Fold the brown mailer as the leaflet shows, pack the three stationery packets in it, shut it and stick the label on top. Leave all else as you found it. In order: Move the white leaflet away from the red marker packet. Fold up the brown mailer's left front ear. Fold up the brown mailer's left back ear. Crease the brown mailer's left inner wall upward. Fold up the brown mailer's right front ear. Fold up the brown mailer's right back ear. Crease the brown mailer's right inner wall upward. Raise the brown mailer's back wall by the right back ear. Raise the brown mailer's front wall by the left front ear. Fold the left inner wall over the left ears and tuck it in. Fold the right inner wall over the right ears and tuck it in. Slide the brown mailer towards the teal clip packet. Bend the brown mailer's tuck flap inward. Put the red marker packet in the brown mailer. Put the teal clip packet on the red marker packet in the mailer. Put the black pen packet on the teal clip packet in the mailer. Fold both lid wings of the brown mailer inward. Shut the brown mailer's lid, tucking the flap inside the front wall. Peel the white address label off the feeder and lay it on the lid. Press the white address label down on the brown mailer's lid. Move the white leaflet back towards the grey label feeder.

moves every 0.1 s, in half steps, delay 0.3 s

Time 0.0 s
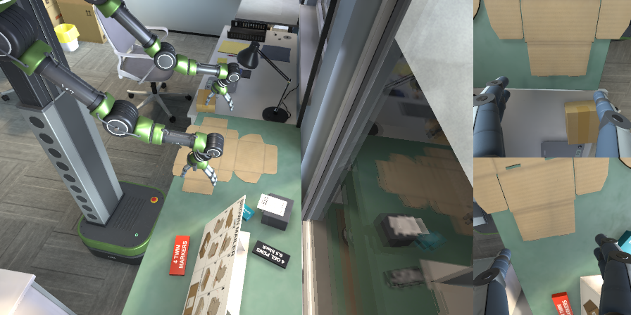C547 R471751445500600500598500480126t500425646i512574647m488574647e406666440 L487752579500600500402500520126t500575645i512426647m488426647e423670559

R497498498 L497498498
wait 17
R497498501499502497500t500501500i500499500m500499500 L499500494498498499500t500499500i500501500m500501500
R498498499497514493500t500509500i500491500m500491500 L509520470495486497500t500491500i500509500m500509500
R501498496493528488500t500512500i500488500m500488500 L518540442490472493500t500488500i500512500m500512500
R502494489491538484500t500511500i500489500m500489500 L519552421487462491500t500489500i500511500m500511500
R501492484490544483500t500510499i500490499m500490499 L518548413483456489500t500489500i500511500m500511500
R503486478491546482500t500511500i500489500m500489500 L509538415483456489500t500489500i500511500m500511500
R504480473489546481500t500511500i500489500m500489500 L504526418483456489500t500489500i500511500m500511500
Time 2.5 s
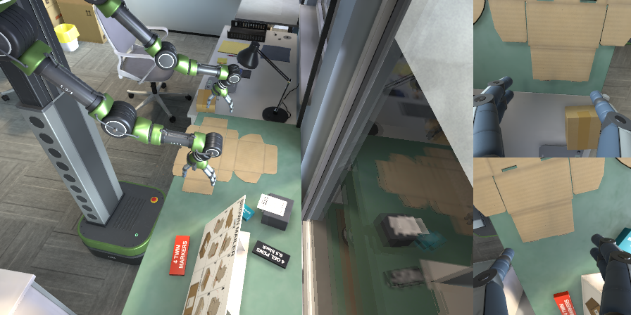C547 R471751445504600497596496471111t500435646i512564647m488564647e402669440 L489756574502600497401502512112t500566646i512436647m488436647e427667558

R504474466489546481500t500512500i500488500m500488500 L496514425483456489500t500489500i500511500m500511500
R504470462488544482500t500511497i500489496m500489496 L491504428482454488500t500489498i500511497m500511497
R506466456490544483500t500511493i500489492m500489492 L484492431482454488500t500489494i500511493m500511493
R506462451491544482500t500512486i500487485m500487485 L477482434482456488500t500488488i500512487m500512487
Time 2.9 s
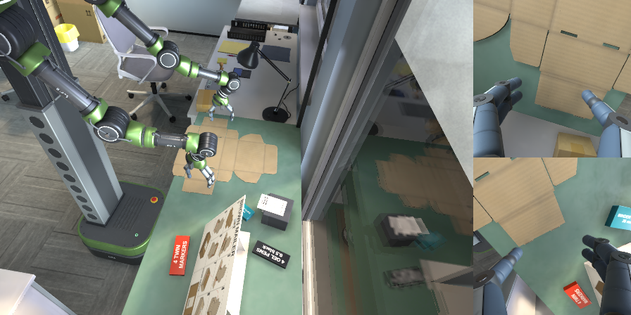C547 R472749442512599489584484449087t500447646i512551647m488551647e394675439 L492762560510599490401508486087t500553646i512448647m488448647e425669556

R508460445489546481500t500512486i500488487m500488487 L472470438482456488500t500488486i500512487m500512487
R509456441489546481500t500511490i500489491m500489491 L465462440482456488500t500489489i500511490m500511490
R508452438488546482500t500501500i500500499m500500499 L460452444482456488500t500489494i500510495m500510495
R509448433488544482500t500508496i500494498m500494498 L455444448482456488500t500500499i500499500m500499500
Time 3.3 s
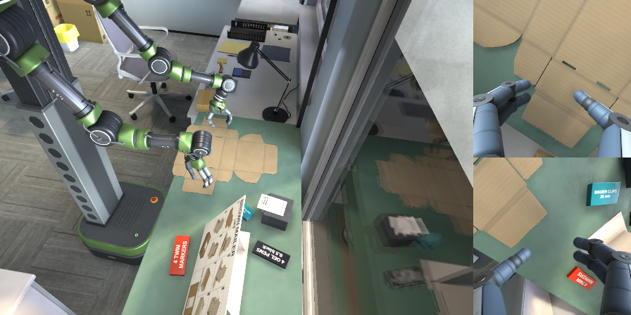C547 R474744434518596480567473431055t500462636i512535636m488535636e389678437 L490761549520597484409512461057t500538638i512464638m488464638e411677553

R510446432488544482500t500503498i500498499m500498499 L452436450482456490500t500491496i500507498m500507498
R512442429489544481500t500511494i500492497m500492497 L448428452482456490500t500497498i500502499m500502499
R512440426489546481500t500501500i500498500m500498500 L445420453481456489500t500489495i500509497m500509497
R512438421489546481500t500505499i500496499m500496499 L441414455482456488500t500499502i500502501m500502501
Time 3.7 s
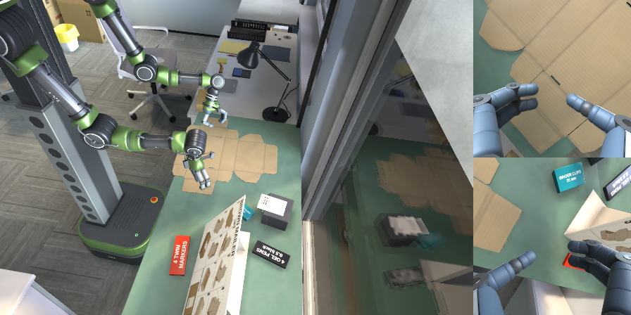C547 R476737425521593470547464420043t500469631i512529631m488529631e386679436 L485755541529594482421513441038t500528630i512473631m488473631e398683551

R511438420488546482500t500498502i500501501m500501501 L437406457482456488500t500496499i500504499m500504499
R513436420488544482500 L435402461483456489500t500503503i500499501m500499501
R514434418488544482500 L432396461483456489500
R516434416488544482500 L431392463482456488500
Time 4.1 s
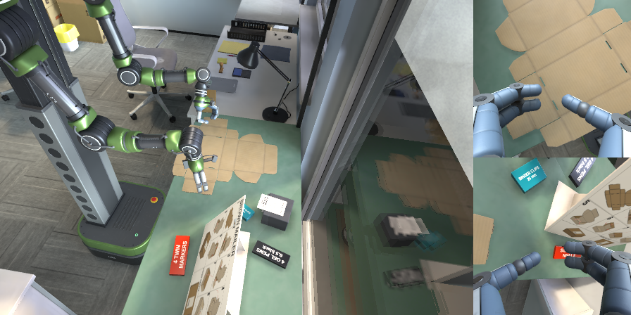C547 R478727411521588458518454413030t500476628i512524629m488524629e385679433 L476741532541590482441510420026t500522628i512478630m488478630e375688548

R514434415488546482500 L430388465482456488500
R513434417488546482500 L431392466483458489500
R516434416489546481500 L451420476488470492500
R516434416489544481500 L472454488
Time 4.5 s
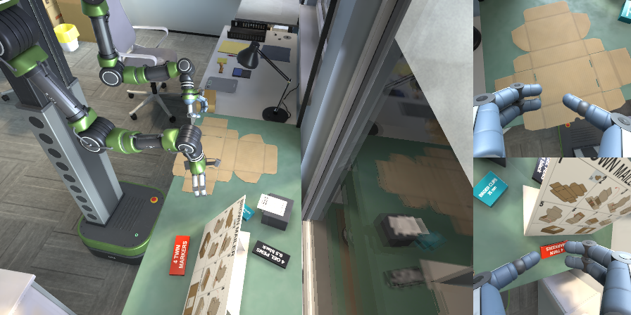C547 R481716398517583447491448415033t500474629i512525630m488525630e387678430 L465724526550585485464505407029t500524630i512478630m488478630e355687547

R517436417488544482500 L491482496497494498500
R519436419488544482500
R518438420488546482500
R515440421488546482500
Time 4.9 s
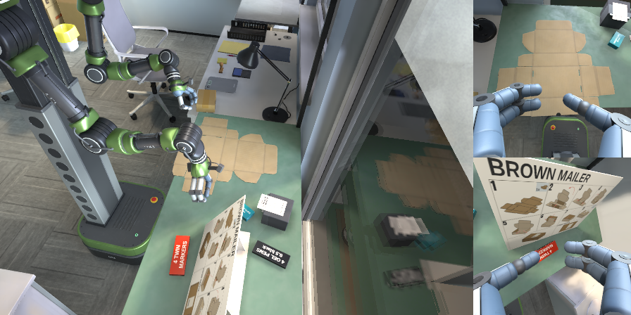C547 R483707385512579440468446422033t500474629i512525630m488525630e390676427 L458712522556582488479501402029t500524630i512478630m488478630e346685548

R516440424486546481500
R514442425486544481500
R516446426487544479500
R518448430489544481500
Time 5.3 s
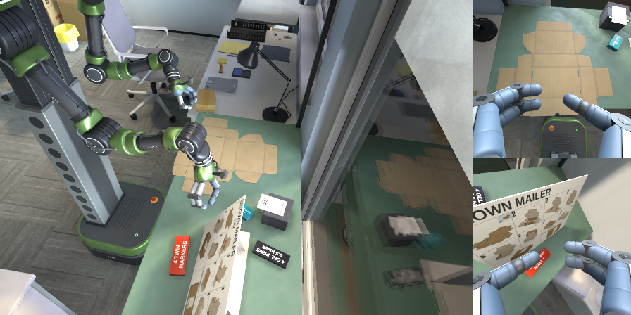C547 R487696370502574432441446440033t500474629i512525630m488525630e398671422 L458712522556582488479500402029t500524630i512478630m488478630e346685548

R519452433489544481500
R518456437488544482500
R518460442488546482500 L497500501
R517462446488546482500
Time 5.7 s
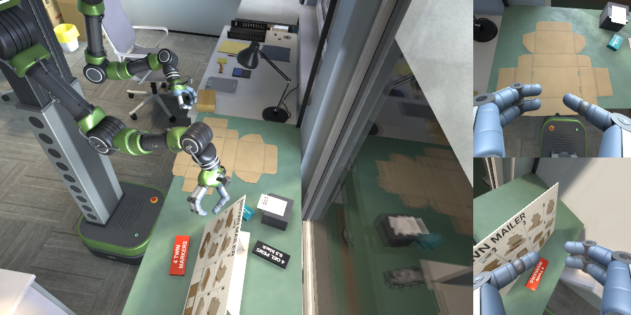C547 R489687358492569429423450460033t500474629i512525630m488525630e404665418 L458712522556582488479500402029t500524630i512478630m488478630e346685548

R516466451488544482500
R516470455488542482500
R510480471492530487500
R506488485
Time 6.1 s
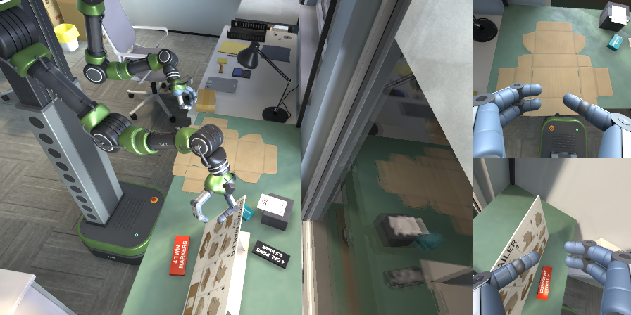C547 R492682349481567428412455482033t500474629i512525630m488525630e409660416 L458712522556582488479500402029t500524630i512478630m488478630e346685548

R501494496498506496500
hold
hold
hold
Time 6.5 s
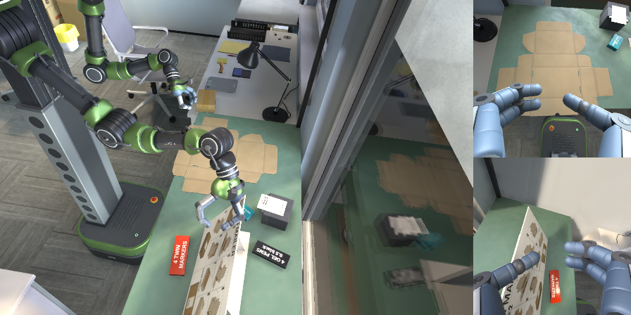C547 R494678343472565429407462502033t500474629i512525630m488525630e414653413 L458712522556582488479500402029t500524630i512478630m488478630e346685548

hold
hold
R495498504 L498498503
hold
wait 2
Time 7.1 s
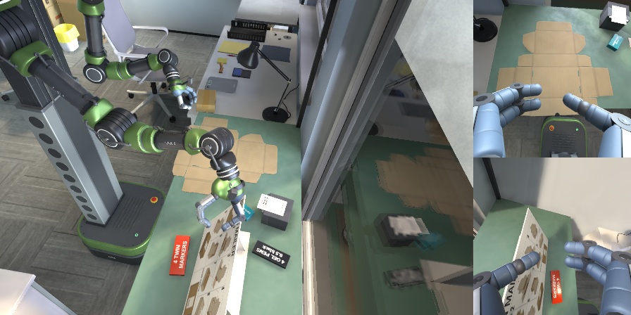C547 R494678343472565429407463502033t500474629i512525630m488525630e414653413 L458712522556582488479500402029t500524630i512478630m488478630e346685548

L497500501
R499498502
hold
B503499501
B513495506
B526490511
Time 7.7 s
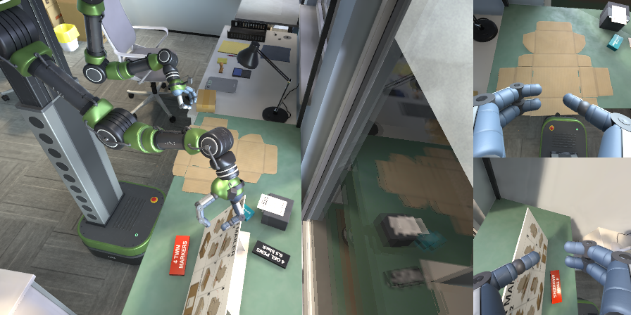C547 R494678344472565429407463502033t500474629i512525630m488525630e414654414 L458712522556582488479500402029t500524630i512478630m488478630e346685548

B535487514
B537487515
B531488513
B519492508
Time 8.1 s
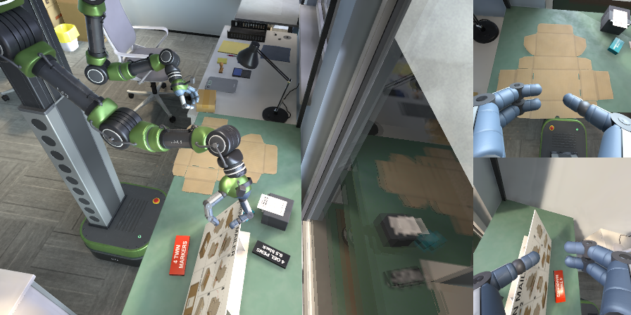C547 R505676344475565428407463500033t500474629i512525630m488525630e425653410 L464711521557582490482500402029t500524630i512478630m488478630e353685543

hold
hold
hold
hold
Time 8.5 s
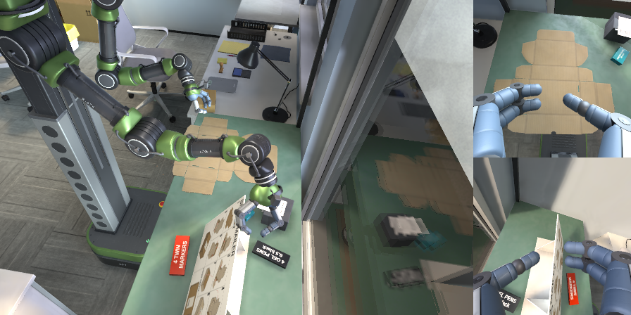C547 R522680340475565428408462497033t500474629i512525630m488525630e435654407 L475713517556583492485500401029t500524630i512478630m488478630e360685538

hold
hold
hold
hold
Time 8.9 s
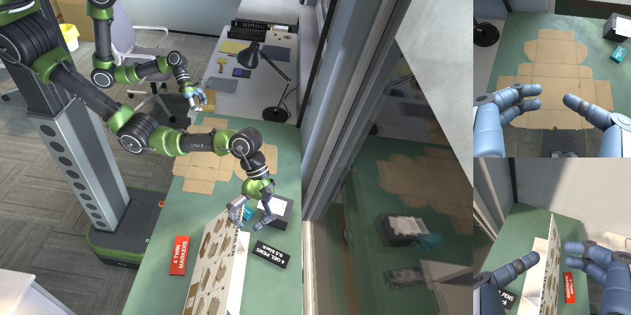C547 R517677343476565428407463497033t500474629i512525630m488525630e435653408 L471711519557582491485500401029t500524630i512478630m488478630e359685538

hold
hold
hold
hold
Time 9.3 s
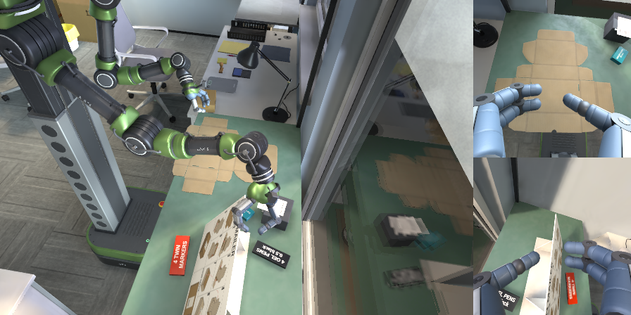C547 R519678342476565428407463497033t500474629i512525630m488525630e435654408 L473712518556582491485500401029t500524630i512478630m488478630e359685538

hold
hold
R497506501e500508500 L497506501e502508501
R494520501e500522500 L494520501e500524500
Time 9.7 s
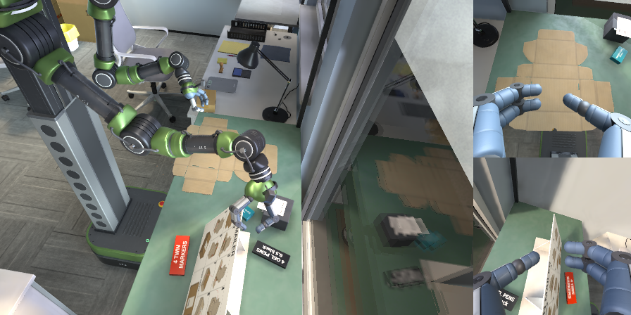C547 R519678342476565428407463497033t500474629i512525630m488525630e435654408 L473712519556582491485500401029t500524630i512478630m488478630e359685538

R493540503e500538500 L494540501e502540501
R496556502e500548500 L496558502e502550501
R499562502e500552500 L499564502e502554501
R500560500e503552499 L500562500e503556499
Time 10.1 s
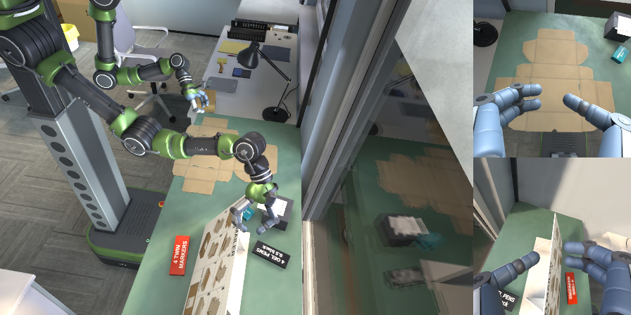C547 R518681342476565428407463497033t500474629i512525630m488525630e435657408 L472715518557582491485500401029t500524630i512478630m488478630e359688538

R499556502e503554499 L500558500e503556499
R497552501e503554499 L497554501e503556499
R496544502e503552499 L496544502e504556501
R497528501e504538498 L496528502e507546500
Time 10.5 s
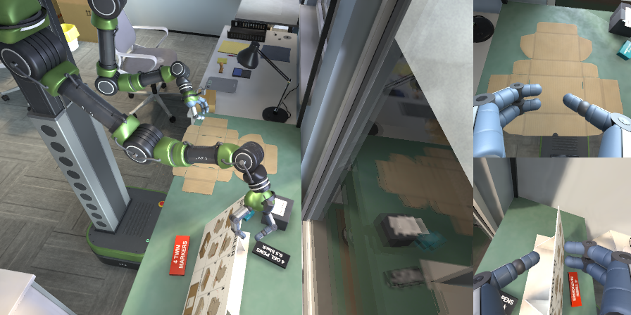C547 R519691342476565428407463497033t500474629i512525630m488525630e435666408 L473725518556582491485500401029t500524630i512478630m488478630e359697538

R497512501 L499512502
hold
hold
hold
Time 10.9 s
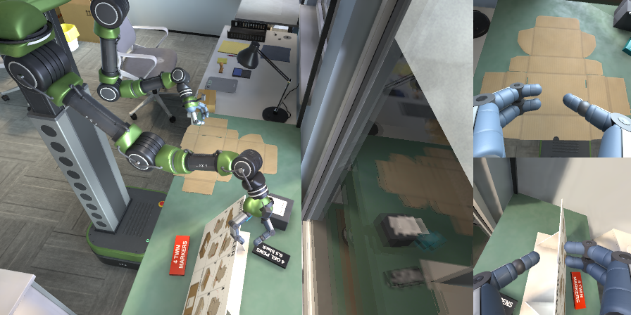C547 R519697342476565428407463497033t500474629i512525630m488525630e435673408 L472731519556582491485500401029t500524630i512478630m488478630e359704538

R494526498
R491548496
R491550496
hold
hold
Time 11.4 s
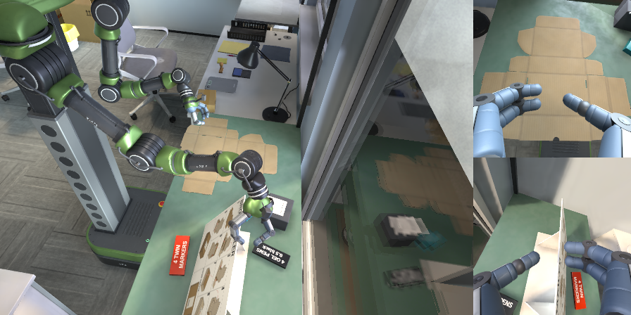C547 R518699342476565428407463497033t500474629i512525630m488525630e434674408 L472731519556582491485500401029t500524630i512478630m488478630e359705538

hold
hold
hold
R471526504
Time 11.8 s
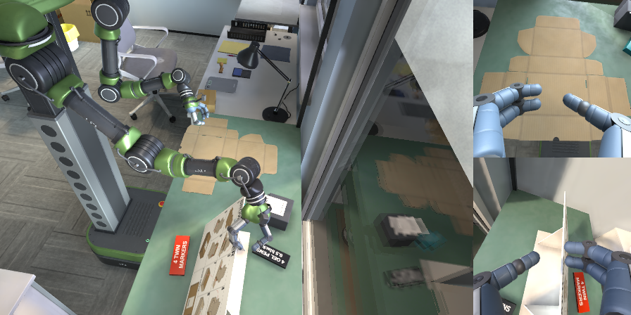C547 R518704341476565428407463497033t500474629i512525630m488525630e433675408 L473731518556582491485500401029t500524630i512478630m488478630e359705538

R446554509
R434576511
R443572510
R462550506
hold
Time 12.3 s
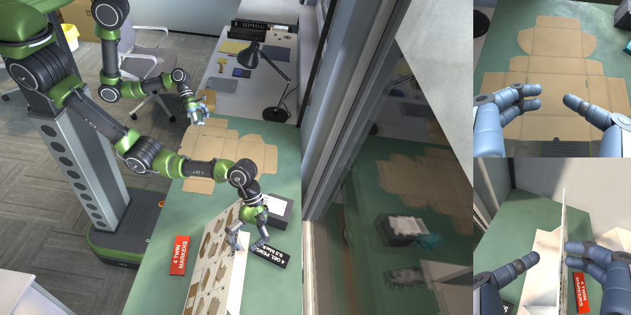C547 R513709342476565428407463497033t500474629i512525630m488525630e427681409 L473731519556582491485500401029t500524630i512478630m488478630e359705538

hold
Rt500504500i500496500m500496500
R497500501
Rt500504500i500495500m500495500
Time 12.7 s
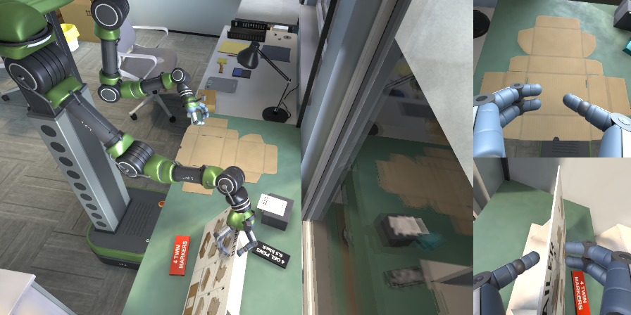C547 R507717343476565428407463497033t500474629i512525630m488525630e423685410 L472731519556582491485500401029t500524630i512478630m488478630e359705538

Rt500504500i500495500m500495500
Rt500504500i500495500m500495500
Rt500504500i500495500m500495500
Rt500504500i500495500m500495500
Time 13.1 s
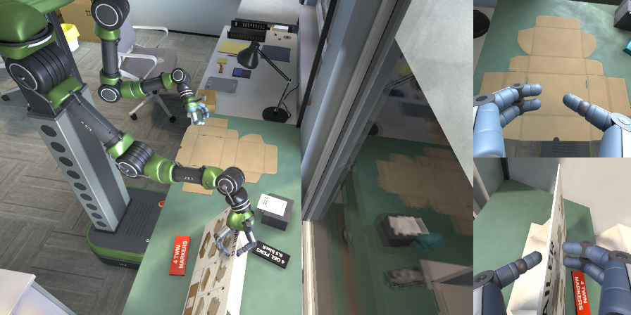C547 R507718343476565428407463497025t500478629i512521630m488521630e423686410 L473731519556582491485500401029t500524630i512478630m488478630e359705538

Rt500504500i500495500m500495500
Rt500504500i500495500m500495500
Rt500504500i500495500m500495500
Rt500504500i500495500m500495500
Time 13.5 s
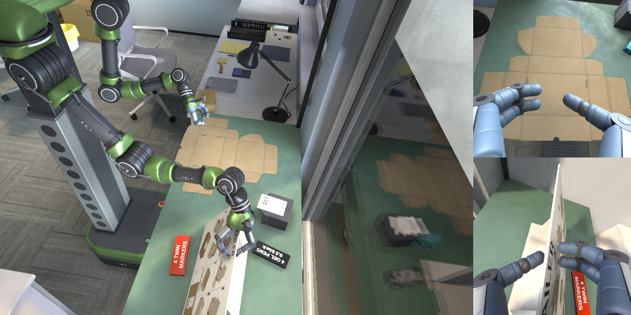C547 R507718343476565428407463497016t500483629i512515630m488515630e423686410 L472731519556582491485500401029t500524630i512478630m488478630e359705538

Rt500504500i500495500m500495500
Rt500504500i500495500m500495500
Rt500504500i500501500m500501500
Rt500502499i500498499m500498499
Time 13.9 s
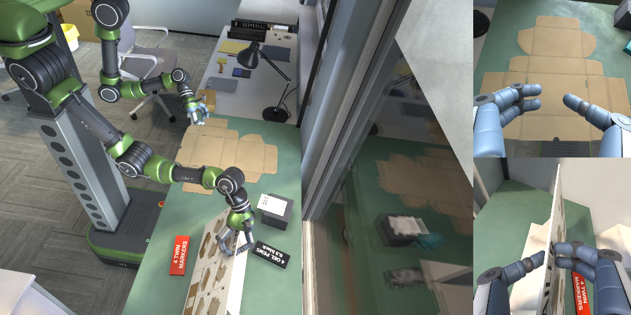C547 R507718343476565428407463497004t500488629i512509630m488509630e423686410 L473731519556582491485500401029t500524630i512478630m488478630e359705538

Rt500509493i500492495m500492495
Rt500514488i500487492m500487492
Rt500516487i500485491m500485491
hold
hold
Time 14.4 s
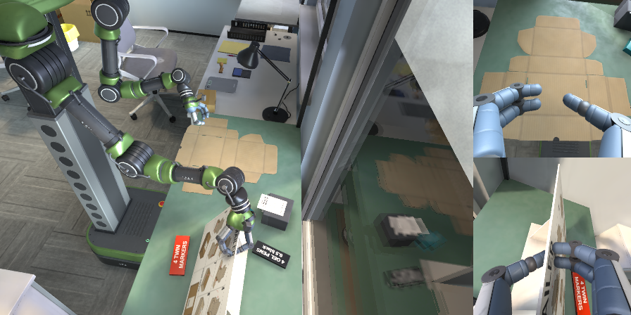C547 R507717343476565428407463497000t500491629i512508630m488508630e423685410 L473731519556582491485500401029t500524630i512478630m488478630e359705538

R478488504498506496500
R458478508493512493500
R440470510490516490500
R434466511489518488500
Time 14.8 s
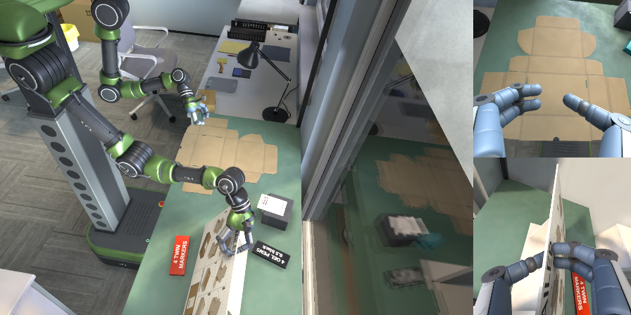C547 R507717343475565428407462498000t500491628i512507630m488507630e423686410 L473731519556582491485500401029t500524630i512478630m488478630e359705538

R426464513492516483500
R419460513491512477500
R414454512492508476500
R414450509494506477500
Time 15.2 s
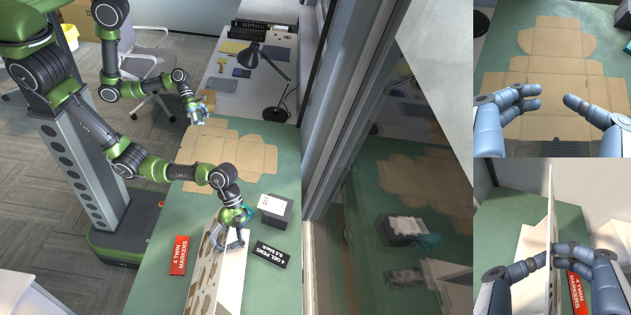C547 R498713344472562427406467508000t500492627i512507630m488507630e418690413 L472731519556582491485500401029t500524630i512478630m488478630e359705538

R417444504496504481500t500514491
R422444493497504486500
R435454461498502492500
R449468425499502494500
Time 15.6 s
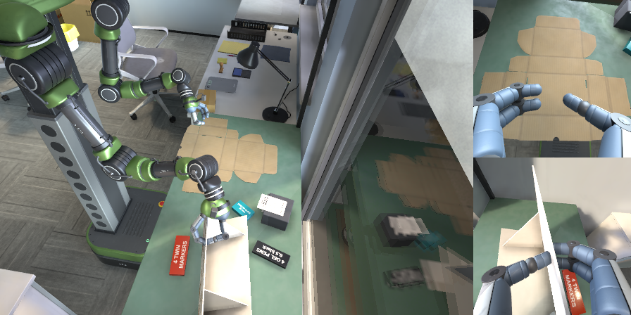C547 R483705346478563426403482513000t500493626i512506630m488506630e403699416 L472731519556582491485500401029t500524630i512478630m488478630e359705538

R463482398
R473492383t500513491m500486490
R484498378
R489502377
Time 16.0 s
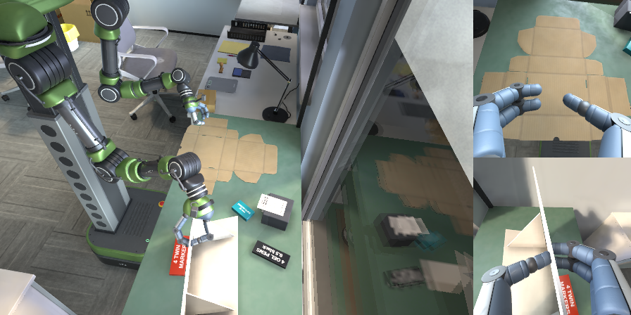C547 R475699336480564426402486514000t500492627i512506630m488506630e399700414 L472731519556582491485500401029t500524630i512478630m488478630e359705538

R496504377
R499508384
R501520409
R503532439
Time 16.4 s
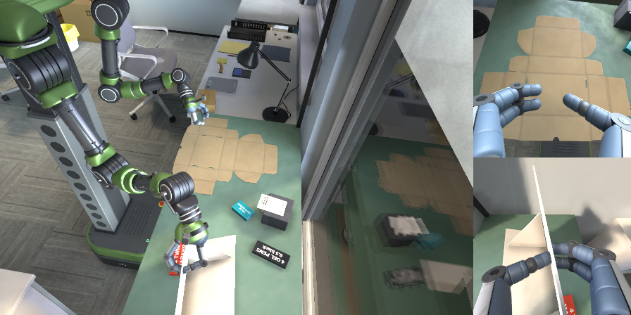C547 R473700316479564426402485515000t500492627i512506630m488506630e402696405 L473731518556582491485500401029t500524630i512478630m488478630e359705538

R505540467499498502500
R514540483499498504500
R534532492501498513500
R555522494502500518500
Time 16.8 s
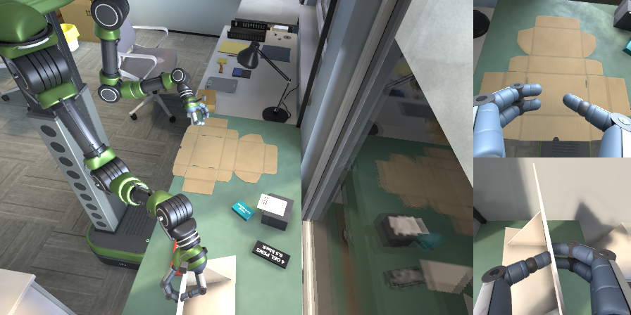C547 R474705303479564426402485515000t500492627i512506630m488506630e404693399 L473731518556582491485500401029t500524630i512478630m488478630e359705538

R568516493504498522500
R573516492505494521500t500513492i500487491
R573520492507490519500
R569522491507486514500
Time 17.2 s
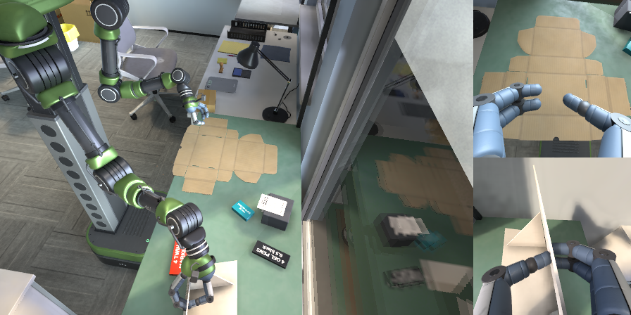C547 R481710301474562426404476514000t500492627i512506630m488506630e411688396 L472731519556582491485500401029t500524630i512478630m488478630e359705538

R562524491509486511500
R554526491509484508500t500513492m500485489
R550526490510486507500
R547526491509486504500
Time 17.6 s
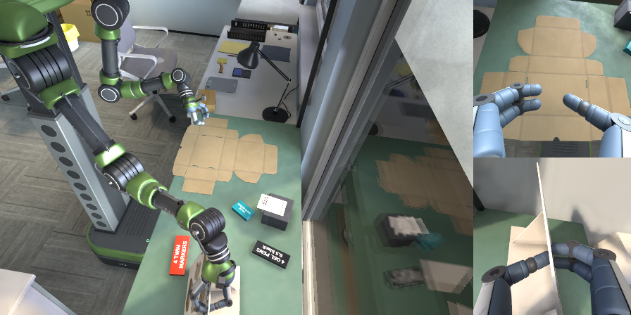C547 R493713300472562427406466507000t500492627i512506630m488507630e421679391 L473731519556582491485500401029t500524630i512478630m488478630e359705538

R533520494
R517514497504494501500t500511494i500490494m500488492
Rt500504498i500496498m500495497
Rt500500499i500501500m500501500
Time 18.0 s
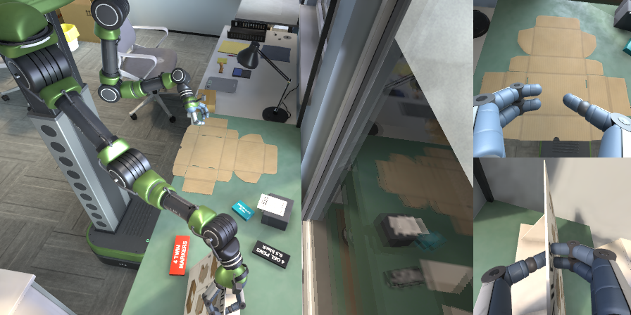C547 R501717298474564427408462499000t500491628i512506630m488507630e428670387 L473731519556582491485500401029t500524630i512478630m488478630e359705538

Rt500498500i500502500m500502500
Rt500497500i500503500m500503500
Rt500496500i500504500m500504500
Rt500487500i500514500m500513500
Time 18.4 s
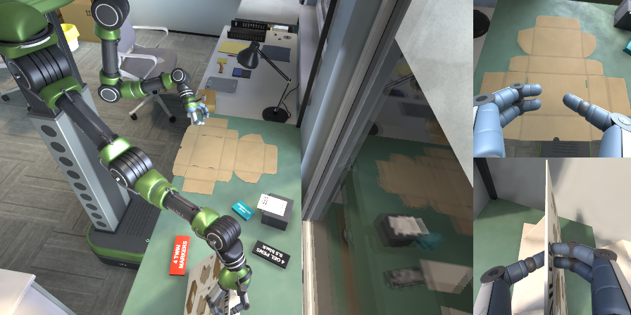C547 R502717298475564428408462498001t500490628i512507630m488508631e429669387 L472731519556582491485500401029t500524630i512478630m488478630e359705538

Rt500481500i500516500m500515500
Rt500487501i500513501
Rt500495501
Rt500501501
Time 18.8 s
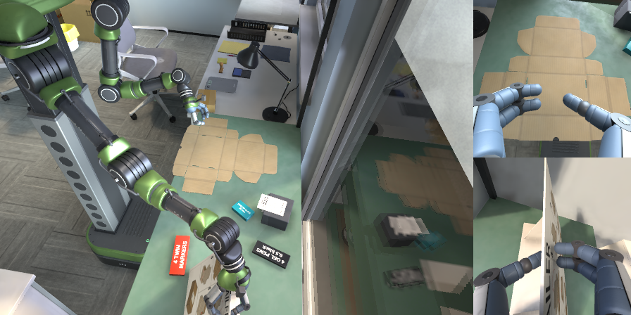C547 R502718298475565428407462498023t500478629i512518630m488518631e428669387 L472731518556582491485500401029t500524630i512478630m488478630e359705538

hold
Ri500501500
Rt500501500
R499492502
R512470501
R527444496
R539424495
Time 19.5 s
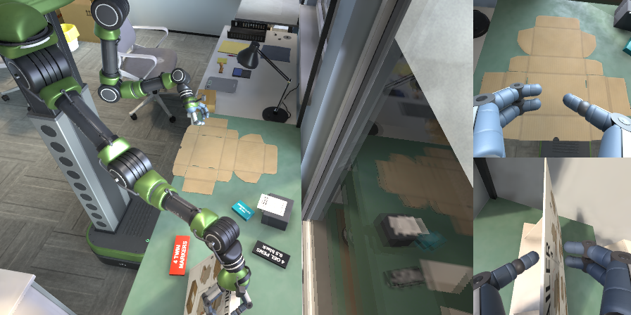C547 R502718298475565428407462498034t500474630i512525631m488525631e428669387 L473731518556582491485500401029t500524630i512478630m488478630e359705538

R541422496
R530440499
hold
hold
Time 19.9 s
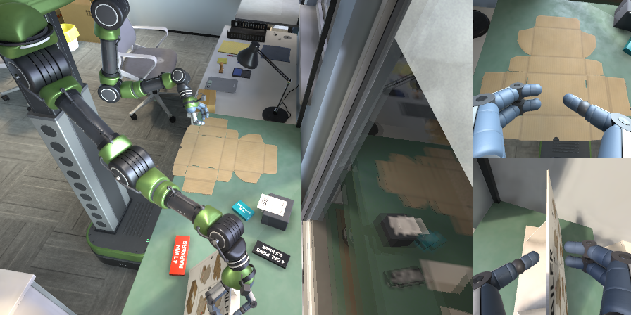C547 R507710297475565428407462498034t500474630i512525631m488525631e433662385 L472731518556582491485500401029t500524630i512478630m488478630e359705538

hold
R498496503
hold
hold
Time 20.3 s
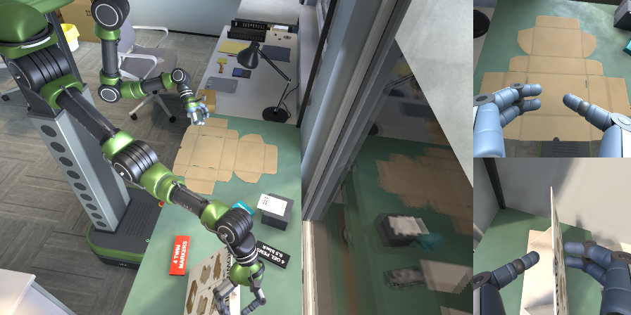C547 R510704297475565428407462498034t500474630i512525631m488525631e435659384 L473731518556582491485500401029t500524630i512478630m488478630e359705538

hold
R497496505
hold
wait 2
R494490523501494498500
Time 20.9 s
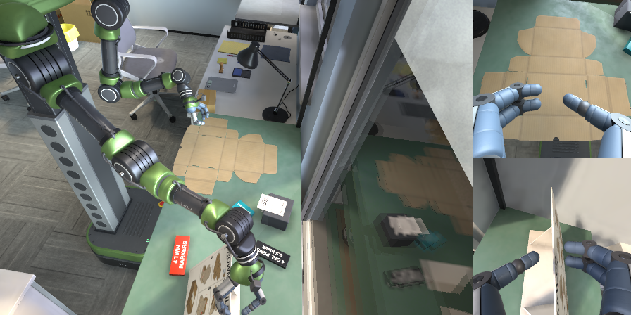C547 R510704297475565428407462498034t500474630i512525631m488525631e435659385 L473731518556582491485500401029t500524630i512478630m488478630e359705538

R490484544504490498500t500503499i500498499m500498499
R485478562504486498500t500502500i500498500m500498500
R482476573504484498500t500504498i500497499m500497499
R476472592507478497500t500500501i500500501m500500501
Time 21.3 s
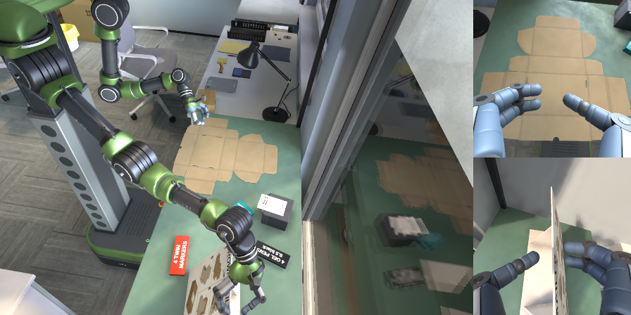C547 R509703300477566428407463495033t500474629i512525631m488525631e433663386 L473731518556582491485500401029t500524630i512478630m488478630e359705538

R470470612508472496500i500500501m500500501
R463470630511468495500t500499501i500500501
R459474636512464496500
R455480638512462496500
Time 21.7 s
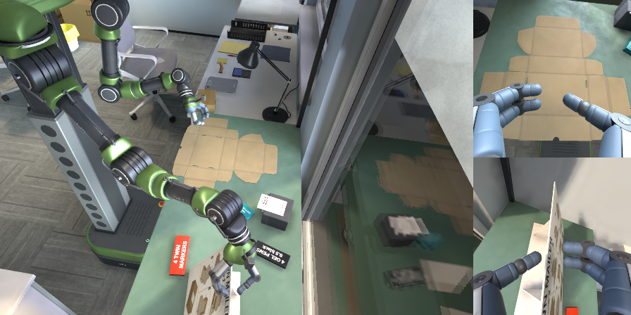C547 R507700313487568428408465483030t500476630i512523631m488523631e425676394 L472731518556582491485500401029t500524630i512478630m488478630e359705538

R453488637512460496500
R449498637513458495500
R447506636515456496500
R442516632515454496500
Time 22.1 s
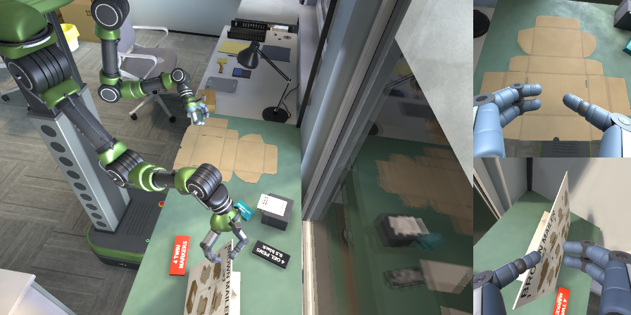C547 R500696335504573432413469462030t500476630i512523631m488523631e415689403 L472731519556582491485500401029t500524630i512478630m488478630e359705538

R441524629515454496500
R441534627516456494500
R440540624516458494500
R440546621515458496500
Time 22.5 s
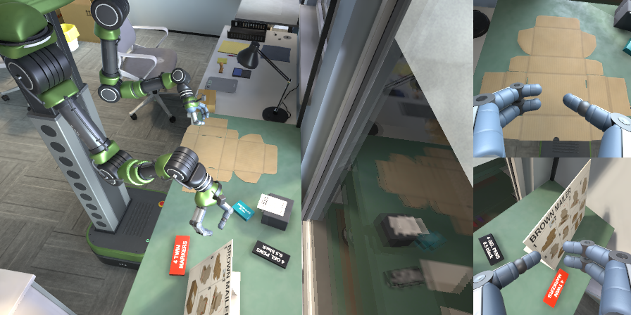C547 R492698357523577441425475439030t500476630i512523631m488523631e401698412 L473731519556582491485500401029t500524630i512478630m488478630e359705538

R440550621513460495500
R441552619513460495500
R443554621513462495500
R444556619512464496500
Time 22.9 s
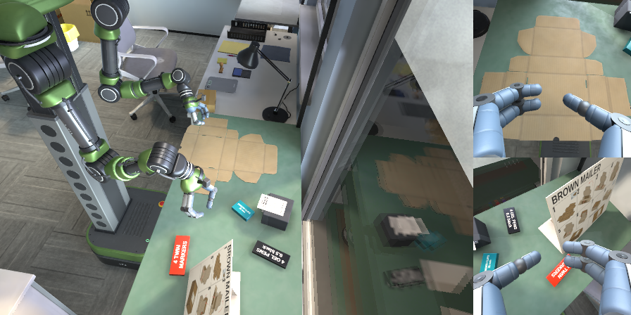C547 R483705377538581454441483421030t500476630i512523631m488523631e386705420 L472731519556582491485500401029t500524630i512478630m488478630e359705538

R444556619512466496500
R445556617511468495500
R446556618511470495500
R448556619509470497500
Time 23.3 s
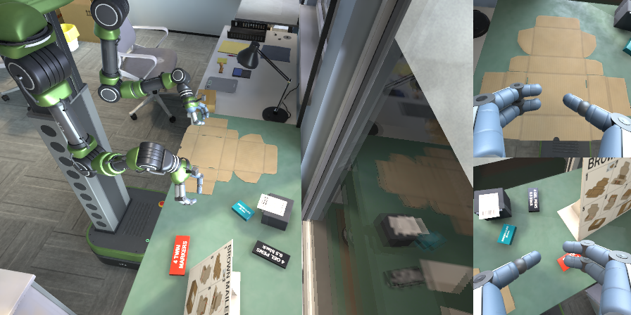C547 R474715397548582468458490410030t500476630i512523631m488523631e369707428 L472731519556582491485500401029t500524630i512478630m488478630e360705538

R447556621509472497500
R449554622509472497500
R451550614509474497500
R466536583
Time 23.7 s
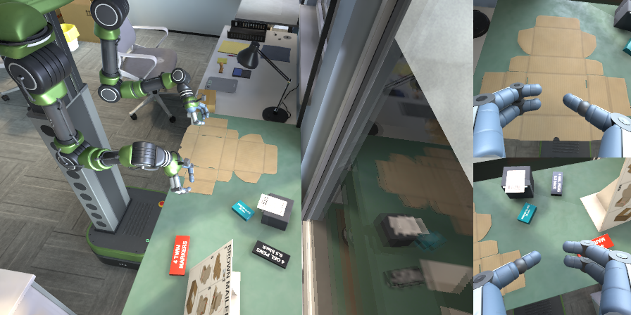C547 R466724416554582481473495404030t500476630i512523631m488523631e353706434 L473731519556582491485500401029t500524630i512478630m488478630e360705538

R479520546
R492506516503496499500
hold
hold
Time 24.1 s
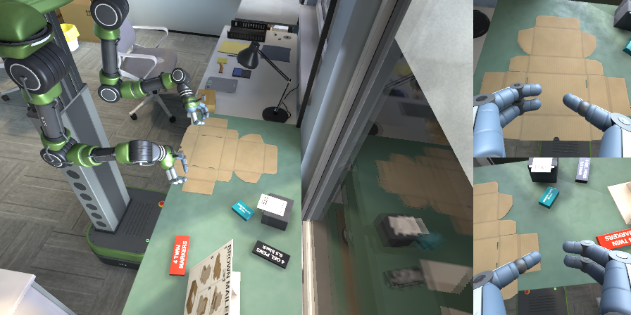C547 R459730431556582490484499401030t500476630i512523631m488523631e342704434 L472731519556582491485500401029t500524630i512478630m488478630e360705538

hold
hold
hold
R498500499
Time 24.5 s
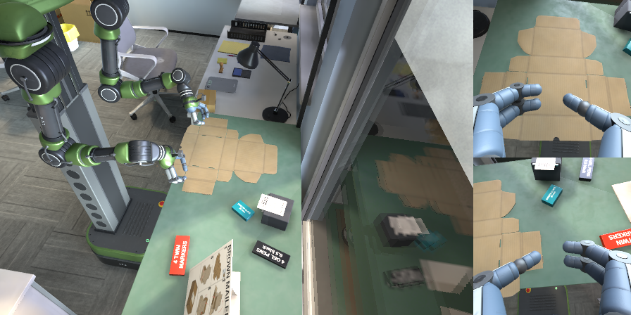C547 R459731432557582491485500401030t500476630i512523631m488523631e342704434 L472731519556582491485500401029t500524630i512478630m488478630e360705538

R499502497
hold
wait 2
R499496502
R499488502e500488500 L497488501e500488500
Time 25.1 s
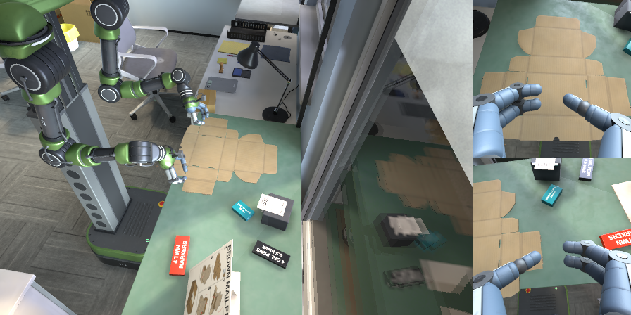C547 R459731432557582491485500401030t500476630i512523631m488523631e342704434 L472731519556582491485500401029t500524630i512478630m488478630e360705538

R497472501e500472500 L497472501e500472500
R498458499e500456500 L498456499e500456500
R498452499e500450500 L498452499e500450500
R497458501e500458500 L498458499e500458500
Re500474500 Le500474500
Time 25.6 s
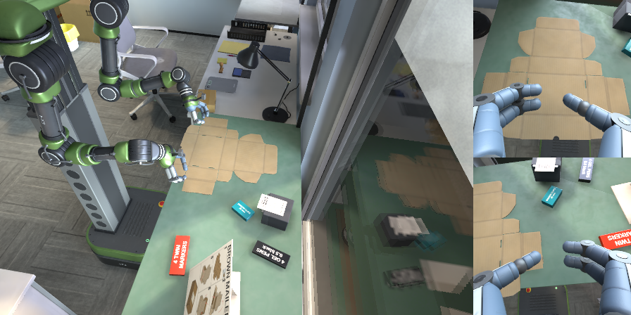C547 R459727432557582491485500401030t500476630i512523631m488523631e342701434 L472728519556582491485500401029t500524630i512478630m488478630e360701538

hold
L499496502
hold
R500498500
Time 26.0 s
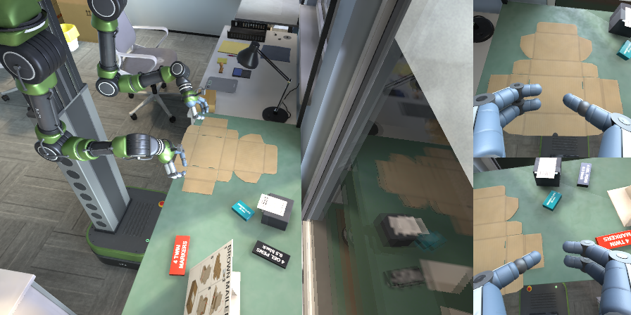C547 R459722432556582491485500401030t500476630i512523631m488523631e342696434 L472723518556582491485500401029t500524630i512478630m488478630e360696538

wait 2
B499505501
B497516503
B495532505
B493544507
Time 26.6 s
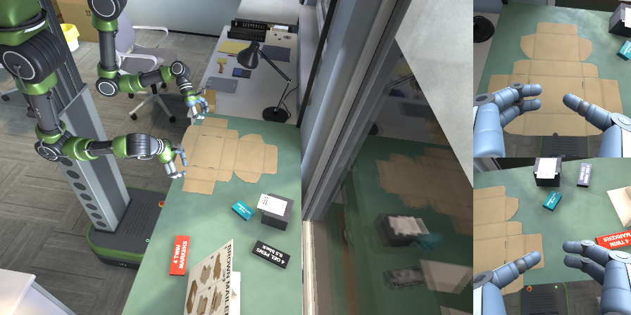C547 R459722432557582492485500401030t500476630i512523631m488523631e342696435 L472722519556582491485500401029t500524630i512478630m488478630e360696539

B492551509
B491552510
B492546508
B494534506
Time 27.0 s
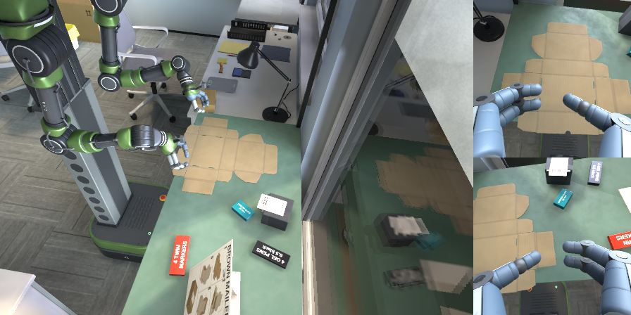C547 R460722451557582493487500401030t500476630i512523631m488523631e343696451 L472722539557582493487500401029t500524630i512478630m488478630e358696556

B497518503
hold
hold
hold
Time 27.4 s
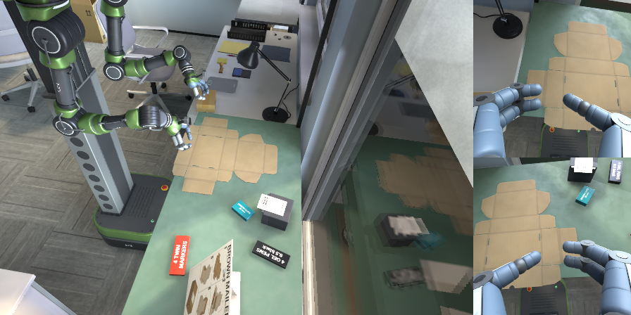C547 R460722471557582493489499401030t500476630i512523631m488523631e344696467 L470723558557582493488499401029t500524630i512478630m488478630e357696572

hold
hold
hold
hold
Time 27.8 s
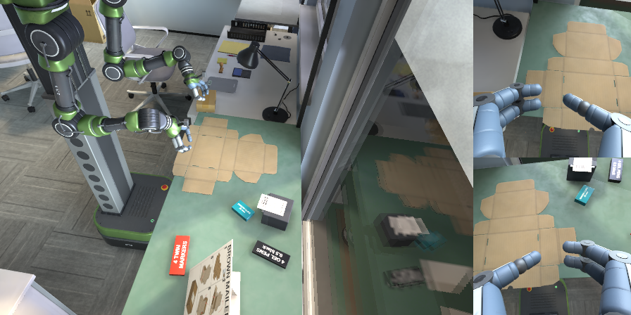C547 R461723467557582494489501401030t500476630i512523631m488523631e344696466 L470722555557582494488500401029t500524630i512478630m488478630e357696571

hold
hold
hold
hold
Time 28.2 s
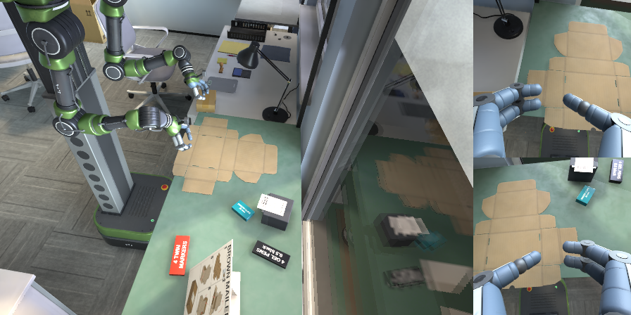C547 R460722469557582494489500401030t500476630i512523631m488523631e343696467 L470722557557582493488500401029t500524630i512478630m488478630e357696571

hold
hold
R496528527501500513500t500493500i500507500m500506500 L492520502498500506500
R493558553502500526500 L486540503495500511500
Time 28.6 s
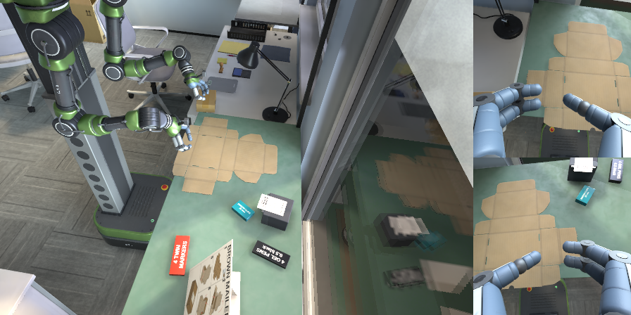C547 R460722469557582494489500401030t500476630i512523631m488523631e344696467 L470722556557582493488500401029t500524630i512478630m488478630e357696571

R491582574503500536500i500506499m500505499 L482556505493502517500
R491590581502500540500 L481562507492502519500
R492592584502500540500 L481564507492502519500
R489594584502500540500 L481564507492500519500
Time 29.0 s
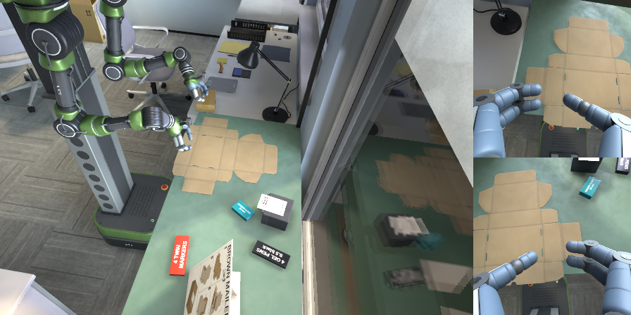C547 R460730475548588494489500401042t500470630i512529631m488528631e346696464 L468727557553585492488498401029t500524630i512478630m488478630e357696571

R489594584502500540500 L481564504493502517500
R489594584504500541500 L481564504493502517500
R490592583505500539500 L481564504494502515500
R489594580503502538500 L481564504495500514500
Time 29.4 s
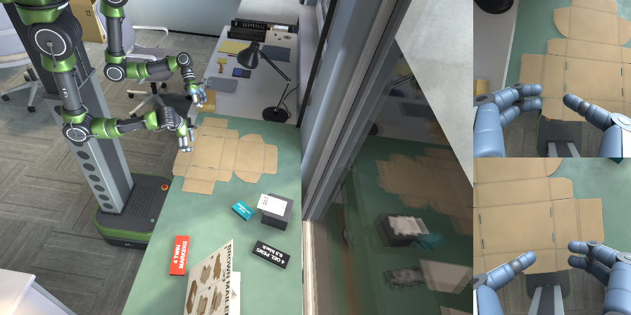C547 R458745489527596494489497401043t500469630i512530630m488529630e356698462 L465738557543589487488492401029t500524630i512478630m488478630e358696570

R492602565503500531500 L479564503495500514500
R492604548502500523500 L479566503497500512500
R494586523 L479566503497500512500
R493560503501500506500 L479564503496500509500
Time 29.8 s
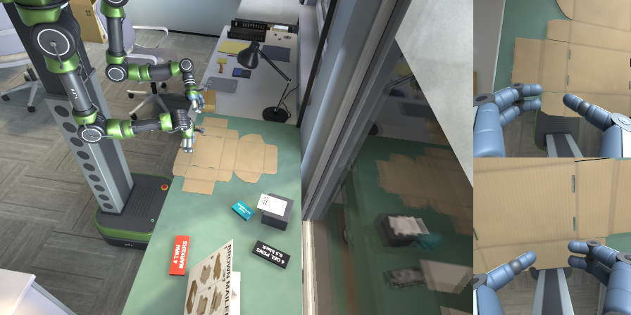C547 R456761502505600496489496401043t500469630i512530630m488529630e368699464 L462749558536592484488488401029t500524630i512478630m488478630e359697570

R496538492 L477564502496500509500
R496528488 L477564502497500508500
R497526486 L477564502497502508500
R496524485 L479560503497502508500
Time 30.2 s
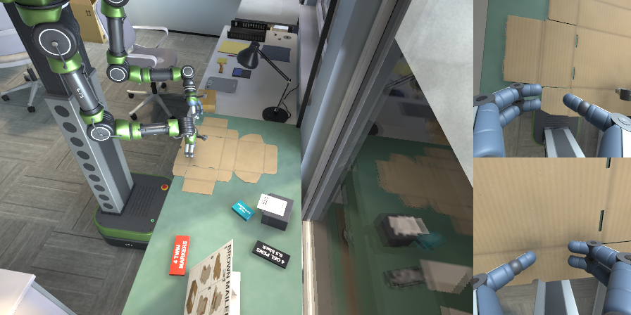C547 R455773504499600496489496401043t500469630i512530630m488529630e373699465 L459760558530594482489485402029t500524630i512478630m488478630e361697569

R497520486 L484542502
R495518489t500500501 L493524500
Rt500500502
hold
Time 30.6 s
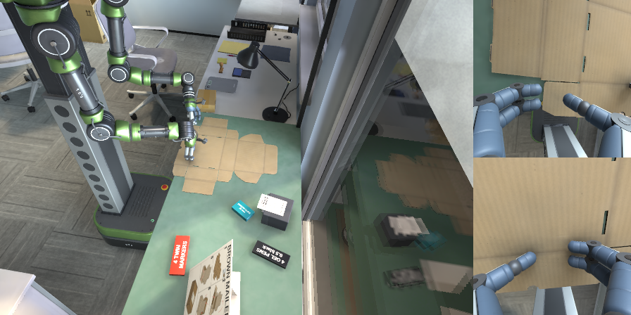C547 R455776503500600497489497401043t500469628i512530630m488529630e373698465 L456770559526595480489482402029t500524630i512478630m488478630e362697569

Rt500500503
hold
hold
Rt500500504
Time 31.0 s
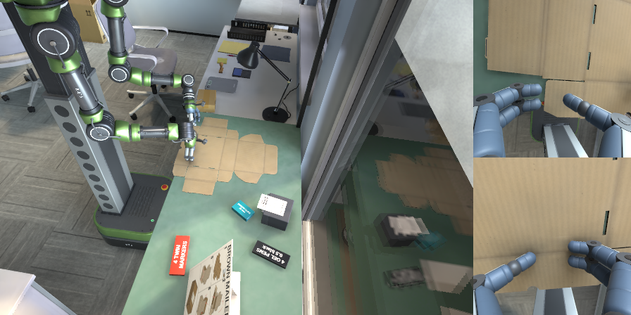C547 R455776503500600498489499401043t500469628i512530630m488529630e373698465 L456771559525595480489482402029t500524630i512478630m488478630e362697569

L501498498
L502498497
Rt500500504
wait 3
L499518497
L501536496
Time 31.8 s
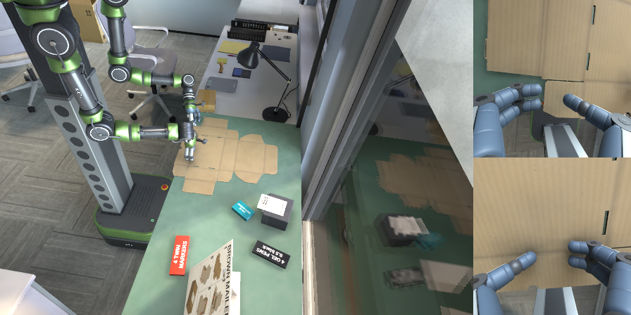C547 R455775503500600499489499401042t500470630i512530630m488529630e373698465 L456771558526595480489482402029t500524630i512478630m488478630e363697569

L500532493
L500516490
L500502483
L498500474m500499501
Rt500499503 L498500477
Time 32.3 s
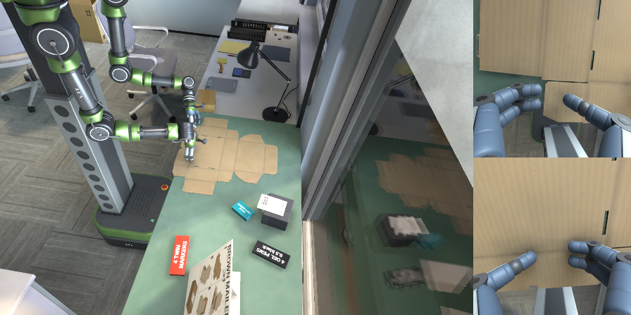C547 R455775503500600499489499401042t500470630i512530630m488529630e373698465 L456775558526595480489482402029t500524630i512478630m488478630e364697570

L498498484497500501500
L499492494484498502500
Rt500497503 L499484497469500503500m500503501
L502478501458500505500m500504500
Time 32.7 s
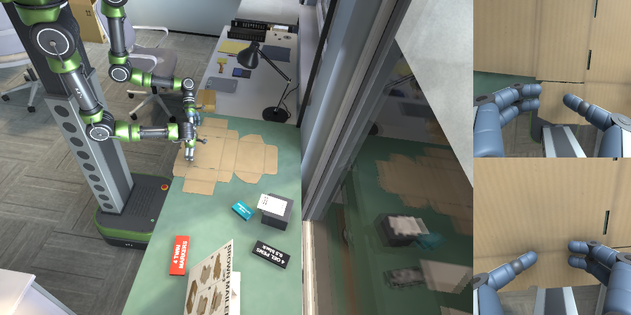C547 R455775503500600499489499401041t500471630i512530630m488529630e373698465 L456775555525595480489483402031t500524630i512478630m488475630e363697570

Rt500496503 L502474501453500505500m500506499
Rt500495503 L502472501451500505500m500507498
L499470497451500505500m500508498
Rt500494504 L501464491451500505500m500509498
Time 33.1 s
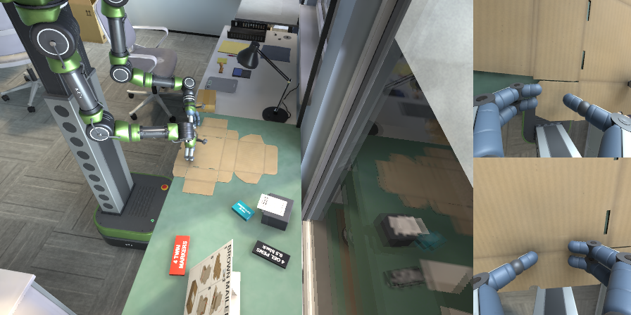C547 R455776502500600499489499401040t500472629i512530630m488529630e373699465 L455773555524592469489470405032t500524630i512478630m488472632e365698570

Rt500493504 L500458483455500506500m500510497
Rt500491504 L498454467468500505500m500510497
Rt500489505 L493452449m500509498
Rt500488505 L490456433500500500500m500507500
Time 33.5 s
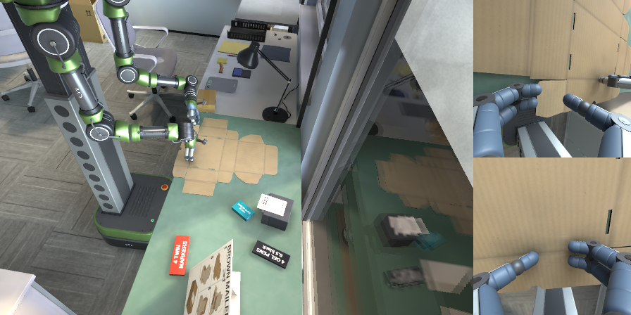C547 R455776502500600498489498401038t500474628i512530630m488529630e373699465 L456767554521579443491443418031t500524630i512478630m488473632e373698570

Rt500487505 L488464422511498498500m500502502
Rt500486505 L487482416519498496500m500498504
Rt500486506 L487498416522500496500m500494505
Rt500486506 L488518422527500496500m500492506
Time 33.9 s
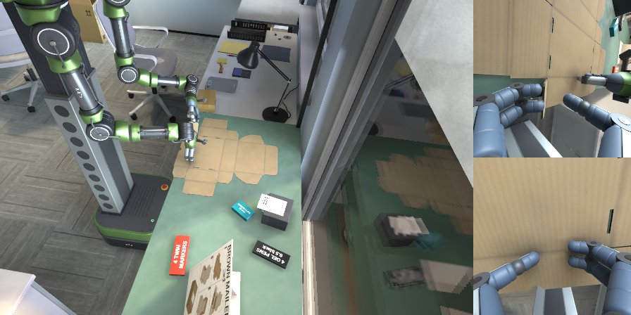C547 R455776502500600498489498401038t500474628i512530630m488529630e373698465 L455759547520574436491437423025t500524630i512478630m488485626e368698569

Rt500486506 L492530427529500496500m500493504
Rt500486506 L492544437535500495500m500494503
Rt500485506 L493554442536500493500
L494564455538500494500m500497500
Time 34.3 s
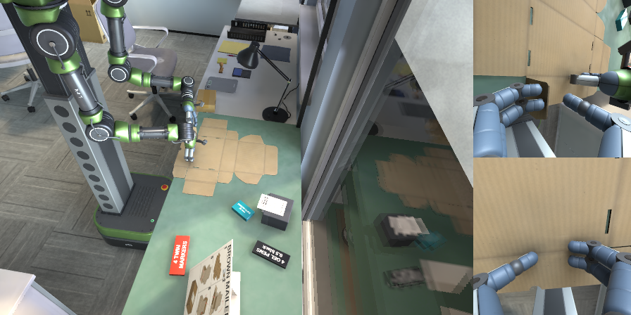C547 R455776501500600498489498401040t500472628i512530630m488529630e372699465 L454759535521581446491446416027t500524630i512478630m488481630e362697571

Rt500485506 L496568466535500495500
L499550480527500496500
R496514502t500485505 L500522493
R497490512t500485505 L500482510m500499501
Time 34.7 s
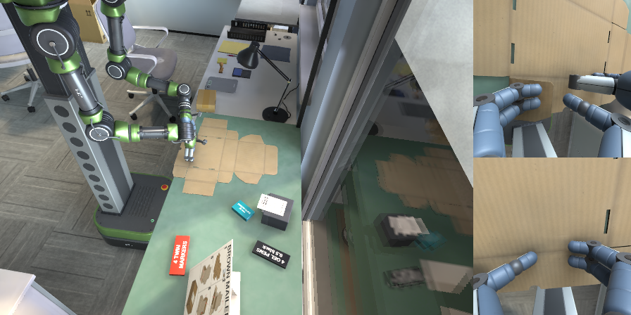C547 R455776502500600499489499401042t500471629i512530630m488529630e372699465 L452767526523590463490465407030t500524630i512478630m488476632e360697576

R503466521 L502448526m500499502
R534464518 L505424547
R572472508t500502500 L508416563m500501501
R597486496t500511496 L516424573m500501500
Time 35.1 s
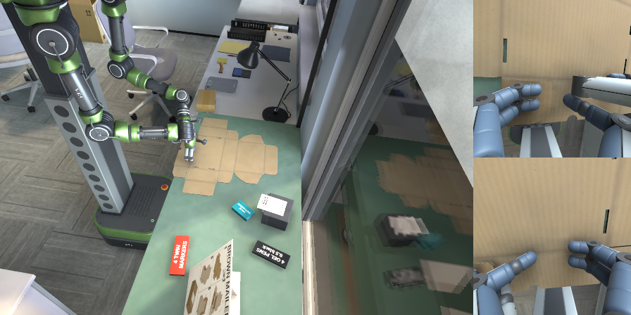C547 R455775502500600498489498401049t500463632i512530630m488529630e372699465 L452771524525593474489476403030t500524630i512478630m488475631e361697578

R609496489t500512496 L532434575m500502499
R613500487 L560458579503500499500
R614502485t500504498 L587484583506500499500
R614502485t500502499 L607508577507500500500
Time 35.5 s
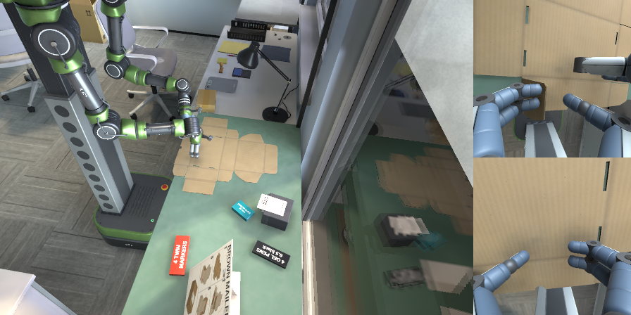C547 R466771504499600496489496401049t500463632i512530630m488529630e385697468 L454758534525593474489476404030t500524630i512478630m488476631e358696575

R608502486 L620524569507500500500
R577508487 L626534549
R541516486 L631542531506498499500
R510522485 L632546512
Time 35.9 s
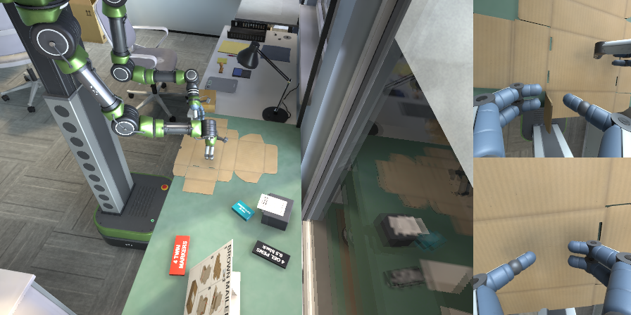C547 R485772501499600496489496401043t500469629i512530630m488529630e404691470 L468756547525594476489478403029t500524630i512478630m488477631e373699573

R498524484 L631550502506498499500
R496524485 L632552498506500499500
R496524485 L626550496
R496520488 L590536498504500498500
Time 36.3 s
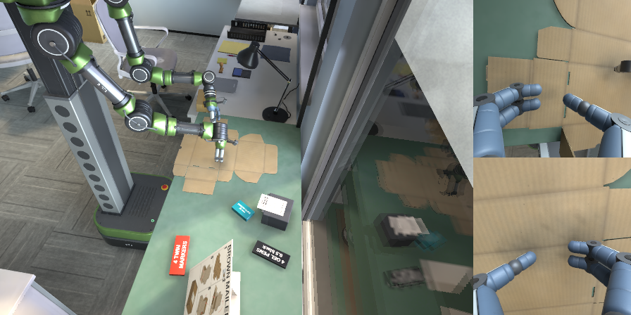C547 R493774499499600496489496401043t500469629i512530630m488529630e411688470 L490763552525594478489480403029t500524630i512478630m488477631e396697574

hold
R493518493 L516506498
Rt500498503
Rt500498504
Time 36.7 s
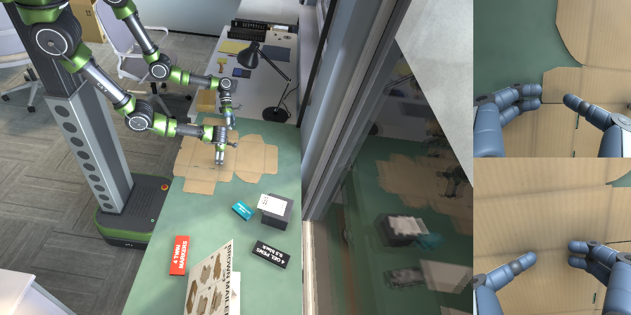C547 R493776498500600498489498401042t500471627i512530630m488529630e412687470 L509770552525595480489482402029t500524630i512478630m488477631e416691575

L499500497
R493500500t500498505 L483488500
R495474511t500497505 L452466504497500501500
R476462518 L421444507
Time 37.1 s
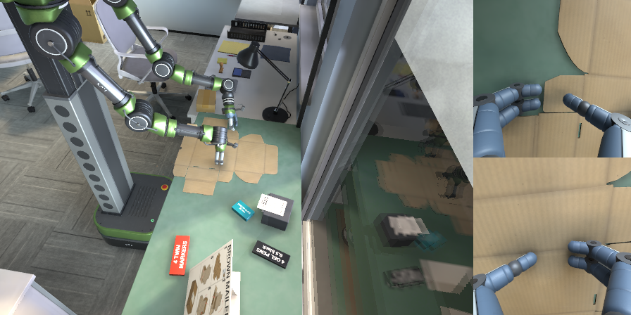C547 R493776498500600498489498401041t500471627i512530630m488529630e412687470 L510771552526595480489483402029t500524630i512478630m488477631e416691575

R444464522 L400430509496500499500
R410478519t500500499 L390426510496500499500
R391492515t500501497 L383432508494500501500
R388498511 L380446506
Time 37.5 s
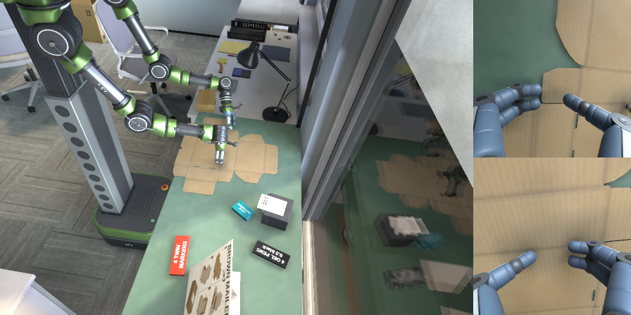C547 R492773500499600497489497401044t500468632i512530630m488529630e407690470 L503766553525594479489482402029t500524630i512478630m488477631e403696575

R388502511 L378462502496500502500
R388502511 L376476498494500501500
R388504511t500501500 L372484496494500501500
R405506508 L380504496494500501500
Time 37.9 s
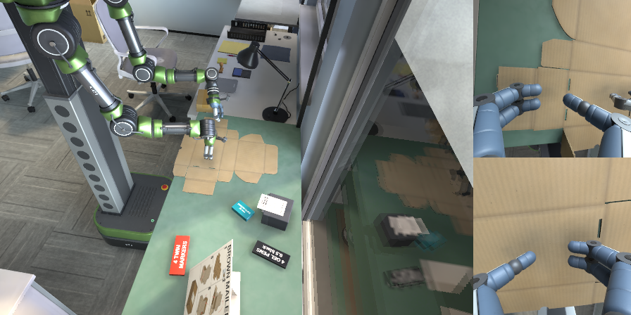C547 R475771502500600496489496401043t500469630i512530630m488529630e389696468 L484755554526594477490479403029t500524630i512478630m488477631e384699574

R438514499 L392534495
R470520491 L421560492496500502500
R490526486 L452576492494500501500
R497528486 L476562482486500503500
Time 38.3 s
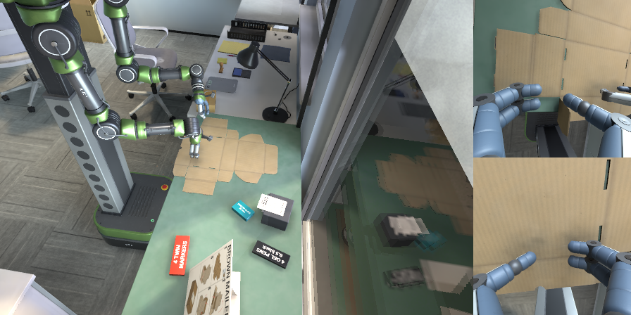C547 R458772504500600496489496401042t500470629i512530630m488529630e374698465 L464754554525593475490476403029t500524630i512478630m488477631e365698571

R497528486 L489530463474500502500
R498522489 L491496448469500503500
Rt500499501 L491474438469500503500
R494518491t500498502 L490468433476500503500
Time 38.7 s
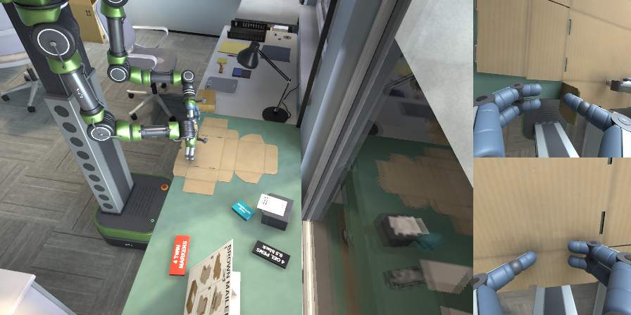C547 R456775502500600497489497401042t500470629i512530630m488529630e373698465 L456764551524592470490472405029t500524630i512478630m488477631e362697570

Rt500498503 L490474426482500502500
L491490424
Rt500498504 L492508422497500501500
L492526429508500498500
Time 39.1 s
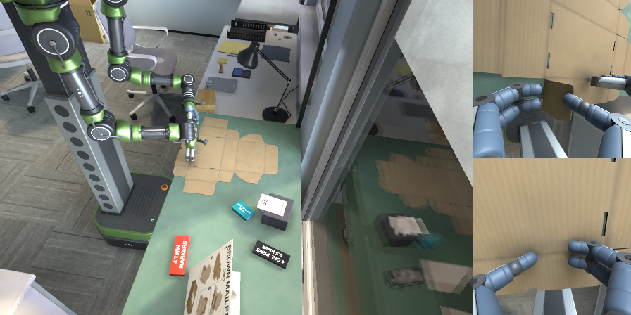C547 R456776502500600498489498401042t500470627i512530630m488529630e374698465 L455761543523587457491458410029t500524630i512478630m488477631e362697570

Rt500499502i500499500m500499500 L492542437521500497500
Rt500499503i500500501m500501500 L493556447529500496500
L495566458535500495500
L497558472529500496500
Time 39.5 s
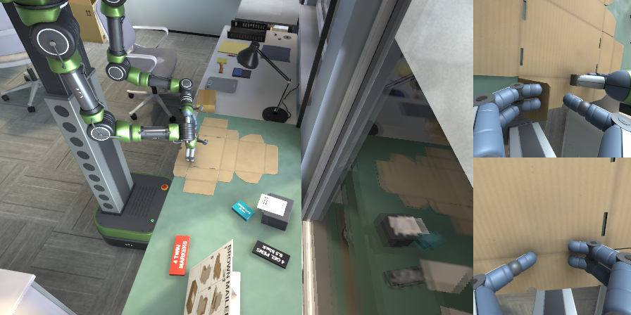C547 R456776502500600498489498401042t500470628i512530630m488529630e373698465 L454761531523586454491455411029t500524630i512478630m488477631e360697573

Rt500499504 L500538483519500496500
hold
Rt500498505 Lm500499503
Ri500500499
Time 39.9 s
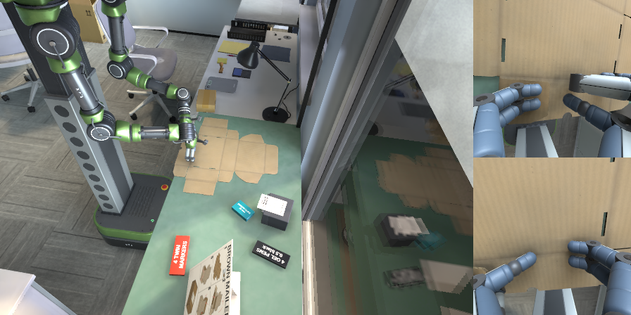C547 R456776502500600498489498401042t500470628i512529631m488530630e373698465 L453772523525593472490473404029t500524630i512478630m488478629e363697578

Lm500499505
Rt500496504
Lm500498506
Rt500495504 L498504499
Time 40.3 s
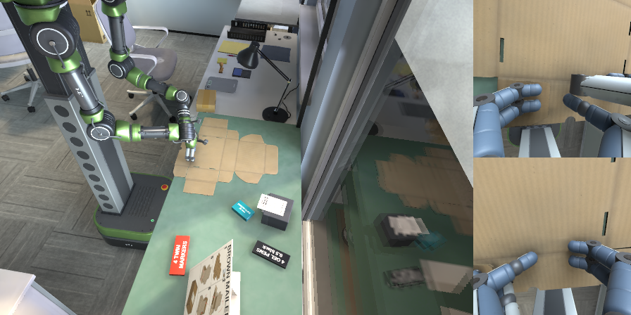C547 R457776502501600498489499401041t500471629i512530631m488530630e374698465 L453772523525593475490476403029t500524630i512478630m488478628e363697578

L500478510m500498506
L503448524
Rt500495504 L506426545
R493514496t500495505 L509416562500500500500m500499501
R494490506 L517424572m500500499
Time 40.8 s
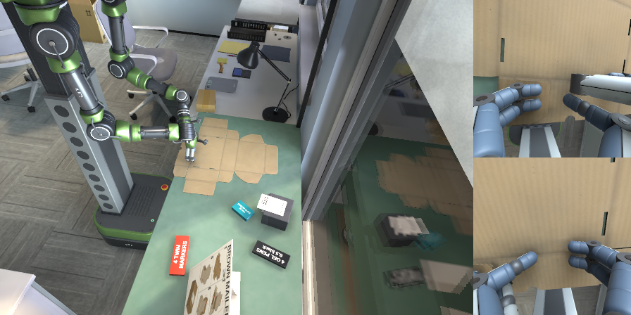C547 R456776502501600499489499401042t500471629i512530630m488530630e373699465 L453771524525593474490476403029t500524630i512478630m488477633e361697578

R502466516t500495504 L533434576m500501497
R533466515t500495503 L562458580503500499500
R573472506t500499499 L585484584504500501500m500501498
R597488496t500503497 L608508580507500500500m500500499
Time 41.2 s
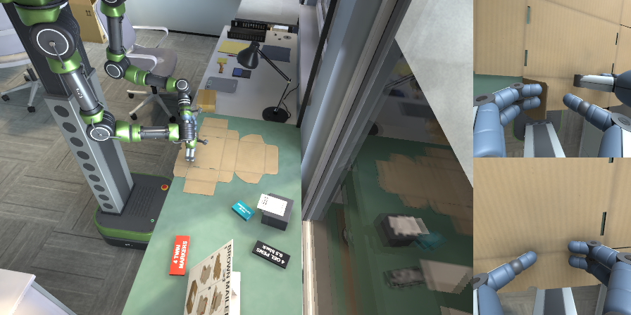C547 R456775502500600498489498401044t500469632i512530630m488530630e373699465 L455758533525593474490476404030t500524630i512478630m488476634e358697575

R610498490 L620524569
R613500490 L629534549507500500500
R613500490t500501499 L632542529
R612500489 L634548513506500499500
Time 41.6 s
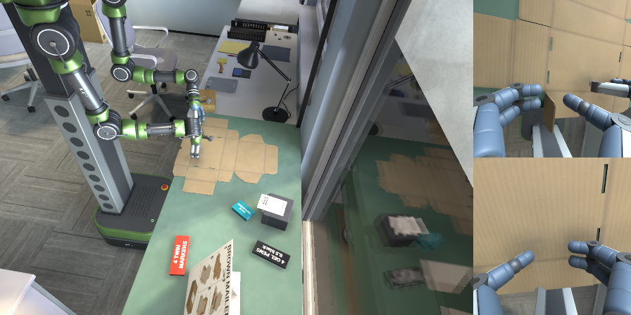C547 R467771503499600496489496401045t500467631i512530630m488530630e386697468 L469756547525594476490478403029t500524630i512478630m488477631e373699573

R604502486 L630550504
R574508487 L631552499506500499500
R539514485 L625550498
R510522485 L589536497504500498500
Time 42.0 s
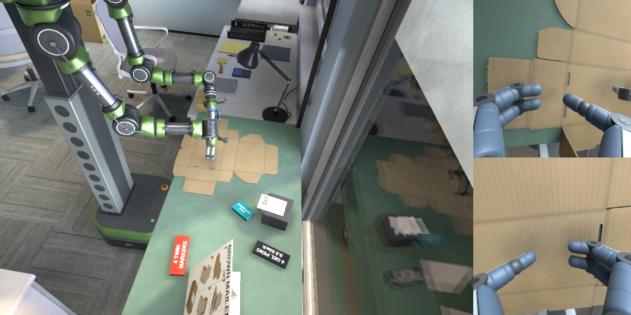C547 R486772501499600496489496401043t500469630i512530630m488530630e405690470 L491763552525594478489480403029t500524630i512478630m488477631e397697574

R498524484 L547518498
R496524485
R495522487
R495522487
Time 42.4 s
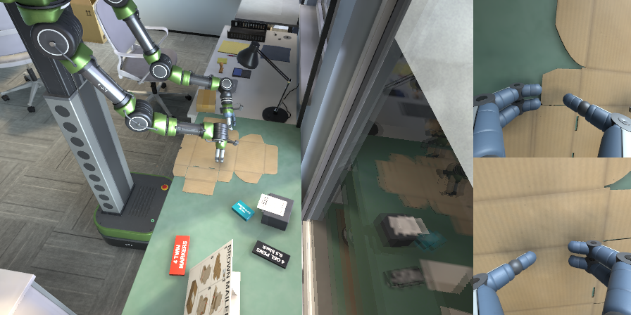C547 R493774499499600496489496401043t500469630i512530630m488530630e411687470 L510771552525595480489482402029t500524630i512478630m488477631e416691575

hold
hold
Rt500500502
Rt500500503
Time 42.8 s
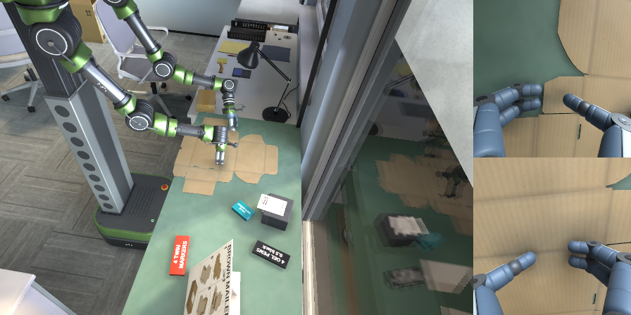C547 R493776498500600498489498401043t500469628i512530630m488530630e413686470 L510771552526595480489483402029t500524630i512478630m488477631e417691575

hold
Rt500499504
hold
Rt500499504 L497500498
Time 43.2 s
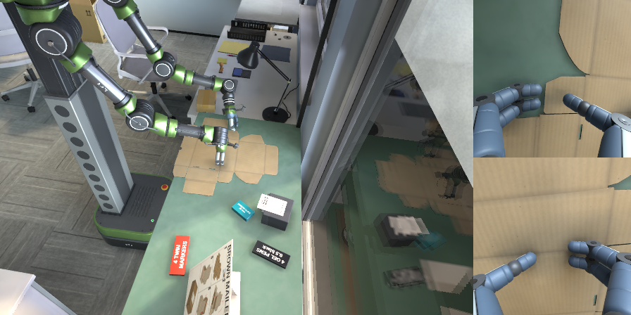C547 R494776498500600498489498401042t500470628i512530630m488530630e413686470 L510771552526595480489483402029t500524630i512478630m488477631e417691575

Rt500499504
hold
Rt500498504
Rt500498504
hold
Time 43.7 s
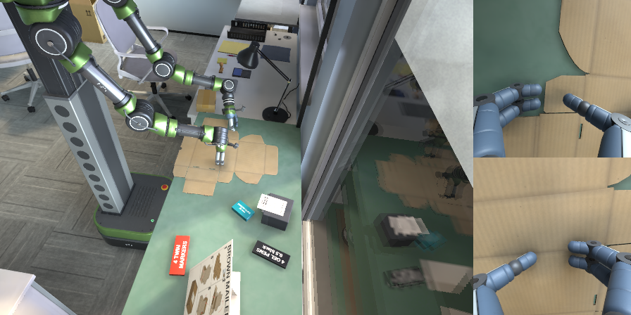C547 R494776498500600499490499401042t500470629i512530630m488530630e413687470 L510771552526595480489483402029t500524630i512478630m488477631e417691575

Rt500498504
L499508497
Rt500497504 L500526493
L500532490
Rt500497504 L500522490
L500508486
L497502476
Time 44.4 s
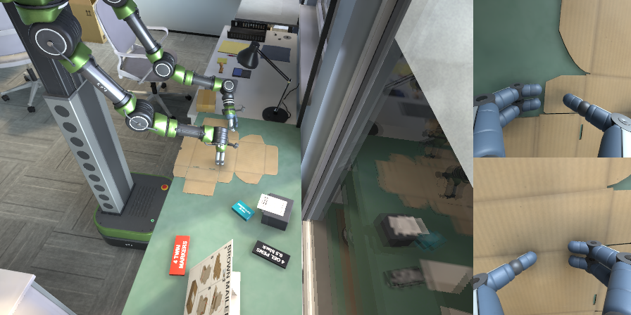C547 R494776498500600499490499401042t500470629i512530630m488530630e413687470 L510773551526595480489483402029t500524630i512478630m488477631e418690575

Rt500497504 L496500473
hold
L498496489494500501500
Rt500495504 L497486493487500501500m500504500
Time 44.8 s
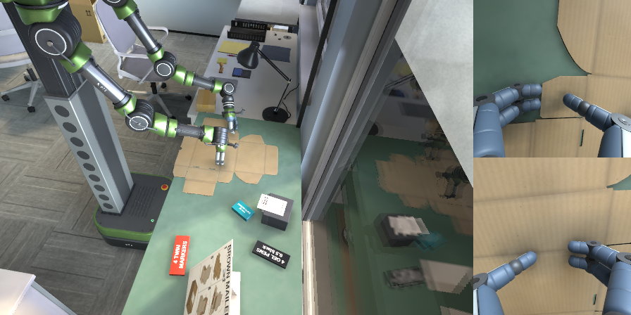C547 R494775498500600499490499401042t500470629i512530630m488530630e413686470 L510775549526595481489483402030t500524630i512478630m488476630e419690574

L498474492482500502500m500506500
L498462489479500503500m500507499
Rt500494504 L497452483479500503500m500509498
L496448473482498502500m500511497
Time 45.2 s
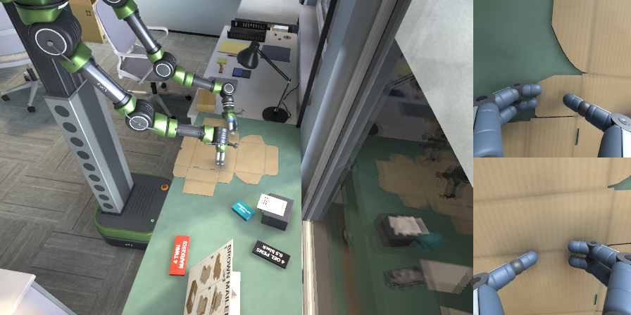C547 R494775497500600499489499401041t500471629i512530630m488530630e413687470 L510773548525594478489480403032t500524630i512478630m488472632e418690575

Rt500492505 L494452469486498503500m500512496
Rt500491505 L494458469m500513495
Rt500490505 L496474492500500500500m500514495
Rt500489505 L500494532513500499500m500513496
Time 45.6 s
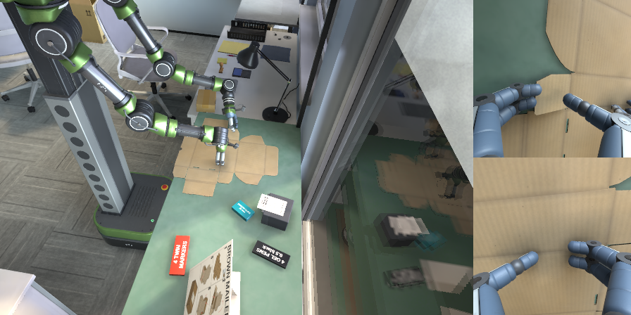C547 R494776497500600498489498401039t500473629i512530630m488530630e413687469 L510766546525591468490470405032t500524630i512478630m488471633e416691575

Rt500488505 L503526555523500498500
Rt500488505 L506560552527500496500m500499501
Rt500488505 L504576529524500497500m500494503
Rt500488505 L500570507m500493503
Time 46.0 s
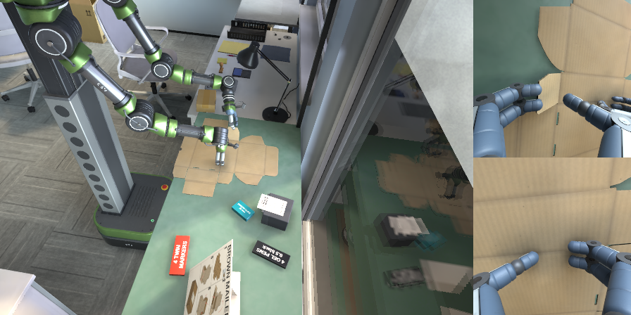C547 R494776497500600498489498401040t500472629i512530630m488530630e413687469 L509762545524592468490470405027t500524630i512478630m488482628e415692575

L498546489506500499500m500495502
Rt500487505 L496522471494500501500
L495498461487500501500
Rt500486505 L494478455482500502500m500499500
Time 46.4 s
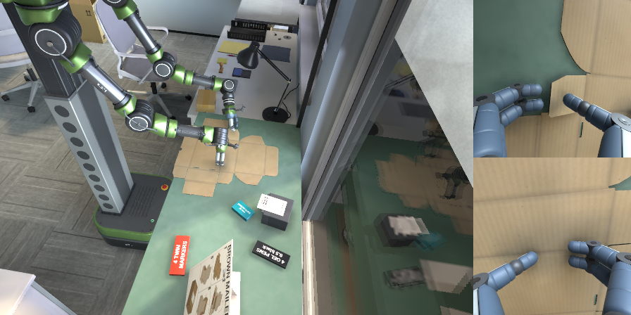C547 R494776497500600498489498401041t500471629i512530630m488530630e413687469 L510772551526595480489482402028t500524630i512478630m488480630e418690575

L495462458476500503500m500499500
L495446461472500503500
Rt500486505 L495438461469500503500i500501500
L494438455469500503500
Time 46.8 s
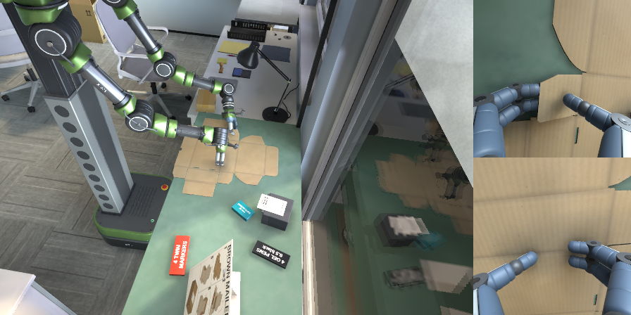C547 R494776497500600499489499401042t500471629i512530630m488530630e413687469 L509773545525593474490476403030t500524630i512476631m488478631e418690574

L493448442473500504500
Rt500486506 L493464432479500503500
L493484425
L491502424497500501500
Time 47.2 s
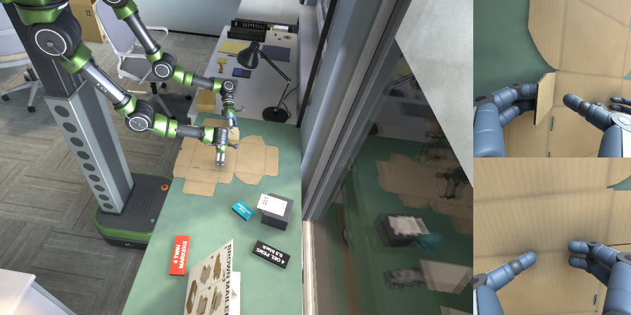C547 R494776497501600499489499401043t500469629i512530630m488530630e413687469 L509763538524588459490460409030t500524630i512476631m488477631e416691574

L492522427507500500500m500502499
L492542434518500498500
L494558445529500496500
Rt500487505 L495568458535500495500
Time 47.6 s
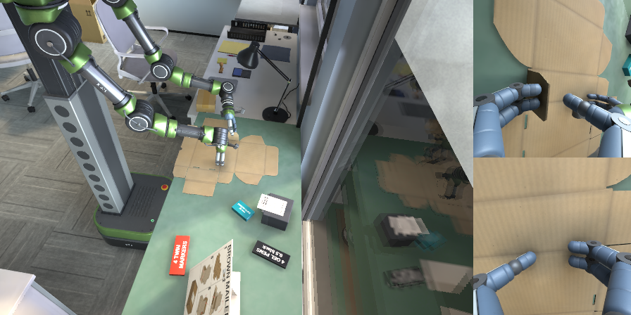C547 R494775496501600499489499401043t500469629i512530630m488530630e413687469 L507761526523586454491455411030t500524630i512477631m488476631e415691571

L496560473532500495500
L497540486m500501500
L499504502
Rt500488505 L498468513
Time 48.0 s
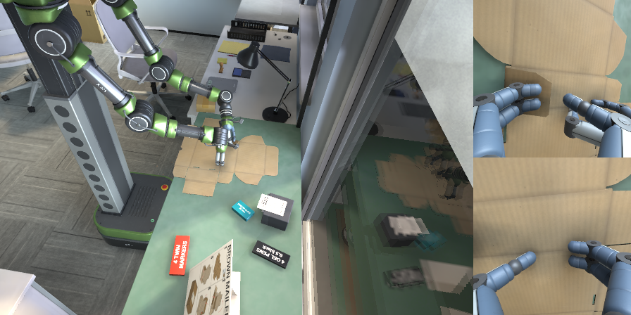C547 R494775496501600499489499401043t500469629i512530630m488530630e413687469 L507770517524592468490469405029t500524630i512477631m488477630e417690566

L501442530m500499503
L505424549
R492504509 L505424561500500500500
R491478520 L504426565
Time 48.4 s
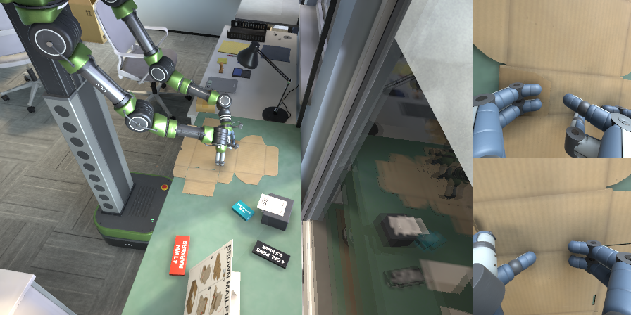C547 R494775496501600499489499401043t500469629i512530630m488530630e413687469 L506770517525593474490476404029t500524630i512477631m488478630e415691566

R469466528t500489505 L496436574504500498500
R429470527t500495502 L479456592506498494500m500500499
R390482520t500507497 L459478607508498491500
R362494515t500510495 L446498616508498488500
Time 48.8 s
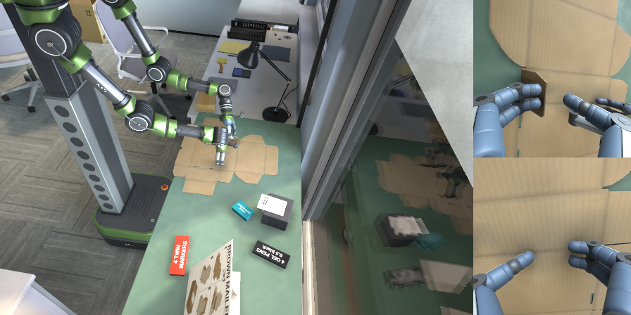C547 R494775497500600498489498401049t500463632i512530630m488530630e412687470 L507759525525593474490476404030t500524630i512477631m488477631e411693569

R377504506t500510496 L441516615508498488500
R419514498 L444534612505498489500
R462522491 L449550608504498491500
R489526488 L451560604501498491500
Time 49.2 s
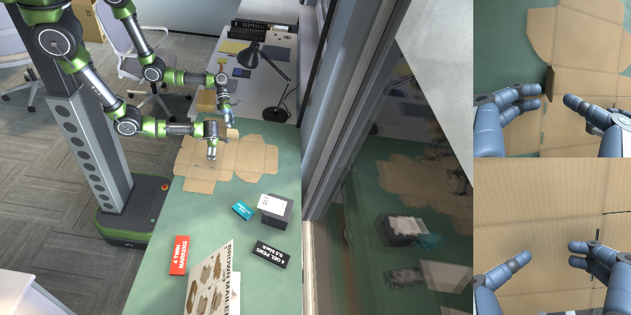C547 R477771501500600496489496401047t500465631i512530630m488530630e390696468 L502754544530593478490480403029t500524630i512477631m488477631e399697574

R497528486 L449566603501498491500
R497526486 L448566602500498493500
R496522488 L453554584502498494500
L470532552
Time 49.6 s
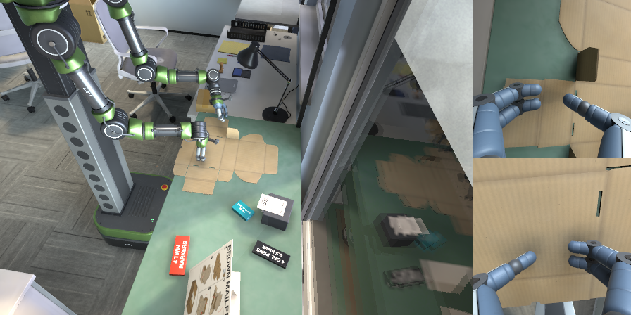C547 R470775500499600496489496401043t500469630i512530630m488530630e386697467 L493762562536591479489482402030t500524630i512477631m488477630e391698575

hold
R494518491 L497506505
L500502500
hold
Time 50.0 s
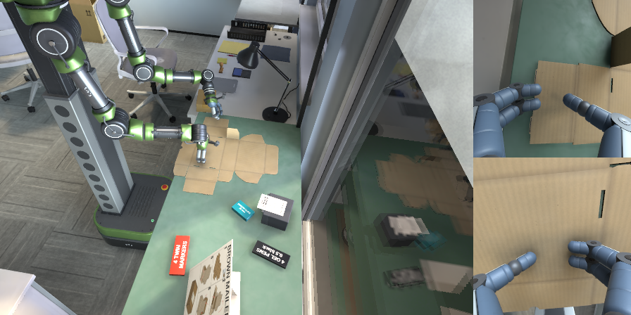C547 R470776500500600498489498401043t500469628i512530630m488530630e387696467 L487770574539590479490482402030t500524630i512477631m488477630e389698576

Rt500499503 L498498499500500500500
L498502499
Rt500499504 L503518502
L507532507500502500500
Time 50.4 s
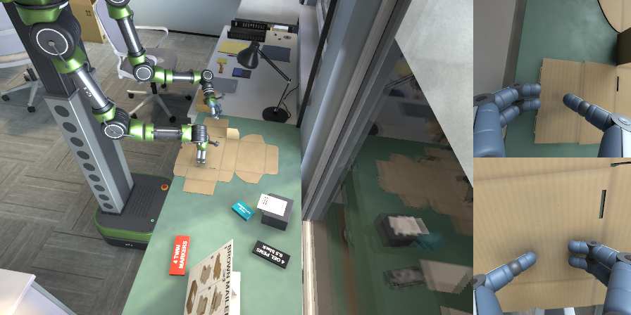C547 R470776499500600498489498401043t500470628i512530630m488530630e387696467 L487771575539590480490483402030t500524630i512477631m488477630e389698576

L507528504
Rt500499504 L504514498
L498502484
Rt500499504 L496500473
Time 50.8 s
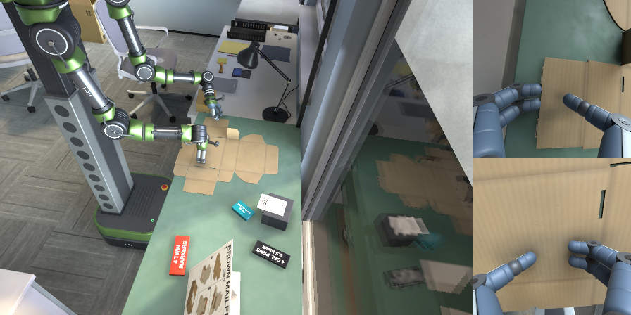C547 R470776499500600499489499401043t500470628i512530630m488530630e387696467 L487774576539590480489482402029t500524630i512477631m488478630e391698577

Rt500499504 L497500476m500499502
L497498483497500501500
Rt500497504 L497490491489500502500
Rt500496504 L497480493479500503500
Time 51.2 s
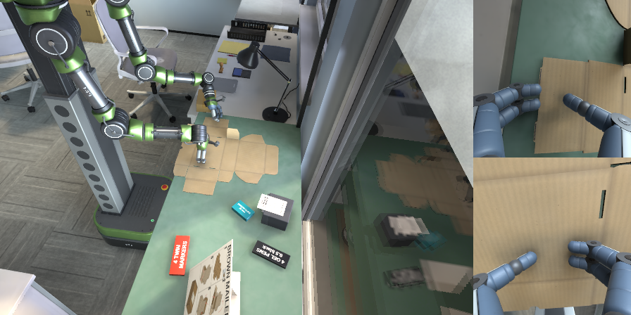C547 R470776499500600499489499401041t500471629i512530630m488530630e387696467 L487774574539590480489483402031t500524630i512477631m488475630e391698577

Rt500495504 L499470494471500504500m500504500
Rt500494504 L498460492466500504500m500506499
L499452487466500504500m500507498
Rt500492505 L496448481469500503500m500509497
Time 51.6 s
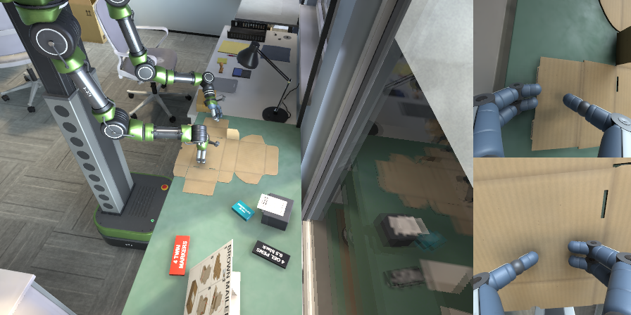C547 R470776499500600498489499401040t500472629i512530630m488530630e387697467 L487772573538589474489477403032t500524630i512477631m488473633e391698577

L495446468473500504500m500510496
Rt500490505 L491448456479500503500m500511496
Rt500489505 L490454443482500502500m500512496
Rt500487505 L487460433486500503500m500511497
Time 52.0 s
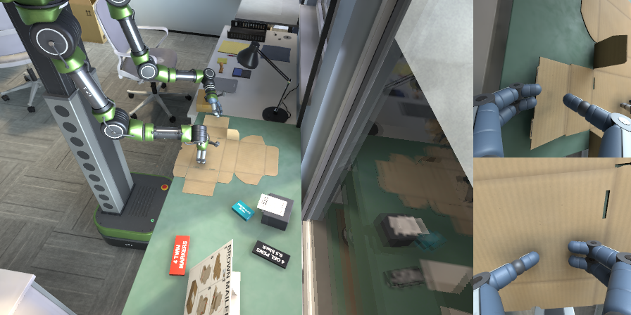C547 R470776499500600498489498401038t500474629i512530630m488530630e387697467 L487764571536583458490459410032t500524630i512477631m488472633e393697579

Rt500486505 L480464433493500503500m500510498
Rt500486505 L475462444503500499500m500505500
Rt500485505 L479456471513500499500m500501502
L484450502519500496500m500496503
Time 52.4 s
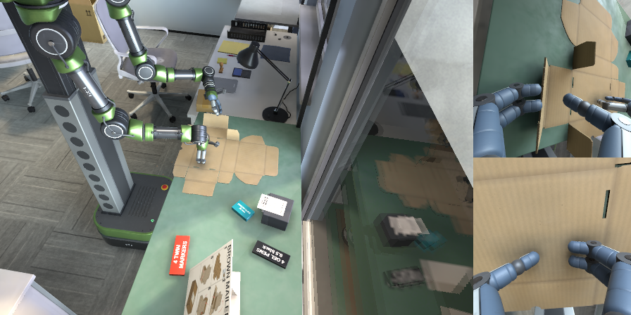C547 R470776499500600498489498401039t500473629i512530630m488530630e387697467 L486756562535580452490452413027t500524630i512477631m488482627e389698577

Rt500485505 L494448537524500497500m500494503
L501450559527500496500m500494502
Rt500486506 L503464553
L503480531
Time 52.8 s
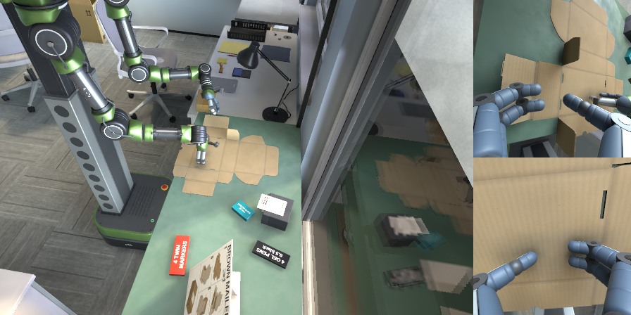C547 R470776498500600498489499401042t500471629i512530630m488530630e387697467 L483750559536583458490459409027t500524630i512477631m488482630e384699574

Lm500499500
L501498503503500499500
Rt500489505
hold
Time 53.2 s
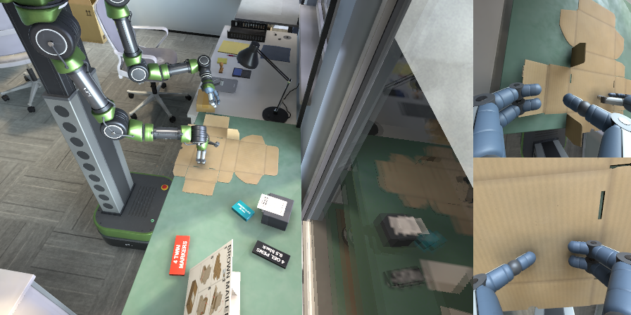C547 R470775498500600499489499401044t500468629i512530630m488530630e387697467 L484744567537587467489468406029t500524630i512477631m488478631e383699574

Rt500490505
R490506500t500502501i500495500m500495500 L495508479504500505500
R485478504496500502500t500505500 L483520440513502513500
R471466490502500501500t500504499 L470532405521504522500
R455466460507500500500t500506499i500496500m500496500 L461536382526504525500
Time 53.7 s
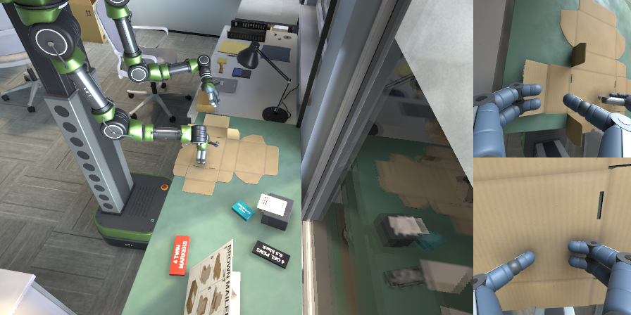C547 R470775499500600499489499401045t500467630i512530630m488530630e387697467 L484744567537587468489469405029t500524630i512477631m488477631e383699574

R434480429511502498500t500503499i500499500m500499500 L456538376529506525500t500507500i500493500m500493500
R426494413514502497500t500509496i500495498m500495498 L454538375528506523500
R422500408517502497500t500502499i500499500m500499500 L453538374526506525500
R424502410517500497500t500507497i500495498m500494498 L452536375526504525500i500498500
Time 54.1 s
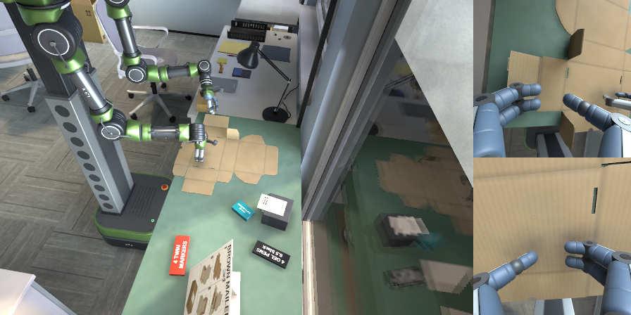C547 R467772497500600500489500401036t500472630i512525630m488525630e382698466 L480749556528593476490477403029t500524630i512477631m488477631e381699573

R424504410517500500500t500498502i500501501m500501501 L450538377525504524500
R424504410516502498500 L447540382525504524500
R437502426513502499500 L441556405520504521500
R458502452t500499501i500501501 L441580438513504513500
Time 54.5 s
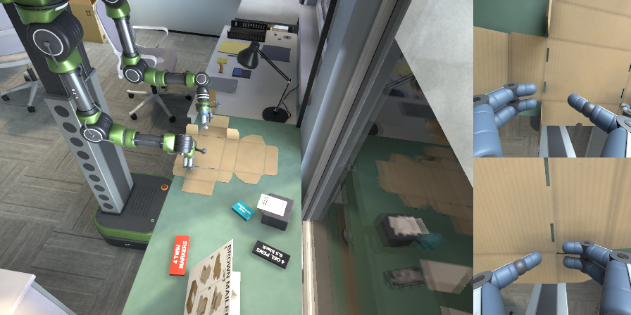C547 R454771481502599510488510401025t500479627i512521629m488521629e365699463 L472756533512599492490494401043t500531630i512471631m488471631e383699572

L449588475
R494500494500500500500 L468572500
R497500501 L486548510
L495532514
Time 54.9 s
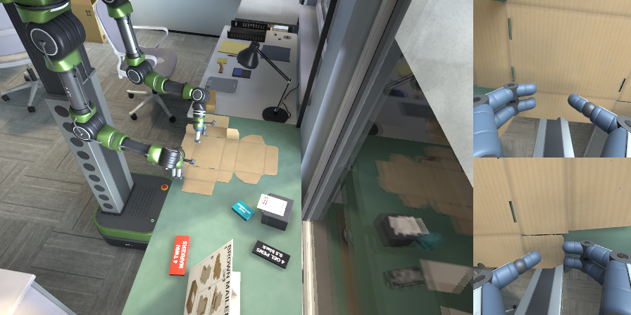C547 R445772470502598517487517402029t500476629i512523630m488523630e360698465 L463766518501600503488504401043t500531630i512471631m488470631e386698570

L500528514
L500526514
L501522513
hold
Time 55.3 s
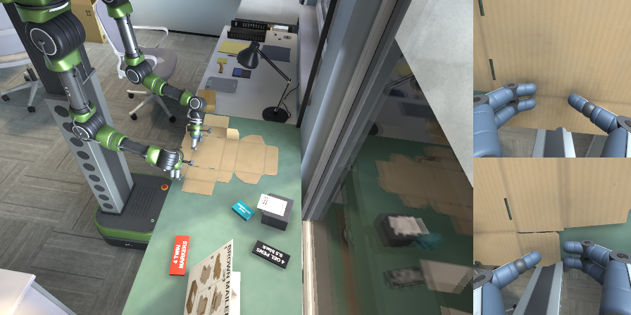C547 R444772469502598517487517402029t500476629i512523630m488523630e360698465 L460775519500600503487503401043t500531630i512471631m488470631e386698570

L498520511
Lt500500503
hold
hold
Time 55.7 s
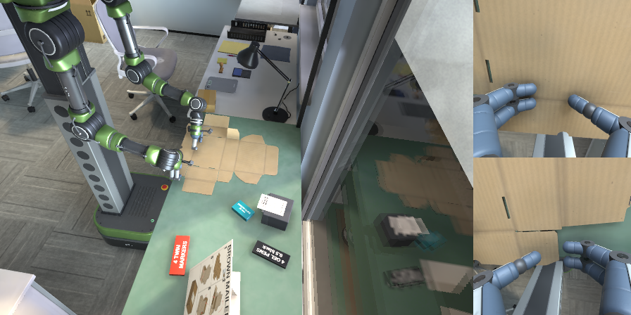C547 R444772469502598517487517402029t500476629i512523630m488523630e360698465 L461776520501600502487502401043t500531628i512471631m488471631e386698570

Lt500500504i500499500
hold
R503500502 Lt500500504
Lt500500504
hold
Lt500500504
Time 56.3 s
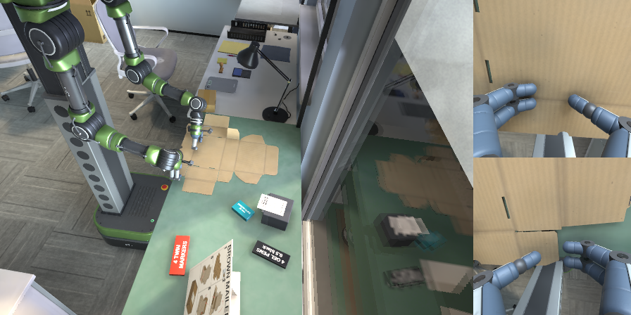C547 R444772469502598517487517402029t500476629i512523630m488523630e360698465 L461776520501600501487501401043t500530628i512470631m488471631e386698570

hold
Lt500501504
L496520509t500501504
R501510503
R499528504 Lt500501504
R500534507 Lt500501504
R499522509
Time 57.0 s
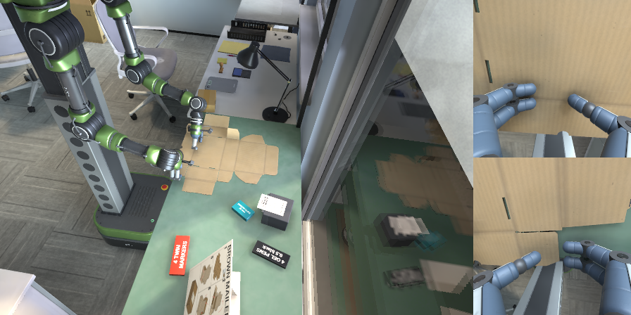C547 R444772469502598517487517402029t500476629i512523630m488523630e360698465 L461776520501600500487500401043t500530629i512470631m488471631e386698570

R500508514 Lt500501504
R502500523
R503498524m500500501
R504498519i500501501
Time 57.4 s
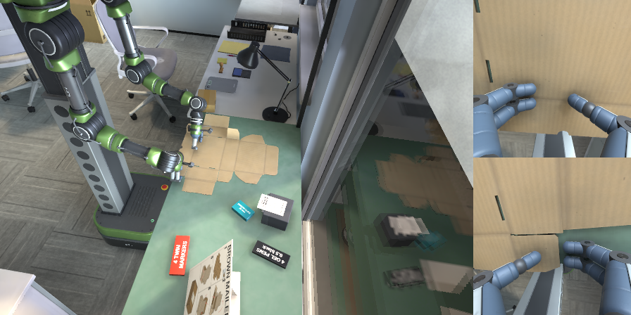C547 R444776470502599517488517402029t500476629i512523630m488523630e361698465 L461775520501600500487500401043t500530630i512470631m488471631e386698570

R502494511510500500500
R502488504524500497500i500499500
R502480501537500496500 Lt500504504
R503474499545500494500i500497499m500497499 Lt500505504
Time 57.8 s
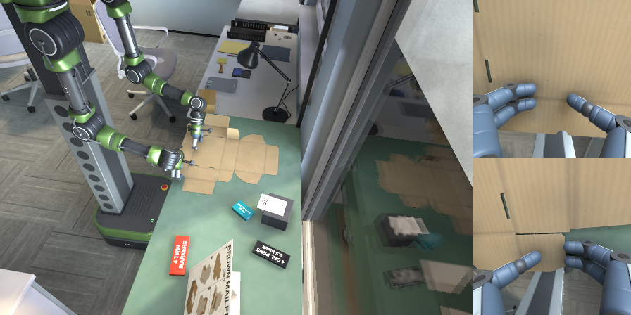C547 R444775473502599517487517402031t500476629i512525631m488525631e361698465 L461775520501600500487500401041t500528630i512470631m488471631e386698570

R502472501548500494500 Lt500506504
R501472503549500492500i500496498m500496498 Lt500507504
R503468507549500492500
R504462512548500494500i500495498m500495498 Lt500509504
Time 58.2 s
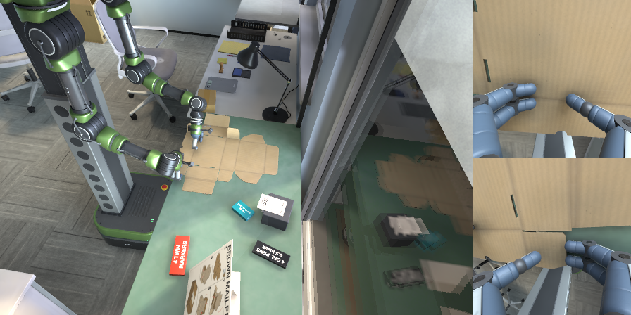C547 R444772474504593536488536407032t500476629i512525632m488525632e364699465 L461776520501600501487501401040t500527629i512470631m488471631e386698570

R505456525539500495500
R506452541527500496500 Lt500511505
R508454559508500498500
R510460574494500501500i500498502m500498502 Lt500512505
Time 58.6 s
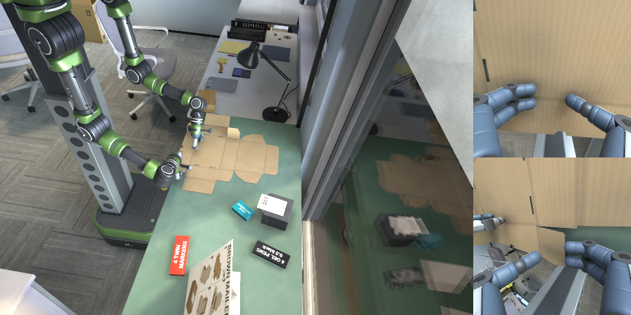C547 R444767475508581559489559420030t500476629i512524630m488524630e367699463 L461776521501600501487501401039t500527629i512470631m488471631e386698570

R512474583484500502500i500500503m500500503 Lt500513505
R511492587479500503500i500503504m500503504 Lt500514505
R512512586476500503500i500506505m500506505
R511528580473500504500i500507505m500506504 Lt500514506
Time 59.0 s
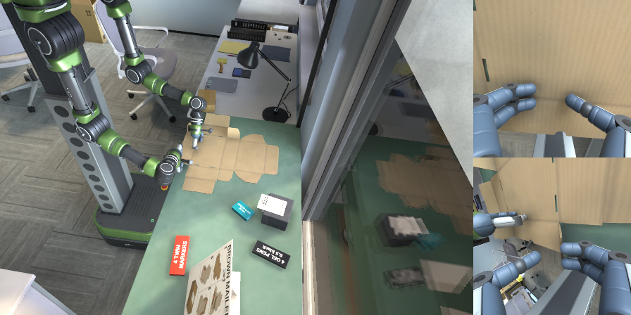C547 R445759481508578563490563423025t500476629i512518627m488518627e364699464 L461776521501600501487501401039t500527628i512470631m488471631e386698570

R512538568469500503500i500505503m500503501
R508550559463500504500 Lt500514506
R505560549463500504500m500501499
R505568539461500505500i500501500 Lt500515506
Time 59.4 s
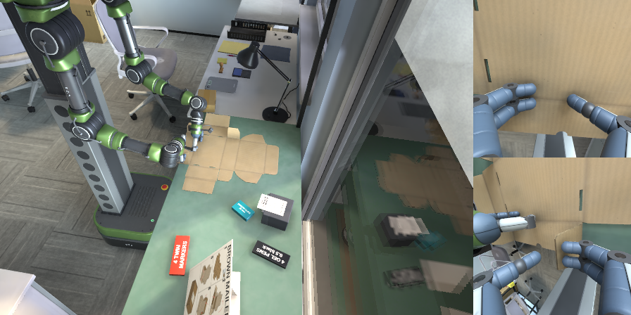C547 R447760495506585551489552415028t500476629i512522631m488522631e360698464 L461776521501600501487501401042t500529628i512470631m488471631e386698570

R504560527469500503500i500501499
R503540514480500501500
R501502498i500500499 Lt500516506
R497468483497500501500i500500501
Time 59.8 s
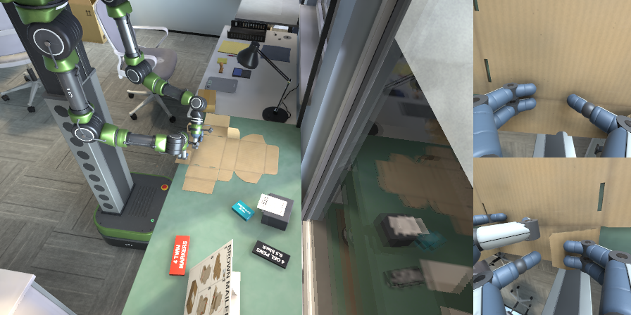C547 R448771504504595530488530405030t500476629i512524632m488523631e363699463 L461776521501600501487501401042t500529629i512470631m488471631e386698570

R495440468
R495426451 Lt500515506
R493424439 L493504493
R493426435i500499500 L492476483
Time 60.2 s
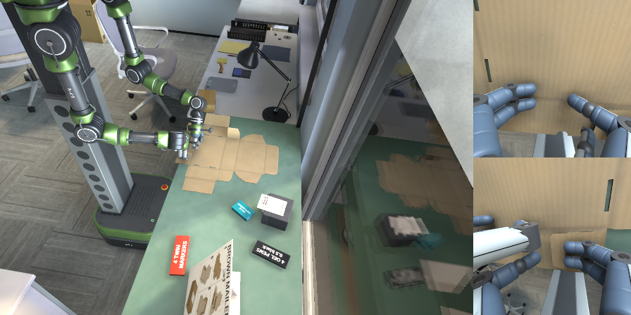C547 R448771503503597524488524404030t500476629i512524631m488523630e361699463 L461776521501600501487501401043t500531629i512470631m488471631e386698570

R510438427499502497500 L516466477
R536460415497502491500 L562470477t500506503
R560482408493504486500 L604482481t500492497
R577500405492504483500 L630494486t500487495
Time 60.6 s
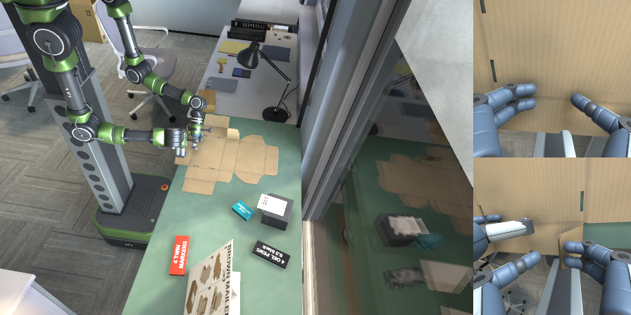C547 R448759494503597524487524404030t500476629i512524631m488523630e358698463 L460774520500600501487501401054t500541634i512470631m488471631e386699570

R589512411492504483500 L639500490t500488495
R598522419492504483500 L642500490
R604530433491504484500 L617504495
R608538448491504484500 L574510502
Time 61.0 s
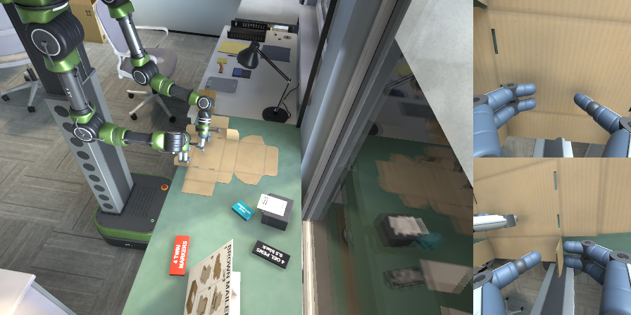C547 R458755479511597521487523403030t500476629i512523631m488523630e365699463 L477772517500600503487503401048t500535631i512470631m488471631e404695563

R611544461493502486500 L532518510
R615546469493502486500 L507524514
R616546472495502487500 L502524516
R617548473495504487500 L499526516
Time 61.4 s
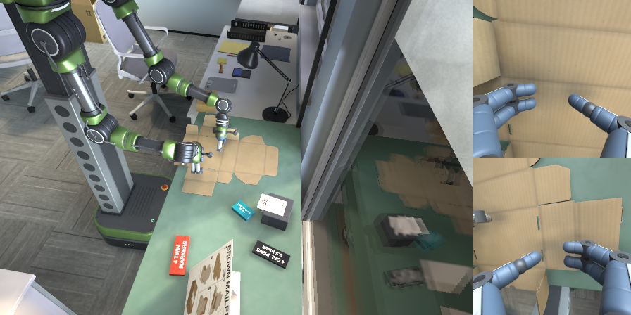C547 R475761469520596517487520403030t500476629i512523631m488523630e380698460 L494773516500600503487503401044t500531630i512470631m488471631e419688559

R597540478495504489500 L501522513
R561526485496502492500 L498522511
hold
L494518508
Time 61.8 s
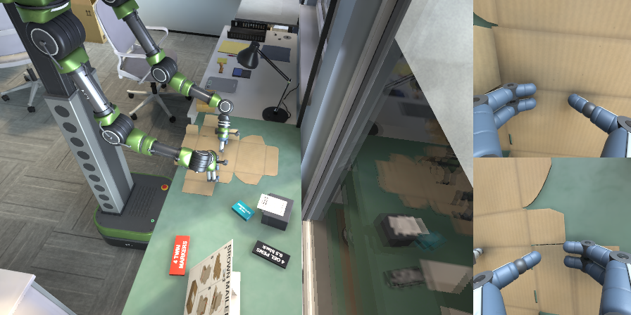C547 R492768464526595515488519403030t500476629i512523631m488523630e394694457 L495775518501600503487503401043t500530629i512470631m488471631e421688559

Lt500501503
hold
R502502501 Lt500501504
R503518499 Li500501500
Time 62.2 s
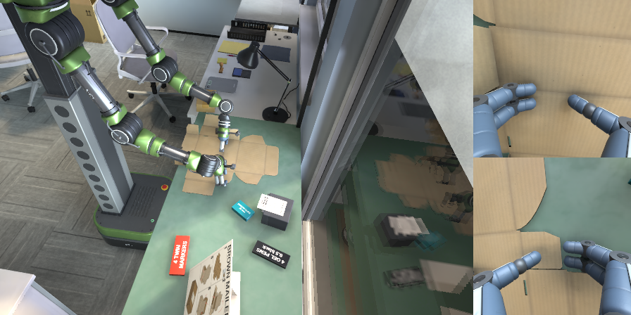C547 R500771462529595513487517402030t500476629i512523631m488523630e402692456 L496776518501600501487502401042t500530627i512470630m488471630e421687559

R504532498
R504528501 Lt500502504
R504514505 Lt500502505
R502502516 Li500499500
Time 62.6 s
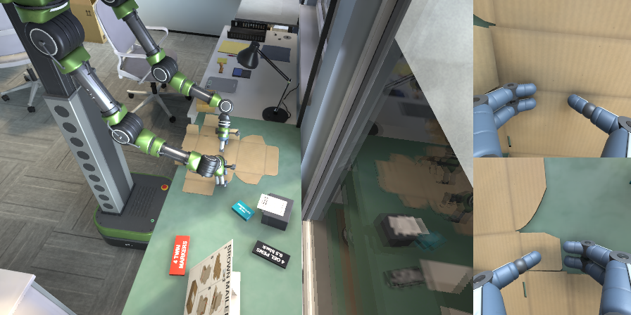C547 R500773462529595513487517402030t500476629i512523631m488523630e404691455 L496776518501600501487501401042t500530628i512471630m488470631e421688559

R502500526m500500501
R502500523
R503498514503500499500 Lt500503504
R501492506516500498500
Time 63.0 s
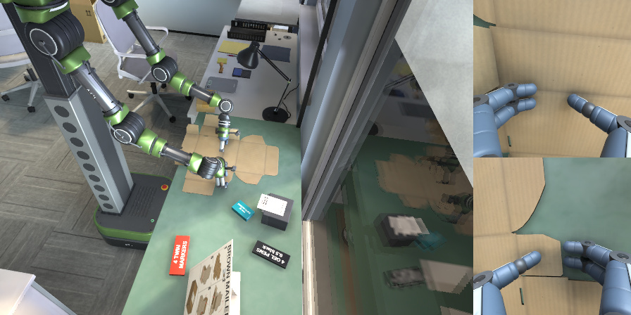C547 R501775463530595513487517402030t500476629i512523631m488523630e405690455 L496776518501600501487501401042t500530629i512471630m488470631e421688560

R499484502531500497500m500497500
R500478500542500495500m500495499 Lt500505504
R500474500548500494500
R502472501549500492500m500493498
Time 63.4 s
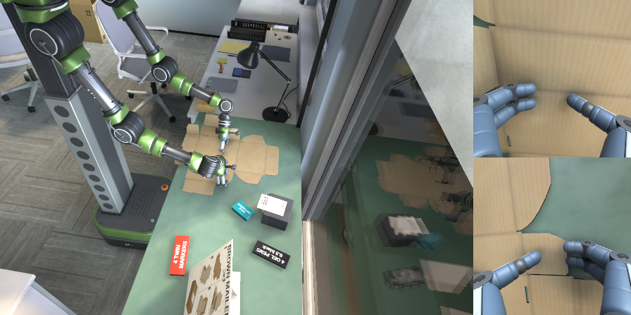C547 R501774465530594519488523404032t500476629i512523631m488527632e405690455 L496776518501600501487501401041t500529629i512470630m488470631e422688560

R501470503551500493500m500492498 Lt500506505
R500464510549500492500m500491497 Lt500507505
R502458518545500494500m500490497 Lt500508505
R504454534532500495500m500490497 Lt500509505
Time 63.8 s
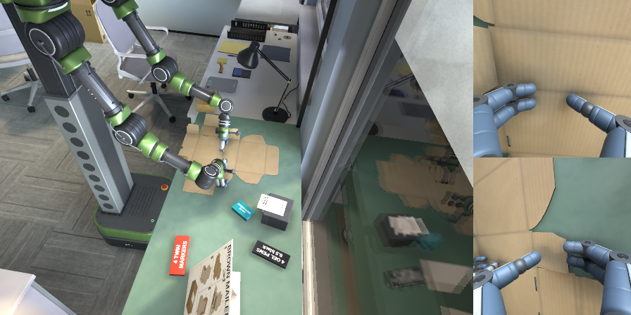C547 R501769465533584542489548413032t500476629i512523631m488527632e410687449 L496776518501600501487501401040t500528629i512470630m488470631e422688560

R504452551m500490498 Lt500511505
R506456569502500501500 Lt500512505
R506466581489502502500 Lt500513505
R507482587481502504500m500502504 Lt500513505
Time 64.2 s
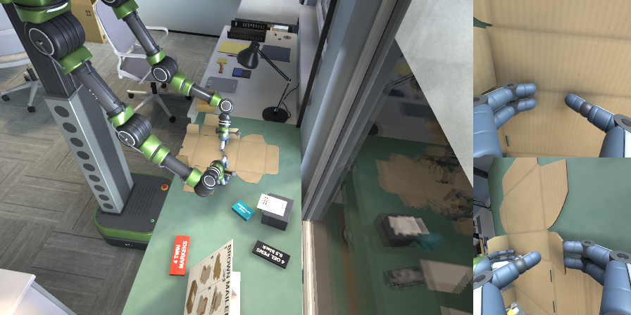C547 R502762468535574558491564424028t500476629i512523631m488519627e412686447 L496776519501600501487501401039t500526629i512470630m488470631e422688560

R507498587476502503500m500506505 Lt500513505
R510516582472500503500m500507505 Lt500513505
R510528574469500503500m500506503 Lt500513505
R508544566466500504500m500505502
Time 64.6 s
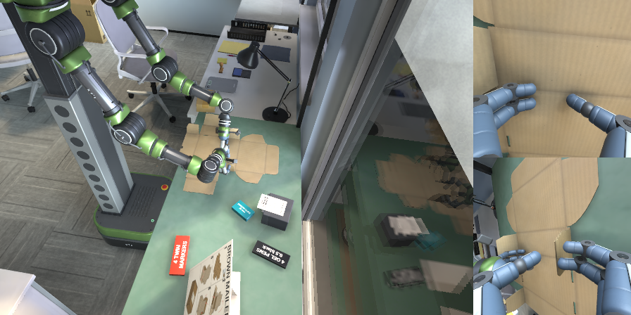C547 R503758480534578553490559420026t500476629i512523631m488516628e406690453 L496776519501600501487501401041t500529629i512470630m488470631e422688560

R507554558463500504500m500504501 Lt500513505
R506564545462500503500m500503500 Lt500514505
R504568534463500504500m500503500
R501552520473500504500 Lt500514505
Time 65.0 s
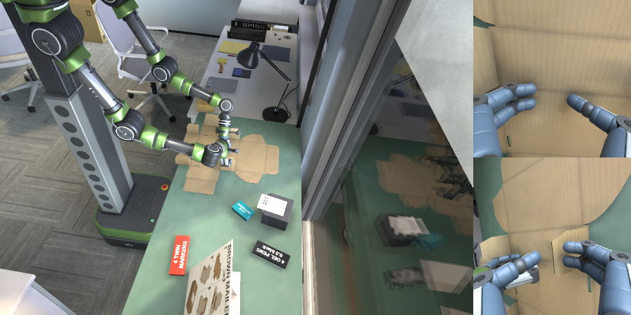C547 R504764492532588535488541409030t500476629i512523631m488523632e404691461 L496776519501600501487501401042t500529629i512470630m488470631e422688560

R502524508484500502500 Lt500514505
R498484492m500501501
R496452478m500501502 Lt500514505
R493430457 Lt500514505
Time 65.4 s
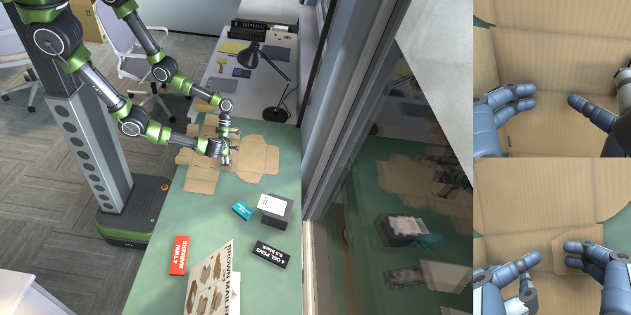C547 R505772496530593520488524404030t500476629i512523631m488524629e407689465 L496776519501600501487501401042t500530629i512470630m488470631e422687560

R492420441m500500501 L489516498
R487424433m500499501 L489492488
R482428430501500503500m500498500 L480468479
R465448420498498511500m500498499 L447466479t500509504
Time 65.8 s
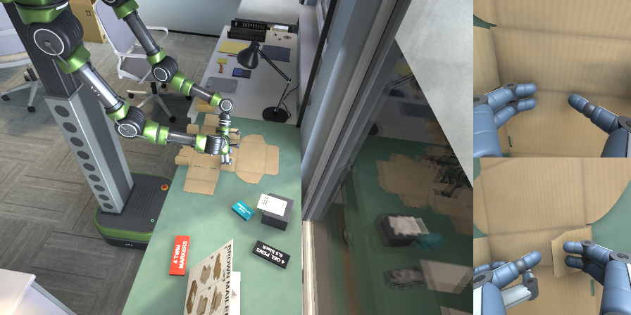C547 R504763491530593519488524404031t500476629i512523631m488525631e402692463 L496776519501600501487501401044t500531629i512470630m488470631e421688560

R442468408495496518500 L409474484t500498500
R423492400492496523500 L376490494t500490497
R416510400493496524500 L369500501t500488496
R412532405494496523500 L405510505
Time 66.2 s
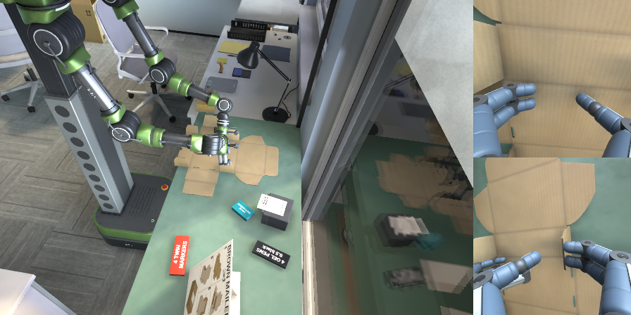C547 R500754478526595519488523403030t500476629i512523631m488523631e397694460 L490772516500600503487503401055t500543634i512470630m488470631e413692561

R416548410498496521500 L447518510t500496498
R419560413499496519500 L482524512
R419566416500496517500 L497528515
R417568420502498516500 L500528514
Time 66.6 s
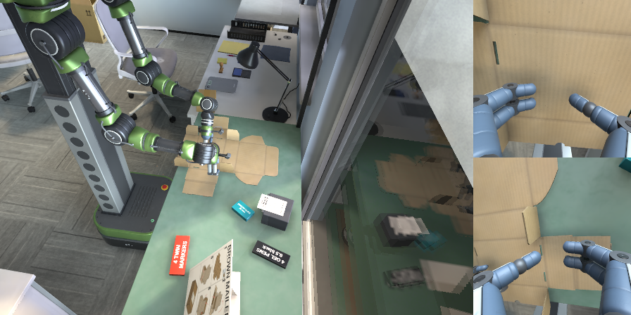C547 R486758462514598516487518402030t500476629i512523631m488523631e393695457 L473772516501600503487503401044t500531630i512470630m488470631e398697565

R419562423500498514500 L500524514
R440544445 L498522513
R467524470
Lt500500502
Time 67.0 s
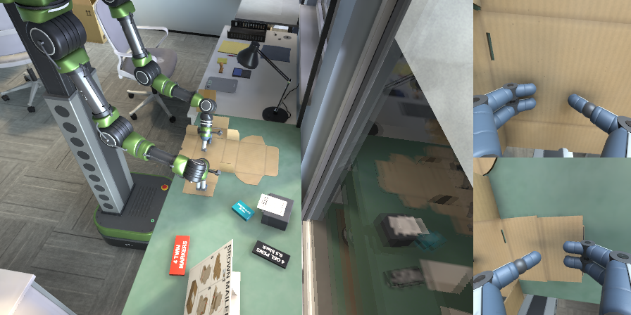C547 R473769448505598518487518402030t500476629i512523631m488523631e390695454 L473776518501600502487502401043t500531628i512470630m488470631e398696565

Lt500500502i500501500m500502500
Lt500497500i500503499m500504499
Lt500494499i500505498m500506498
R500508500 Li500505499
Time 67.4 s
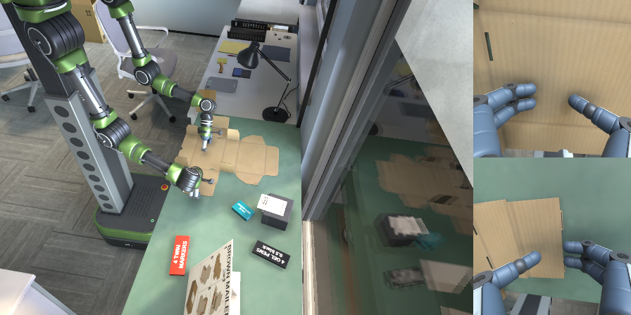C547 R468772444503598517487517402030t500476629i512523631m488523631e390695453 L473776518501600501487501401043t500531627i512470630m488470630e398696565

R502526494 Lt500496501m500502500
R502532494 Lt500499502i500500501m500499501
R502522497 Lt500501503m500498501
R502508508500498500500 Lt500502503i500498501m500497501
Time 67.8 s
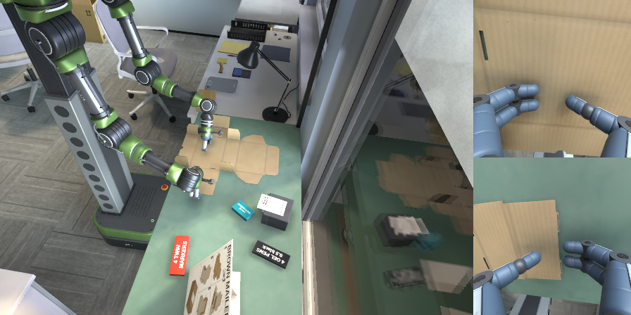C547 R469773444502599517487517402030t500476629i512523631m488523631e391695452 L474776519501600502487502401034t500526625i512475629m488476629e398696565

R503500521 Lt500503503i500497501
R502498526
Lt500504504m500497502
R499494512506500499500
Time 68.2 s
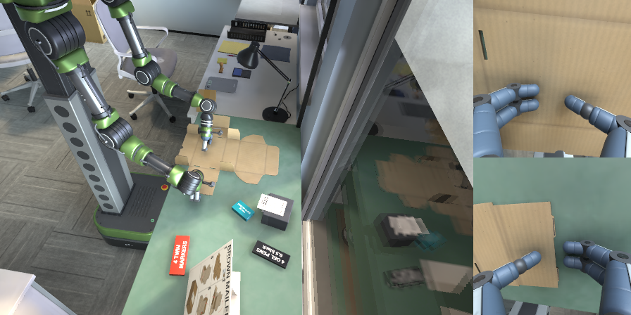C547 R469776444502599517488517402029t500476629i512523630m488523630e392695452 L474776519501600502487502401034t500525625i512474629m488474629e398696565

R499482504516500498500 L494514506
R501472503526500498500 Li500498501
R502462504531500497500 Lt500505503
R502456508532500495500
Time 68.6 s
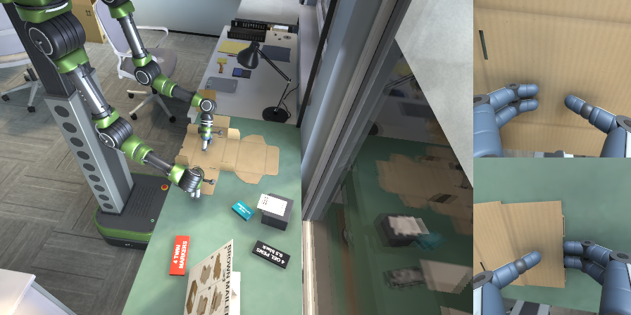C547 R469775447502598518488518402030t500476629i512523631m488523630e392695452 L474776519501600502487502401035t500525626i512473629m488474629e398696565

R501450513532500495500 Lm500497501
R502448523528500497500
R502446533524500497500
R505450547518500498500
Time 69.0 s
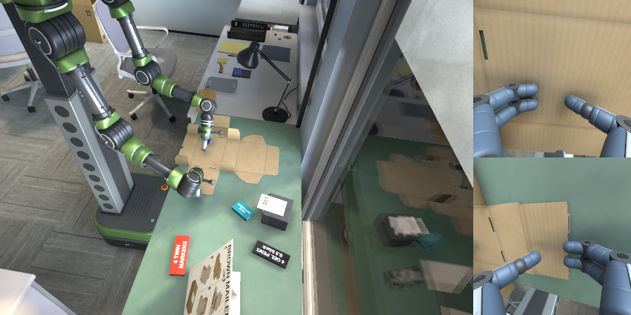C547 R470768448505593536489537408030t500476629i512523631m488523630e393694450 L474776519501600502487502401035t500525626i512473629m488474629e398696566

R505456557516500498500
R506454562507500500500
R508446559497500501500
R503436531484500502500
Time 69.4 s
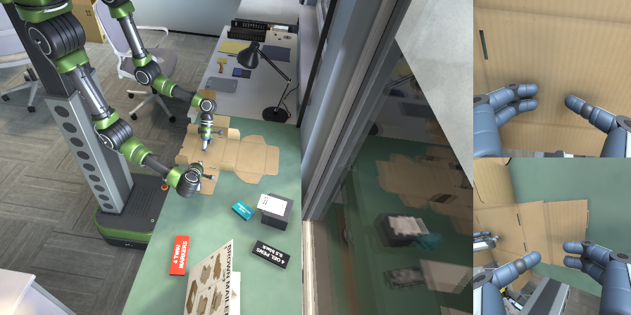C547 R470760455506588547489547413030t500476629i512523631m488523630e392695451 L474776519501600502487502401036t500526626i512473629m488473629e398696566

R497430483472500503500
R509440462466500504500
R537464477463500504500
R571490512466500504500
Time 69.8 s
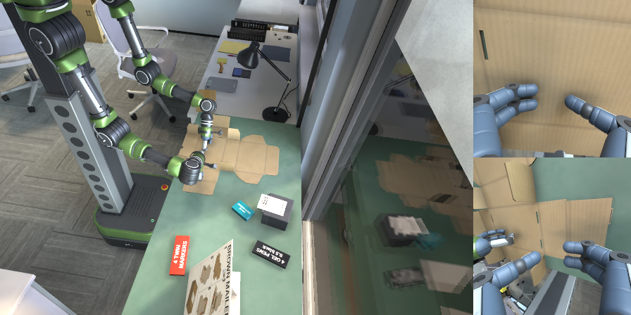C547 R471751460505591542489542410030t500476629i512523631m488523630e388696454 L474776519501600502487502401036t500526626i512473629m488473629e398696565

R595510545468500505500
R605520566471500504500
R611526575472500503500
R607534575472500503500
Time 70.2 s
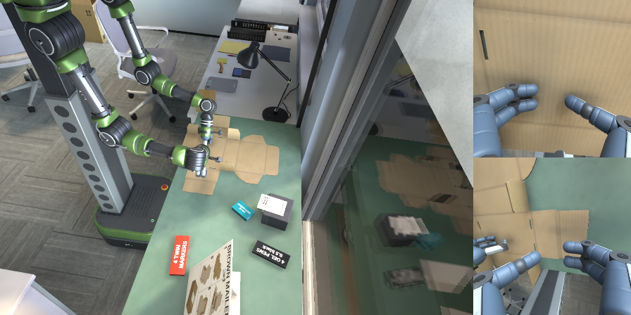C547 R480747459503597523488523403030t500476629i512523631m488523630e394694455 L474776519501600502487502401036t500526626i512473629m488473629e398696565

R599550572470500501500
R576550556474500502500
R546534536
hold
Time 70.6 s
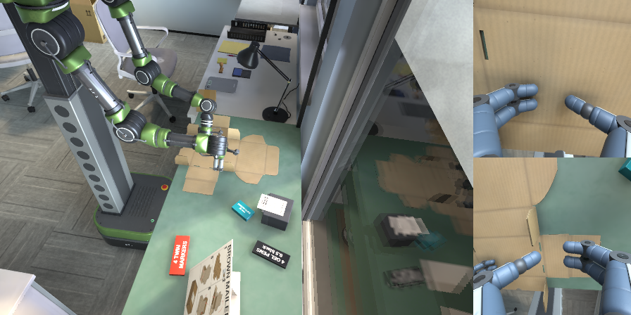C547 R495752469500600509488509401030t500476629i512523631m488523630e406690457 L474776519501600502487502401036t500526626i512473629m488473629e398696566

hold
hold
hold
hold
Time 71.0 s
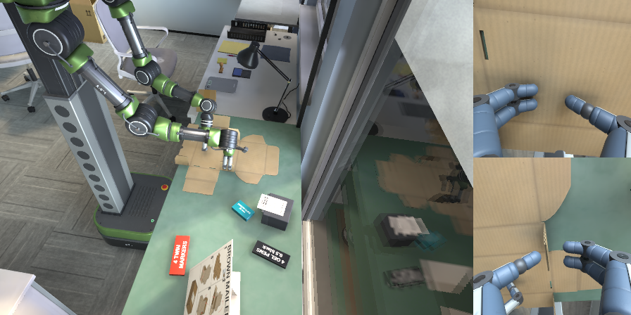C547 R503757475499600500488500401030t500476629i512523631m488523630e417685461 L474776519501600502487502401036t500526626i512473629m488473629e398696566

hold
hold
R498500499
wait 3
R483484503506502487500 L494518506
R466472504511502476500 L494522508
R441472484516502477500 L494526508
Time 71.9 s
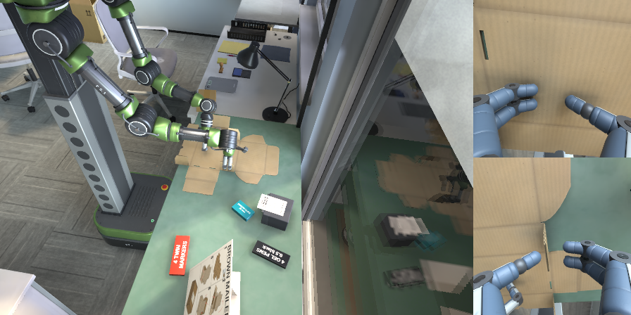C547 R503757474500600500488500401030t500476629i512523631m488523630e416685461 L474776519501600502487502401036t500526626i512473629m488473629e398696566

R424484458515502486500 L495530511
R417502434514500497500
R417514420513500506500
R419522413512498511500
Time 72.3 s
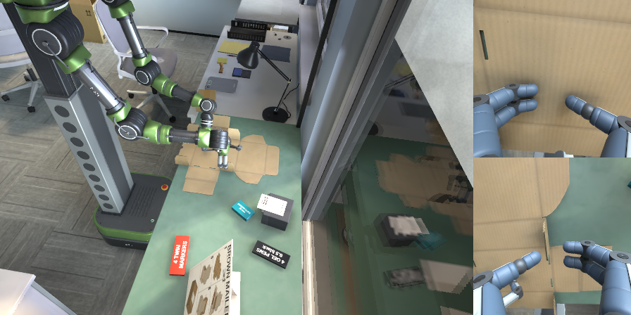C547 R496754472511599507487508401030t500476629i512523631m488523630e402692460 L474777519501600502487502401036t500526625i512473629m488473628e398696566

R420526412511498512500
R421540417508498513500
R426554423507498512500
R436574437
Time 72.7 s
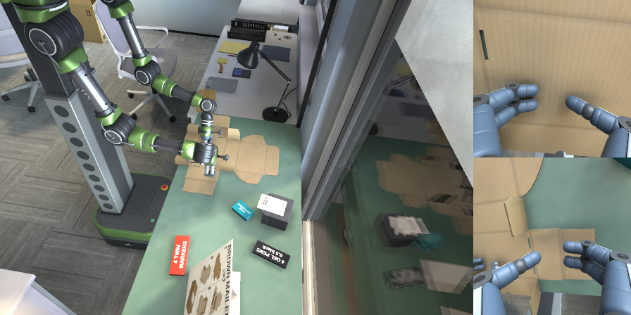C547 R482756459507599514487515402030t500476629i512523631m488523630e393695456 L474777519501600502487502401036t500527625i512473628m488473628e399696566

R447584450
R465566469
R481538485
hold
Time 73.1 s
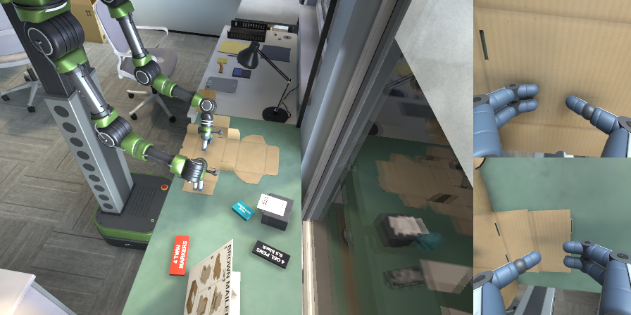C547 R471767447502598518487518402030t500476629i512523631m488523630e390695453 L474777519501600502487502401036t500527625i512473628m488473628e399696566

R500504500
hold
hold
R502518501
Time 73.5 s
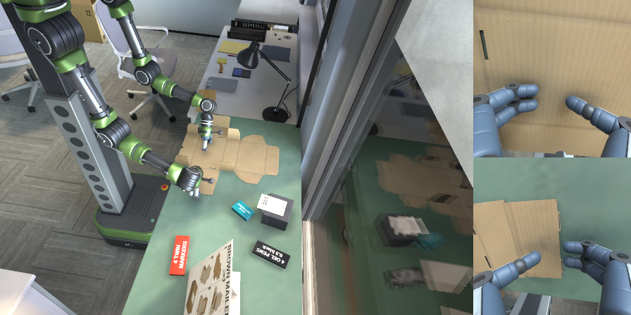C547 R468772445502598517487517402030t500476629i512523631m488523630e390695453 L474777519501600501487502401036t500527625i512473628m488473628e399696566

R500534500500502500500
R501532503
R503516507
R503502517
R504500527
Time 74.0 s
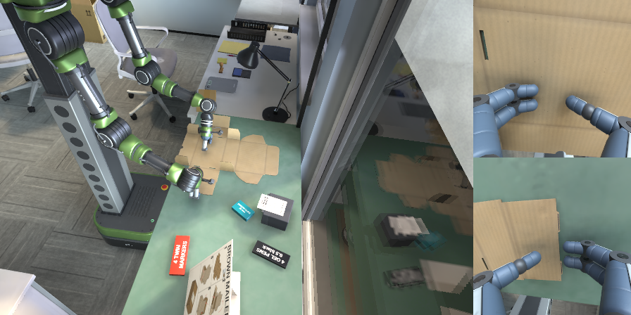C547 R468775445502598517487517402030t500476629i512523631m488523630e391695452 L474777519501600501487502401036t500527625i512473628m488473628e399696566

R503500524
hold
hold
hold
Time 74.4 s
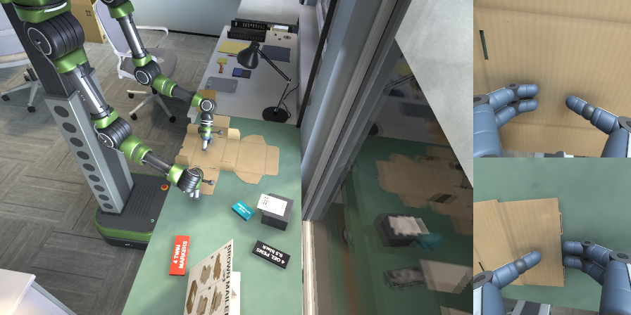C547 R469776447502598517487517402030t500476629i512523630m488523630e391695453 L474777519501600502487502401036t500527625i512473628m488473628e399696566

R503490507511500498500i500497500m500497500
R502478508521500497500
R503468509529500496500i500496499m500496499
R502460511532500495500i500495498m500495498
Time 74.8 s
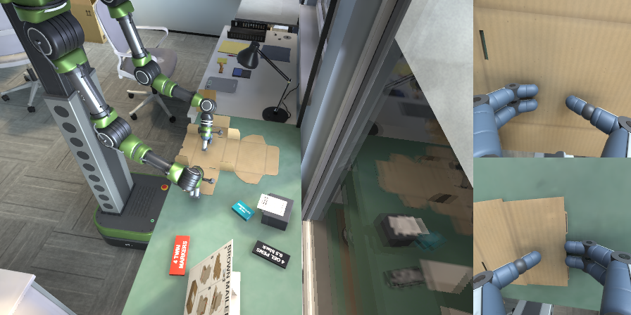C547 R469775448503598518486518403032t500476629i512525631m488526631e390695453 L474777519501600502487502401036t500527625i512473628m488473628e399696566

R503454517532498495500i500494498m500494498 L493528507
R503450524531498497500i500493497m500493497 Lt500503504m500500502
R504448537527498496500m500492497 Li500500502
R506450548524500497500i500493497m500492498 Lm500500502
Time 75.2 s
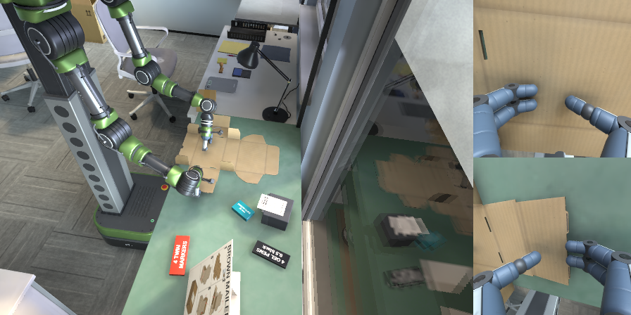C547 R469769449505594534487534407033t500476629i512526632m488526632e392695451 L474777519501600502487502401036t500526625i512472628m488472628e399696566

R507456561518500498500i500493499 Li500500502
R509462569514500500500
R508462563504500501500
R507456551497500501500i500500502m500500502 Lt500505504
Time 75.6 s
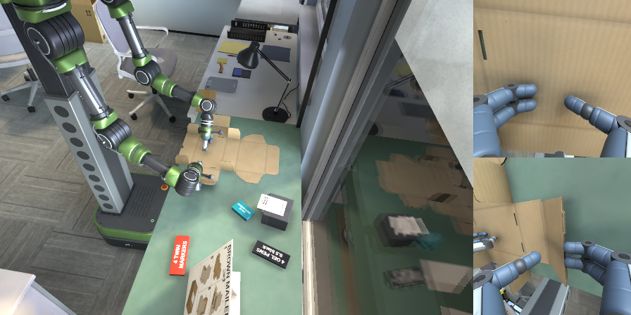C547 R470760455507589545488546412027t500476629i512521628m488521628e391695451 L474777519501600502487502401036t500525625i512472628m488472628e399696566

R504448522487500501500i500502502m500501502
R499444494479500503500i500502502m500502502 Li500499502m500499502
R495444461475500505500i500503501m500503501 Li500499502m500499502
R492450441473500504500i500503500m500503500 Lt500504504
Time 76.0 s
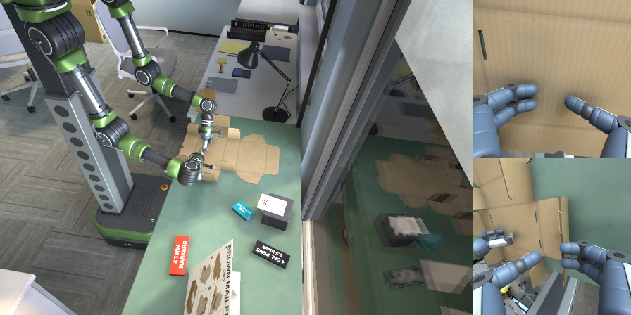C547 R471753463506589545488545412026t500476629i512519630m488519629e387696455 L474777519501600502487502401036t500525625i512472628m488472628e399696566

R493464449481500504500i500503500m500503500 Lt500503504m500500502
hold
hold
Lm500500502
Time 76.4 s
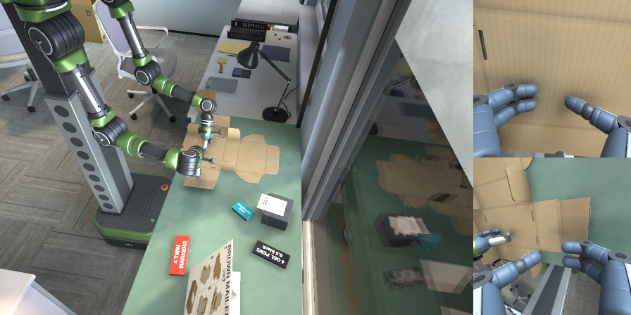C547 R470746457505594534488534407028t500476629i512522630m488522630e386696455 L474777520501600502487502401036t500526625i512472628m488472628e399696566

Lt500504504
hold
Lm500499502
hold
R502502501
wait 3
R536510525492500502500
R573518549484500502500
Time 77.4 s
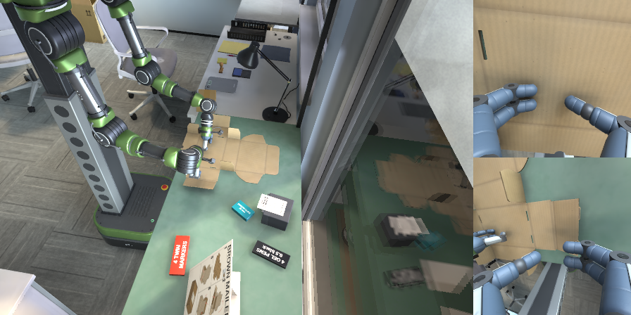C547 R470744454504595531487531406030t500476629i512523630m488523630e386696455 L474777519501600502487502401036t500525625i512472628m488472628e399696565

R600524570477500502500
R610526577474500502500
R611526578473500504500
R611530578473500504500
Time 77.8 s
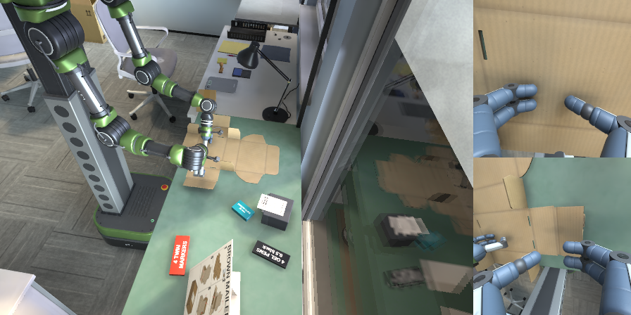C547 R478747460503597524487525404030t500476629i512523630m488523630e392695455 L474777519501600502487502401036t500525625i512472628m488472628e399696565

R604542575472500503500
R591552566472500503500
R561544546478500500500
hold
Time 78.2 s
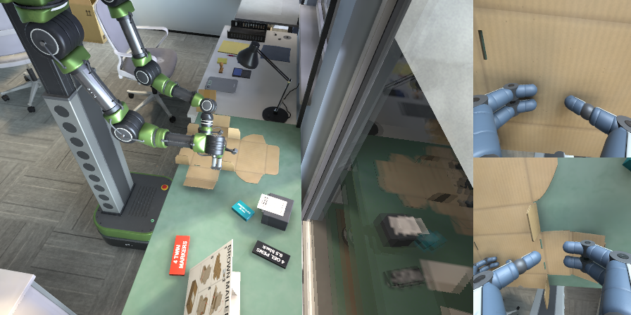C547 R496752472500600509487509401030t500476629i512523630m488523630e408689459 L474777519501600502487502401036t500525625i512472628m488472628e399696565

R510510510
hold
hold
hold
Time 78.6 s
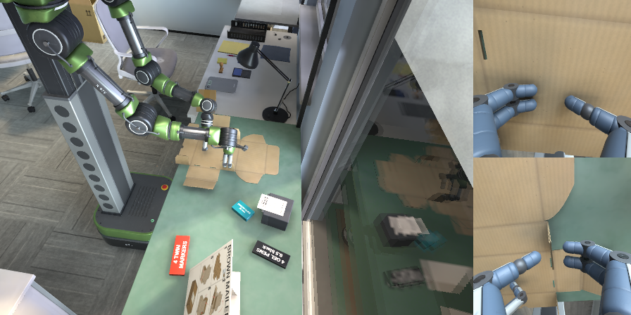C547 R503757477500600500487500401030t500476629i512523630m488523630e417684462 L474777519501600502487502401036t500525625i512472628m488472628e398696566

R505520503
R509540504
R513556506
R512558508
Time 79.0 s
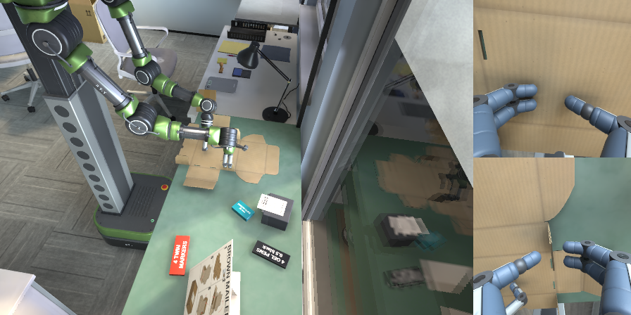C547 R504758477500600500487500401030t500476629i512523630m488523630e417684462 L474777519501600502487502401036t500525625i512472628m488472628e399696566

R510542507
hold
hold
Rt500504500i500496500m500496500
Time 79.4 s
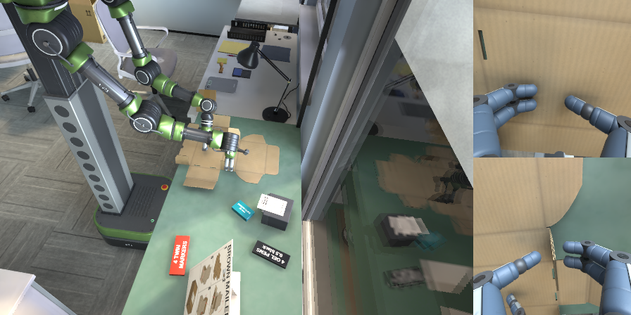C547 R506767479500600500487500401030t500476629i512523630m488523630e423680462 L474777519501600502487502401036t500525625i512472628m488472628e399696566

Rt500505500i500495500m500495500
Rt500505500
Rt500505500i500495500m500495500
Rt500505500i500495500m500495500
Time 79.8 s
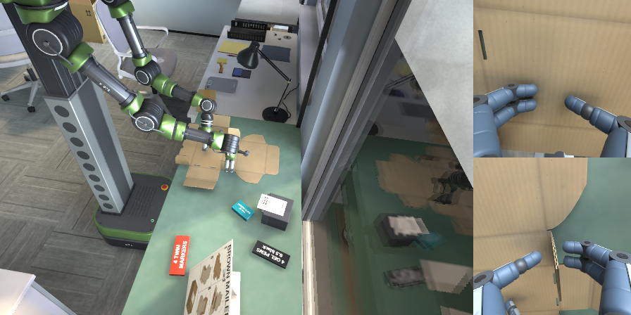C547 R506768479500600500487500401026t500478629i512522630m488521630e423680462 L474777519501600502487502401036t500525625i512472628m488472628e398696566

Rt500505500i500495500m500495500
Rt500505500i500495500m500495500
Rt500505500i500495500m500495500
Rt500505500i500495500m500495500
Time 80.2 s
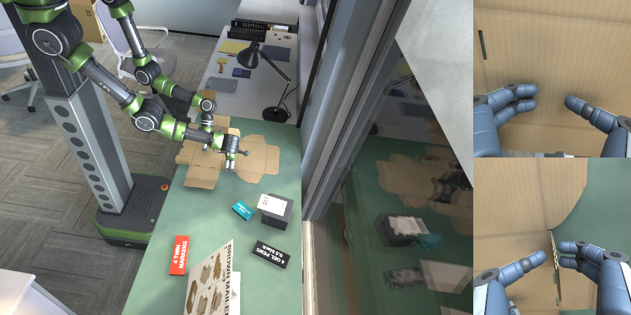C547 R506768479500600500487500401013t500485629i512515630m488515630e423680462 L474777519501600502487502401036t500525625i512472628m488472628e398696566

Rt500505500i500495500m500495500
Rt500505500i500495500m500495500
Rt500502500i500495500m500495500
Rt500503497i500498498m500498498
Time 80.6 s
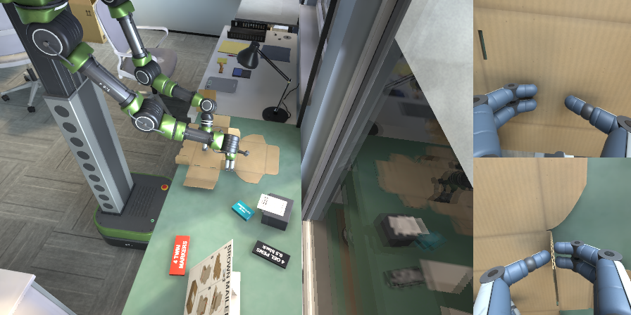C547 R506768479500600500487500401002t500490629i512510631m488509631e423680462 L474777519501600502487502401036t500525625i512472628m488472628e398696566

Rt500510492i500493495m500493495
Rt500517486i500488491m500488491
Rt500517486i500487491m500487491
R499498502t500516488i500487492
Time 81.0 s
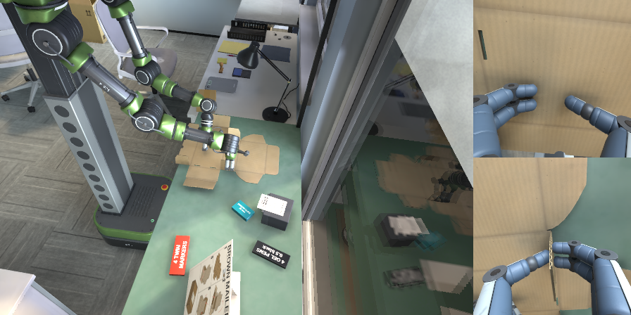C547 R506768479500600500487500401000t500492629i512508630m488508630e423680462 L474777519501600502487502401036t500525625i512472628m488472628e399696566

R489488502498500489500
R477478506497500479500
R463472509497500469500m500486492
R453470509496500466500
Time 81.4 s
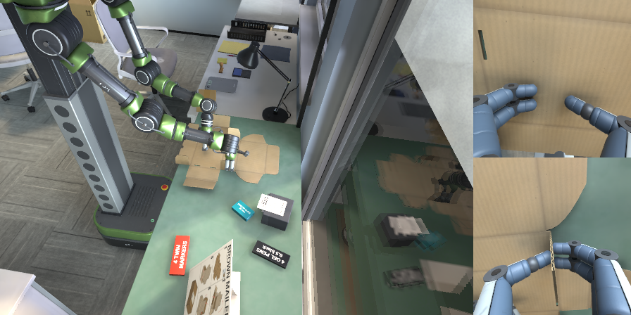C547 R505768478501600500487500401000t500493628i512508630m488508630e422681463 L474777519501600502487502401036t500525625i512472628m488472628e398696566

R446476509496500463500
R443482510495500465500
R439490512495500465500
R439498512495500465500m500486489
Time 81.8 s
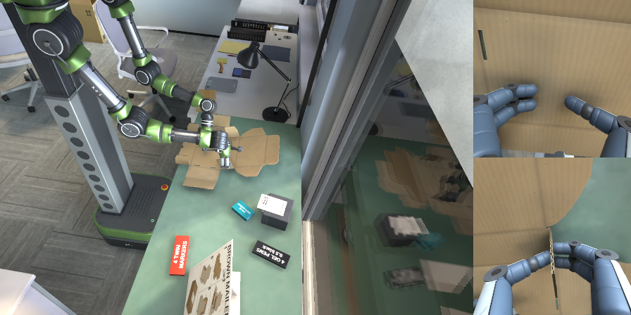C547 R500763479520598497487500401000t500493628i512508629m488507631e402692463 L474777519501600502487502401036t500525625i512472628m488472628e398696566

R436506512496498466500
R439514512497498464500
R443522510496498463500
R450528510495500461500
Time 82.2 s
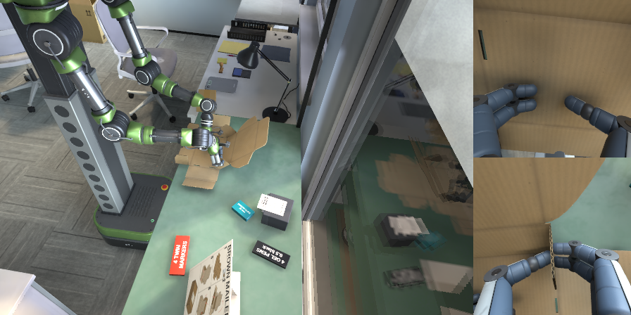C547 R493762480540591494486500401000t500493628i512508629m488507631e383697464 L474777519501600502487502401036t500525625i512472628m488472628e398696566

R458532508495500458500
R469532506495500458500t500515489i500487494m500485488
R479528503496500471500
hold
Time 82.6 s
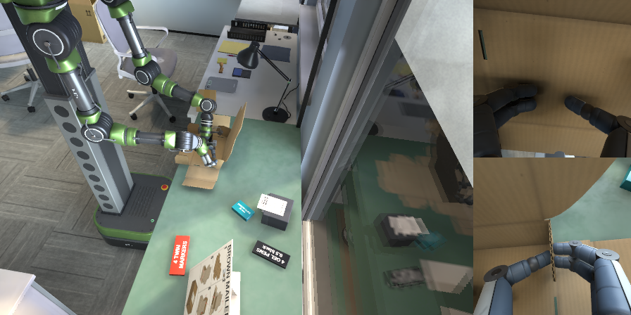C547 R486763481557582492487500401000t500494628i512508629m488508631e370699463 L474777519501600502487502401036t500525625i512472628m488472628e399696566

hold
R496514502500498500500
Rt500514490m500484487
hold
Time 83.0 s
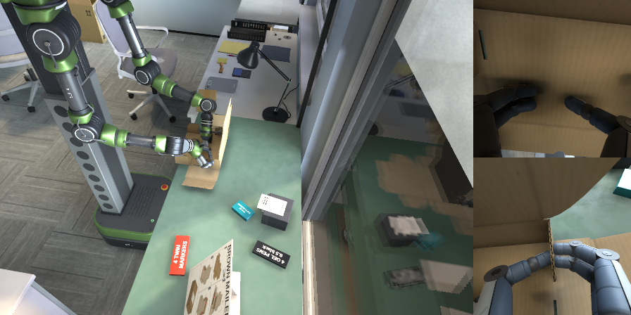C547 R484765481571570490486500401000t500494627i512508629m488508631e361698463 L474777519501600502487502401036t500525625i512472628m488472628e399696565

hold
R499512502
L491504506t500499503i500505501m500506501
L487464508499500502500t500492500i500510499m500511499
L479426517497502498500t500485495i500515496m500515496
Rt500513492i500487495m500483486 L474396528494502484500t500484492i500514495m500514495
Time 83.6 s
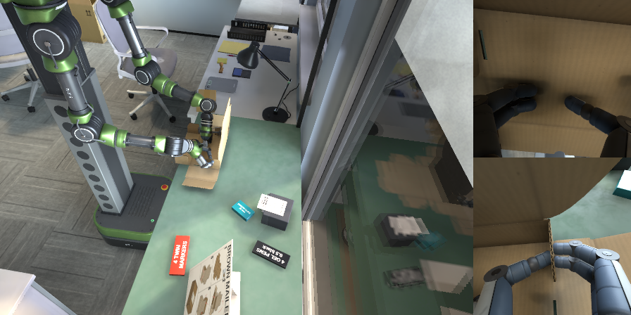C547 R484765481571570490487500401000t500494627i512508629m488508631e361699463 L474777519501600502487502401036t500525625i512472628m488472628e399696566

L461400539492502473500t500488495i500511497m500511497
L455422549491502463500t500510508i500494505m500493505
L452440552493500457500
L459456550494500459500
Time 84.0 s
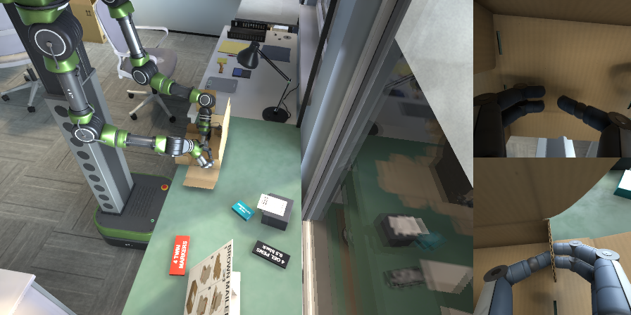C547 R484765482571570491487500401000t500494627i512508629m488508631e361699463 L471766522505600500486501401007t500511620i512487625m488487625e388698570

L471472531497500472500
L487486515
Li500499500
hold
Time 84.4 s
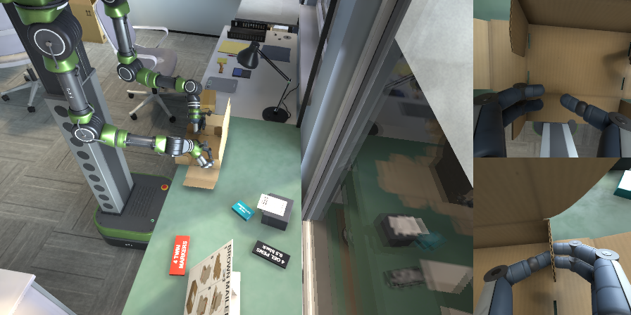C547 R484765482571570491487500401000t500494627i512508629m488508631e361699463 L465757529524597496486500401024t500521629i512480630m488480630e372698575

Rm500483485
R500500500500500500500 L500500500
hold
hold
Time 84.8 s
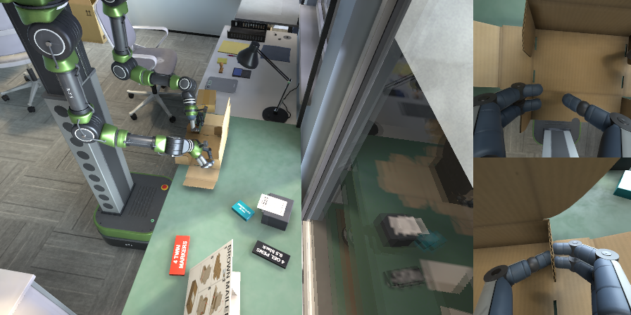C547 R484765482571570491487500401000t500494627i512508629m488508631e361698463 L464755531531595496486500401027t500523629i512479631m488478630e367698577

hold
hold
hold
hold
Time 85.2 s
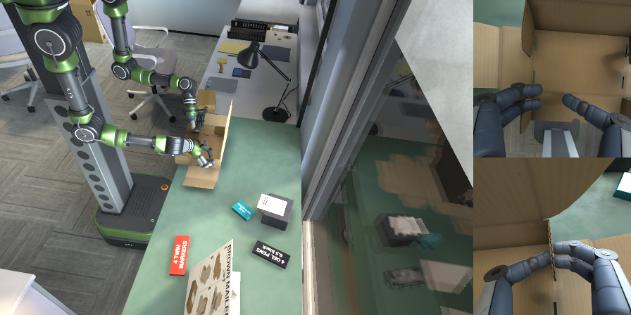C547 R485765482572569490487499401000t500494627i512508630m488508630e361699463 L464755531530595496486500401027t500523629i512479631m488478630e367698577

hold
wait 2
R494508501t500513492m500483484 L483488515497498486500
R492512502501498503500 L467478531496498473500
R489516502502498504500 L454472543494498462500
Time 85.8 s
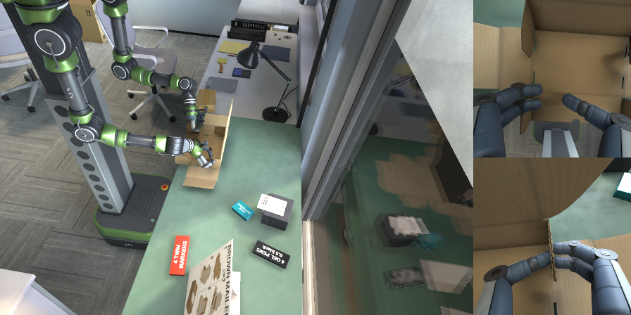C547 R485765482571569490487499401000t500494627i512508630m488508630e361698463 L464755531530595496486500401027t500523629i512479631m488478630e367698577

R488518504 L449472547495498458500
L449484543493498457500
L451498540493498457500
Rt500512493i500487493 L452518535493498457500
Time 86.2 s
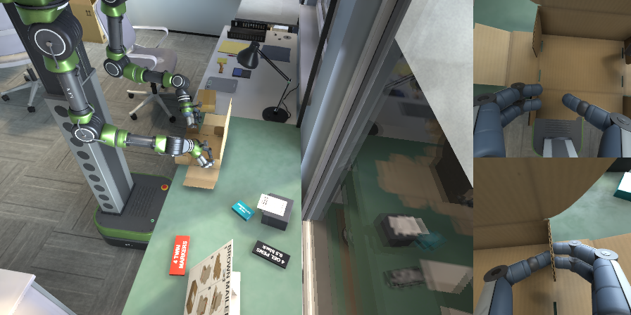C547 R484765482571570491488500401000t500494627i512508630m488508630e361698463 L458751537546588494487500401027t500523629i512479631m488478630e352694580

R494512501 L454534532495498458500
L465542522497498464500
L479542517497498472500
L490540510498500477500
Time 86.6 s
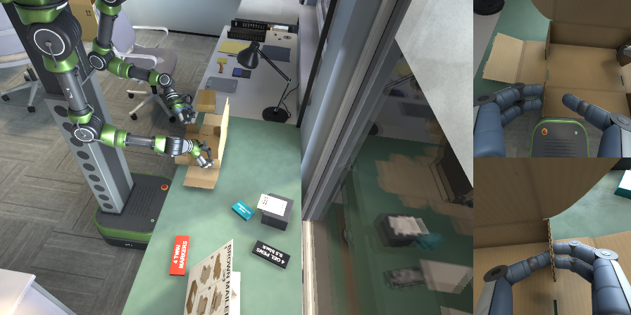C547 R483765482571569491488500401000t500494627i512508630m488508630e360698463 L451752542566575491487499401027t500523629i512479631m488478630e335687582

L496542507499500480500
L502552504497500479500
L506560502497500479500
L505548503498500484500
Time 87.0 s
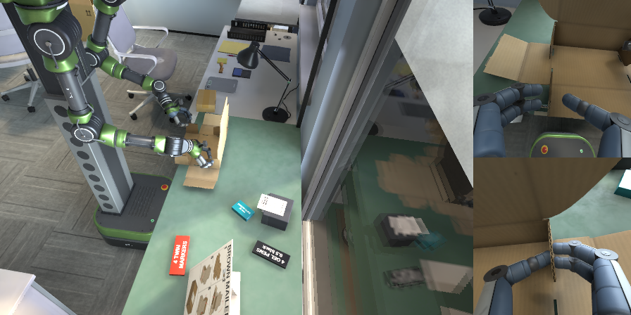C547 R483766482571570491488500401000t500494628i512508630m488508630e360698463 L448759545576564490488500401027t500523629i512479631m488478630e332685582

L503528502
L503510502501500496500
Lt500496500i500504500m500504500
Lt500495500i500505500m500505500
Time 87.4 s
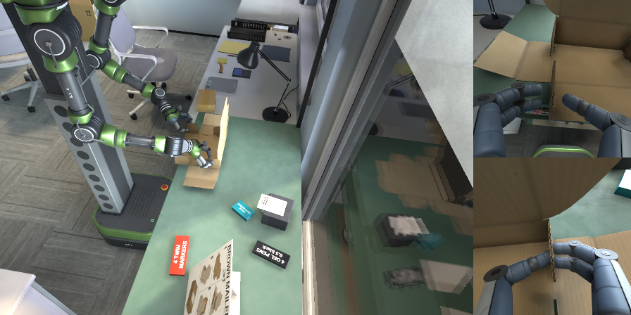C547 R483766482571570491488500401000t500494628i512508630m488508630e360698463 L449766545582556490488500401027t500523629i512479631m488478630e335687581

Lt500495500i500505500m500505500
Lt500495500i500505500m500505500
Lt500495500i500505500m500505500
Lt500495500i500505500m500505500
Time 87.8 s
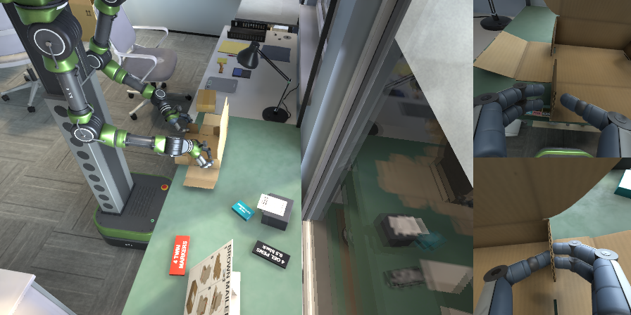C547 R483766482571570491488500401000t500494628i512508630m488508630e360698463 L449767545582556490488500401019t500518629i512483631m488482630e335687581

Lt500495500i500505500m500505500
Lt500495500i500505500m500505500
Rt500512494m500482484 Lt500495500i500505500m500505500
Lt500495500i500505500m500505500
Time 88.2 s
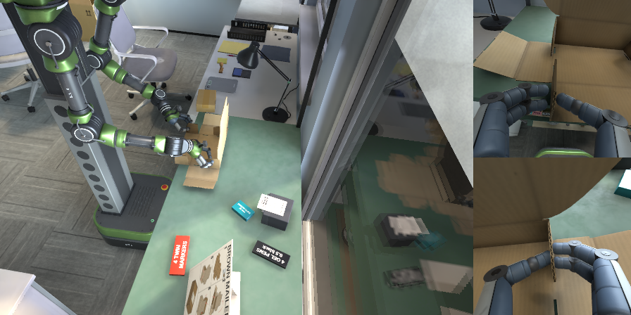C547 R483766482571570491488500401000t500494628i512508630m488508630e360698463 L449767545582556490488500401007t500513629i512488631m488488631e335687581

Lt500499500i500501500m500505500
L502496497500500507500t500496497i500503498m500502498
L507494497502500516500t500490492i500508495m500507495
L509490497503500521500t500483486i500513491m500512491
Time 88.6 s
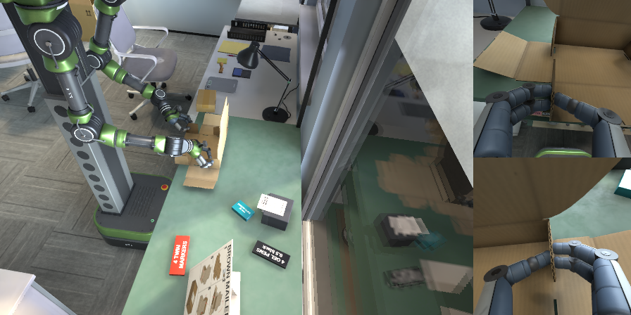C547 R483766482571570491488500401000t500493628i512508630m488508630e360698463 L449767545582556490488500401000t500509630i512492631m488492631e335687581

L510488500503500524500t500483486i500514491m500513491
L513486499503500531500
L518484498506500538500t500484488
L521484497507500543500
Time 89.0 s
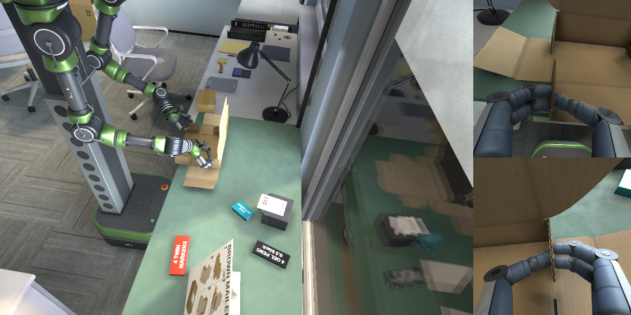C547 R483766482571570491488500401000t500493628i512508630m488508630e360698463 L450766545577564490488500401000t500507628i512493630m488493630e336688581

L524484497506500548500
L524486497506500548500
L527486496505500549500
L527488496505500549500
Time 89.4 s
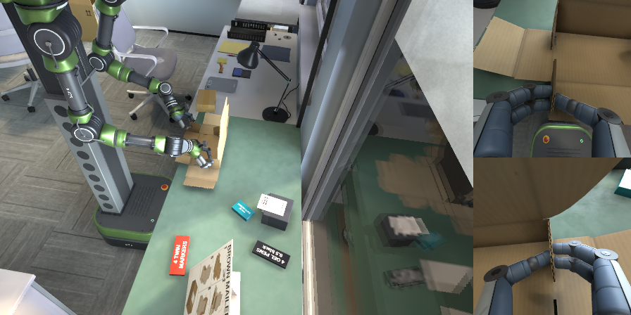C547 R483766482571570491488500401000t500493628i512508630m488508630e360698463 L453764544561579492488500401000t500507628i512493629m488492630e341690579

L529488496505500549500
L531492494507500551500
L532494492507500551500
L534496492505500549500i500513493m500514491
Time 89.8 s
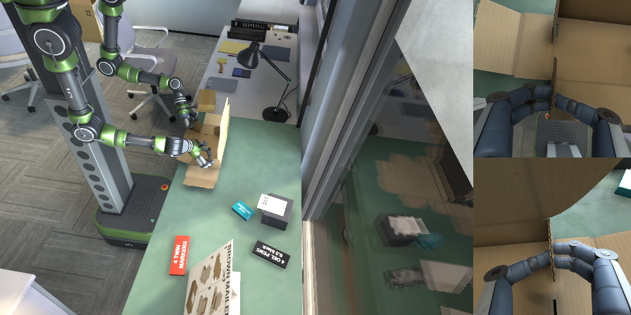C547 R483766482571570491488500401000t500493628i512508630m488508630e360698463 L456762544538592495488500401000t500507628i512493629m488492630e353695577

L536498493505500549500
L542500492505500547500
L546504490504500544500
L548510489503500538500
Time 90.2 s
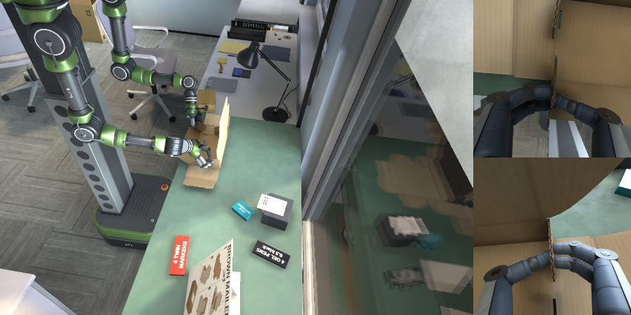C547 R483766482571570491488500401000t500493628i512508630m488508630e360698463 L460762544512599499488501401000t500507628i512493629m488492630e371698574

L548516489503500528500
L547524491500500517500
L543526490499500509500t500485490
L530522491
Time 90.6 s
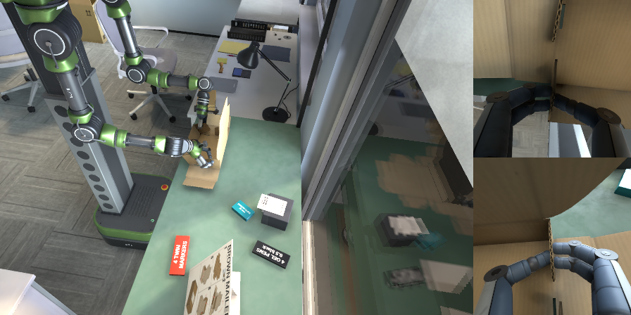C547 R483766482571570491487500401000t500493628i512508630m488507630e360698463 L466762543492600502488501401000t500507628i512493630m488492629e385698572

L516516494t500486491i500514491m500515492
hold
hold
Li500515490
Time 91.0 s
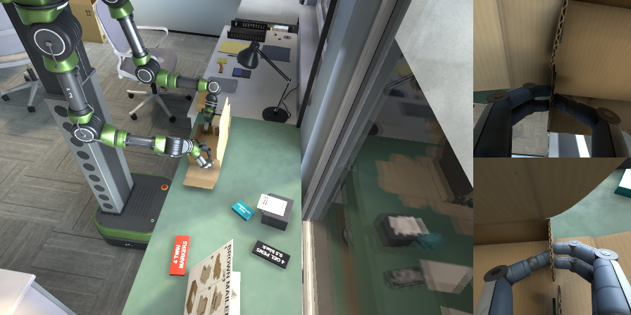C547 R483766482571570491487500401000t500493628i512508630m488507630e360698463 L472765543485599503488501401000t500506627i512492631m488491629e398697570

hold
R496510502499498497500
R496510502498498484500 L501506496
R496510502497498476500
R497512501498498474500
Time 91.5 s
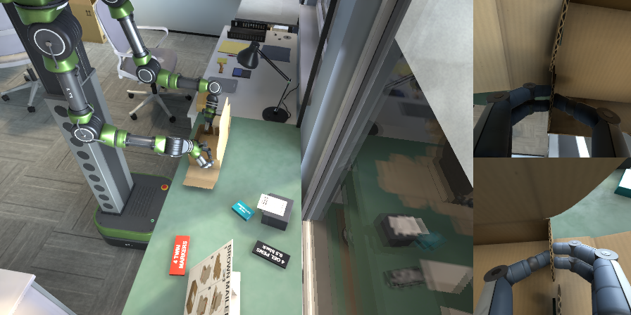C547 R483766482571569491487500401000t500493628i512508630m488507630e360698463 L472765543485599503488501401000t500506627i512492631m488492629e398697570

R497512501497500479500i500486491 Li500515489
R498512499497500479500
R498512499496500481500
R498512499496498481500
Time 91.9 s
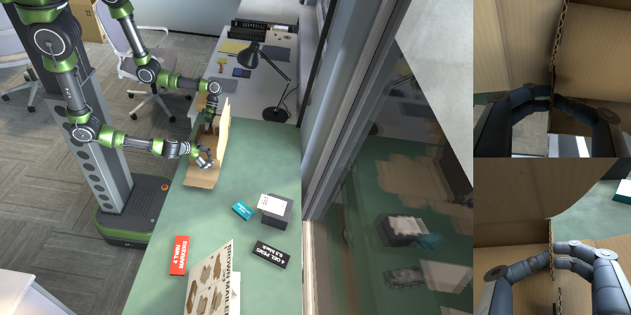C547 R484766482579560491488500401000t500493628i512508631m488508629e359698462 L472765543485599503488501401000t500506627i512492631m488492629e398697570

R498512499498498482500
R498512499499498480500 Lt500487492i500516488
R498514499498500482500t500516487m500487494
hold
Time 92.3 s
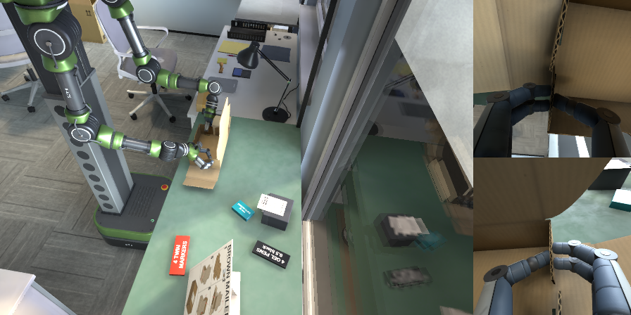C547 R484765482586550490488500401000t500493628i512507631m488508628e358698462 L472765543486599503488501401000t500506627i512492631m488492629e398697570

hold
hold
hold
hold
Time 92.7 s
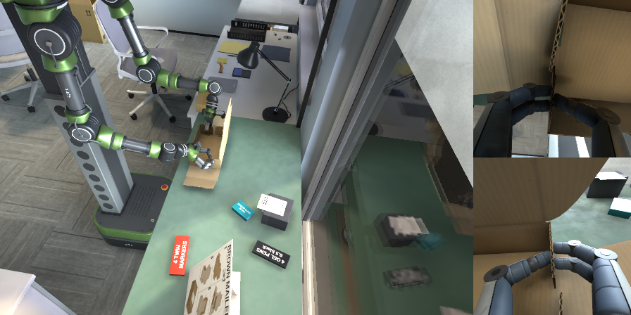C547 R485764482589545489488498401000t500494628i512508631m488508628e358698462 L473765543485599503488501401000t500506627i512492631m488492629e399697570

Lt500490494i500513490m500511494
Lt500497498i500505497m500504498
Lt500501500i500499500m500499500
Lt500502500i500498500m500498500
Lt500503500i500497500m500497501
Lt500504500i500496500m500496501
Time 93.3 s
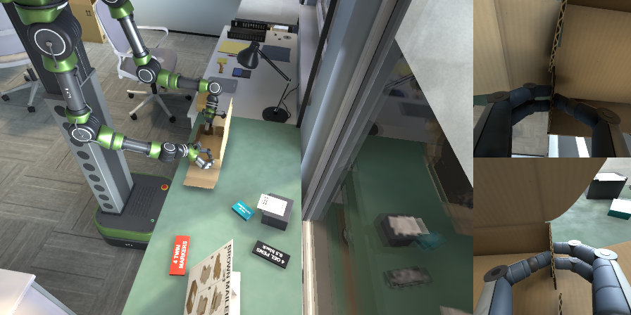C547 R485764482589544489488498401000t500494627i512508631m488508628e358698462 L473766543485599502488501401000t500507628i512492631m488492629e399697570

Lt500510501i500491500m500490501
Li500492499m500492501
Li500495499m500496500
hold
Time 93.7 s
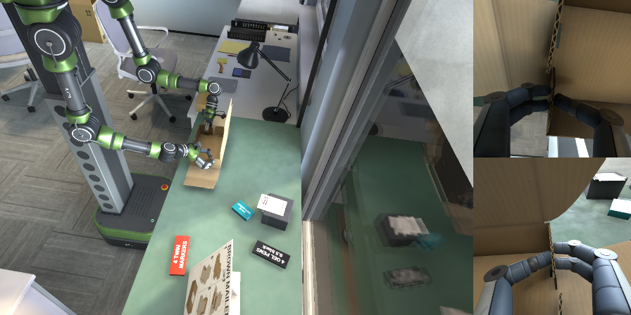C547 R485764482589544489488498401000t500494627i512507631m488508628e358698462 L473766542486599502488500401006t500511628i512488631m488488630e398697570

Lt500501501
hold
Lm500500501
L499498502502500501500
L501490503t500504500i500496500m500496500
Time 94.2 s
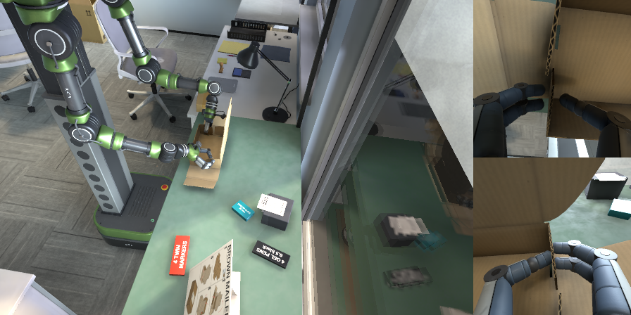C547 R485764482589544489488498401000t500494627i512507631m488508628e358698462 L473766542486599502488500401020t500519630i512482630m488482630e398697570

L501454506500502490500t500505500i500495500m500495500
L504420512494502477500
L511418534489502466500
L519440561483500462500
L532476589477496463500
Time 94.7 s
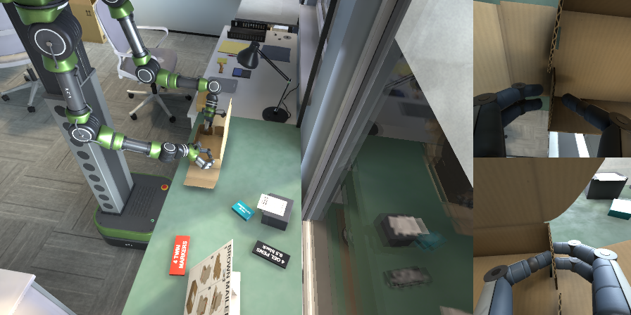C547 R485764482589544489488498401000t500494627i512507631m488508628e358698462 L473760543491600501488500401028t500523630i512478630m488478631e395697571

L539504606474496463500
L545522615471494464500
L546528618471494464500
L546530621471494464500
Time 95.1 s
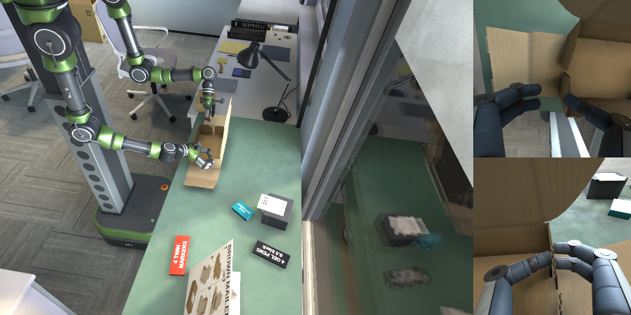C547 R485764482589544489488498401000t500494627i512507631m488508628e358698462 L478754555512599490488491401030t500524630i512477631m488477631e387698573

L544530614475494466500
L530522583482496476500
L517512546490498486500
hold
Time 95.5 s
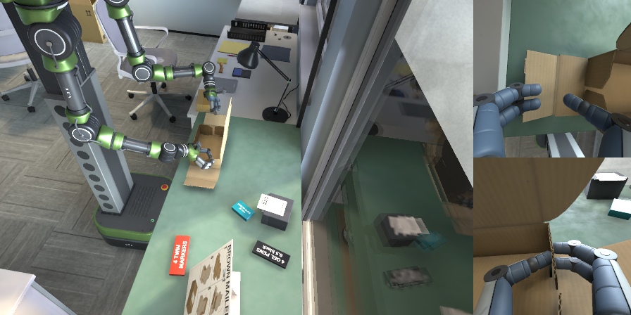C547 R485764482589544489488498401000t500494627i512507631m488508628e358698462 L485758574531591474487477403030t500524630i512477631m488477631e390698577

hold
hold
hold
hold
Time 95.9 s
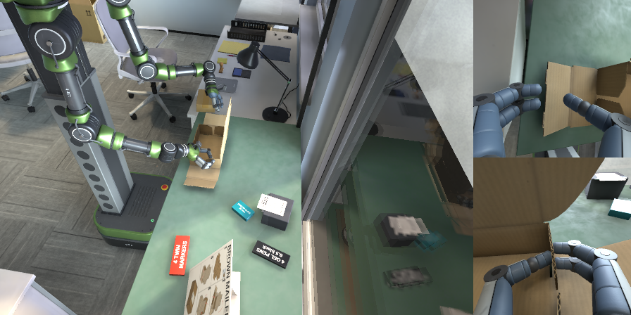C547 R485764482589544489488498401000t500494627i512507631m488508628e358698462 L488760579537588470487473404030t500524630i512477631m488477631e392698579

L490528500503498499500
L483556500503496499500
L482576498504496501500
L488576489507496500500
L492554466507498500500
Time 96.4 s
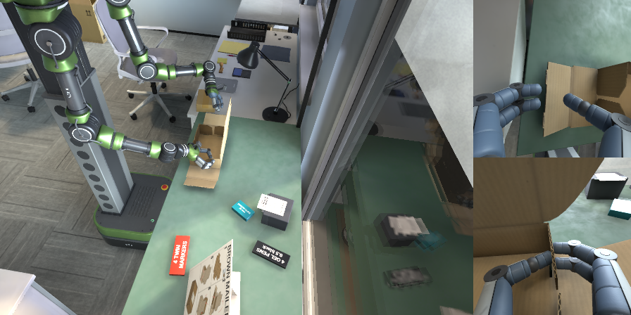C547 R485764482589544489488498401000t500494627i512507631m488508628e358698462 L487762580537588471487474404030t500524630i512477631m488477631e392698578

L492526441
L491496428497500501500
L491476428490500500500
L493460435482500502500
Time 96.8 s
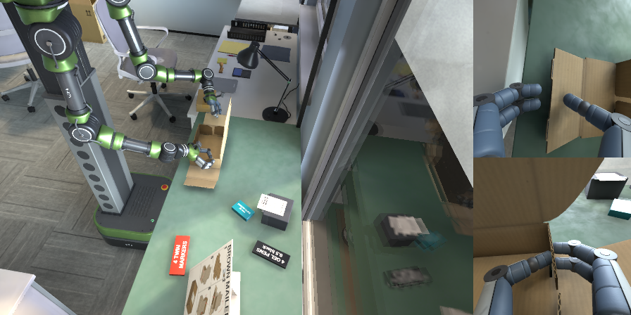C547 R485764482589544489488498401000t500494627i512507631m488508628e358698462 L485773577538589475489477403030t500524630i512477631m488477631e390698577

L493450439477500502500t500501500i500498500m500498500
L496440442477500502500
L498432443482500502500t500503500i500497500m500497500
L497430437484500502500
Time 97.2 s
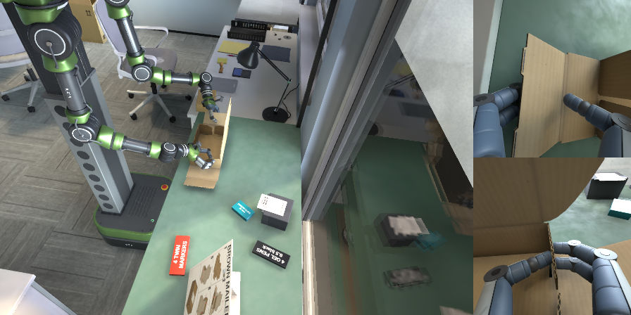C547 R485764482589544489488498401000t500494627i512507631m488508628e358698462 L484769566537588470489472405030t500524630i512476631m488477631e386698575

L497432433487502501500t500504500i500498500m500498500
L497440426490500500500i500498500m500499500
L496450420490500500500t500503500i500497500m500498500
L496460413490500500500i500498500
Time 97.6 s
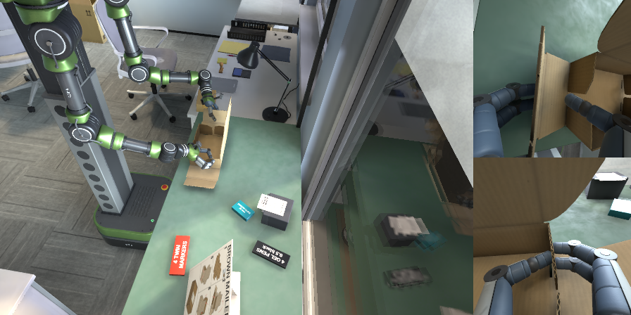C547 R485764482589544489488498401000t500494627i512507631m488508629e358698462 L483758556536585461490462408037t500527630i512473631m488472631e383699574

L496470410488500499500t500503500i500497500m500498500
L495480405489498498500m500499500
L492490408489496495500
L495496432m500500499
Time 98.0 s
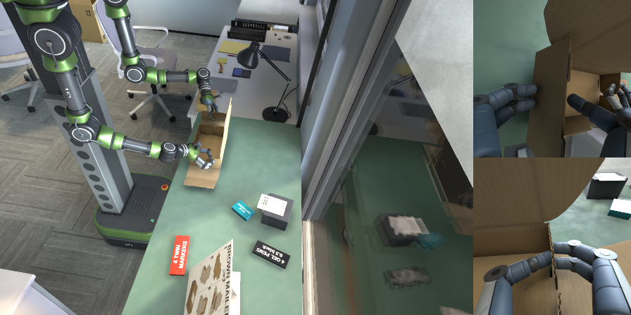C547 R485764482589544489488498401000t500494627i512507631m488508629e358698462 L483750543536583457490458410043t500530630i512470631m488469631e380699573

hold
Lm500505500
L499504494m500505501
hold
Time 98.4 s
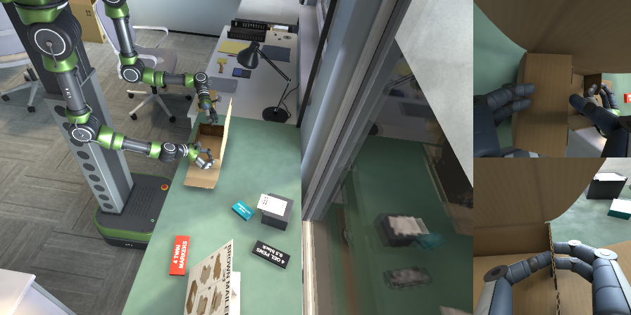C547 R485764482589544488488498401000t500494627i512508631m488508629e358698462 L482747530538580454490454412048t500532630i512469631m488465630e377699573

hold
Lm500502501
L503500524496500499500t500501500i500499500m500500501
L511496566488498497500m500500501
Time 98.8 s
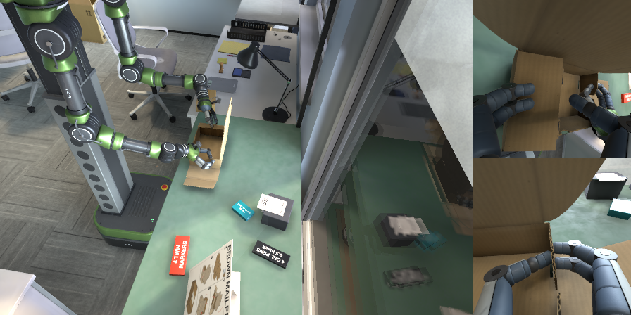C547 R485764482589544488488498401000t500494627i512508631m488508629e358698462 L482747529539580453490453412046t500532630i512469631m488469630e377699573

L518490606481498497500t500502502i500498502m500497504
L521488630477496494500m500496504
L521488640475496495500t500502502i500498502m500495504
L522492643475496498500m500496503
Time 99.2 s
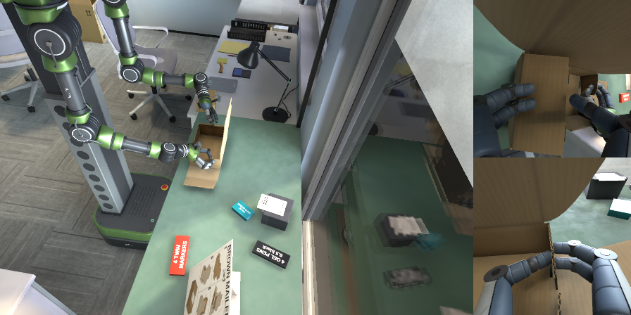C547 R485764481589544489488498401000t500494627i512507631m488508629e358698462 L483747537540577449490449415047t500533630i512468631m488470631e378699573

L522500643474498499500t500501502i500499502
L523510641476498500500t500501501m500499500
L520536620477498502500m500501499
L515572585483500503500
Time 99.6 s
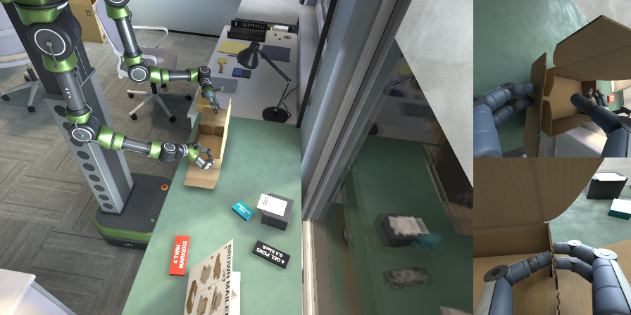C547 R485764482589544489488498401000t500494627i512507631m488508629e358698462 L486745556542569441490439422053t500535632i512466633m488465635e384699574

L507582529489500502500
L500564471
L496534427503500499500
L493510403
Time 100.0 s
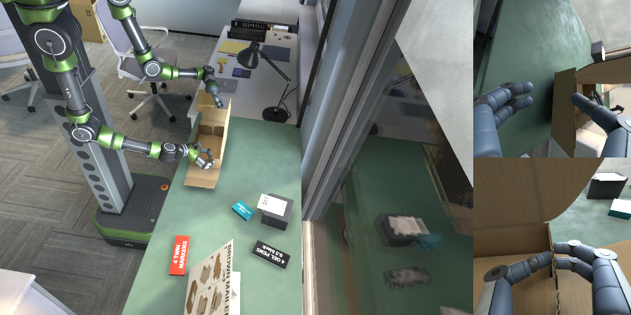C547 R485764482589544489488498401000t500494627i512507631m488508629e358698462 L489754574542560432491428431054t500536633i512465635m488465635e400696585

L491496395507500500500
L492488393508500498500
L493488396511498498500t500501501
L492494401517500497500
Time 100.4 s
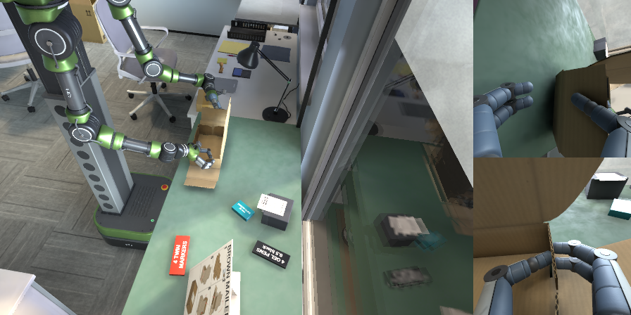C547 R485764482589544489488498401000t500494627i512507631m488508629e358698462 L489758561542561433491429430053t500536633i512465635m488465635e397697581

L493502411521500497500
L495508422527500496500
L495510439533498494500
L498508457540498491500
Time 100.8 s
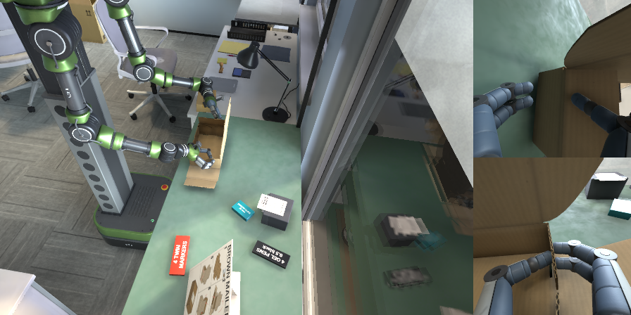C547 R485764482589544489488498401000t500494627i512507631m488508629e358698462 L488757545542567439490436424053t500535633i512465635m488465635e388698575

L499508473544498491500t500500499i500501499m500501499
L501510484546498490500
L502516489544498489500t500498500m500501500
L503524495544498484500t500491497i500506498m500506498
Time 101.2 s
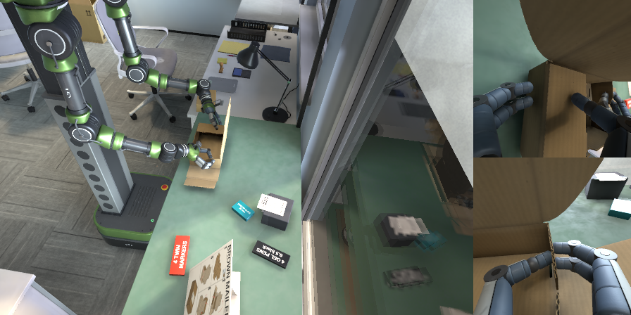C547 R485764482589544489488498401000t500494627i512507631m488508629e358698462 L488758537545576454489453412054t500536634i512465635m488466634e382699573

L504530498542498485500t500485495i500510497m500510497
L504530501533498486500t500489496i500508498m500507498
L503526502524498490500t500493495i500506496m500507496
L502524504518500491500t500493497i500508497m500510497
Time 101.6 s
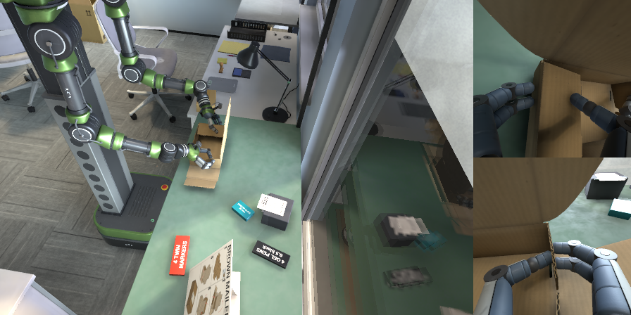C547 R485764482589544489488498401000t500494627i512507631m488508629e358698462 L488762537551582474488477403042t500530631i512471632m488470633e378699573

L501524506514500493500t500493498i500509497m500510497
L499524504512500493500
L503526502509500494500t500494499i500507499m500508499
L507530500508498491500t500494499i500507499m500508499
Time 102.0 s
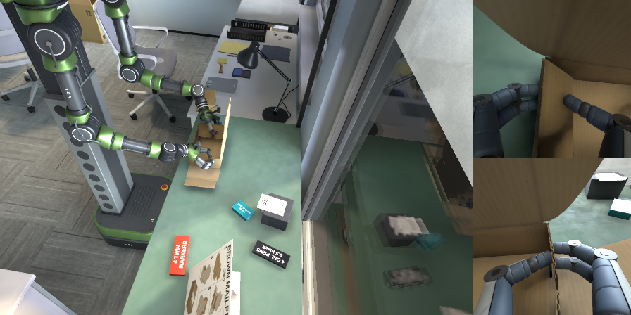C547 R485764482589544489488498401000t500494627i512507631m488508629e358698462 L489765538556581484487489401029t500522627i512476629m488476630e377699573

L507526500507498493500t500495499i500508499m500508499
L506520499506500494500t500495499i500508498m500508499
L503516502506500499500t500495499i500508498m500508498
L503514502504500501500t500494499i500509498m500508498
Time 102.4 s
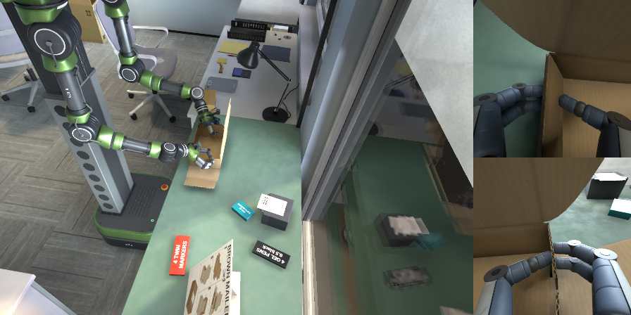C547 R485764482589544489488498401000t500494627i512507631m488508629e358698462 L490768539560579490488496401017t500516626i512482628m488482629e377699573

L503512502499500502500i500509498m500508498
L502510501491500503500t500494498i500509497m500508498
L502510501481500504500t500493498i500509497m500508498
L502510501476500503500
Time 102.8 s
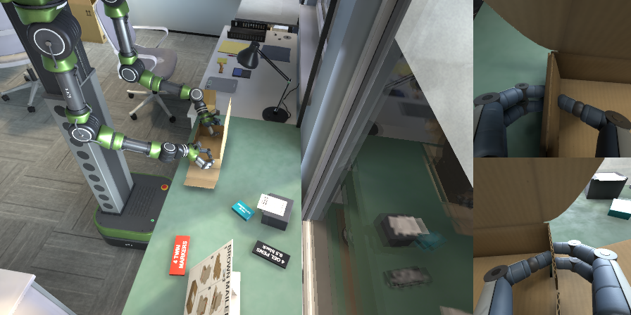C547 R485764482589544489488498401000t500494627i512507631m488508629e358698462 L490769539561579492488499401012t500514626i512485628m488485628e377699573

L502510501471500504500t500492497i500509497m500509498
L502508501465500505500t500491496i500510496m500510497
L502508501464500507500
L503508499467500506500t500490495m500511496
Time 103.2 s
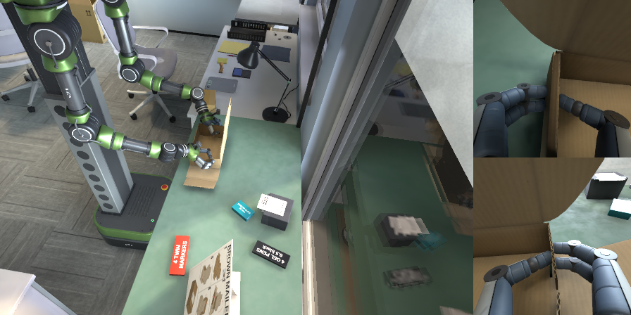C547 R485764482589544489488498401000t500494627i512507631m488508629e358698462 L490769540560578483488488401010t500513627i512487628m488485629e378699573

L503506499473500504500t500489494i500509497m500512496
hold
L501504498494500501500t500487493i500508497
L502504497507498500500
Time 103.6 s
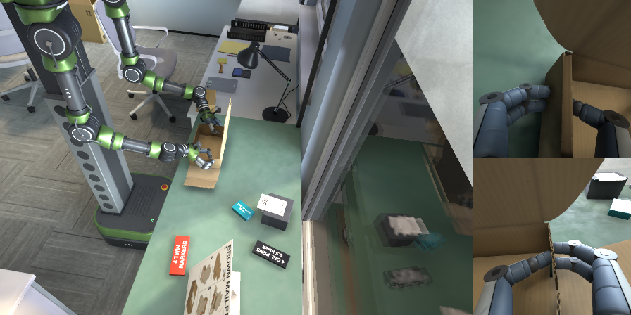C547 R485764482589544489488498401000t500494627i512507631m488508629e358698462 L490769540558576470488471405009t500514627i512489627m488485629e381699573

L502504497516498498500t500486491i500508496m500513495
L501504496521498497500
L501504496527500496500t500486491i500510495m500514494
L501504496532500495500
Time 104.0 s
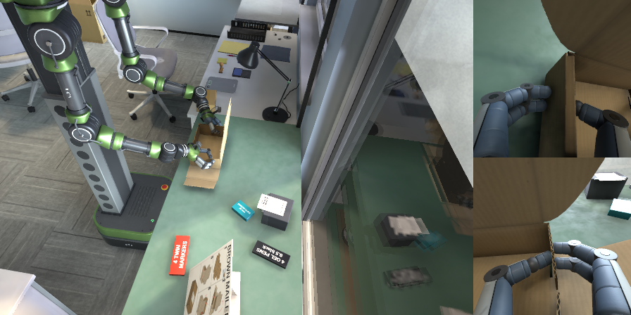C547 R485764482589544489488498401000t500494627i512507631m488508629e358698462 L490769540558576472488474404007t500512627i512490627m488486629e380699573

L501504496537500496500
L501504496537500496500
L501504496529500496500t500488493
L501504496518500498500
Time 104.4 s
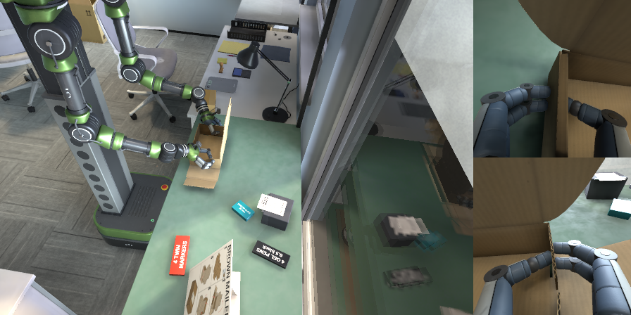C547 R485764482589544489488498401000t500494627i512507631m488508629e358698462 L490770541560578486488492401005t500511626i512490627m488489629e378699573

hold
Lt500490495i500513494
hold
hold
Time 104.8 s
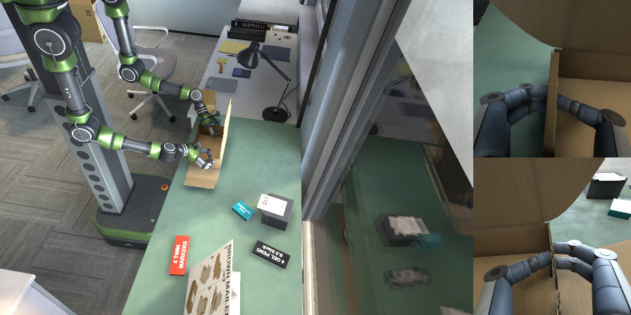C547 R485764482589544489488498401000t500494627i512507631m488508629e358698462 L490770541562578497488505401003t500510626i512489628m488489629e377699573

R489520502506500502500t500513490i500488491m500487494 L498504499498502503500t500492496i500511494m500509495
R489520502506500509500t500510493i500490493m500490496 L498502499t500496499i500509496m500506497
R489518502507500514500t500507496i500493495m500493498 L497502501497502505500t500499501i500506497m500504498
R490516500507500514500t500505498i500495497m500494499 L497502501498500506500t500501502i500504498m500502499
R493512500503498514500t500503499i500496498m500495499 L497504501t500502501m500501498
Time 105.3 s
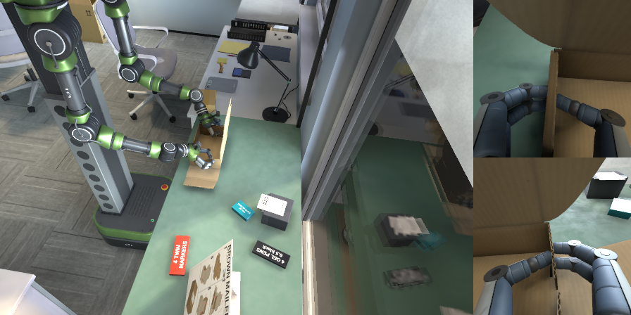C547 R485765482588547489488498401000t500494627i512508631m488508629e358698462 L490770540562579496488505401004t500510627i512489628m488489630e377699573

R496510499503500517500i500497499m500496499 L498506499499500502500t500501501i500502499m500501499
R497510501504500519500t500502500 L498510499t500501500m500500499
R498508499502500518500t500502500i500498499m500497498 L498512499499500497500i500501500
R498508499502500516500 L500522500502500494500m500499500
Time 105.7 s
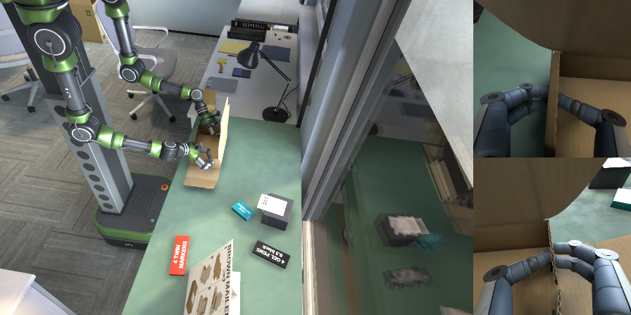C547 R484766482583555491489500401000t500493627i512508630m488509631e358698462 L490770541560580496488504401006t500513629i512489628m488489629e378699573

Rt500502500i500498500 L503530499502500489500i500500501
Rm500497499 L503536499503502488500
Ri500499500 L502544501503502488500t500499499i500500501
Rt500502499 L501544503i500500501
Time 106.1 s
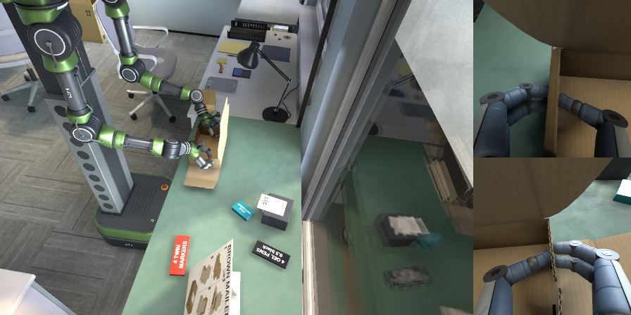C547 R484766482578562491489500401000t500493628i512508630m488509631e359698463 L490772541562578496488505401008t500513629i512489628m488488629e378699573

R500508500 L501542503t500499500
L501538503498502489500
L502538501
hold
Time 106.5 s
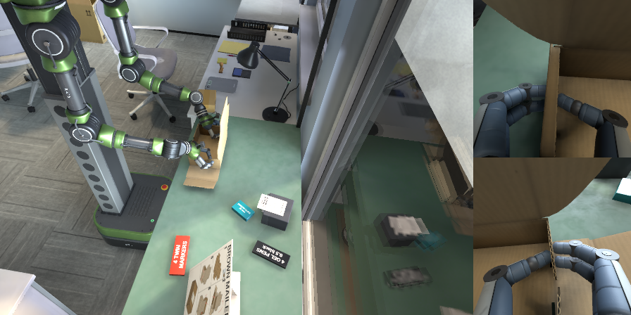C547 R483766482578562491488500401000t500492629i512509631m488509631e360698463 L490773541562578498488507401008t500513628i512488630m488488629e379698573

Ri500499500
Rm500497498
L500538500
Rt500501499m500498499 L500532500490498490500t500495497i500504498m500504499
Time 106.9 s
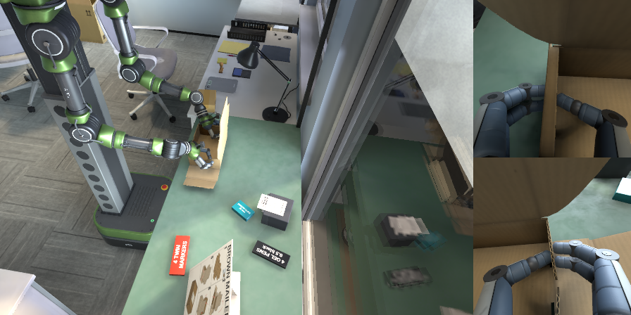C547 R483766482578562491488500401000t500492629i512509631m488509631e359698463 L491773541563578499487509401008t500513629i512488630m488488629e379699573

Rt500500501i500500499m500500501 L498522499483498496500t500489493i500509496m500508497
Rt500498500i500502500m500502500 L498516499482498498500t500483488i500513493m500513494
Rt500497500i500503500m500503500 L498514499
R502502501t500496499i500504500m500504499 Li500513493m500513493
R500496500t500492500i500508500m500508500 Lt500485489
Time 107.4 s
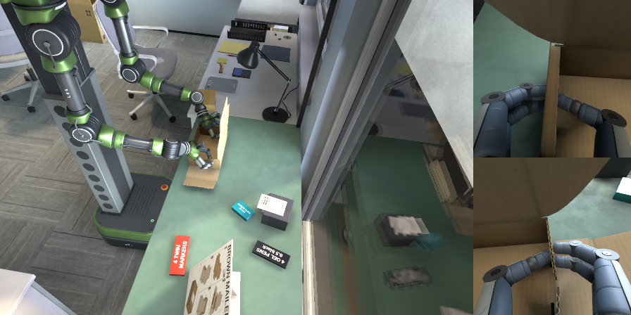C547 R483766482577563491488500401001t500492629i512509631m488510632e359698463 L490773541560580496489504401004t500511627i512489629m488490629e379699573

R497482501t500492501m500507500
R497462501501500506500t500489501i500510500m500509500
R496442499502500511500
R496432499503500514500t500494500
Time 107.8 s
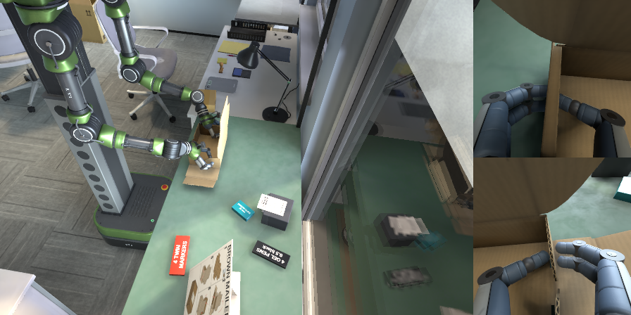C547 R483766482577563491488500401015t500484629i512516631m488517631e359698463 L491773541561579495489502401004t500510627i512489629m488490629e379699573

R491434489504500519500
R487446469509498530500
R482466449512498539500
R480488433516496544500
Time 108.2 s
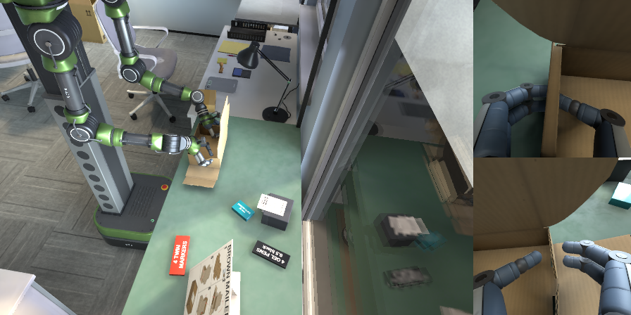C547 R483757482574567492489501401028t500477630i512522631m488522631e357698462 L491773541561579495489502401004t500510627i512489629m488490629e379699573

R477506427519496547500
R477516424520494545500
R477520424520494545500
R477520424520494545500
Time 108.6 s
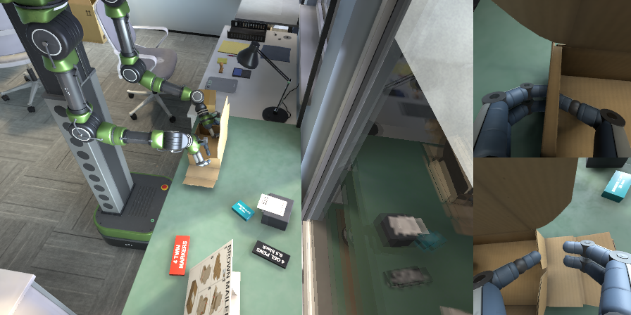C547 R479753472556583500490507401030t500476630i512523631m488523631e361698464 L491773541561579495489502401004t500510627i512489629m488490629e379699573

R477520424522494546500
R477520424522494546500
R477520424520494545500
R477522424519494547500
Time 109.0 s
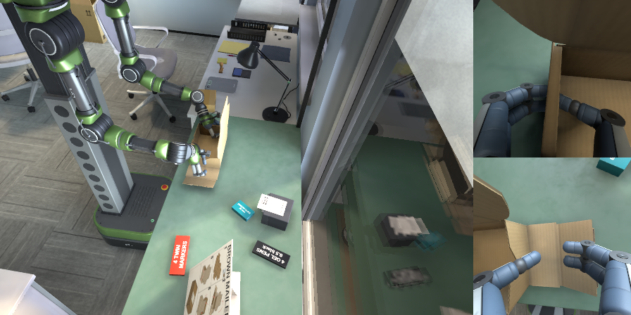C547 R475756460533594512490516402030t500476630i512523631m488523631e373698461 L491773541561579495489502401004t500510627i512489629m488490629e379699573

R480518436515494539500
R488510461509496526500
hold
hold
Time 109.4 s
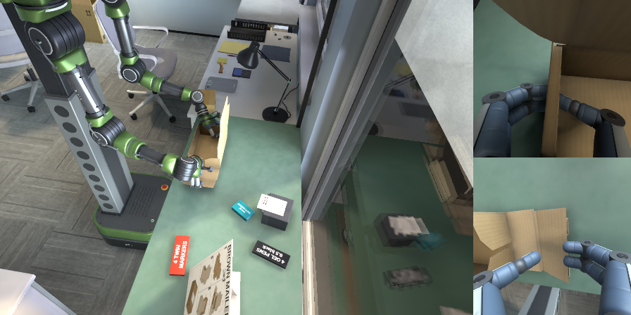C547 R470760448509597524489525404030t500476630i512523631m488523631e387696454 L491773541561579495489502401004t500510627i512489629m488490629e379699573

hold
R500498500500500500500
hold
R499504502
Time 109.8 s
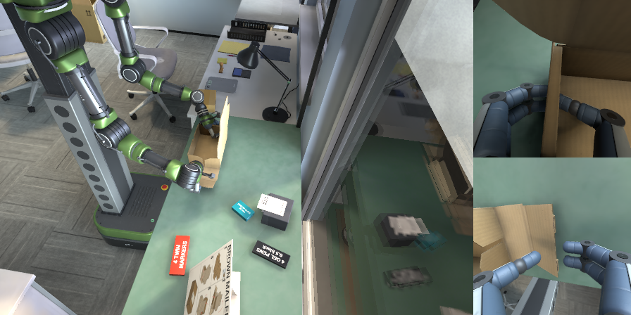C547 R469761446503597526488526404030t500476630i512523631m488523631e390695452 L491773541561579495489502401003t500510627i512489629m488490629e379699573

R497530505498502499500
R495558511497502501500
R497578512494502501500
R499578516494502501500
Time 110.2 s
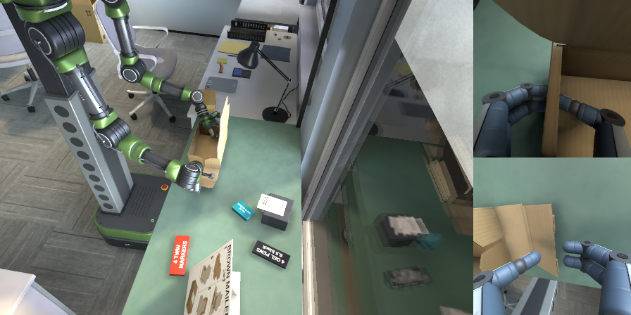C547 R469762446503597526488526404030t500476630i512523631m488523631e390695452 L491773541561579495489502401004t500510627i512489629m488490629e379699573

R503556536493500500500
R506526559
R508496573503500499500
R509476572511500498500
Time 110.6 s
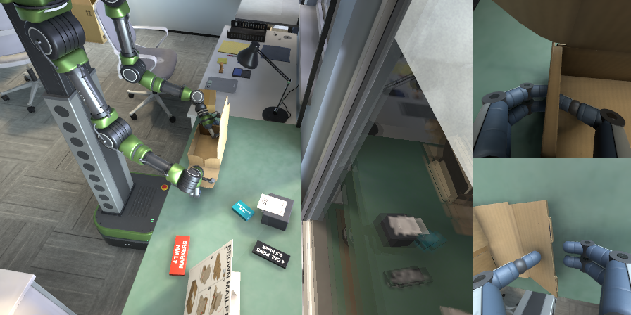C547 R469773448503597523487523404030t500476630i512523631m488523631e391695452 L491773541561579495489502401004t500510627i512489629m488490629e379699573

R510460564519500496500
R508450559523502494500t500499500i500501500m500502500
R508438556521504487500
R509430554515506478500t500497500i500503500m500503499
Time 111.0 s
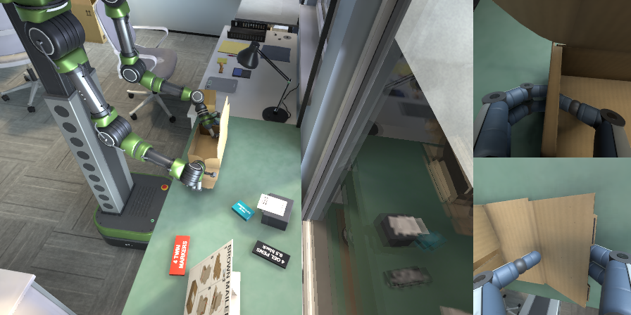C547 R471771460504596527487527404030t500476630i512523631m488523631e389696455 L491773541561579494489502401003t500510627i512489629m488490629e379699573

R511428558511510473500m500502499
R514430565509512470500t500497500i500503499m500503499
R517438572507512468500
R518446577506512470500t500497500i500503499m500503500
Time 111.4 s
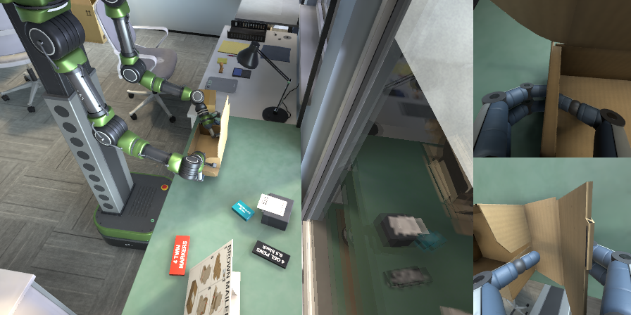C547 R472761469513593535488537408036t500473630i512527631m488527631e382697458 L491773541560579494488501401003t500510627i512489629m488490629e379699573

R517456582506514470500t500497500
R519464586506514470500t500496499i500503500m500502499
R518476592506514470500t500497500
R518486592506514470500
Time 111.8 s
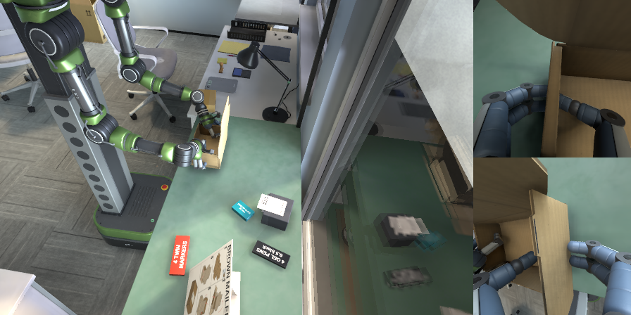C547 R475752479529589536488541410042t500471630i512529630m488532631e375698461 L491773541561579494489502401004t500510627i512489629m488490629e379699573

R512494568505510479500m500499500
R505498539503506488500m500494501
R503502517m500493501 L498514499496502492500
Rm500495501
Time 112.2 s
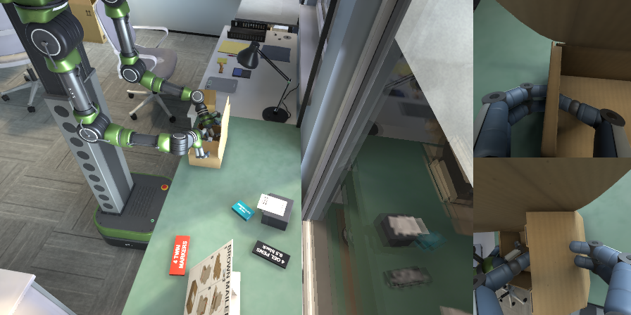C547 R478748494547581536488546412050t500467630i512531630m488537629e365699463 L491773541561579495489502401004t500510627i512489629m488489629e379699573

Rm500496501
hold
hold
R492498458508502496500t500499500i500501501m500500502
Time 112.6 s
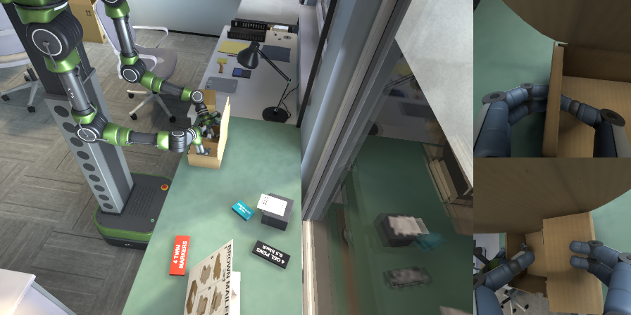C547 R479748496549580536488547412046t500467630i512532630m488531630e364699463 L491773541561579495489502401004t500510627i512490629m488489629e379699573

R485492415514504493500t500498502i500502503m500502504
R479488377519506489500i500502502m500504504
R477486363522506489500t500498502i500502502m500506504
R477490359524506490500m500505503
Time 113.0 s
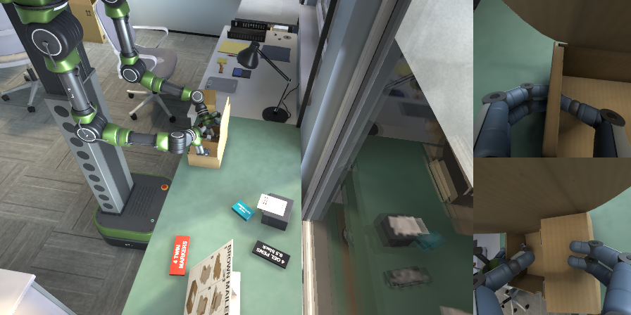C547 R478747491550578538488549414047t500467630i512533631m488529631e363699464 L491773541561579495489502401003t500510627i512490629m488489629e379699573

R477494359524506490500t500499502i500501502m500504503
R480502358524504492500m500501500
R481516364523502494500
R488550393519500496500
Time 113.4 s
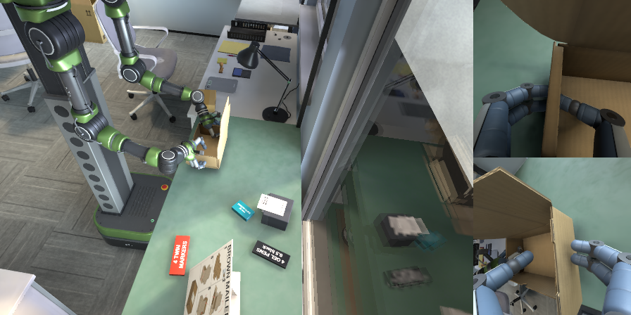C547 R474745469556569546489561422053t500465632i512535633m488535636e365699464 L491773541561579494488501401003t500510627i512490629m488490629e379699573

R494582433516500498500
R506578494
R515552546
R519522583497500501500
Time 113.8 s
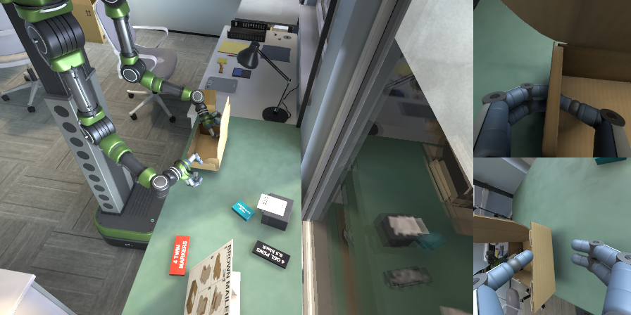C547 R472752451558561554490571430053t500464633i512535634m488535635e374698458 L491773541561579494488501401003t500510627i512490629m488490629e379699573

R520504598494502501500
R520492603492502502500
R520488603489500502500
R519492600487500501500t500499500
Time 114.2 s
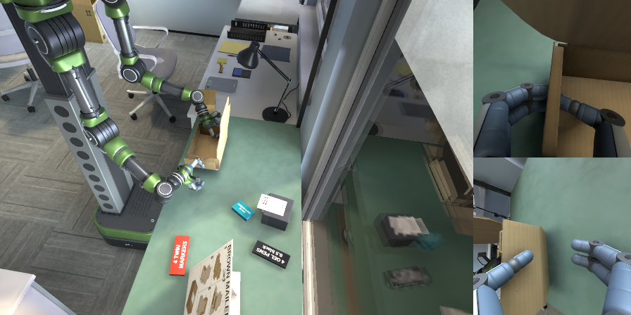C547 R475758460558561554490571430053t500464633i512535634m488535635e375698458 L491773541561579494488501401003t500510627i512490629m488490629e379699573

R520498596483500500500
R518506584476500503500
R517508572469500503500t500499501
R513510552463500504500t500498501
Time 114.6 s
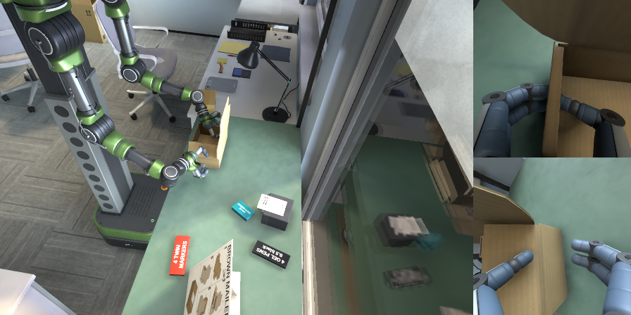C547 R478757476557565549489566425053t500464633i512535634m488535635e369699462 L491773541561579494488502401003t500510627i512490629m488489629e379699573

R508508534456502504500t500500501
R507508519454502503500t500501499i500499499m500499499
R507510512453502502500t500504496i500497496m500497496
R506520506454502500500t500505498i500497499m500497499
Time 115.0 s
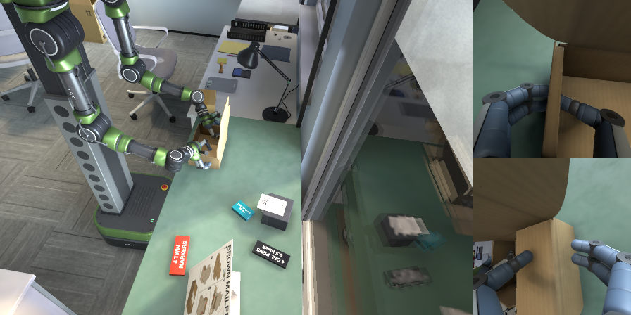C547 R480759486556575536488550414054t500463634i512535634m488535635e366699463 L491773541561579494489502401003t500510627i512490629m488489629e379699573

R505528503453502497500t500504500
R504530501459502496500t500504499i500497499m500498499
R503528499469502496500
R501524496476502496500
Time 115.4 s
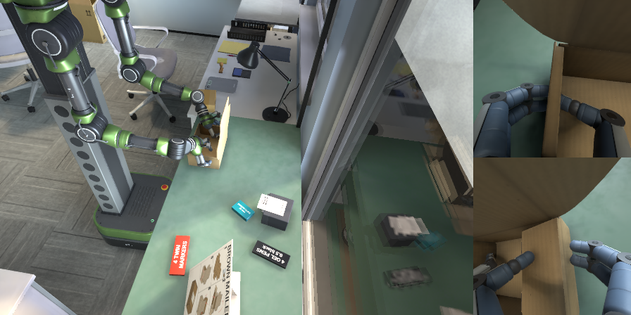C547 R481761487556581517486529405048t500467631i512532632m488532633e364699463 L491773541561579494489502401003t500510627i512490629m488489629e379699573

R499522494482500498500t500504498i500496498m500496498
R499522494485500497500m500496498
R502522494486500495500t500504498i500496499m500496498
R506524494487500494500t500504499
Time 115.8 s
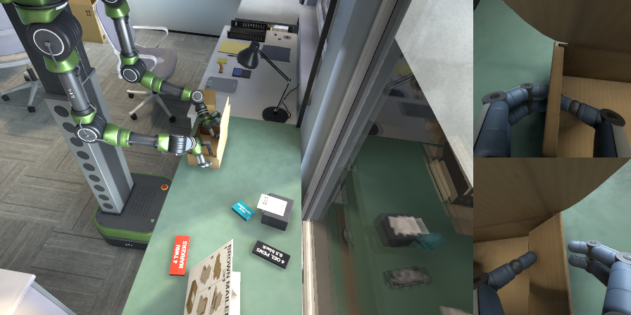C547 R481765486558582501486511402042t500470630i512529631m488530631e364699463 L491773541561579494489502401003t500510627i512490629m488489629e379699573

R509524494490500493500i500498500m500498500
R509518494492500494500t500502500i500498500m500498500
R504512493492502497500t500502500i500498500m500498500
R502506494t500503500i500498500m500497500
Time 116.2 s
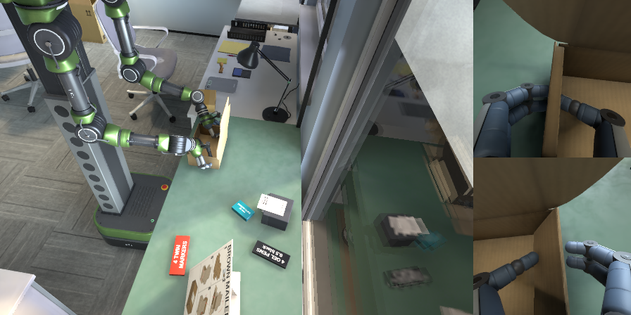C547 R481769485560580496486505401035t500474628i512526630m488526630e364699463 L491773541561579494489502401003t500510627i512490629m488490629e379699573

Ri500498500
R502502494504500501500t500504499i500497500m500497500
R502502494513500499500t500505498i500497499m500497499
R502502494521500497500t500506498i500497499m500497499
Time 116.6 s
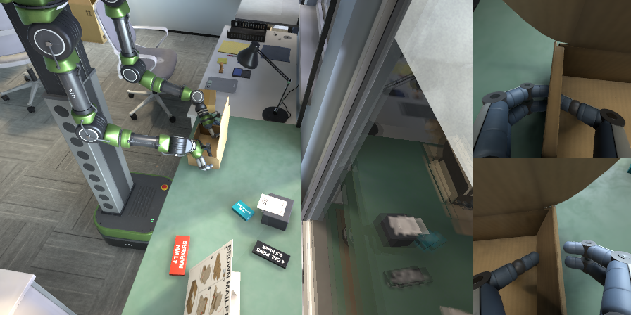C547 R482770484561579492486502401031t500475628i512523630m488523630e365699463 L491773541561579494489502401003t500510627i512490629m488490629e379699573

R501500496525500495500t500507498i500497499m500497499
R499500494531500494500t500508498m500497500
R500500493535500495500t500508497i500497499
R501500491533500494500t500509496i500497499m500497499
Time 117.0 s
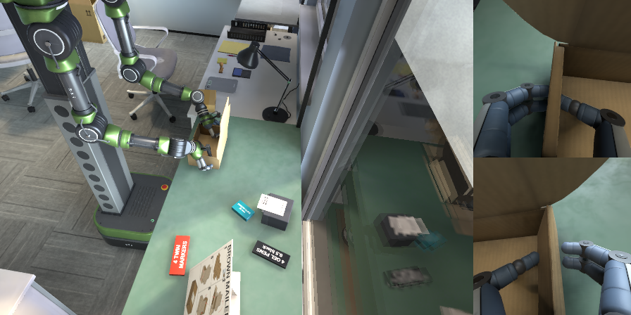C547 R482770484562579498486509401027t500476628i512520629m488521629e365699463 L491773541561579494489502401003t500510627i512490629m488490629e379699573

R501498491529500496500t500510496i500496499m500497499
R501496491519500496500t500511496m500496499
Rt500511495i500497499
R502496494497502498500t500512495m500495499
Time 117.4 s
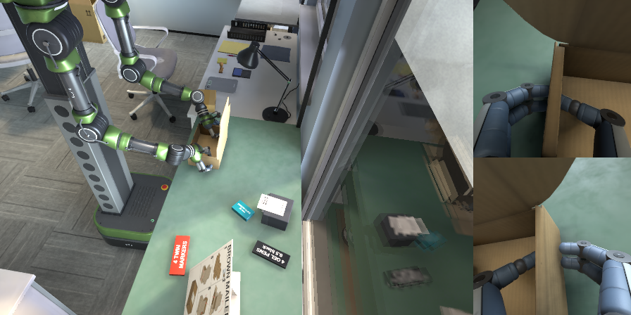C547 R482771484564576513486528405023t500477629i512517628m488518629e365699463 L491773541561579494488502401003t500510628i512490629m488490629e379699573

R503496495487502501500t500512494i500498500
R503496495479502503500t500513493i500497499m500494498
R502496497476500503500t500513493i500497499m500493498
R501498498471500504500t500513493i500496499m500493498
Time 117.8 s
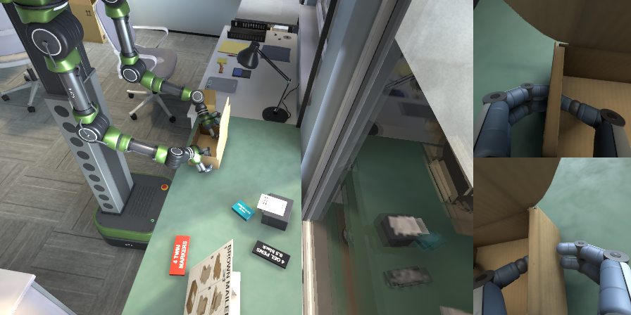C547 R482771483564575514486530405020t500478629i512514627m488518628e365699463 L491773541561579494488501401003t500510628i512490629m488490629e379699573

R501498498465500505500i500496499m500493498
R501498498461500505500t500512494i500495499m500492498
R500498500462500506500t500512494i500494498
R502498501473500504500t500511494i500493498m500493498
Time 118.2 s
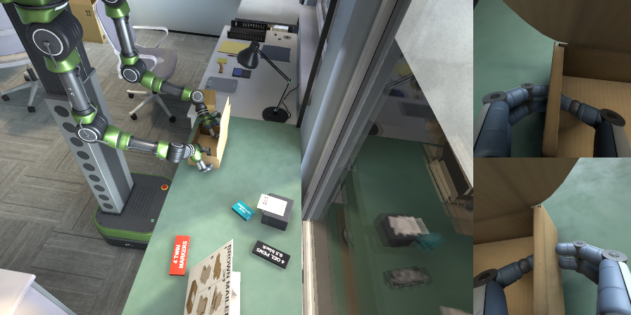C547 R482771483563578503486515402013t500483627i512513627m488515628e365699463 L491773540561579494488501401003t500510628i512490629m488490629e379699573

Rt500511495i500492498m500493498
Rt500511494i500492497
Rt500512493i500491496m500493497
Rt500513492i500490495m500492496
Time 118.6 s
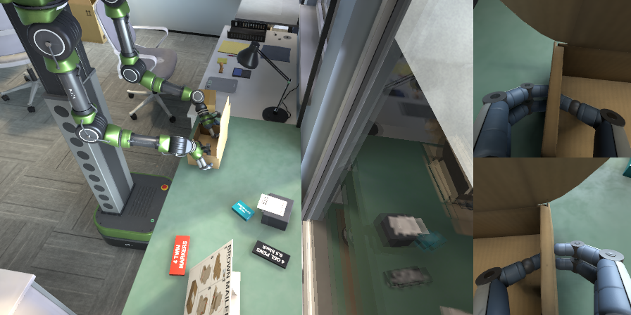C547 R482771482560579490487497401005t500488626i512510627m488510627e365699463 L491773540561579493488501401003t500510628i512490629m488490629e379699573

Ri500489495
R501498503497502501500t500511494i500491497m500493497
R499496502498502503500t500508496i500494498m500496498
R499498502t500505498i500496499m500498499
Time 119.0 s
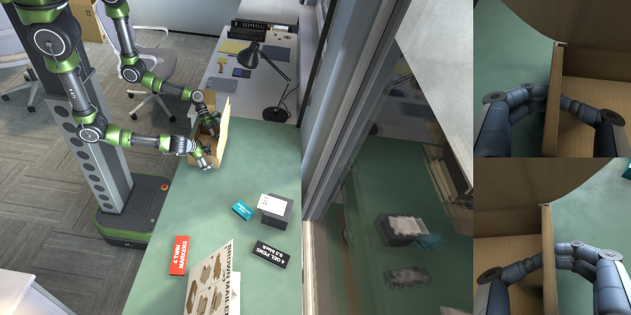C547 R482771482560579489487496401004t500488627i512510628m488509628e365699463 L491773541561579494488501401003t500510628i512490629m488490629e379699573

R500506500497502501500t500503499i500498499m500499500
R500516500496502495500t500501500i500499500m500501500
R503526499494500491500m500501500
R503532499493500488500t500500501i500499500m500501500
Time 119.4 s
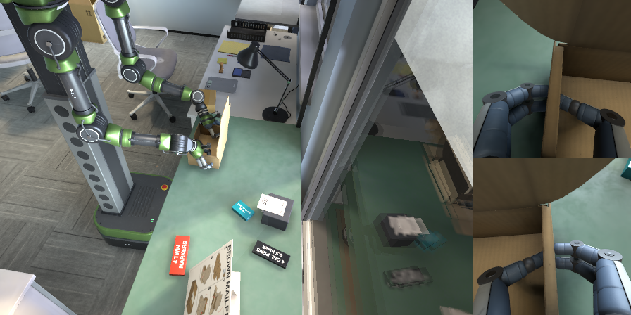C547 R482771482559580488486495401005t500488628i512510629m488510629e365699463 L491773541561579493488501401003t500510628i512490629m488490629e379699573

R504542498493500488500
R502546497493500488500t500501499i500500501 L497514501
R501544496
Rm500499500
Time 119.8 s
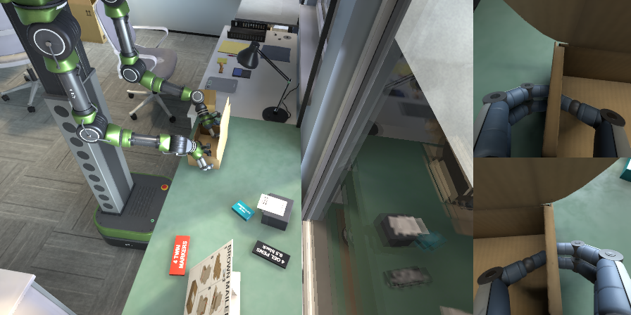C547 R483772482561578485485493401007t500487629i512511629m488511629e366699463 L491773541561579494489502401003t500510628i512490630m488490629e379699573

Rt500502499i500499500
hold
hold
R500520500502500494500m500501500
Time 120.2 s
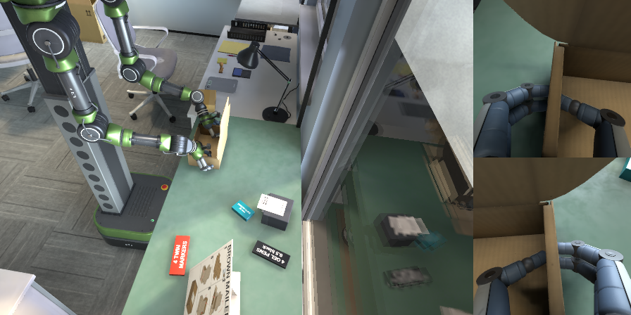C547 R483773482561578484486491401007t500486629i512511630m488511629e367699463 L490773541561579495489502401003t500510628i512490630m488490629e379699573

R499496502504502501500t500499500i500502500m500503501
R492454502514506500500t500490500i500512501m500513501
R484406502523508498500t500485500i500517501m500517501
R476378500535514502500t500486500
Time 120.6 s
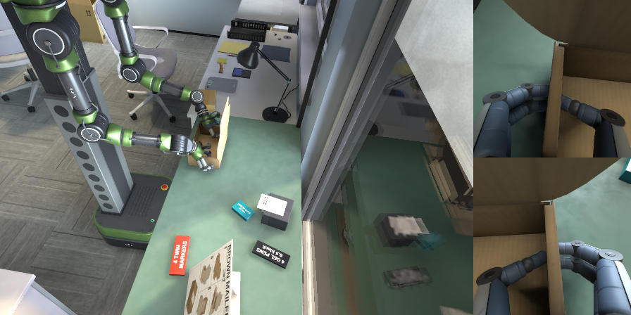C547 R482773482558580484485491401008t500486629i512511630m488511630e367699463 L491773541561579495489502401003t500510628i512490629m488490629e379699573

R471376500542516506500t500492500
R477392494543518508500
R482406490545518509500
R487422487545518511500
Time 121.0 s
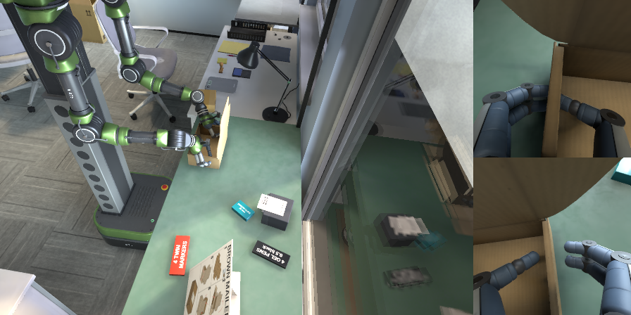C547 R479757482556583494479507402038t500471629i512527631m488527631e360699463 L491773541561579494489501401003t500510628i512490629m488490629e379699573

R490428483545516511500
R490434483545516511500
R490436483545516511500
R490436483545518511500
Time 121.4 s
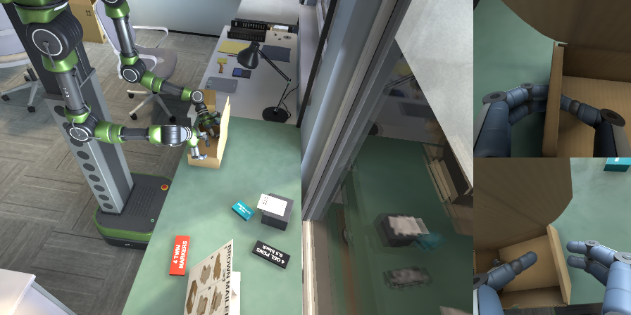C547 R476743480551585510468530410040t500471629i512528631m488528631e357698464 L491773541561579494488501401003t500510628i512490629m488490629e379699573

R491436484545518511500
R494438484545518511500
R496440485545516511500
R505442486545518511500
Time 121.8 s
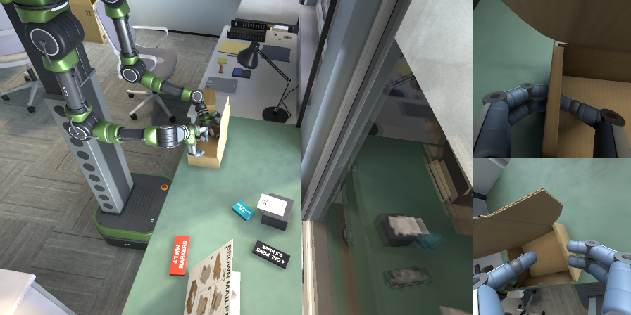C547 R475732478547584527458549424040t500471629i512528631m488528631e356698465 L491773541561579494488501401003t500510628i512490629m488490629e379699573

R510446490545518511500
R519448493545518511500
R525452495545516511500
R536456497545516511500 L502522501498504489500
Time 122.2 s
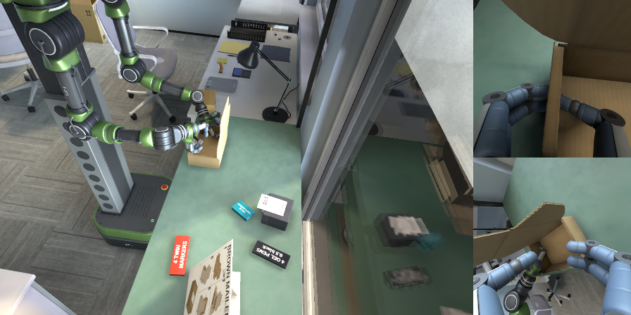C547 R475722476545578544447563443040t500471629i512528631m488528631e358698466 L491773541561579494488501401003t500510628i512490629m488490629e379699573

R542460499545518511500 L505528503499506487500
R548460501545518511500 L505530503499506487500
R551464503545518511500
R554464505545518511500
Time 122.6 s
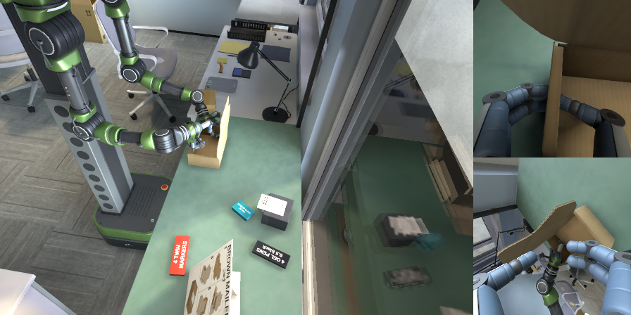C547 R479714476545567558438571466040t500471629i512528631m488528631e363698465 L491773541561579494488502401003t500510628i512490629m488490629e379699573

R556466506545518511500
R556464506545518511500
R554468505543516512500
R540476505530512509500
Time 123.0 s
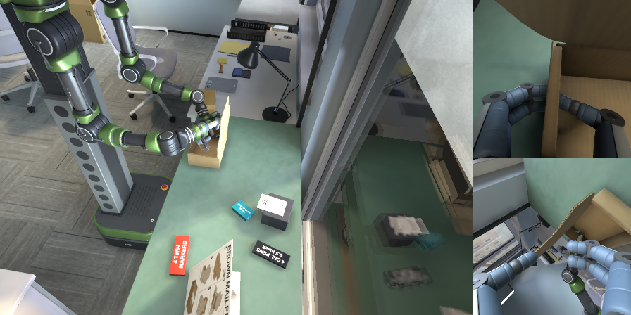C547 R487708476548554569431572491040t500471629i512528631m488528631e368699463 L491773541561579494487503401003t500510628i512490629m488490629e380699573

hold
R512496503
hold
hold
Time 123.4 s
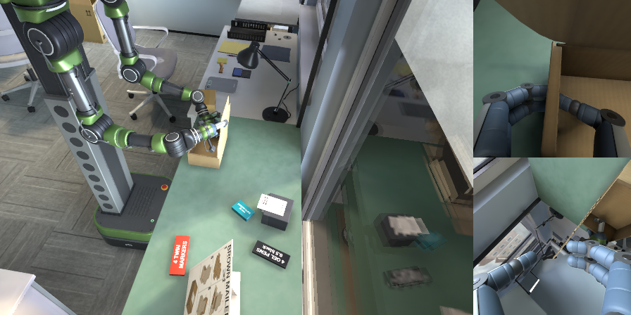C547 R493703477550542575428568510040t500471629i512528631m488528631e371699462 L491773541561579494487503401003t500511628i512490629m488490629e380699573

hold
R505502503500500500500
R506504506i500499500
R502510523499498497500t500503499i500498499m500498499
R501516542499498494500t500503500i500497500m500497500
R503524560499498494500t500504499i500497499m500497499
R507530568t500502500i500497500m500497500
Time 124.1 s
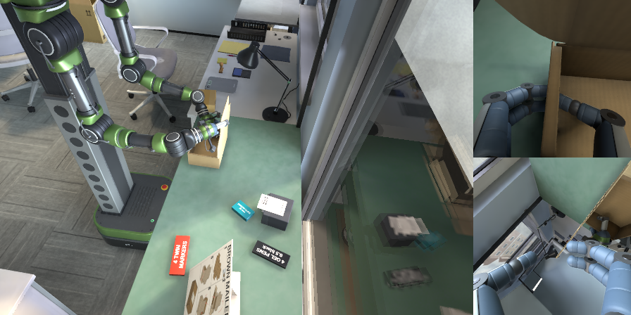C547 R494703477551542575428568511040t500471629i512528631m488528631e371699462 L491773541561579494487503401003t500511628i512490629m488490629e380699573

R511536570t500503499i500497499
R513536567499500497500t500507497i500494498m500495498
R502530550496498488500t500500501i500499500m500499500
R493522529494498477500t500505499i500496499m500495499
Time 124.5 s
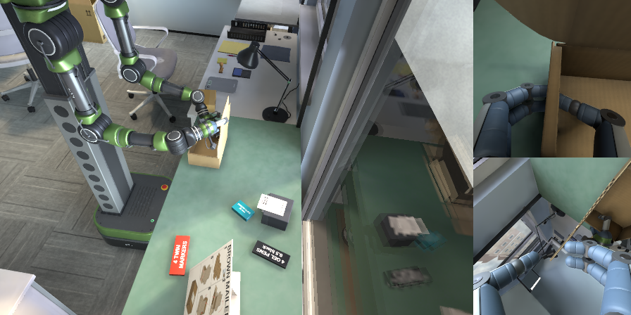C547 R493706486551541576430571510033t500474629i512525630m488525630e369699463 L491773541561579494487503401003t500511628i512490629m488490629e380699573

R484516513491496470500t500510496i500492498m500492498
R481512507492496466500t500513493i500490496m500490496
R482510505490496464500t500515491i500487495m500488495
R482512505491496463500t500512493m500492497
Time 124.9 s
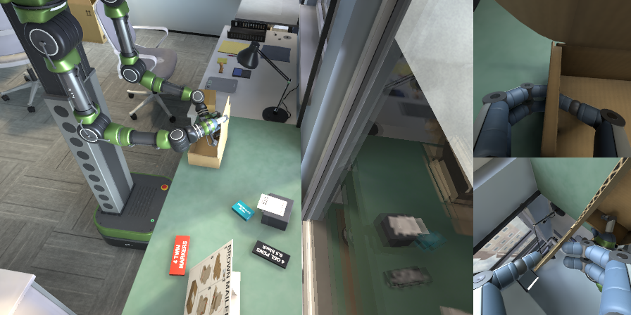C547 R493711493553538576435576508025t500478628i512521629m488521629e366699463 L491773541561579494487503401003t500511628i512490629m488490629e380699573

R482512505491496463500t500512494i500484494m500493498
R483514503490496462500t500511495i500483493m500495499
R496516502486496459500i500482493m500496500
R510520500486498457500t500510496i500482492m500496500 L500530500491502489500
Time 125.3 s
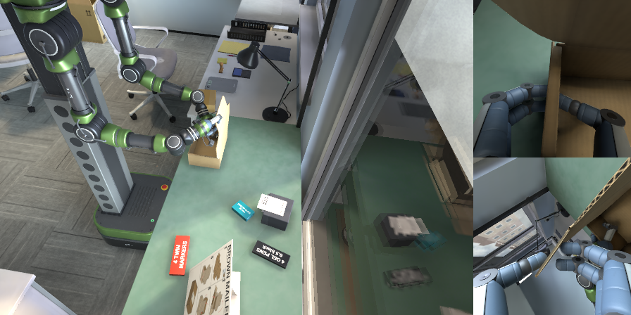C547 R489712493558531575451587502011t500486624i512520629m488509625e364699464 L491773541561579495487504401003t500510628i512490629m488490629e380699573

R528526497483498454500t500510496i500482492
R541532496481500453500t500510496i500482491m500497500
R551536496484502453500t500511495i500483491m500495499
R553540497486506452500t500511495i500484492m500494498
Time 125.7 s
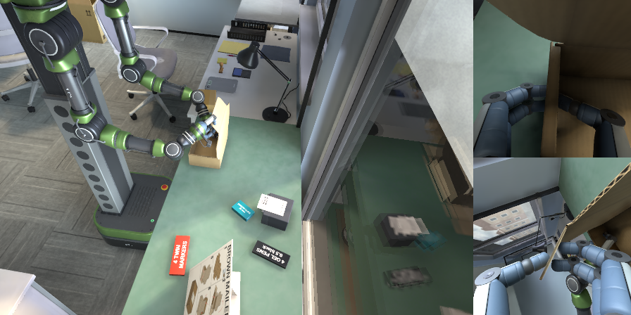C547 R488714493563522574472596495004t500489624i512516630m488505625e366699463 L491773541562579495486505401003t500510628i512489630m488490629e380699573

R553542497489508452500t500511495i500485492m500493496 L497530501
R550540498491508453500m500492496
R539528500495506465500t500512494i500486492m500491495
R523516501498504482500t500509496i500490494m500493496
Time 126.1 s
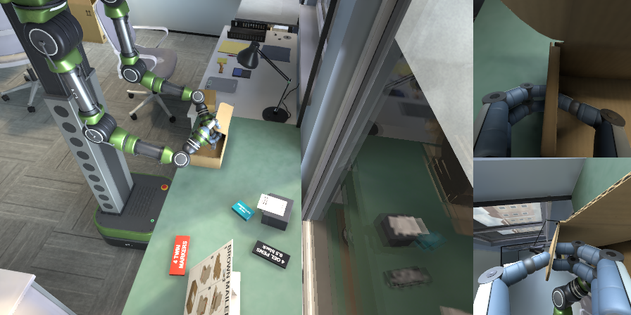C547 R494719492569511572497599487000t500491625i512510629m488505626e379698462 L492773541562578495486506401004t500510628i512489630m488490629e380699573

R508502503501500498500t500503498i500497498m500497498
R495490504502498508500t500499500i500501500m500500499
R487482505505496513500t500498500i500502500m500501500
R484480506507496514500t500500499i500500499m500500499
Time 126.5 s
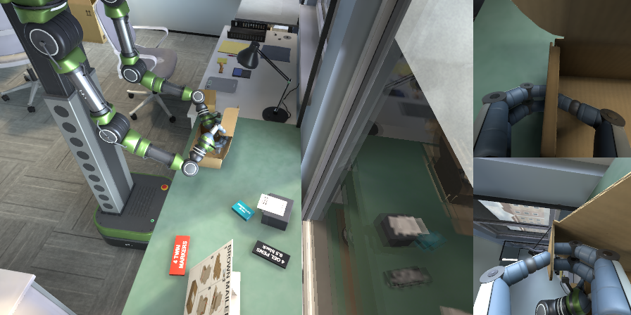C547 R499723492572500569515598485000t500491626i512509630m488505627e389696460 L492773541562579495486505401004t500510628i512489630m488490629e380699573

R483480508506496516500t500500499i500501499m500502500
R483480508506496516500t500497499i500504499m500504500
R481480507506496516500t500491502i500509500m500511503
R481478504507496514500m500509503
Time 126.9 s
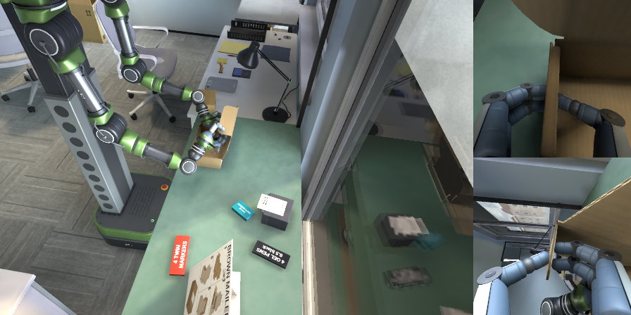C547 R497720492571502570510599487002t500489626i512511630m488506626e384697461 L492773541562579495486505401004t500510628i512489630m488490629e380699573

R478476500509496516500t500488503i500509501m500511503
R476474493507496514500t500494502i500505501m500508502
R468476476504498512500t500498501m500506502
R461474457500498510500
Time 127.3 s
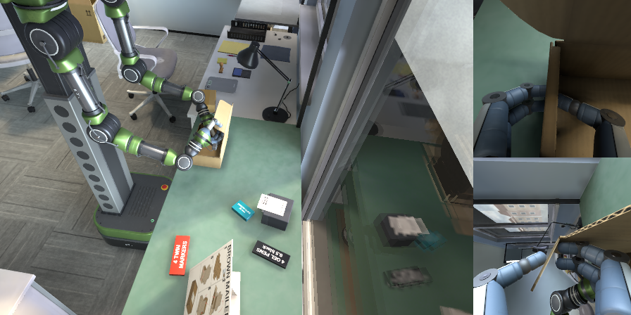C547 R493716493569507572500600491018t500481628i512519630m488515628e375698462 L492773541561579494486504401003t500510628i512489630m488490629e380699573

R457476442
R455476441498500506500
R469484457
R484492477
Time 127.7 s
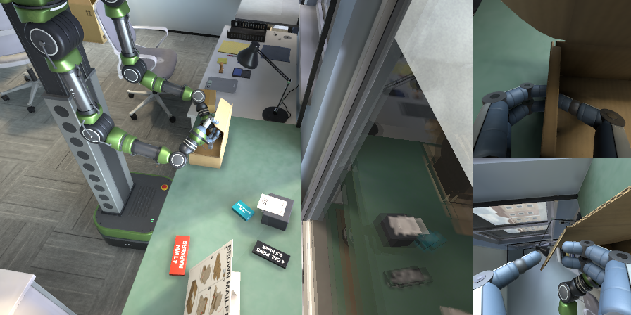C547 R489712489568509573494600493028t500477629i512522630m488521630e370699463 L492773541561579494487503401003t500510628i512489630m488490629e380699573

hold
hold
hold
hold
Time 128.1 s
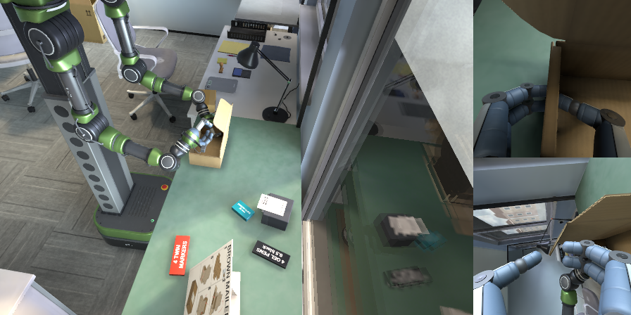C547 R482709481567512573491599492027t500477629i512522630m488521631e364699464 L492773541561579494487503401003t500510628i512490630m488490629e380699573

hold
hold
R505502503
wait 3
R517502482 L513516480497504493500
R529502464500502500500 L531502461498504499500
R539500449500504500500 L548500443499504497500
R544500443500506500500 L557498437498504496500
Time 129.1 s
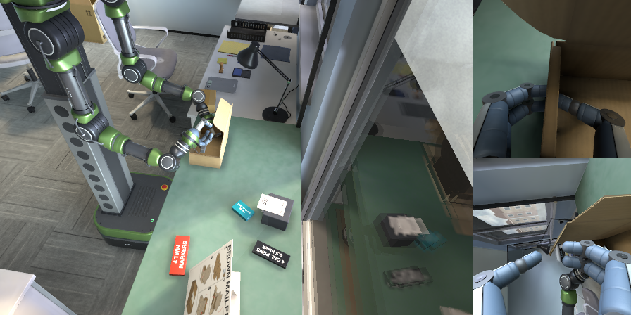C547 R483709481567511573491599492027t500477629i512522630m488521631e365699464 L492773541561579494487503401003t500510627i512489630m488490629e381699573

R540500440 L553500437499504494500
R538500441500506500500 L550500437498506496500
R535498441 L547500438498506496500
R536498443500506500500 L549500439498506496500
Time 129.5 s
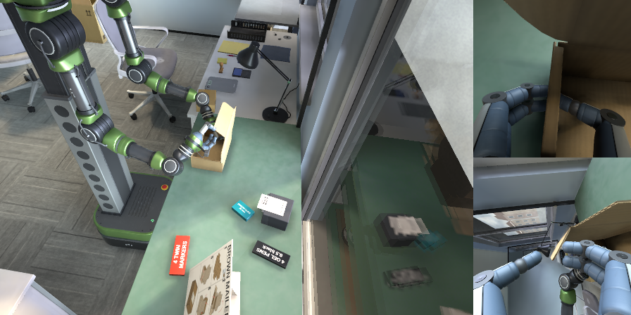C547 R489710473569511572491599493027t500477629i512522630m488521631e372699461 L499773533560580493485503401003t500510627i512490629m488490629e390698571

R539500442500506500500 L550500440
R539500442500506500500 L551500438499504497500
R539500442500506500500 L551500438499504497500
R535500444 L548500440499506497500
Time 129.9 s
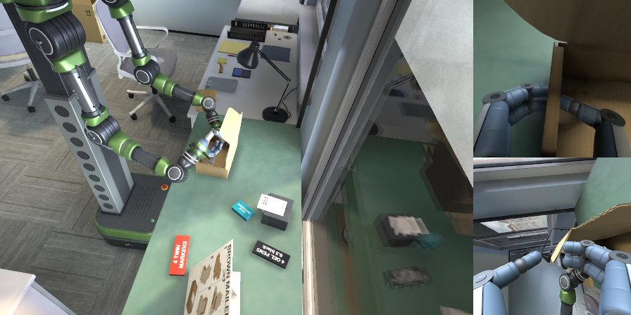C547 R495709463571511570491599493027t500477629i512522630m488521631e380698457 L507773523560580491482503402003t500510627i512490629m488490629e401696567

R524500461 L534500458
hold
R503498495
hold
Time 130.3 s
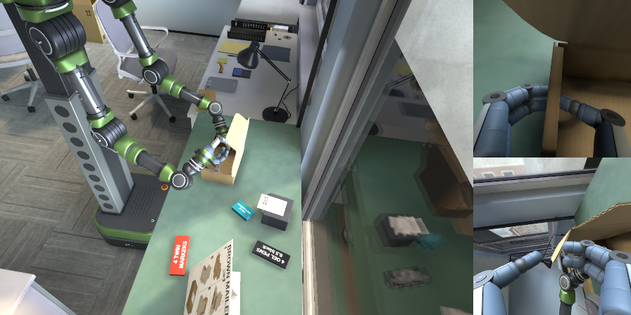C547 R502710454573511568491599493027t500477629i512522630m488521631e387696453 L516773513559580490479503402003t500510627i512490629m488490629e412692562

hold
hold
hold
R497500501
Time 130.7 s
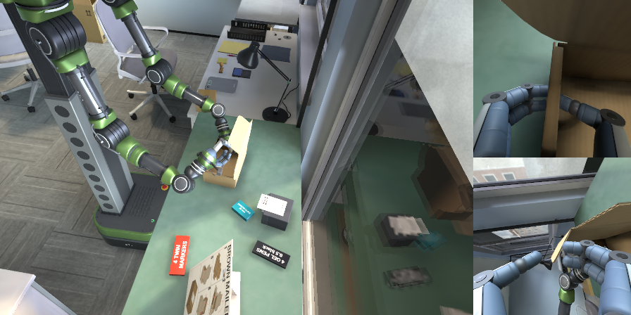C547 R503709452573511568491599493027t500477629i512522630m488521631e388696452 L517773511559580489478503402003t500510627i512490629m488490629e413691561

R494498501
hold
hold
hold
hold
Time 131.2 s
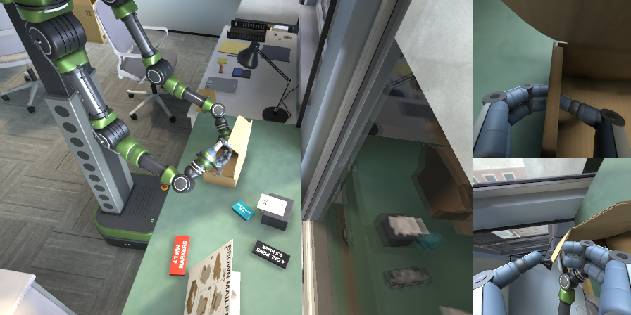C547 R503709452573511568491599493027t500477629i512522630m488521631e387696452 L517773511559580490478503402003t500510627i512490629m488490629e413691561

R491504489485506497500t500493500i500506500m500507500 L499496502498500499500t500490494i500508496m500508496
R483510479471512497500t500484507i500515507m500516507 L500494500500500500500t500498499i500502499m500502499
R477512470458516494500t500480516i500521516m500522516 Lt500501500i500499500m500499500
R476514467454518493500t500477514i500525514m500526514 Lt500502500i500498500m500498500
R476512467452518492500t500475509i500523508m500523508 Lt500503499i500497499m500497499
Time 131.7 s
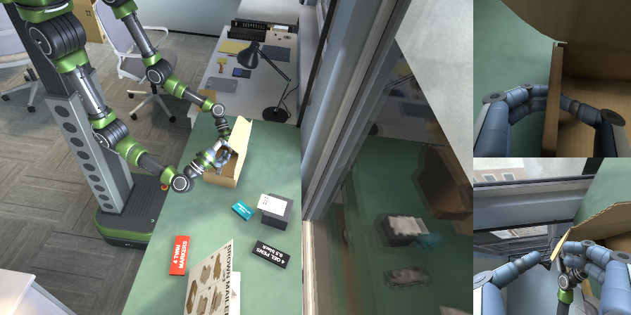C547 R502710451574513566491599490033t500474629i512525631m488524631e387696453 L517773511559580489478503402004t500511628i512490630m488490630e413691561

R476514467452516492500t500472503i500525503m500524503 L494490501t500506500i500494500m500493500
R477512470452514492500t500475501m500518502 L481456507t500510500i500491500m500490500
R479512471452514492500m500512501 L463418511498500499500t500508501i500492501m500492501
R479512471452512492500i500508499m500508499 L448388516t500505501
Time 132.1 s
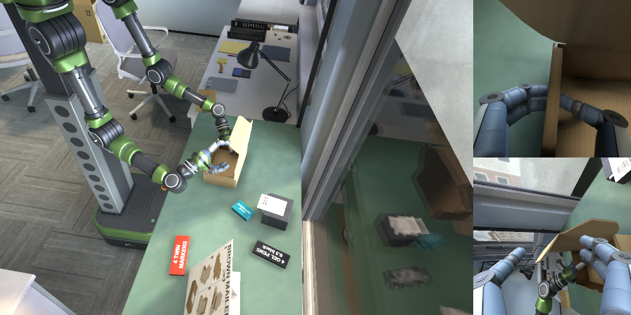C547 R499713445581527552493593463100t500440646i512558647m488558647e380697455 L517772511559580490478503402012t500515628i512486629m488486629e413691561

R479512474451512491500t500499500m500505499 L442374518499500497500t500504501i500495501m500496501
R479514474451510491500 L439374515503506492500t500511501i500488501m500489501
R482514473452508489500 L440382510509512487500t500519512i500481512m500481512
R482514473452506489500 L445398503516518480500t500520516i500478516m500478516
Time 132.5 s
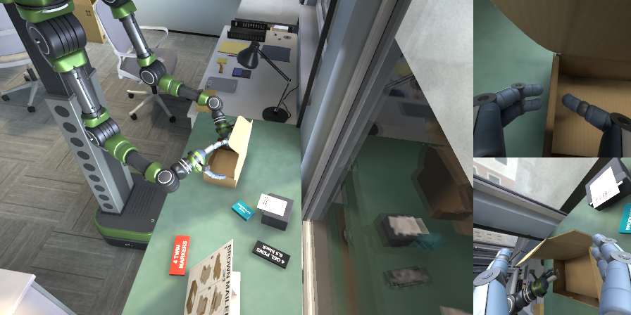C547 R496715440586535537494580440126t500424646i512572646m488572647e376698457 L511757513560580489478503402028t500523629i512478630m488478630e401696565

R484514474451506491500 L449412497521524476500t500514513
R482512476451506491500 L455424491523528472500t500508506
R482512476451504491500 L459428489526530472500
R482512476451502491500 L465432488526532472500
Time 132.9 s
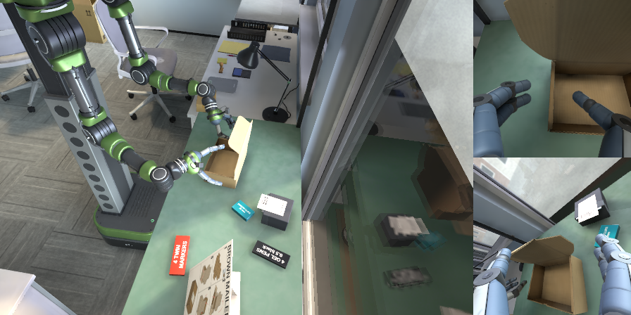C547 R493718435589537525495563423126t500425646i512574646m488574647e374698458 L503741514565575489472510404068t500542642i512457644m488457644e392698568

R482512476451502491500 L469436489526532472500
R484512477451500491500 L475440488525532474500
R484514477451500491500 L478440485525532474500
R484512477451498491500 L484442484525532474500
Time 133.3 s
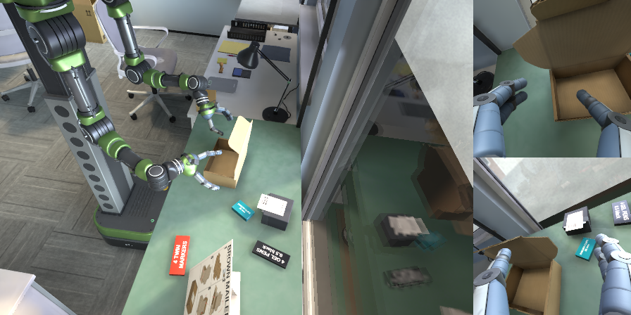C547 R491720430592537511496537407126t500425646i512574646m488574647e370699461 L496728512575565487458531415077t500547645i512453647m488454647e384699571

R484512477451498491500 L486444485526532472500
R486512478451496491500 L490446483525532474500
R486512478452494492500 L492448483527532475500
R486512478452494492500 L498448482527532475500
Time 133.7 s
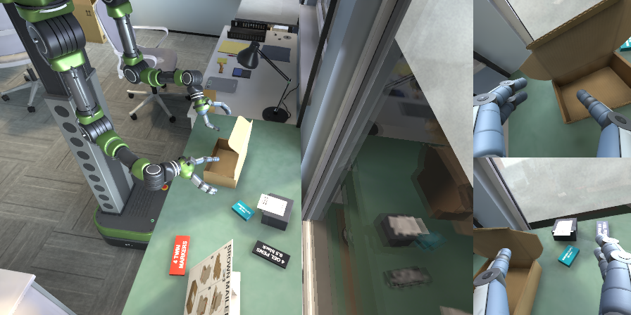C547 R489722427594534503498513401126t500425646i512574646m488574647e369699462 L494719509580557482451547427077t500548645i512453647m488454647e383699571

R486514478451492494500 L501450481527532475500
R486514478451492494500 L506452480527532475500
R486512478451490494500 L508454481527532475500
R486512478451490494500 L512454479526534476500
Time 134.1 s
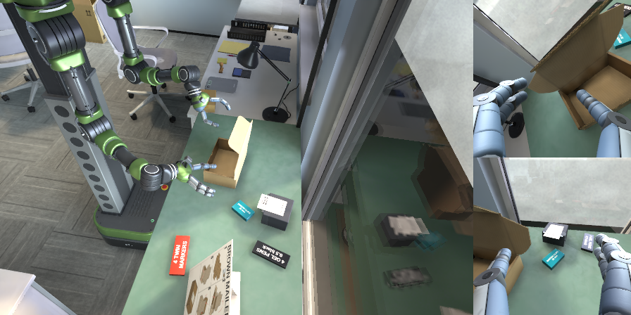C547 R486725422596529496501483402126t500425646i512574646m488574647e368699463 L493710506584547474447567447077t500548645i512453647m488454647e384699570

R486512478450488495500 L515456478527534477500
R487514477452488496500 L517456478527534477500
R487514477452486496500 L520458477527534477500
R487512477452486496500 L521458476527534477500
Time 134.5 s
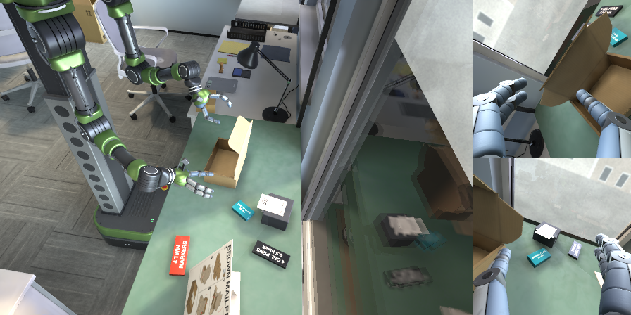C547 R484727418597524495506456410126t500425646i512574646m488574647e367699463 L495702502585540465449580468077t500548645i512453647m488454647e388698568

R486512478453484497500 L524458475529534479500
R486512478452484499500 L527456475529534479500
R486514478454482500500 L528456476528534480500
R487514477454482500500 L531458475530534481500
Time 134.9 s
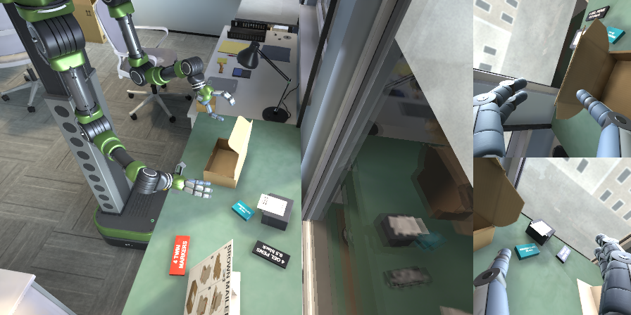C547 R483729414598520497511434426126t500425646i512574646m488574647e368699463 L499696497581536454456589491077t500548645i512453647m488454647e394697564

R487514477454480500500 L532458474530532481500
R487512477453480502500 L535458473530532481500
R487512477454480503500 L536456471530534481500
R487512477454478503500 L536456471531534482500
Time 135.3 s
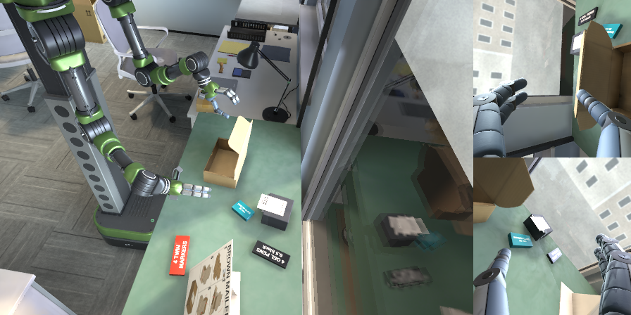C547 R481732411598519502517417447126t500425646i512574646m488574647e368699462 L504689493576536445467593514077t500548645i512453647m488454647e403695559

R487512477458478505500 L535456473530532484500
R490508483469484503500 L525468481522522489500
L511482491512512493500
hold
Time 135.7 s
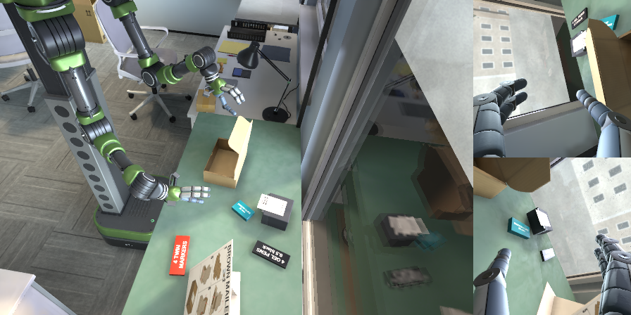C547 R479734407597522509524407473126t500425646i512574646m488574647e370699460 L510682488568539438480591535077t500548645i512453647m488454647e412690553

hold
L498496503
hold
hold
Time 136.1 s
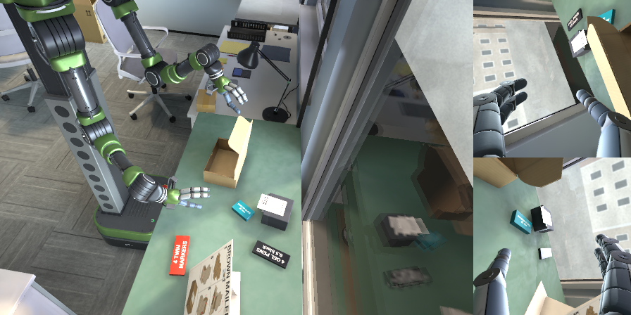C547 R478735405597523511525405481126t500425646i512574646m488574647e370699460 L512680486566540436485590541077t500548645i512453647m488454647e415689552

hold
L499498504
hold
hold
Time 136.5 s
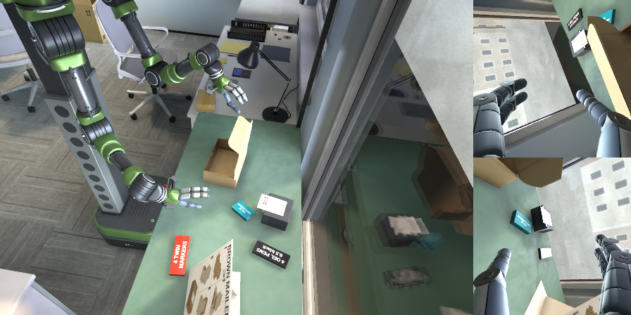C547 R478735405597524510525405480126t500425646i512574646m488574647e370699460 L512680486566540436485590541077t500548645i512453647m488454647e415689552

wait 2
R494504494486492503500 L512484493511512495500
R491508484472484505500 L524470482521522490500
R487512477462478506500 L535456473529530486500
R486514474458476508500 L539452468532532485500
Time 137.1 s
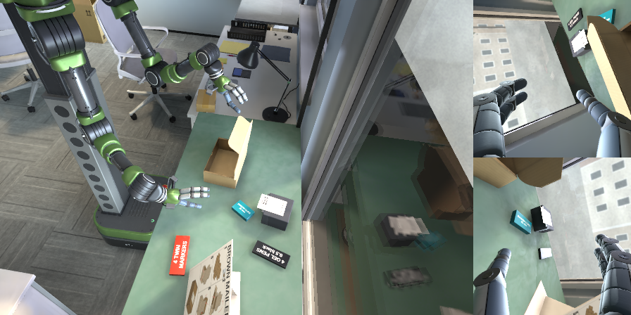C547 R478735405597524511525405481126t500425646i512574646m488574647e370699460 L512680486566540436485590541077t500548645i512453647m488454647e416689551

R486514474457476510500 L539448468533534486500
R486514474459474511500 L537446467533534486500
R486514474459474511500 L536442469534532489500
R485514473459474514500 L534442468534532489500
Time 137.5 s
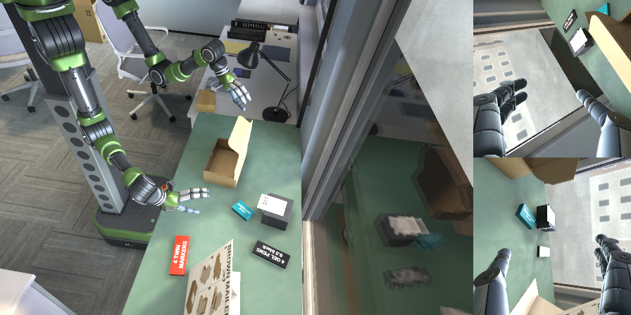C547 R477737402594530517529404503126t500425646i512574646m488574647e372698458 L518674482558546433499583556077t500548645i512453647m488454647e425682545

R485514473459474514500 L534438468534532489500
R485514473460472516500 L532436466536532490500
R485516473460472516500 L530432467536532490500
R486516471462472517500 L527428467537532491500
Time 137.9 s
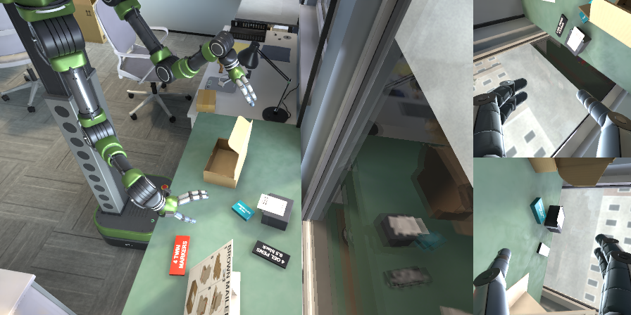C547 R474740397589540522533410530126t500425646i512574646m488574647e374698455 L524665476549556433516570569077t500548645i512453647m488454647e435671538

R485516473462472517500 L524424465537530491500
R484516470463472519500 L521418466537530491500
R484516470465472520500 L516414465538530494500
R482516469464472521500 L511410466538530494500
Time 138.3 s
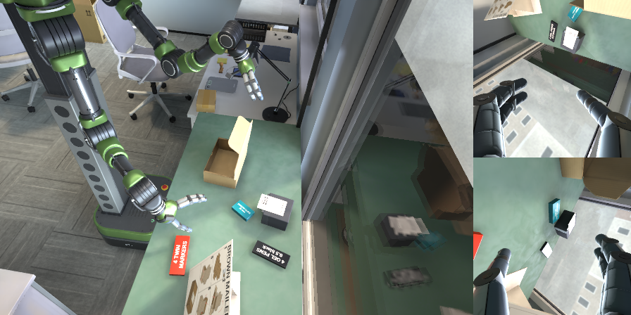C547 R472743393582551525534421551126t500425646i512574646m488574647e376698453 L528656471541566436531556577077t500548645i512453647m488454647e442661532

R482518469465472522500 L505404467538530497500
R484518467464472524500 L502398468538528497500
R484520467466472525500 L495390468538528497500
R482520469466472525500 L488384468540528498500
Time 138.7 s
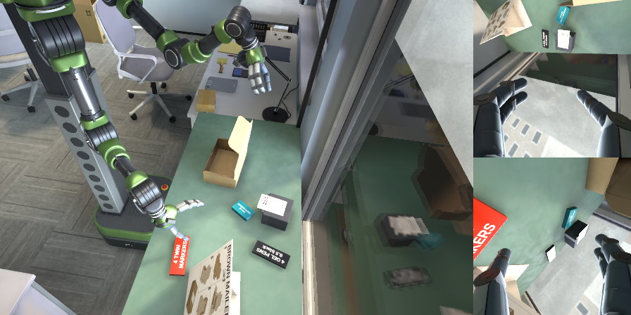C547 R469747387570567526531439573126t500425646i512574646m488574647e378697450 L532642464532578447548535580077t500548645i512453647m488454647e449640521

R484520467468474526500 L479378467542528499500
R482520466469474528500 L474378470539524500500
R482520466468474529500 L477408480527518499500
R480524465470474530500 L484448492514510500500
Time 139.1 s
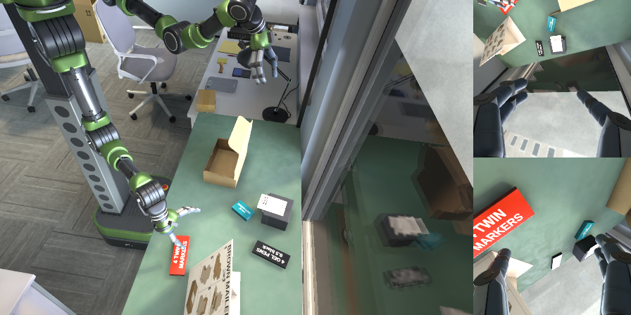C547 R467750382558578522526456586126t500425646i512574646m488574647e380697449 L532627460526587459559519578077t500548645i512453647m488454647e451623515

R481524463470474530500 L492480502
R481524463470474533500
R481526463470474533500
R481524463473476533500
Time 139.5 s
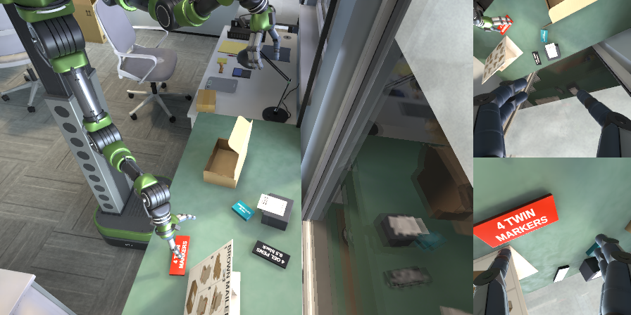C547 R463755375539591514517478596126t500425646i512574646m488574647e384695446 L528611455521594473568506573077t500548645i512453647m488454647e448599509

R485516475480482523500
R490508486
hold
hold
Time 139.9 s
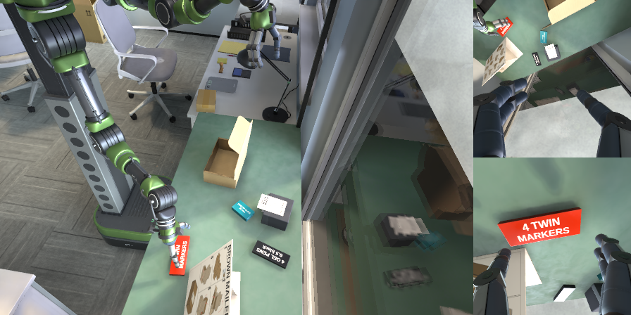C547 R460759369521598504505495600126t500425646i512574646m488574647e387694444 L529611456521594473568506573077t500548645i512453647m488454647e448599509

hold
hold
hold
hold
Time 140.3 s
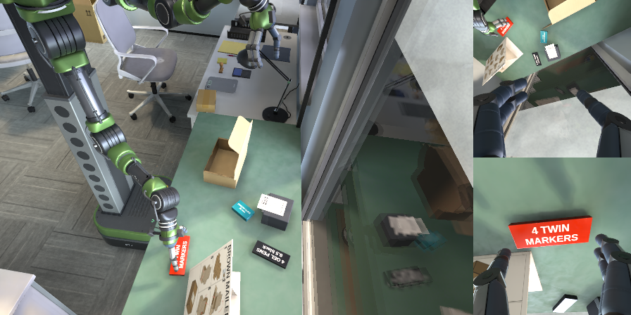C547 R460760367517598501502499600126t500425646i512574646m488574647e388694444 L528611455521594473568506573077t500548645i512453647m488454647e448599509

R496496502 L494498506
L493498507
hold
R499496502
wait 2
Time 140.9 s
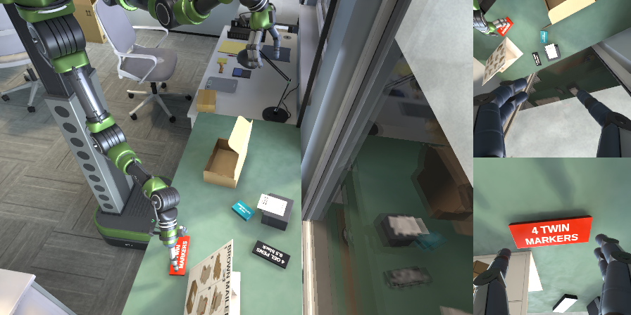C547 R459760367517598501502499600126t500425646i512574646m488574647e387694444 L528611456521594472568506573077t500548645i512453647m488454647e448600509

Rt500498499i500502500m500502499
Rt500491495i500509496m500509496
Rt500481489i500519490m500519490
Rt500476484i500524485m500524485
Rt500480485i500521485m500520485
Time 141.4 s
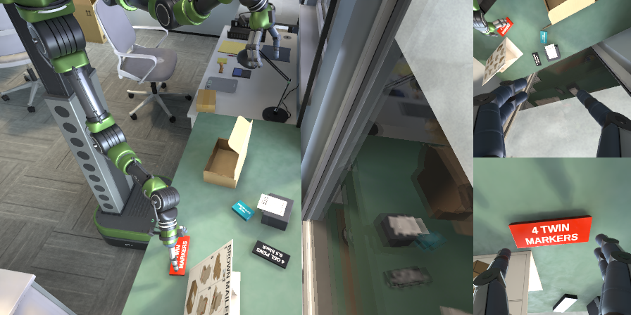C547 R460760367517598501502499600126t500425646i512574646m488574646e388694444 L528611456521594473568506573077t500548645i512453647m488454647e448600509

Ri500512490
Rm500506495
hold
hold
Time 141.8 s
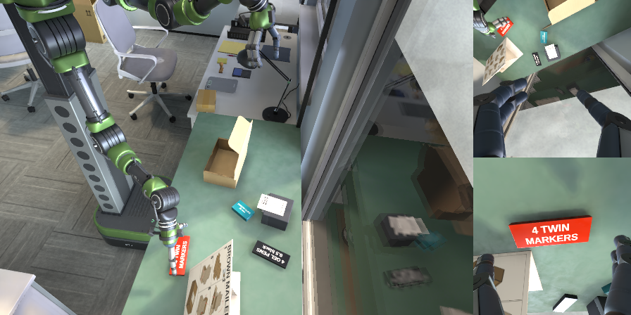C547 R460760367517598501502499600126t500402631i512597633m488596634e388694444 L528611456521594473568506573077t500548645i512453647m488454647e448600509

R495528504t500506504i500494504m500494504
R494556506m500494504
R492574504t500506504i500494503
R495572504t500505503i500496502m500495502
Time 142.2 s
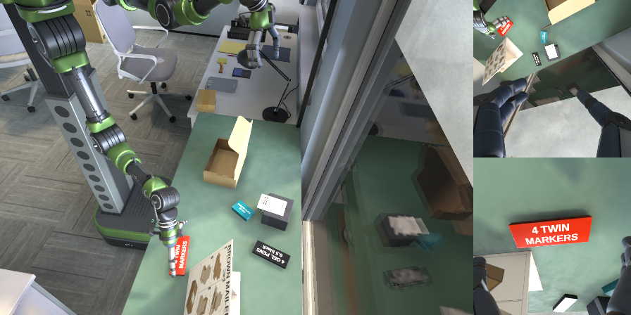C547 R460761367518598501502499600126t500399628i512599631m488601629e388694444 L528611456521594473568506573077t500548645i512453647m488454647e448600509

R496550502t500501500i500501499m500501499
R498526503t500504502i500498501m500498501
Rt500501501i500499501m500498502
Rt500504504i500495503m500495503
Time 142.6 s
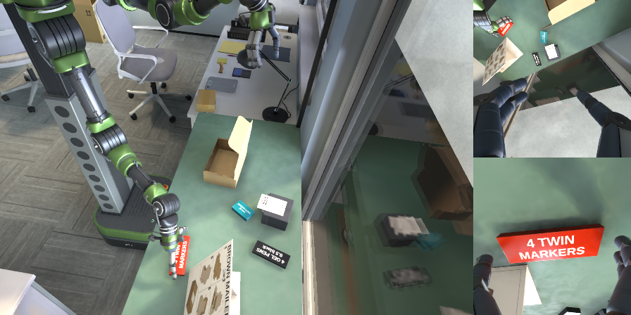C547 R459771367517598501502499600126t500405632i512593634m488595633e388694443 L528611456521594473568506573077t500548645i512453647m488454647e448600509

Rt500511509i500488509m500488508
Rt500512508i500489508
Rt500502501i500489507m500488508
Rt500503501i500498500m500499500
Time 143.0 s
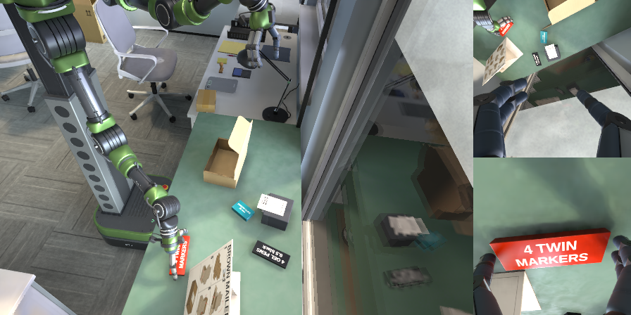C547 R459774367517598501502499600126t500410637i512589637m488591636e389694442 L528611456521594473568506573077t500548645i512453647m488454647e448600509

Rt500506503i500496501m500498500
Rt500511506i500496501m500498500
Rm500497501
Ri500494503m500495502
Ri500493504m500494503
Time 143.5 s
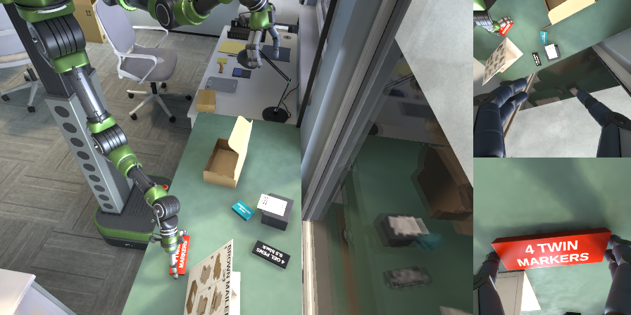C547 R459773367517598501502499600126t500414639i512586639m488586639e389694442 L528611456521594473568506573077t500548645i512453647m488454647e448600509

hold
Rt500508504
hold
R499482502
R499454502
R499424502
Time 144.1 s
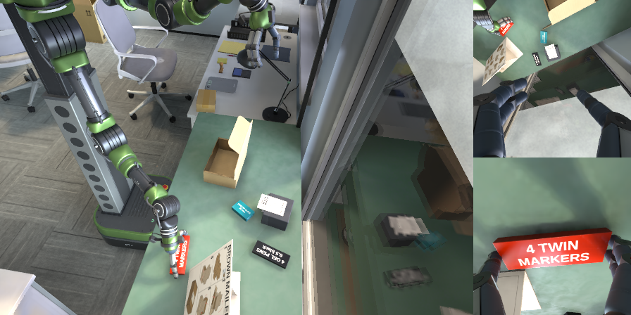C547 R459773367517598500502499600126t500415640i512586639m488586639e389694442 L528611456521594473568506573077t500548645i512453647m488454647e448600509

R499406502
R498398503
R499396504
R506410526
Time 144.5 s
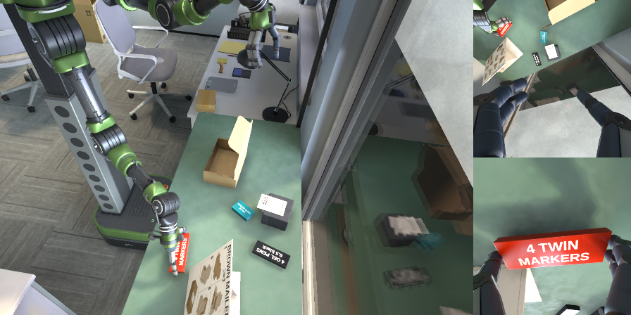C547 R459764367518598501502499600126t500415640i512586639m488586639e387694444 L528611456521594473568506573077t500548645i512453647m488454647e448600509

R521432562502504501500
R532456599502506501500
R539472621500508500500
R542480630500508500500t500507503m500494503
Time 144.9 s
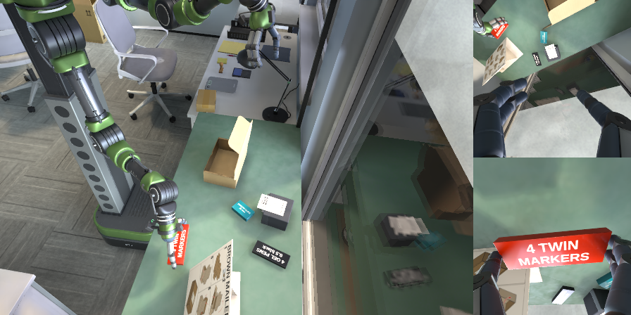C547 R460751369518598501502499600126t500415640i512586639m488586639e386695445 L528611456521594473568506573077t500548645i512453647m488454647e448600509

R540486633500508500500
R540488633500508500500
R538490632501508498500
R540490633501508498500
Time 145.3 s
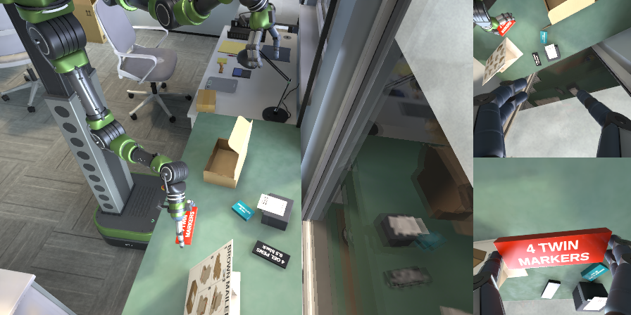C547 R467746391517599500507499600126t500415639i512586639m488586639e384697453 L528611456521594473568506573077t500548645i512453647m488454647e448600509

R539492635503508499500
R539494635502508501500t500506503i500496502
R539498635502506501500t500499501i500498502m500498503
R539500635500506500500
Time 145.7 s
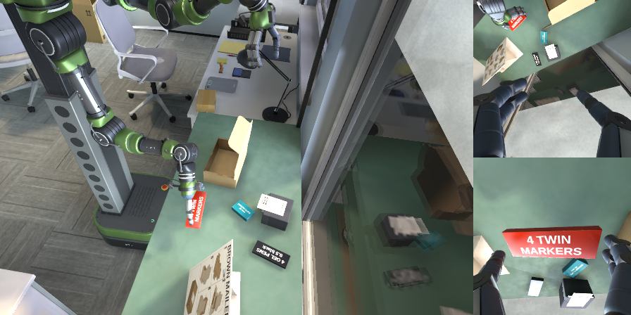C547 R473745412518598499512499599126t500421642i512581642m488581641e384697458 L528611456521594473568506573077t500548645i512453647m488454647e448600509

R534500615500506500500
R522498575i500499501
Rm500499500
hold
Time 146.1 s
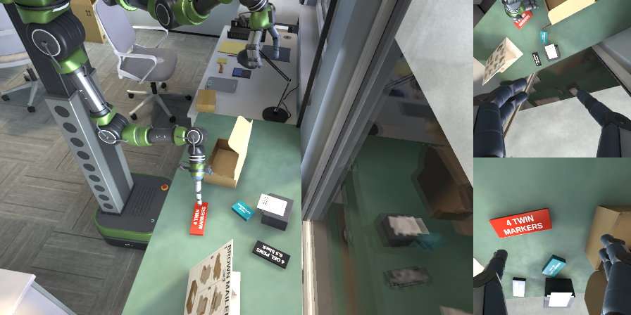C547 R480745433517598498516499599126t500420643i512580644m488580644e387697461 L528611456521594473568506573077t500548645i512453647m488454647e448600509

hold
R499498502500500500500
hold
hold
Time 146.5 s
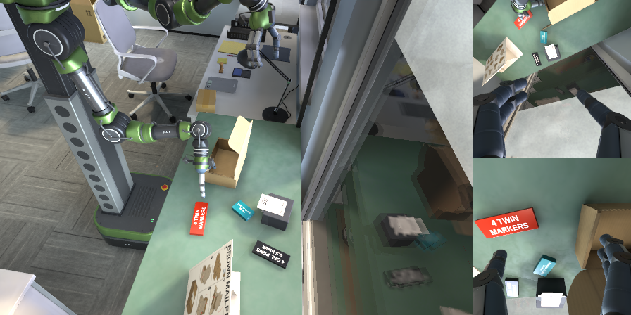C547 R481745438517598498517499599126t500420643i512579644m488578644e388696462 L528611456521594473568506573077t500548645i512453647m488454647e448600509

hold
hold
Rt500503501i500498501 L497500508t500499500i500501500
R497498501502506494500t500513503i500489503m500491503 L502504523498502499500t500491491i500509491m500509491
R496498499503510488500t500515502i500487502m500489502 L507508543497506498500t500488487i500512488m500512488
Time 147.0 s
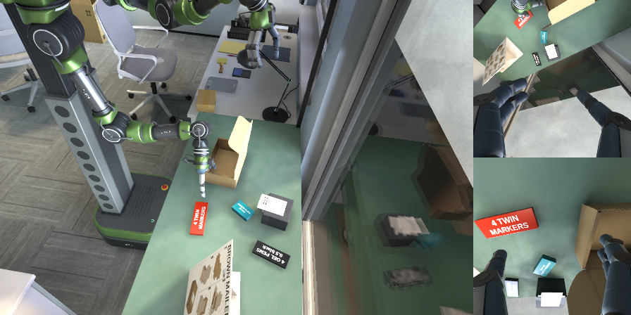C547 R481745438517599498517499599126t500420643i512579644m488579644e388696462 L528611456521594473568506573077t500548645i512453647m488454647e448600509

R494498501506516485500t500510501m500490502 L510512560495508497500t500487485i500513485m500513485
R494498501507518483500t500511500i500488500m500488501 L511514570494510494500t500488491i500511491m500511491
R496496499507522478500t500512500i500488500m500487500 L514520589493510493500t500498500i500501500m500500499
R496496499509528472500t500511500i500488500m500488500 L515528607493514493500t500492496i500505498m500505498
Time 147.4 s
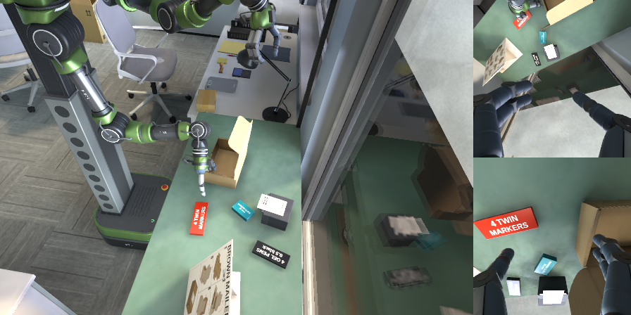C547 R481745437522598499521497598117t500434646i512567647m488569646e386697462 L529612460521593471570506571053t500536634i512466635m488466636e450607511

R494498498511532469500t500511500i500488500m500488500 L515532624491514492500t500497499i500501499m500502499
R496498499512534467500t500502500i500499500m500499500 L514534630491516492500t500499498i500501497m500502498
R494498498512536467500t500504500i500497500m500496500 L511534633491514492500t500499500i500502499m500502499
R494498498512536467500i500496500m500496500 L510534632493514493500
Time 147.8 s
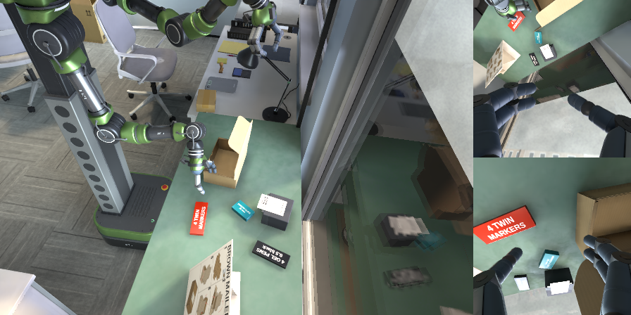C547 R481744437535594500534488593090t500446646i512553646m488555646e382698462 L532616476523591465575506566039t500527629i512472632m488472631e454623520

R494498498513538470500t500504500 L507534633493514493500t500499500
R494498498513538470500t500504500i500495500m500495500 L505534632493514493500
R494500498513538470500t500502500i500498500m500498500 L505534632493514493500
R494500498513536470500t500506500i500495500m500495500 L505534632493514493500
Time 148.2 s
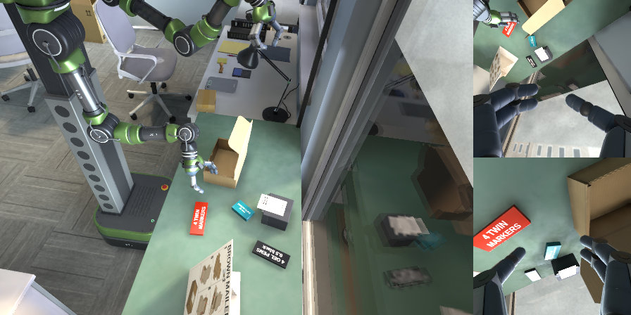C547 R481744436551586497549474583082t500450646i512549646m488550646e375698462 L534622497524588459580505559037t500527629i512473631m488473631e458638533

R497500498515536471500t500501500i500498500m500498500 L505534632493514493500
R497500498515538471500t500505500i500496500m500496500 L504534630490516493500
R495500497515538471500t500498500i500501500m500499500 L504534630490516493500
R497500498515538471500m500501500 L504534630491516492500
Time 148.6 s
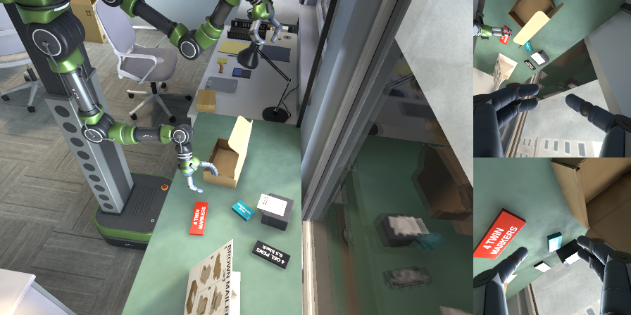C547 R481744436563577492559459569073t500455646i512545646m488546646e370699463 L535627518524585454585504552036t500527629i512474631m488473631e459649549

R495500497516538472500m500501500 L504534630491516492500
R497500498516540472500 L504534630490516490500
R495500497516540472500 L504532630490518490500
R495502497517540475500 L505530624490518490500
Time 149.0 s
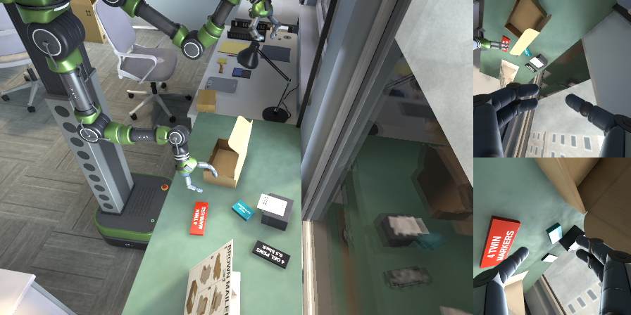C547 R481744435572567483565444551075t500453646i512545646m488546646e366699463 L536633539523582447590503544036t500527629i512474631m488473631e457657565

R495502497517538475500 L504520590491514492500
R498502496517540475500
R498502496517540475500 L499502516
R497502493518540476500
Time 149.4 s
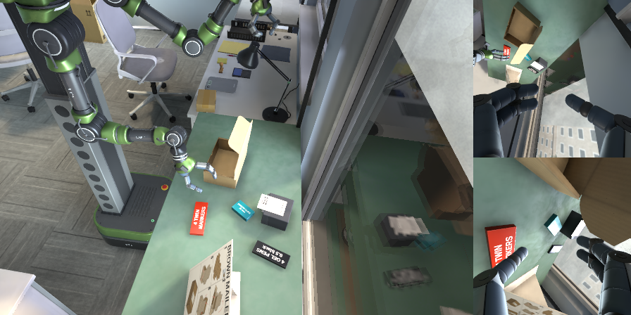C547 R480744434576559473565432533075t500453646i512545646m488546646e363699464 L537638557522578441593501536036t500527629i512474631m488473631e455661577

R496504492518540476500
R497502493518540476500
R496502495517540478500
R498502496519540479500
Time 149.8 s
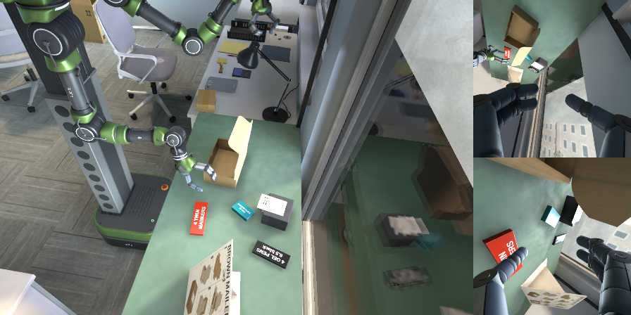C547 R480745433576551460559420509075t500453646i512545646m488546646e362699464 L538639560522576439594500534036t500527629i512474631m488473631e453662582

R498502496519540479500
R497502493519540479500
R497502493519540479500
R497502493519540479500
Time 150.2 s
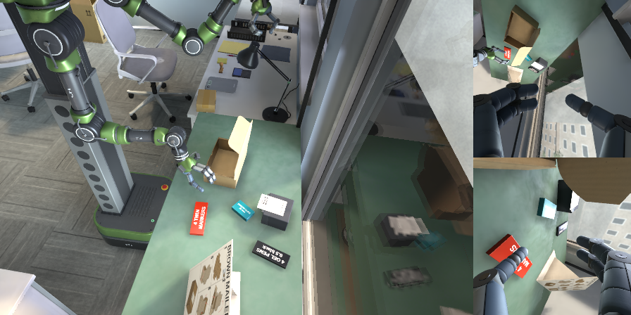C547 R480745432571547448548413488075t500453646i512545646m488546646e362699463 L538639561522576439594500534036t500527629i512474631m488473631e453662582

R497502493521542480500
R498502492521542480500
R498502492521540480500
R498504492521540480500
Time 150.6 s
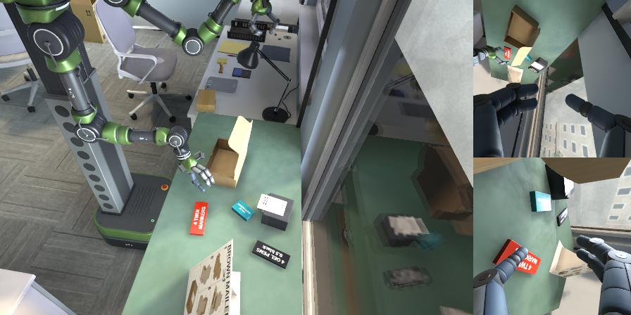C547 R480746431565545439535411471075t500453646i512545646m488546646e363699463 L538639560522576439594500534036t500527629i512474631m488473631e453662582

R498504492522540481500
R498504492522542481500
R498502489523542484500
R497502491521538483500
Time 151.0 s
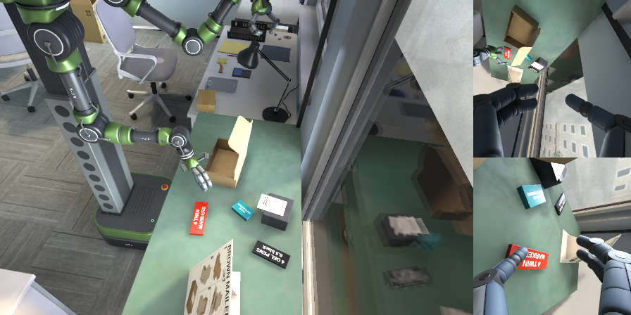C547 R480746429553547430514413453075t500453646i512545646m488546646e366699463 L538639560522576439594500534036t500527629i512474631m488473631e453662582

R497502493515528488500
hold
R498500499504506498500
hold
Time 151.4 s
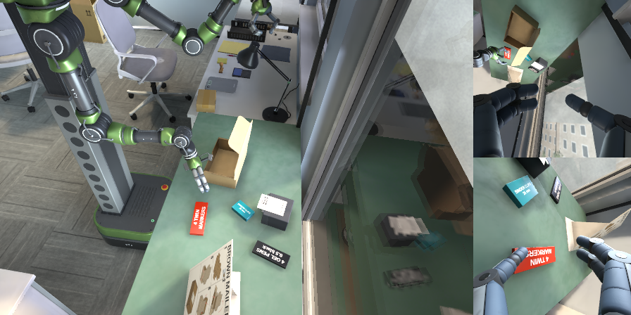C547 R479747428542551425495419442075t500453646i512545646m488546646e368699463 L538639560522576439594500534036t500527629i512474631m488473631e453662582

hold
hold
hold
R498498499
L498500496
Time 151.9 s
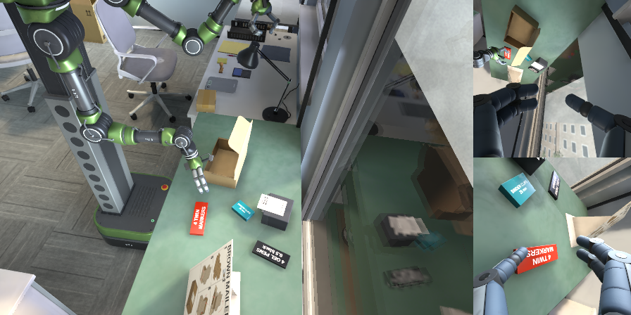C547 R479747428540552425493420440075t500453646i512545646m488546646e369699463 L538639560522576439594500534036t500527629i512474631m488473631e453662582

R498498496
hold
L498498496
R497500501
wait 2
R498500496506512494500
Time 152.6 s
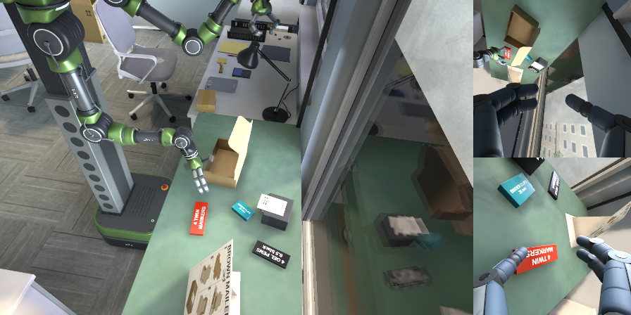C547 R479747427540552425493420440075t500453646i512545646m488546646e369699463 L538639560522576439594500534036t500527629i512474631m488473631e453662581

R498502492514526490500
R498502489520536485500
R498504489523540484500
R496504488525540485500
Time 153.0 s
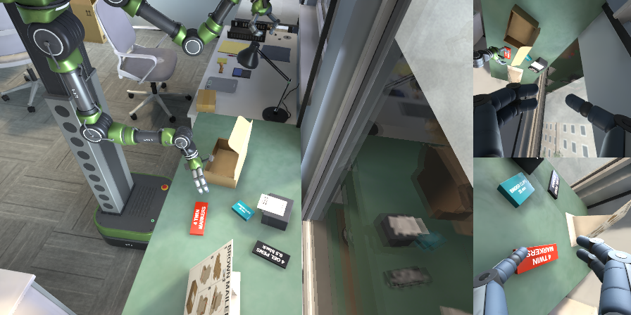C547 R479747427539553424490421440075t500453646i512545646m488546646e369699463 L538639560522576439594500534036t500527629i512474631m488473631e453662581

R496504488525540485500
R497504486525540485500
R497506486526540484500
R496506485526540484500
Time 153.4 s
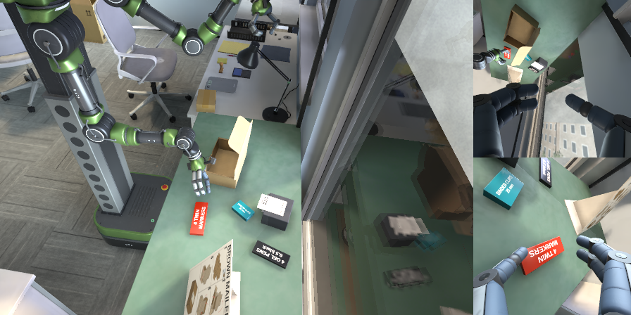C547 R479748425527560424470431434075t500453646i512545646m488546646e372699463 L538639560522576439594500534036t500527629i512474631m488473631e453662581

R496506485526540486500
R496504485526540486500
R497504483526540486500
R494506484526540486500
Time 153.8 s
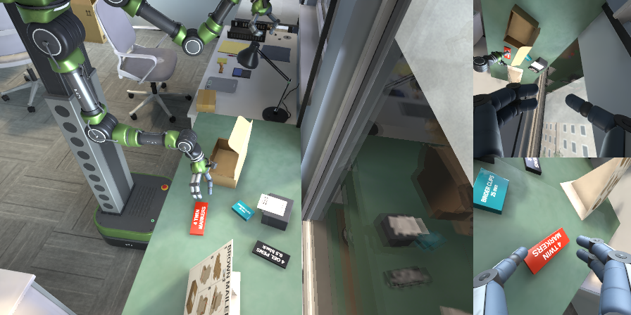C547 R478750423514570430447445435075t500453646i512545646m488546646e375698462 L538639560522576439594500534036t500527629i512474631m488473631e453662581

R494506484526540486500
R492506483528540487500
R493506481528540487500
R493508481528540487500
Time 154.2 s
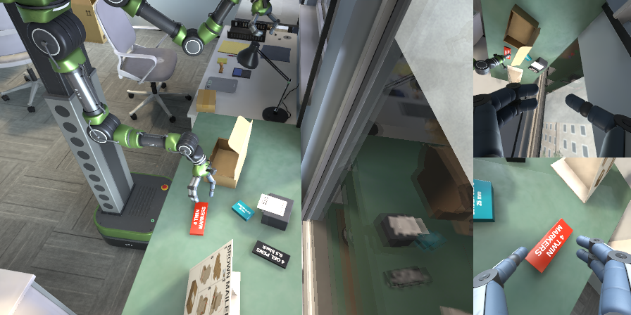C547 R477751421504579439429459442075t500453646i512545646m488546646e377698461 L538639560522576439594500534036t500527629i512474631m488473631e453662581

R493508481528540487500
R493508481528538487500
R492508480528538487500
R492508480529538489500
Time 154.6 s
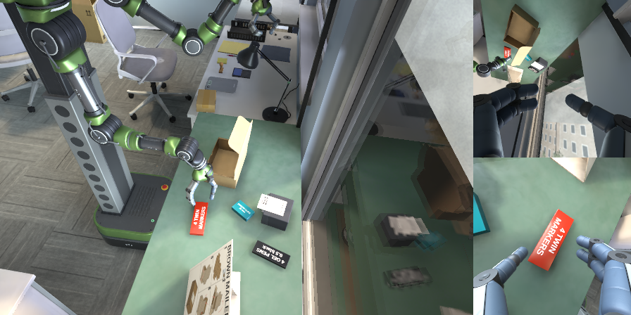C547 R477752418498587450417471453075t500453646i512545646m488546646e379698460 L538639560522576439594500534036t500527629i512474631m488473631e453662581

R492510480529538489500
R493510478529538489500
R491510477529538489500
R491510477531538487500
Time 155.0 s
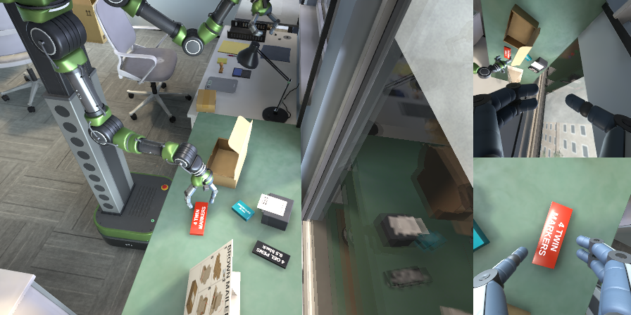C547 R476754416495594466407484468075t500453646i512545646m488546646e380698459 L538639560522576439594500534036t500527629i512474631m488473631e453662581

R489510478532538488500
R489512478531538490500
R489512478528534490500
R492508483520524492500
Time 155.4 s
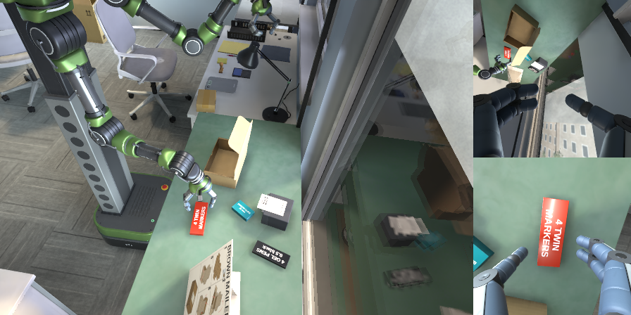C547 R474757412496599486401495490075t500453646i512545646m488546646e381697456 L538639560522576439594500534036t500527629i512474631m488473631e453662581

R496504492511514495500
hold
hold
hold
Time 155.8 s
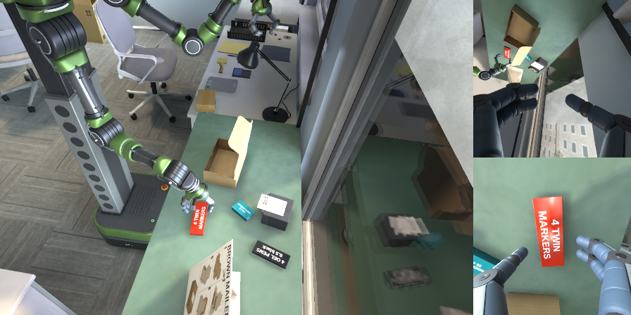C547 R473758409500600500400500505075t500453646i512545646m488546646e381697455 L538639560522576439594500534036t500527629i512474631m488473631e453662581

hold
R498528496t500501500i500498500m500498500
R500558493t500505500i500496500m500496500
R500578493t500501500i500499500m500499500
R499574494t500505500i500496500m500496500
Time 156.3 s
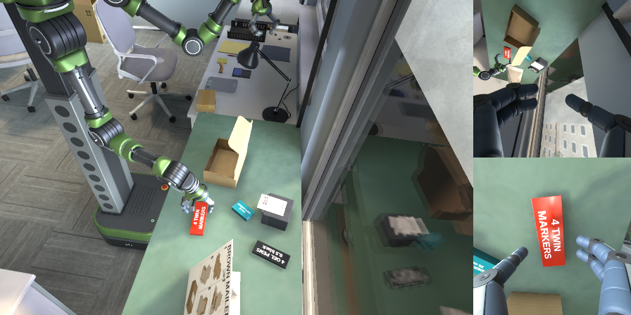C547 R473758410500600500400500506075t500453646i512545646m488546646e381697455 L538639560522576439594500534036t500527629i512474631m488473631e453662581

R497552498t500500499i500501500m500501500
Rm500501500
R497508501t500498500m500501500
Rt500505500i500495500m500495500
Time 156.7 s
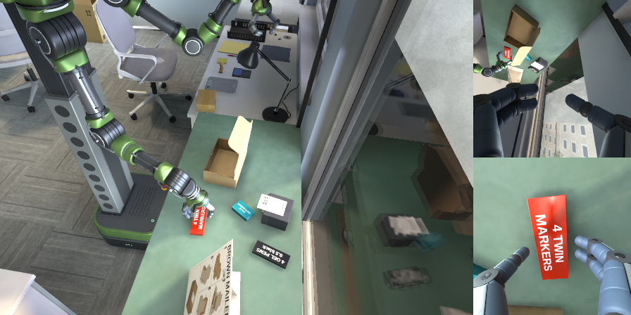C547 R474769408500600500400500506070t500456646i512543646m488543646e383697454 L538639560522576439594500534036t500527629i512474631m488473631e453662581

Rt500513500i500488500m500488500
Rt500512500i500488500m500488500
Rt500502500i500498500m500498500
Rt500504499i500497499m500497499
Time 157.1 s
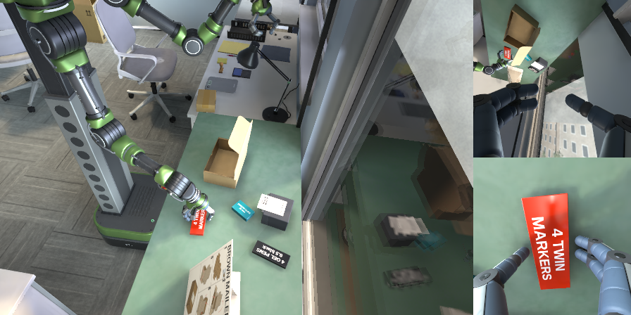C547 R473772408500600500400500506069t500456645i512543646m488543647e383697453 L538639560522576439594500534036t500527629i512474631m488473631e453662581

Rt500508498i500495499m500495499
Ri500494499m500494499
Rt500509499i500493499m500493499
Ri500492499m500492499
hold
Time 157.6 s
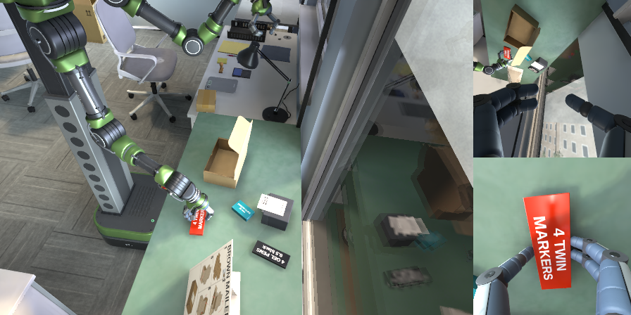C547 R473772408500600500400500506052t500466645i512535646m488535646e383697453 L538639560522576439594500534036t500527629i512474631m488473631e453662581

hold
R499466502
R498436503497498501500
R498426511490486500500
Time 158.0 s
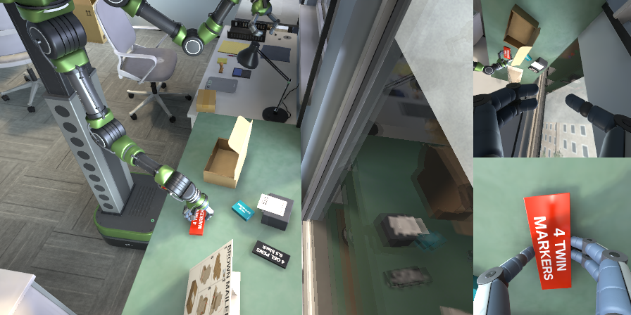C547 R473772408500600500400500506051t500466645i512534646m488534646e383697453 L538639560522576439594500534036t500527629i512474631m488473631e453662581

R494436520482474502500
R493456529474466502500
R491470530472462503500
R491480530471460504500
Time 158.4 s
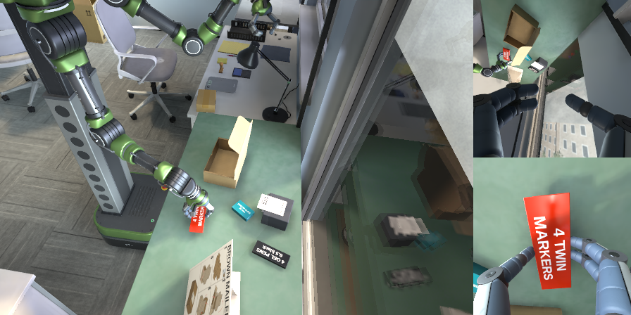C547 R473764409500600497400500502051t500466645i512534646m488534646e381697455 L538639560522576439594500534036t500527629i512474631m488473631e453662581

R491482530471460504500
R493484532471460504500
R493484532470460501500
R493484532470460501500
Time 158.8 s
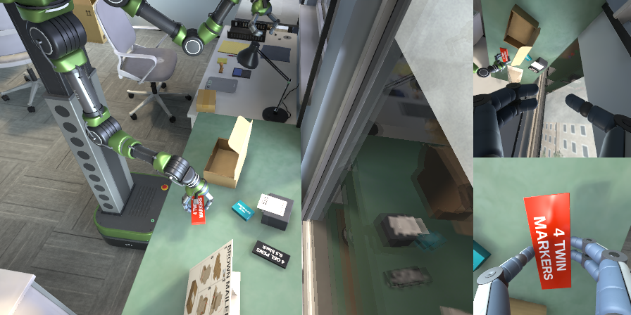C547 R472759414501598481402497481051t500466645i512534646m488534646e376698459 L538639560522576439594500534036t500527629i512474631m488473631e453662581

R491484530470460501500
R491484530472460503500
R491486530472460503500
R491486530472460503500
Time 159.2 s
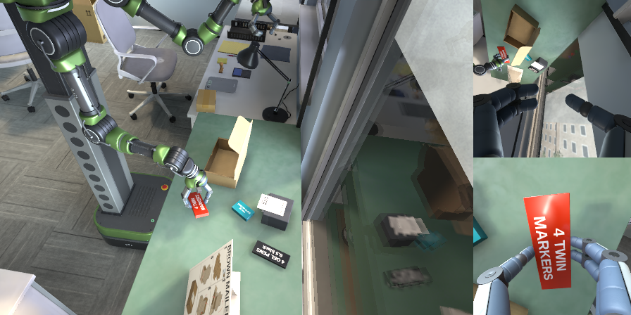C547 R472756418505594465408491461051t500466645i512534646m488534646e371699462 L538639560522576439594500534036t500527629i512474631m488473631e453662581

R491486530471460500500
R491486530471460500500
R491486530471458500500
R493486529470458501500
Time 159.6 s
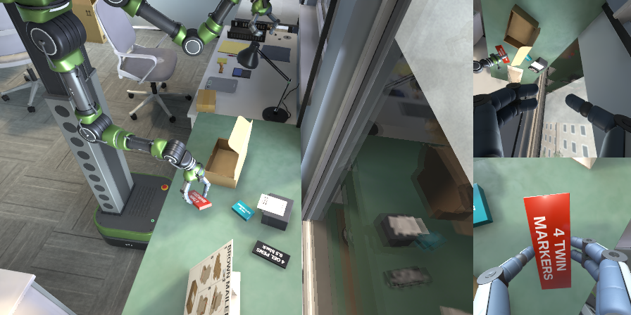C547 R471754423514587452420481443051t500466645i512534646m488534646e365699464 L538639560522576439594500534036t500527629i512474631m488473631e453662581

R493486532470460501500
R494486530471460500500
R493486532471460500500
R493486529471460500500
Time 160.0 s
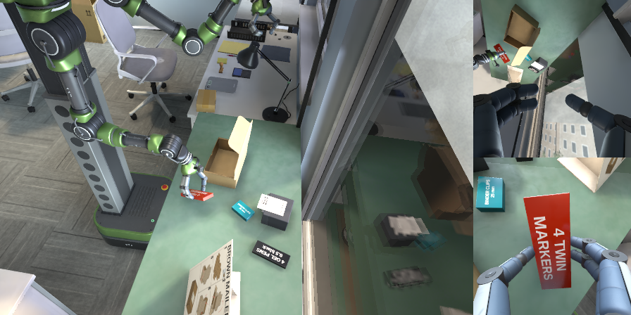C547 R470752428526578443435471430051t500466645i512534646m488534646e359698465 L538639560522576439594500534036t500527629i512474631m488473631e453662581

R493488529471460500500
R493486529471458500500
R493486529471458500500
R493486529471458500500
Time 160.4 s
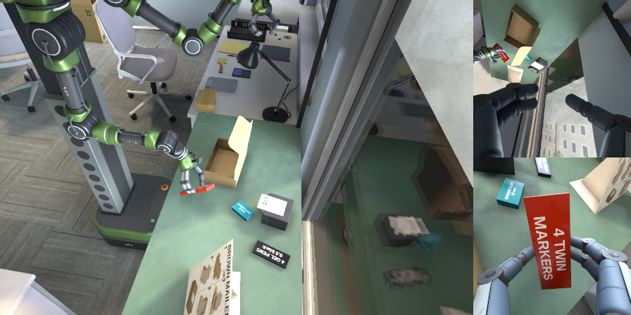C547 R470750432539568438451458423051t500466645i512534646m488534646e353698465 L538639560522576439594500534036t500527629i512474631m488473631e453662581

R493488529471460500500
R494488530470460499500
R494488530470460499500
R495488528471460500500
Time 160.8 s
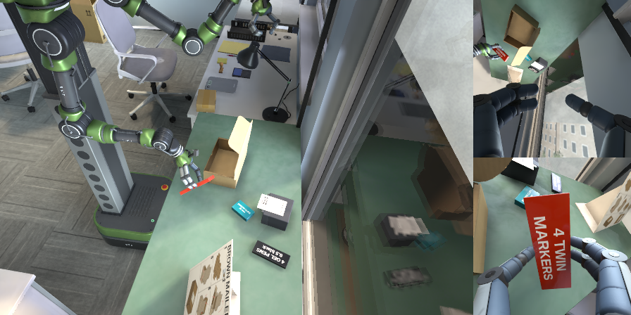C547 R469747437554558439470445422051t500466645i512534646m488534646e347697465 L538639560522576439594500534036t500527629i512474631m488473631e453662581

R494488527472458498500
R494488527472458498500
R495488528471458497500
R495488528471460497500
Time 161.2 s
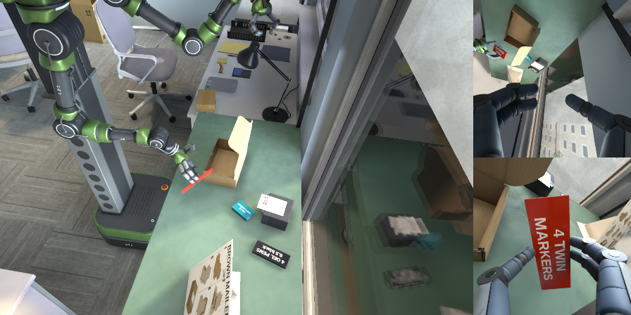C547 R469745442568548444487433427051t500466645i512534646m488534646e342695464 L538639560522576439594500534036t500527629i512474631m488473631e453662581

R495488528471460497500
R495490528471460500500
R495490528471460500500
R497490529472460498500
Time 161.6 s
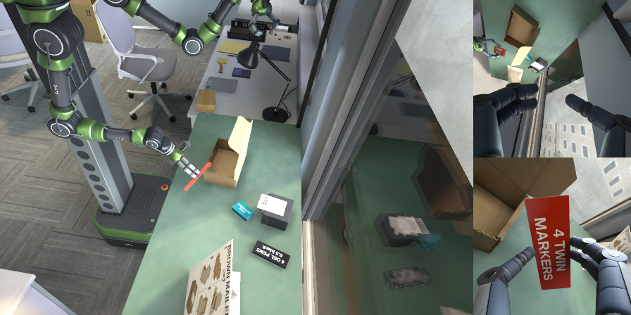C547 R469743447580538454502422438051t500466645i512534646m488534646e338694464 L538639560522576439594500534036t500527629i512474631m488473631e453662581

R498490528471458497500
R496490527471458497500
R496490527472460498500
R497492519479472498500
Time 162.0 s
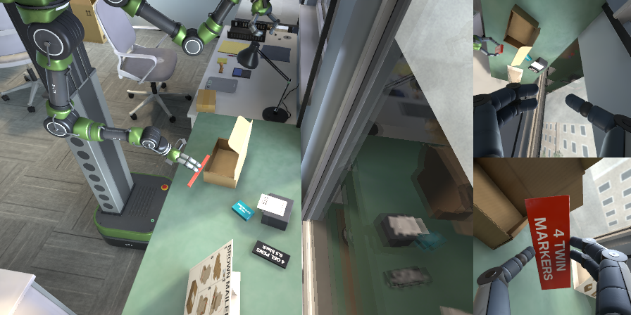C547 R469742452589531468514413453051t500466645i512534646m488534646e336693464 L538639560522576439594500534036t500527629i512474631m488473631e453662581

hold
hold
hold
hold
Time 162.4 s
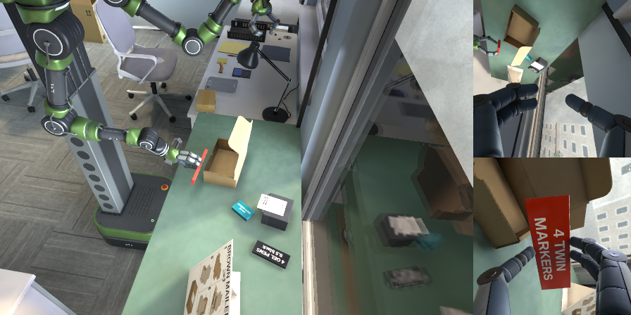C547 R468740456595527482520407468051t500466645i512534646m488534646e334693465 L538639560522576439594500534036t500527629i512474631m488473631e453662581

R499496509491488499500
R499492516482474498500
R499490523475464498500
R499490526473460496500
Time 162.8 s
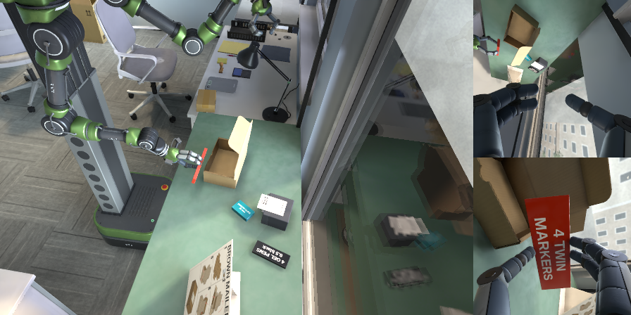C547 R469740457595526484521406472051t500466645i512534646m488534646e334693465 L538639560522576439594500534036t500527629i512474631m488473631e453662581

R500490529471460497500
R500492529471460497500
R500492529471458497500
R500492529472458495500
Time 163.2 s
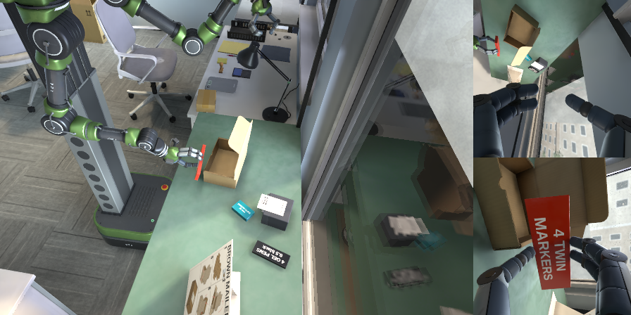C547 R469739461597523501523403490051t500466645i512534646m488534646e334693466 L538639560522576439594500534036t500527629i512474631m488473631e453662581

R501490527472458495500
R503490528472460495500
R503492528471460497500
R501492530471460497500
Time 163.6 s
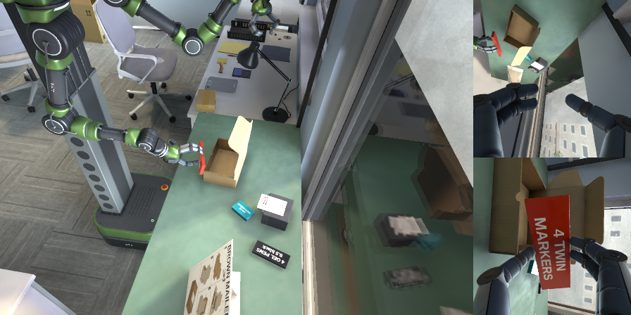C547 R469738467595523520521403512051t500466645i512534646m488534646e335693467 L538639560522576439594500534036t500527629i512474631m488473631e453662581

R501492530472458495500
R503492528472458495500
R504492529472458495500
R504492529472460495500
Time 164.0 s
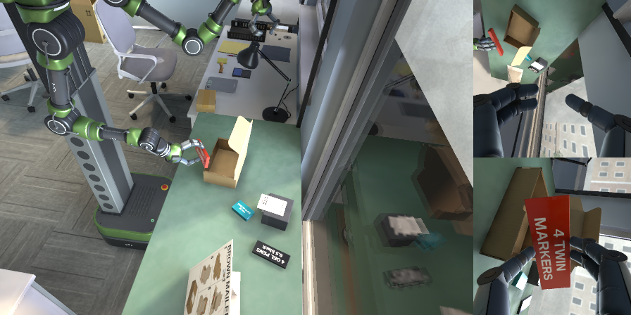C547 R470737471590525535515406529051t500466645i512534646m488534646e336694467 L538639560522576439594500534036t500527629i512474631m488473631e453662581

R503494531472460495500
R503494531472460495500
R504494529472458495500
R506494531472458495500
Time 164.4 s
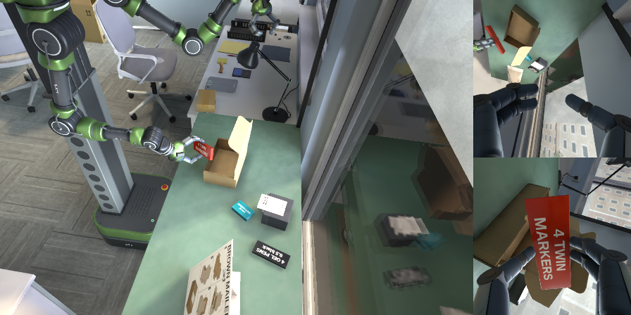C547 R470736477579531552502412548051t500466645i512534646m488534646e341695466 L538639560522576439594500534036t500527629i512474631m488473631e453662581

R506494531472460495500
R505494532470460494500
R505494532470460494500
R506494533471458493500
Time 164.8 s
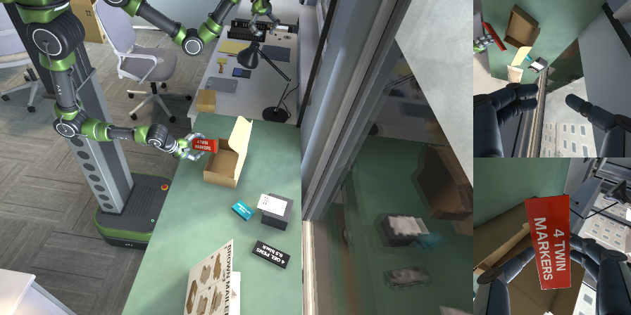C547 R471735483567538564487421561051t500466645i512534646m488534646e345696465 L538639560522576439594500534036t500527629i512474631m488473631e453662581

R506496533473460494500
R506496533473460494500
R506498533472460495500
R506496533470458494500
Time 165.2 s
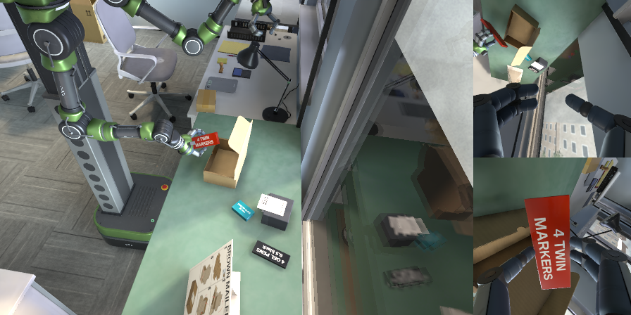C547 R472735488553547571470433568051t500466645i512534646m488534646e351697464 L538639560522576439594500534036t500527629i512474631m488473631e453662581

R506496533470458494500
R508496534471460493500
R508498534473460494500
R508498534473460494500
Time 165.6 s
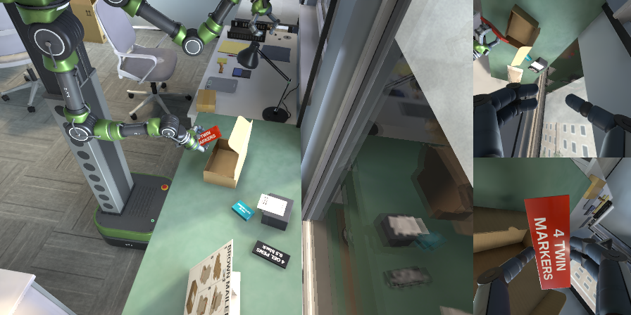C547 R473735493540557572454444569051t500466645i512534646m488534646e355698463 L538639560522576439594500534036t500527629i512474631m488473631e453662581

R508500534471460493500
R507500536471460493500
R509500537471460493500
R507500536471460493500
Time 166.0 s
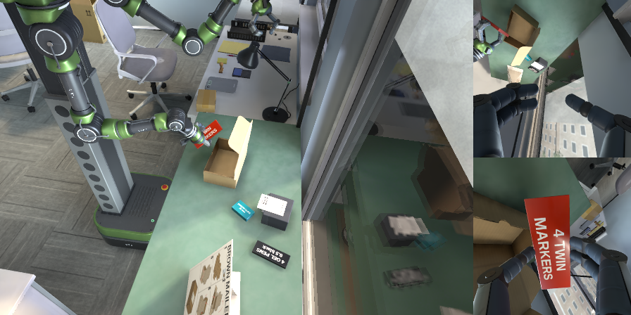C547 R474735499524568569435458564051t500466645i512534646m488534646e364699463 L538639560522576439594500534036t500527629i512474631m488473631e453662581

R509502537471460493500
R507502536471460493500
R509502537471460493500
R507502536474462492500
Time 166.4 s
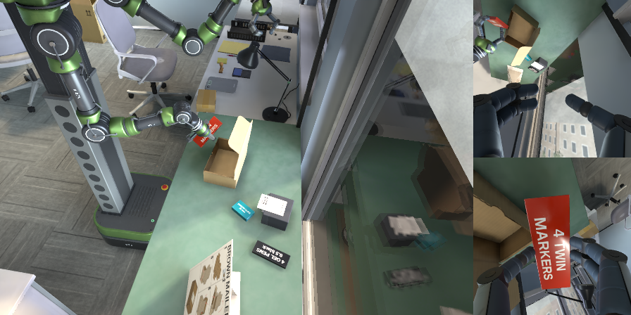C547 R475736505513577562422469554051t500466645i512534646m488534646e369699464 L538639560522576439594500534036t500527629i512474631m488473631e453662581

R504502527482472495500
hold
hold
hold
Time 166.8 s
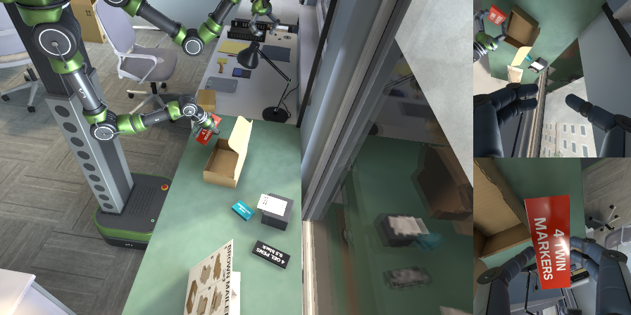C547 R477737511503586550410481538051t500466645i512534646m488534646e377698466 L538639560522576439594500534036t500527629i512474631m488473631e453662581

hold
hold
hold
R502500511491488496500
R506502523480474494500
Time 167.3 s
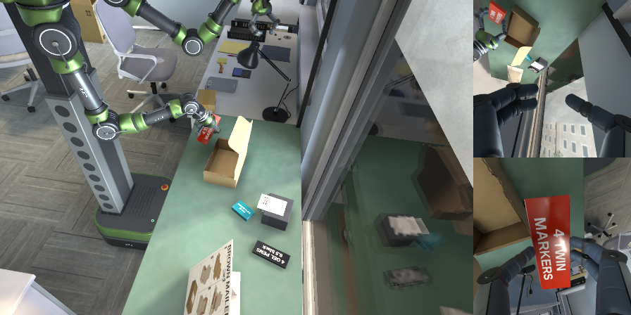C547 R477737512502587549409482536051t500466645i512534646m488534646e377698466 L538639560522576439594500534036t500527629i512474631m488473631e453662581

R508504534474464492500
R509506537471460493500
R507506539471460493500
R507508539472460491500
R509508540472460491500
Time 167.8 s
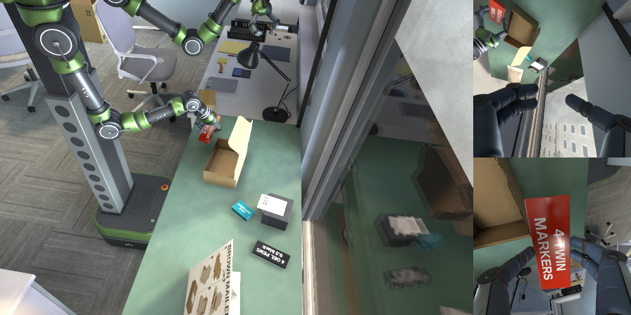C547 R478738515499592540404488525051t500466645i512534646m488534646e382697469 L538639560522576439594500534036t500527629i512474631m488473631e453662581

R507510539471460490500
R509508540471460490500
R507510539471460490500
R509510540472462491500
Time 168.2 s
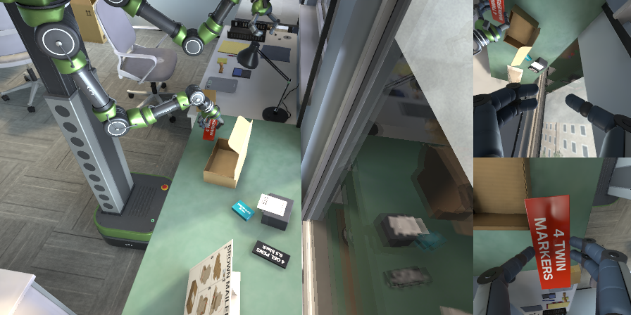C547 R480740521496597524400495504051t500466645i512534646m488534646e387696473 L538639560522576439594500534036t500527629i512474631m488473631e453662581

R506512538472464491500
R504506527481474492500
R500502514
R499498504497494498500
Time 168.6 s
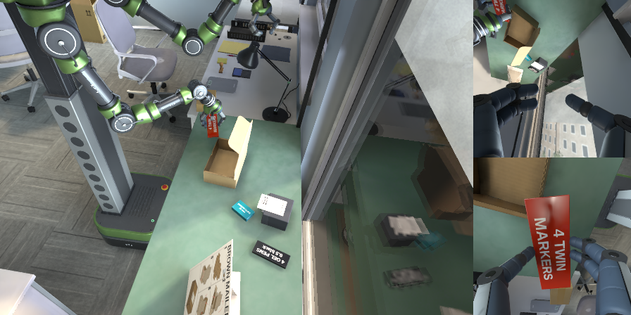C547 R481742528498600507402499482051t500466645i512534646m488534646e391694478 L538639560522576439594500534036t500527629i512474631m488473631e453662581

hold
hold
hold
B500497500
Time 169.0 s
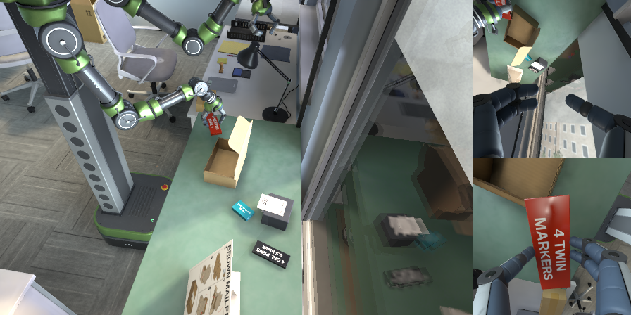C547 R482742530500600500404500473051t500466645i512534646m488534646e392694479 L538639560522576439594500534036t500527629i512474631m488473631e453662581

B502488500
R498498496 B503475500
B505461500
B506450500
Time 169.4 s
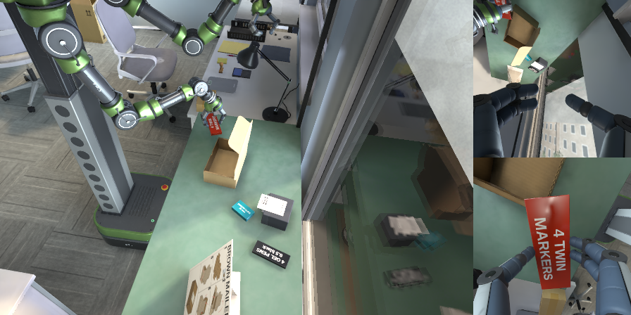C547 R482743530500600500404500473051t500466645i512534646m488534646e392694477 L538639560522576439594500534036t500527629i512474631m488473631e453662579

B507443500
B508439501
B508437501
B508439501
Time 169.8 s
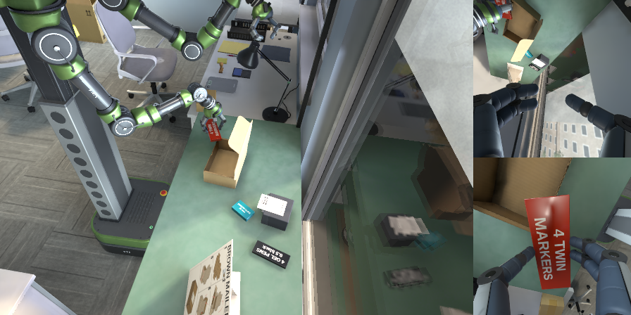C547 R482743512500600500404500473051t500466645i512534646m488534646e392694457 L538639541522576439594500534036t500527629i512474631m488473631e454662559

B507444500
B506452500
L496498502 B505462500
B503474500
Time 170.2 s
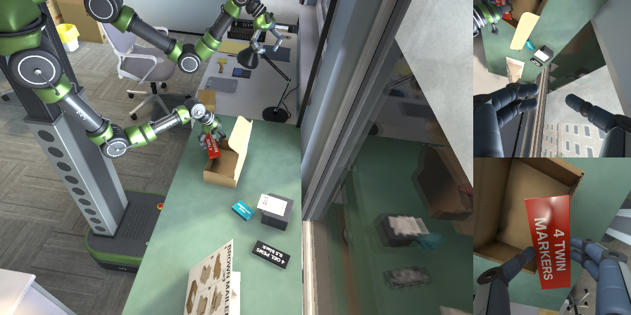C547 R483743488500600500404500473051t500466645i512534646m488534646e393694437 L538639518522577440594500534036t500527629i512474631m488473631e454662539

B502487500
hold
hold
hold
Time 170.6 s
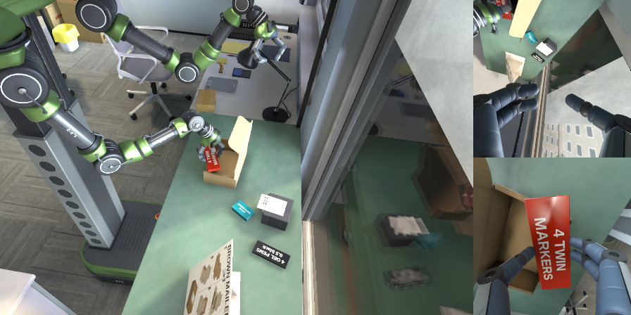C547 R483742469500600501404500473051t500466645i512534646m488534646e393694419 L539638498522577440594500534036t500527629i512474631m488473631e454662521

hold
hold
hold
hold
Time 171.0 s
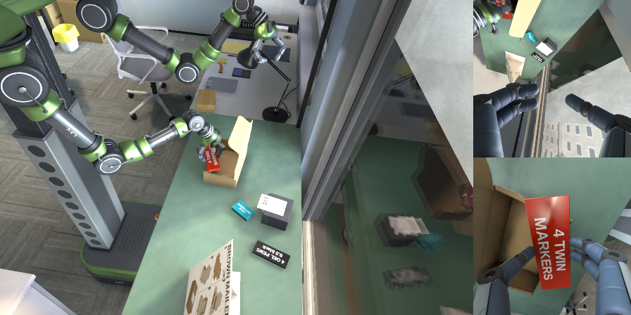C547 R483743471500600500404500473051t500466645i512534646m488534646e393694419 L539639502522576439594500534036t500527629i512474631m488473631e454662522

hold
hold
hold
hold
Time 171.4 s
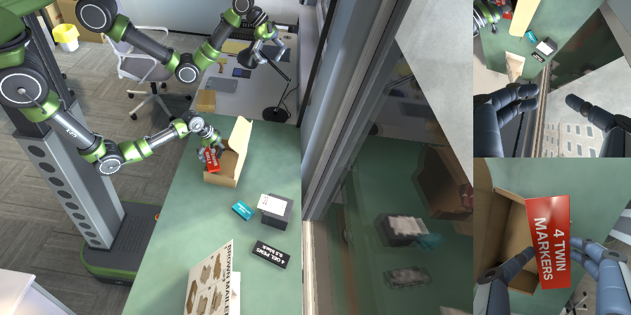C547 R483743470500600500404500473051t500466645i512534646m488534646e393694419 L539639499522577440594500534036t500527629i512474631m488473631e454662521

hold
hold
R532510524
R565522551
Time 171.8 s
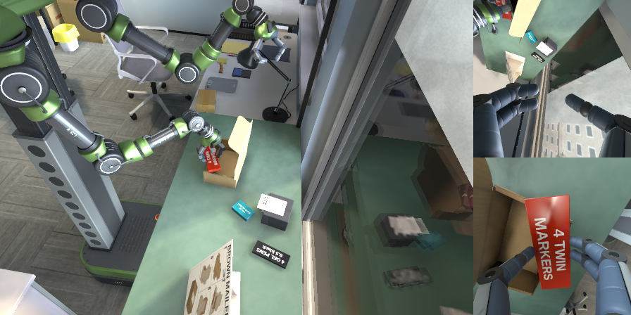C547 R483743471500600500404500473051t500466645i512534646m488534646e393694419 L539639501522576439594500534036t500527629i512474631m488473631e454662521

R593532573
R598532576
R571522555
R539510529
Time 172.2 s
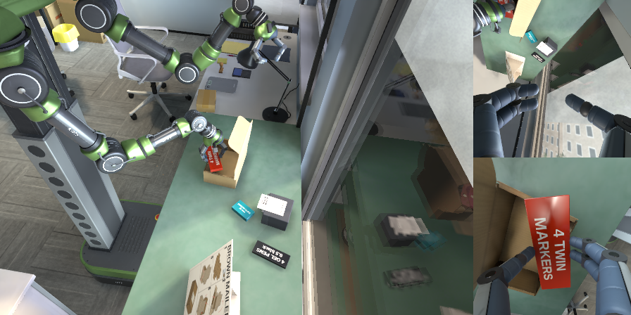C547 R489745475500600500404500473051t500466645i512534646m488534646e402690425 L539638500522576440594500534036t500527629i512474631m488473631e454662521

hold
hold
R497496498
hold
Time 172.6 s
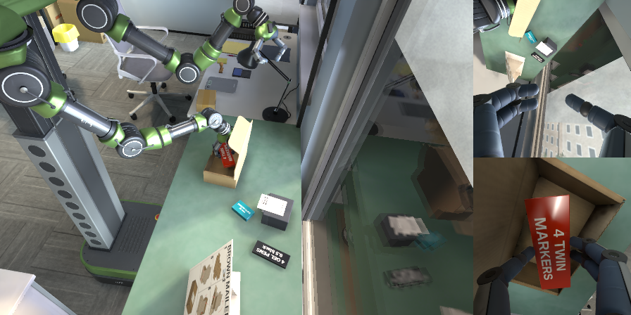C547 R500749484499600499404499473051t500466645i512534646m488534646e411683431 L539639501522576439594500534036t500527629i512474631m488473631e454662521

R500512500500498500500
R501538498500496500500
R501560496500494500500
R499574494
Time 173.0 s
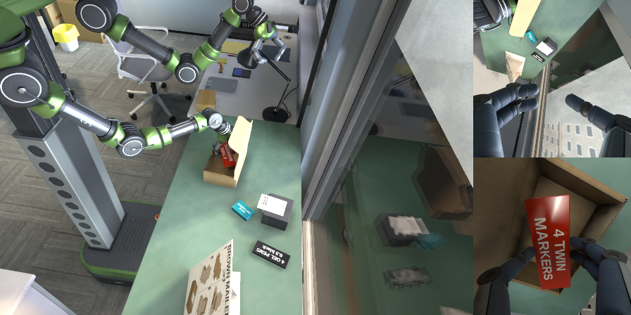C547 R500749484500600500404500473051t500466645i512534646m488534646e411683432 L539639500522576439594500534036t500527629i512474631m488473631e454662521

R499576497
R499576497
R498568499
R498554499
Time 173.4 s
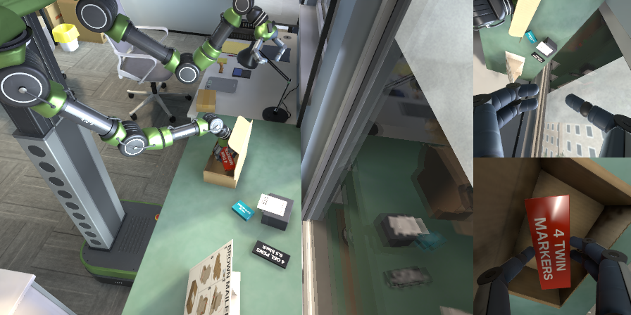C547 R501759483500600500404500471051t500466645i512534646m488534646e414681433 L539639500522576439594500534036t500527629i512474631m488473631e454662521

R497538498t500505499i500497500m500497500
Rt500499500i500499500m500499500
Rt500498500i500501500m500501500
Rt500497500i500503500m500503500
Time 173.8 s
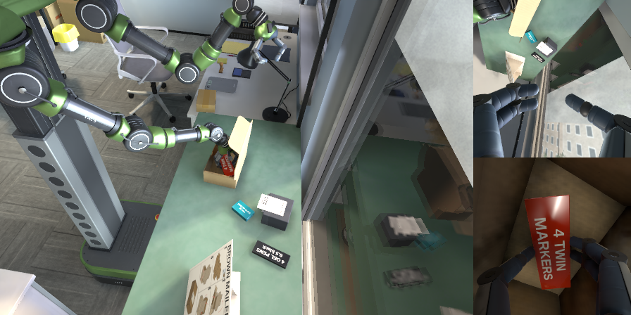C547 R501770484500600500404500470051t500466645i512534646m488534646e418677436 L539639500522576439594500534036t500527629i512474631m488473631e454662521

Rt500497500i500504500m500504500
Rt500494500i500506500m500506500
hold
Rt500497500m500505500
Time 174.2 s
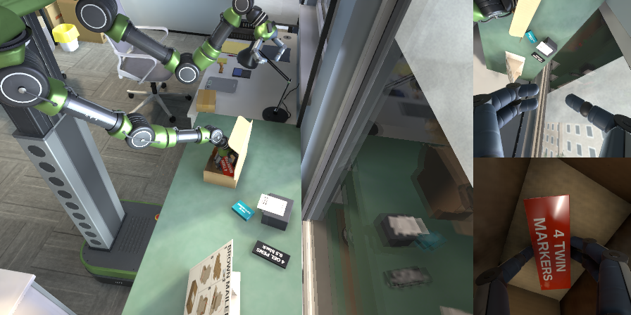C547 R501772483500600500404500470056t500463645i512536646m488536646e419676436 L539639500522576439594500534036t500527629i512474631m488473631e454662521

Ri500503500m500504500
hold
hold
hold
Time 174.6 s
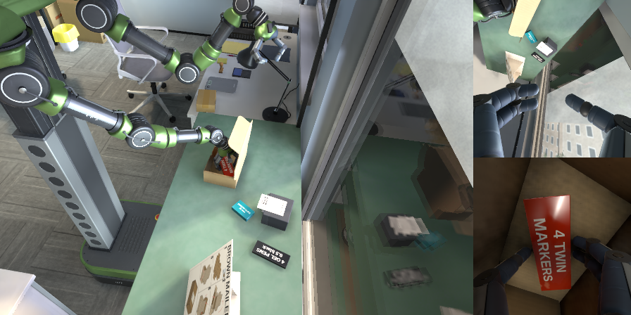C547 R501772483500600500404500470065t500458645i512540646m488540646e419677436 L539639500522576439594500534036t500527629i512474631m488473631e454662521

Ri500500501
Rm500501501
Rm500500501
R495498497m500499500
Rm500498500
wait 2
R497462498t500497501i500503500m500502500
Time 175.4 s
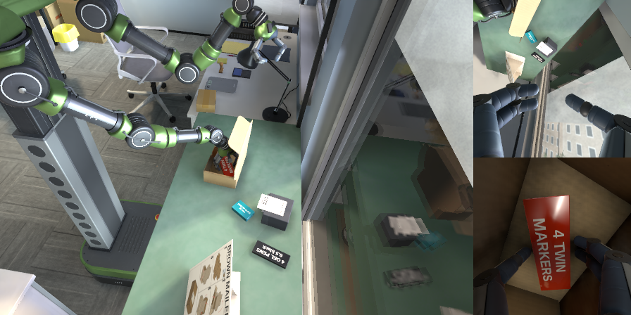C547 R501772483500600500404500470066t500458645i512541647m488542647e419677436 L539639500522576439594500534036t500527629i512474631m488473631e454662521

R497422498
R491384499t500498500
R480372501502502501500t500497500i500504500m500504500
R456390501508508503500
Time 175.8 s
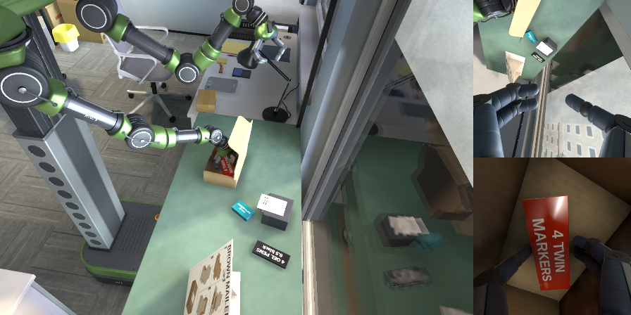C547 R501771483500600500404500470067t500458645i512541647m488542647e418678435 L539639500522576439594500534036t500527629i512474631m488473631e454662521

R438420502514518505500
R433452496522526507500
R440470488527532511500
R451480484530536513500
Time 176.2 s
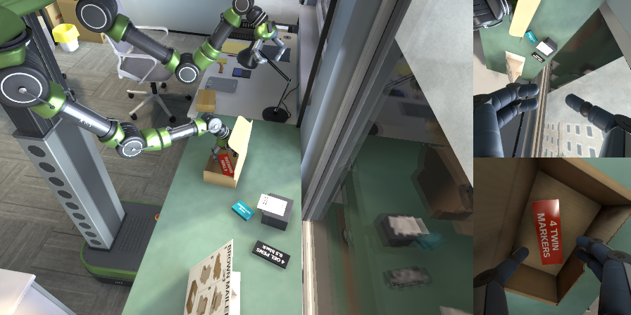C547 R497751484500600502404500473075t500454646i512546647m488546647e407686429 L539639500522576439594500534036t500527629i512474631m488473631e454662521

R456484480531538511500
R461486479531538511500
R462486477531538511500
R466486475531538511500
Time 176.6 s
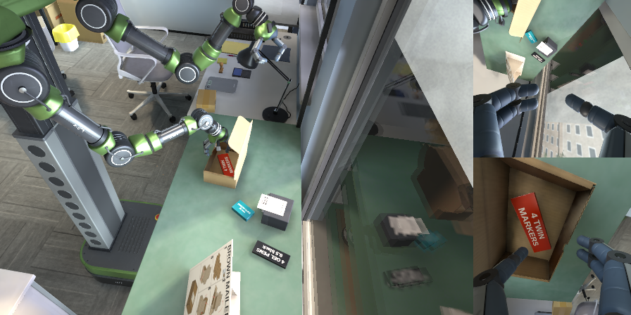C547 R489746483496599515401498487076t500453646i512546647m488546647e401690425 L539639500522576439594500534036t500527629i512474631m488473631e454662521

R467488473531538511500
R471488471531538511500
R475488469531538511500
R476490467529538510500
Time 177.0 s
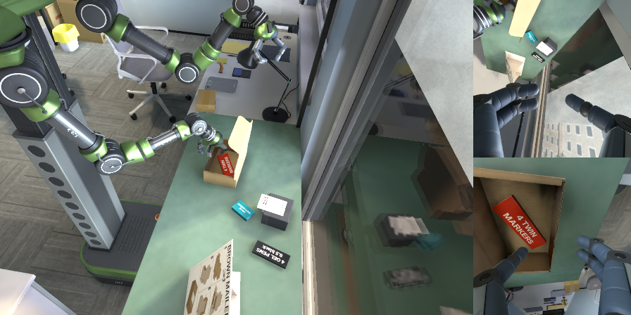C547 R483744480495594533401492508076t500453646i512546647m488546647e394694418 L539639500522576439594500534036t500527629i512474631m488473631e454662521

R478492465529538510500
R479492464529538510500
R481492463531538511500
R484492463531538511500
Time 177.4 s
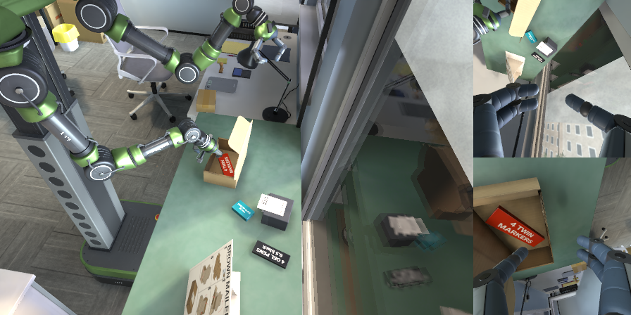C547 R478742475499586551406482530076t500453646i512546647m488546647e384697411 L539639500522576439594500534036t500527629i512474631m488473631e454662521

R487492462531538511500
R488494461529538510500
R491494460529540510500
R494494459529540510500
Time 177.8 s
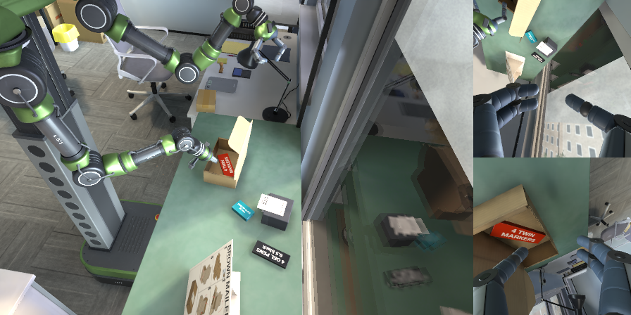C547 R476740469507576564416470545076t500453646i512546647m488546647e377698407 L539639500522576439594500534036t500527629i512474631m488473631e454662521

R495496458531538511500
R498496457531538511500
R498498457531538511500
R499498456529538510500
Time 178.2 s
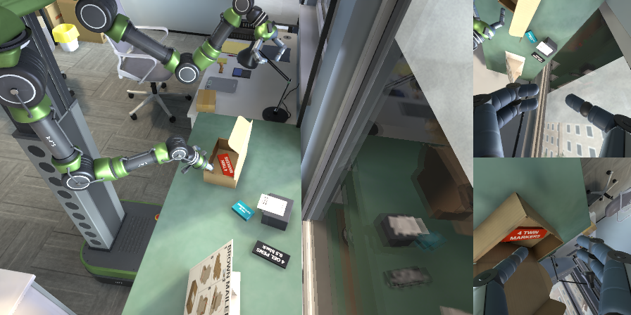C547 R475739464516567573428458555076t500453646i512546647m488546647e372699404 L539639500522576439594500534036t500527629i512474631m488473631e454662521

R501498455529540510500
R503498456529540510500
R506498456529540510500
R506498456529538510500
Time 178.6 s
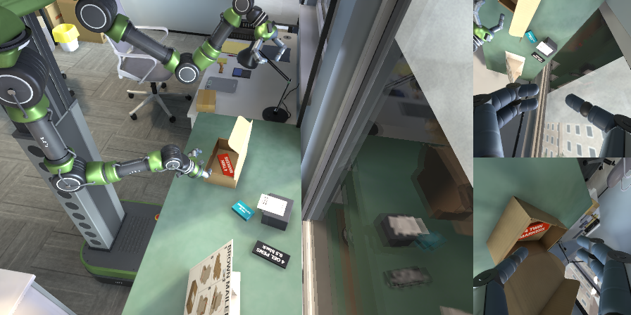C547 R476739457530554579445442561076t500453646i512546647m488546647e364699402 L539639500522576439594500534036t500527629i512474631m488473631e454662521

R508500457531538511500
R508500457531538511500
R510502456531540511500
R510500456529540510500
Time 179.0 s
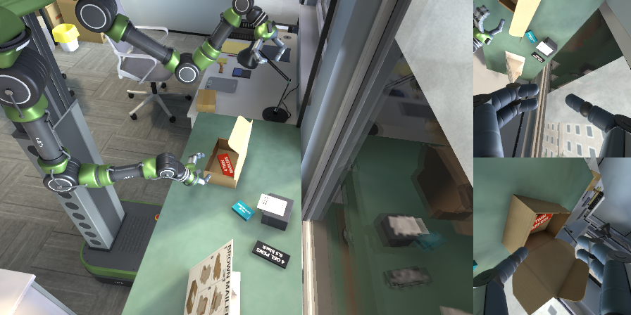C547 R477738450543544579461431561076t500453646i512546647m488546647e361698402 L539639500522576439594500534036t500527629i512474631m488473631e454662521

R513500456528540512500
R513502456528538512500
R515502457529538510500
R516502458529538510500
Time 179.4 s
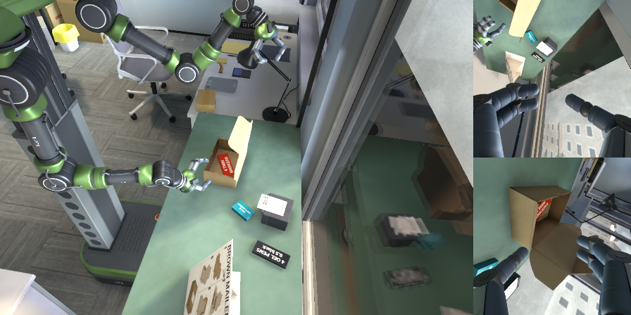C547 R480738442559533573481417553076t500453646i512546647m488546647e357698402 L539639500522576439594500534036t500527629i512474631m488473631e454662521

R518502459529540510500
R518502459529540510500
R517502461528538512500
R512502472522526507500
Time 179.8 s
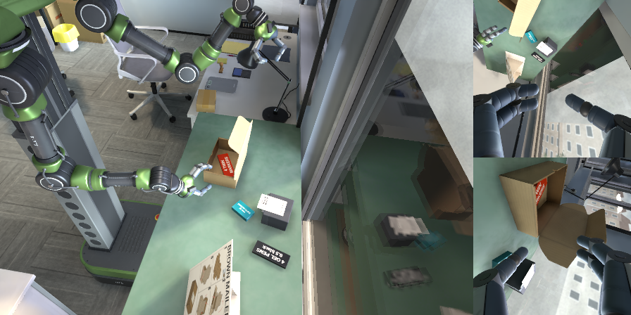C547 R483738435572526564497409541076t500453646i512546647m488546647e355698402 L539639500522576439594500534036t500527629i512474631m488473631e454662521

hold
hold
R498498499500502500500
R498498499
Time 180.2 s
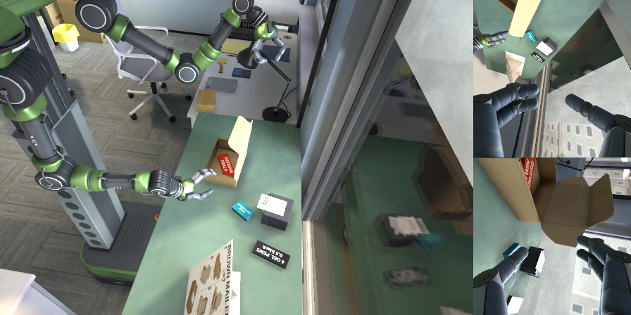C547 R486739430582522553508404528076t500453646i512546647m488546647e355698403 L539639500522576439594500534036t500527629i512474631m488473631e454662521

hold
hold
hold
hold
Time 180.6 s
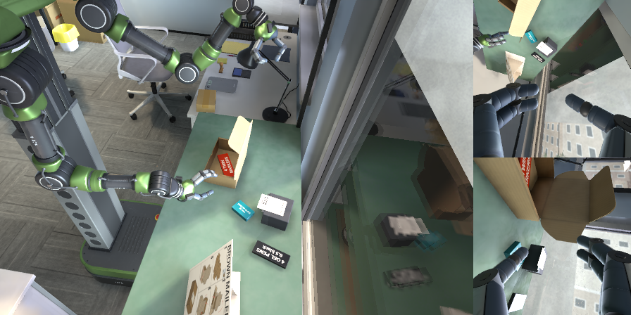C547 R486739429583522552509404526076t500453646i512546647m488546647e355698403 L539639500522576439594500534036t500527629i512474631m488473631e454662521

R499500502
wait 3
R506500487509512504500
R514502476519524508500
R520504467527534511500
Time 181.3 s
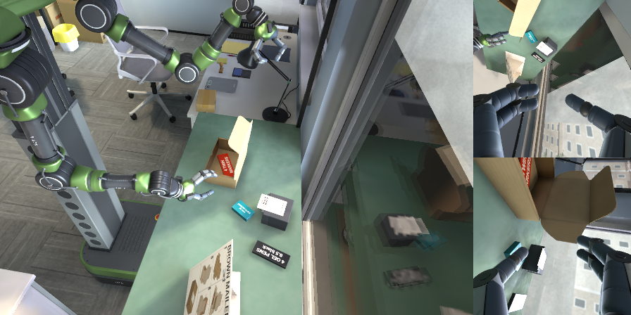C547 R486739429583522552509404526076t500453646i512546647m488546647e356698403 L539639500522576439594500534036t500527629i512474631m488473631e454662521

R522504464529538510500
R522504464529540510500
R522504464529540510500
R524506465531540511500
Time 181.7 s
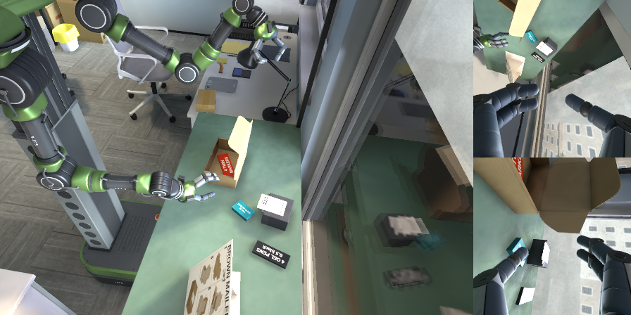C547 R489740425589521541517402513076t500453646i512546647m488546647e357698403 L539639500522576439594500534036t500527629i512474631m488473631e454662521

R524506468531538511500
R524504468531538511500
R526506469528538512500
R525506471528540512500
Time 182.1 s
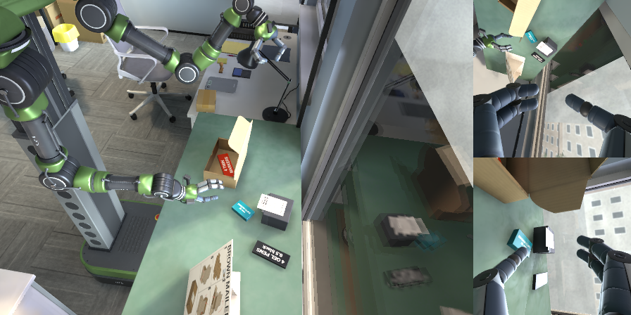C547 R494741419595521524523403491076t500453646i512546647m488546647e359698403 L539639500522576439594500534036t500527629i512474631m488473631e454662521

R525506474528540512500
R527506475529540510500
R526508476531538511500
R526508476531538511500
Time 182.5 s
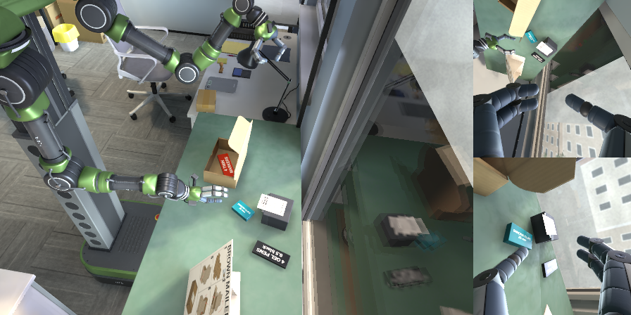C547 R498742414597524508526407473076t500453646i512546647m488546647e362698403 L539639500522576439594500534036t500527629i512474631m488473631e454662521

R526506479531538511500
R525508481528538512500
R527506482528538512500
R526508484530538513500
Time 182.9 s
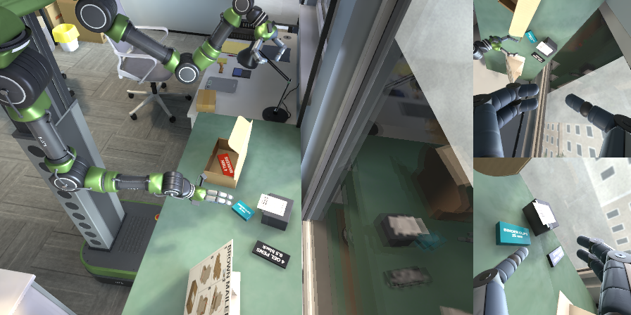C547 R503744409594531490522417450076t500453646i512546647m488546647e368699403 L539639500522576439594500534036t500527629i512474631m488473631e454662521

R526508486531540511500
R525508488531540511500
R524508490529540510500
R524508492528538512500
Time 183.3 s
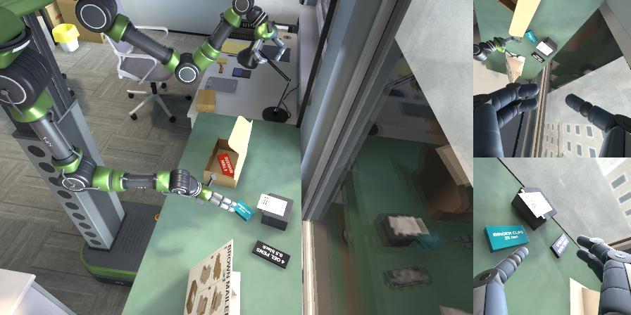C547 R507745406588541476515428433076t500453646i512546647m488546647e375698403 L539639500522576439594500534036t500527629i512474631m488473631e454662521

R523510494528538512500
R524508497531538511500
R523510498531538511500
R521510502531538511500
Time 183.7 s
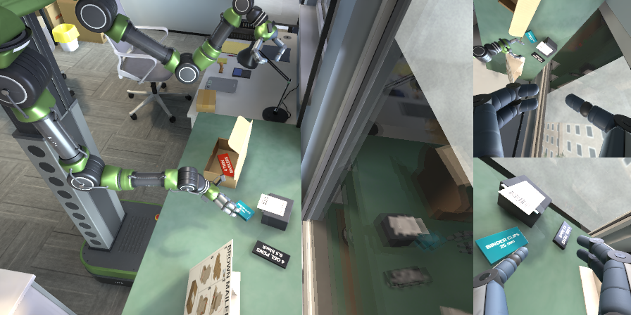C547 R511747405578551465503440420076t500453646i512546647m488546647e382698404 L539639500522576439594500534036t500527629i512474631m488473631e454662521

R521510505531538511500
R520512506530538513500
R519512508530538513500
R518512512531538511500
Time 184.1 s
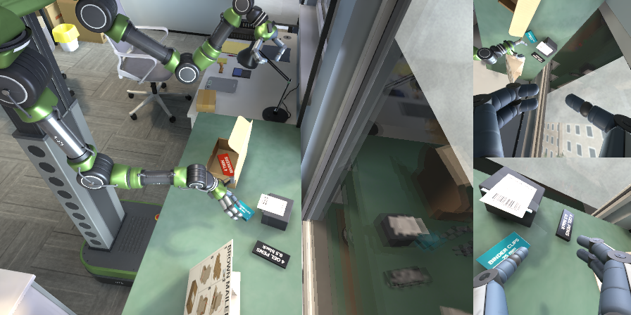C547 R515749405566563459488455412076t500453646i512546647m488546647e390696405 L539639500522576439594500534036t500527629i512474631m488473631e454662521

R516512516531538511500
R515512517531538511500
R514512519529538510500
R513512523529538510500
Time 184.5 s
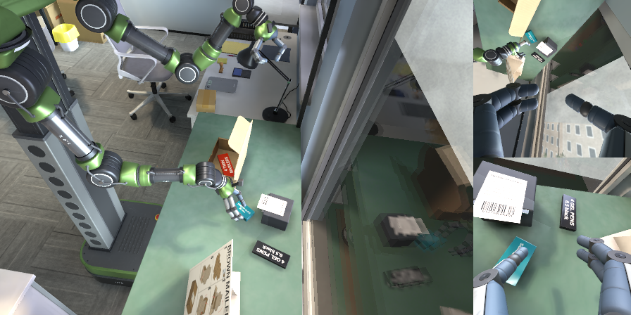C547 R518752406554573458473467409076t500453646i512546647m488546647e396695406 L539639500522576439594500534036t500527629i512474631m488473631e454662521

R511514527531538511500
R510512531531538511500
R509514533531538511500
R508514534531538511500
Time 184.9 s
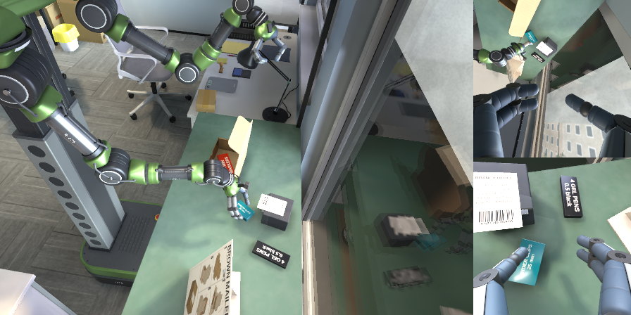C547 R520755410539584461453481414076t500453646i512546647m488546647e405691407 L539639500522576439594500534036t500527629i512474631m488473631e454662521

R506514533528536512500
R503510524520526509500
hold
hold
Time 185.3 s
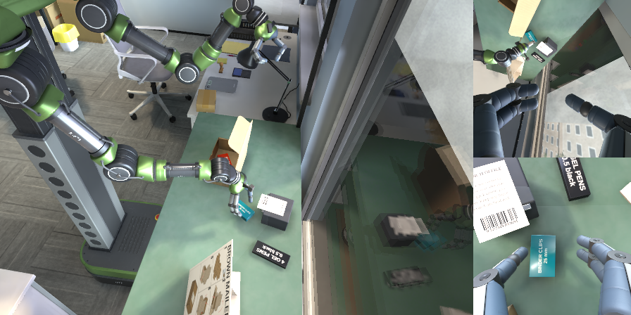C547 R522757416525592469436492423076t500453646i512546647m488546647e412688409 L539639500522576439594500534036t500527629i512474631m488473631e454662521

R497498501503502499500
hold
hold
Lt500502502i500499502m500499502
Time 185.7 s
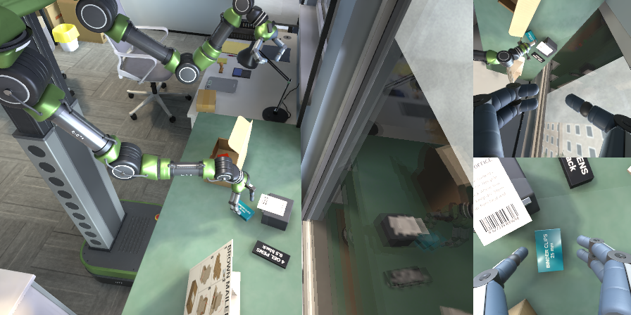C547 R522758418521594472432494427076t500453646i512546647m488546647e414687409 L539639500522576439594500534036t500527629i512474631m488473631e454662521

Lt500513511i500489510m500489510
Lt500530517i500471517m500471517
Lt500540514i500464514m500464514
Lt500534506i500468507m500469507
hold
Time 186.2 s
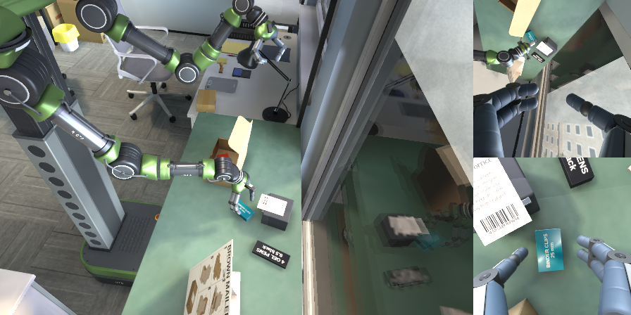C547 R522758418521594473432494427076t500453646i512546647m488546647e413687409 L539639500522576439594500534050t500534636i512467637m488467637e454662521

Lt500509499i500489499m500489499
Lt500503499
Li500497499m500496499
R499514502t500501500i500500499m500499500
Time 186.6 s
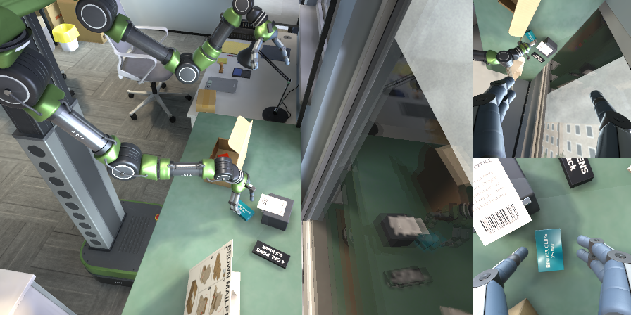C547 R522758418521594473432494427076t500453646i512546647m488546647e413687409 L539639500522576439594500534125t500573646i512430648m488431648e454662521

R497542508t500505500i500497500m500496500
R498566511t500501500i500500499m500499500
R497576508t500504500i500496500m500496500
R498562503t500499500i500499500m500499500
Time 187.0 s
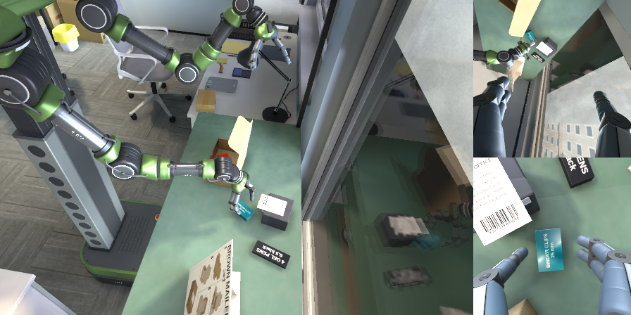C547 R522759418521594473432494427075t500453646i512546647m488546647e414686409 L539639500522576439594500534126t500575645i512427647m488426647e454662521

R497538501
Rm500501500
hold
Rt500508500i500492500m500492500
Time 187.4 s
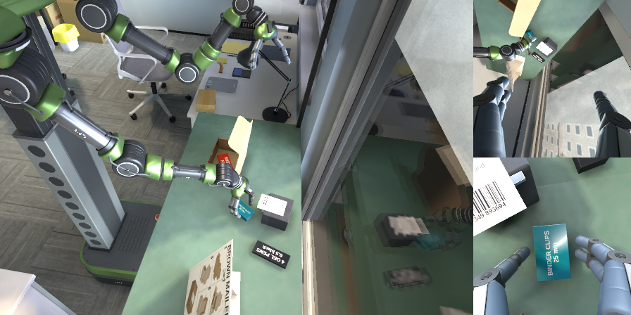C547 R522771419521594473432494427070t500456646i512544647m488543647e419684410 L539639500522576439594500534126t500575645i512426647m488426647e454662521

Rt500512500i500488500m500488500
Ri500488500m500488500
Rt500502500i500498500m500498500
Rt500505499i500496499m500496499
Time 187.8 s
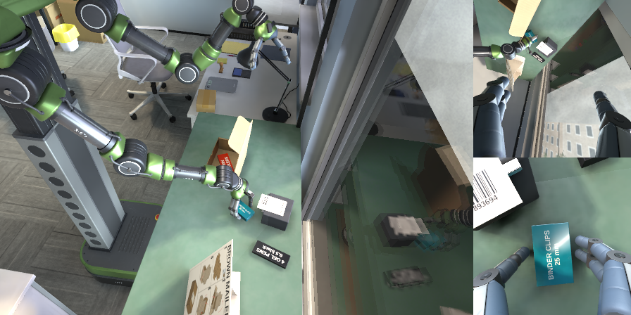C547 R522772419522594473432495427065t500458646i512541647m488540647e419683410 L539639500522576439594500534126t500575645i512426647m488426647e454662521

Rt500508498i500494499m500494499
Rt500509498i500493499m500493499
Rt500509498i500493499m500492499
Ri500492499
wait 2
R496470499 Lt500491500i500508500m500508500
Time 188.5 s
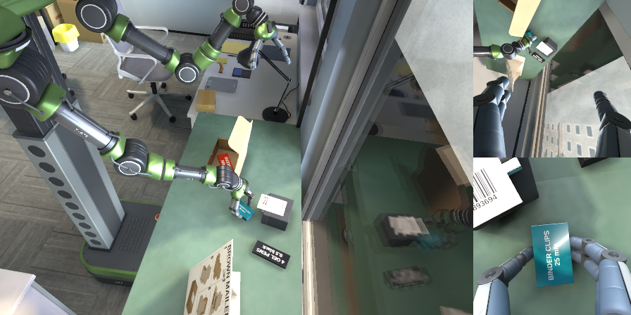C547 R522772419521594473432494427050t500466645i512533646m488533646e419683410 L539639500522576439594500534126t500575645i512426647m488426647e454662521

R496438499 Lt500488500i500512500m500512500
R498408499 Lt500488500i500511500m500511500
R497398498 Lt500489499i500510499m500510499
R497396498 Lt500489500i500510500m500510500
R495398497 Lt500488500i500511500m500511500
R485404487500498500500 Lt500488500i500511500m500512500
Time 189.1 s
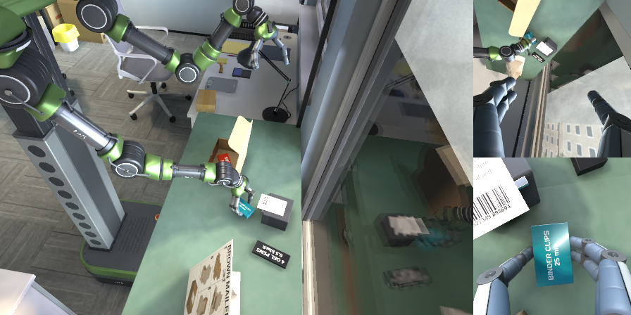C547 R522763420521594473432494427050t500466645i512533646m488533647e414687410 L539639500522576439594500534107t500562646i512438647m488438647e454662521

R467412473500494500500 Lt500488500i500511500m500511500
R435432456500490500500 Lt500488500i500511500m500511500
R408454447500484500500 Lt500488500i500512500m500512500
R394476460499482502500 Lt500488500i500512500m500512500
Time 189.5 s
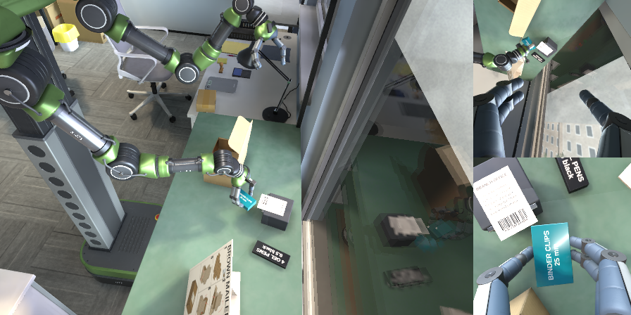C547 R521747419522594473432495427050t500466645i512533646m488533647e410689408 L539639500522576439594500534080t500548646i512451647m488451647e454662521

R394490486499480502500 Lt500488500i500512500m500512500
R404500517499480502500 Lt500495500i500511500m500511500
R412506542500480500500 Lt500495500i500506500m500506500
R425512560500482500500 Lt500498500i500501500m500501500
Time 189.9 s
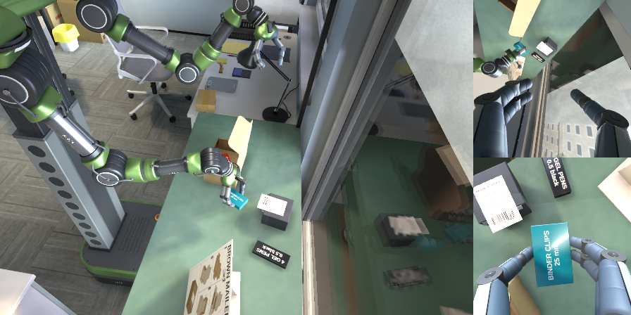C547 R507739412524594475439495421050t500466645i512533646m488533647e395695405 L539639500522576439594500534052t500534646i512465647m488465647e454662521

R433514573500484500500 Lt500492499i500504499m500504499
R444516583500484500500 Lt500499500i500501500m500501500
R453518591500484500500 Li500502500m500502500
R463520605500484500500 Lt500502500
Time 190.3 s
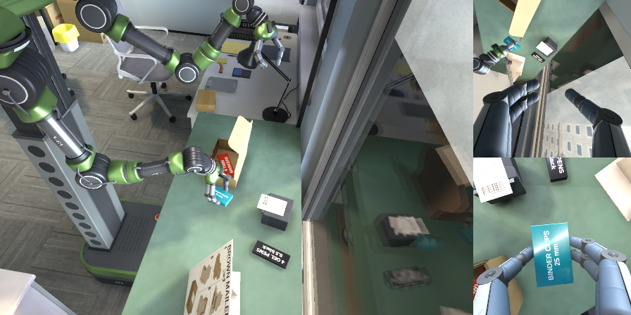C547 R493741418526594477448494415050t500466645i512533646m488533647e383698405 L539639500522576439594500534039t500528646i512472647m488472647e454662521

R473522619500482500500
R485520630502482501500
R496520635502482501500
R507518635502482501500
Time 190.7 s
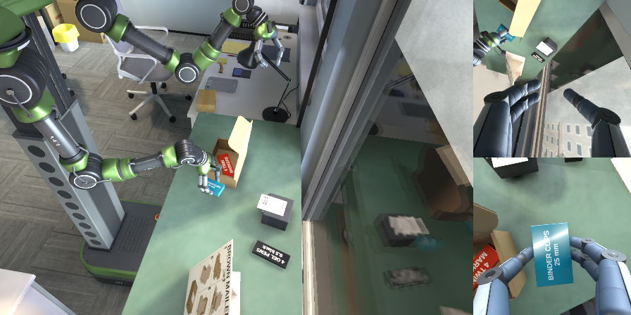C547 R486744434528594479455494411050t500466645i512533646m488533647e379698406 L539639500522576439594500534036t500527645i512474647m488474647e454662521

R520514634501482498500
R534510632501482498500
R546506628503482499500
R562500619502484501500
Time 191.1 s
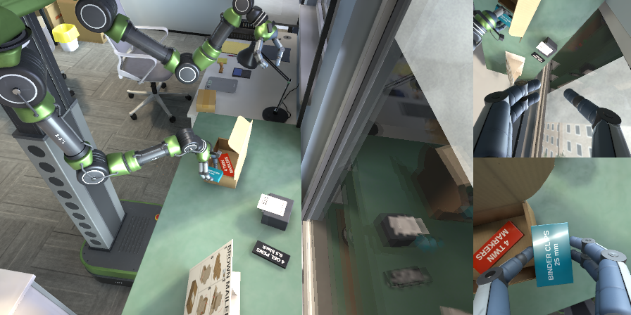C547 R486747453530594482464494407050t500466645i512533646m488533647e384697410 L539639500522576439594500534036t500527645i512474647m488474647e454662521

R568496606502484501500
R553494575
R529494539
R508496513
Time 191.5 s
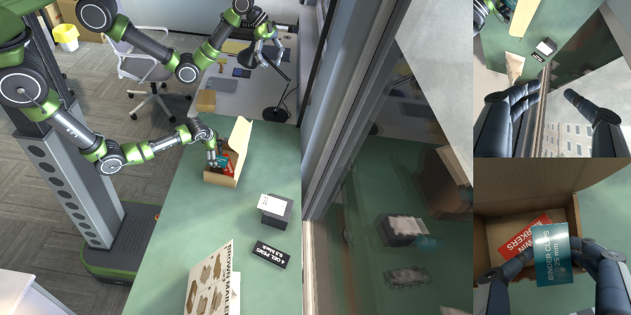C547 R494749476531594485474494404050t500466645i512533646m488533647e400691423 L539639500522576439594500534036t500527645i512474647m488474647e454662521

R499496502501498498500
hold
hold
hold
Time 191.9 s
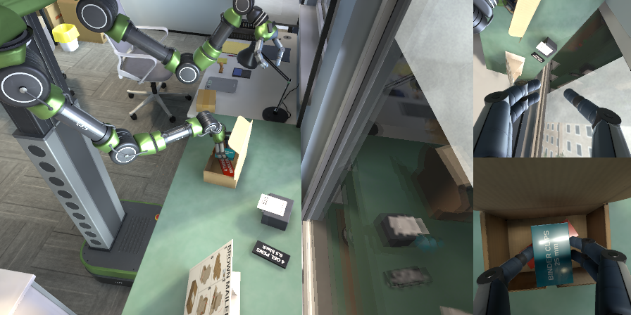C547 R500749484532594487477494403050t500466645i512533646m488533647e405688427 L539639500522576439594500534036t500527645i512474647m488474647e454662521

R503528502
R508556503500502500500
R506582502
R504586501
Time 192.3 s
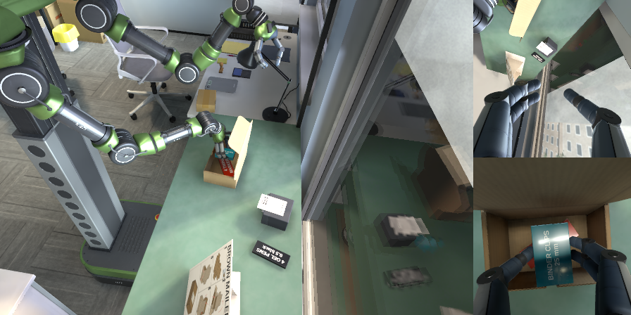C547 R500749484532594487478494403050t500466645i512533646m488533647e405688427 L539639500522576439594500534036t500527645i512474647m488474647e454662521

R499576497
R499558497t500506499i500495499m500495499
R498534496t500502500i500498500m500498500
Rt500499500i500501500m500501500
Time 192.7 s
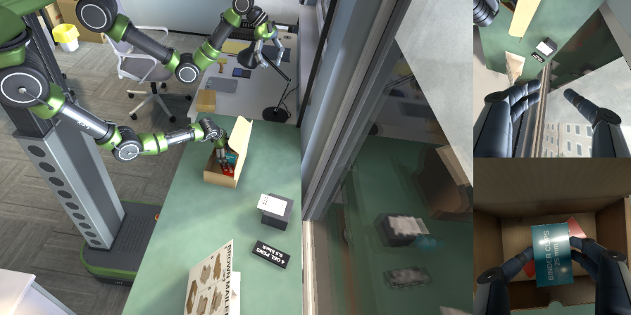C547 R501761485532594486477494403050t500466645i512533646m488533647e409685430 L539639500522576439594500534036t500527645i512474647m488474647e454662521

Rt500498500i500502500m500502500
Rt500497500i500503500m500504500
Rt500496500i500504500m500504500
Rt500494500i500506500m500506500
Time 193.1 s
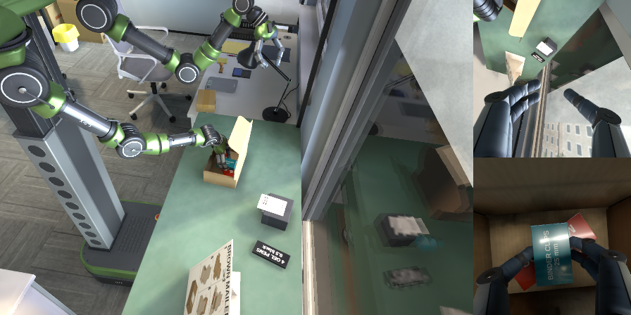C547 R502767484532594486477494403052t500464645i512534647m488534647e411684431 L539639500522576439594500534036t500527645i512474647m488474647e454662521

hold
hold
hold
hold
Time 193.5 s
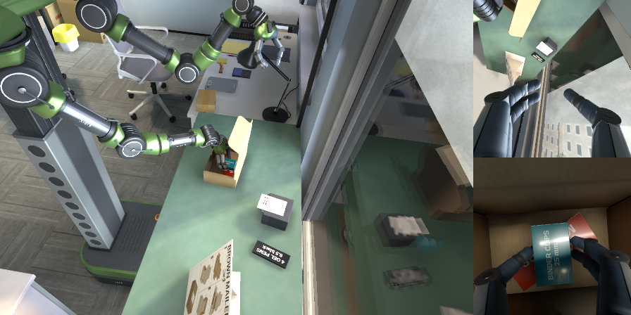C547 R501767484532594487477494403062t500460645i512539647m488539647e411684431 L539639500522576439594500534036t500527645i512474647m488474647e454662521

hold
R496462499t500497501i500503500m500503500
R493424500t500496501
R479394503t500498500
R457388502500498500500t500497500i500504500m500504500
R427418490496488502500t500496500i500505500m500505500
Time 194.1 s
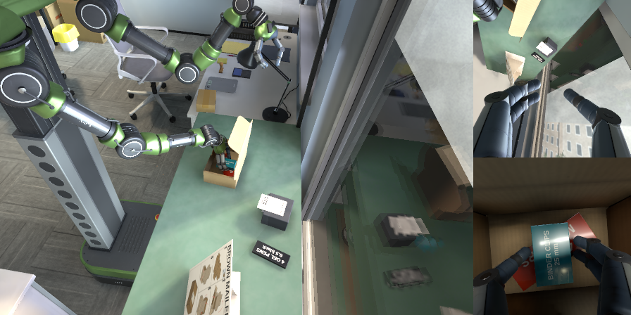C547 R501765484532594487477494403068t500456646i512542647m488542647e409685429 L539639500522576439594500534036t500527645i512474647m488474647e454662521

R405452472491476503500t500496500m500505500
R409484460489470505500
R425498457489468505500
R441506458491472503500
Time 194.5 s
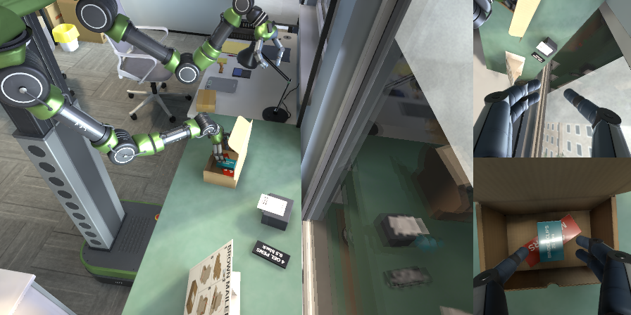C547 R494749484532594487480493402077t500452646i512546647m488546647e399691424 L539639500522576439594500534036t500527645i512474647m488474647e454662521

R452508460491472503500
R458510459491474503500
R463508458491474503500
R464510456491474503500
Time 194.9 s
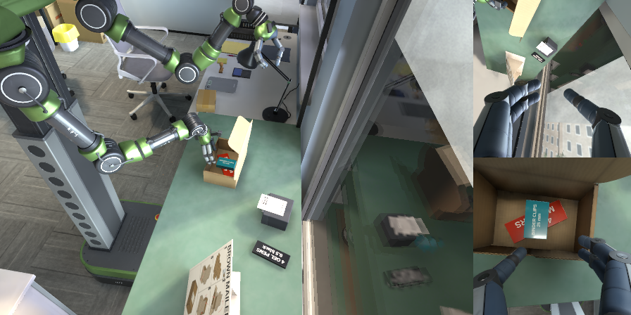C547 R482749478533594487498487401080t500451646i512548647m488548647e391695418 L539639500522576439594500534036t500527645i512474647m488474647e454662521

R467510456489474505500
R469512453489470505500 L497498498
R472514445489468505500
R479518435487462505500
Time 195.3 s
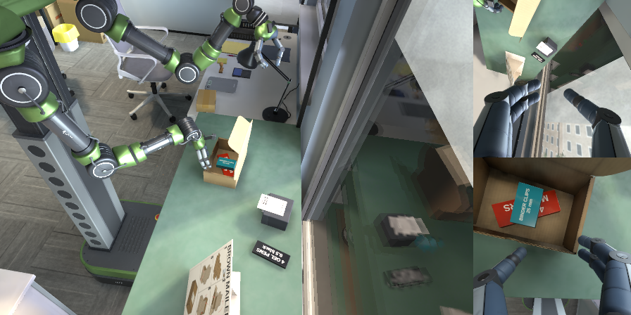C547 R476751471533594487513482402080t500451646i512548647m488548647e386696414 L539639500522576439594500534036t500527645i512474647m488474647e454662521

R484522427485458504500
R492524420484456506500
R501524416484454506500
R509522415484454506500
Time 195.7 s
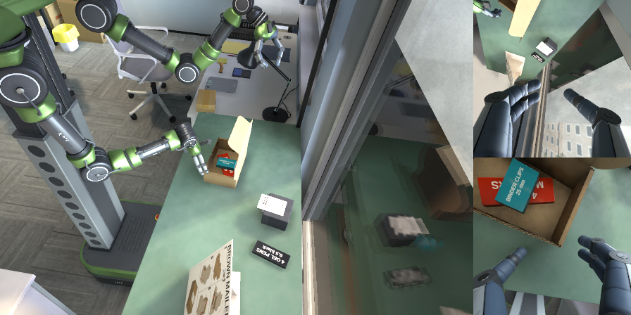C547 R472753462533594487531476408080t500451646i512548647m488548647e383697411 L539639500522576439594500534036t500527645i512474647m488474647e454662521

R519522414484454506500
R528520413483454508500
R536518411483454508500
R543516411483452508500
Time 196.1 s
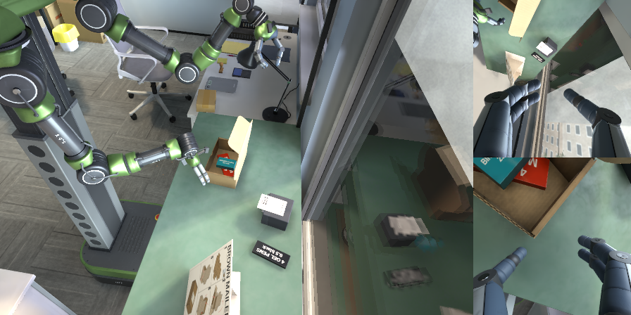C547 R473757450533593487552471420080t500451646i512548647m488548647e383697409 L539639500522576439594500534036t500527645i512474647m488474647e454662521

R551514411484452506500
R555510412484452506500
R561506413482454505500
R566502414482454505500
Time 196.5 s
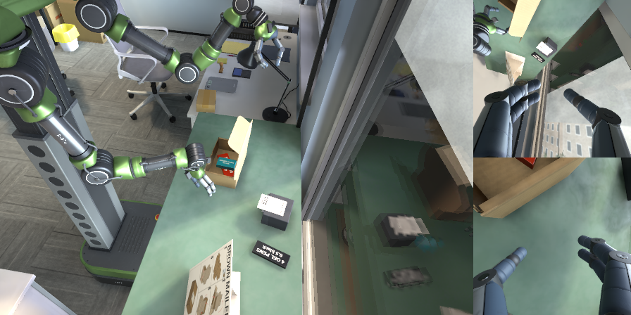C547 R479760434533594488574466442080t500451646i512548647m488548647e391696409 L539639500522576439594500534036t500527645i512474647m488474647e454662521

R570498415482454505500
R574492415484454506500
R576486416484454506500
R579480418484452506500
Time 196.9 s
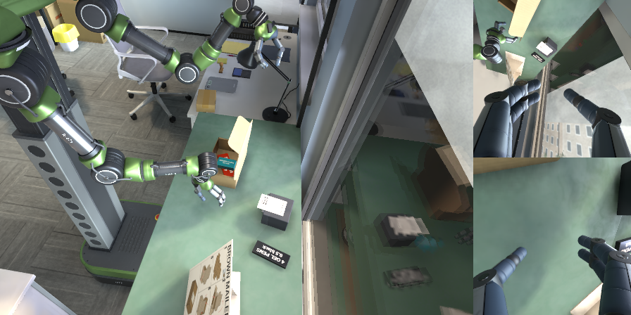C547 R488762422534593488586464464080t500451646i512548647m488548647e400693408 L539639500522576439594500534036t500527645i512474647m488474647e454662521

R581474420484452506500
R582466422482452505500
R580458424482454505500
R581450427482454505500
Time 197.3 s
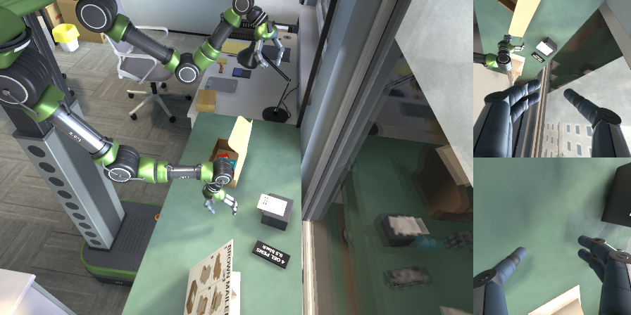C547 R501760409534593489593465491080t500451646i512548647m488548647e413687407 L539639500522576439594500534036t500527645i512474647m488474647e454662521

R580442428482454505500
R579434433483454508500
R577424436484454506500
R575414440484452506500
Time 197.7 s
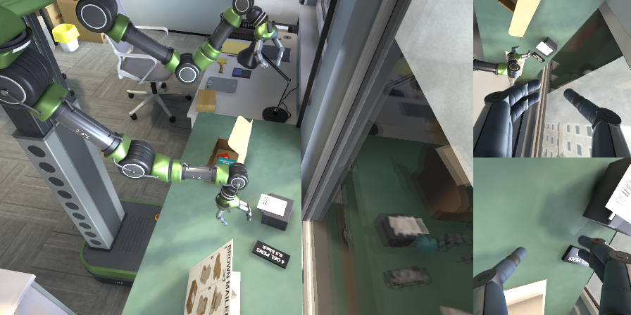C547 R515755396534593489593468519080t500451646i512548647m488548647e428678404 L539639500522576439594500534036t500527645i512474647m488474647e454662521

R570404443482452505500
R565392447482452505500
R560384451482454505500
R554376457484456506500
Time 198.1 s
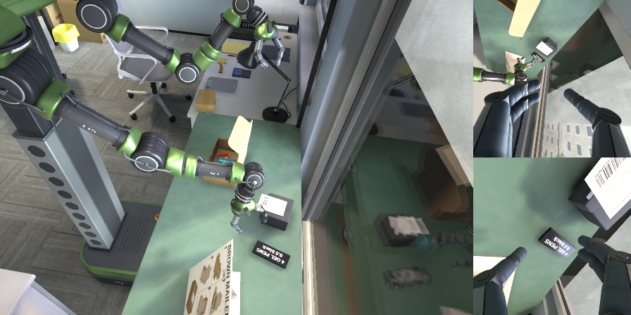C547 R530742385533594490584475549080t500451646i512548647m488548647e443662401 L539639500522576439594500534036t500527645i512474647m488474647e454662521

R549368463484458506500
R540364469485458504500
R532360474485460504500
R527358477485462504500
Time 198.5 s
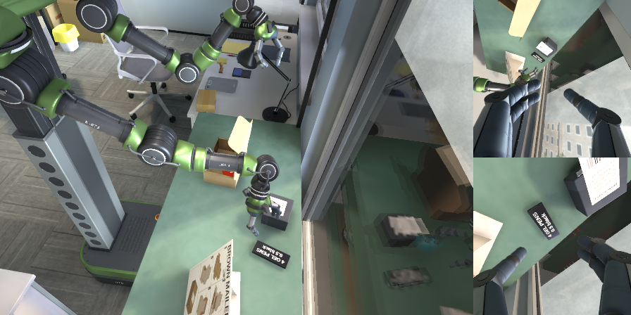C547 R541723377533594490569484571080t500451646i512548647m488548647e449653399 L539639500522576439594500534036t500527645i512474647m488474647e454662521

R520364482488466504500
R512400489491476503500
hold
hold
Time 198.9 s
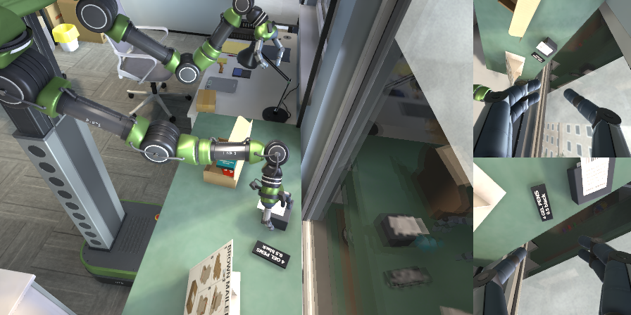C547 R547701373533594489551492585080t500451646i512548647m488548647e451650398 L539639500522576439594500534036t500527645i512474647m488474647e454662521

hold
R497496498
hold
R496500499 L496500499
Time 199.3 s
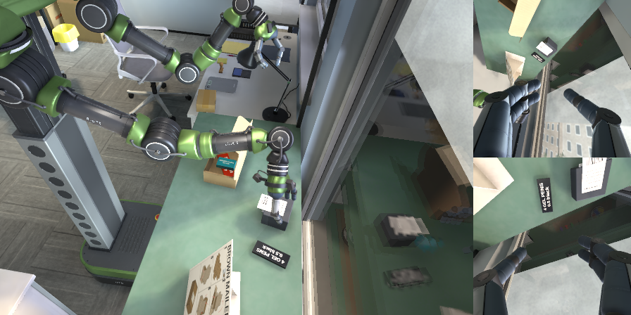C547 R548692372533594489544495589080t500451646i512548647m488548647e451648398 L539639500522576439594500534036t500527645i512474647m488474647e454662521

R496506499e503502499 L496506499e501506498
R496516499e503512499 L496516499e503516499
R496528499e503524499 L498528499e503528499
R496540499e503534499 L498538499e503538499
R497550501e503542499 L498550499e501548498
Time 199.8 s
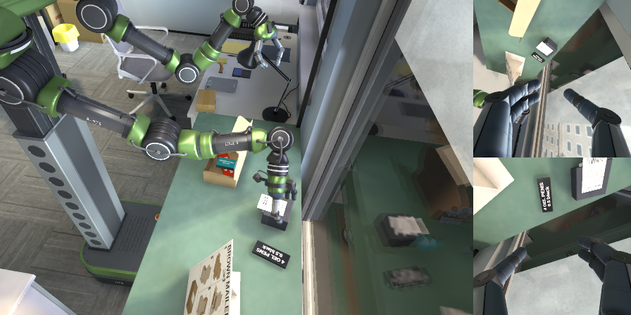C547 R548692372533594489545495589080t500451646i512548647m488548647e451649398 L539639500522576439594500534036t500527645i512474647m488474647e454662521

R497560501e503548499 L498560499e498556499
R496566499e503550499 L496566499e497562498
R496564499e503550499 L496564499e497560498
R496560499e503550499 L496560499e498558499
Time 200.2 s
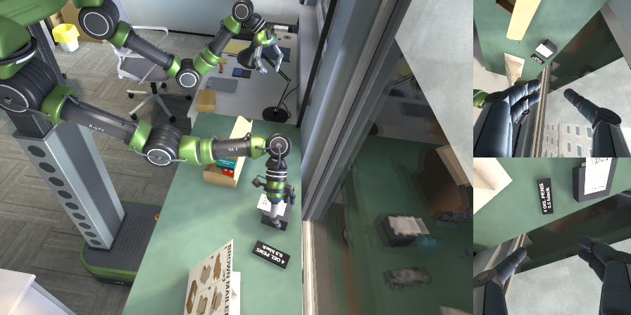C547 R548700372533594489545495589080t500451646i512548647m488548647e451657398 L539648500522576439594500534036t500527645i512474647m488474647e454671521

R496556499e504548498 L497556501e501554498
R496552499e504548498 L498552499e503552499
R498552499e504548498 L498552499e503552499
R498554499e506548499 L498554499e503554499
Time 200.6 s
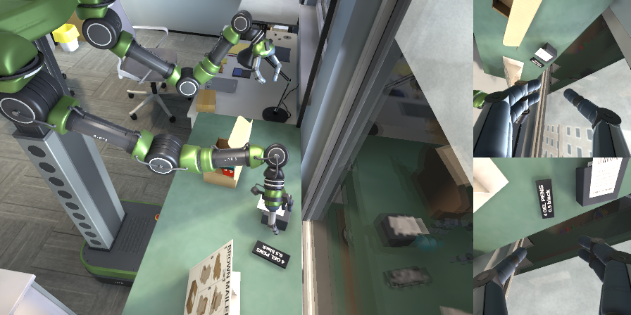C547 R548711372533594489545495589080t500451646i512548647m488548647e451667398 L539658500522576439594500534036t500527645i512474647m488474647e453681521

R498556499e504550498 L496556499e503556499
R496558499e503552499 L496556499e501558498
R496558499e503552499 L496558499e501558498
R496558499e503552499 L498558499e501558498
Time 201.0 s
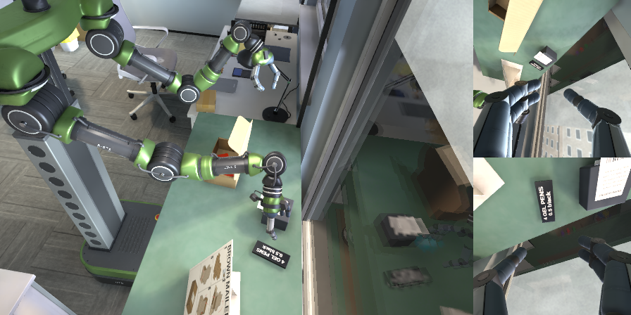C547 R548720372533594489545495589080t500451646i512548647m488548647e451676398 L539667500522576439594500534036t500527645i512474647m488474647e454690521

R496558499e503552499 L498558499e501558498
R497554501e503550499 L498554499e503554499
R497554501e503550499 L498554499e503554499
R497556501e503550499 L497556501e501556498
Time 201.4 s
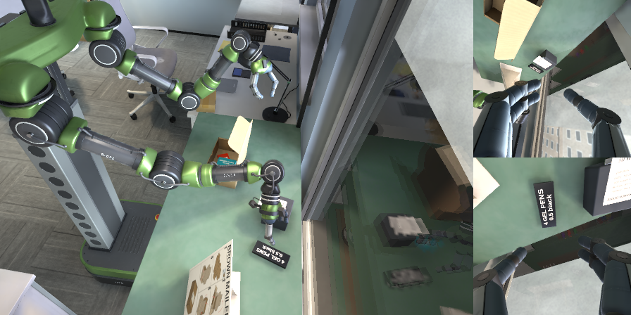C547 R548729372533594489545495589080t500451646i512548647m488548647e451683398 L539676500522576439594500534036t500527645i512474647m488474647e453697521

R496556499e503550499 L496556499e501556498
R496554499e503550499 L496554499e501554498
R497552498e504548498 L497554498e501554498
R497554498e504550498 L498554499e501554498
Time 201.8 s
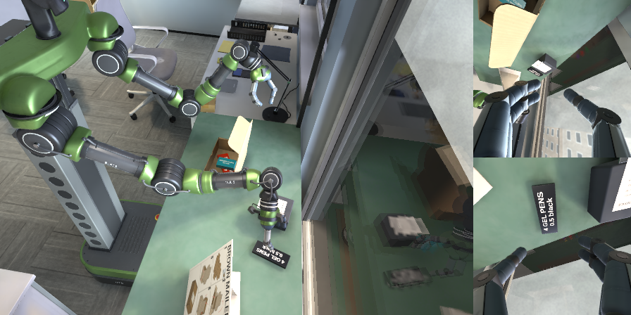C547 R548739372533594489545495589080t500451646i512548647m488548647e451695398 L539686500522576439594500534036t500527645i512474647m488474647e453709521

R498554499e504550498 L498554499e503554499
R497556501e503552499 L497556501e503556499
R497552501e503552499 L497552501e503554499
R497546501e503550499 L497546501e506550499
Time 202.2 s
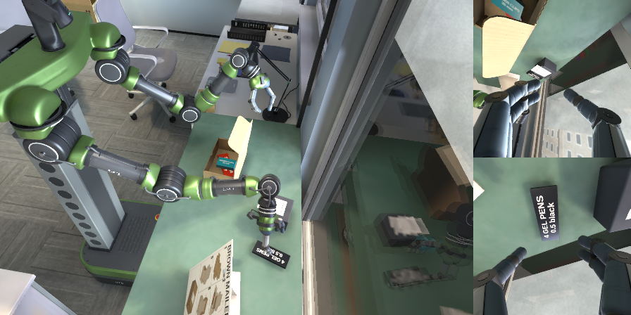C547 R548748372533594489545495589080t500451646i512548647m488548647e451704398 L539696500522576439594500534036t500527645i512474647m488474647e454718521

R496536499e503540499 L498536499e507540500
R496524499e504526498 L498524499e506528499
hold
L496506499
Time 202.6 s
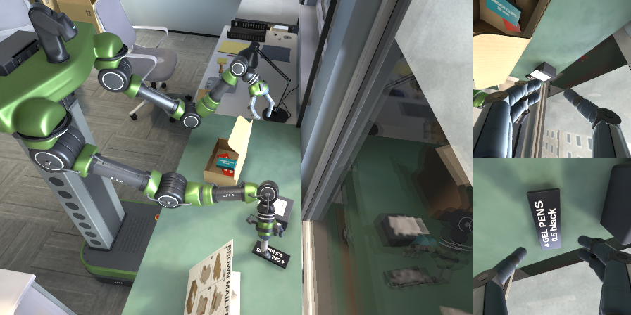C547 R548757372533594489545495589080t500451646i512548647m488548647e451713398 L539704500522576439594500534036t500527645i512474647m488474647e454727521

L496502499
hold
hold
R502530494502498504500t500504500i500496500m500496500
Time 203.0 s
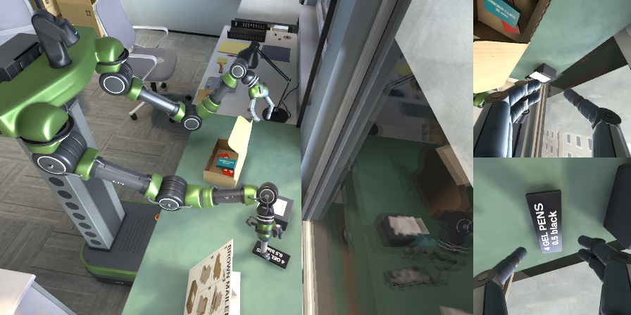C547 R548758372533594489545495589080t500451646i512548647m488548647e452715398 L539705500522576439594500534036t500527645i512474647m488474647e454729521

R507560490503498507500t500503500i500498500m500498500
R504578491t500506500i500495500m500495500
R499576494t500501500i500499500m500499500
R497552498t500504500i500496500m500496500
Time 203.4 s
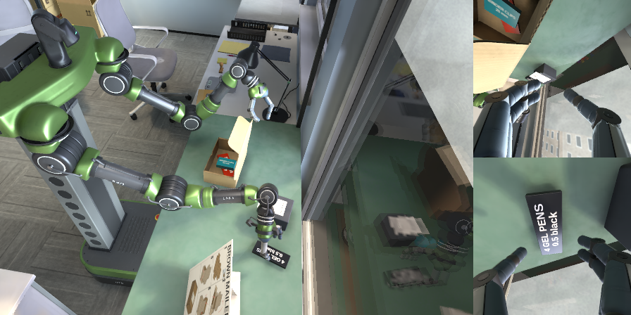C547 R548760371532594490544495590077t500452646i512546647m488547647e452715398 L539705500522576439594500534036t500527645i512474647m488474647e454729521

Rt500500499i500499500m500499500
Rt500500499
Rt500504500i500496500m500496500
Rt500513501i500488500m500488500
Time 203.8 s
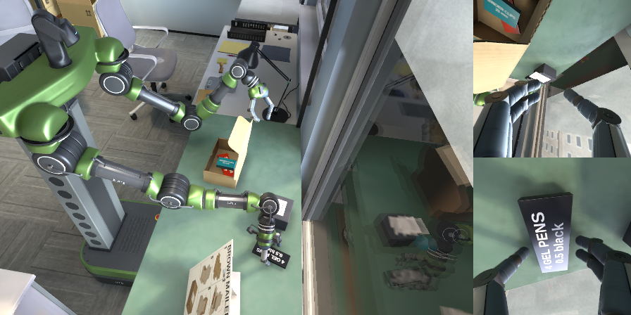C547 R549772370530595490544495590070t500456645i512543647m488544647e454710397 L539705500522576439594500534036t500527645i512474647m488474647e454729521

hold
Rt500502500i500499500m500499500
Rt500504499i500497499m500497499
Rt500507498i500495499m500495499
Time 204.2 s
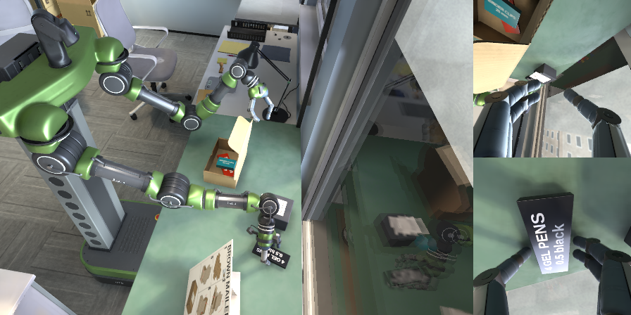C547 R549772370530595490544495590058t500462646i512538647m488537647e454710397 L539705500522576439594500534036t500527645i512474647m488474647e454729521

Rt500509498i500493499m500493499
Ri500492499m500493499
Rt500508499m500493499
hold
hold
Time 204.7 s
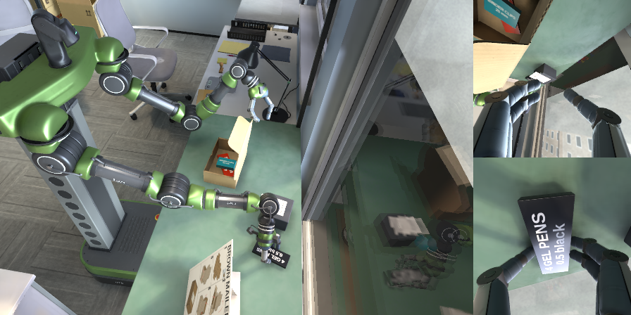C547 R550772371530595491544495590050t500467645i512534646m488534646e454710397 L539705500522576439594500534036t500527645i512474647m488474647e454729521

R494484498
R494468498
R496466499
hold
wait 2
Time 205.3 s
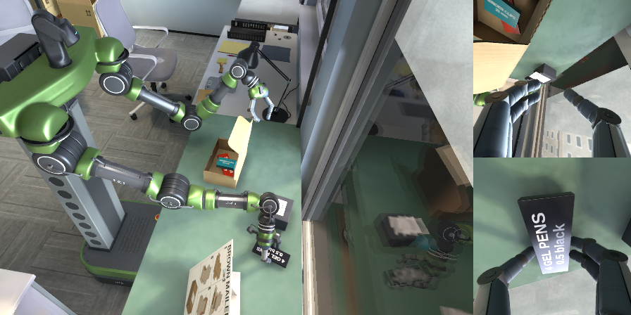C547 R549770370530595491544495590050t500467645i512534646m488534646e454711397 L539706500522576439594500534036t500527645i512474647m488474647e454729521

R496496499
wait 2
R496464499
R493438500
R482436505500494500500
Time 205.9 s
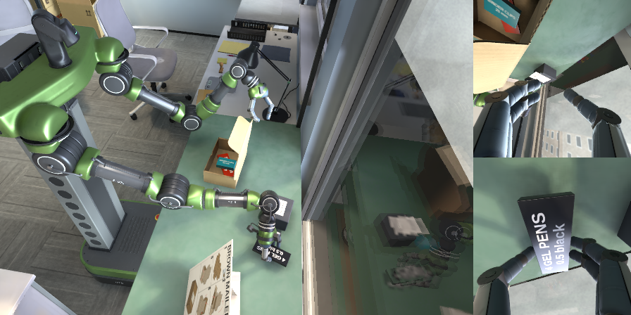C547 R549768370530595490544495590050t500467645i512534646m488534646e453711397 L539706500522576439594500534036t500527645i512474647m488474647e454729521

R469460510500486500500
R461482515500480500500
R454492517500476500500
R440500527502468501500
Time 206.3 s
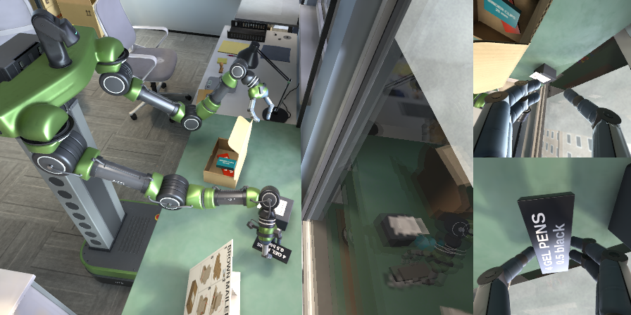C547 R548760371530595491543495590050t500467645i512534646m488534646e453712397 L539706500522576439594500534036t500527645i512474647m488474647e454729521

R421508538502460501500
R406512550500454500500
R398512559500452500500
R396512567500450500500
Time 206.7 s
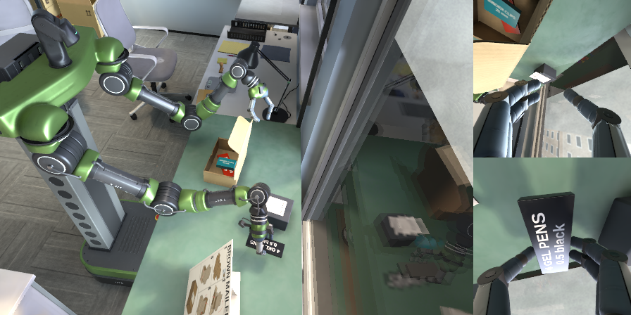C547 R539759375531595497526495596050t500467645i512534646m488534646e443729399 L539706500522576439594500534036t500527645i512474647m488474647e454729521

R397510573500450500500
R398510579500450500500
R400510584500450500500
R399512589500450500500
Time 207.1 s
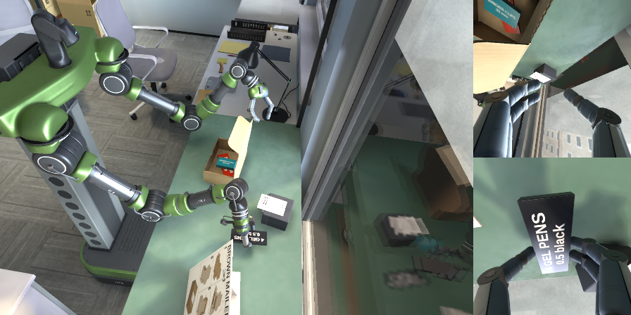C547 R523762386531595505499495600050t500467645i512534646m488534646e427745402 L539705500522576439594500534036t500527645i512474647m488474647e454729521

R401512592500450500500
R405512598502450501500
R410512601502450501500
R415514604502450501500
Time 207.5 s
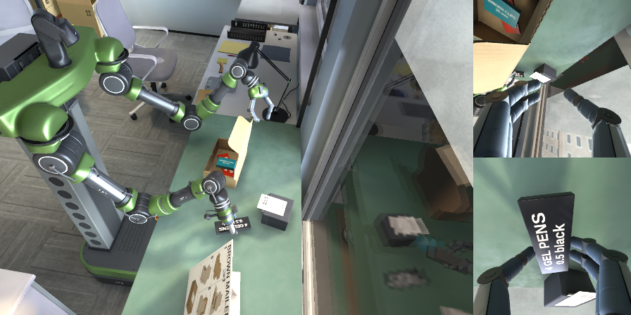C547 R506764400529595513471495596050t500467645i512534646m488534646e411755405 L539706500522576439594500534036t500527645i512474647m488474647e454729521

R421516606502450501500
R427518608500450500500
R436518602500452500500
R455512573500466500500
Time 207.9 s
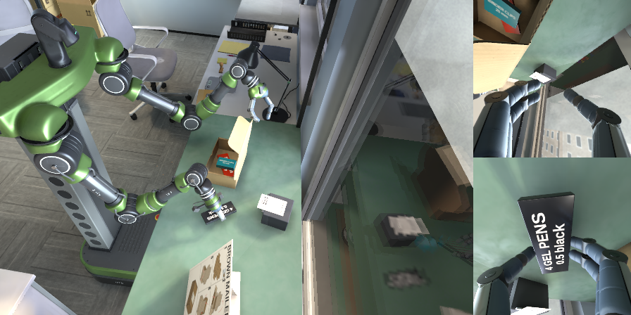C547 R494766415524595520448495585050t500467645i512534646m488534646e402759408 L539706500522576439594500534036t500527645i512474647m488474647e454729521

R475506541502480501500
hold
hold
hold
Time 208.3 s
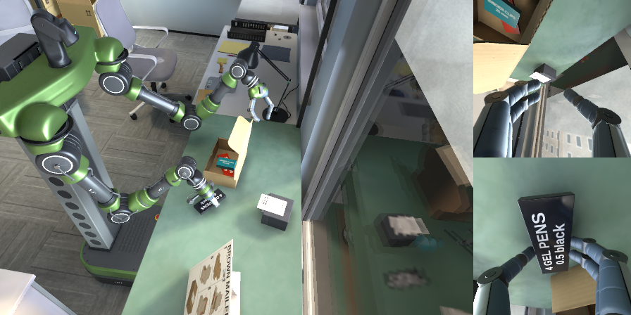C547 R484769430519595525430496571050t500467645i512534646m488534646e392762409 L539705500522576439594500534036t500527645i512474647m488474647e454729521

hold
R497494498 L496494499
R498484499e502486501 L498484499e500486500
R498468499e502470501 L498468499e500468500
R498450499e504452501 L498450499e501452498
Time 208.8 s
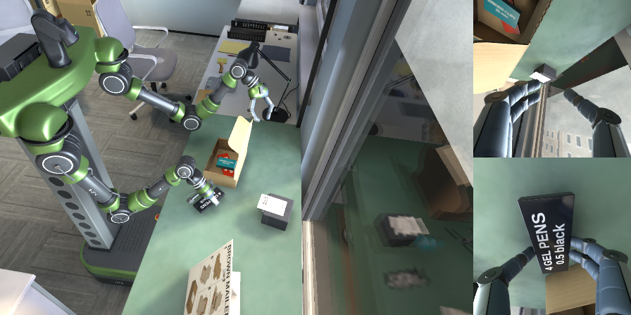C547 R484769431518595526428495569050t500467645i512534646m488534646e392762409 L539705500522576439594500534036t500527645i512474647m488474647e454729521

R498436499e506444502 L497436498e504440501
R498430499e508442503 L496430499e506436499
R498434499e506442502 L497434498e504438501
R498442499e504444501 L498440499e503442499
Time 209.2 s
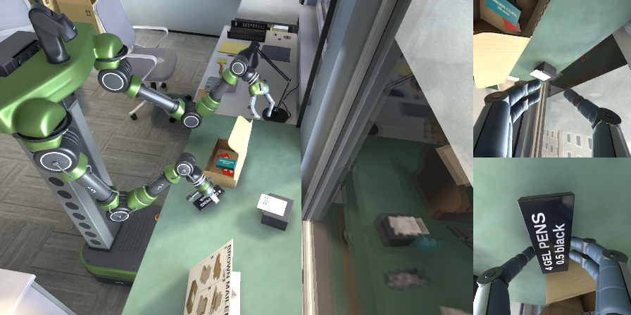C547 R484762431518595526428495569050t500467645i512534646m488534646e392756410 L539699500522576439594500534036t500527645i512474647m488474647e455722521

R498446499e502446501 L498444499e500444500
R498444499e502446501 L498444499e500444500
R496444499e502444501 L498444499e500444500
R496444499e502444501 L497444498e500444500
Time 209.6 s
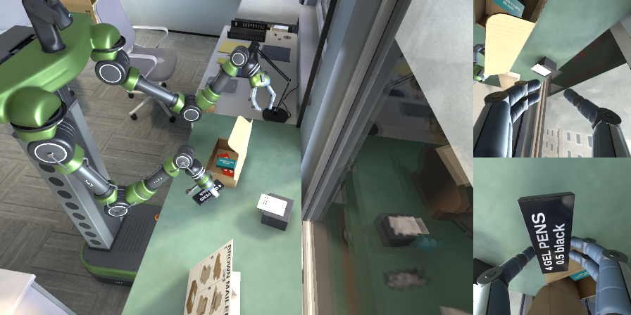C547 R484752431518595526428495569050t500467645i512534646m488534646e393747410 L539689500522576439594500534036t500527645i512474647m488474647e455713521

R497444501e502444501 L497444498e500444500
R498450499e498444499 L496450499e498448499
R498462499e496452499 L497462501e494458498
hold
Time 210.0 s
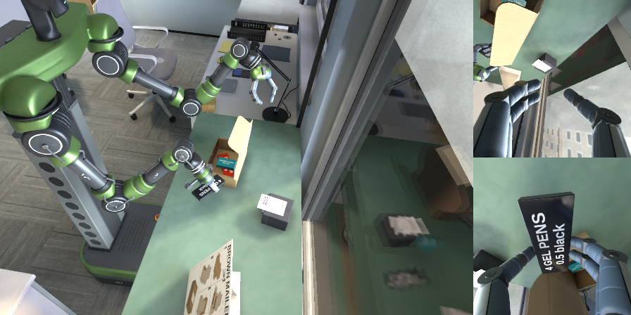C547 R484743431518595526428495569050t500467645i512534646m488534646e392738410 L539680500522576439594500534036t500527645i512474647m488474647e455704521

hold
hold
hold
R500502543
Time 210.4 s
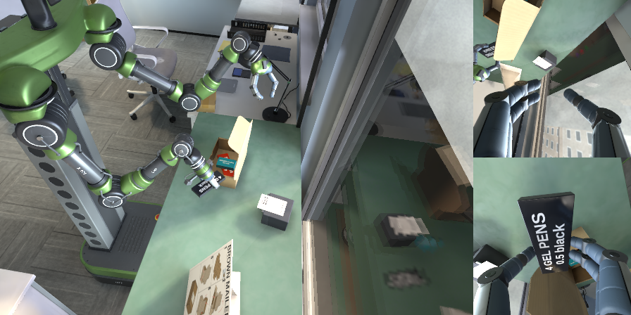C547 R484739431518595526428495569050t500467645i512534646m488534646e392733410 L539676500522576439594500534036t500527645i512474647m488474647e454699521

R500508589
R501516626
R508522638
R520526639
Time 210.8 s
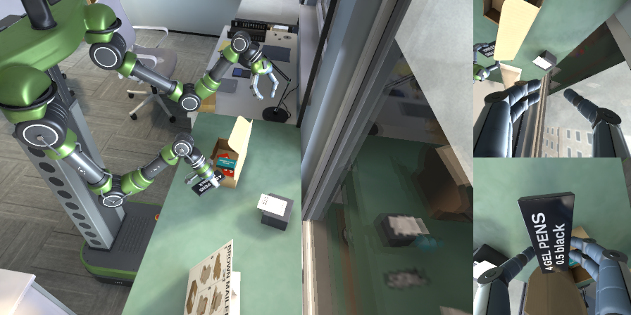C547 R484739436518595526428495569050t500467645i512534646m488534646e392732411 L539676500522576440594500534036t500527645i512474647m488474647e454699521

R533528633 L497498498
R548526629
R557522626
R563520625
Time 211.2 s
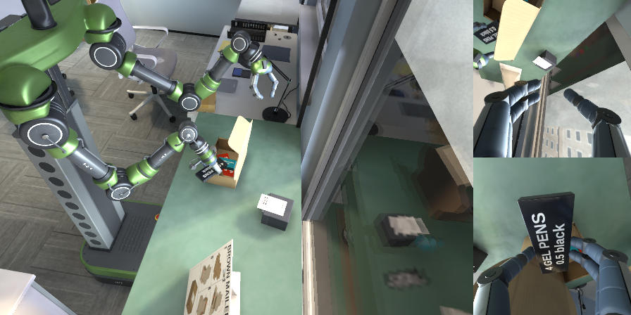C547 R487744459518595525428495569050t500467645i512534646m488534646e397729419 L539676500522576439594500534036t500527645i512474647m488474647e454699521

R563516617
R545510584
hold
hold
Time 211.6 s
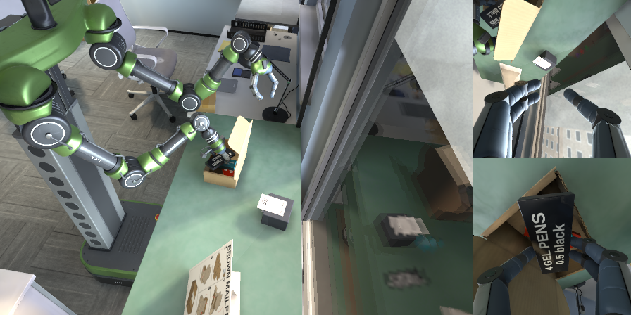C547 R497748480517595525428495569050t500467645i512534646m488534646e407722431 L539676500522576439594500534036t500527645i512474647m488474647e454699521

hold
hold
R498498499
R501512498
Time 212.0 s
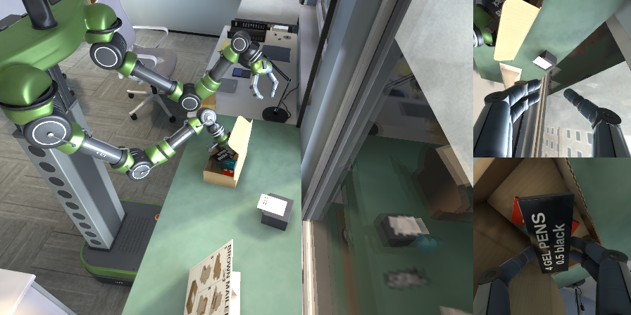C547 R500749485518595525428495569050t500467645i512534646m488534646e410720434 L539676500522576439594500534036t500527645i512474647m488474647e454699521

R507534497 L498498499
R508552496
R511560495
R508558496
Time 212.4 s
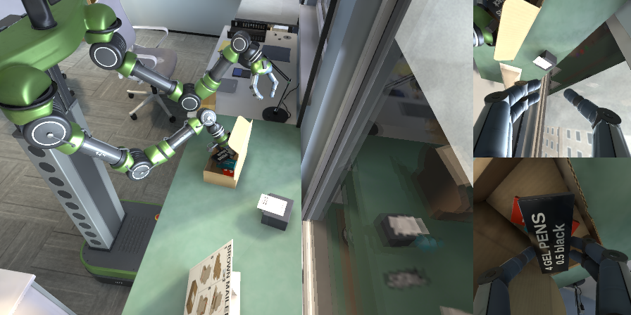C547 R500751485518595526428495569050t500467645i512534646m488534646e410720434 L539676500522576439594500534036t500527645i512474647m488474647e454699521

R503548495
R499534497t500504500i500496500m500496500
Rt500501500i500499500m500499500
Rt500499500i500502500m500502500
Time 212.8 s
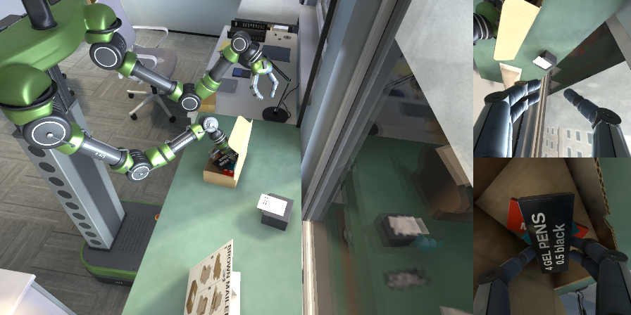C547 R502760485517595526428495569050t500467645i512534646m488534646e410720433 L539676500522576439594500534036t500527645i512474647m488474647e454699521

Rt500497500i500503500m500503500
Rt500496500i500504500m500504500
Rt500493500i500506500m500506500
Rt500492500i500504500
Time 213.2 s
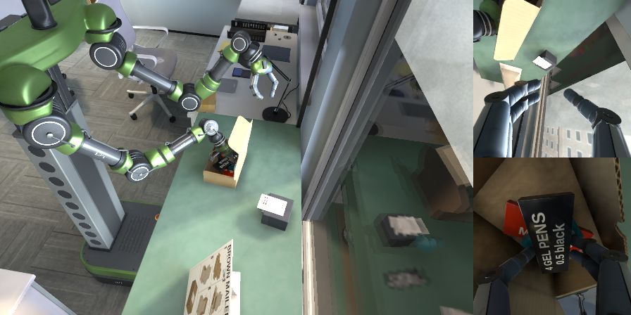C547 R502762485518595526428495569053t500465645i512536646m488536646e410721433 L539675500522576439594500534036t500527645i512474647m488474647e454699521

Rt500492500m500503500
Rt500494500
Rt500495500
hold
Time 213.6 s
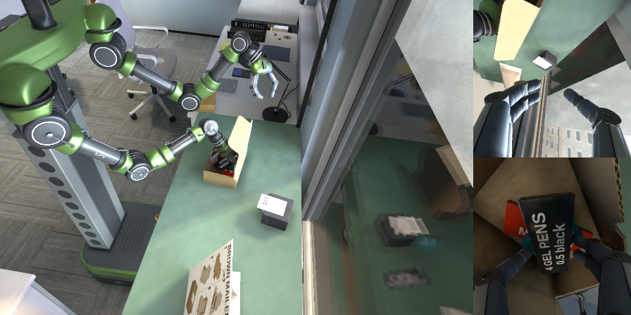C547 R502762485518595526428495569065t500458645i512540646m488541646e409721433 L539676500522576439594500534036t500527645i512474647m488474647e454699521

Rt500498501
R499500497t500502500
Rt500503500
Rt500503500i500501501
hold
R496494499t500499500i500503500m500503500 L496504499
R493464500i500503500 L489532512
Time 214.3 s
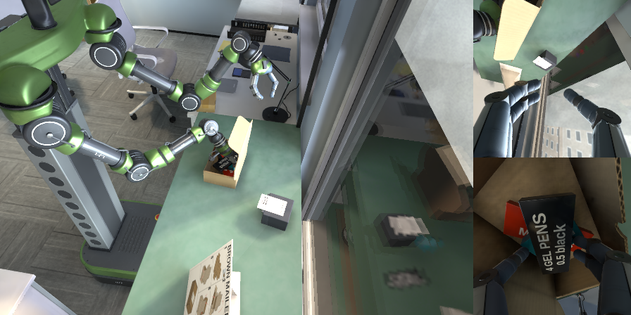C547 R502763485518595526428494569067t500457645i512541646m488541646e410721433 L539675500522576439594500534036t500527645i512474647m488474647e454699521

R486430500t500505500i500496500m500495500 L480564525
R467404492502502497500t500501500i500488500m500488500 L473590537
R446400476503502495500m500488500 L469602542
R433414445506504492500t500498500i500488500m500488500 L468604544
R432430415508504488500t500504500i500500499m500500499 L468604544
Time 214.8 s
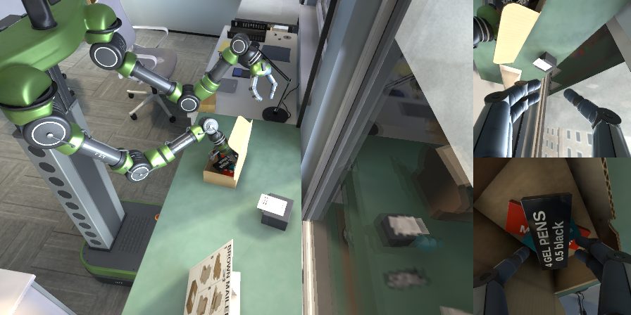C547 R502758485518595526428495569069t500456645i512543647m488542646e410720433 L538680502522577440594500534036t500527645i512474647m488474647e452702522

R441448388510504485500t500510499i500499499m500499499 L470604545500498500500
R453458374511504483500t500507500i500496500m500497500 L470606545
R468464365511504483500t500512501i500496501m500496501 L470606545
R484464366511506483500t500504501i500496501m500496501 L470600540
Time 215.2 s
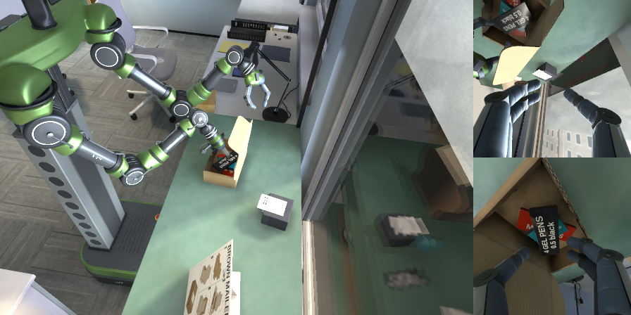C547 R493744478522593528429496570055t500458645i512530647m488529646e403725428 L533697509522576439594500534036t500527645i512474647m488474647e441712525

R504464377511506483500t500505500i500497500 L477572530
R517464393510504485500
R532462418509504487500t500506499i500495499m500496499
R539462439509504487500t500502500i500499500m500499500
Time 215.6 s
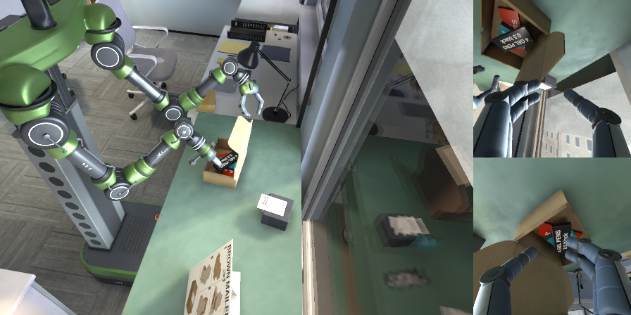C547 R487737455533588534431498572040t500469646i512528647m488527647e390732414 L528716517522576439594500535036t500527645i512474647m488474647e428721526

R541462460508504488500i500501500m500501500
R541466475507504490500m500502500
R536470486506502492500i500501500m500501500
R533472494504502493500
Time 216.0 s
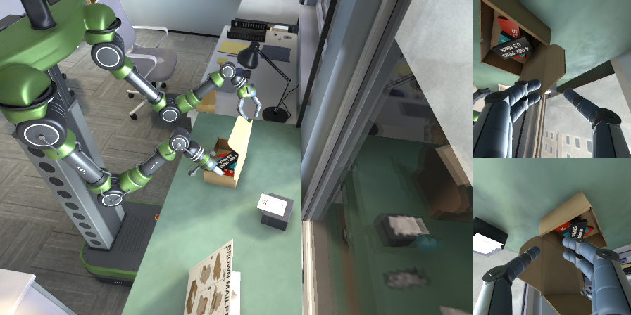C547 R492731443539584538432499573034t500473645i512524646m488524646e390732411 L527719519523576439594500535036t500527645i512474647m488474647e427722526

R531474497504502493500 L498498499
R532474500504502493500
R531474504504502493500
R530474506503502495500
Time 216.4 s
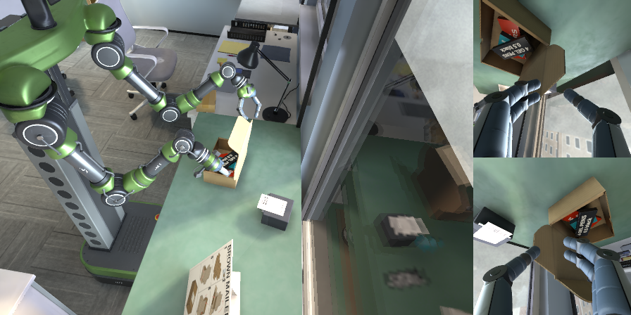C547 R499726440544580540433499574036t500473645i512526646m488526647e396731411 L527719519523576439594500535036t500527645i512474647m488474647e427722526

R529474510503502495500
R529474510503502495500
R520482509
hold
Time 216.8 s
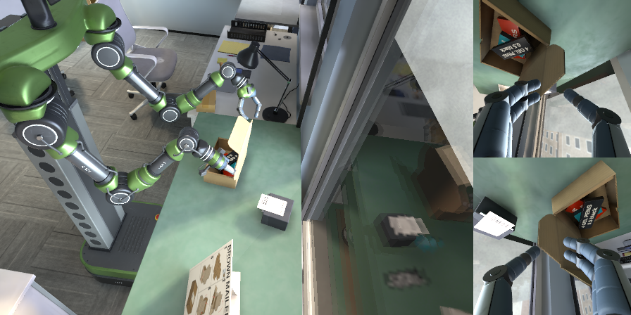C547 R505722441547578542434500575036t500473645i512526646m488526647e401729412 L527719519523576440594500535036t500527645i512474647m488474647e427722526

hold
hold
hold
R499514497t500502500i500499500m500498500 L499514497t500499500i500501500m500501500
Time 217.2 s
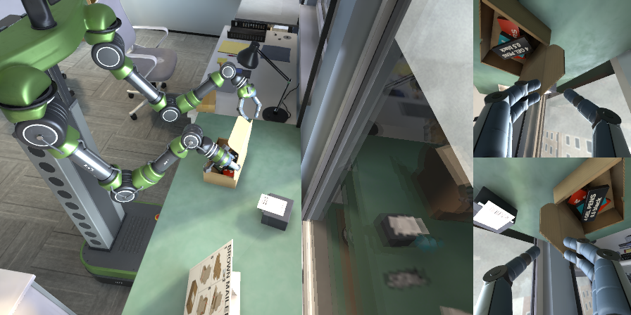C547 R508719442548577542434500575036t500473645i512526646m488526647e403728413 L527719519523576439594500535036t500527645i512474647m488474647e427722526

R502530497t500506498i500496499m500496499 L502530497t500497500i500503500m500503500
R502542497t500501500i500499500m500499500 L502540497t500497499i500503499m500503499
R499542497t500505499i500496499m500496499 L502540497t500497500i500503500m500503500
R497538498t500501501i500498501m500498501 L499538497
R497536498t500501500i500499500m500499500 L498536499t500494499i500505499m500505499
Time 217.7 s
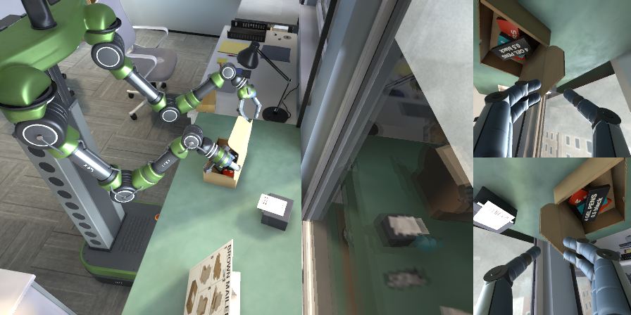C547 R509722442548577542434500575031t500476645i512524646m488524646e402729412 L528722519522576439594500535033t500525645i512475647m488475647e426722526

R497536498t500506498i500495499m500495499 L497536498t500496500i500505500m500505500
R497536498t500501500i500499500m500499500 L498534499t500499500i500502500m500502500
R498524499t500504499i500496499m500496499 L497524498t500494499i500505499m500505499
Rt500500502i500499501m500499501 Lt500499500i500501500m500501500
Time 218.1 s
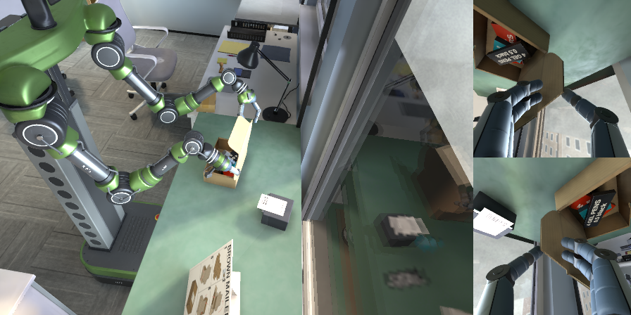C547 R509728442548577542434500575027t500477645i512522646m488522646e398730411 L528729519522576439594500535025t500521645i512479646m488479646e424724525

R498504499t500502500i500498500m500498500 Lt500494498i500505498m500505498
Rt500507498i500495499m500495499 Lt500501500i500500501m500500501
Rt500504500i500496500m500496500 Lt500496499i500503499m500503499
Rt500502501 Lt500499502i500502501m500502501
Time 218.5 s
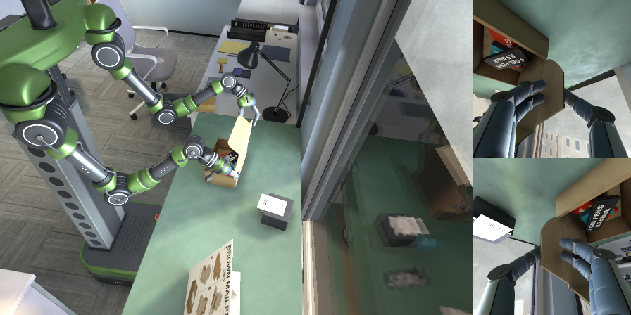C547 R509732442548577542434500576021t500481645i512519646m488519646e397731411 L528732518523576439594500535018t500518644i512483646m488483646e422725525

Rt500501502i500497501m500497501 Li500503501m500503501
Rt500503501i500497501m500496501 Lt500498501i500503501m500503501
Rt500504500i500496500m500496500 Lt500496500i500504500m500504500
Rt500501500i500495500m500499500 L498498499t500495500i500505500m500501500
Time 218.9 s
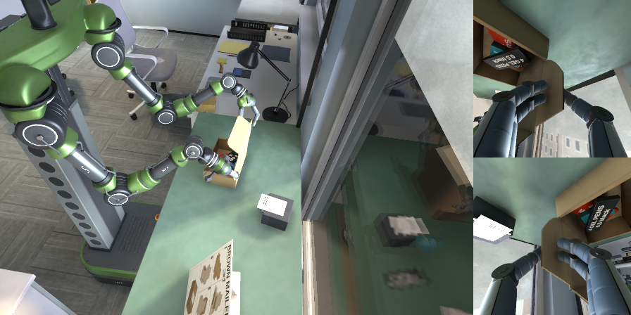C547 R509733442548577542434500576014t500485645i512516646m488515646e397731411 L528733518523576439594500535013t500515644i512485646m488485646e422725525

Ri500495500 Lt500501500i500505500
Ri500495500m500500499 Lt500501500i500505500
Ri500495500 Li500505500
Rt500502499i500499499m500498499 Lt500497499i500501499m500503499
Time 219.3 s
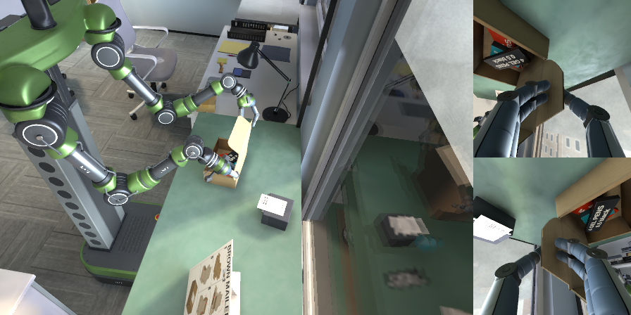C547 R509733442548577542434500575009t500486646i512511647m488514647e397731411 L528733518523576439594500535008t500513646i512489647m488486647e422725525

Rt500507497i500496498m500494498 Lt500492497i500503498m500506498
Rt500512495i500493497m500490497 Li500503498
Ri500494498m500491497 Lm500506498
R494498501501502498500i500496498m500490497 L494498498t500494498i500503499m500508497
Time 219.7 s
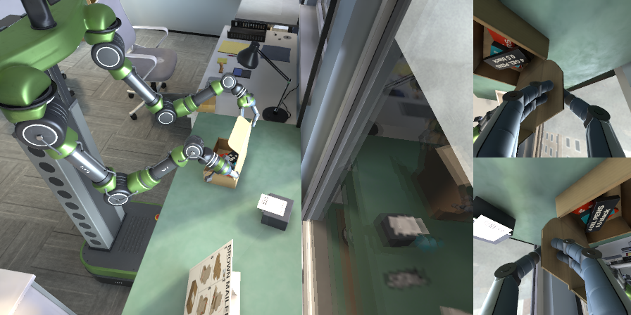C547 R509733442548577542434500575007t500486646i512507646m488514646e397731411 L528733518522576439594500535007t500514646i512494646m488486647e422725525

R481498511503512495500t500509496i500495498m500489496 L478498497497496498500t500493498i500503499m500509497
R464498524506522492500t500511495i500494497m500488495 L457498495492490497500t500492497i500504498m500510496
R455498537507532490500 L444498486489484495500t500491496i500504498
R459498547509538487500t500512495i500494497m500489496 L442498478486478493500t500490495i500504498
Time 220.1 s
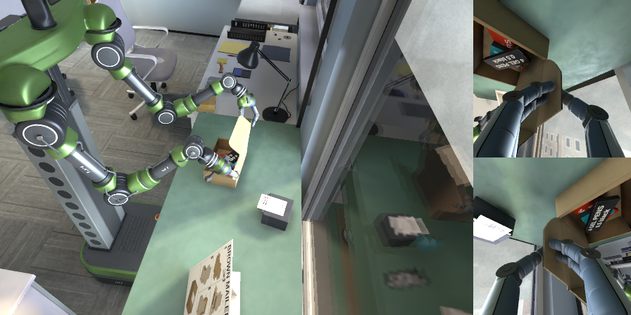C547 R509733442549576542435500576001t500490644i512504645m488512646e396731411 L528733518523576439594500535002t500511645i512496645m488487646e422725525

R470498552509540487500 L448498467486476493500t500488494i500504498m500507497
R480500554507542486500m500494498 L458500459486472493500t500487494i500505498m500504499
R490500554506542485500i500491496m500499500 L466500453486470493500i500506497
R500500553507542483500i500486494m500501501 L474500449485466490500i500507497
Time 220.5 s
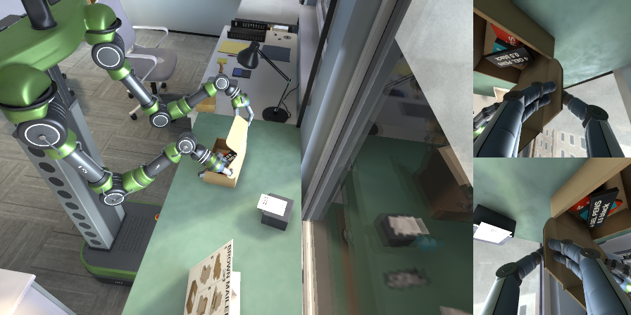C547 R503733447560572535449500586000t500490644i512504644m488507644e389733413 L520733517531572438590500544000t500511644i512497644m488493644e411730522

R507498553505542482500 L480498448485464490500
R509498554505538482500t500512495i500484492m500497498 L484498446486466488500m500502499
R508496542502526487500 L489496459490476490500t500489495i500511495m500503498
Li500515493
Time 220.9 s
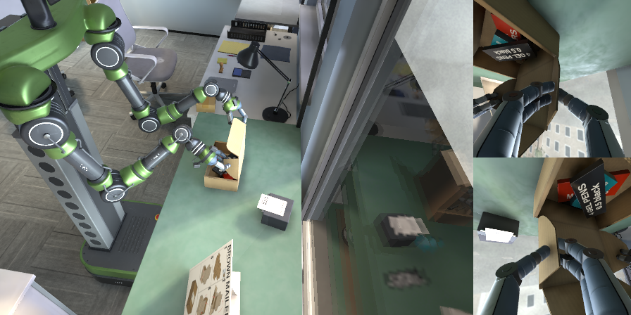C547 R502733454572566521472500596002t500488645i512510648m488504644e390732418 L516733511544566439581500559000t500511644i512495645m488495644e399734517

hold
R500498510501498498500
R500498510t500516494i500484492m500499500
hold
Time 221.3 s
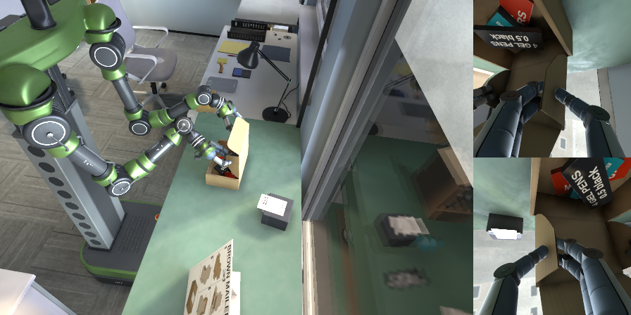C547 R503733459579561509488501599003t500485645i512509647m488503643e393730422 L514733507556561443571500570002t500513645i512491647m488497643e393735515

hold
R482508512501496488500 L481508492491502492500i500515492m500501500
R465518515502498475500 L465520498482500483500
R452530518504498466500i500484491m500501500 L452530504475498476500
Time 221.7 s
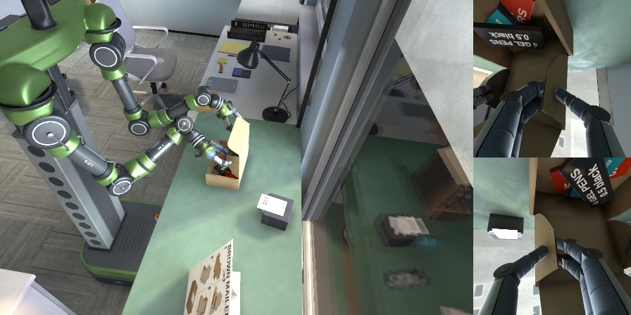C547 R503733459579560509489500599003t500485645i512509647m488502643e393730422 L514733506556561444571500570002t500514645i512491647m488497643e393735514

R447534515505500465500 L448536509475498473500
R450540510504500466500 L452542514476498474500
R453544505504500466500t500515495m500498499 L460546516477498477500
R464542500502498472500 L470544516480498479500
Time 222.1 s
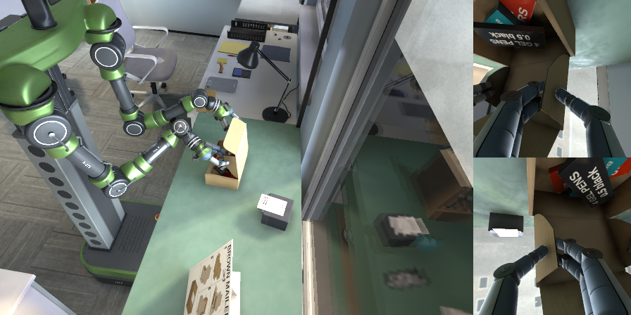C547 R498736460586550508491500600003t500486645i512509647m488503643e385733418 L510735508562550440570500572002t500513644i512491647m488496643e380735513

R471536497501498477500t500512496i500483491m500497499 L477538516482500483500t500489497i500515492m500503499
R476530496501498481500 L483534515486500485500
R481524497502498482500 L485530514489500488500t500491497i500515492m500505497
R485518497 L489522512493500493500
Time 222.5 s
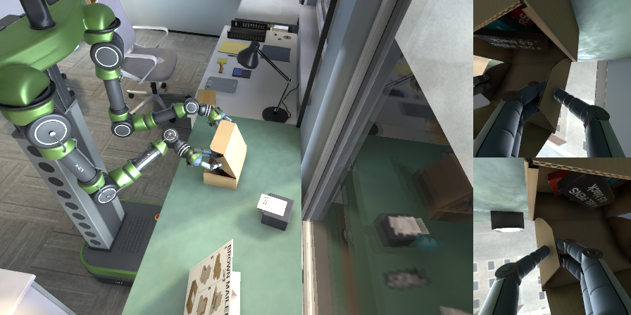C547 R491742460594533507492500600000t500489644i512509647m488504643e377735412 L504741510569533435568500573000t500510643i512492646m488495644e371735510

Ri500484491m500495498
Lt500492497m500507497
hold
L497506501
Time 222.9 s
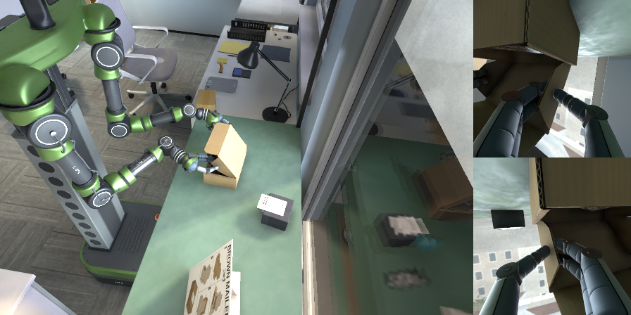C547 R489745459597525508492500600000t500489644i512506646m488505644e374735409 L502745512571524434568500573000t500509644i512493646m488493644e369735509

hold
Lt500496499i500508496m500504498
L494506498500498500500t500499500i500501500m500501500
L492504497t500502500i500498500m500498500
Rt500509497m500494497 Lt500503500i500497500m500497500
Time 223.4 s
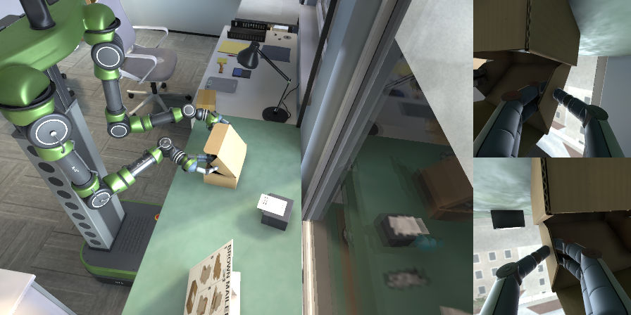C547 R488746459597524508492500600000t500489645i512506646m488505644e374735409 L502745513571524434568500573000t500510644i512493646m488493644e369735509

Lt500503500i500496500m500496500
Lt500503500i500496500
L477498506505500503500t500504500i500493500m500495501
L439496522510502507500t500506500i500494500m500494501
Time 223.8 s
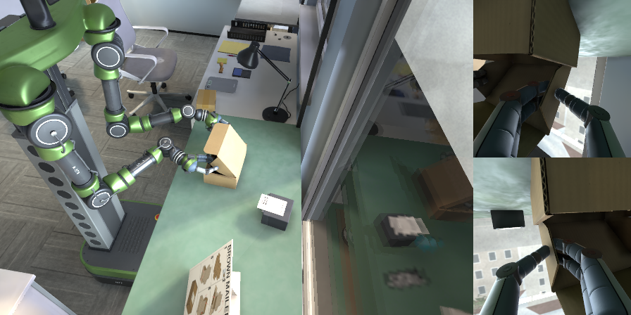C547 R488746459597524508492500600000t500489645i512506646m488504644e374735409 L501746512572524434568500574006t500513644i512490646m488491644e368735509

L430490547518504512500t500508501i500493501m500492502
L453482577524508514500t500505501i500495500
L487470580526510518500t500505501i500494500m500493501
L507456561524512521500
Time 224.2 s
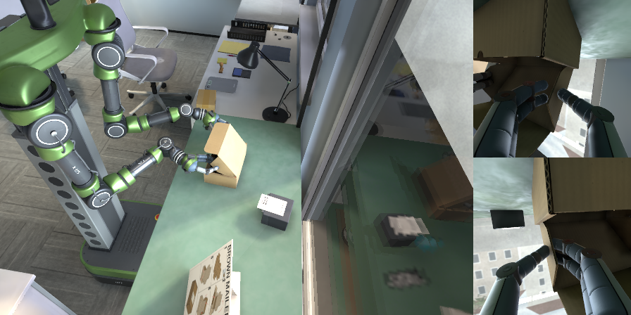C547 R489745460597524508492500600000t500489645i512505645m488505644e374735409 L495745515570529435568499573019t500520645i512483646m488485645e364734506

L515438532521512526500t500504500i500494500m500494500
L516418508522514532500t500503500m500495500
L516404498523516537500t500505500i500495500m500494500
Rm500493496 L516398494524516540500
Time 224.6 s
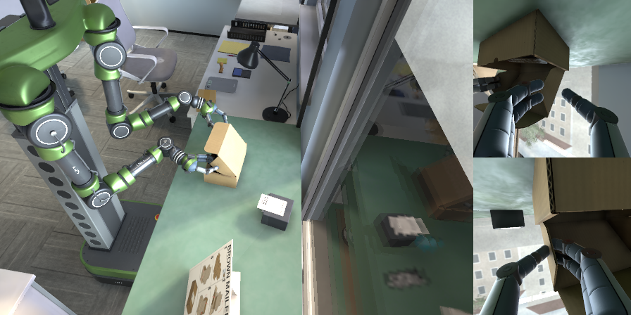C547 R488745460597524508492500600000t500489645i512505645m488505644e374735409 L494740526562545436573497568030t500524645i512477646m488478646e373735509

L514410490523514537500t500505500i500495500m500495500
L511432483519512532500t500503500
L507458468519512530500t500504500i500495500m500496500
L505478450521514533500i500497500
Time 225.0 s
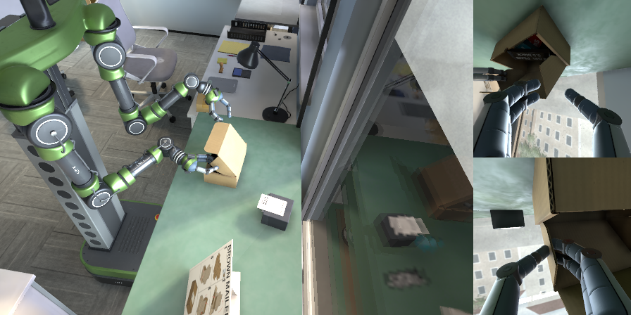C547 R489745460597524508492500600000t500489645i512505645m488505644e374735409 L496725526545565438578504562040t500529646i512472647m488472646e391735518

L506488434523516537500t500505500i500496500m500495500
L507494425525516538500i500497500
L507496422524518540500t500505500i500495500m500495500
L506498420524518540500
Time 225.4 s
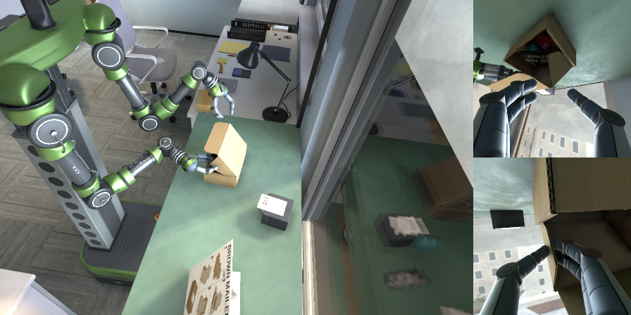C547 R488745460597524508492500600000t500489645i512505645m488505644e374735409 L497720519527578444581512557048t500533646i512468647m488468646e406732521

L506504424523516537500t500504500i500495500m500496500
L503512435521514533500
L501522448518512524500t500503500i500497500m500497500
L499530458513508509500
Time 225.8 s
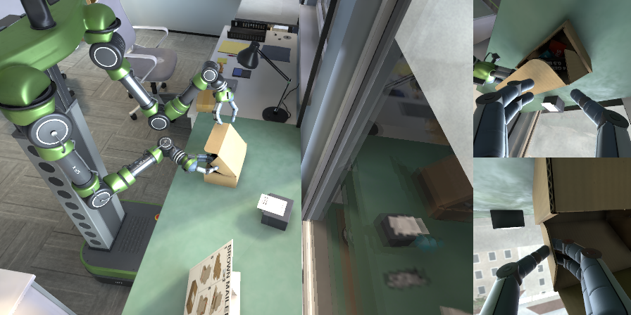C547 R489745460597524508492500600000t500489645i512505645m488505644e374735409 L498721507504588453582524551058t500538646i512463647m488463646e420727517

L496532471508504491500
L492528483504498473500m500499500
R498500496t500504498i500493496m500496498 L490522490500496461500
R497500491500498500500t500499500i500499500m500499500 L489518495498494453500
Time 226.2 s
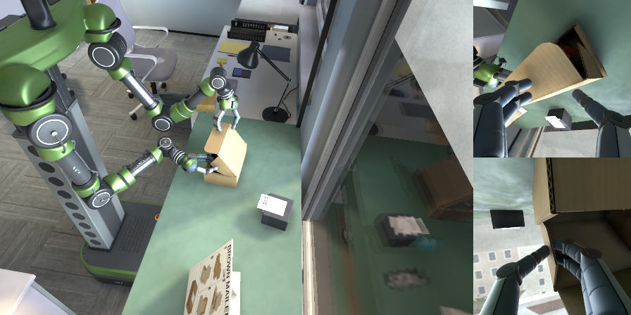C547 R489745460597524508492500600000t500489645i512505645m488505644e374735409 L499725500494592461583526549063t500541646i512461647m488461646e422726513

R499500487t500498500i500501500m500501500 L491514496499494458500
R498500489500498500500t500497500i500502500m500503500 L494508498499496473500i500499500
Rt500496500i500503499m500504500
Rt500496500i500508499m500506500
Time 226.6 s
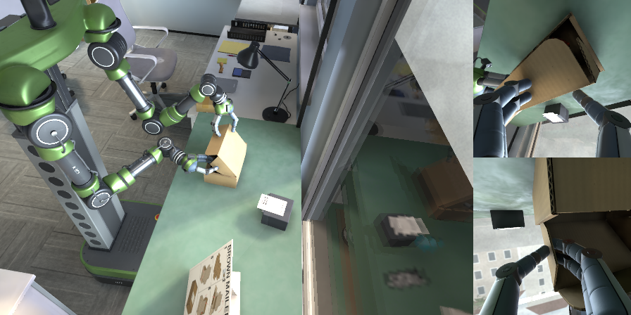C547 R488746459597524509491500600001t500488645i512506646m488506644e374735409 L498728499512591461585510551063t500541645i512460646m488460646e412730512

R476498500498498503500t500496500i500509500m500508501 L498500499499500497500
R436496505495494511500t500497501i500509501m500507502 Li500501501
R416492489490490518500t500495501i500507501m500507502
R426486452489486524500m500505502
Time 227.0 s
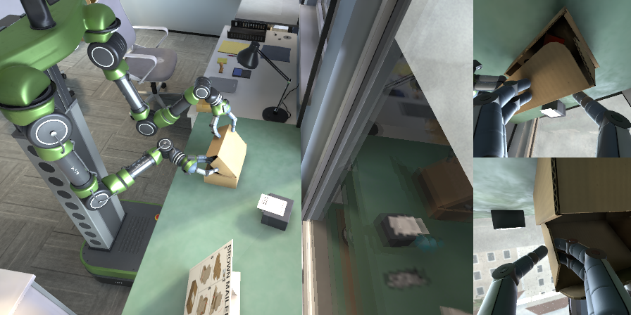C547 R488746458597524509490500600010t500484645i512512645m488511644e373735408 L498729499520590461585503552064t500541645i512459646m488460646e404732512

R464478425488484528500t500496500i500503501m500504501
R509466419491482535500t500498500 Li500501500
R545456427493482539500m500502500 Li500501500
R566448438494480542500
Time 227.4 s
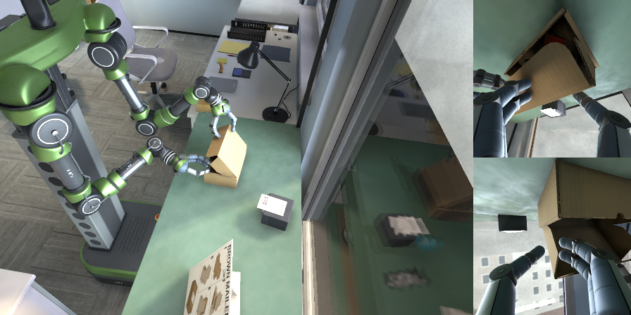C547 R477745455593535513485504599022t500479646i512520646m488518646e367735402 L497729499521590461585503552064t500541645i512460647m488460646e404732512

R577448446495480543500
R582450454495480543500
R587458467495480543500
R593468488495480543500
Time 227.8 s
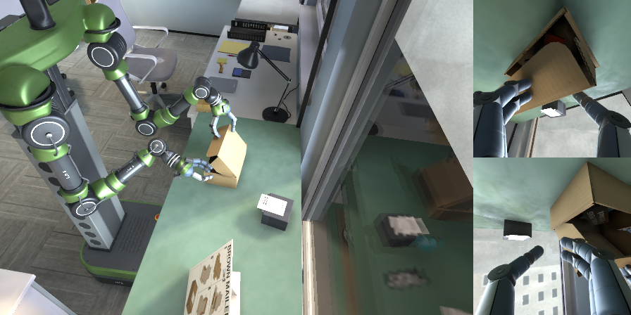C547 R485738442579557522472503596025t500478646i512521647m488521647e368735403 L498729499521590461585503552064t500541645i512459647m488460646e404732512

R599484514494480542500 Li500502500
R605500542492480540500
R607514563493480539500
R607522575493482536500
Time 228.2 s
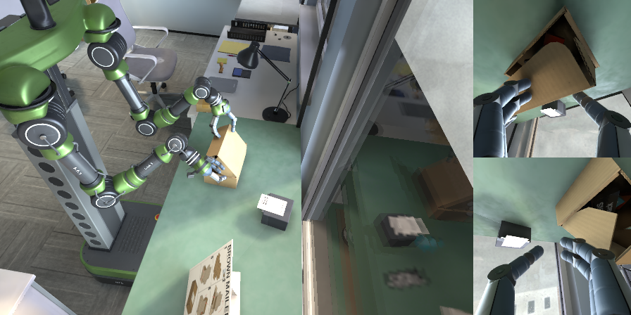C547 R500733440560575528461497592025t500478646i512521647m488521647e390733412 L498729499521590461585503552064t500541645i512459647m488460646e404732512

R605528581494482534500 Li500503499
R603532587494482534500
R590542592494484530500
R569556598495490521500
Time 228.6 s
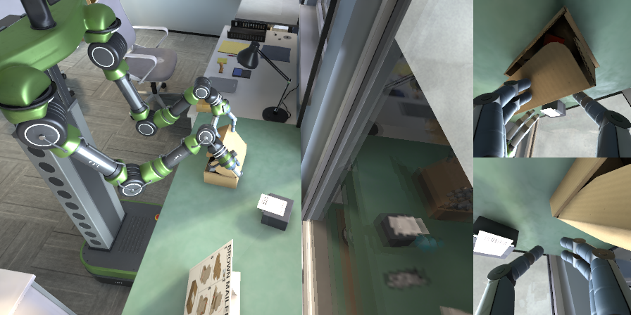C547 R515736449542586530454492588025t500478646i512521647m488521647e408725419 L498729499521590461585503552064t500541645i512459647m488460646e404732512

R545570601497494512500 Li500503500
R529582604499498504500
R514572587
R503548555 L498500499
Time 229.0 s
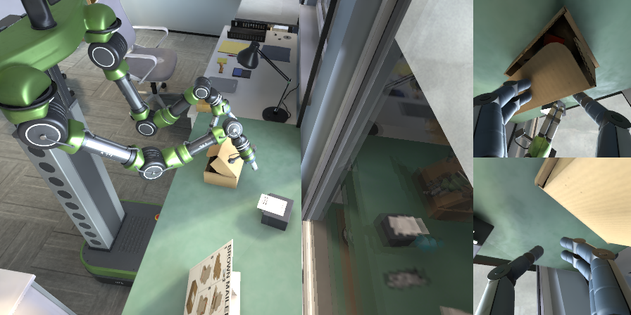C547 R530745466524593529448487584025t500478646i512521647m488521647e430707430 L498729499521590461585503552064t500541645i512459646m488460646e404732512

hold
R498506506 Li500503501
hold
hold
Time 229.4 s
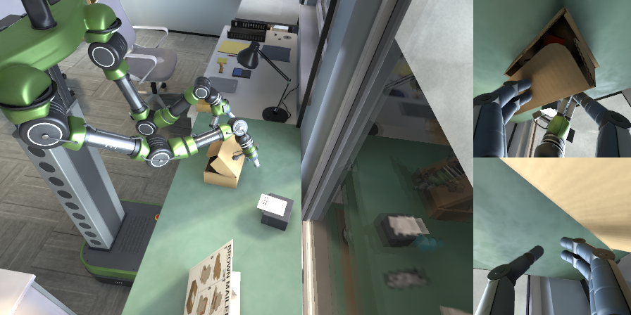C547 R532754477523593529448487584025t500478646i512521647m488521647e433701436 L498729499521590461585503552064t500541645i512460646m488460646e404732512

hold
R488504504500498500500 L493500500500496500500
R479508510500496500500 L489500502499490497500
R471510514500494500500 L486506500498488484500
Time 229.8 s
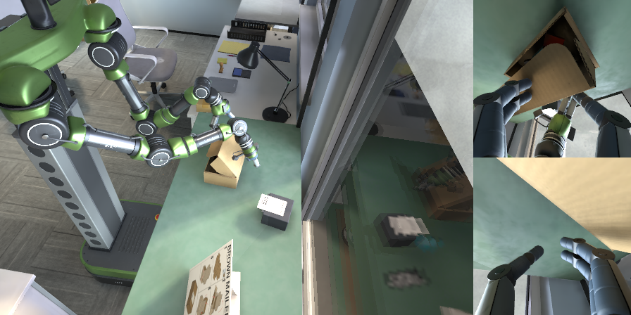C547 R532755478524593529448487584025t500478646i512521647m488521647e433701436 L498729499521590461585503552063t500541645i512460647m488460646e404732512

R470508516500492500500 L487510498497490472500
R476506510 L487516498498490460500
L488518497496490456500i500501500
L488520497495492453500
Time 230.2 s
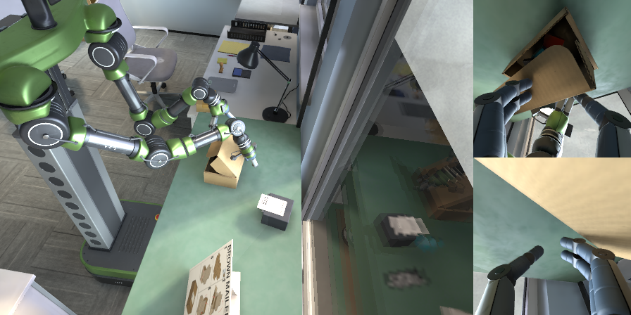C547 R529756480523593530446487583025t500478646i512521647m488521647e430704437 L496730499528588462583498556064t500542646i512461647m488460646e398734512

Ri500503500 L488524497495492453500i500500499
Ri500505500 L482532498504490459500i500499500
L478538497514488466500i500498500
Ri500506501 L472546498524486475500m500501501
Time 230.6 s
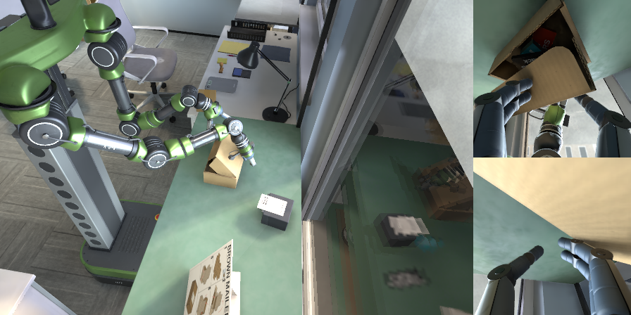C547 R528756481522593530445486582024t500478646i512517646m488521647e430704437 L495732499550577461577480560063t500541646i512462647m488460646e379735513

Ri500507502 L468550498530486481500
L468550498520486485500m500502501
Ri500507502 L470546499506488485500t500499500m500503501
L474544499491490484500m500504501
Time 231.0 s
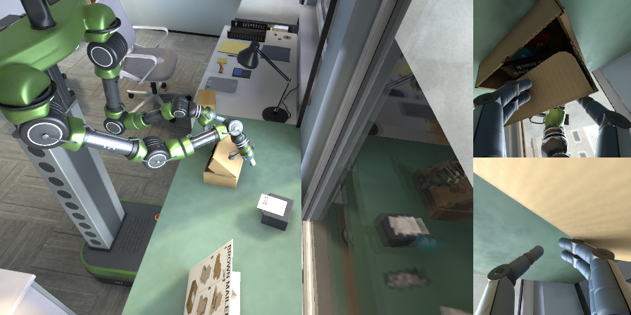C547 R528757480522593530445486582024t500478646i512519646m488521647e430704437 L491738500564572472569463563066t500542646i512460647m488458646e363734515

L476542500483492486500t500496500i500502500m500503501
Ri500506501 L484530499485496490500t500492499i500505499m500506499
L489518498t500487499i500509499m500510499
Lt500485498i500509499m500512499
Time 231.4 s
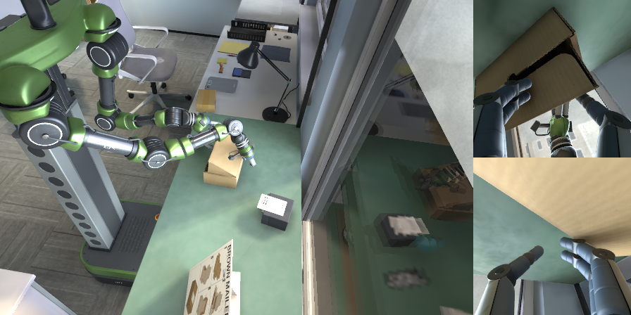C547 R528757480522593530444486582025t500478646i512521647m488521647e430704436 L487745500571566476562458566067t500543646i512460647m488458647e353731518

Lt500490499i500505500m500510499
L501500498498498499500
Ri500503501 L501500498t500497500i500499500m500508499
Lt500498500i500498500m500507500
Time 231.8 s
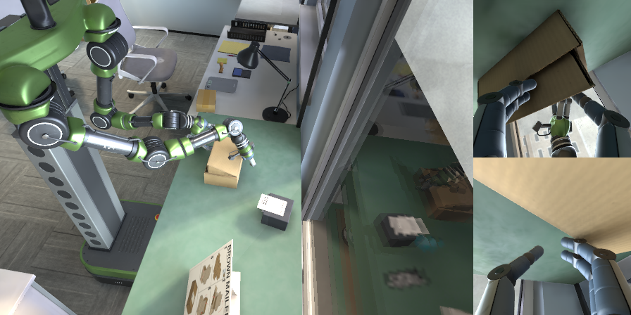C547 R528757480522593530444486582026t500478646i512522647m488521647e430704437 L486748500573564474561459568056t500536645i512469646m488458647e351731518

Lt500499500i500497500m500506500
Ri500503500 Lt500500501i500497500
L500500500498500503500i500497500m500505500
Ri500502500 L497498501495504511500t500502500i500495501m500503500
L496496499494506515500t500505500i500493501m500501500
L496494499494508520500t500505500i500493500
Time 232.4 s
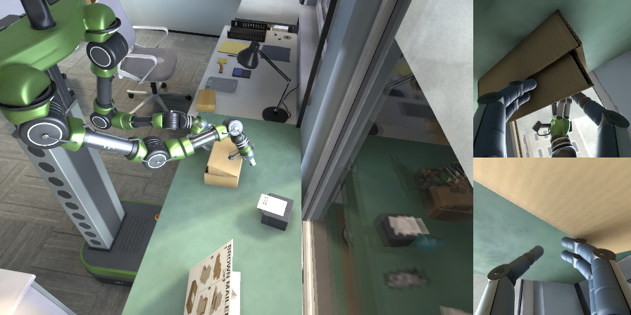C547 R528757480522593530445486582026t500478646i512522647m488521647e430704437 L486748500573563474560459568058t500537645i512467646m488458647e350730518

L493494500492510523500t500505500i500495500m500501500
L490492500489516531500
Ri500501501 L484502499494520530500t500506500i500496500m500497500
L479520498503520521500t500505500
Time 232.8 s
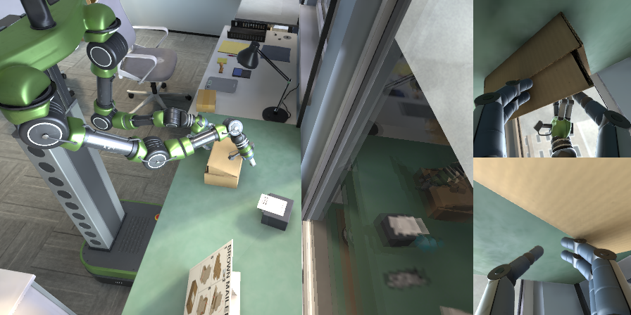C547 R528757480522593530445486582026t500478646i512522647m488521647e429704437 L485747500566568469566466567066t500542646i512460647m488458647e353731516

L477540499509514508500t500505500i500496500m500496500
Ri500500501 L481550499510508500500t500503500
Ri500499500 L485554497510500492500
L491552496510494490500
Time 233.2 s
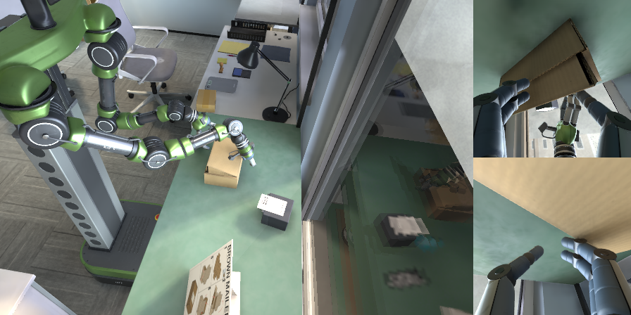C547 R528757480522593530445486582026t500478646i512522647m488521647e429705437 L483749500553576462576477560075t500548645i512456647m488456647e356732514

L493542496508492488500t500499500
Ri500500499 L495526497t500498500
Lt500497500
Lt500496500
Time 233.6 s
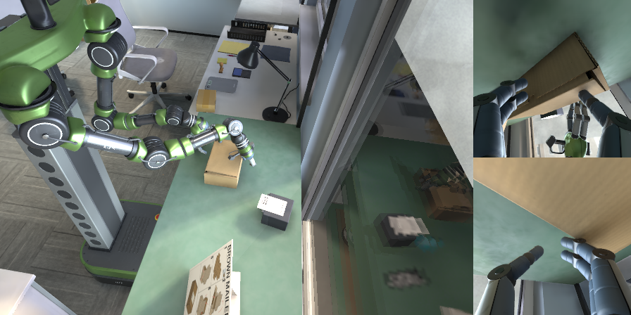C547 R528757480522593530445486582026t500478646i512522647m488521647e429705437 L481757500555576466576471559079t500551645i512454647m488454647e351731515

hold
Lt500495500
Lt500494501
Lt500493501
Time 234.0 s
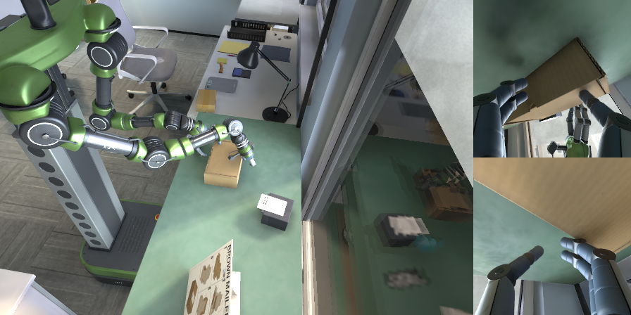C547 R528757480522593530445486582026t500478646i512521646m488521647e429705437 L481759500558575468574468560080t500551645i512454647m488454647e350730516

R499490497
R507454490 Lt500492500
R511412481501500498500i500500501 L494496498
R505382467503502499500 L484462506t500492500
R493374454506506499500 L475424512498500503500i500504500m500504500
R478384437513514499500i500499500 L479406503491494503500t500490500i500512500m500512500
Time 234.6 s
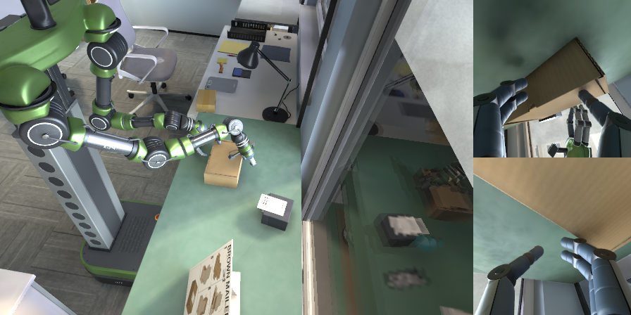C547 R529751479522593530445487582026t500478646i512522646m488521647e430704436 L481759500558575469574467559077t500549645i512454647m488454647e349730516

R467398420521522497500 L492416483479486505500t500488500m500512500
R463426412527530496500 L511442462471478507500t500488500i500512500m500512500
R464450410529534496500 L525466445466474508500t500488500i500512500m500512500
R465472416530536499500 L535478437463472509500t500488500i500512500m500512500
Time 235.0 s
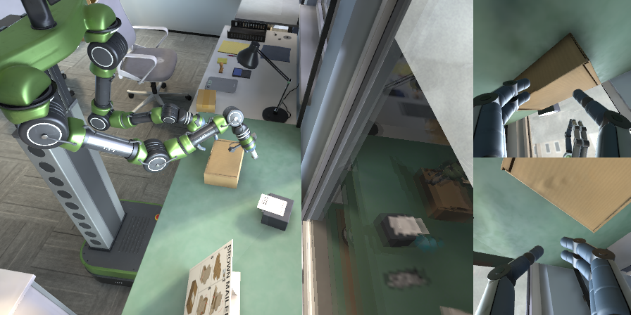C547 R527732470525591534450482585026t500478646i512521647m488521647e430707432 L478747501558575467572472563057t500537646i512463647m488463647e349730516

R469484421530538499500 L538486434462470510500t500493500i500512500m500512500
R470494427532538500500 L537486431462470510500t500495500i500505500m500505500
R472502430530538499500 L538486429462470510500t500497500i500505500m500505500
R473508433530538499500 L539486428462472510500t500495499i500503499m500502499
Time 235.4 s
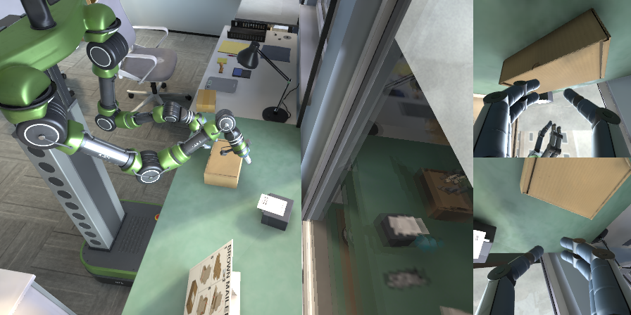C547 R522726457535583543467468589026t500478646i512521647m488521647e425714423 L483742491560570461563489577030t500523646i512476647m488476647e359733518

R472512438530538499500 L539488428462472510500t500498500i500503500m500503500
R473514440530538499500 L539488428462472510500t500495498i500504499m500504499
R473516443530540499500 L539490428462472510500t500501500i500501500m500501500
R474518446529540500500 L540488426462472510500
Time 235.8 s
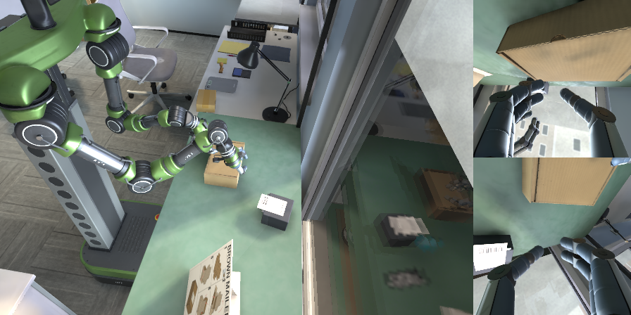C547 R518726446545575548486453587026t500478646i512521647m488521647e418720416 L490740480563565457549511587022t500519645i512481646m488480646e371735516

R474518449529540500500 L540490426462472510500
R474520453529540503500 L539490428462470510500
R473522455529540503500 L540492430462470510500i500499500
R471522457528540502500 L540492430462470510500
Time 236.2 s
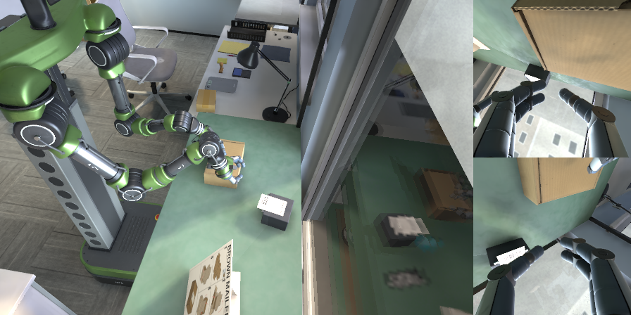C547 R514729437556567548504439579026t500478646i512521647m488521647e410725411 L497738468567558454533532589021t500520645i512482646m488482646e382735512

R473522458528540502500 L539492432462472510500
R471524461527540504500 L538492434463472509500
R473524462527540504500 L535494434462472510500
R473524465525540505500 L535496437462472510500
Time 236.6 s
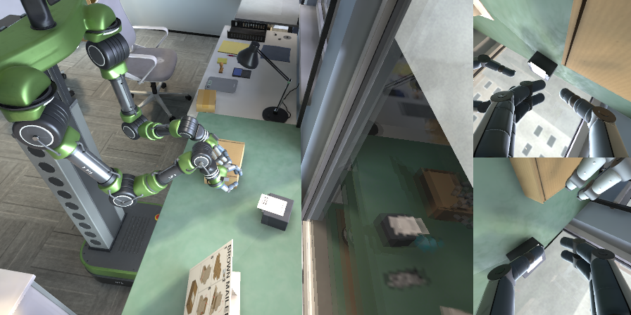C547 R511732431565561545520429567026t500478646i512521647m488521647e405728408 L503737458571553453518550585022t500520645i512481646m488482646e390735507

R472522467525540505500 L534498439462472510500
R471524468527542506500 L532498442460472509500
R471524471527542506500 L531498446460470509500
R472524474527542506500 L528500449462470510500
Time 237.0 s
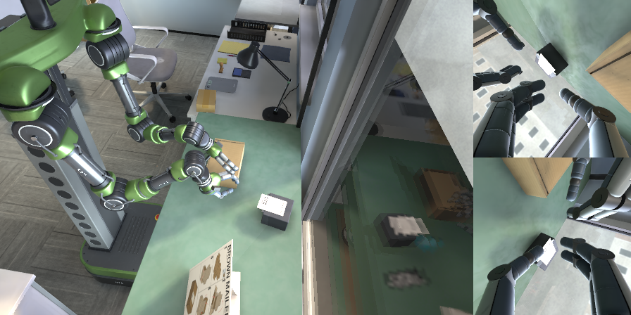C547 R507736424573556538535421550026t500478646i512521647m488521647e397731406 L510736447576547454502568573022t500520645i512481646m488482646e398733502

R471522475524542507500 L527502453462472510500
R471522475524542507500 L525504456463472509500
R470522477523540508500 L522506460462472510500
R470522480525540510500 L519508465462472510500
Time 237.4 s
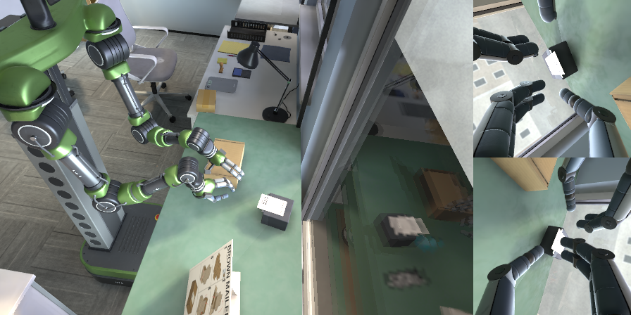C547 R502741419580554527548416525026t500478646i512521647m488521647e389733404 L516737437581541459486583553022t500520645i512481646m488482646e406730496

R469522481525540510500 L517510468462472510500
R470520484525542510500 L515512474462472510500
R470520484524542511500 L512510479463472509500
R470518487524542511500 L506508487474480506500
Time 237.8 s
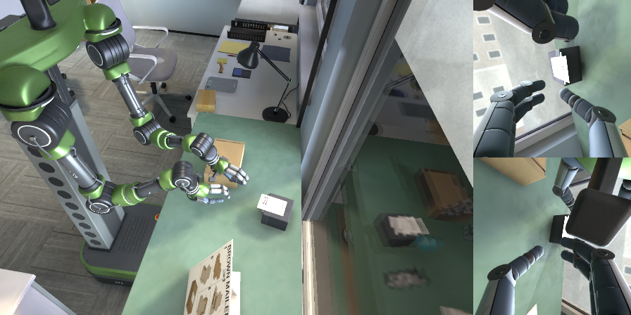C547 R498744415582555516556417501026t500478646i512521647m488521647e383734403 L520738431586537464474591531022t500520645i512481646m488482646e409729493

R467520488523542513500
R468518490523540513500
R468518490523540513500
R467518492522540515500 L499498502498500499500
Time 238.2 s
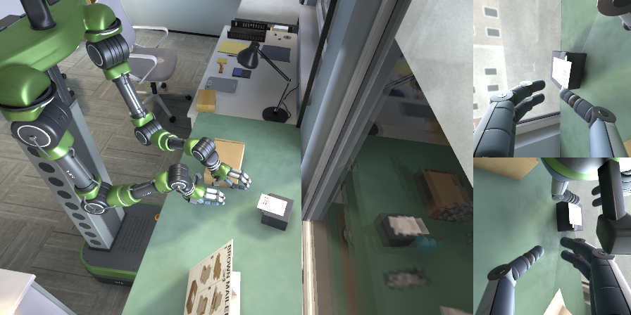C547 R493748412581559504558422476026t500478646i512521647m488521647e379735403 L521740428589535469468594512022t500520645i512481646m488482646e410728491

R468518493523540516500
R467516495523540516500
R466516496523540516500
R465514498522540517500
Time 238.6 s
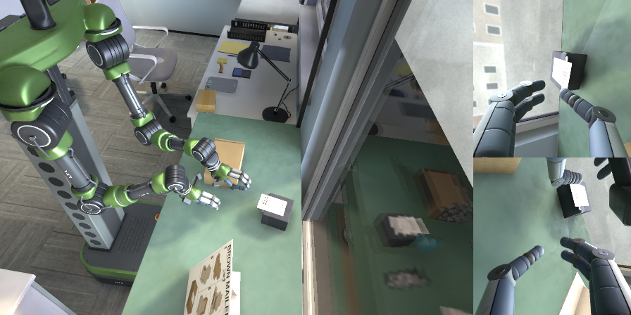C547 R488751410575566494556431454026t500478646i512521647m488521647e376735403 L522740428589534469468594511022t500520645i512481646m488482646e410728491

R467512499520538516500
R476508500515528513500
hold
hold
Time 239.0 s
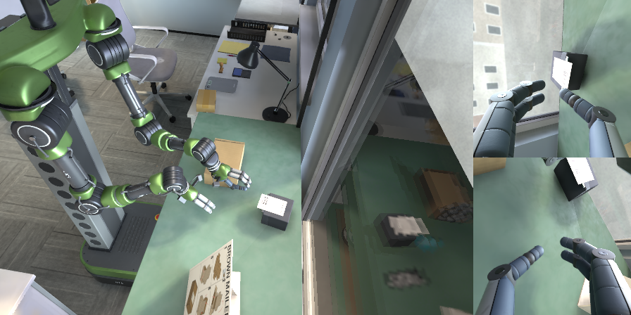C547 R482754409566573487549443434026t500478646i512521647m488521647e374735403 L522740428589534469468594511022t500520645i512481646m488482646e410728492

hold
hold
hold
hold
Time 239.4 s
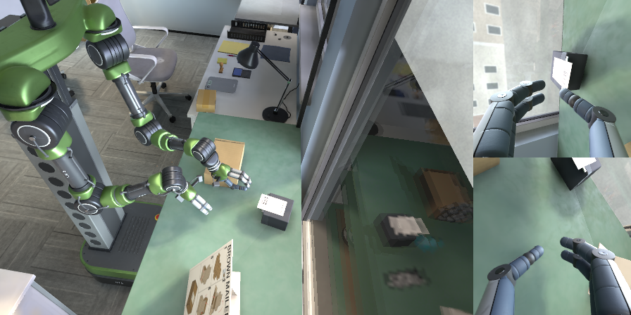C547 R481755409563576485546448428026t500478646i512521647m488521647e373735403 L522740428589534469468594511022t500520645i512481646m488482646e410728492

L499498502
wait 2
R489504502506512506500 L498498503
R477508502513526513500
R469510503518536517500
R465510505521538519500 L499498502
R464510507520538521500
R464510507521538522500
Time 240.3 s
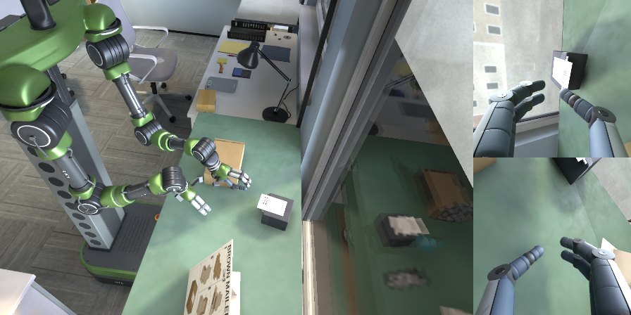C547 R478756409557580483541454421026t500478646i512521647m488521647e373735403 L522740428589534469468594511022t500520645i512481646m488482646e410728492

R463510509520538523500
R462508510520538523500
R461508512519538525500
R461506512519538525500
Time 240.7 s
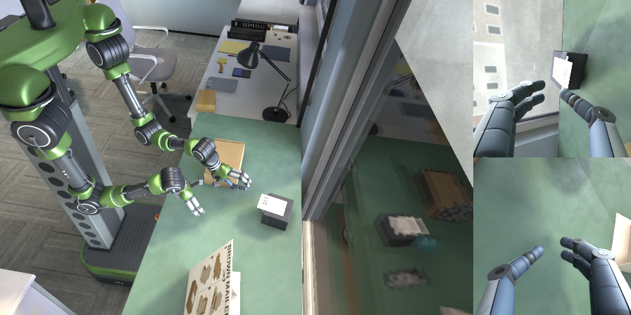C547 R473758410545587481529466410026t500478646i512521647m488521647e373735403 L522739428589534469468594511022t500520645i512481646m488482646e410728492

R461506515519538525500
R460506516521538526500
R460506516521536526500
R459504518520536528500
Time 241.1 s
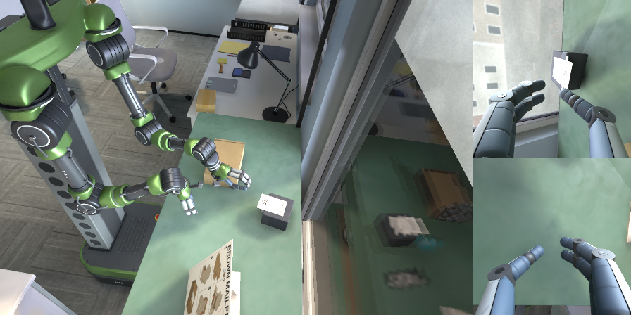C547 R466759411528594484512479403026t500478646i512521647m488521647e373735403 L522739428589534469468594511022t500520645i512481646m488482646e410728492

R458504520520534528500
R460502519518534527500
R471502514513524521500
hold
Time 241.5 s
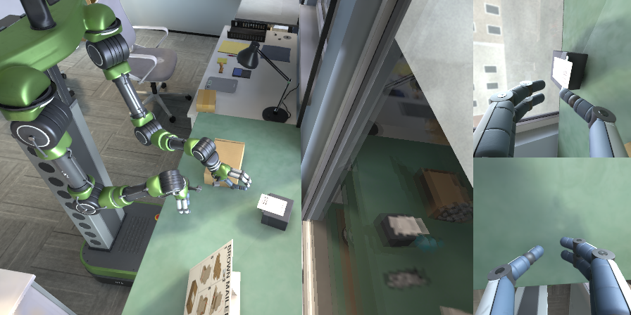C547 R460761414511599490494491401026t500478646i512521647m488521647e372735403 L522739428589534469468594511022t500520645i512481646m488482646e410728492

R492500504
hold
hold
hold
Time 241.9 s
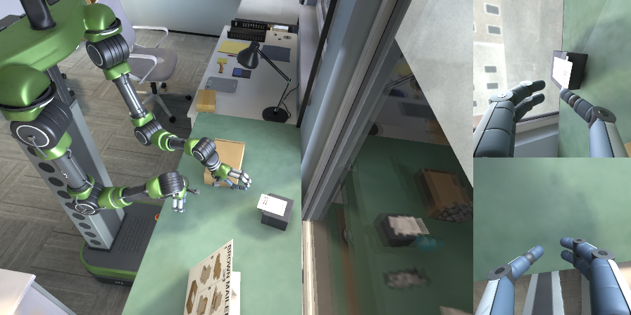C547 R455761416499600497482496402026t500478646i512521647m488521647e372735403 L522739428589534469468594511022t500520645i512481646m488482646e410728492

hold
L513534495
L529568489
L546592483
L554592481
L554568481
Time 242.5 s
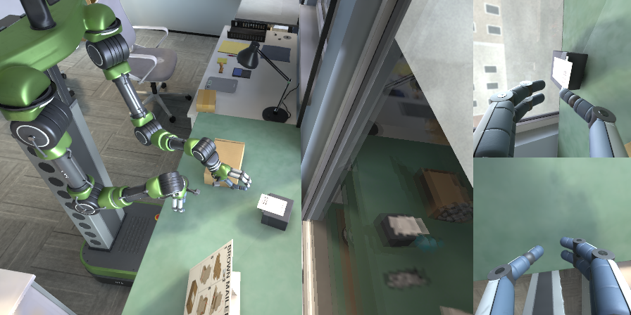C547 R455761417499600497482497402026t500478646i512521647m488521647e372735403 L523742428589534469468594511022t500520645i512481646m488481646e411728491

L551540482
L550516483
L546504485
L534498489
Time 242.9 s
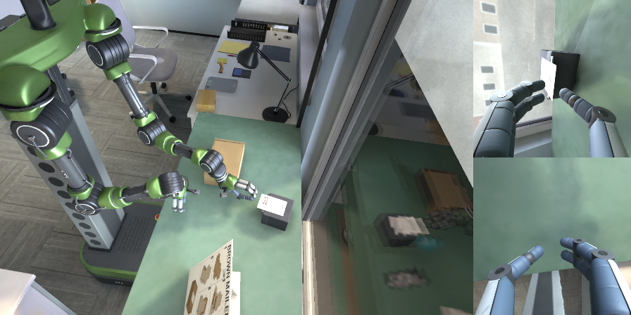C547 R455761416499600497482496402026t500478646i512521647m488521647e372735403 L532756425589534469468594511022t500520645i512481646m488481646e417724488

hold
hold
Lt500497500i500503500m500503500
Lt500496500i500504500m500504500
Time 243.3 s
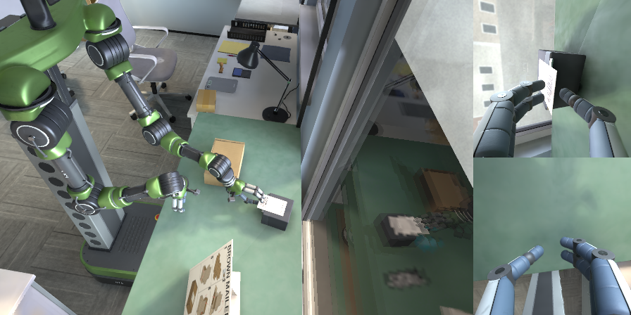C547 R455761416499600497482497402026t500478646i512521647m488521647e372735403 L539757422589534469468594511022t500520645i512481646m488481646e423721485

Li500504500
Lt500496500i500504500m500504500
Lt500496500i500504500m500504500
Lt500496500i500504500m500504500
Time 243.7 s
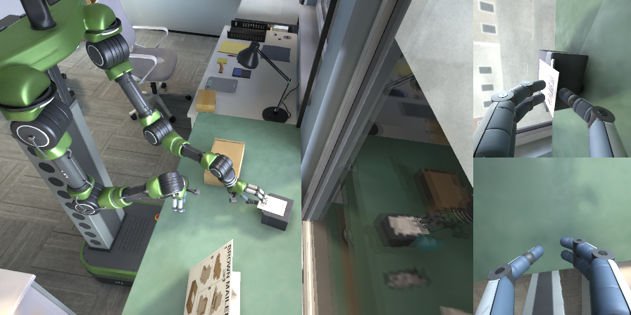C547 R455761417499600497482497402026t500478646i512521647m488521647e372735403 L539757422589534469468594511016t500517645i512484646m488484646e423720485

Lt500496500i500504500m500504500
Lt500496500i500504500m500504500
Lt500496500i500504500m500504500
Lt500496500i500504500m500504500
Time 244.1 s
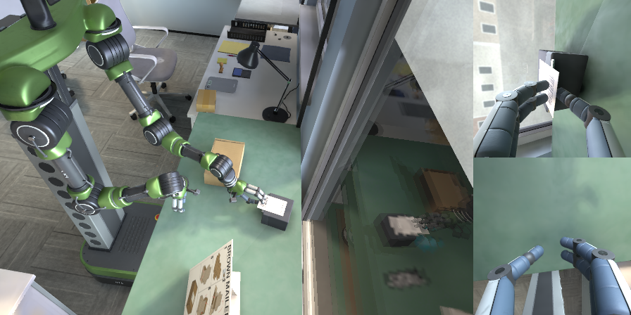C547 R455761416499600497482497402026t500478646i512521647m488521647e372735403 L539757422589534469468594511008t500513645i512488646m488488646e423720485

Lt500496500i500505500m500504500
Lt500499500i500501500m500499500
Lt500490495i500508496m500508496
Lt500480488i500516492m500516492
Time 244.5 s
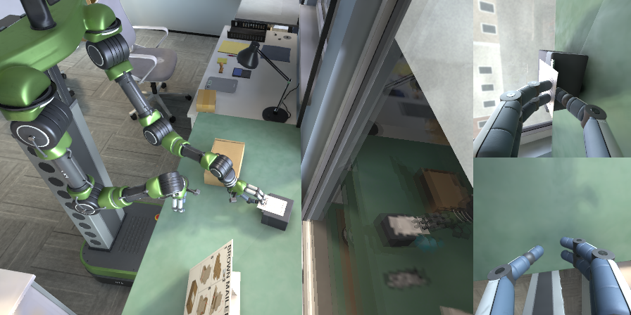C547 R455761416499600497482497402026t500478646i512521647m488521647e372735403 L539757422589534469468594511000t500509645i512492647m488492647e423720485

L499500502t500473482i500522487m500522488
Li500522488
Lt500476484
Lt500477486m500521489
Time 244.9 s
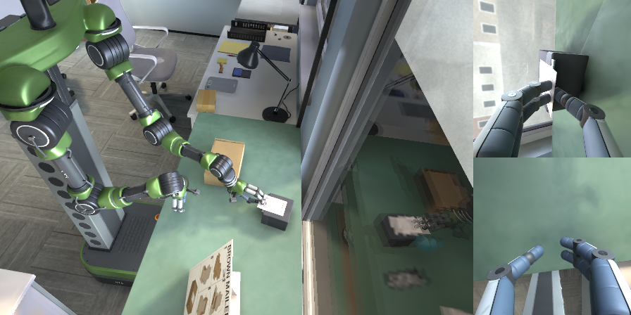C547 R455761416499600497482497402026t500478646i512521647m488521647e372735403 L539757422589534469468594511000t500507644i512493646m488493646e423720485

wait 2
L487488505
L480474508
L474458509
L472442510
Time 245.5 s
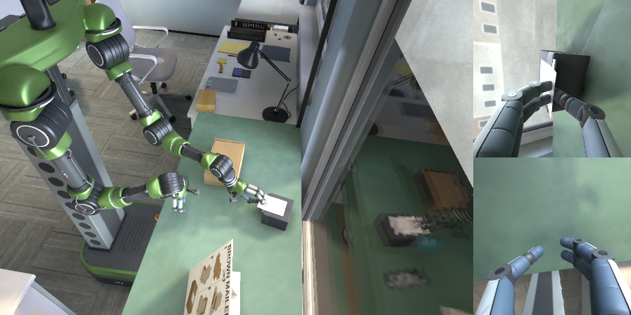C547 R455761416499600497482497402026t500478646i512521647m488521647e372735403 L540756422589533469468594511000t500505643i512493646m488493645e423720485

L477432509
L479430510
L469422513
L454416517
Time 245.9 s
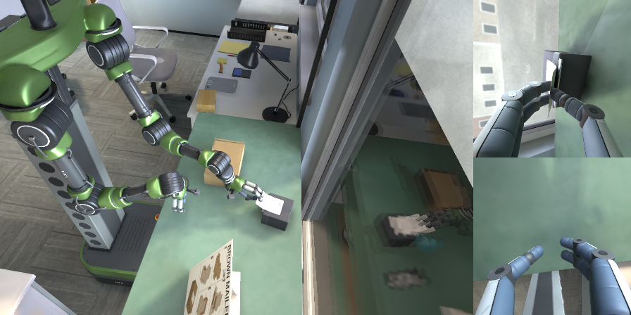C547 R455761417499600497482497402026t500478646i512521647m488521647e372735403 L537751423589534469468594511000t500504643i512493646m488493646e421722486

L435416528
L423424539500498500500t500479487i500522487m500522488
L412444559500496500500
L405470576500494500500
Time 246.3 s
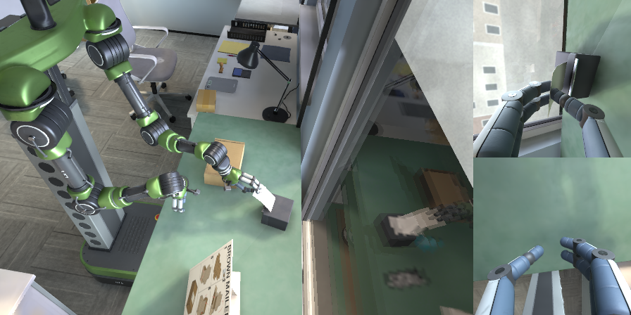C547 R455761416499600497482497402026t500478646i512521647m488521647e372735403 L531737425589534469468594511000t500504643i512493646m488493646e417724488

L402492591500492500500
L402504598500490500500
L406510603501490498500
R504496505 L411514606501490498500
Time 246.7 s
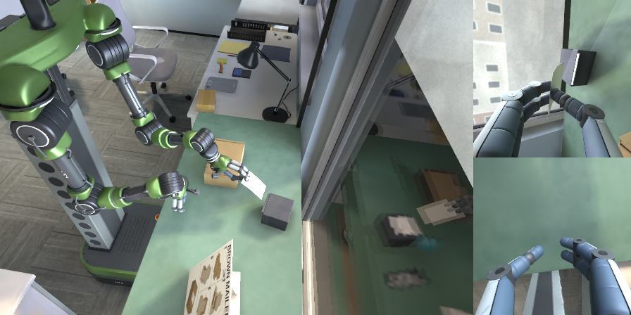C547 R455761416499600497482497402026t500478646i512521647m488521647e372735403 L517729435589535471467594511000t500505643i512494646m488494645e406730495

R530488520 L418516611500490500500
R562476540 L426514617500490500500
R587466554 L443510623500490500500
R597460561 L463504630500490500500
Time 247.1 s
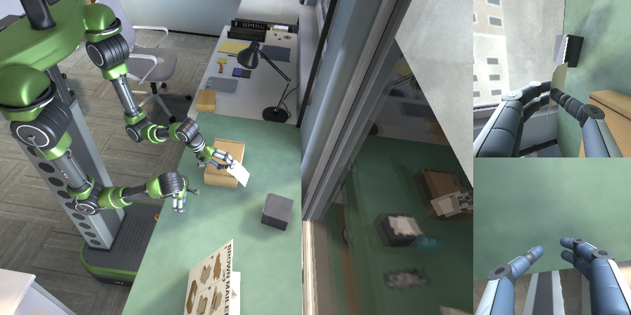C547 R455761417499600497482497402026t500478646i512521647m488521647e373735403 L502731451591534475467594509000t500505643i512494646m488494645e390735506

R600458563 L493490628500488500500t500480488
R599456564 L517478618500488500500
R599456564501498498500 L522478582
R599458564 L515486546
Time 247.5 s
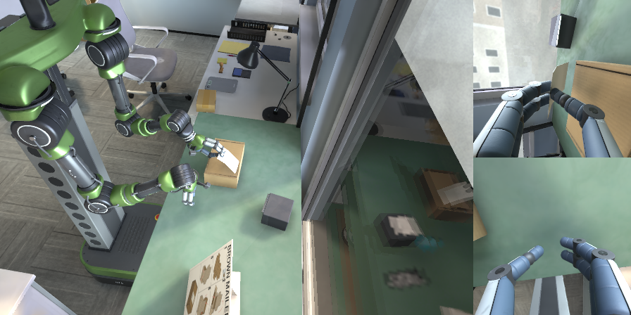C547 R469756425499600496482496402026t500478646i512521647m488521647e390733405 L493732471592535480466594507000t500505643i512494646m488494645e377735514

R599460564
R598464566
R598466566
R593472566
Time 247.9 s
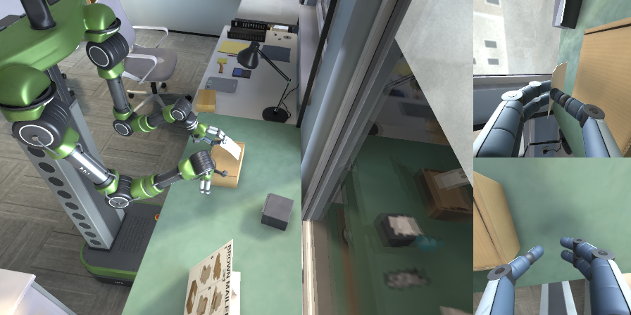C547 R485749436499600496483496402026t500478646i512521647m488521647e407727409 L496730484592535484466594506000t500505643i512494646m488494645e378735513

R567480548
R535488526
hold
hold
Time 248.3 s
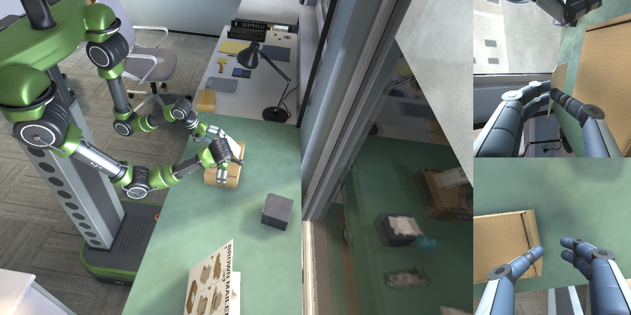C547 R501744447499600496483496402026t500478646i512521647m488521647e421718415 L496730485592535484466594506000t500505643i512494646m488494645e378735513

hold
L498498499
hold
Lt500480489i500523487m500523487
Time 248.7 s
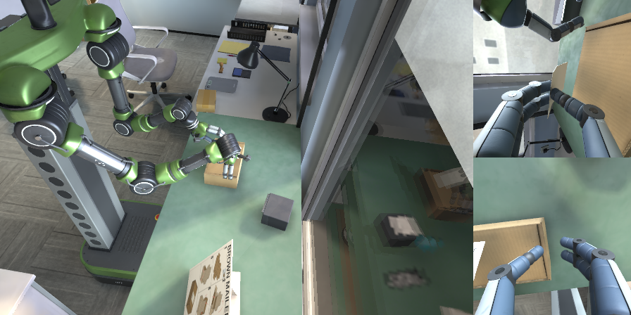C547 R504743449499600497483497402025t500478646i512521647m488521647e423717415 L496730485592535484466594506000t500505643i512494646m488494645e378735513

L499500497
hold
hold
L498498499
hold
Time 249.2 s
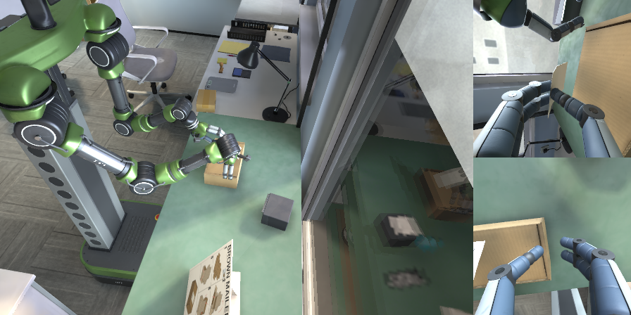C547 R504743449499600497483497402025t500478646i512521647m488521647e423717415 L496730485592535484466594506000t500505643i512494646m488494645e378735513

hold
L497518498
L496540499500498500500
L494556498
R500500507 L490556500501498503500
R506502541 L484552502502498508500
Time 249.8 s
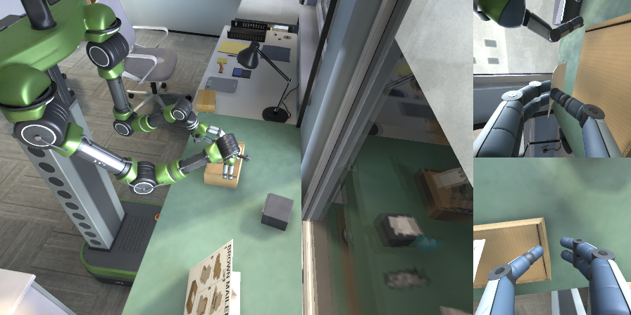C547 R504743449499600497483497402025t500478646i512521647m488521647e423717415 L496732484592535484466594506000t500505643i512494646m488494645e377735514

R512506578500498500500 L478544504503500517500
R518508609 L473536504503500524500
R520510620 L472532505504500527500
R520512624 L479520503503500521500
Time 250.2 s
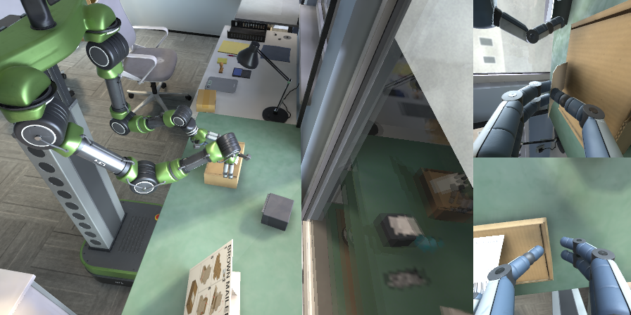C547 R505744454499600497483497402026t500478646i512521647m488521647e424716418 L494741484591538486462592506000t500505643i512494646m488494645e373735515

R519514619 L487510501
R513522596501498498500
R508532566 Lt500481489i500523486
R501540534
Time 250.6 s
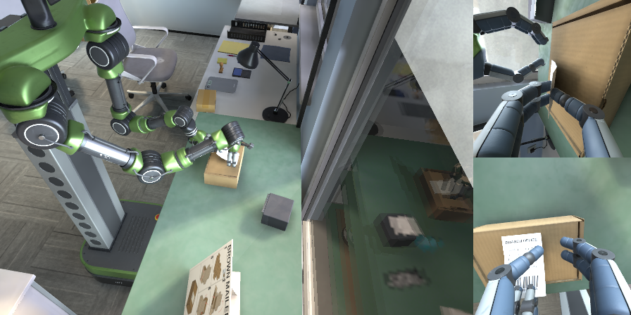C547 R509746474499600496484496401025t500478646i512521647m488521647e428710427 L491746485586549486451587507000t500505643i512494646m488494645e375735514

R498542513
R496530502
hold
hold
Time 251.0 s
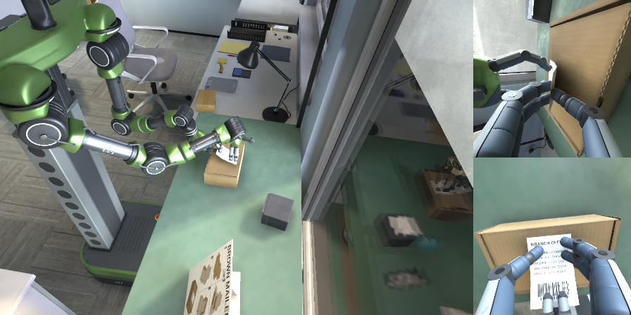C547 R510751482499600496484496401025t500478646i512521647m488521647e430707431 L491746485586550486451587507000t500505643i512494645m488494645e375735514

Rt500498501
hold
Rt500497501
Lt500490495i500512494m500512494
Lt500499500i500501500m500501500
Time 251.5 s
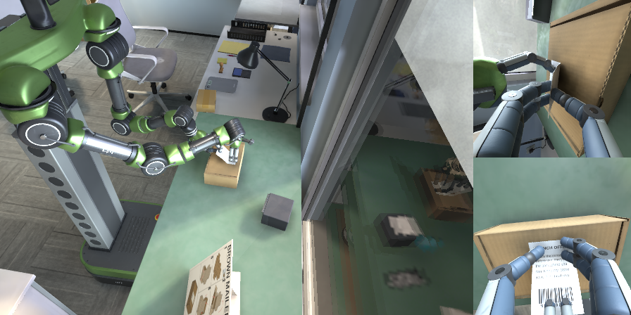C547 R510753482500600497484497401024t500479645i512521647m488521647e429707431 L491746485586550486451587507000t500505643i512494645m488494645e375735514

Rt500496501i500500499 Lt500501500i500498500m500499500
Lt500503500i500497500m500497500
Lt500504500i500496500m500496500
Rt500496502 L498500499t500506500i500495500m500494500
Ri500500501 Lt500508501i500495500
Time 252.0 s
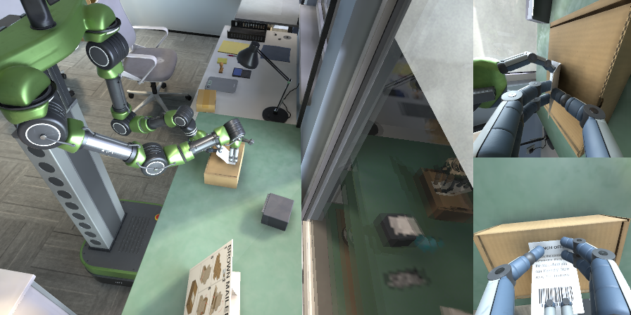C547 R510753482500600497484497401024t500479645i512521647m488521647e429707431 L491746485586550486451587508000t500506644i512493646m488493646e375735514

Rt500495502 Lt500509502m500496500
R497510498t500495502 Lt500508503i500497501
Lt500506502m500498501
Rt500494502
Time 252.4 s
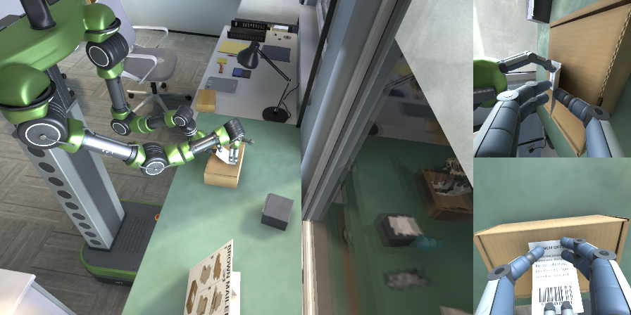C547 R510753482500600498484498401024t500479645i512521646m488521647e429707431 L490746485586550486451587507009t500514644i512487646m488487646e375735514

hold
Lt500499500
hold
Rt500493503 L487496501t500498500
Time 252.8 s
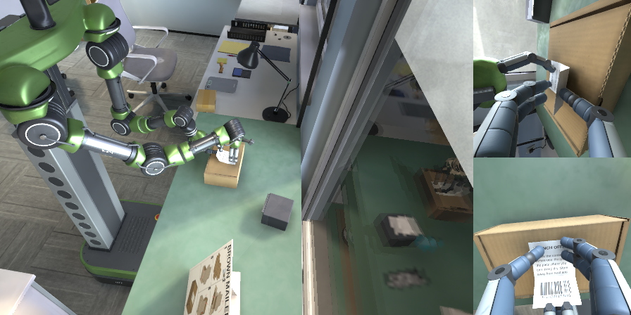C547 R510753482500600498484498401024t500479645i512521647m488521647e429707431 L491746485586550486451587508018t500520646i512485647m488485647e375735514

L465494505t500498500
L446488516501502498500t500508500i500491500m500491500
Rt500492502 L440482532499508497500t500518499i500482500m500483500
R497506498 L451478544499514494500t500515499i500483500m500484500
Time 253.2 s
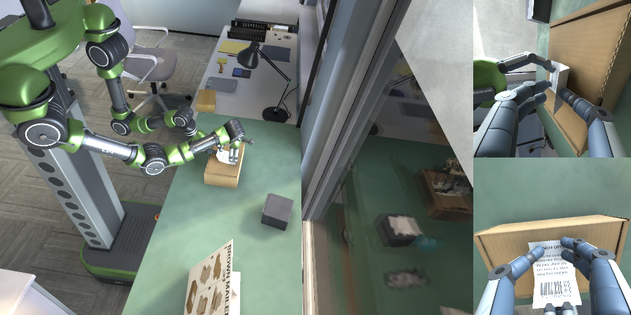C547 R510753482500600498484498401024t500479645i512521647m488521647e429707431 L490746485586550486451587508017t500519646i512485647m488485647e375735514

R497498498t500492502 L471478553497518493500
R497490498t500492502 L491480557496522492500t500502500
R497482498 L501480556497522491500
R483480500 L506476567497526491500
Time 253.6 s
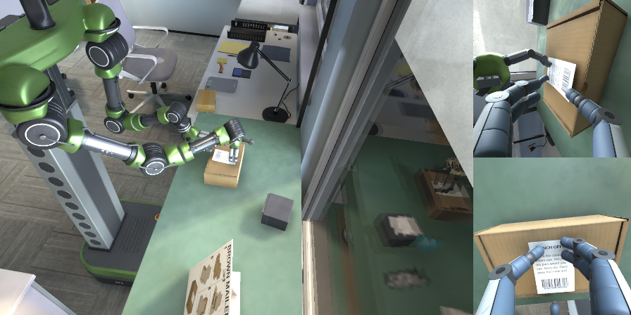C547 R510753482500600498484498401025t500478646i512521647m488521647e429707431 L481743490586548482453588510046t500534646i512470647m488470647e363734516

R458486505t500503499 L507470582496532488500
R447502507t500506498 L509466598494538484500
R459522504 L512464607494542484500
R477530502t500504499 L509468593496538485500
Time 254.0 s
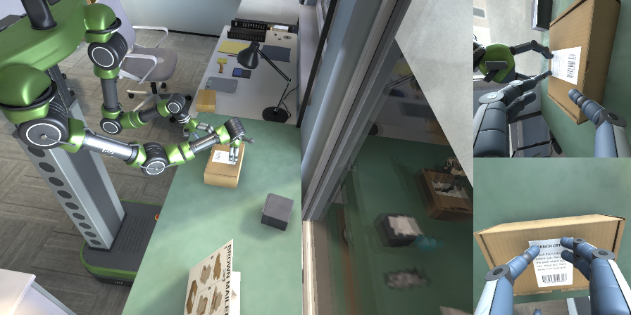C547 R510751482499600497484497401032t500471648i512521647m488521647e429707431 L481740498585545471457590513050t500534646i512467647m488468647e362734513

L506478559498524489500
L501488527
L498496506
R496500495
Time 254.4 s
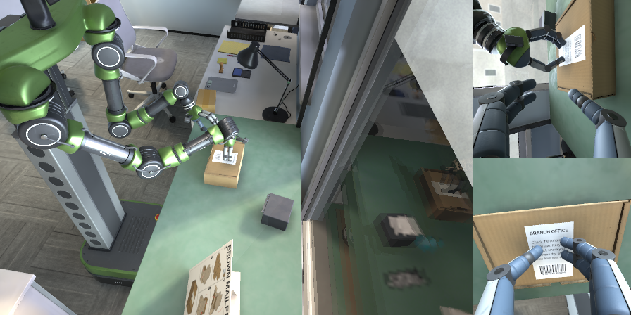C547 R503753483500600497484497401026t500478645i512521647m488521647e424712430 L483734516579536450470593518050t500534646i512467647m488468647e374735510

R496484495t500498501
R482476498
R458478505
R447496507
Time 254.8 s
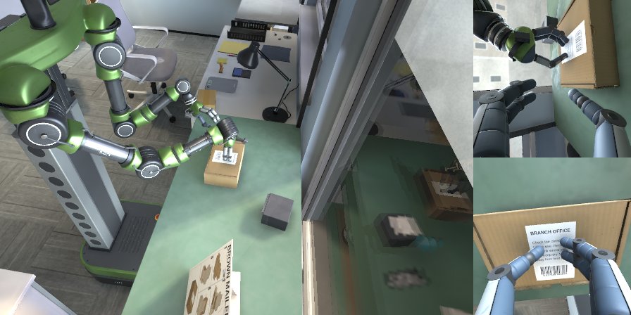C547 R503753484500600497484497401025t500478645i512521647m488521647e424712430 L483733517578534447472594519050t500534646i512467647m488468647e374735510

R458520505
R478528500t500501500
R494522498
hold
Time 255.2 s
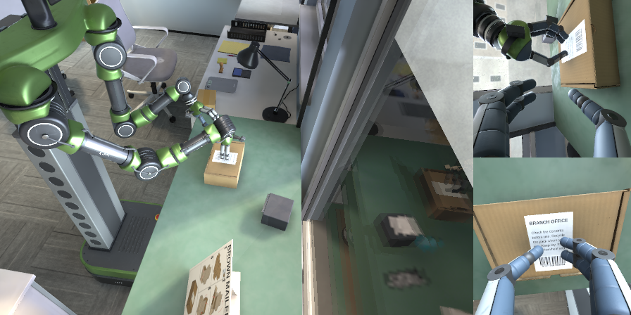C547 R497751484500600497484497401026t500477646i512521647m488521647e420716430 L483733518578534448472594519050t500534646i512467647m488468647e374735510

hold
R498500496t500499500
R498482496
R484474499t500498500
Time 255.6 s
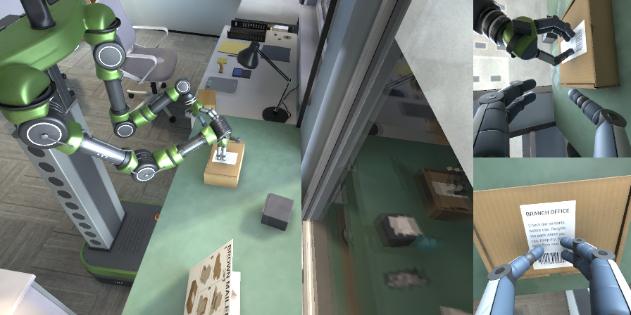C547 R496753485500600497485497401024t500479645i512521647m488521647e419716430 L483733518578534448472594519050t500534646i512467647m488468647e374735510

R461476505t500499500
R447496507
R458520505
R477528502
R493522500
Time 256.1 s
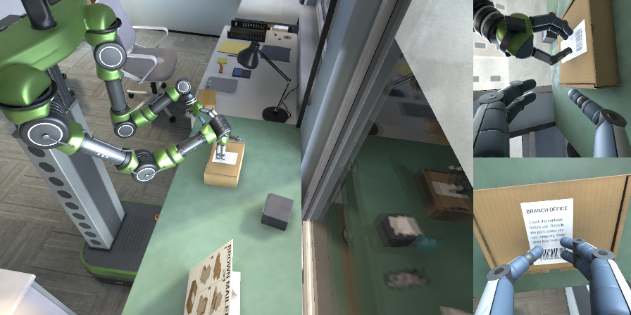C547 R494751485499600497484497401026t500477645i512521647m488521647e418717430 L484733517578534448472594519050t500534646i512467647m488468647e374735510

R498512499
Rt500500501
hold
hold
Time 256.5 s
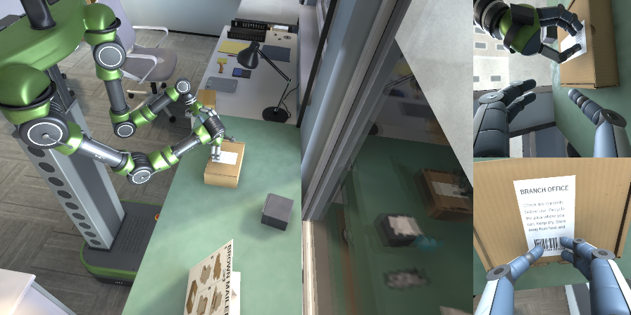C547 R489754486500600497484497401025t500478645i512521647m488521647e414719429 L483733518578534448472594519050t500534646i512467647m488468647e374735510

R500464490497502501500t500494501i500504500m500504500
R505426479494504501500t500493501
R519412447489512498500
R529428414482518498500t500499500
R539448386477524494500
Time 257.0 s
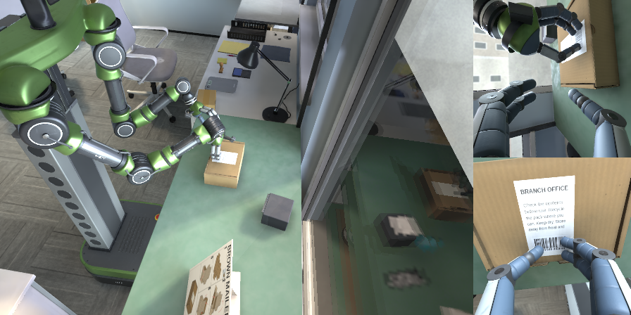C547 R489750485500600496484496401031t500475646i512523647m488523647e415719429 L483733518578534448472594519050t500534646i512467647m488468647e374735510

R544456375476526496500
R546458372476526496500
R546458372476524496500
R545458373477522494500
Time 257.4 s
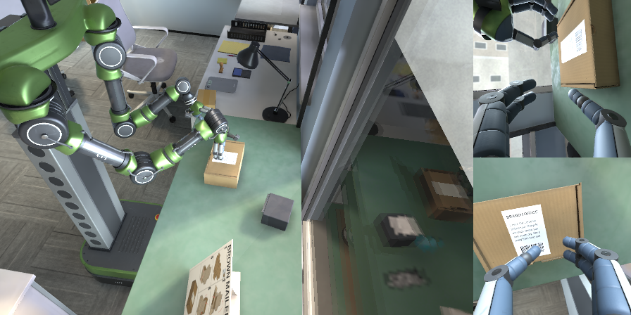C547 R494740472501599488474488404034t500473646i512525647m488525647e418718428 L483733518578534448472594519050t500534646i512467647m488468647e374735510

R545456373479522495500
R543454372479522495500
R543454372479522495500
R542452374479520495500
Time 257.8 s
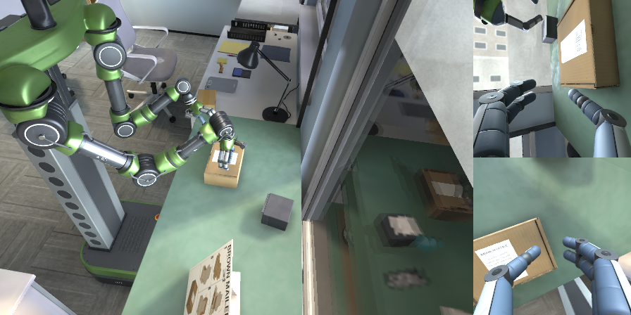C547 R503733448500596474460476412034t500473646i512525647m488525647e424715422 L483733518578534448472594519050t500534646i512467647m488468647e374735510

R540454373481520497500
R538452373481520497500
R536454372481520497500
R534452371481520497500
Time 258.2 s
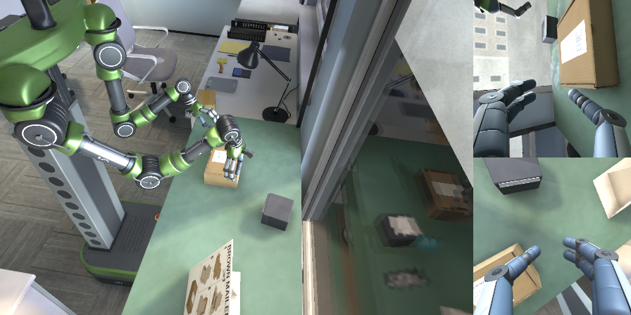C547 R511725428499593463449468420034t500473646i512525647m488525647e430711417 L483733517578534448472594519050t500534646i512467647m488468647e374735510

R534454371481520497500
R533454370481520497500
R531454369481520497500
R526456368482520495500
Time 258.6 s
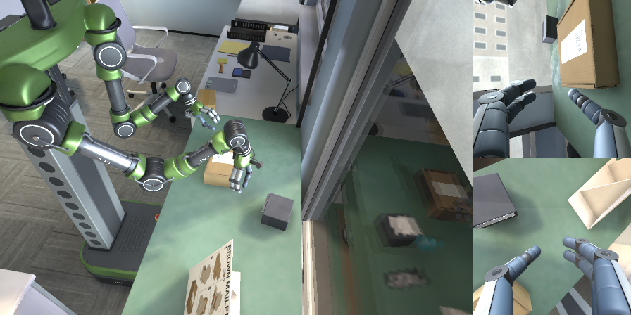C547 R516719409496589455441462429034t500473646i512525647m488525647e434708413 L483733517578534448472594519050t500534646i512467647m488468647e374735510

R525456367480520494500
R520460366479520495500
R517460364479520495500
R513464364481520497500
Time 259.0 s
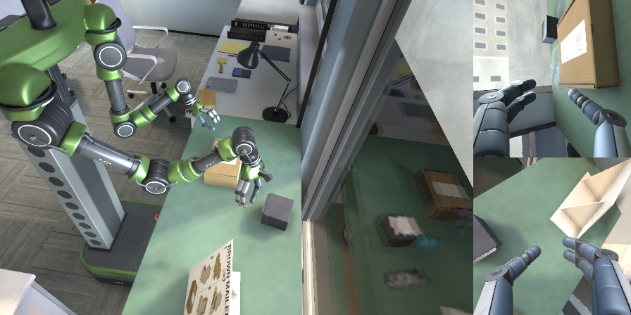C547 R522711385492584446432456442034t500473646i512525647m488525647e441701404 L483733517578534448472594519050t500534646i512467647m488468647e374735510

R511464363479520495500
R504468362479520495500
R499472362479520495500
R492476362479522495500
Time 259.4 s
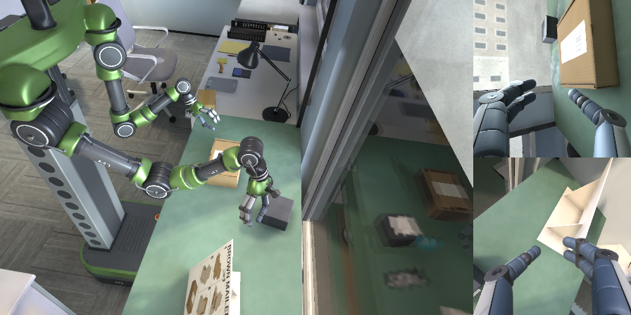C547 R525705366487578439426452454034t500473646i512525647m488525647e444697398 L483733517578534448472594519050t500534646i512467647m488468647e374735510

R488478361479522495500
R480484361479522495500
R475488362477522494500
R464498364477522494500
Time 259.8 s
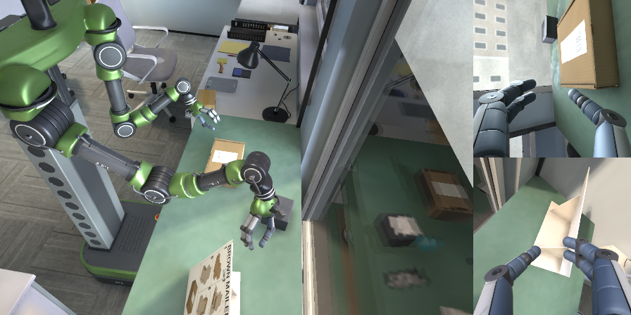C547 R525701340480570432419449471034t500473646i512525647m488525647e446692388 L483733517578534448472594519050t500534646i512467647m488468647e374735510

R455504366477522494500
R445512371479522495500
R443514381479522495500
R455512416485516497500
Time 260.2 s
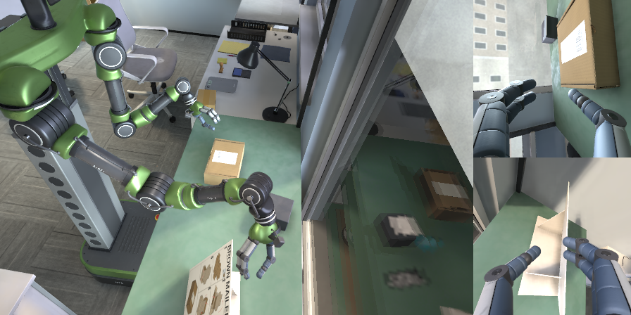C547 R520700318473562427415449488034t500473646i512525647m488525647e445691379 L483733517578534448472594519050t500534646i512467647m488468647e374735510

R473506455
hold
hold
hold
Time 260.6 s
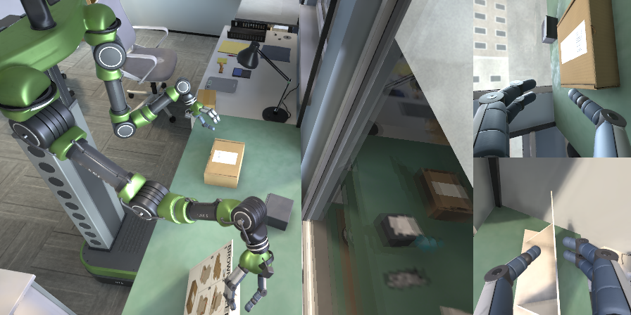C547 R513702302467557425413450500034t500473646i512525647m488525647e442693374 L483733517578534448472594519050t500534646i512467647m488468647e374735510

hold
hold
hold
L496500502
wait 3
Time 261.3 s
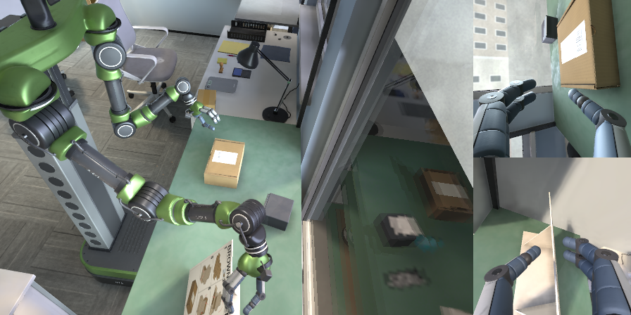C547 R512702301466556424413450501034t500473646i512525647m488525647e441693374 L483733517578534448472594519050t500534646i512467647m488468647e374735510

R478528500500502500500
R458556498
R448576499 L497498501
R452570499
R467548502
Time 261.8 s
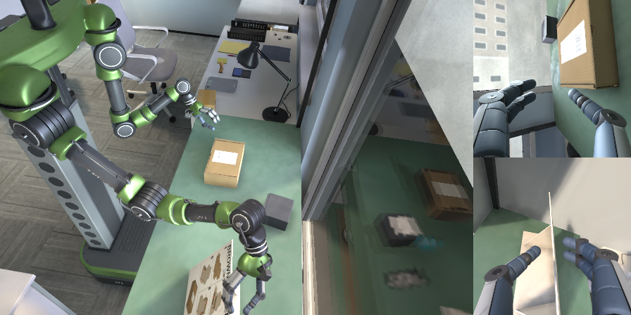C547 R511704301466556424413450502034t500473646i512525647m488525647e439696374 L483733517578534448472594519050t500534646i512467647m488468647e374735510

R482526502
hold
Rt500505500i500495500m500496500
Rt500506500i500494500m500495500
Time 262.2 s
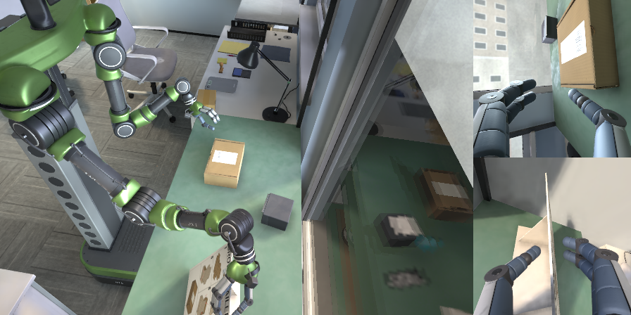C547 R504714301466556425413450502034t500473646i512525647m488525647e433704375 L483733517578534448472594519050t500534646i512467647m488468647e374735510

Rt500506500m500495500
Rt500506500i500494500m500495500
Rt500506500i500494500m500495500
Rt500506500i500494500m500495500
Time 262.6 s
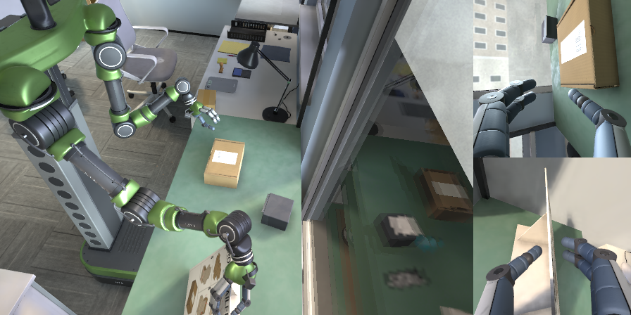C547 R504715301466556425413450502026t500478646i512521647m488521647e433704375 L483733517578534448472594519050t500534646i512467647m488468647e374735510

Rt500506500i500494500m500495500
Rt500506500i500494500m500495500
Rt500506500i500494500m500495500
Rt500506500i500494500m500495500
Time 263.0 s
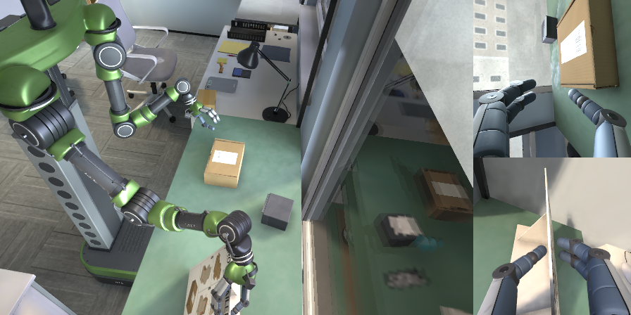C547 R504715301466556425413450502013t500485646i512514647m488516647e433704375 L483733517578534448472594519050t500534646i512467647m488468647e374735510

Rt500501500i500494500m500494500
Rt500500499m500494499
Ri500499499m500494500
Rt500514494i500491496m500493497
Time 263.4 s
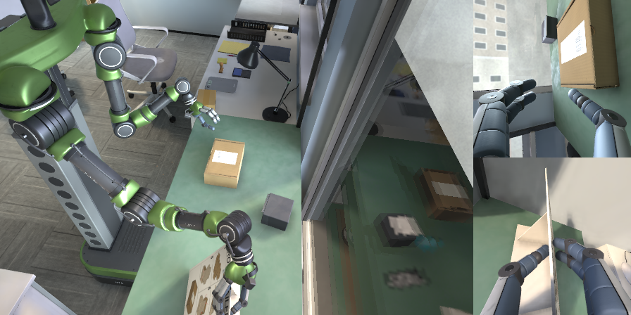C547 R504715301466556425413450502001t500491646i512508647m488510647e433704375 L483733517578534448472594519050t500534646i512467647m488468647e374735510

Rt500525487i500483491m500486492
Rt500532480i500477487m500480488
Rt500530482
Rt500528482i500476487m500479488
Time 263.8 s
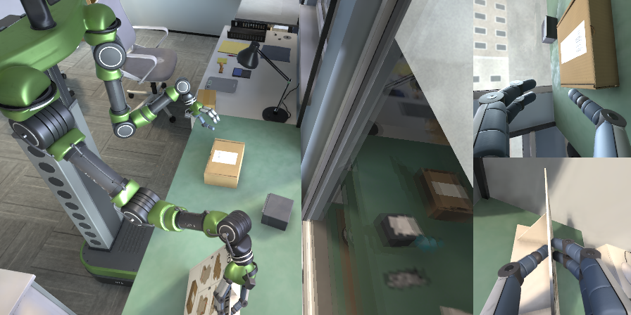C547 R504715301466556425413450502000t500492645i512506647m488506646e433704375 L483733517578534448472594519050t500534646i512467647m488468647e374735510

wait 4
R498496503
hold
hold
hold
R477488502498502492500
R457478502498502482500
R440468503500500476500
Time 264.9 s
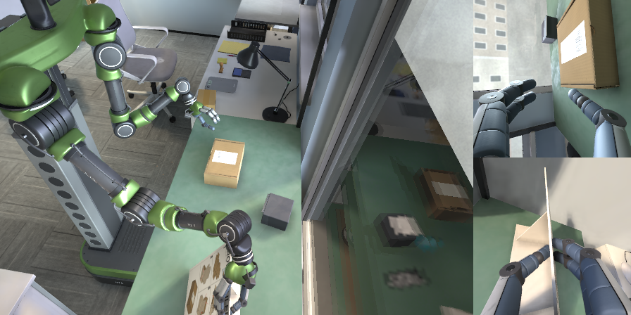C547 R504715301466556424413450502000t500493645i512506647m488506646e433704376 L483733517578534448472594519050t500534646i512467647m488468647e374735510

R432466505499500473500
R425462504499500470500
R419460506498500467500
R416456506498500467500
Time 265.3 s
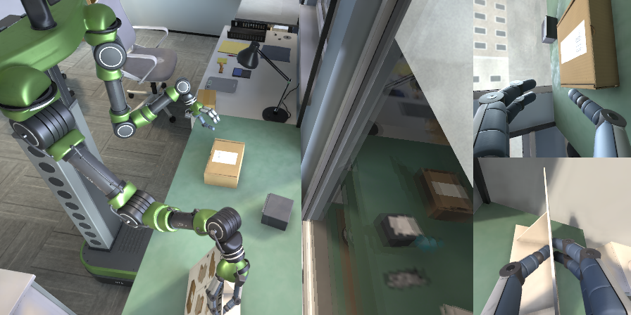C547 R497711301472559424408460503000t500493645i512506647m488506646e426711376 L483733517578534448472594519050t500534646i512467647m488468647e374735510

R417454509499500470500
R419448513498502477500
R427446523498502484500
R441452547500506490500
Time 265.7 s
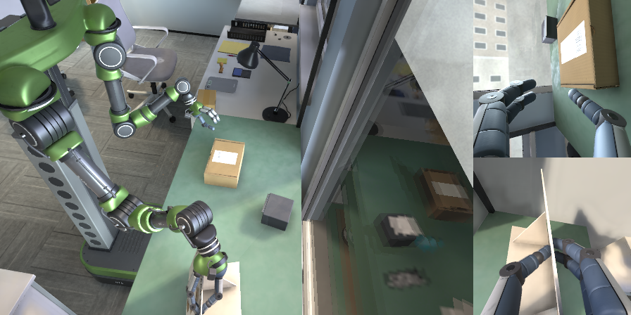C547 R484705302484563424403478503000t500493645i512506647m488507646e416719378 L483733517578534448472594519050t500534646i512467647m488468647e374735510

R458462573500508493500t500527483i500476486
R479476599501510496500
R493486614501512498500
R504496619500514500500
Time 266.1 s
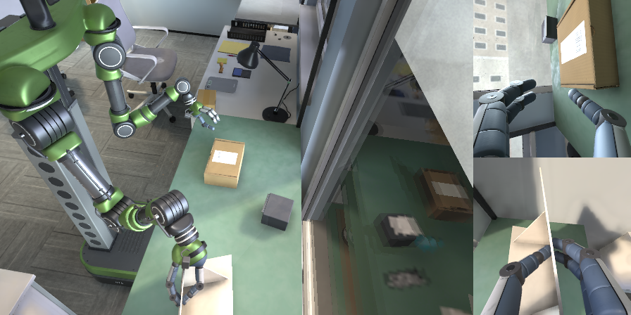C547 R474698308487564424401485505000t500493645i512506647m488507646e411722380 L483733517578534448472594519050t500534646i512467647m488468647e374735510

R513498620500514500500
R520502620500514500500
R524504618500512500500
R526510612500512500500
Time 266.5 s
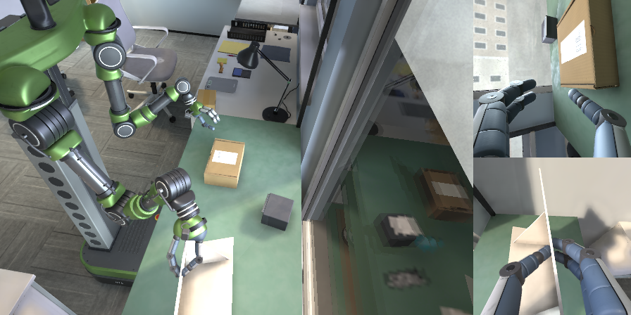C547 R474697324483564425402486510000t500493645i512506647m488507646e412723386 L483733517578534448472594519050t500534646i512467647m488468647e374735510

R524518601500510500500
R518528573500508500500
R511538544t500527484m500478487
R517540518502504504500
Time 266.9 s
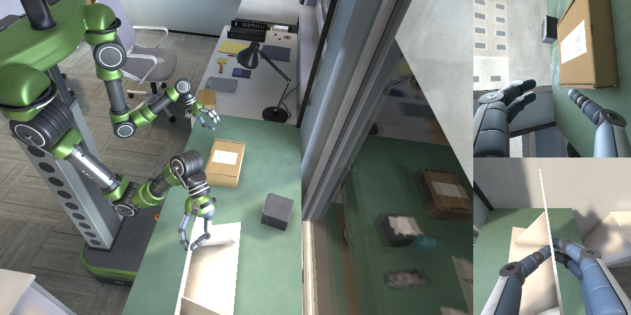C547 R478698343478564426402486517000t500493645i512506647m488507646e414723395 L483733517578534448472594519050t500534646i512467647m488468647e374735510

R527536504502502508500
R542528495504500515500
R557524488505500521500
R566520484506500523500
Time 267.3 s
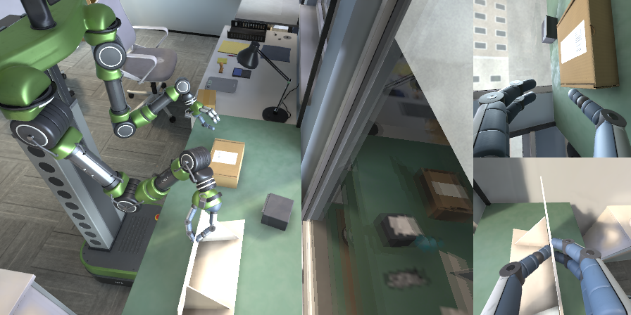C547 R480704350475563427403485520000t500493645i512506647m488507646e414724399 L483733517578534448472594519050t500534646i512467647m488468647e374735510

R569520484506500526500
R568520486506500526500
R566520484505498525500
R561522485504498522500
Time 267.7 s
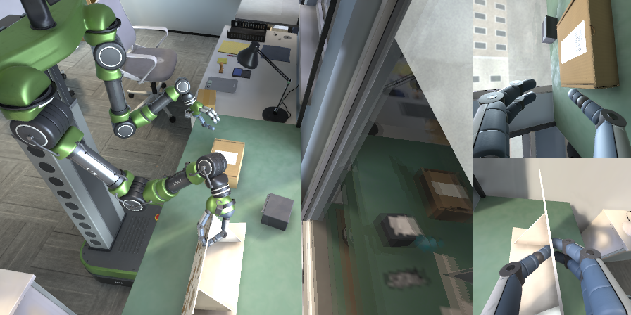C547 R490708349467562429406473520000t500493645i512506647m488507646e420720398 L483733517578534448472594519050t500534646i512467647m488468647e374735510

R555522487505498521500
R551524489507500519500
R547522491505500518500
R533516494
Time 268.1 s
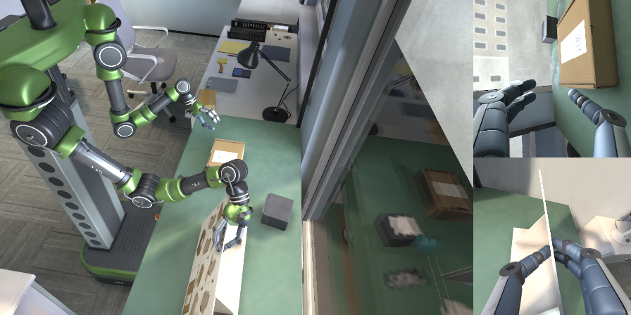C547 R502712346457558430411457519000t500493645i512506647m488507646e432710396 L483733517578534448472594519050t500534646i512467647m488468647e374735510

Rt500520489i500482490m500482490
Rt500507497i500493497m500493497
Rt500499500i500501500m500501500
Rt500497500i500501500m500501500
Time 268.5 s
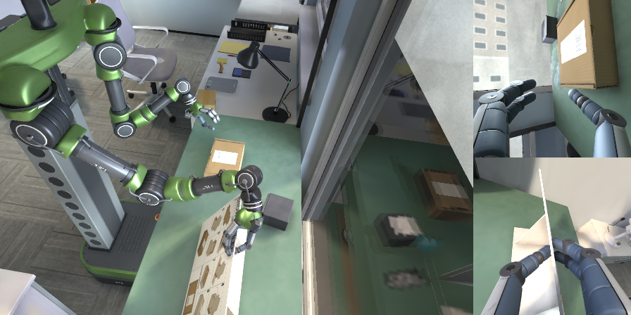C547 R508715345452555432415450518000t500493644i512506647m488508646e438704395 L483733518578534448472594519050t500534646i512467647m488468647e374735510

Rt500496500i500502500m500502500
Rt500495500i500502499m500502499
Rt500488501i500513499m500511500
Rt500485501i500518498m500517499
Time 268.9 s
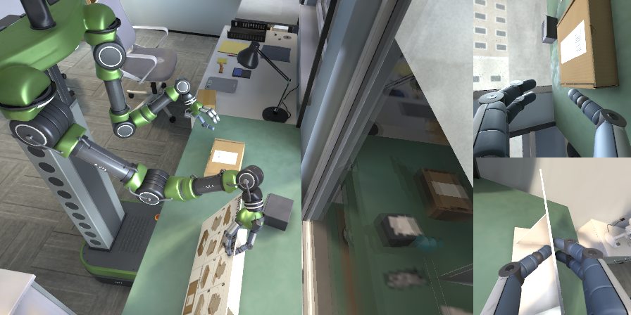C547 R508715345453555432415450518001t500491645i512509647m488511647e438704395 L483733518578534448472594519050t500534646i512467647m488468647e374735510

Ri500518498m500516499
Ri500508500m500507500
Ri500500501m500500501
Rm500497501
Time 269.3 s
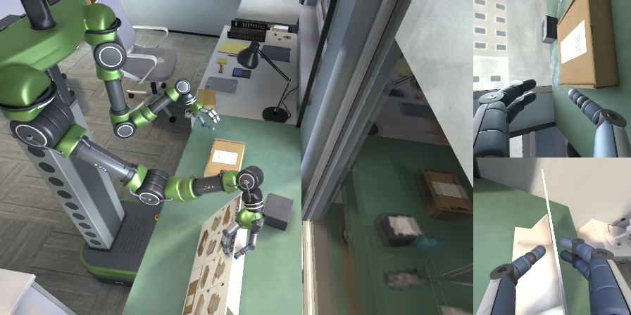C547 R508715345453556432415450518031t500477646i512525646m488525646e438704395 L483733517578534448472594519050t500534646i512467647m488468647e374735510

hold
hold
hold
hold
R500494500
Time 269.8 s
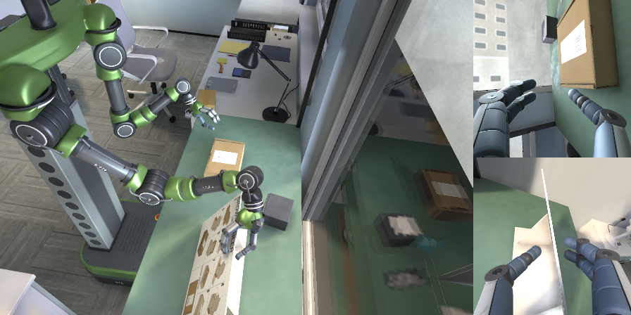C547 R508715345453556431415450518033t500474646i512525647m488525647e438704395 L483733517578534448472594519050t500534646i512467647m488468647e374735510

R512472496
R527446492
R538426490
R540420491
R529440493
hold
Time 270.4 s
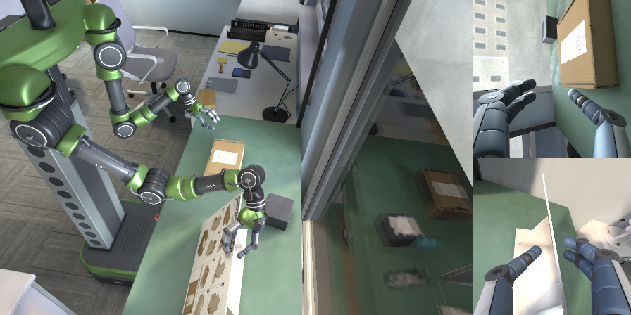C547 R511710344453556431415450518033t500474646i512525647m488525647e442699395 L483733517578534448472594519050t500534646i512467647m488468647e374735510

hold
hold
hold
hold
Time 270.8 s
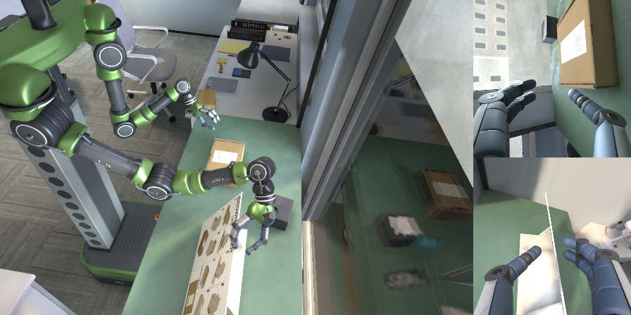C547 R516702343453556432415450518033t500474646i512525647m488525647e447693394 L483733517578534448472594519050t500534646i512467647m488468647e374735510

hold
hold
hold
R497498501
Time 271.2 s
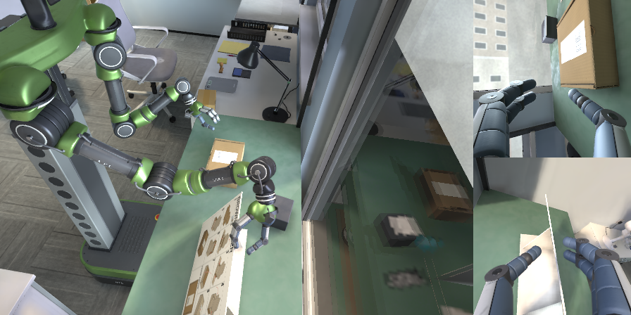C547 R516702343453556432415450518033t500474646i512525647m488525647e447693394 L483733517578534448472594519050t500534646i512467647m488468647e374735510

hold
hold
hold
hold
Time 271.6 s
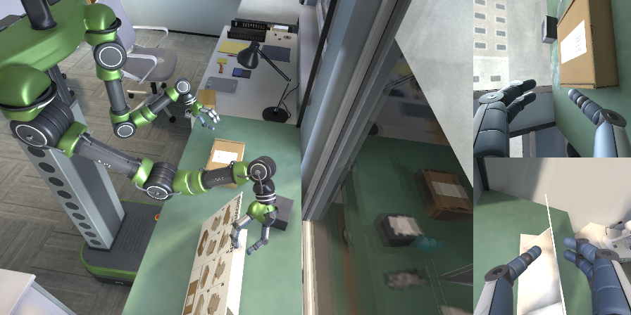C547 R516702343453556431415450518033t500474646i512525647m488525647e447693394 L483733517578534448472594519050t500534646i512467647m488468647e374735510

done
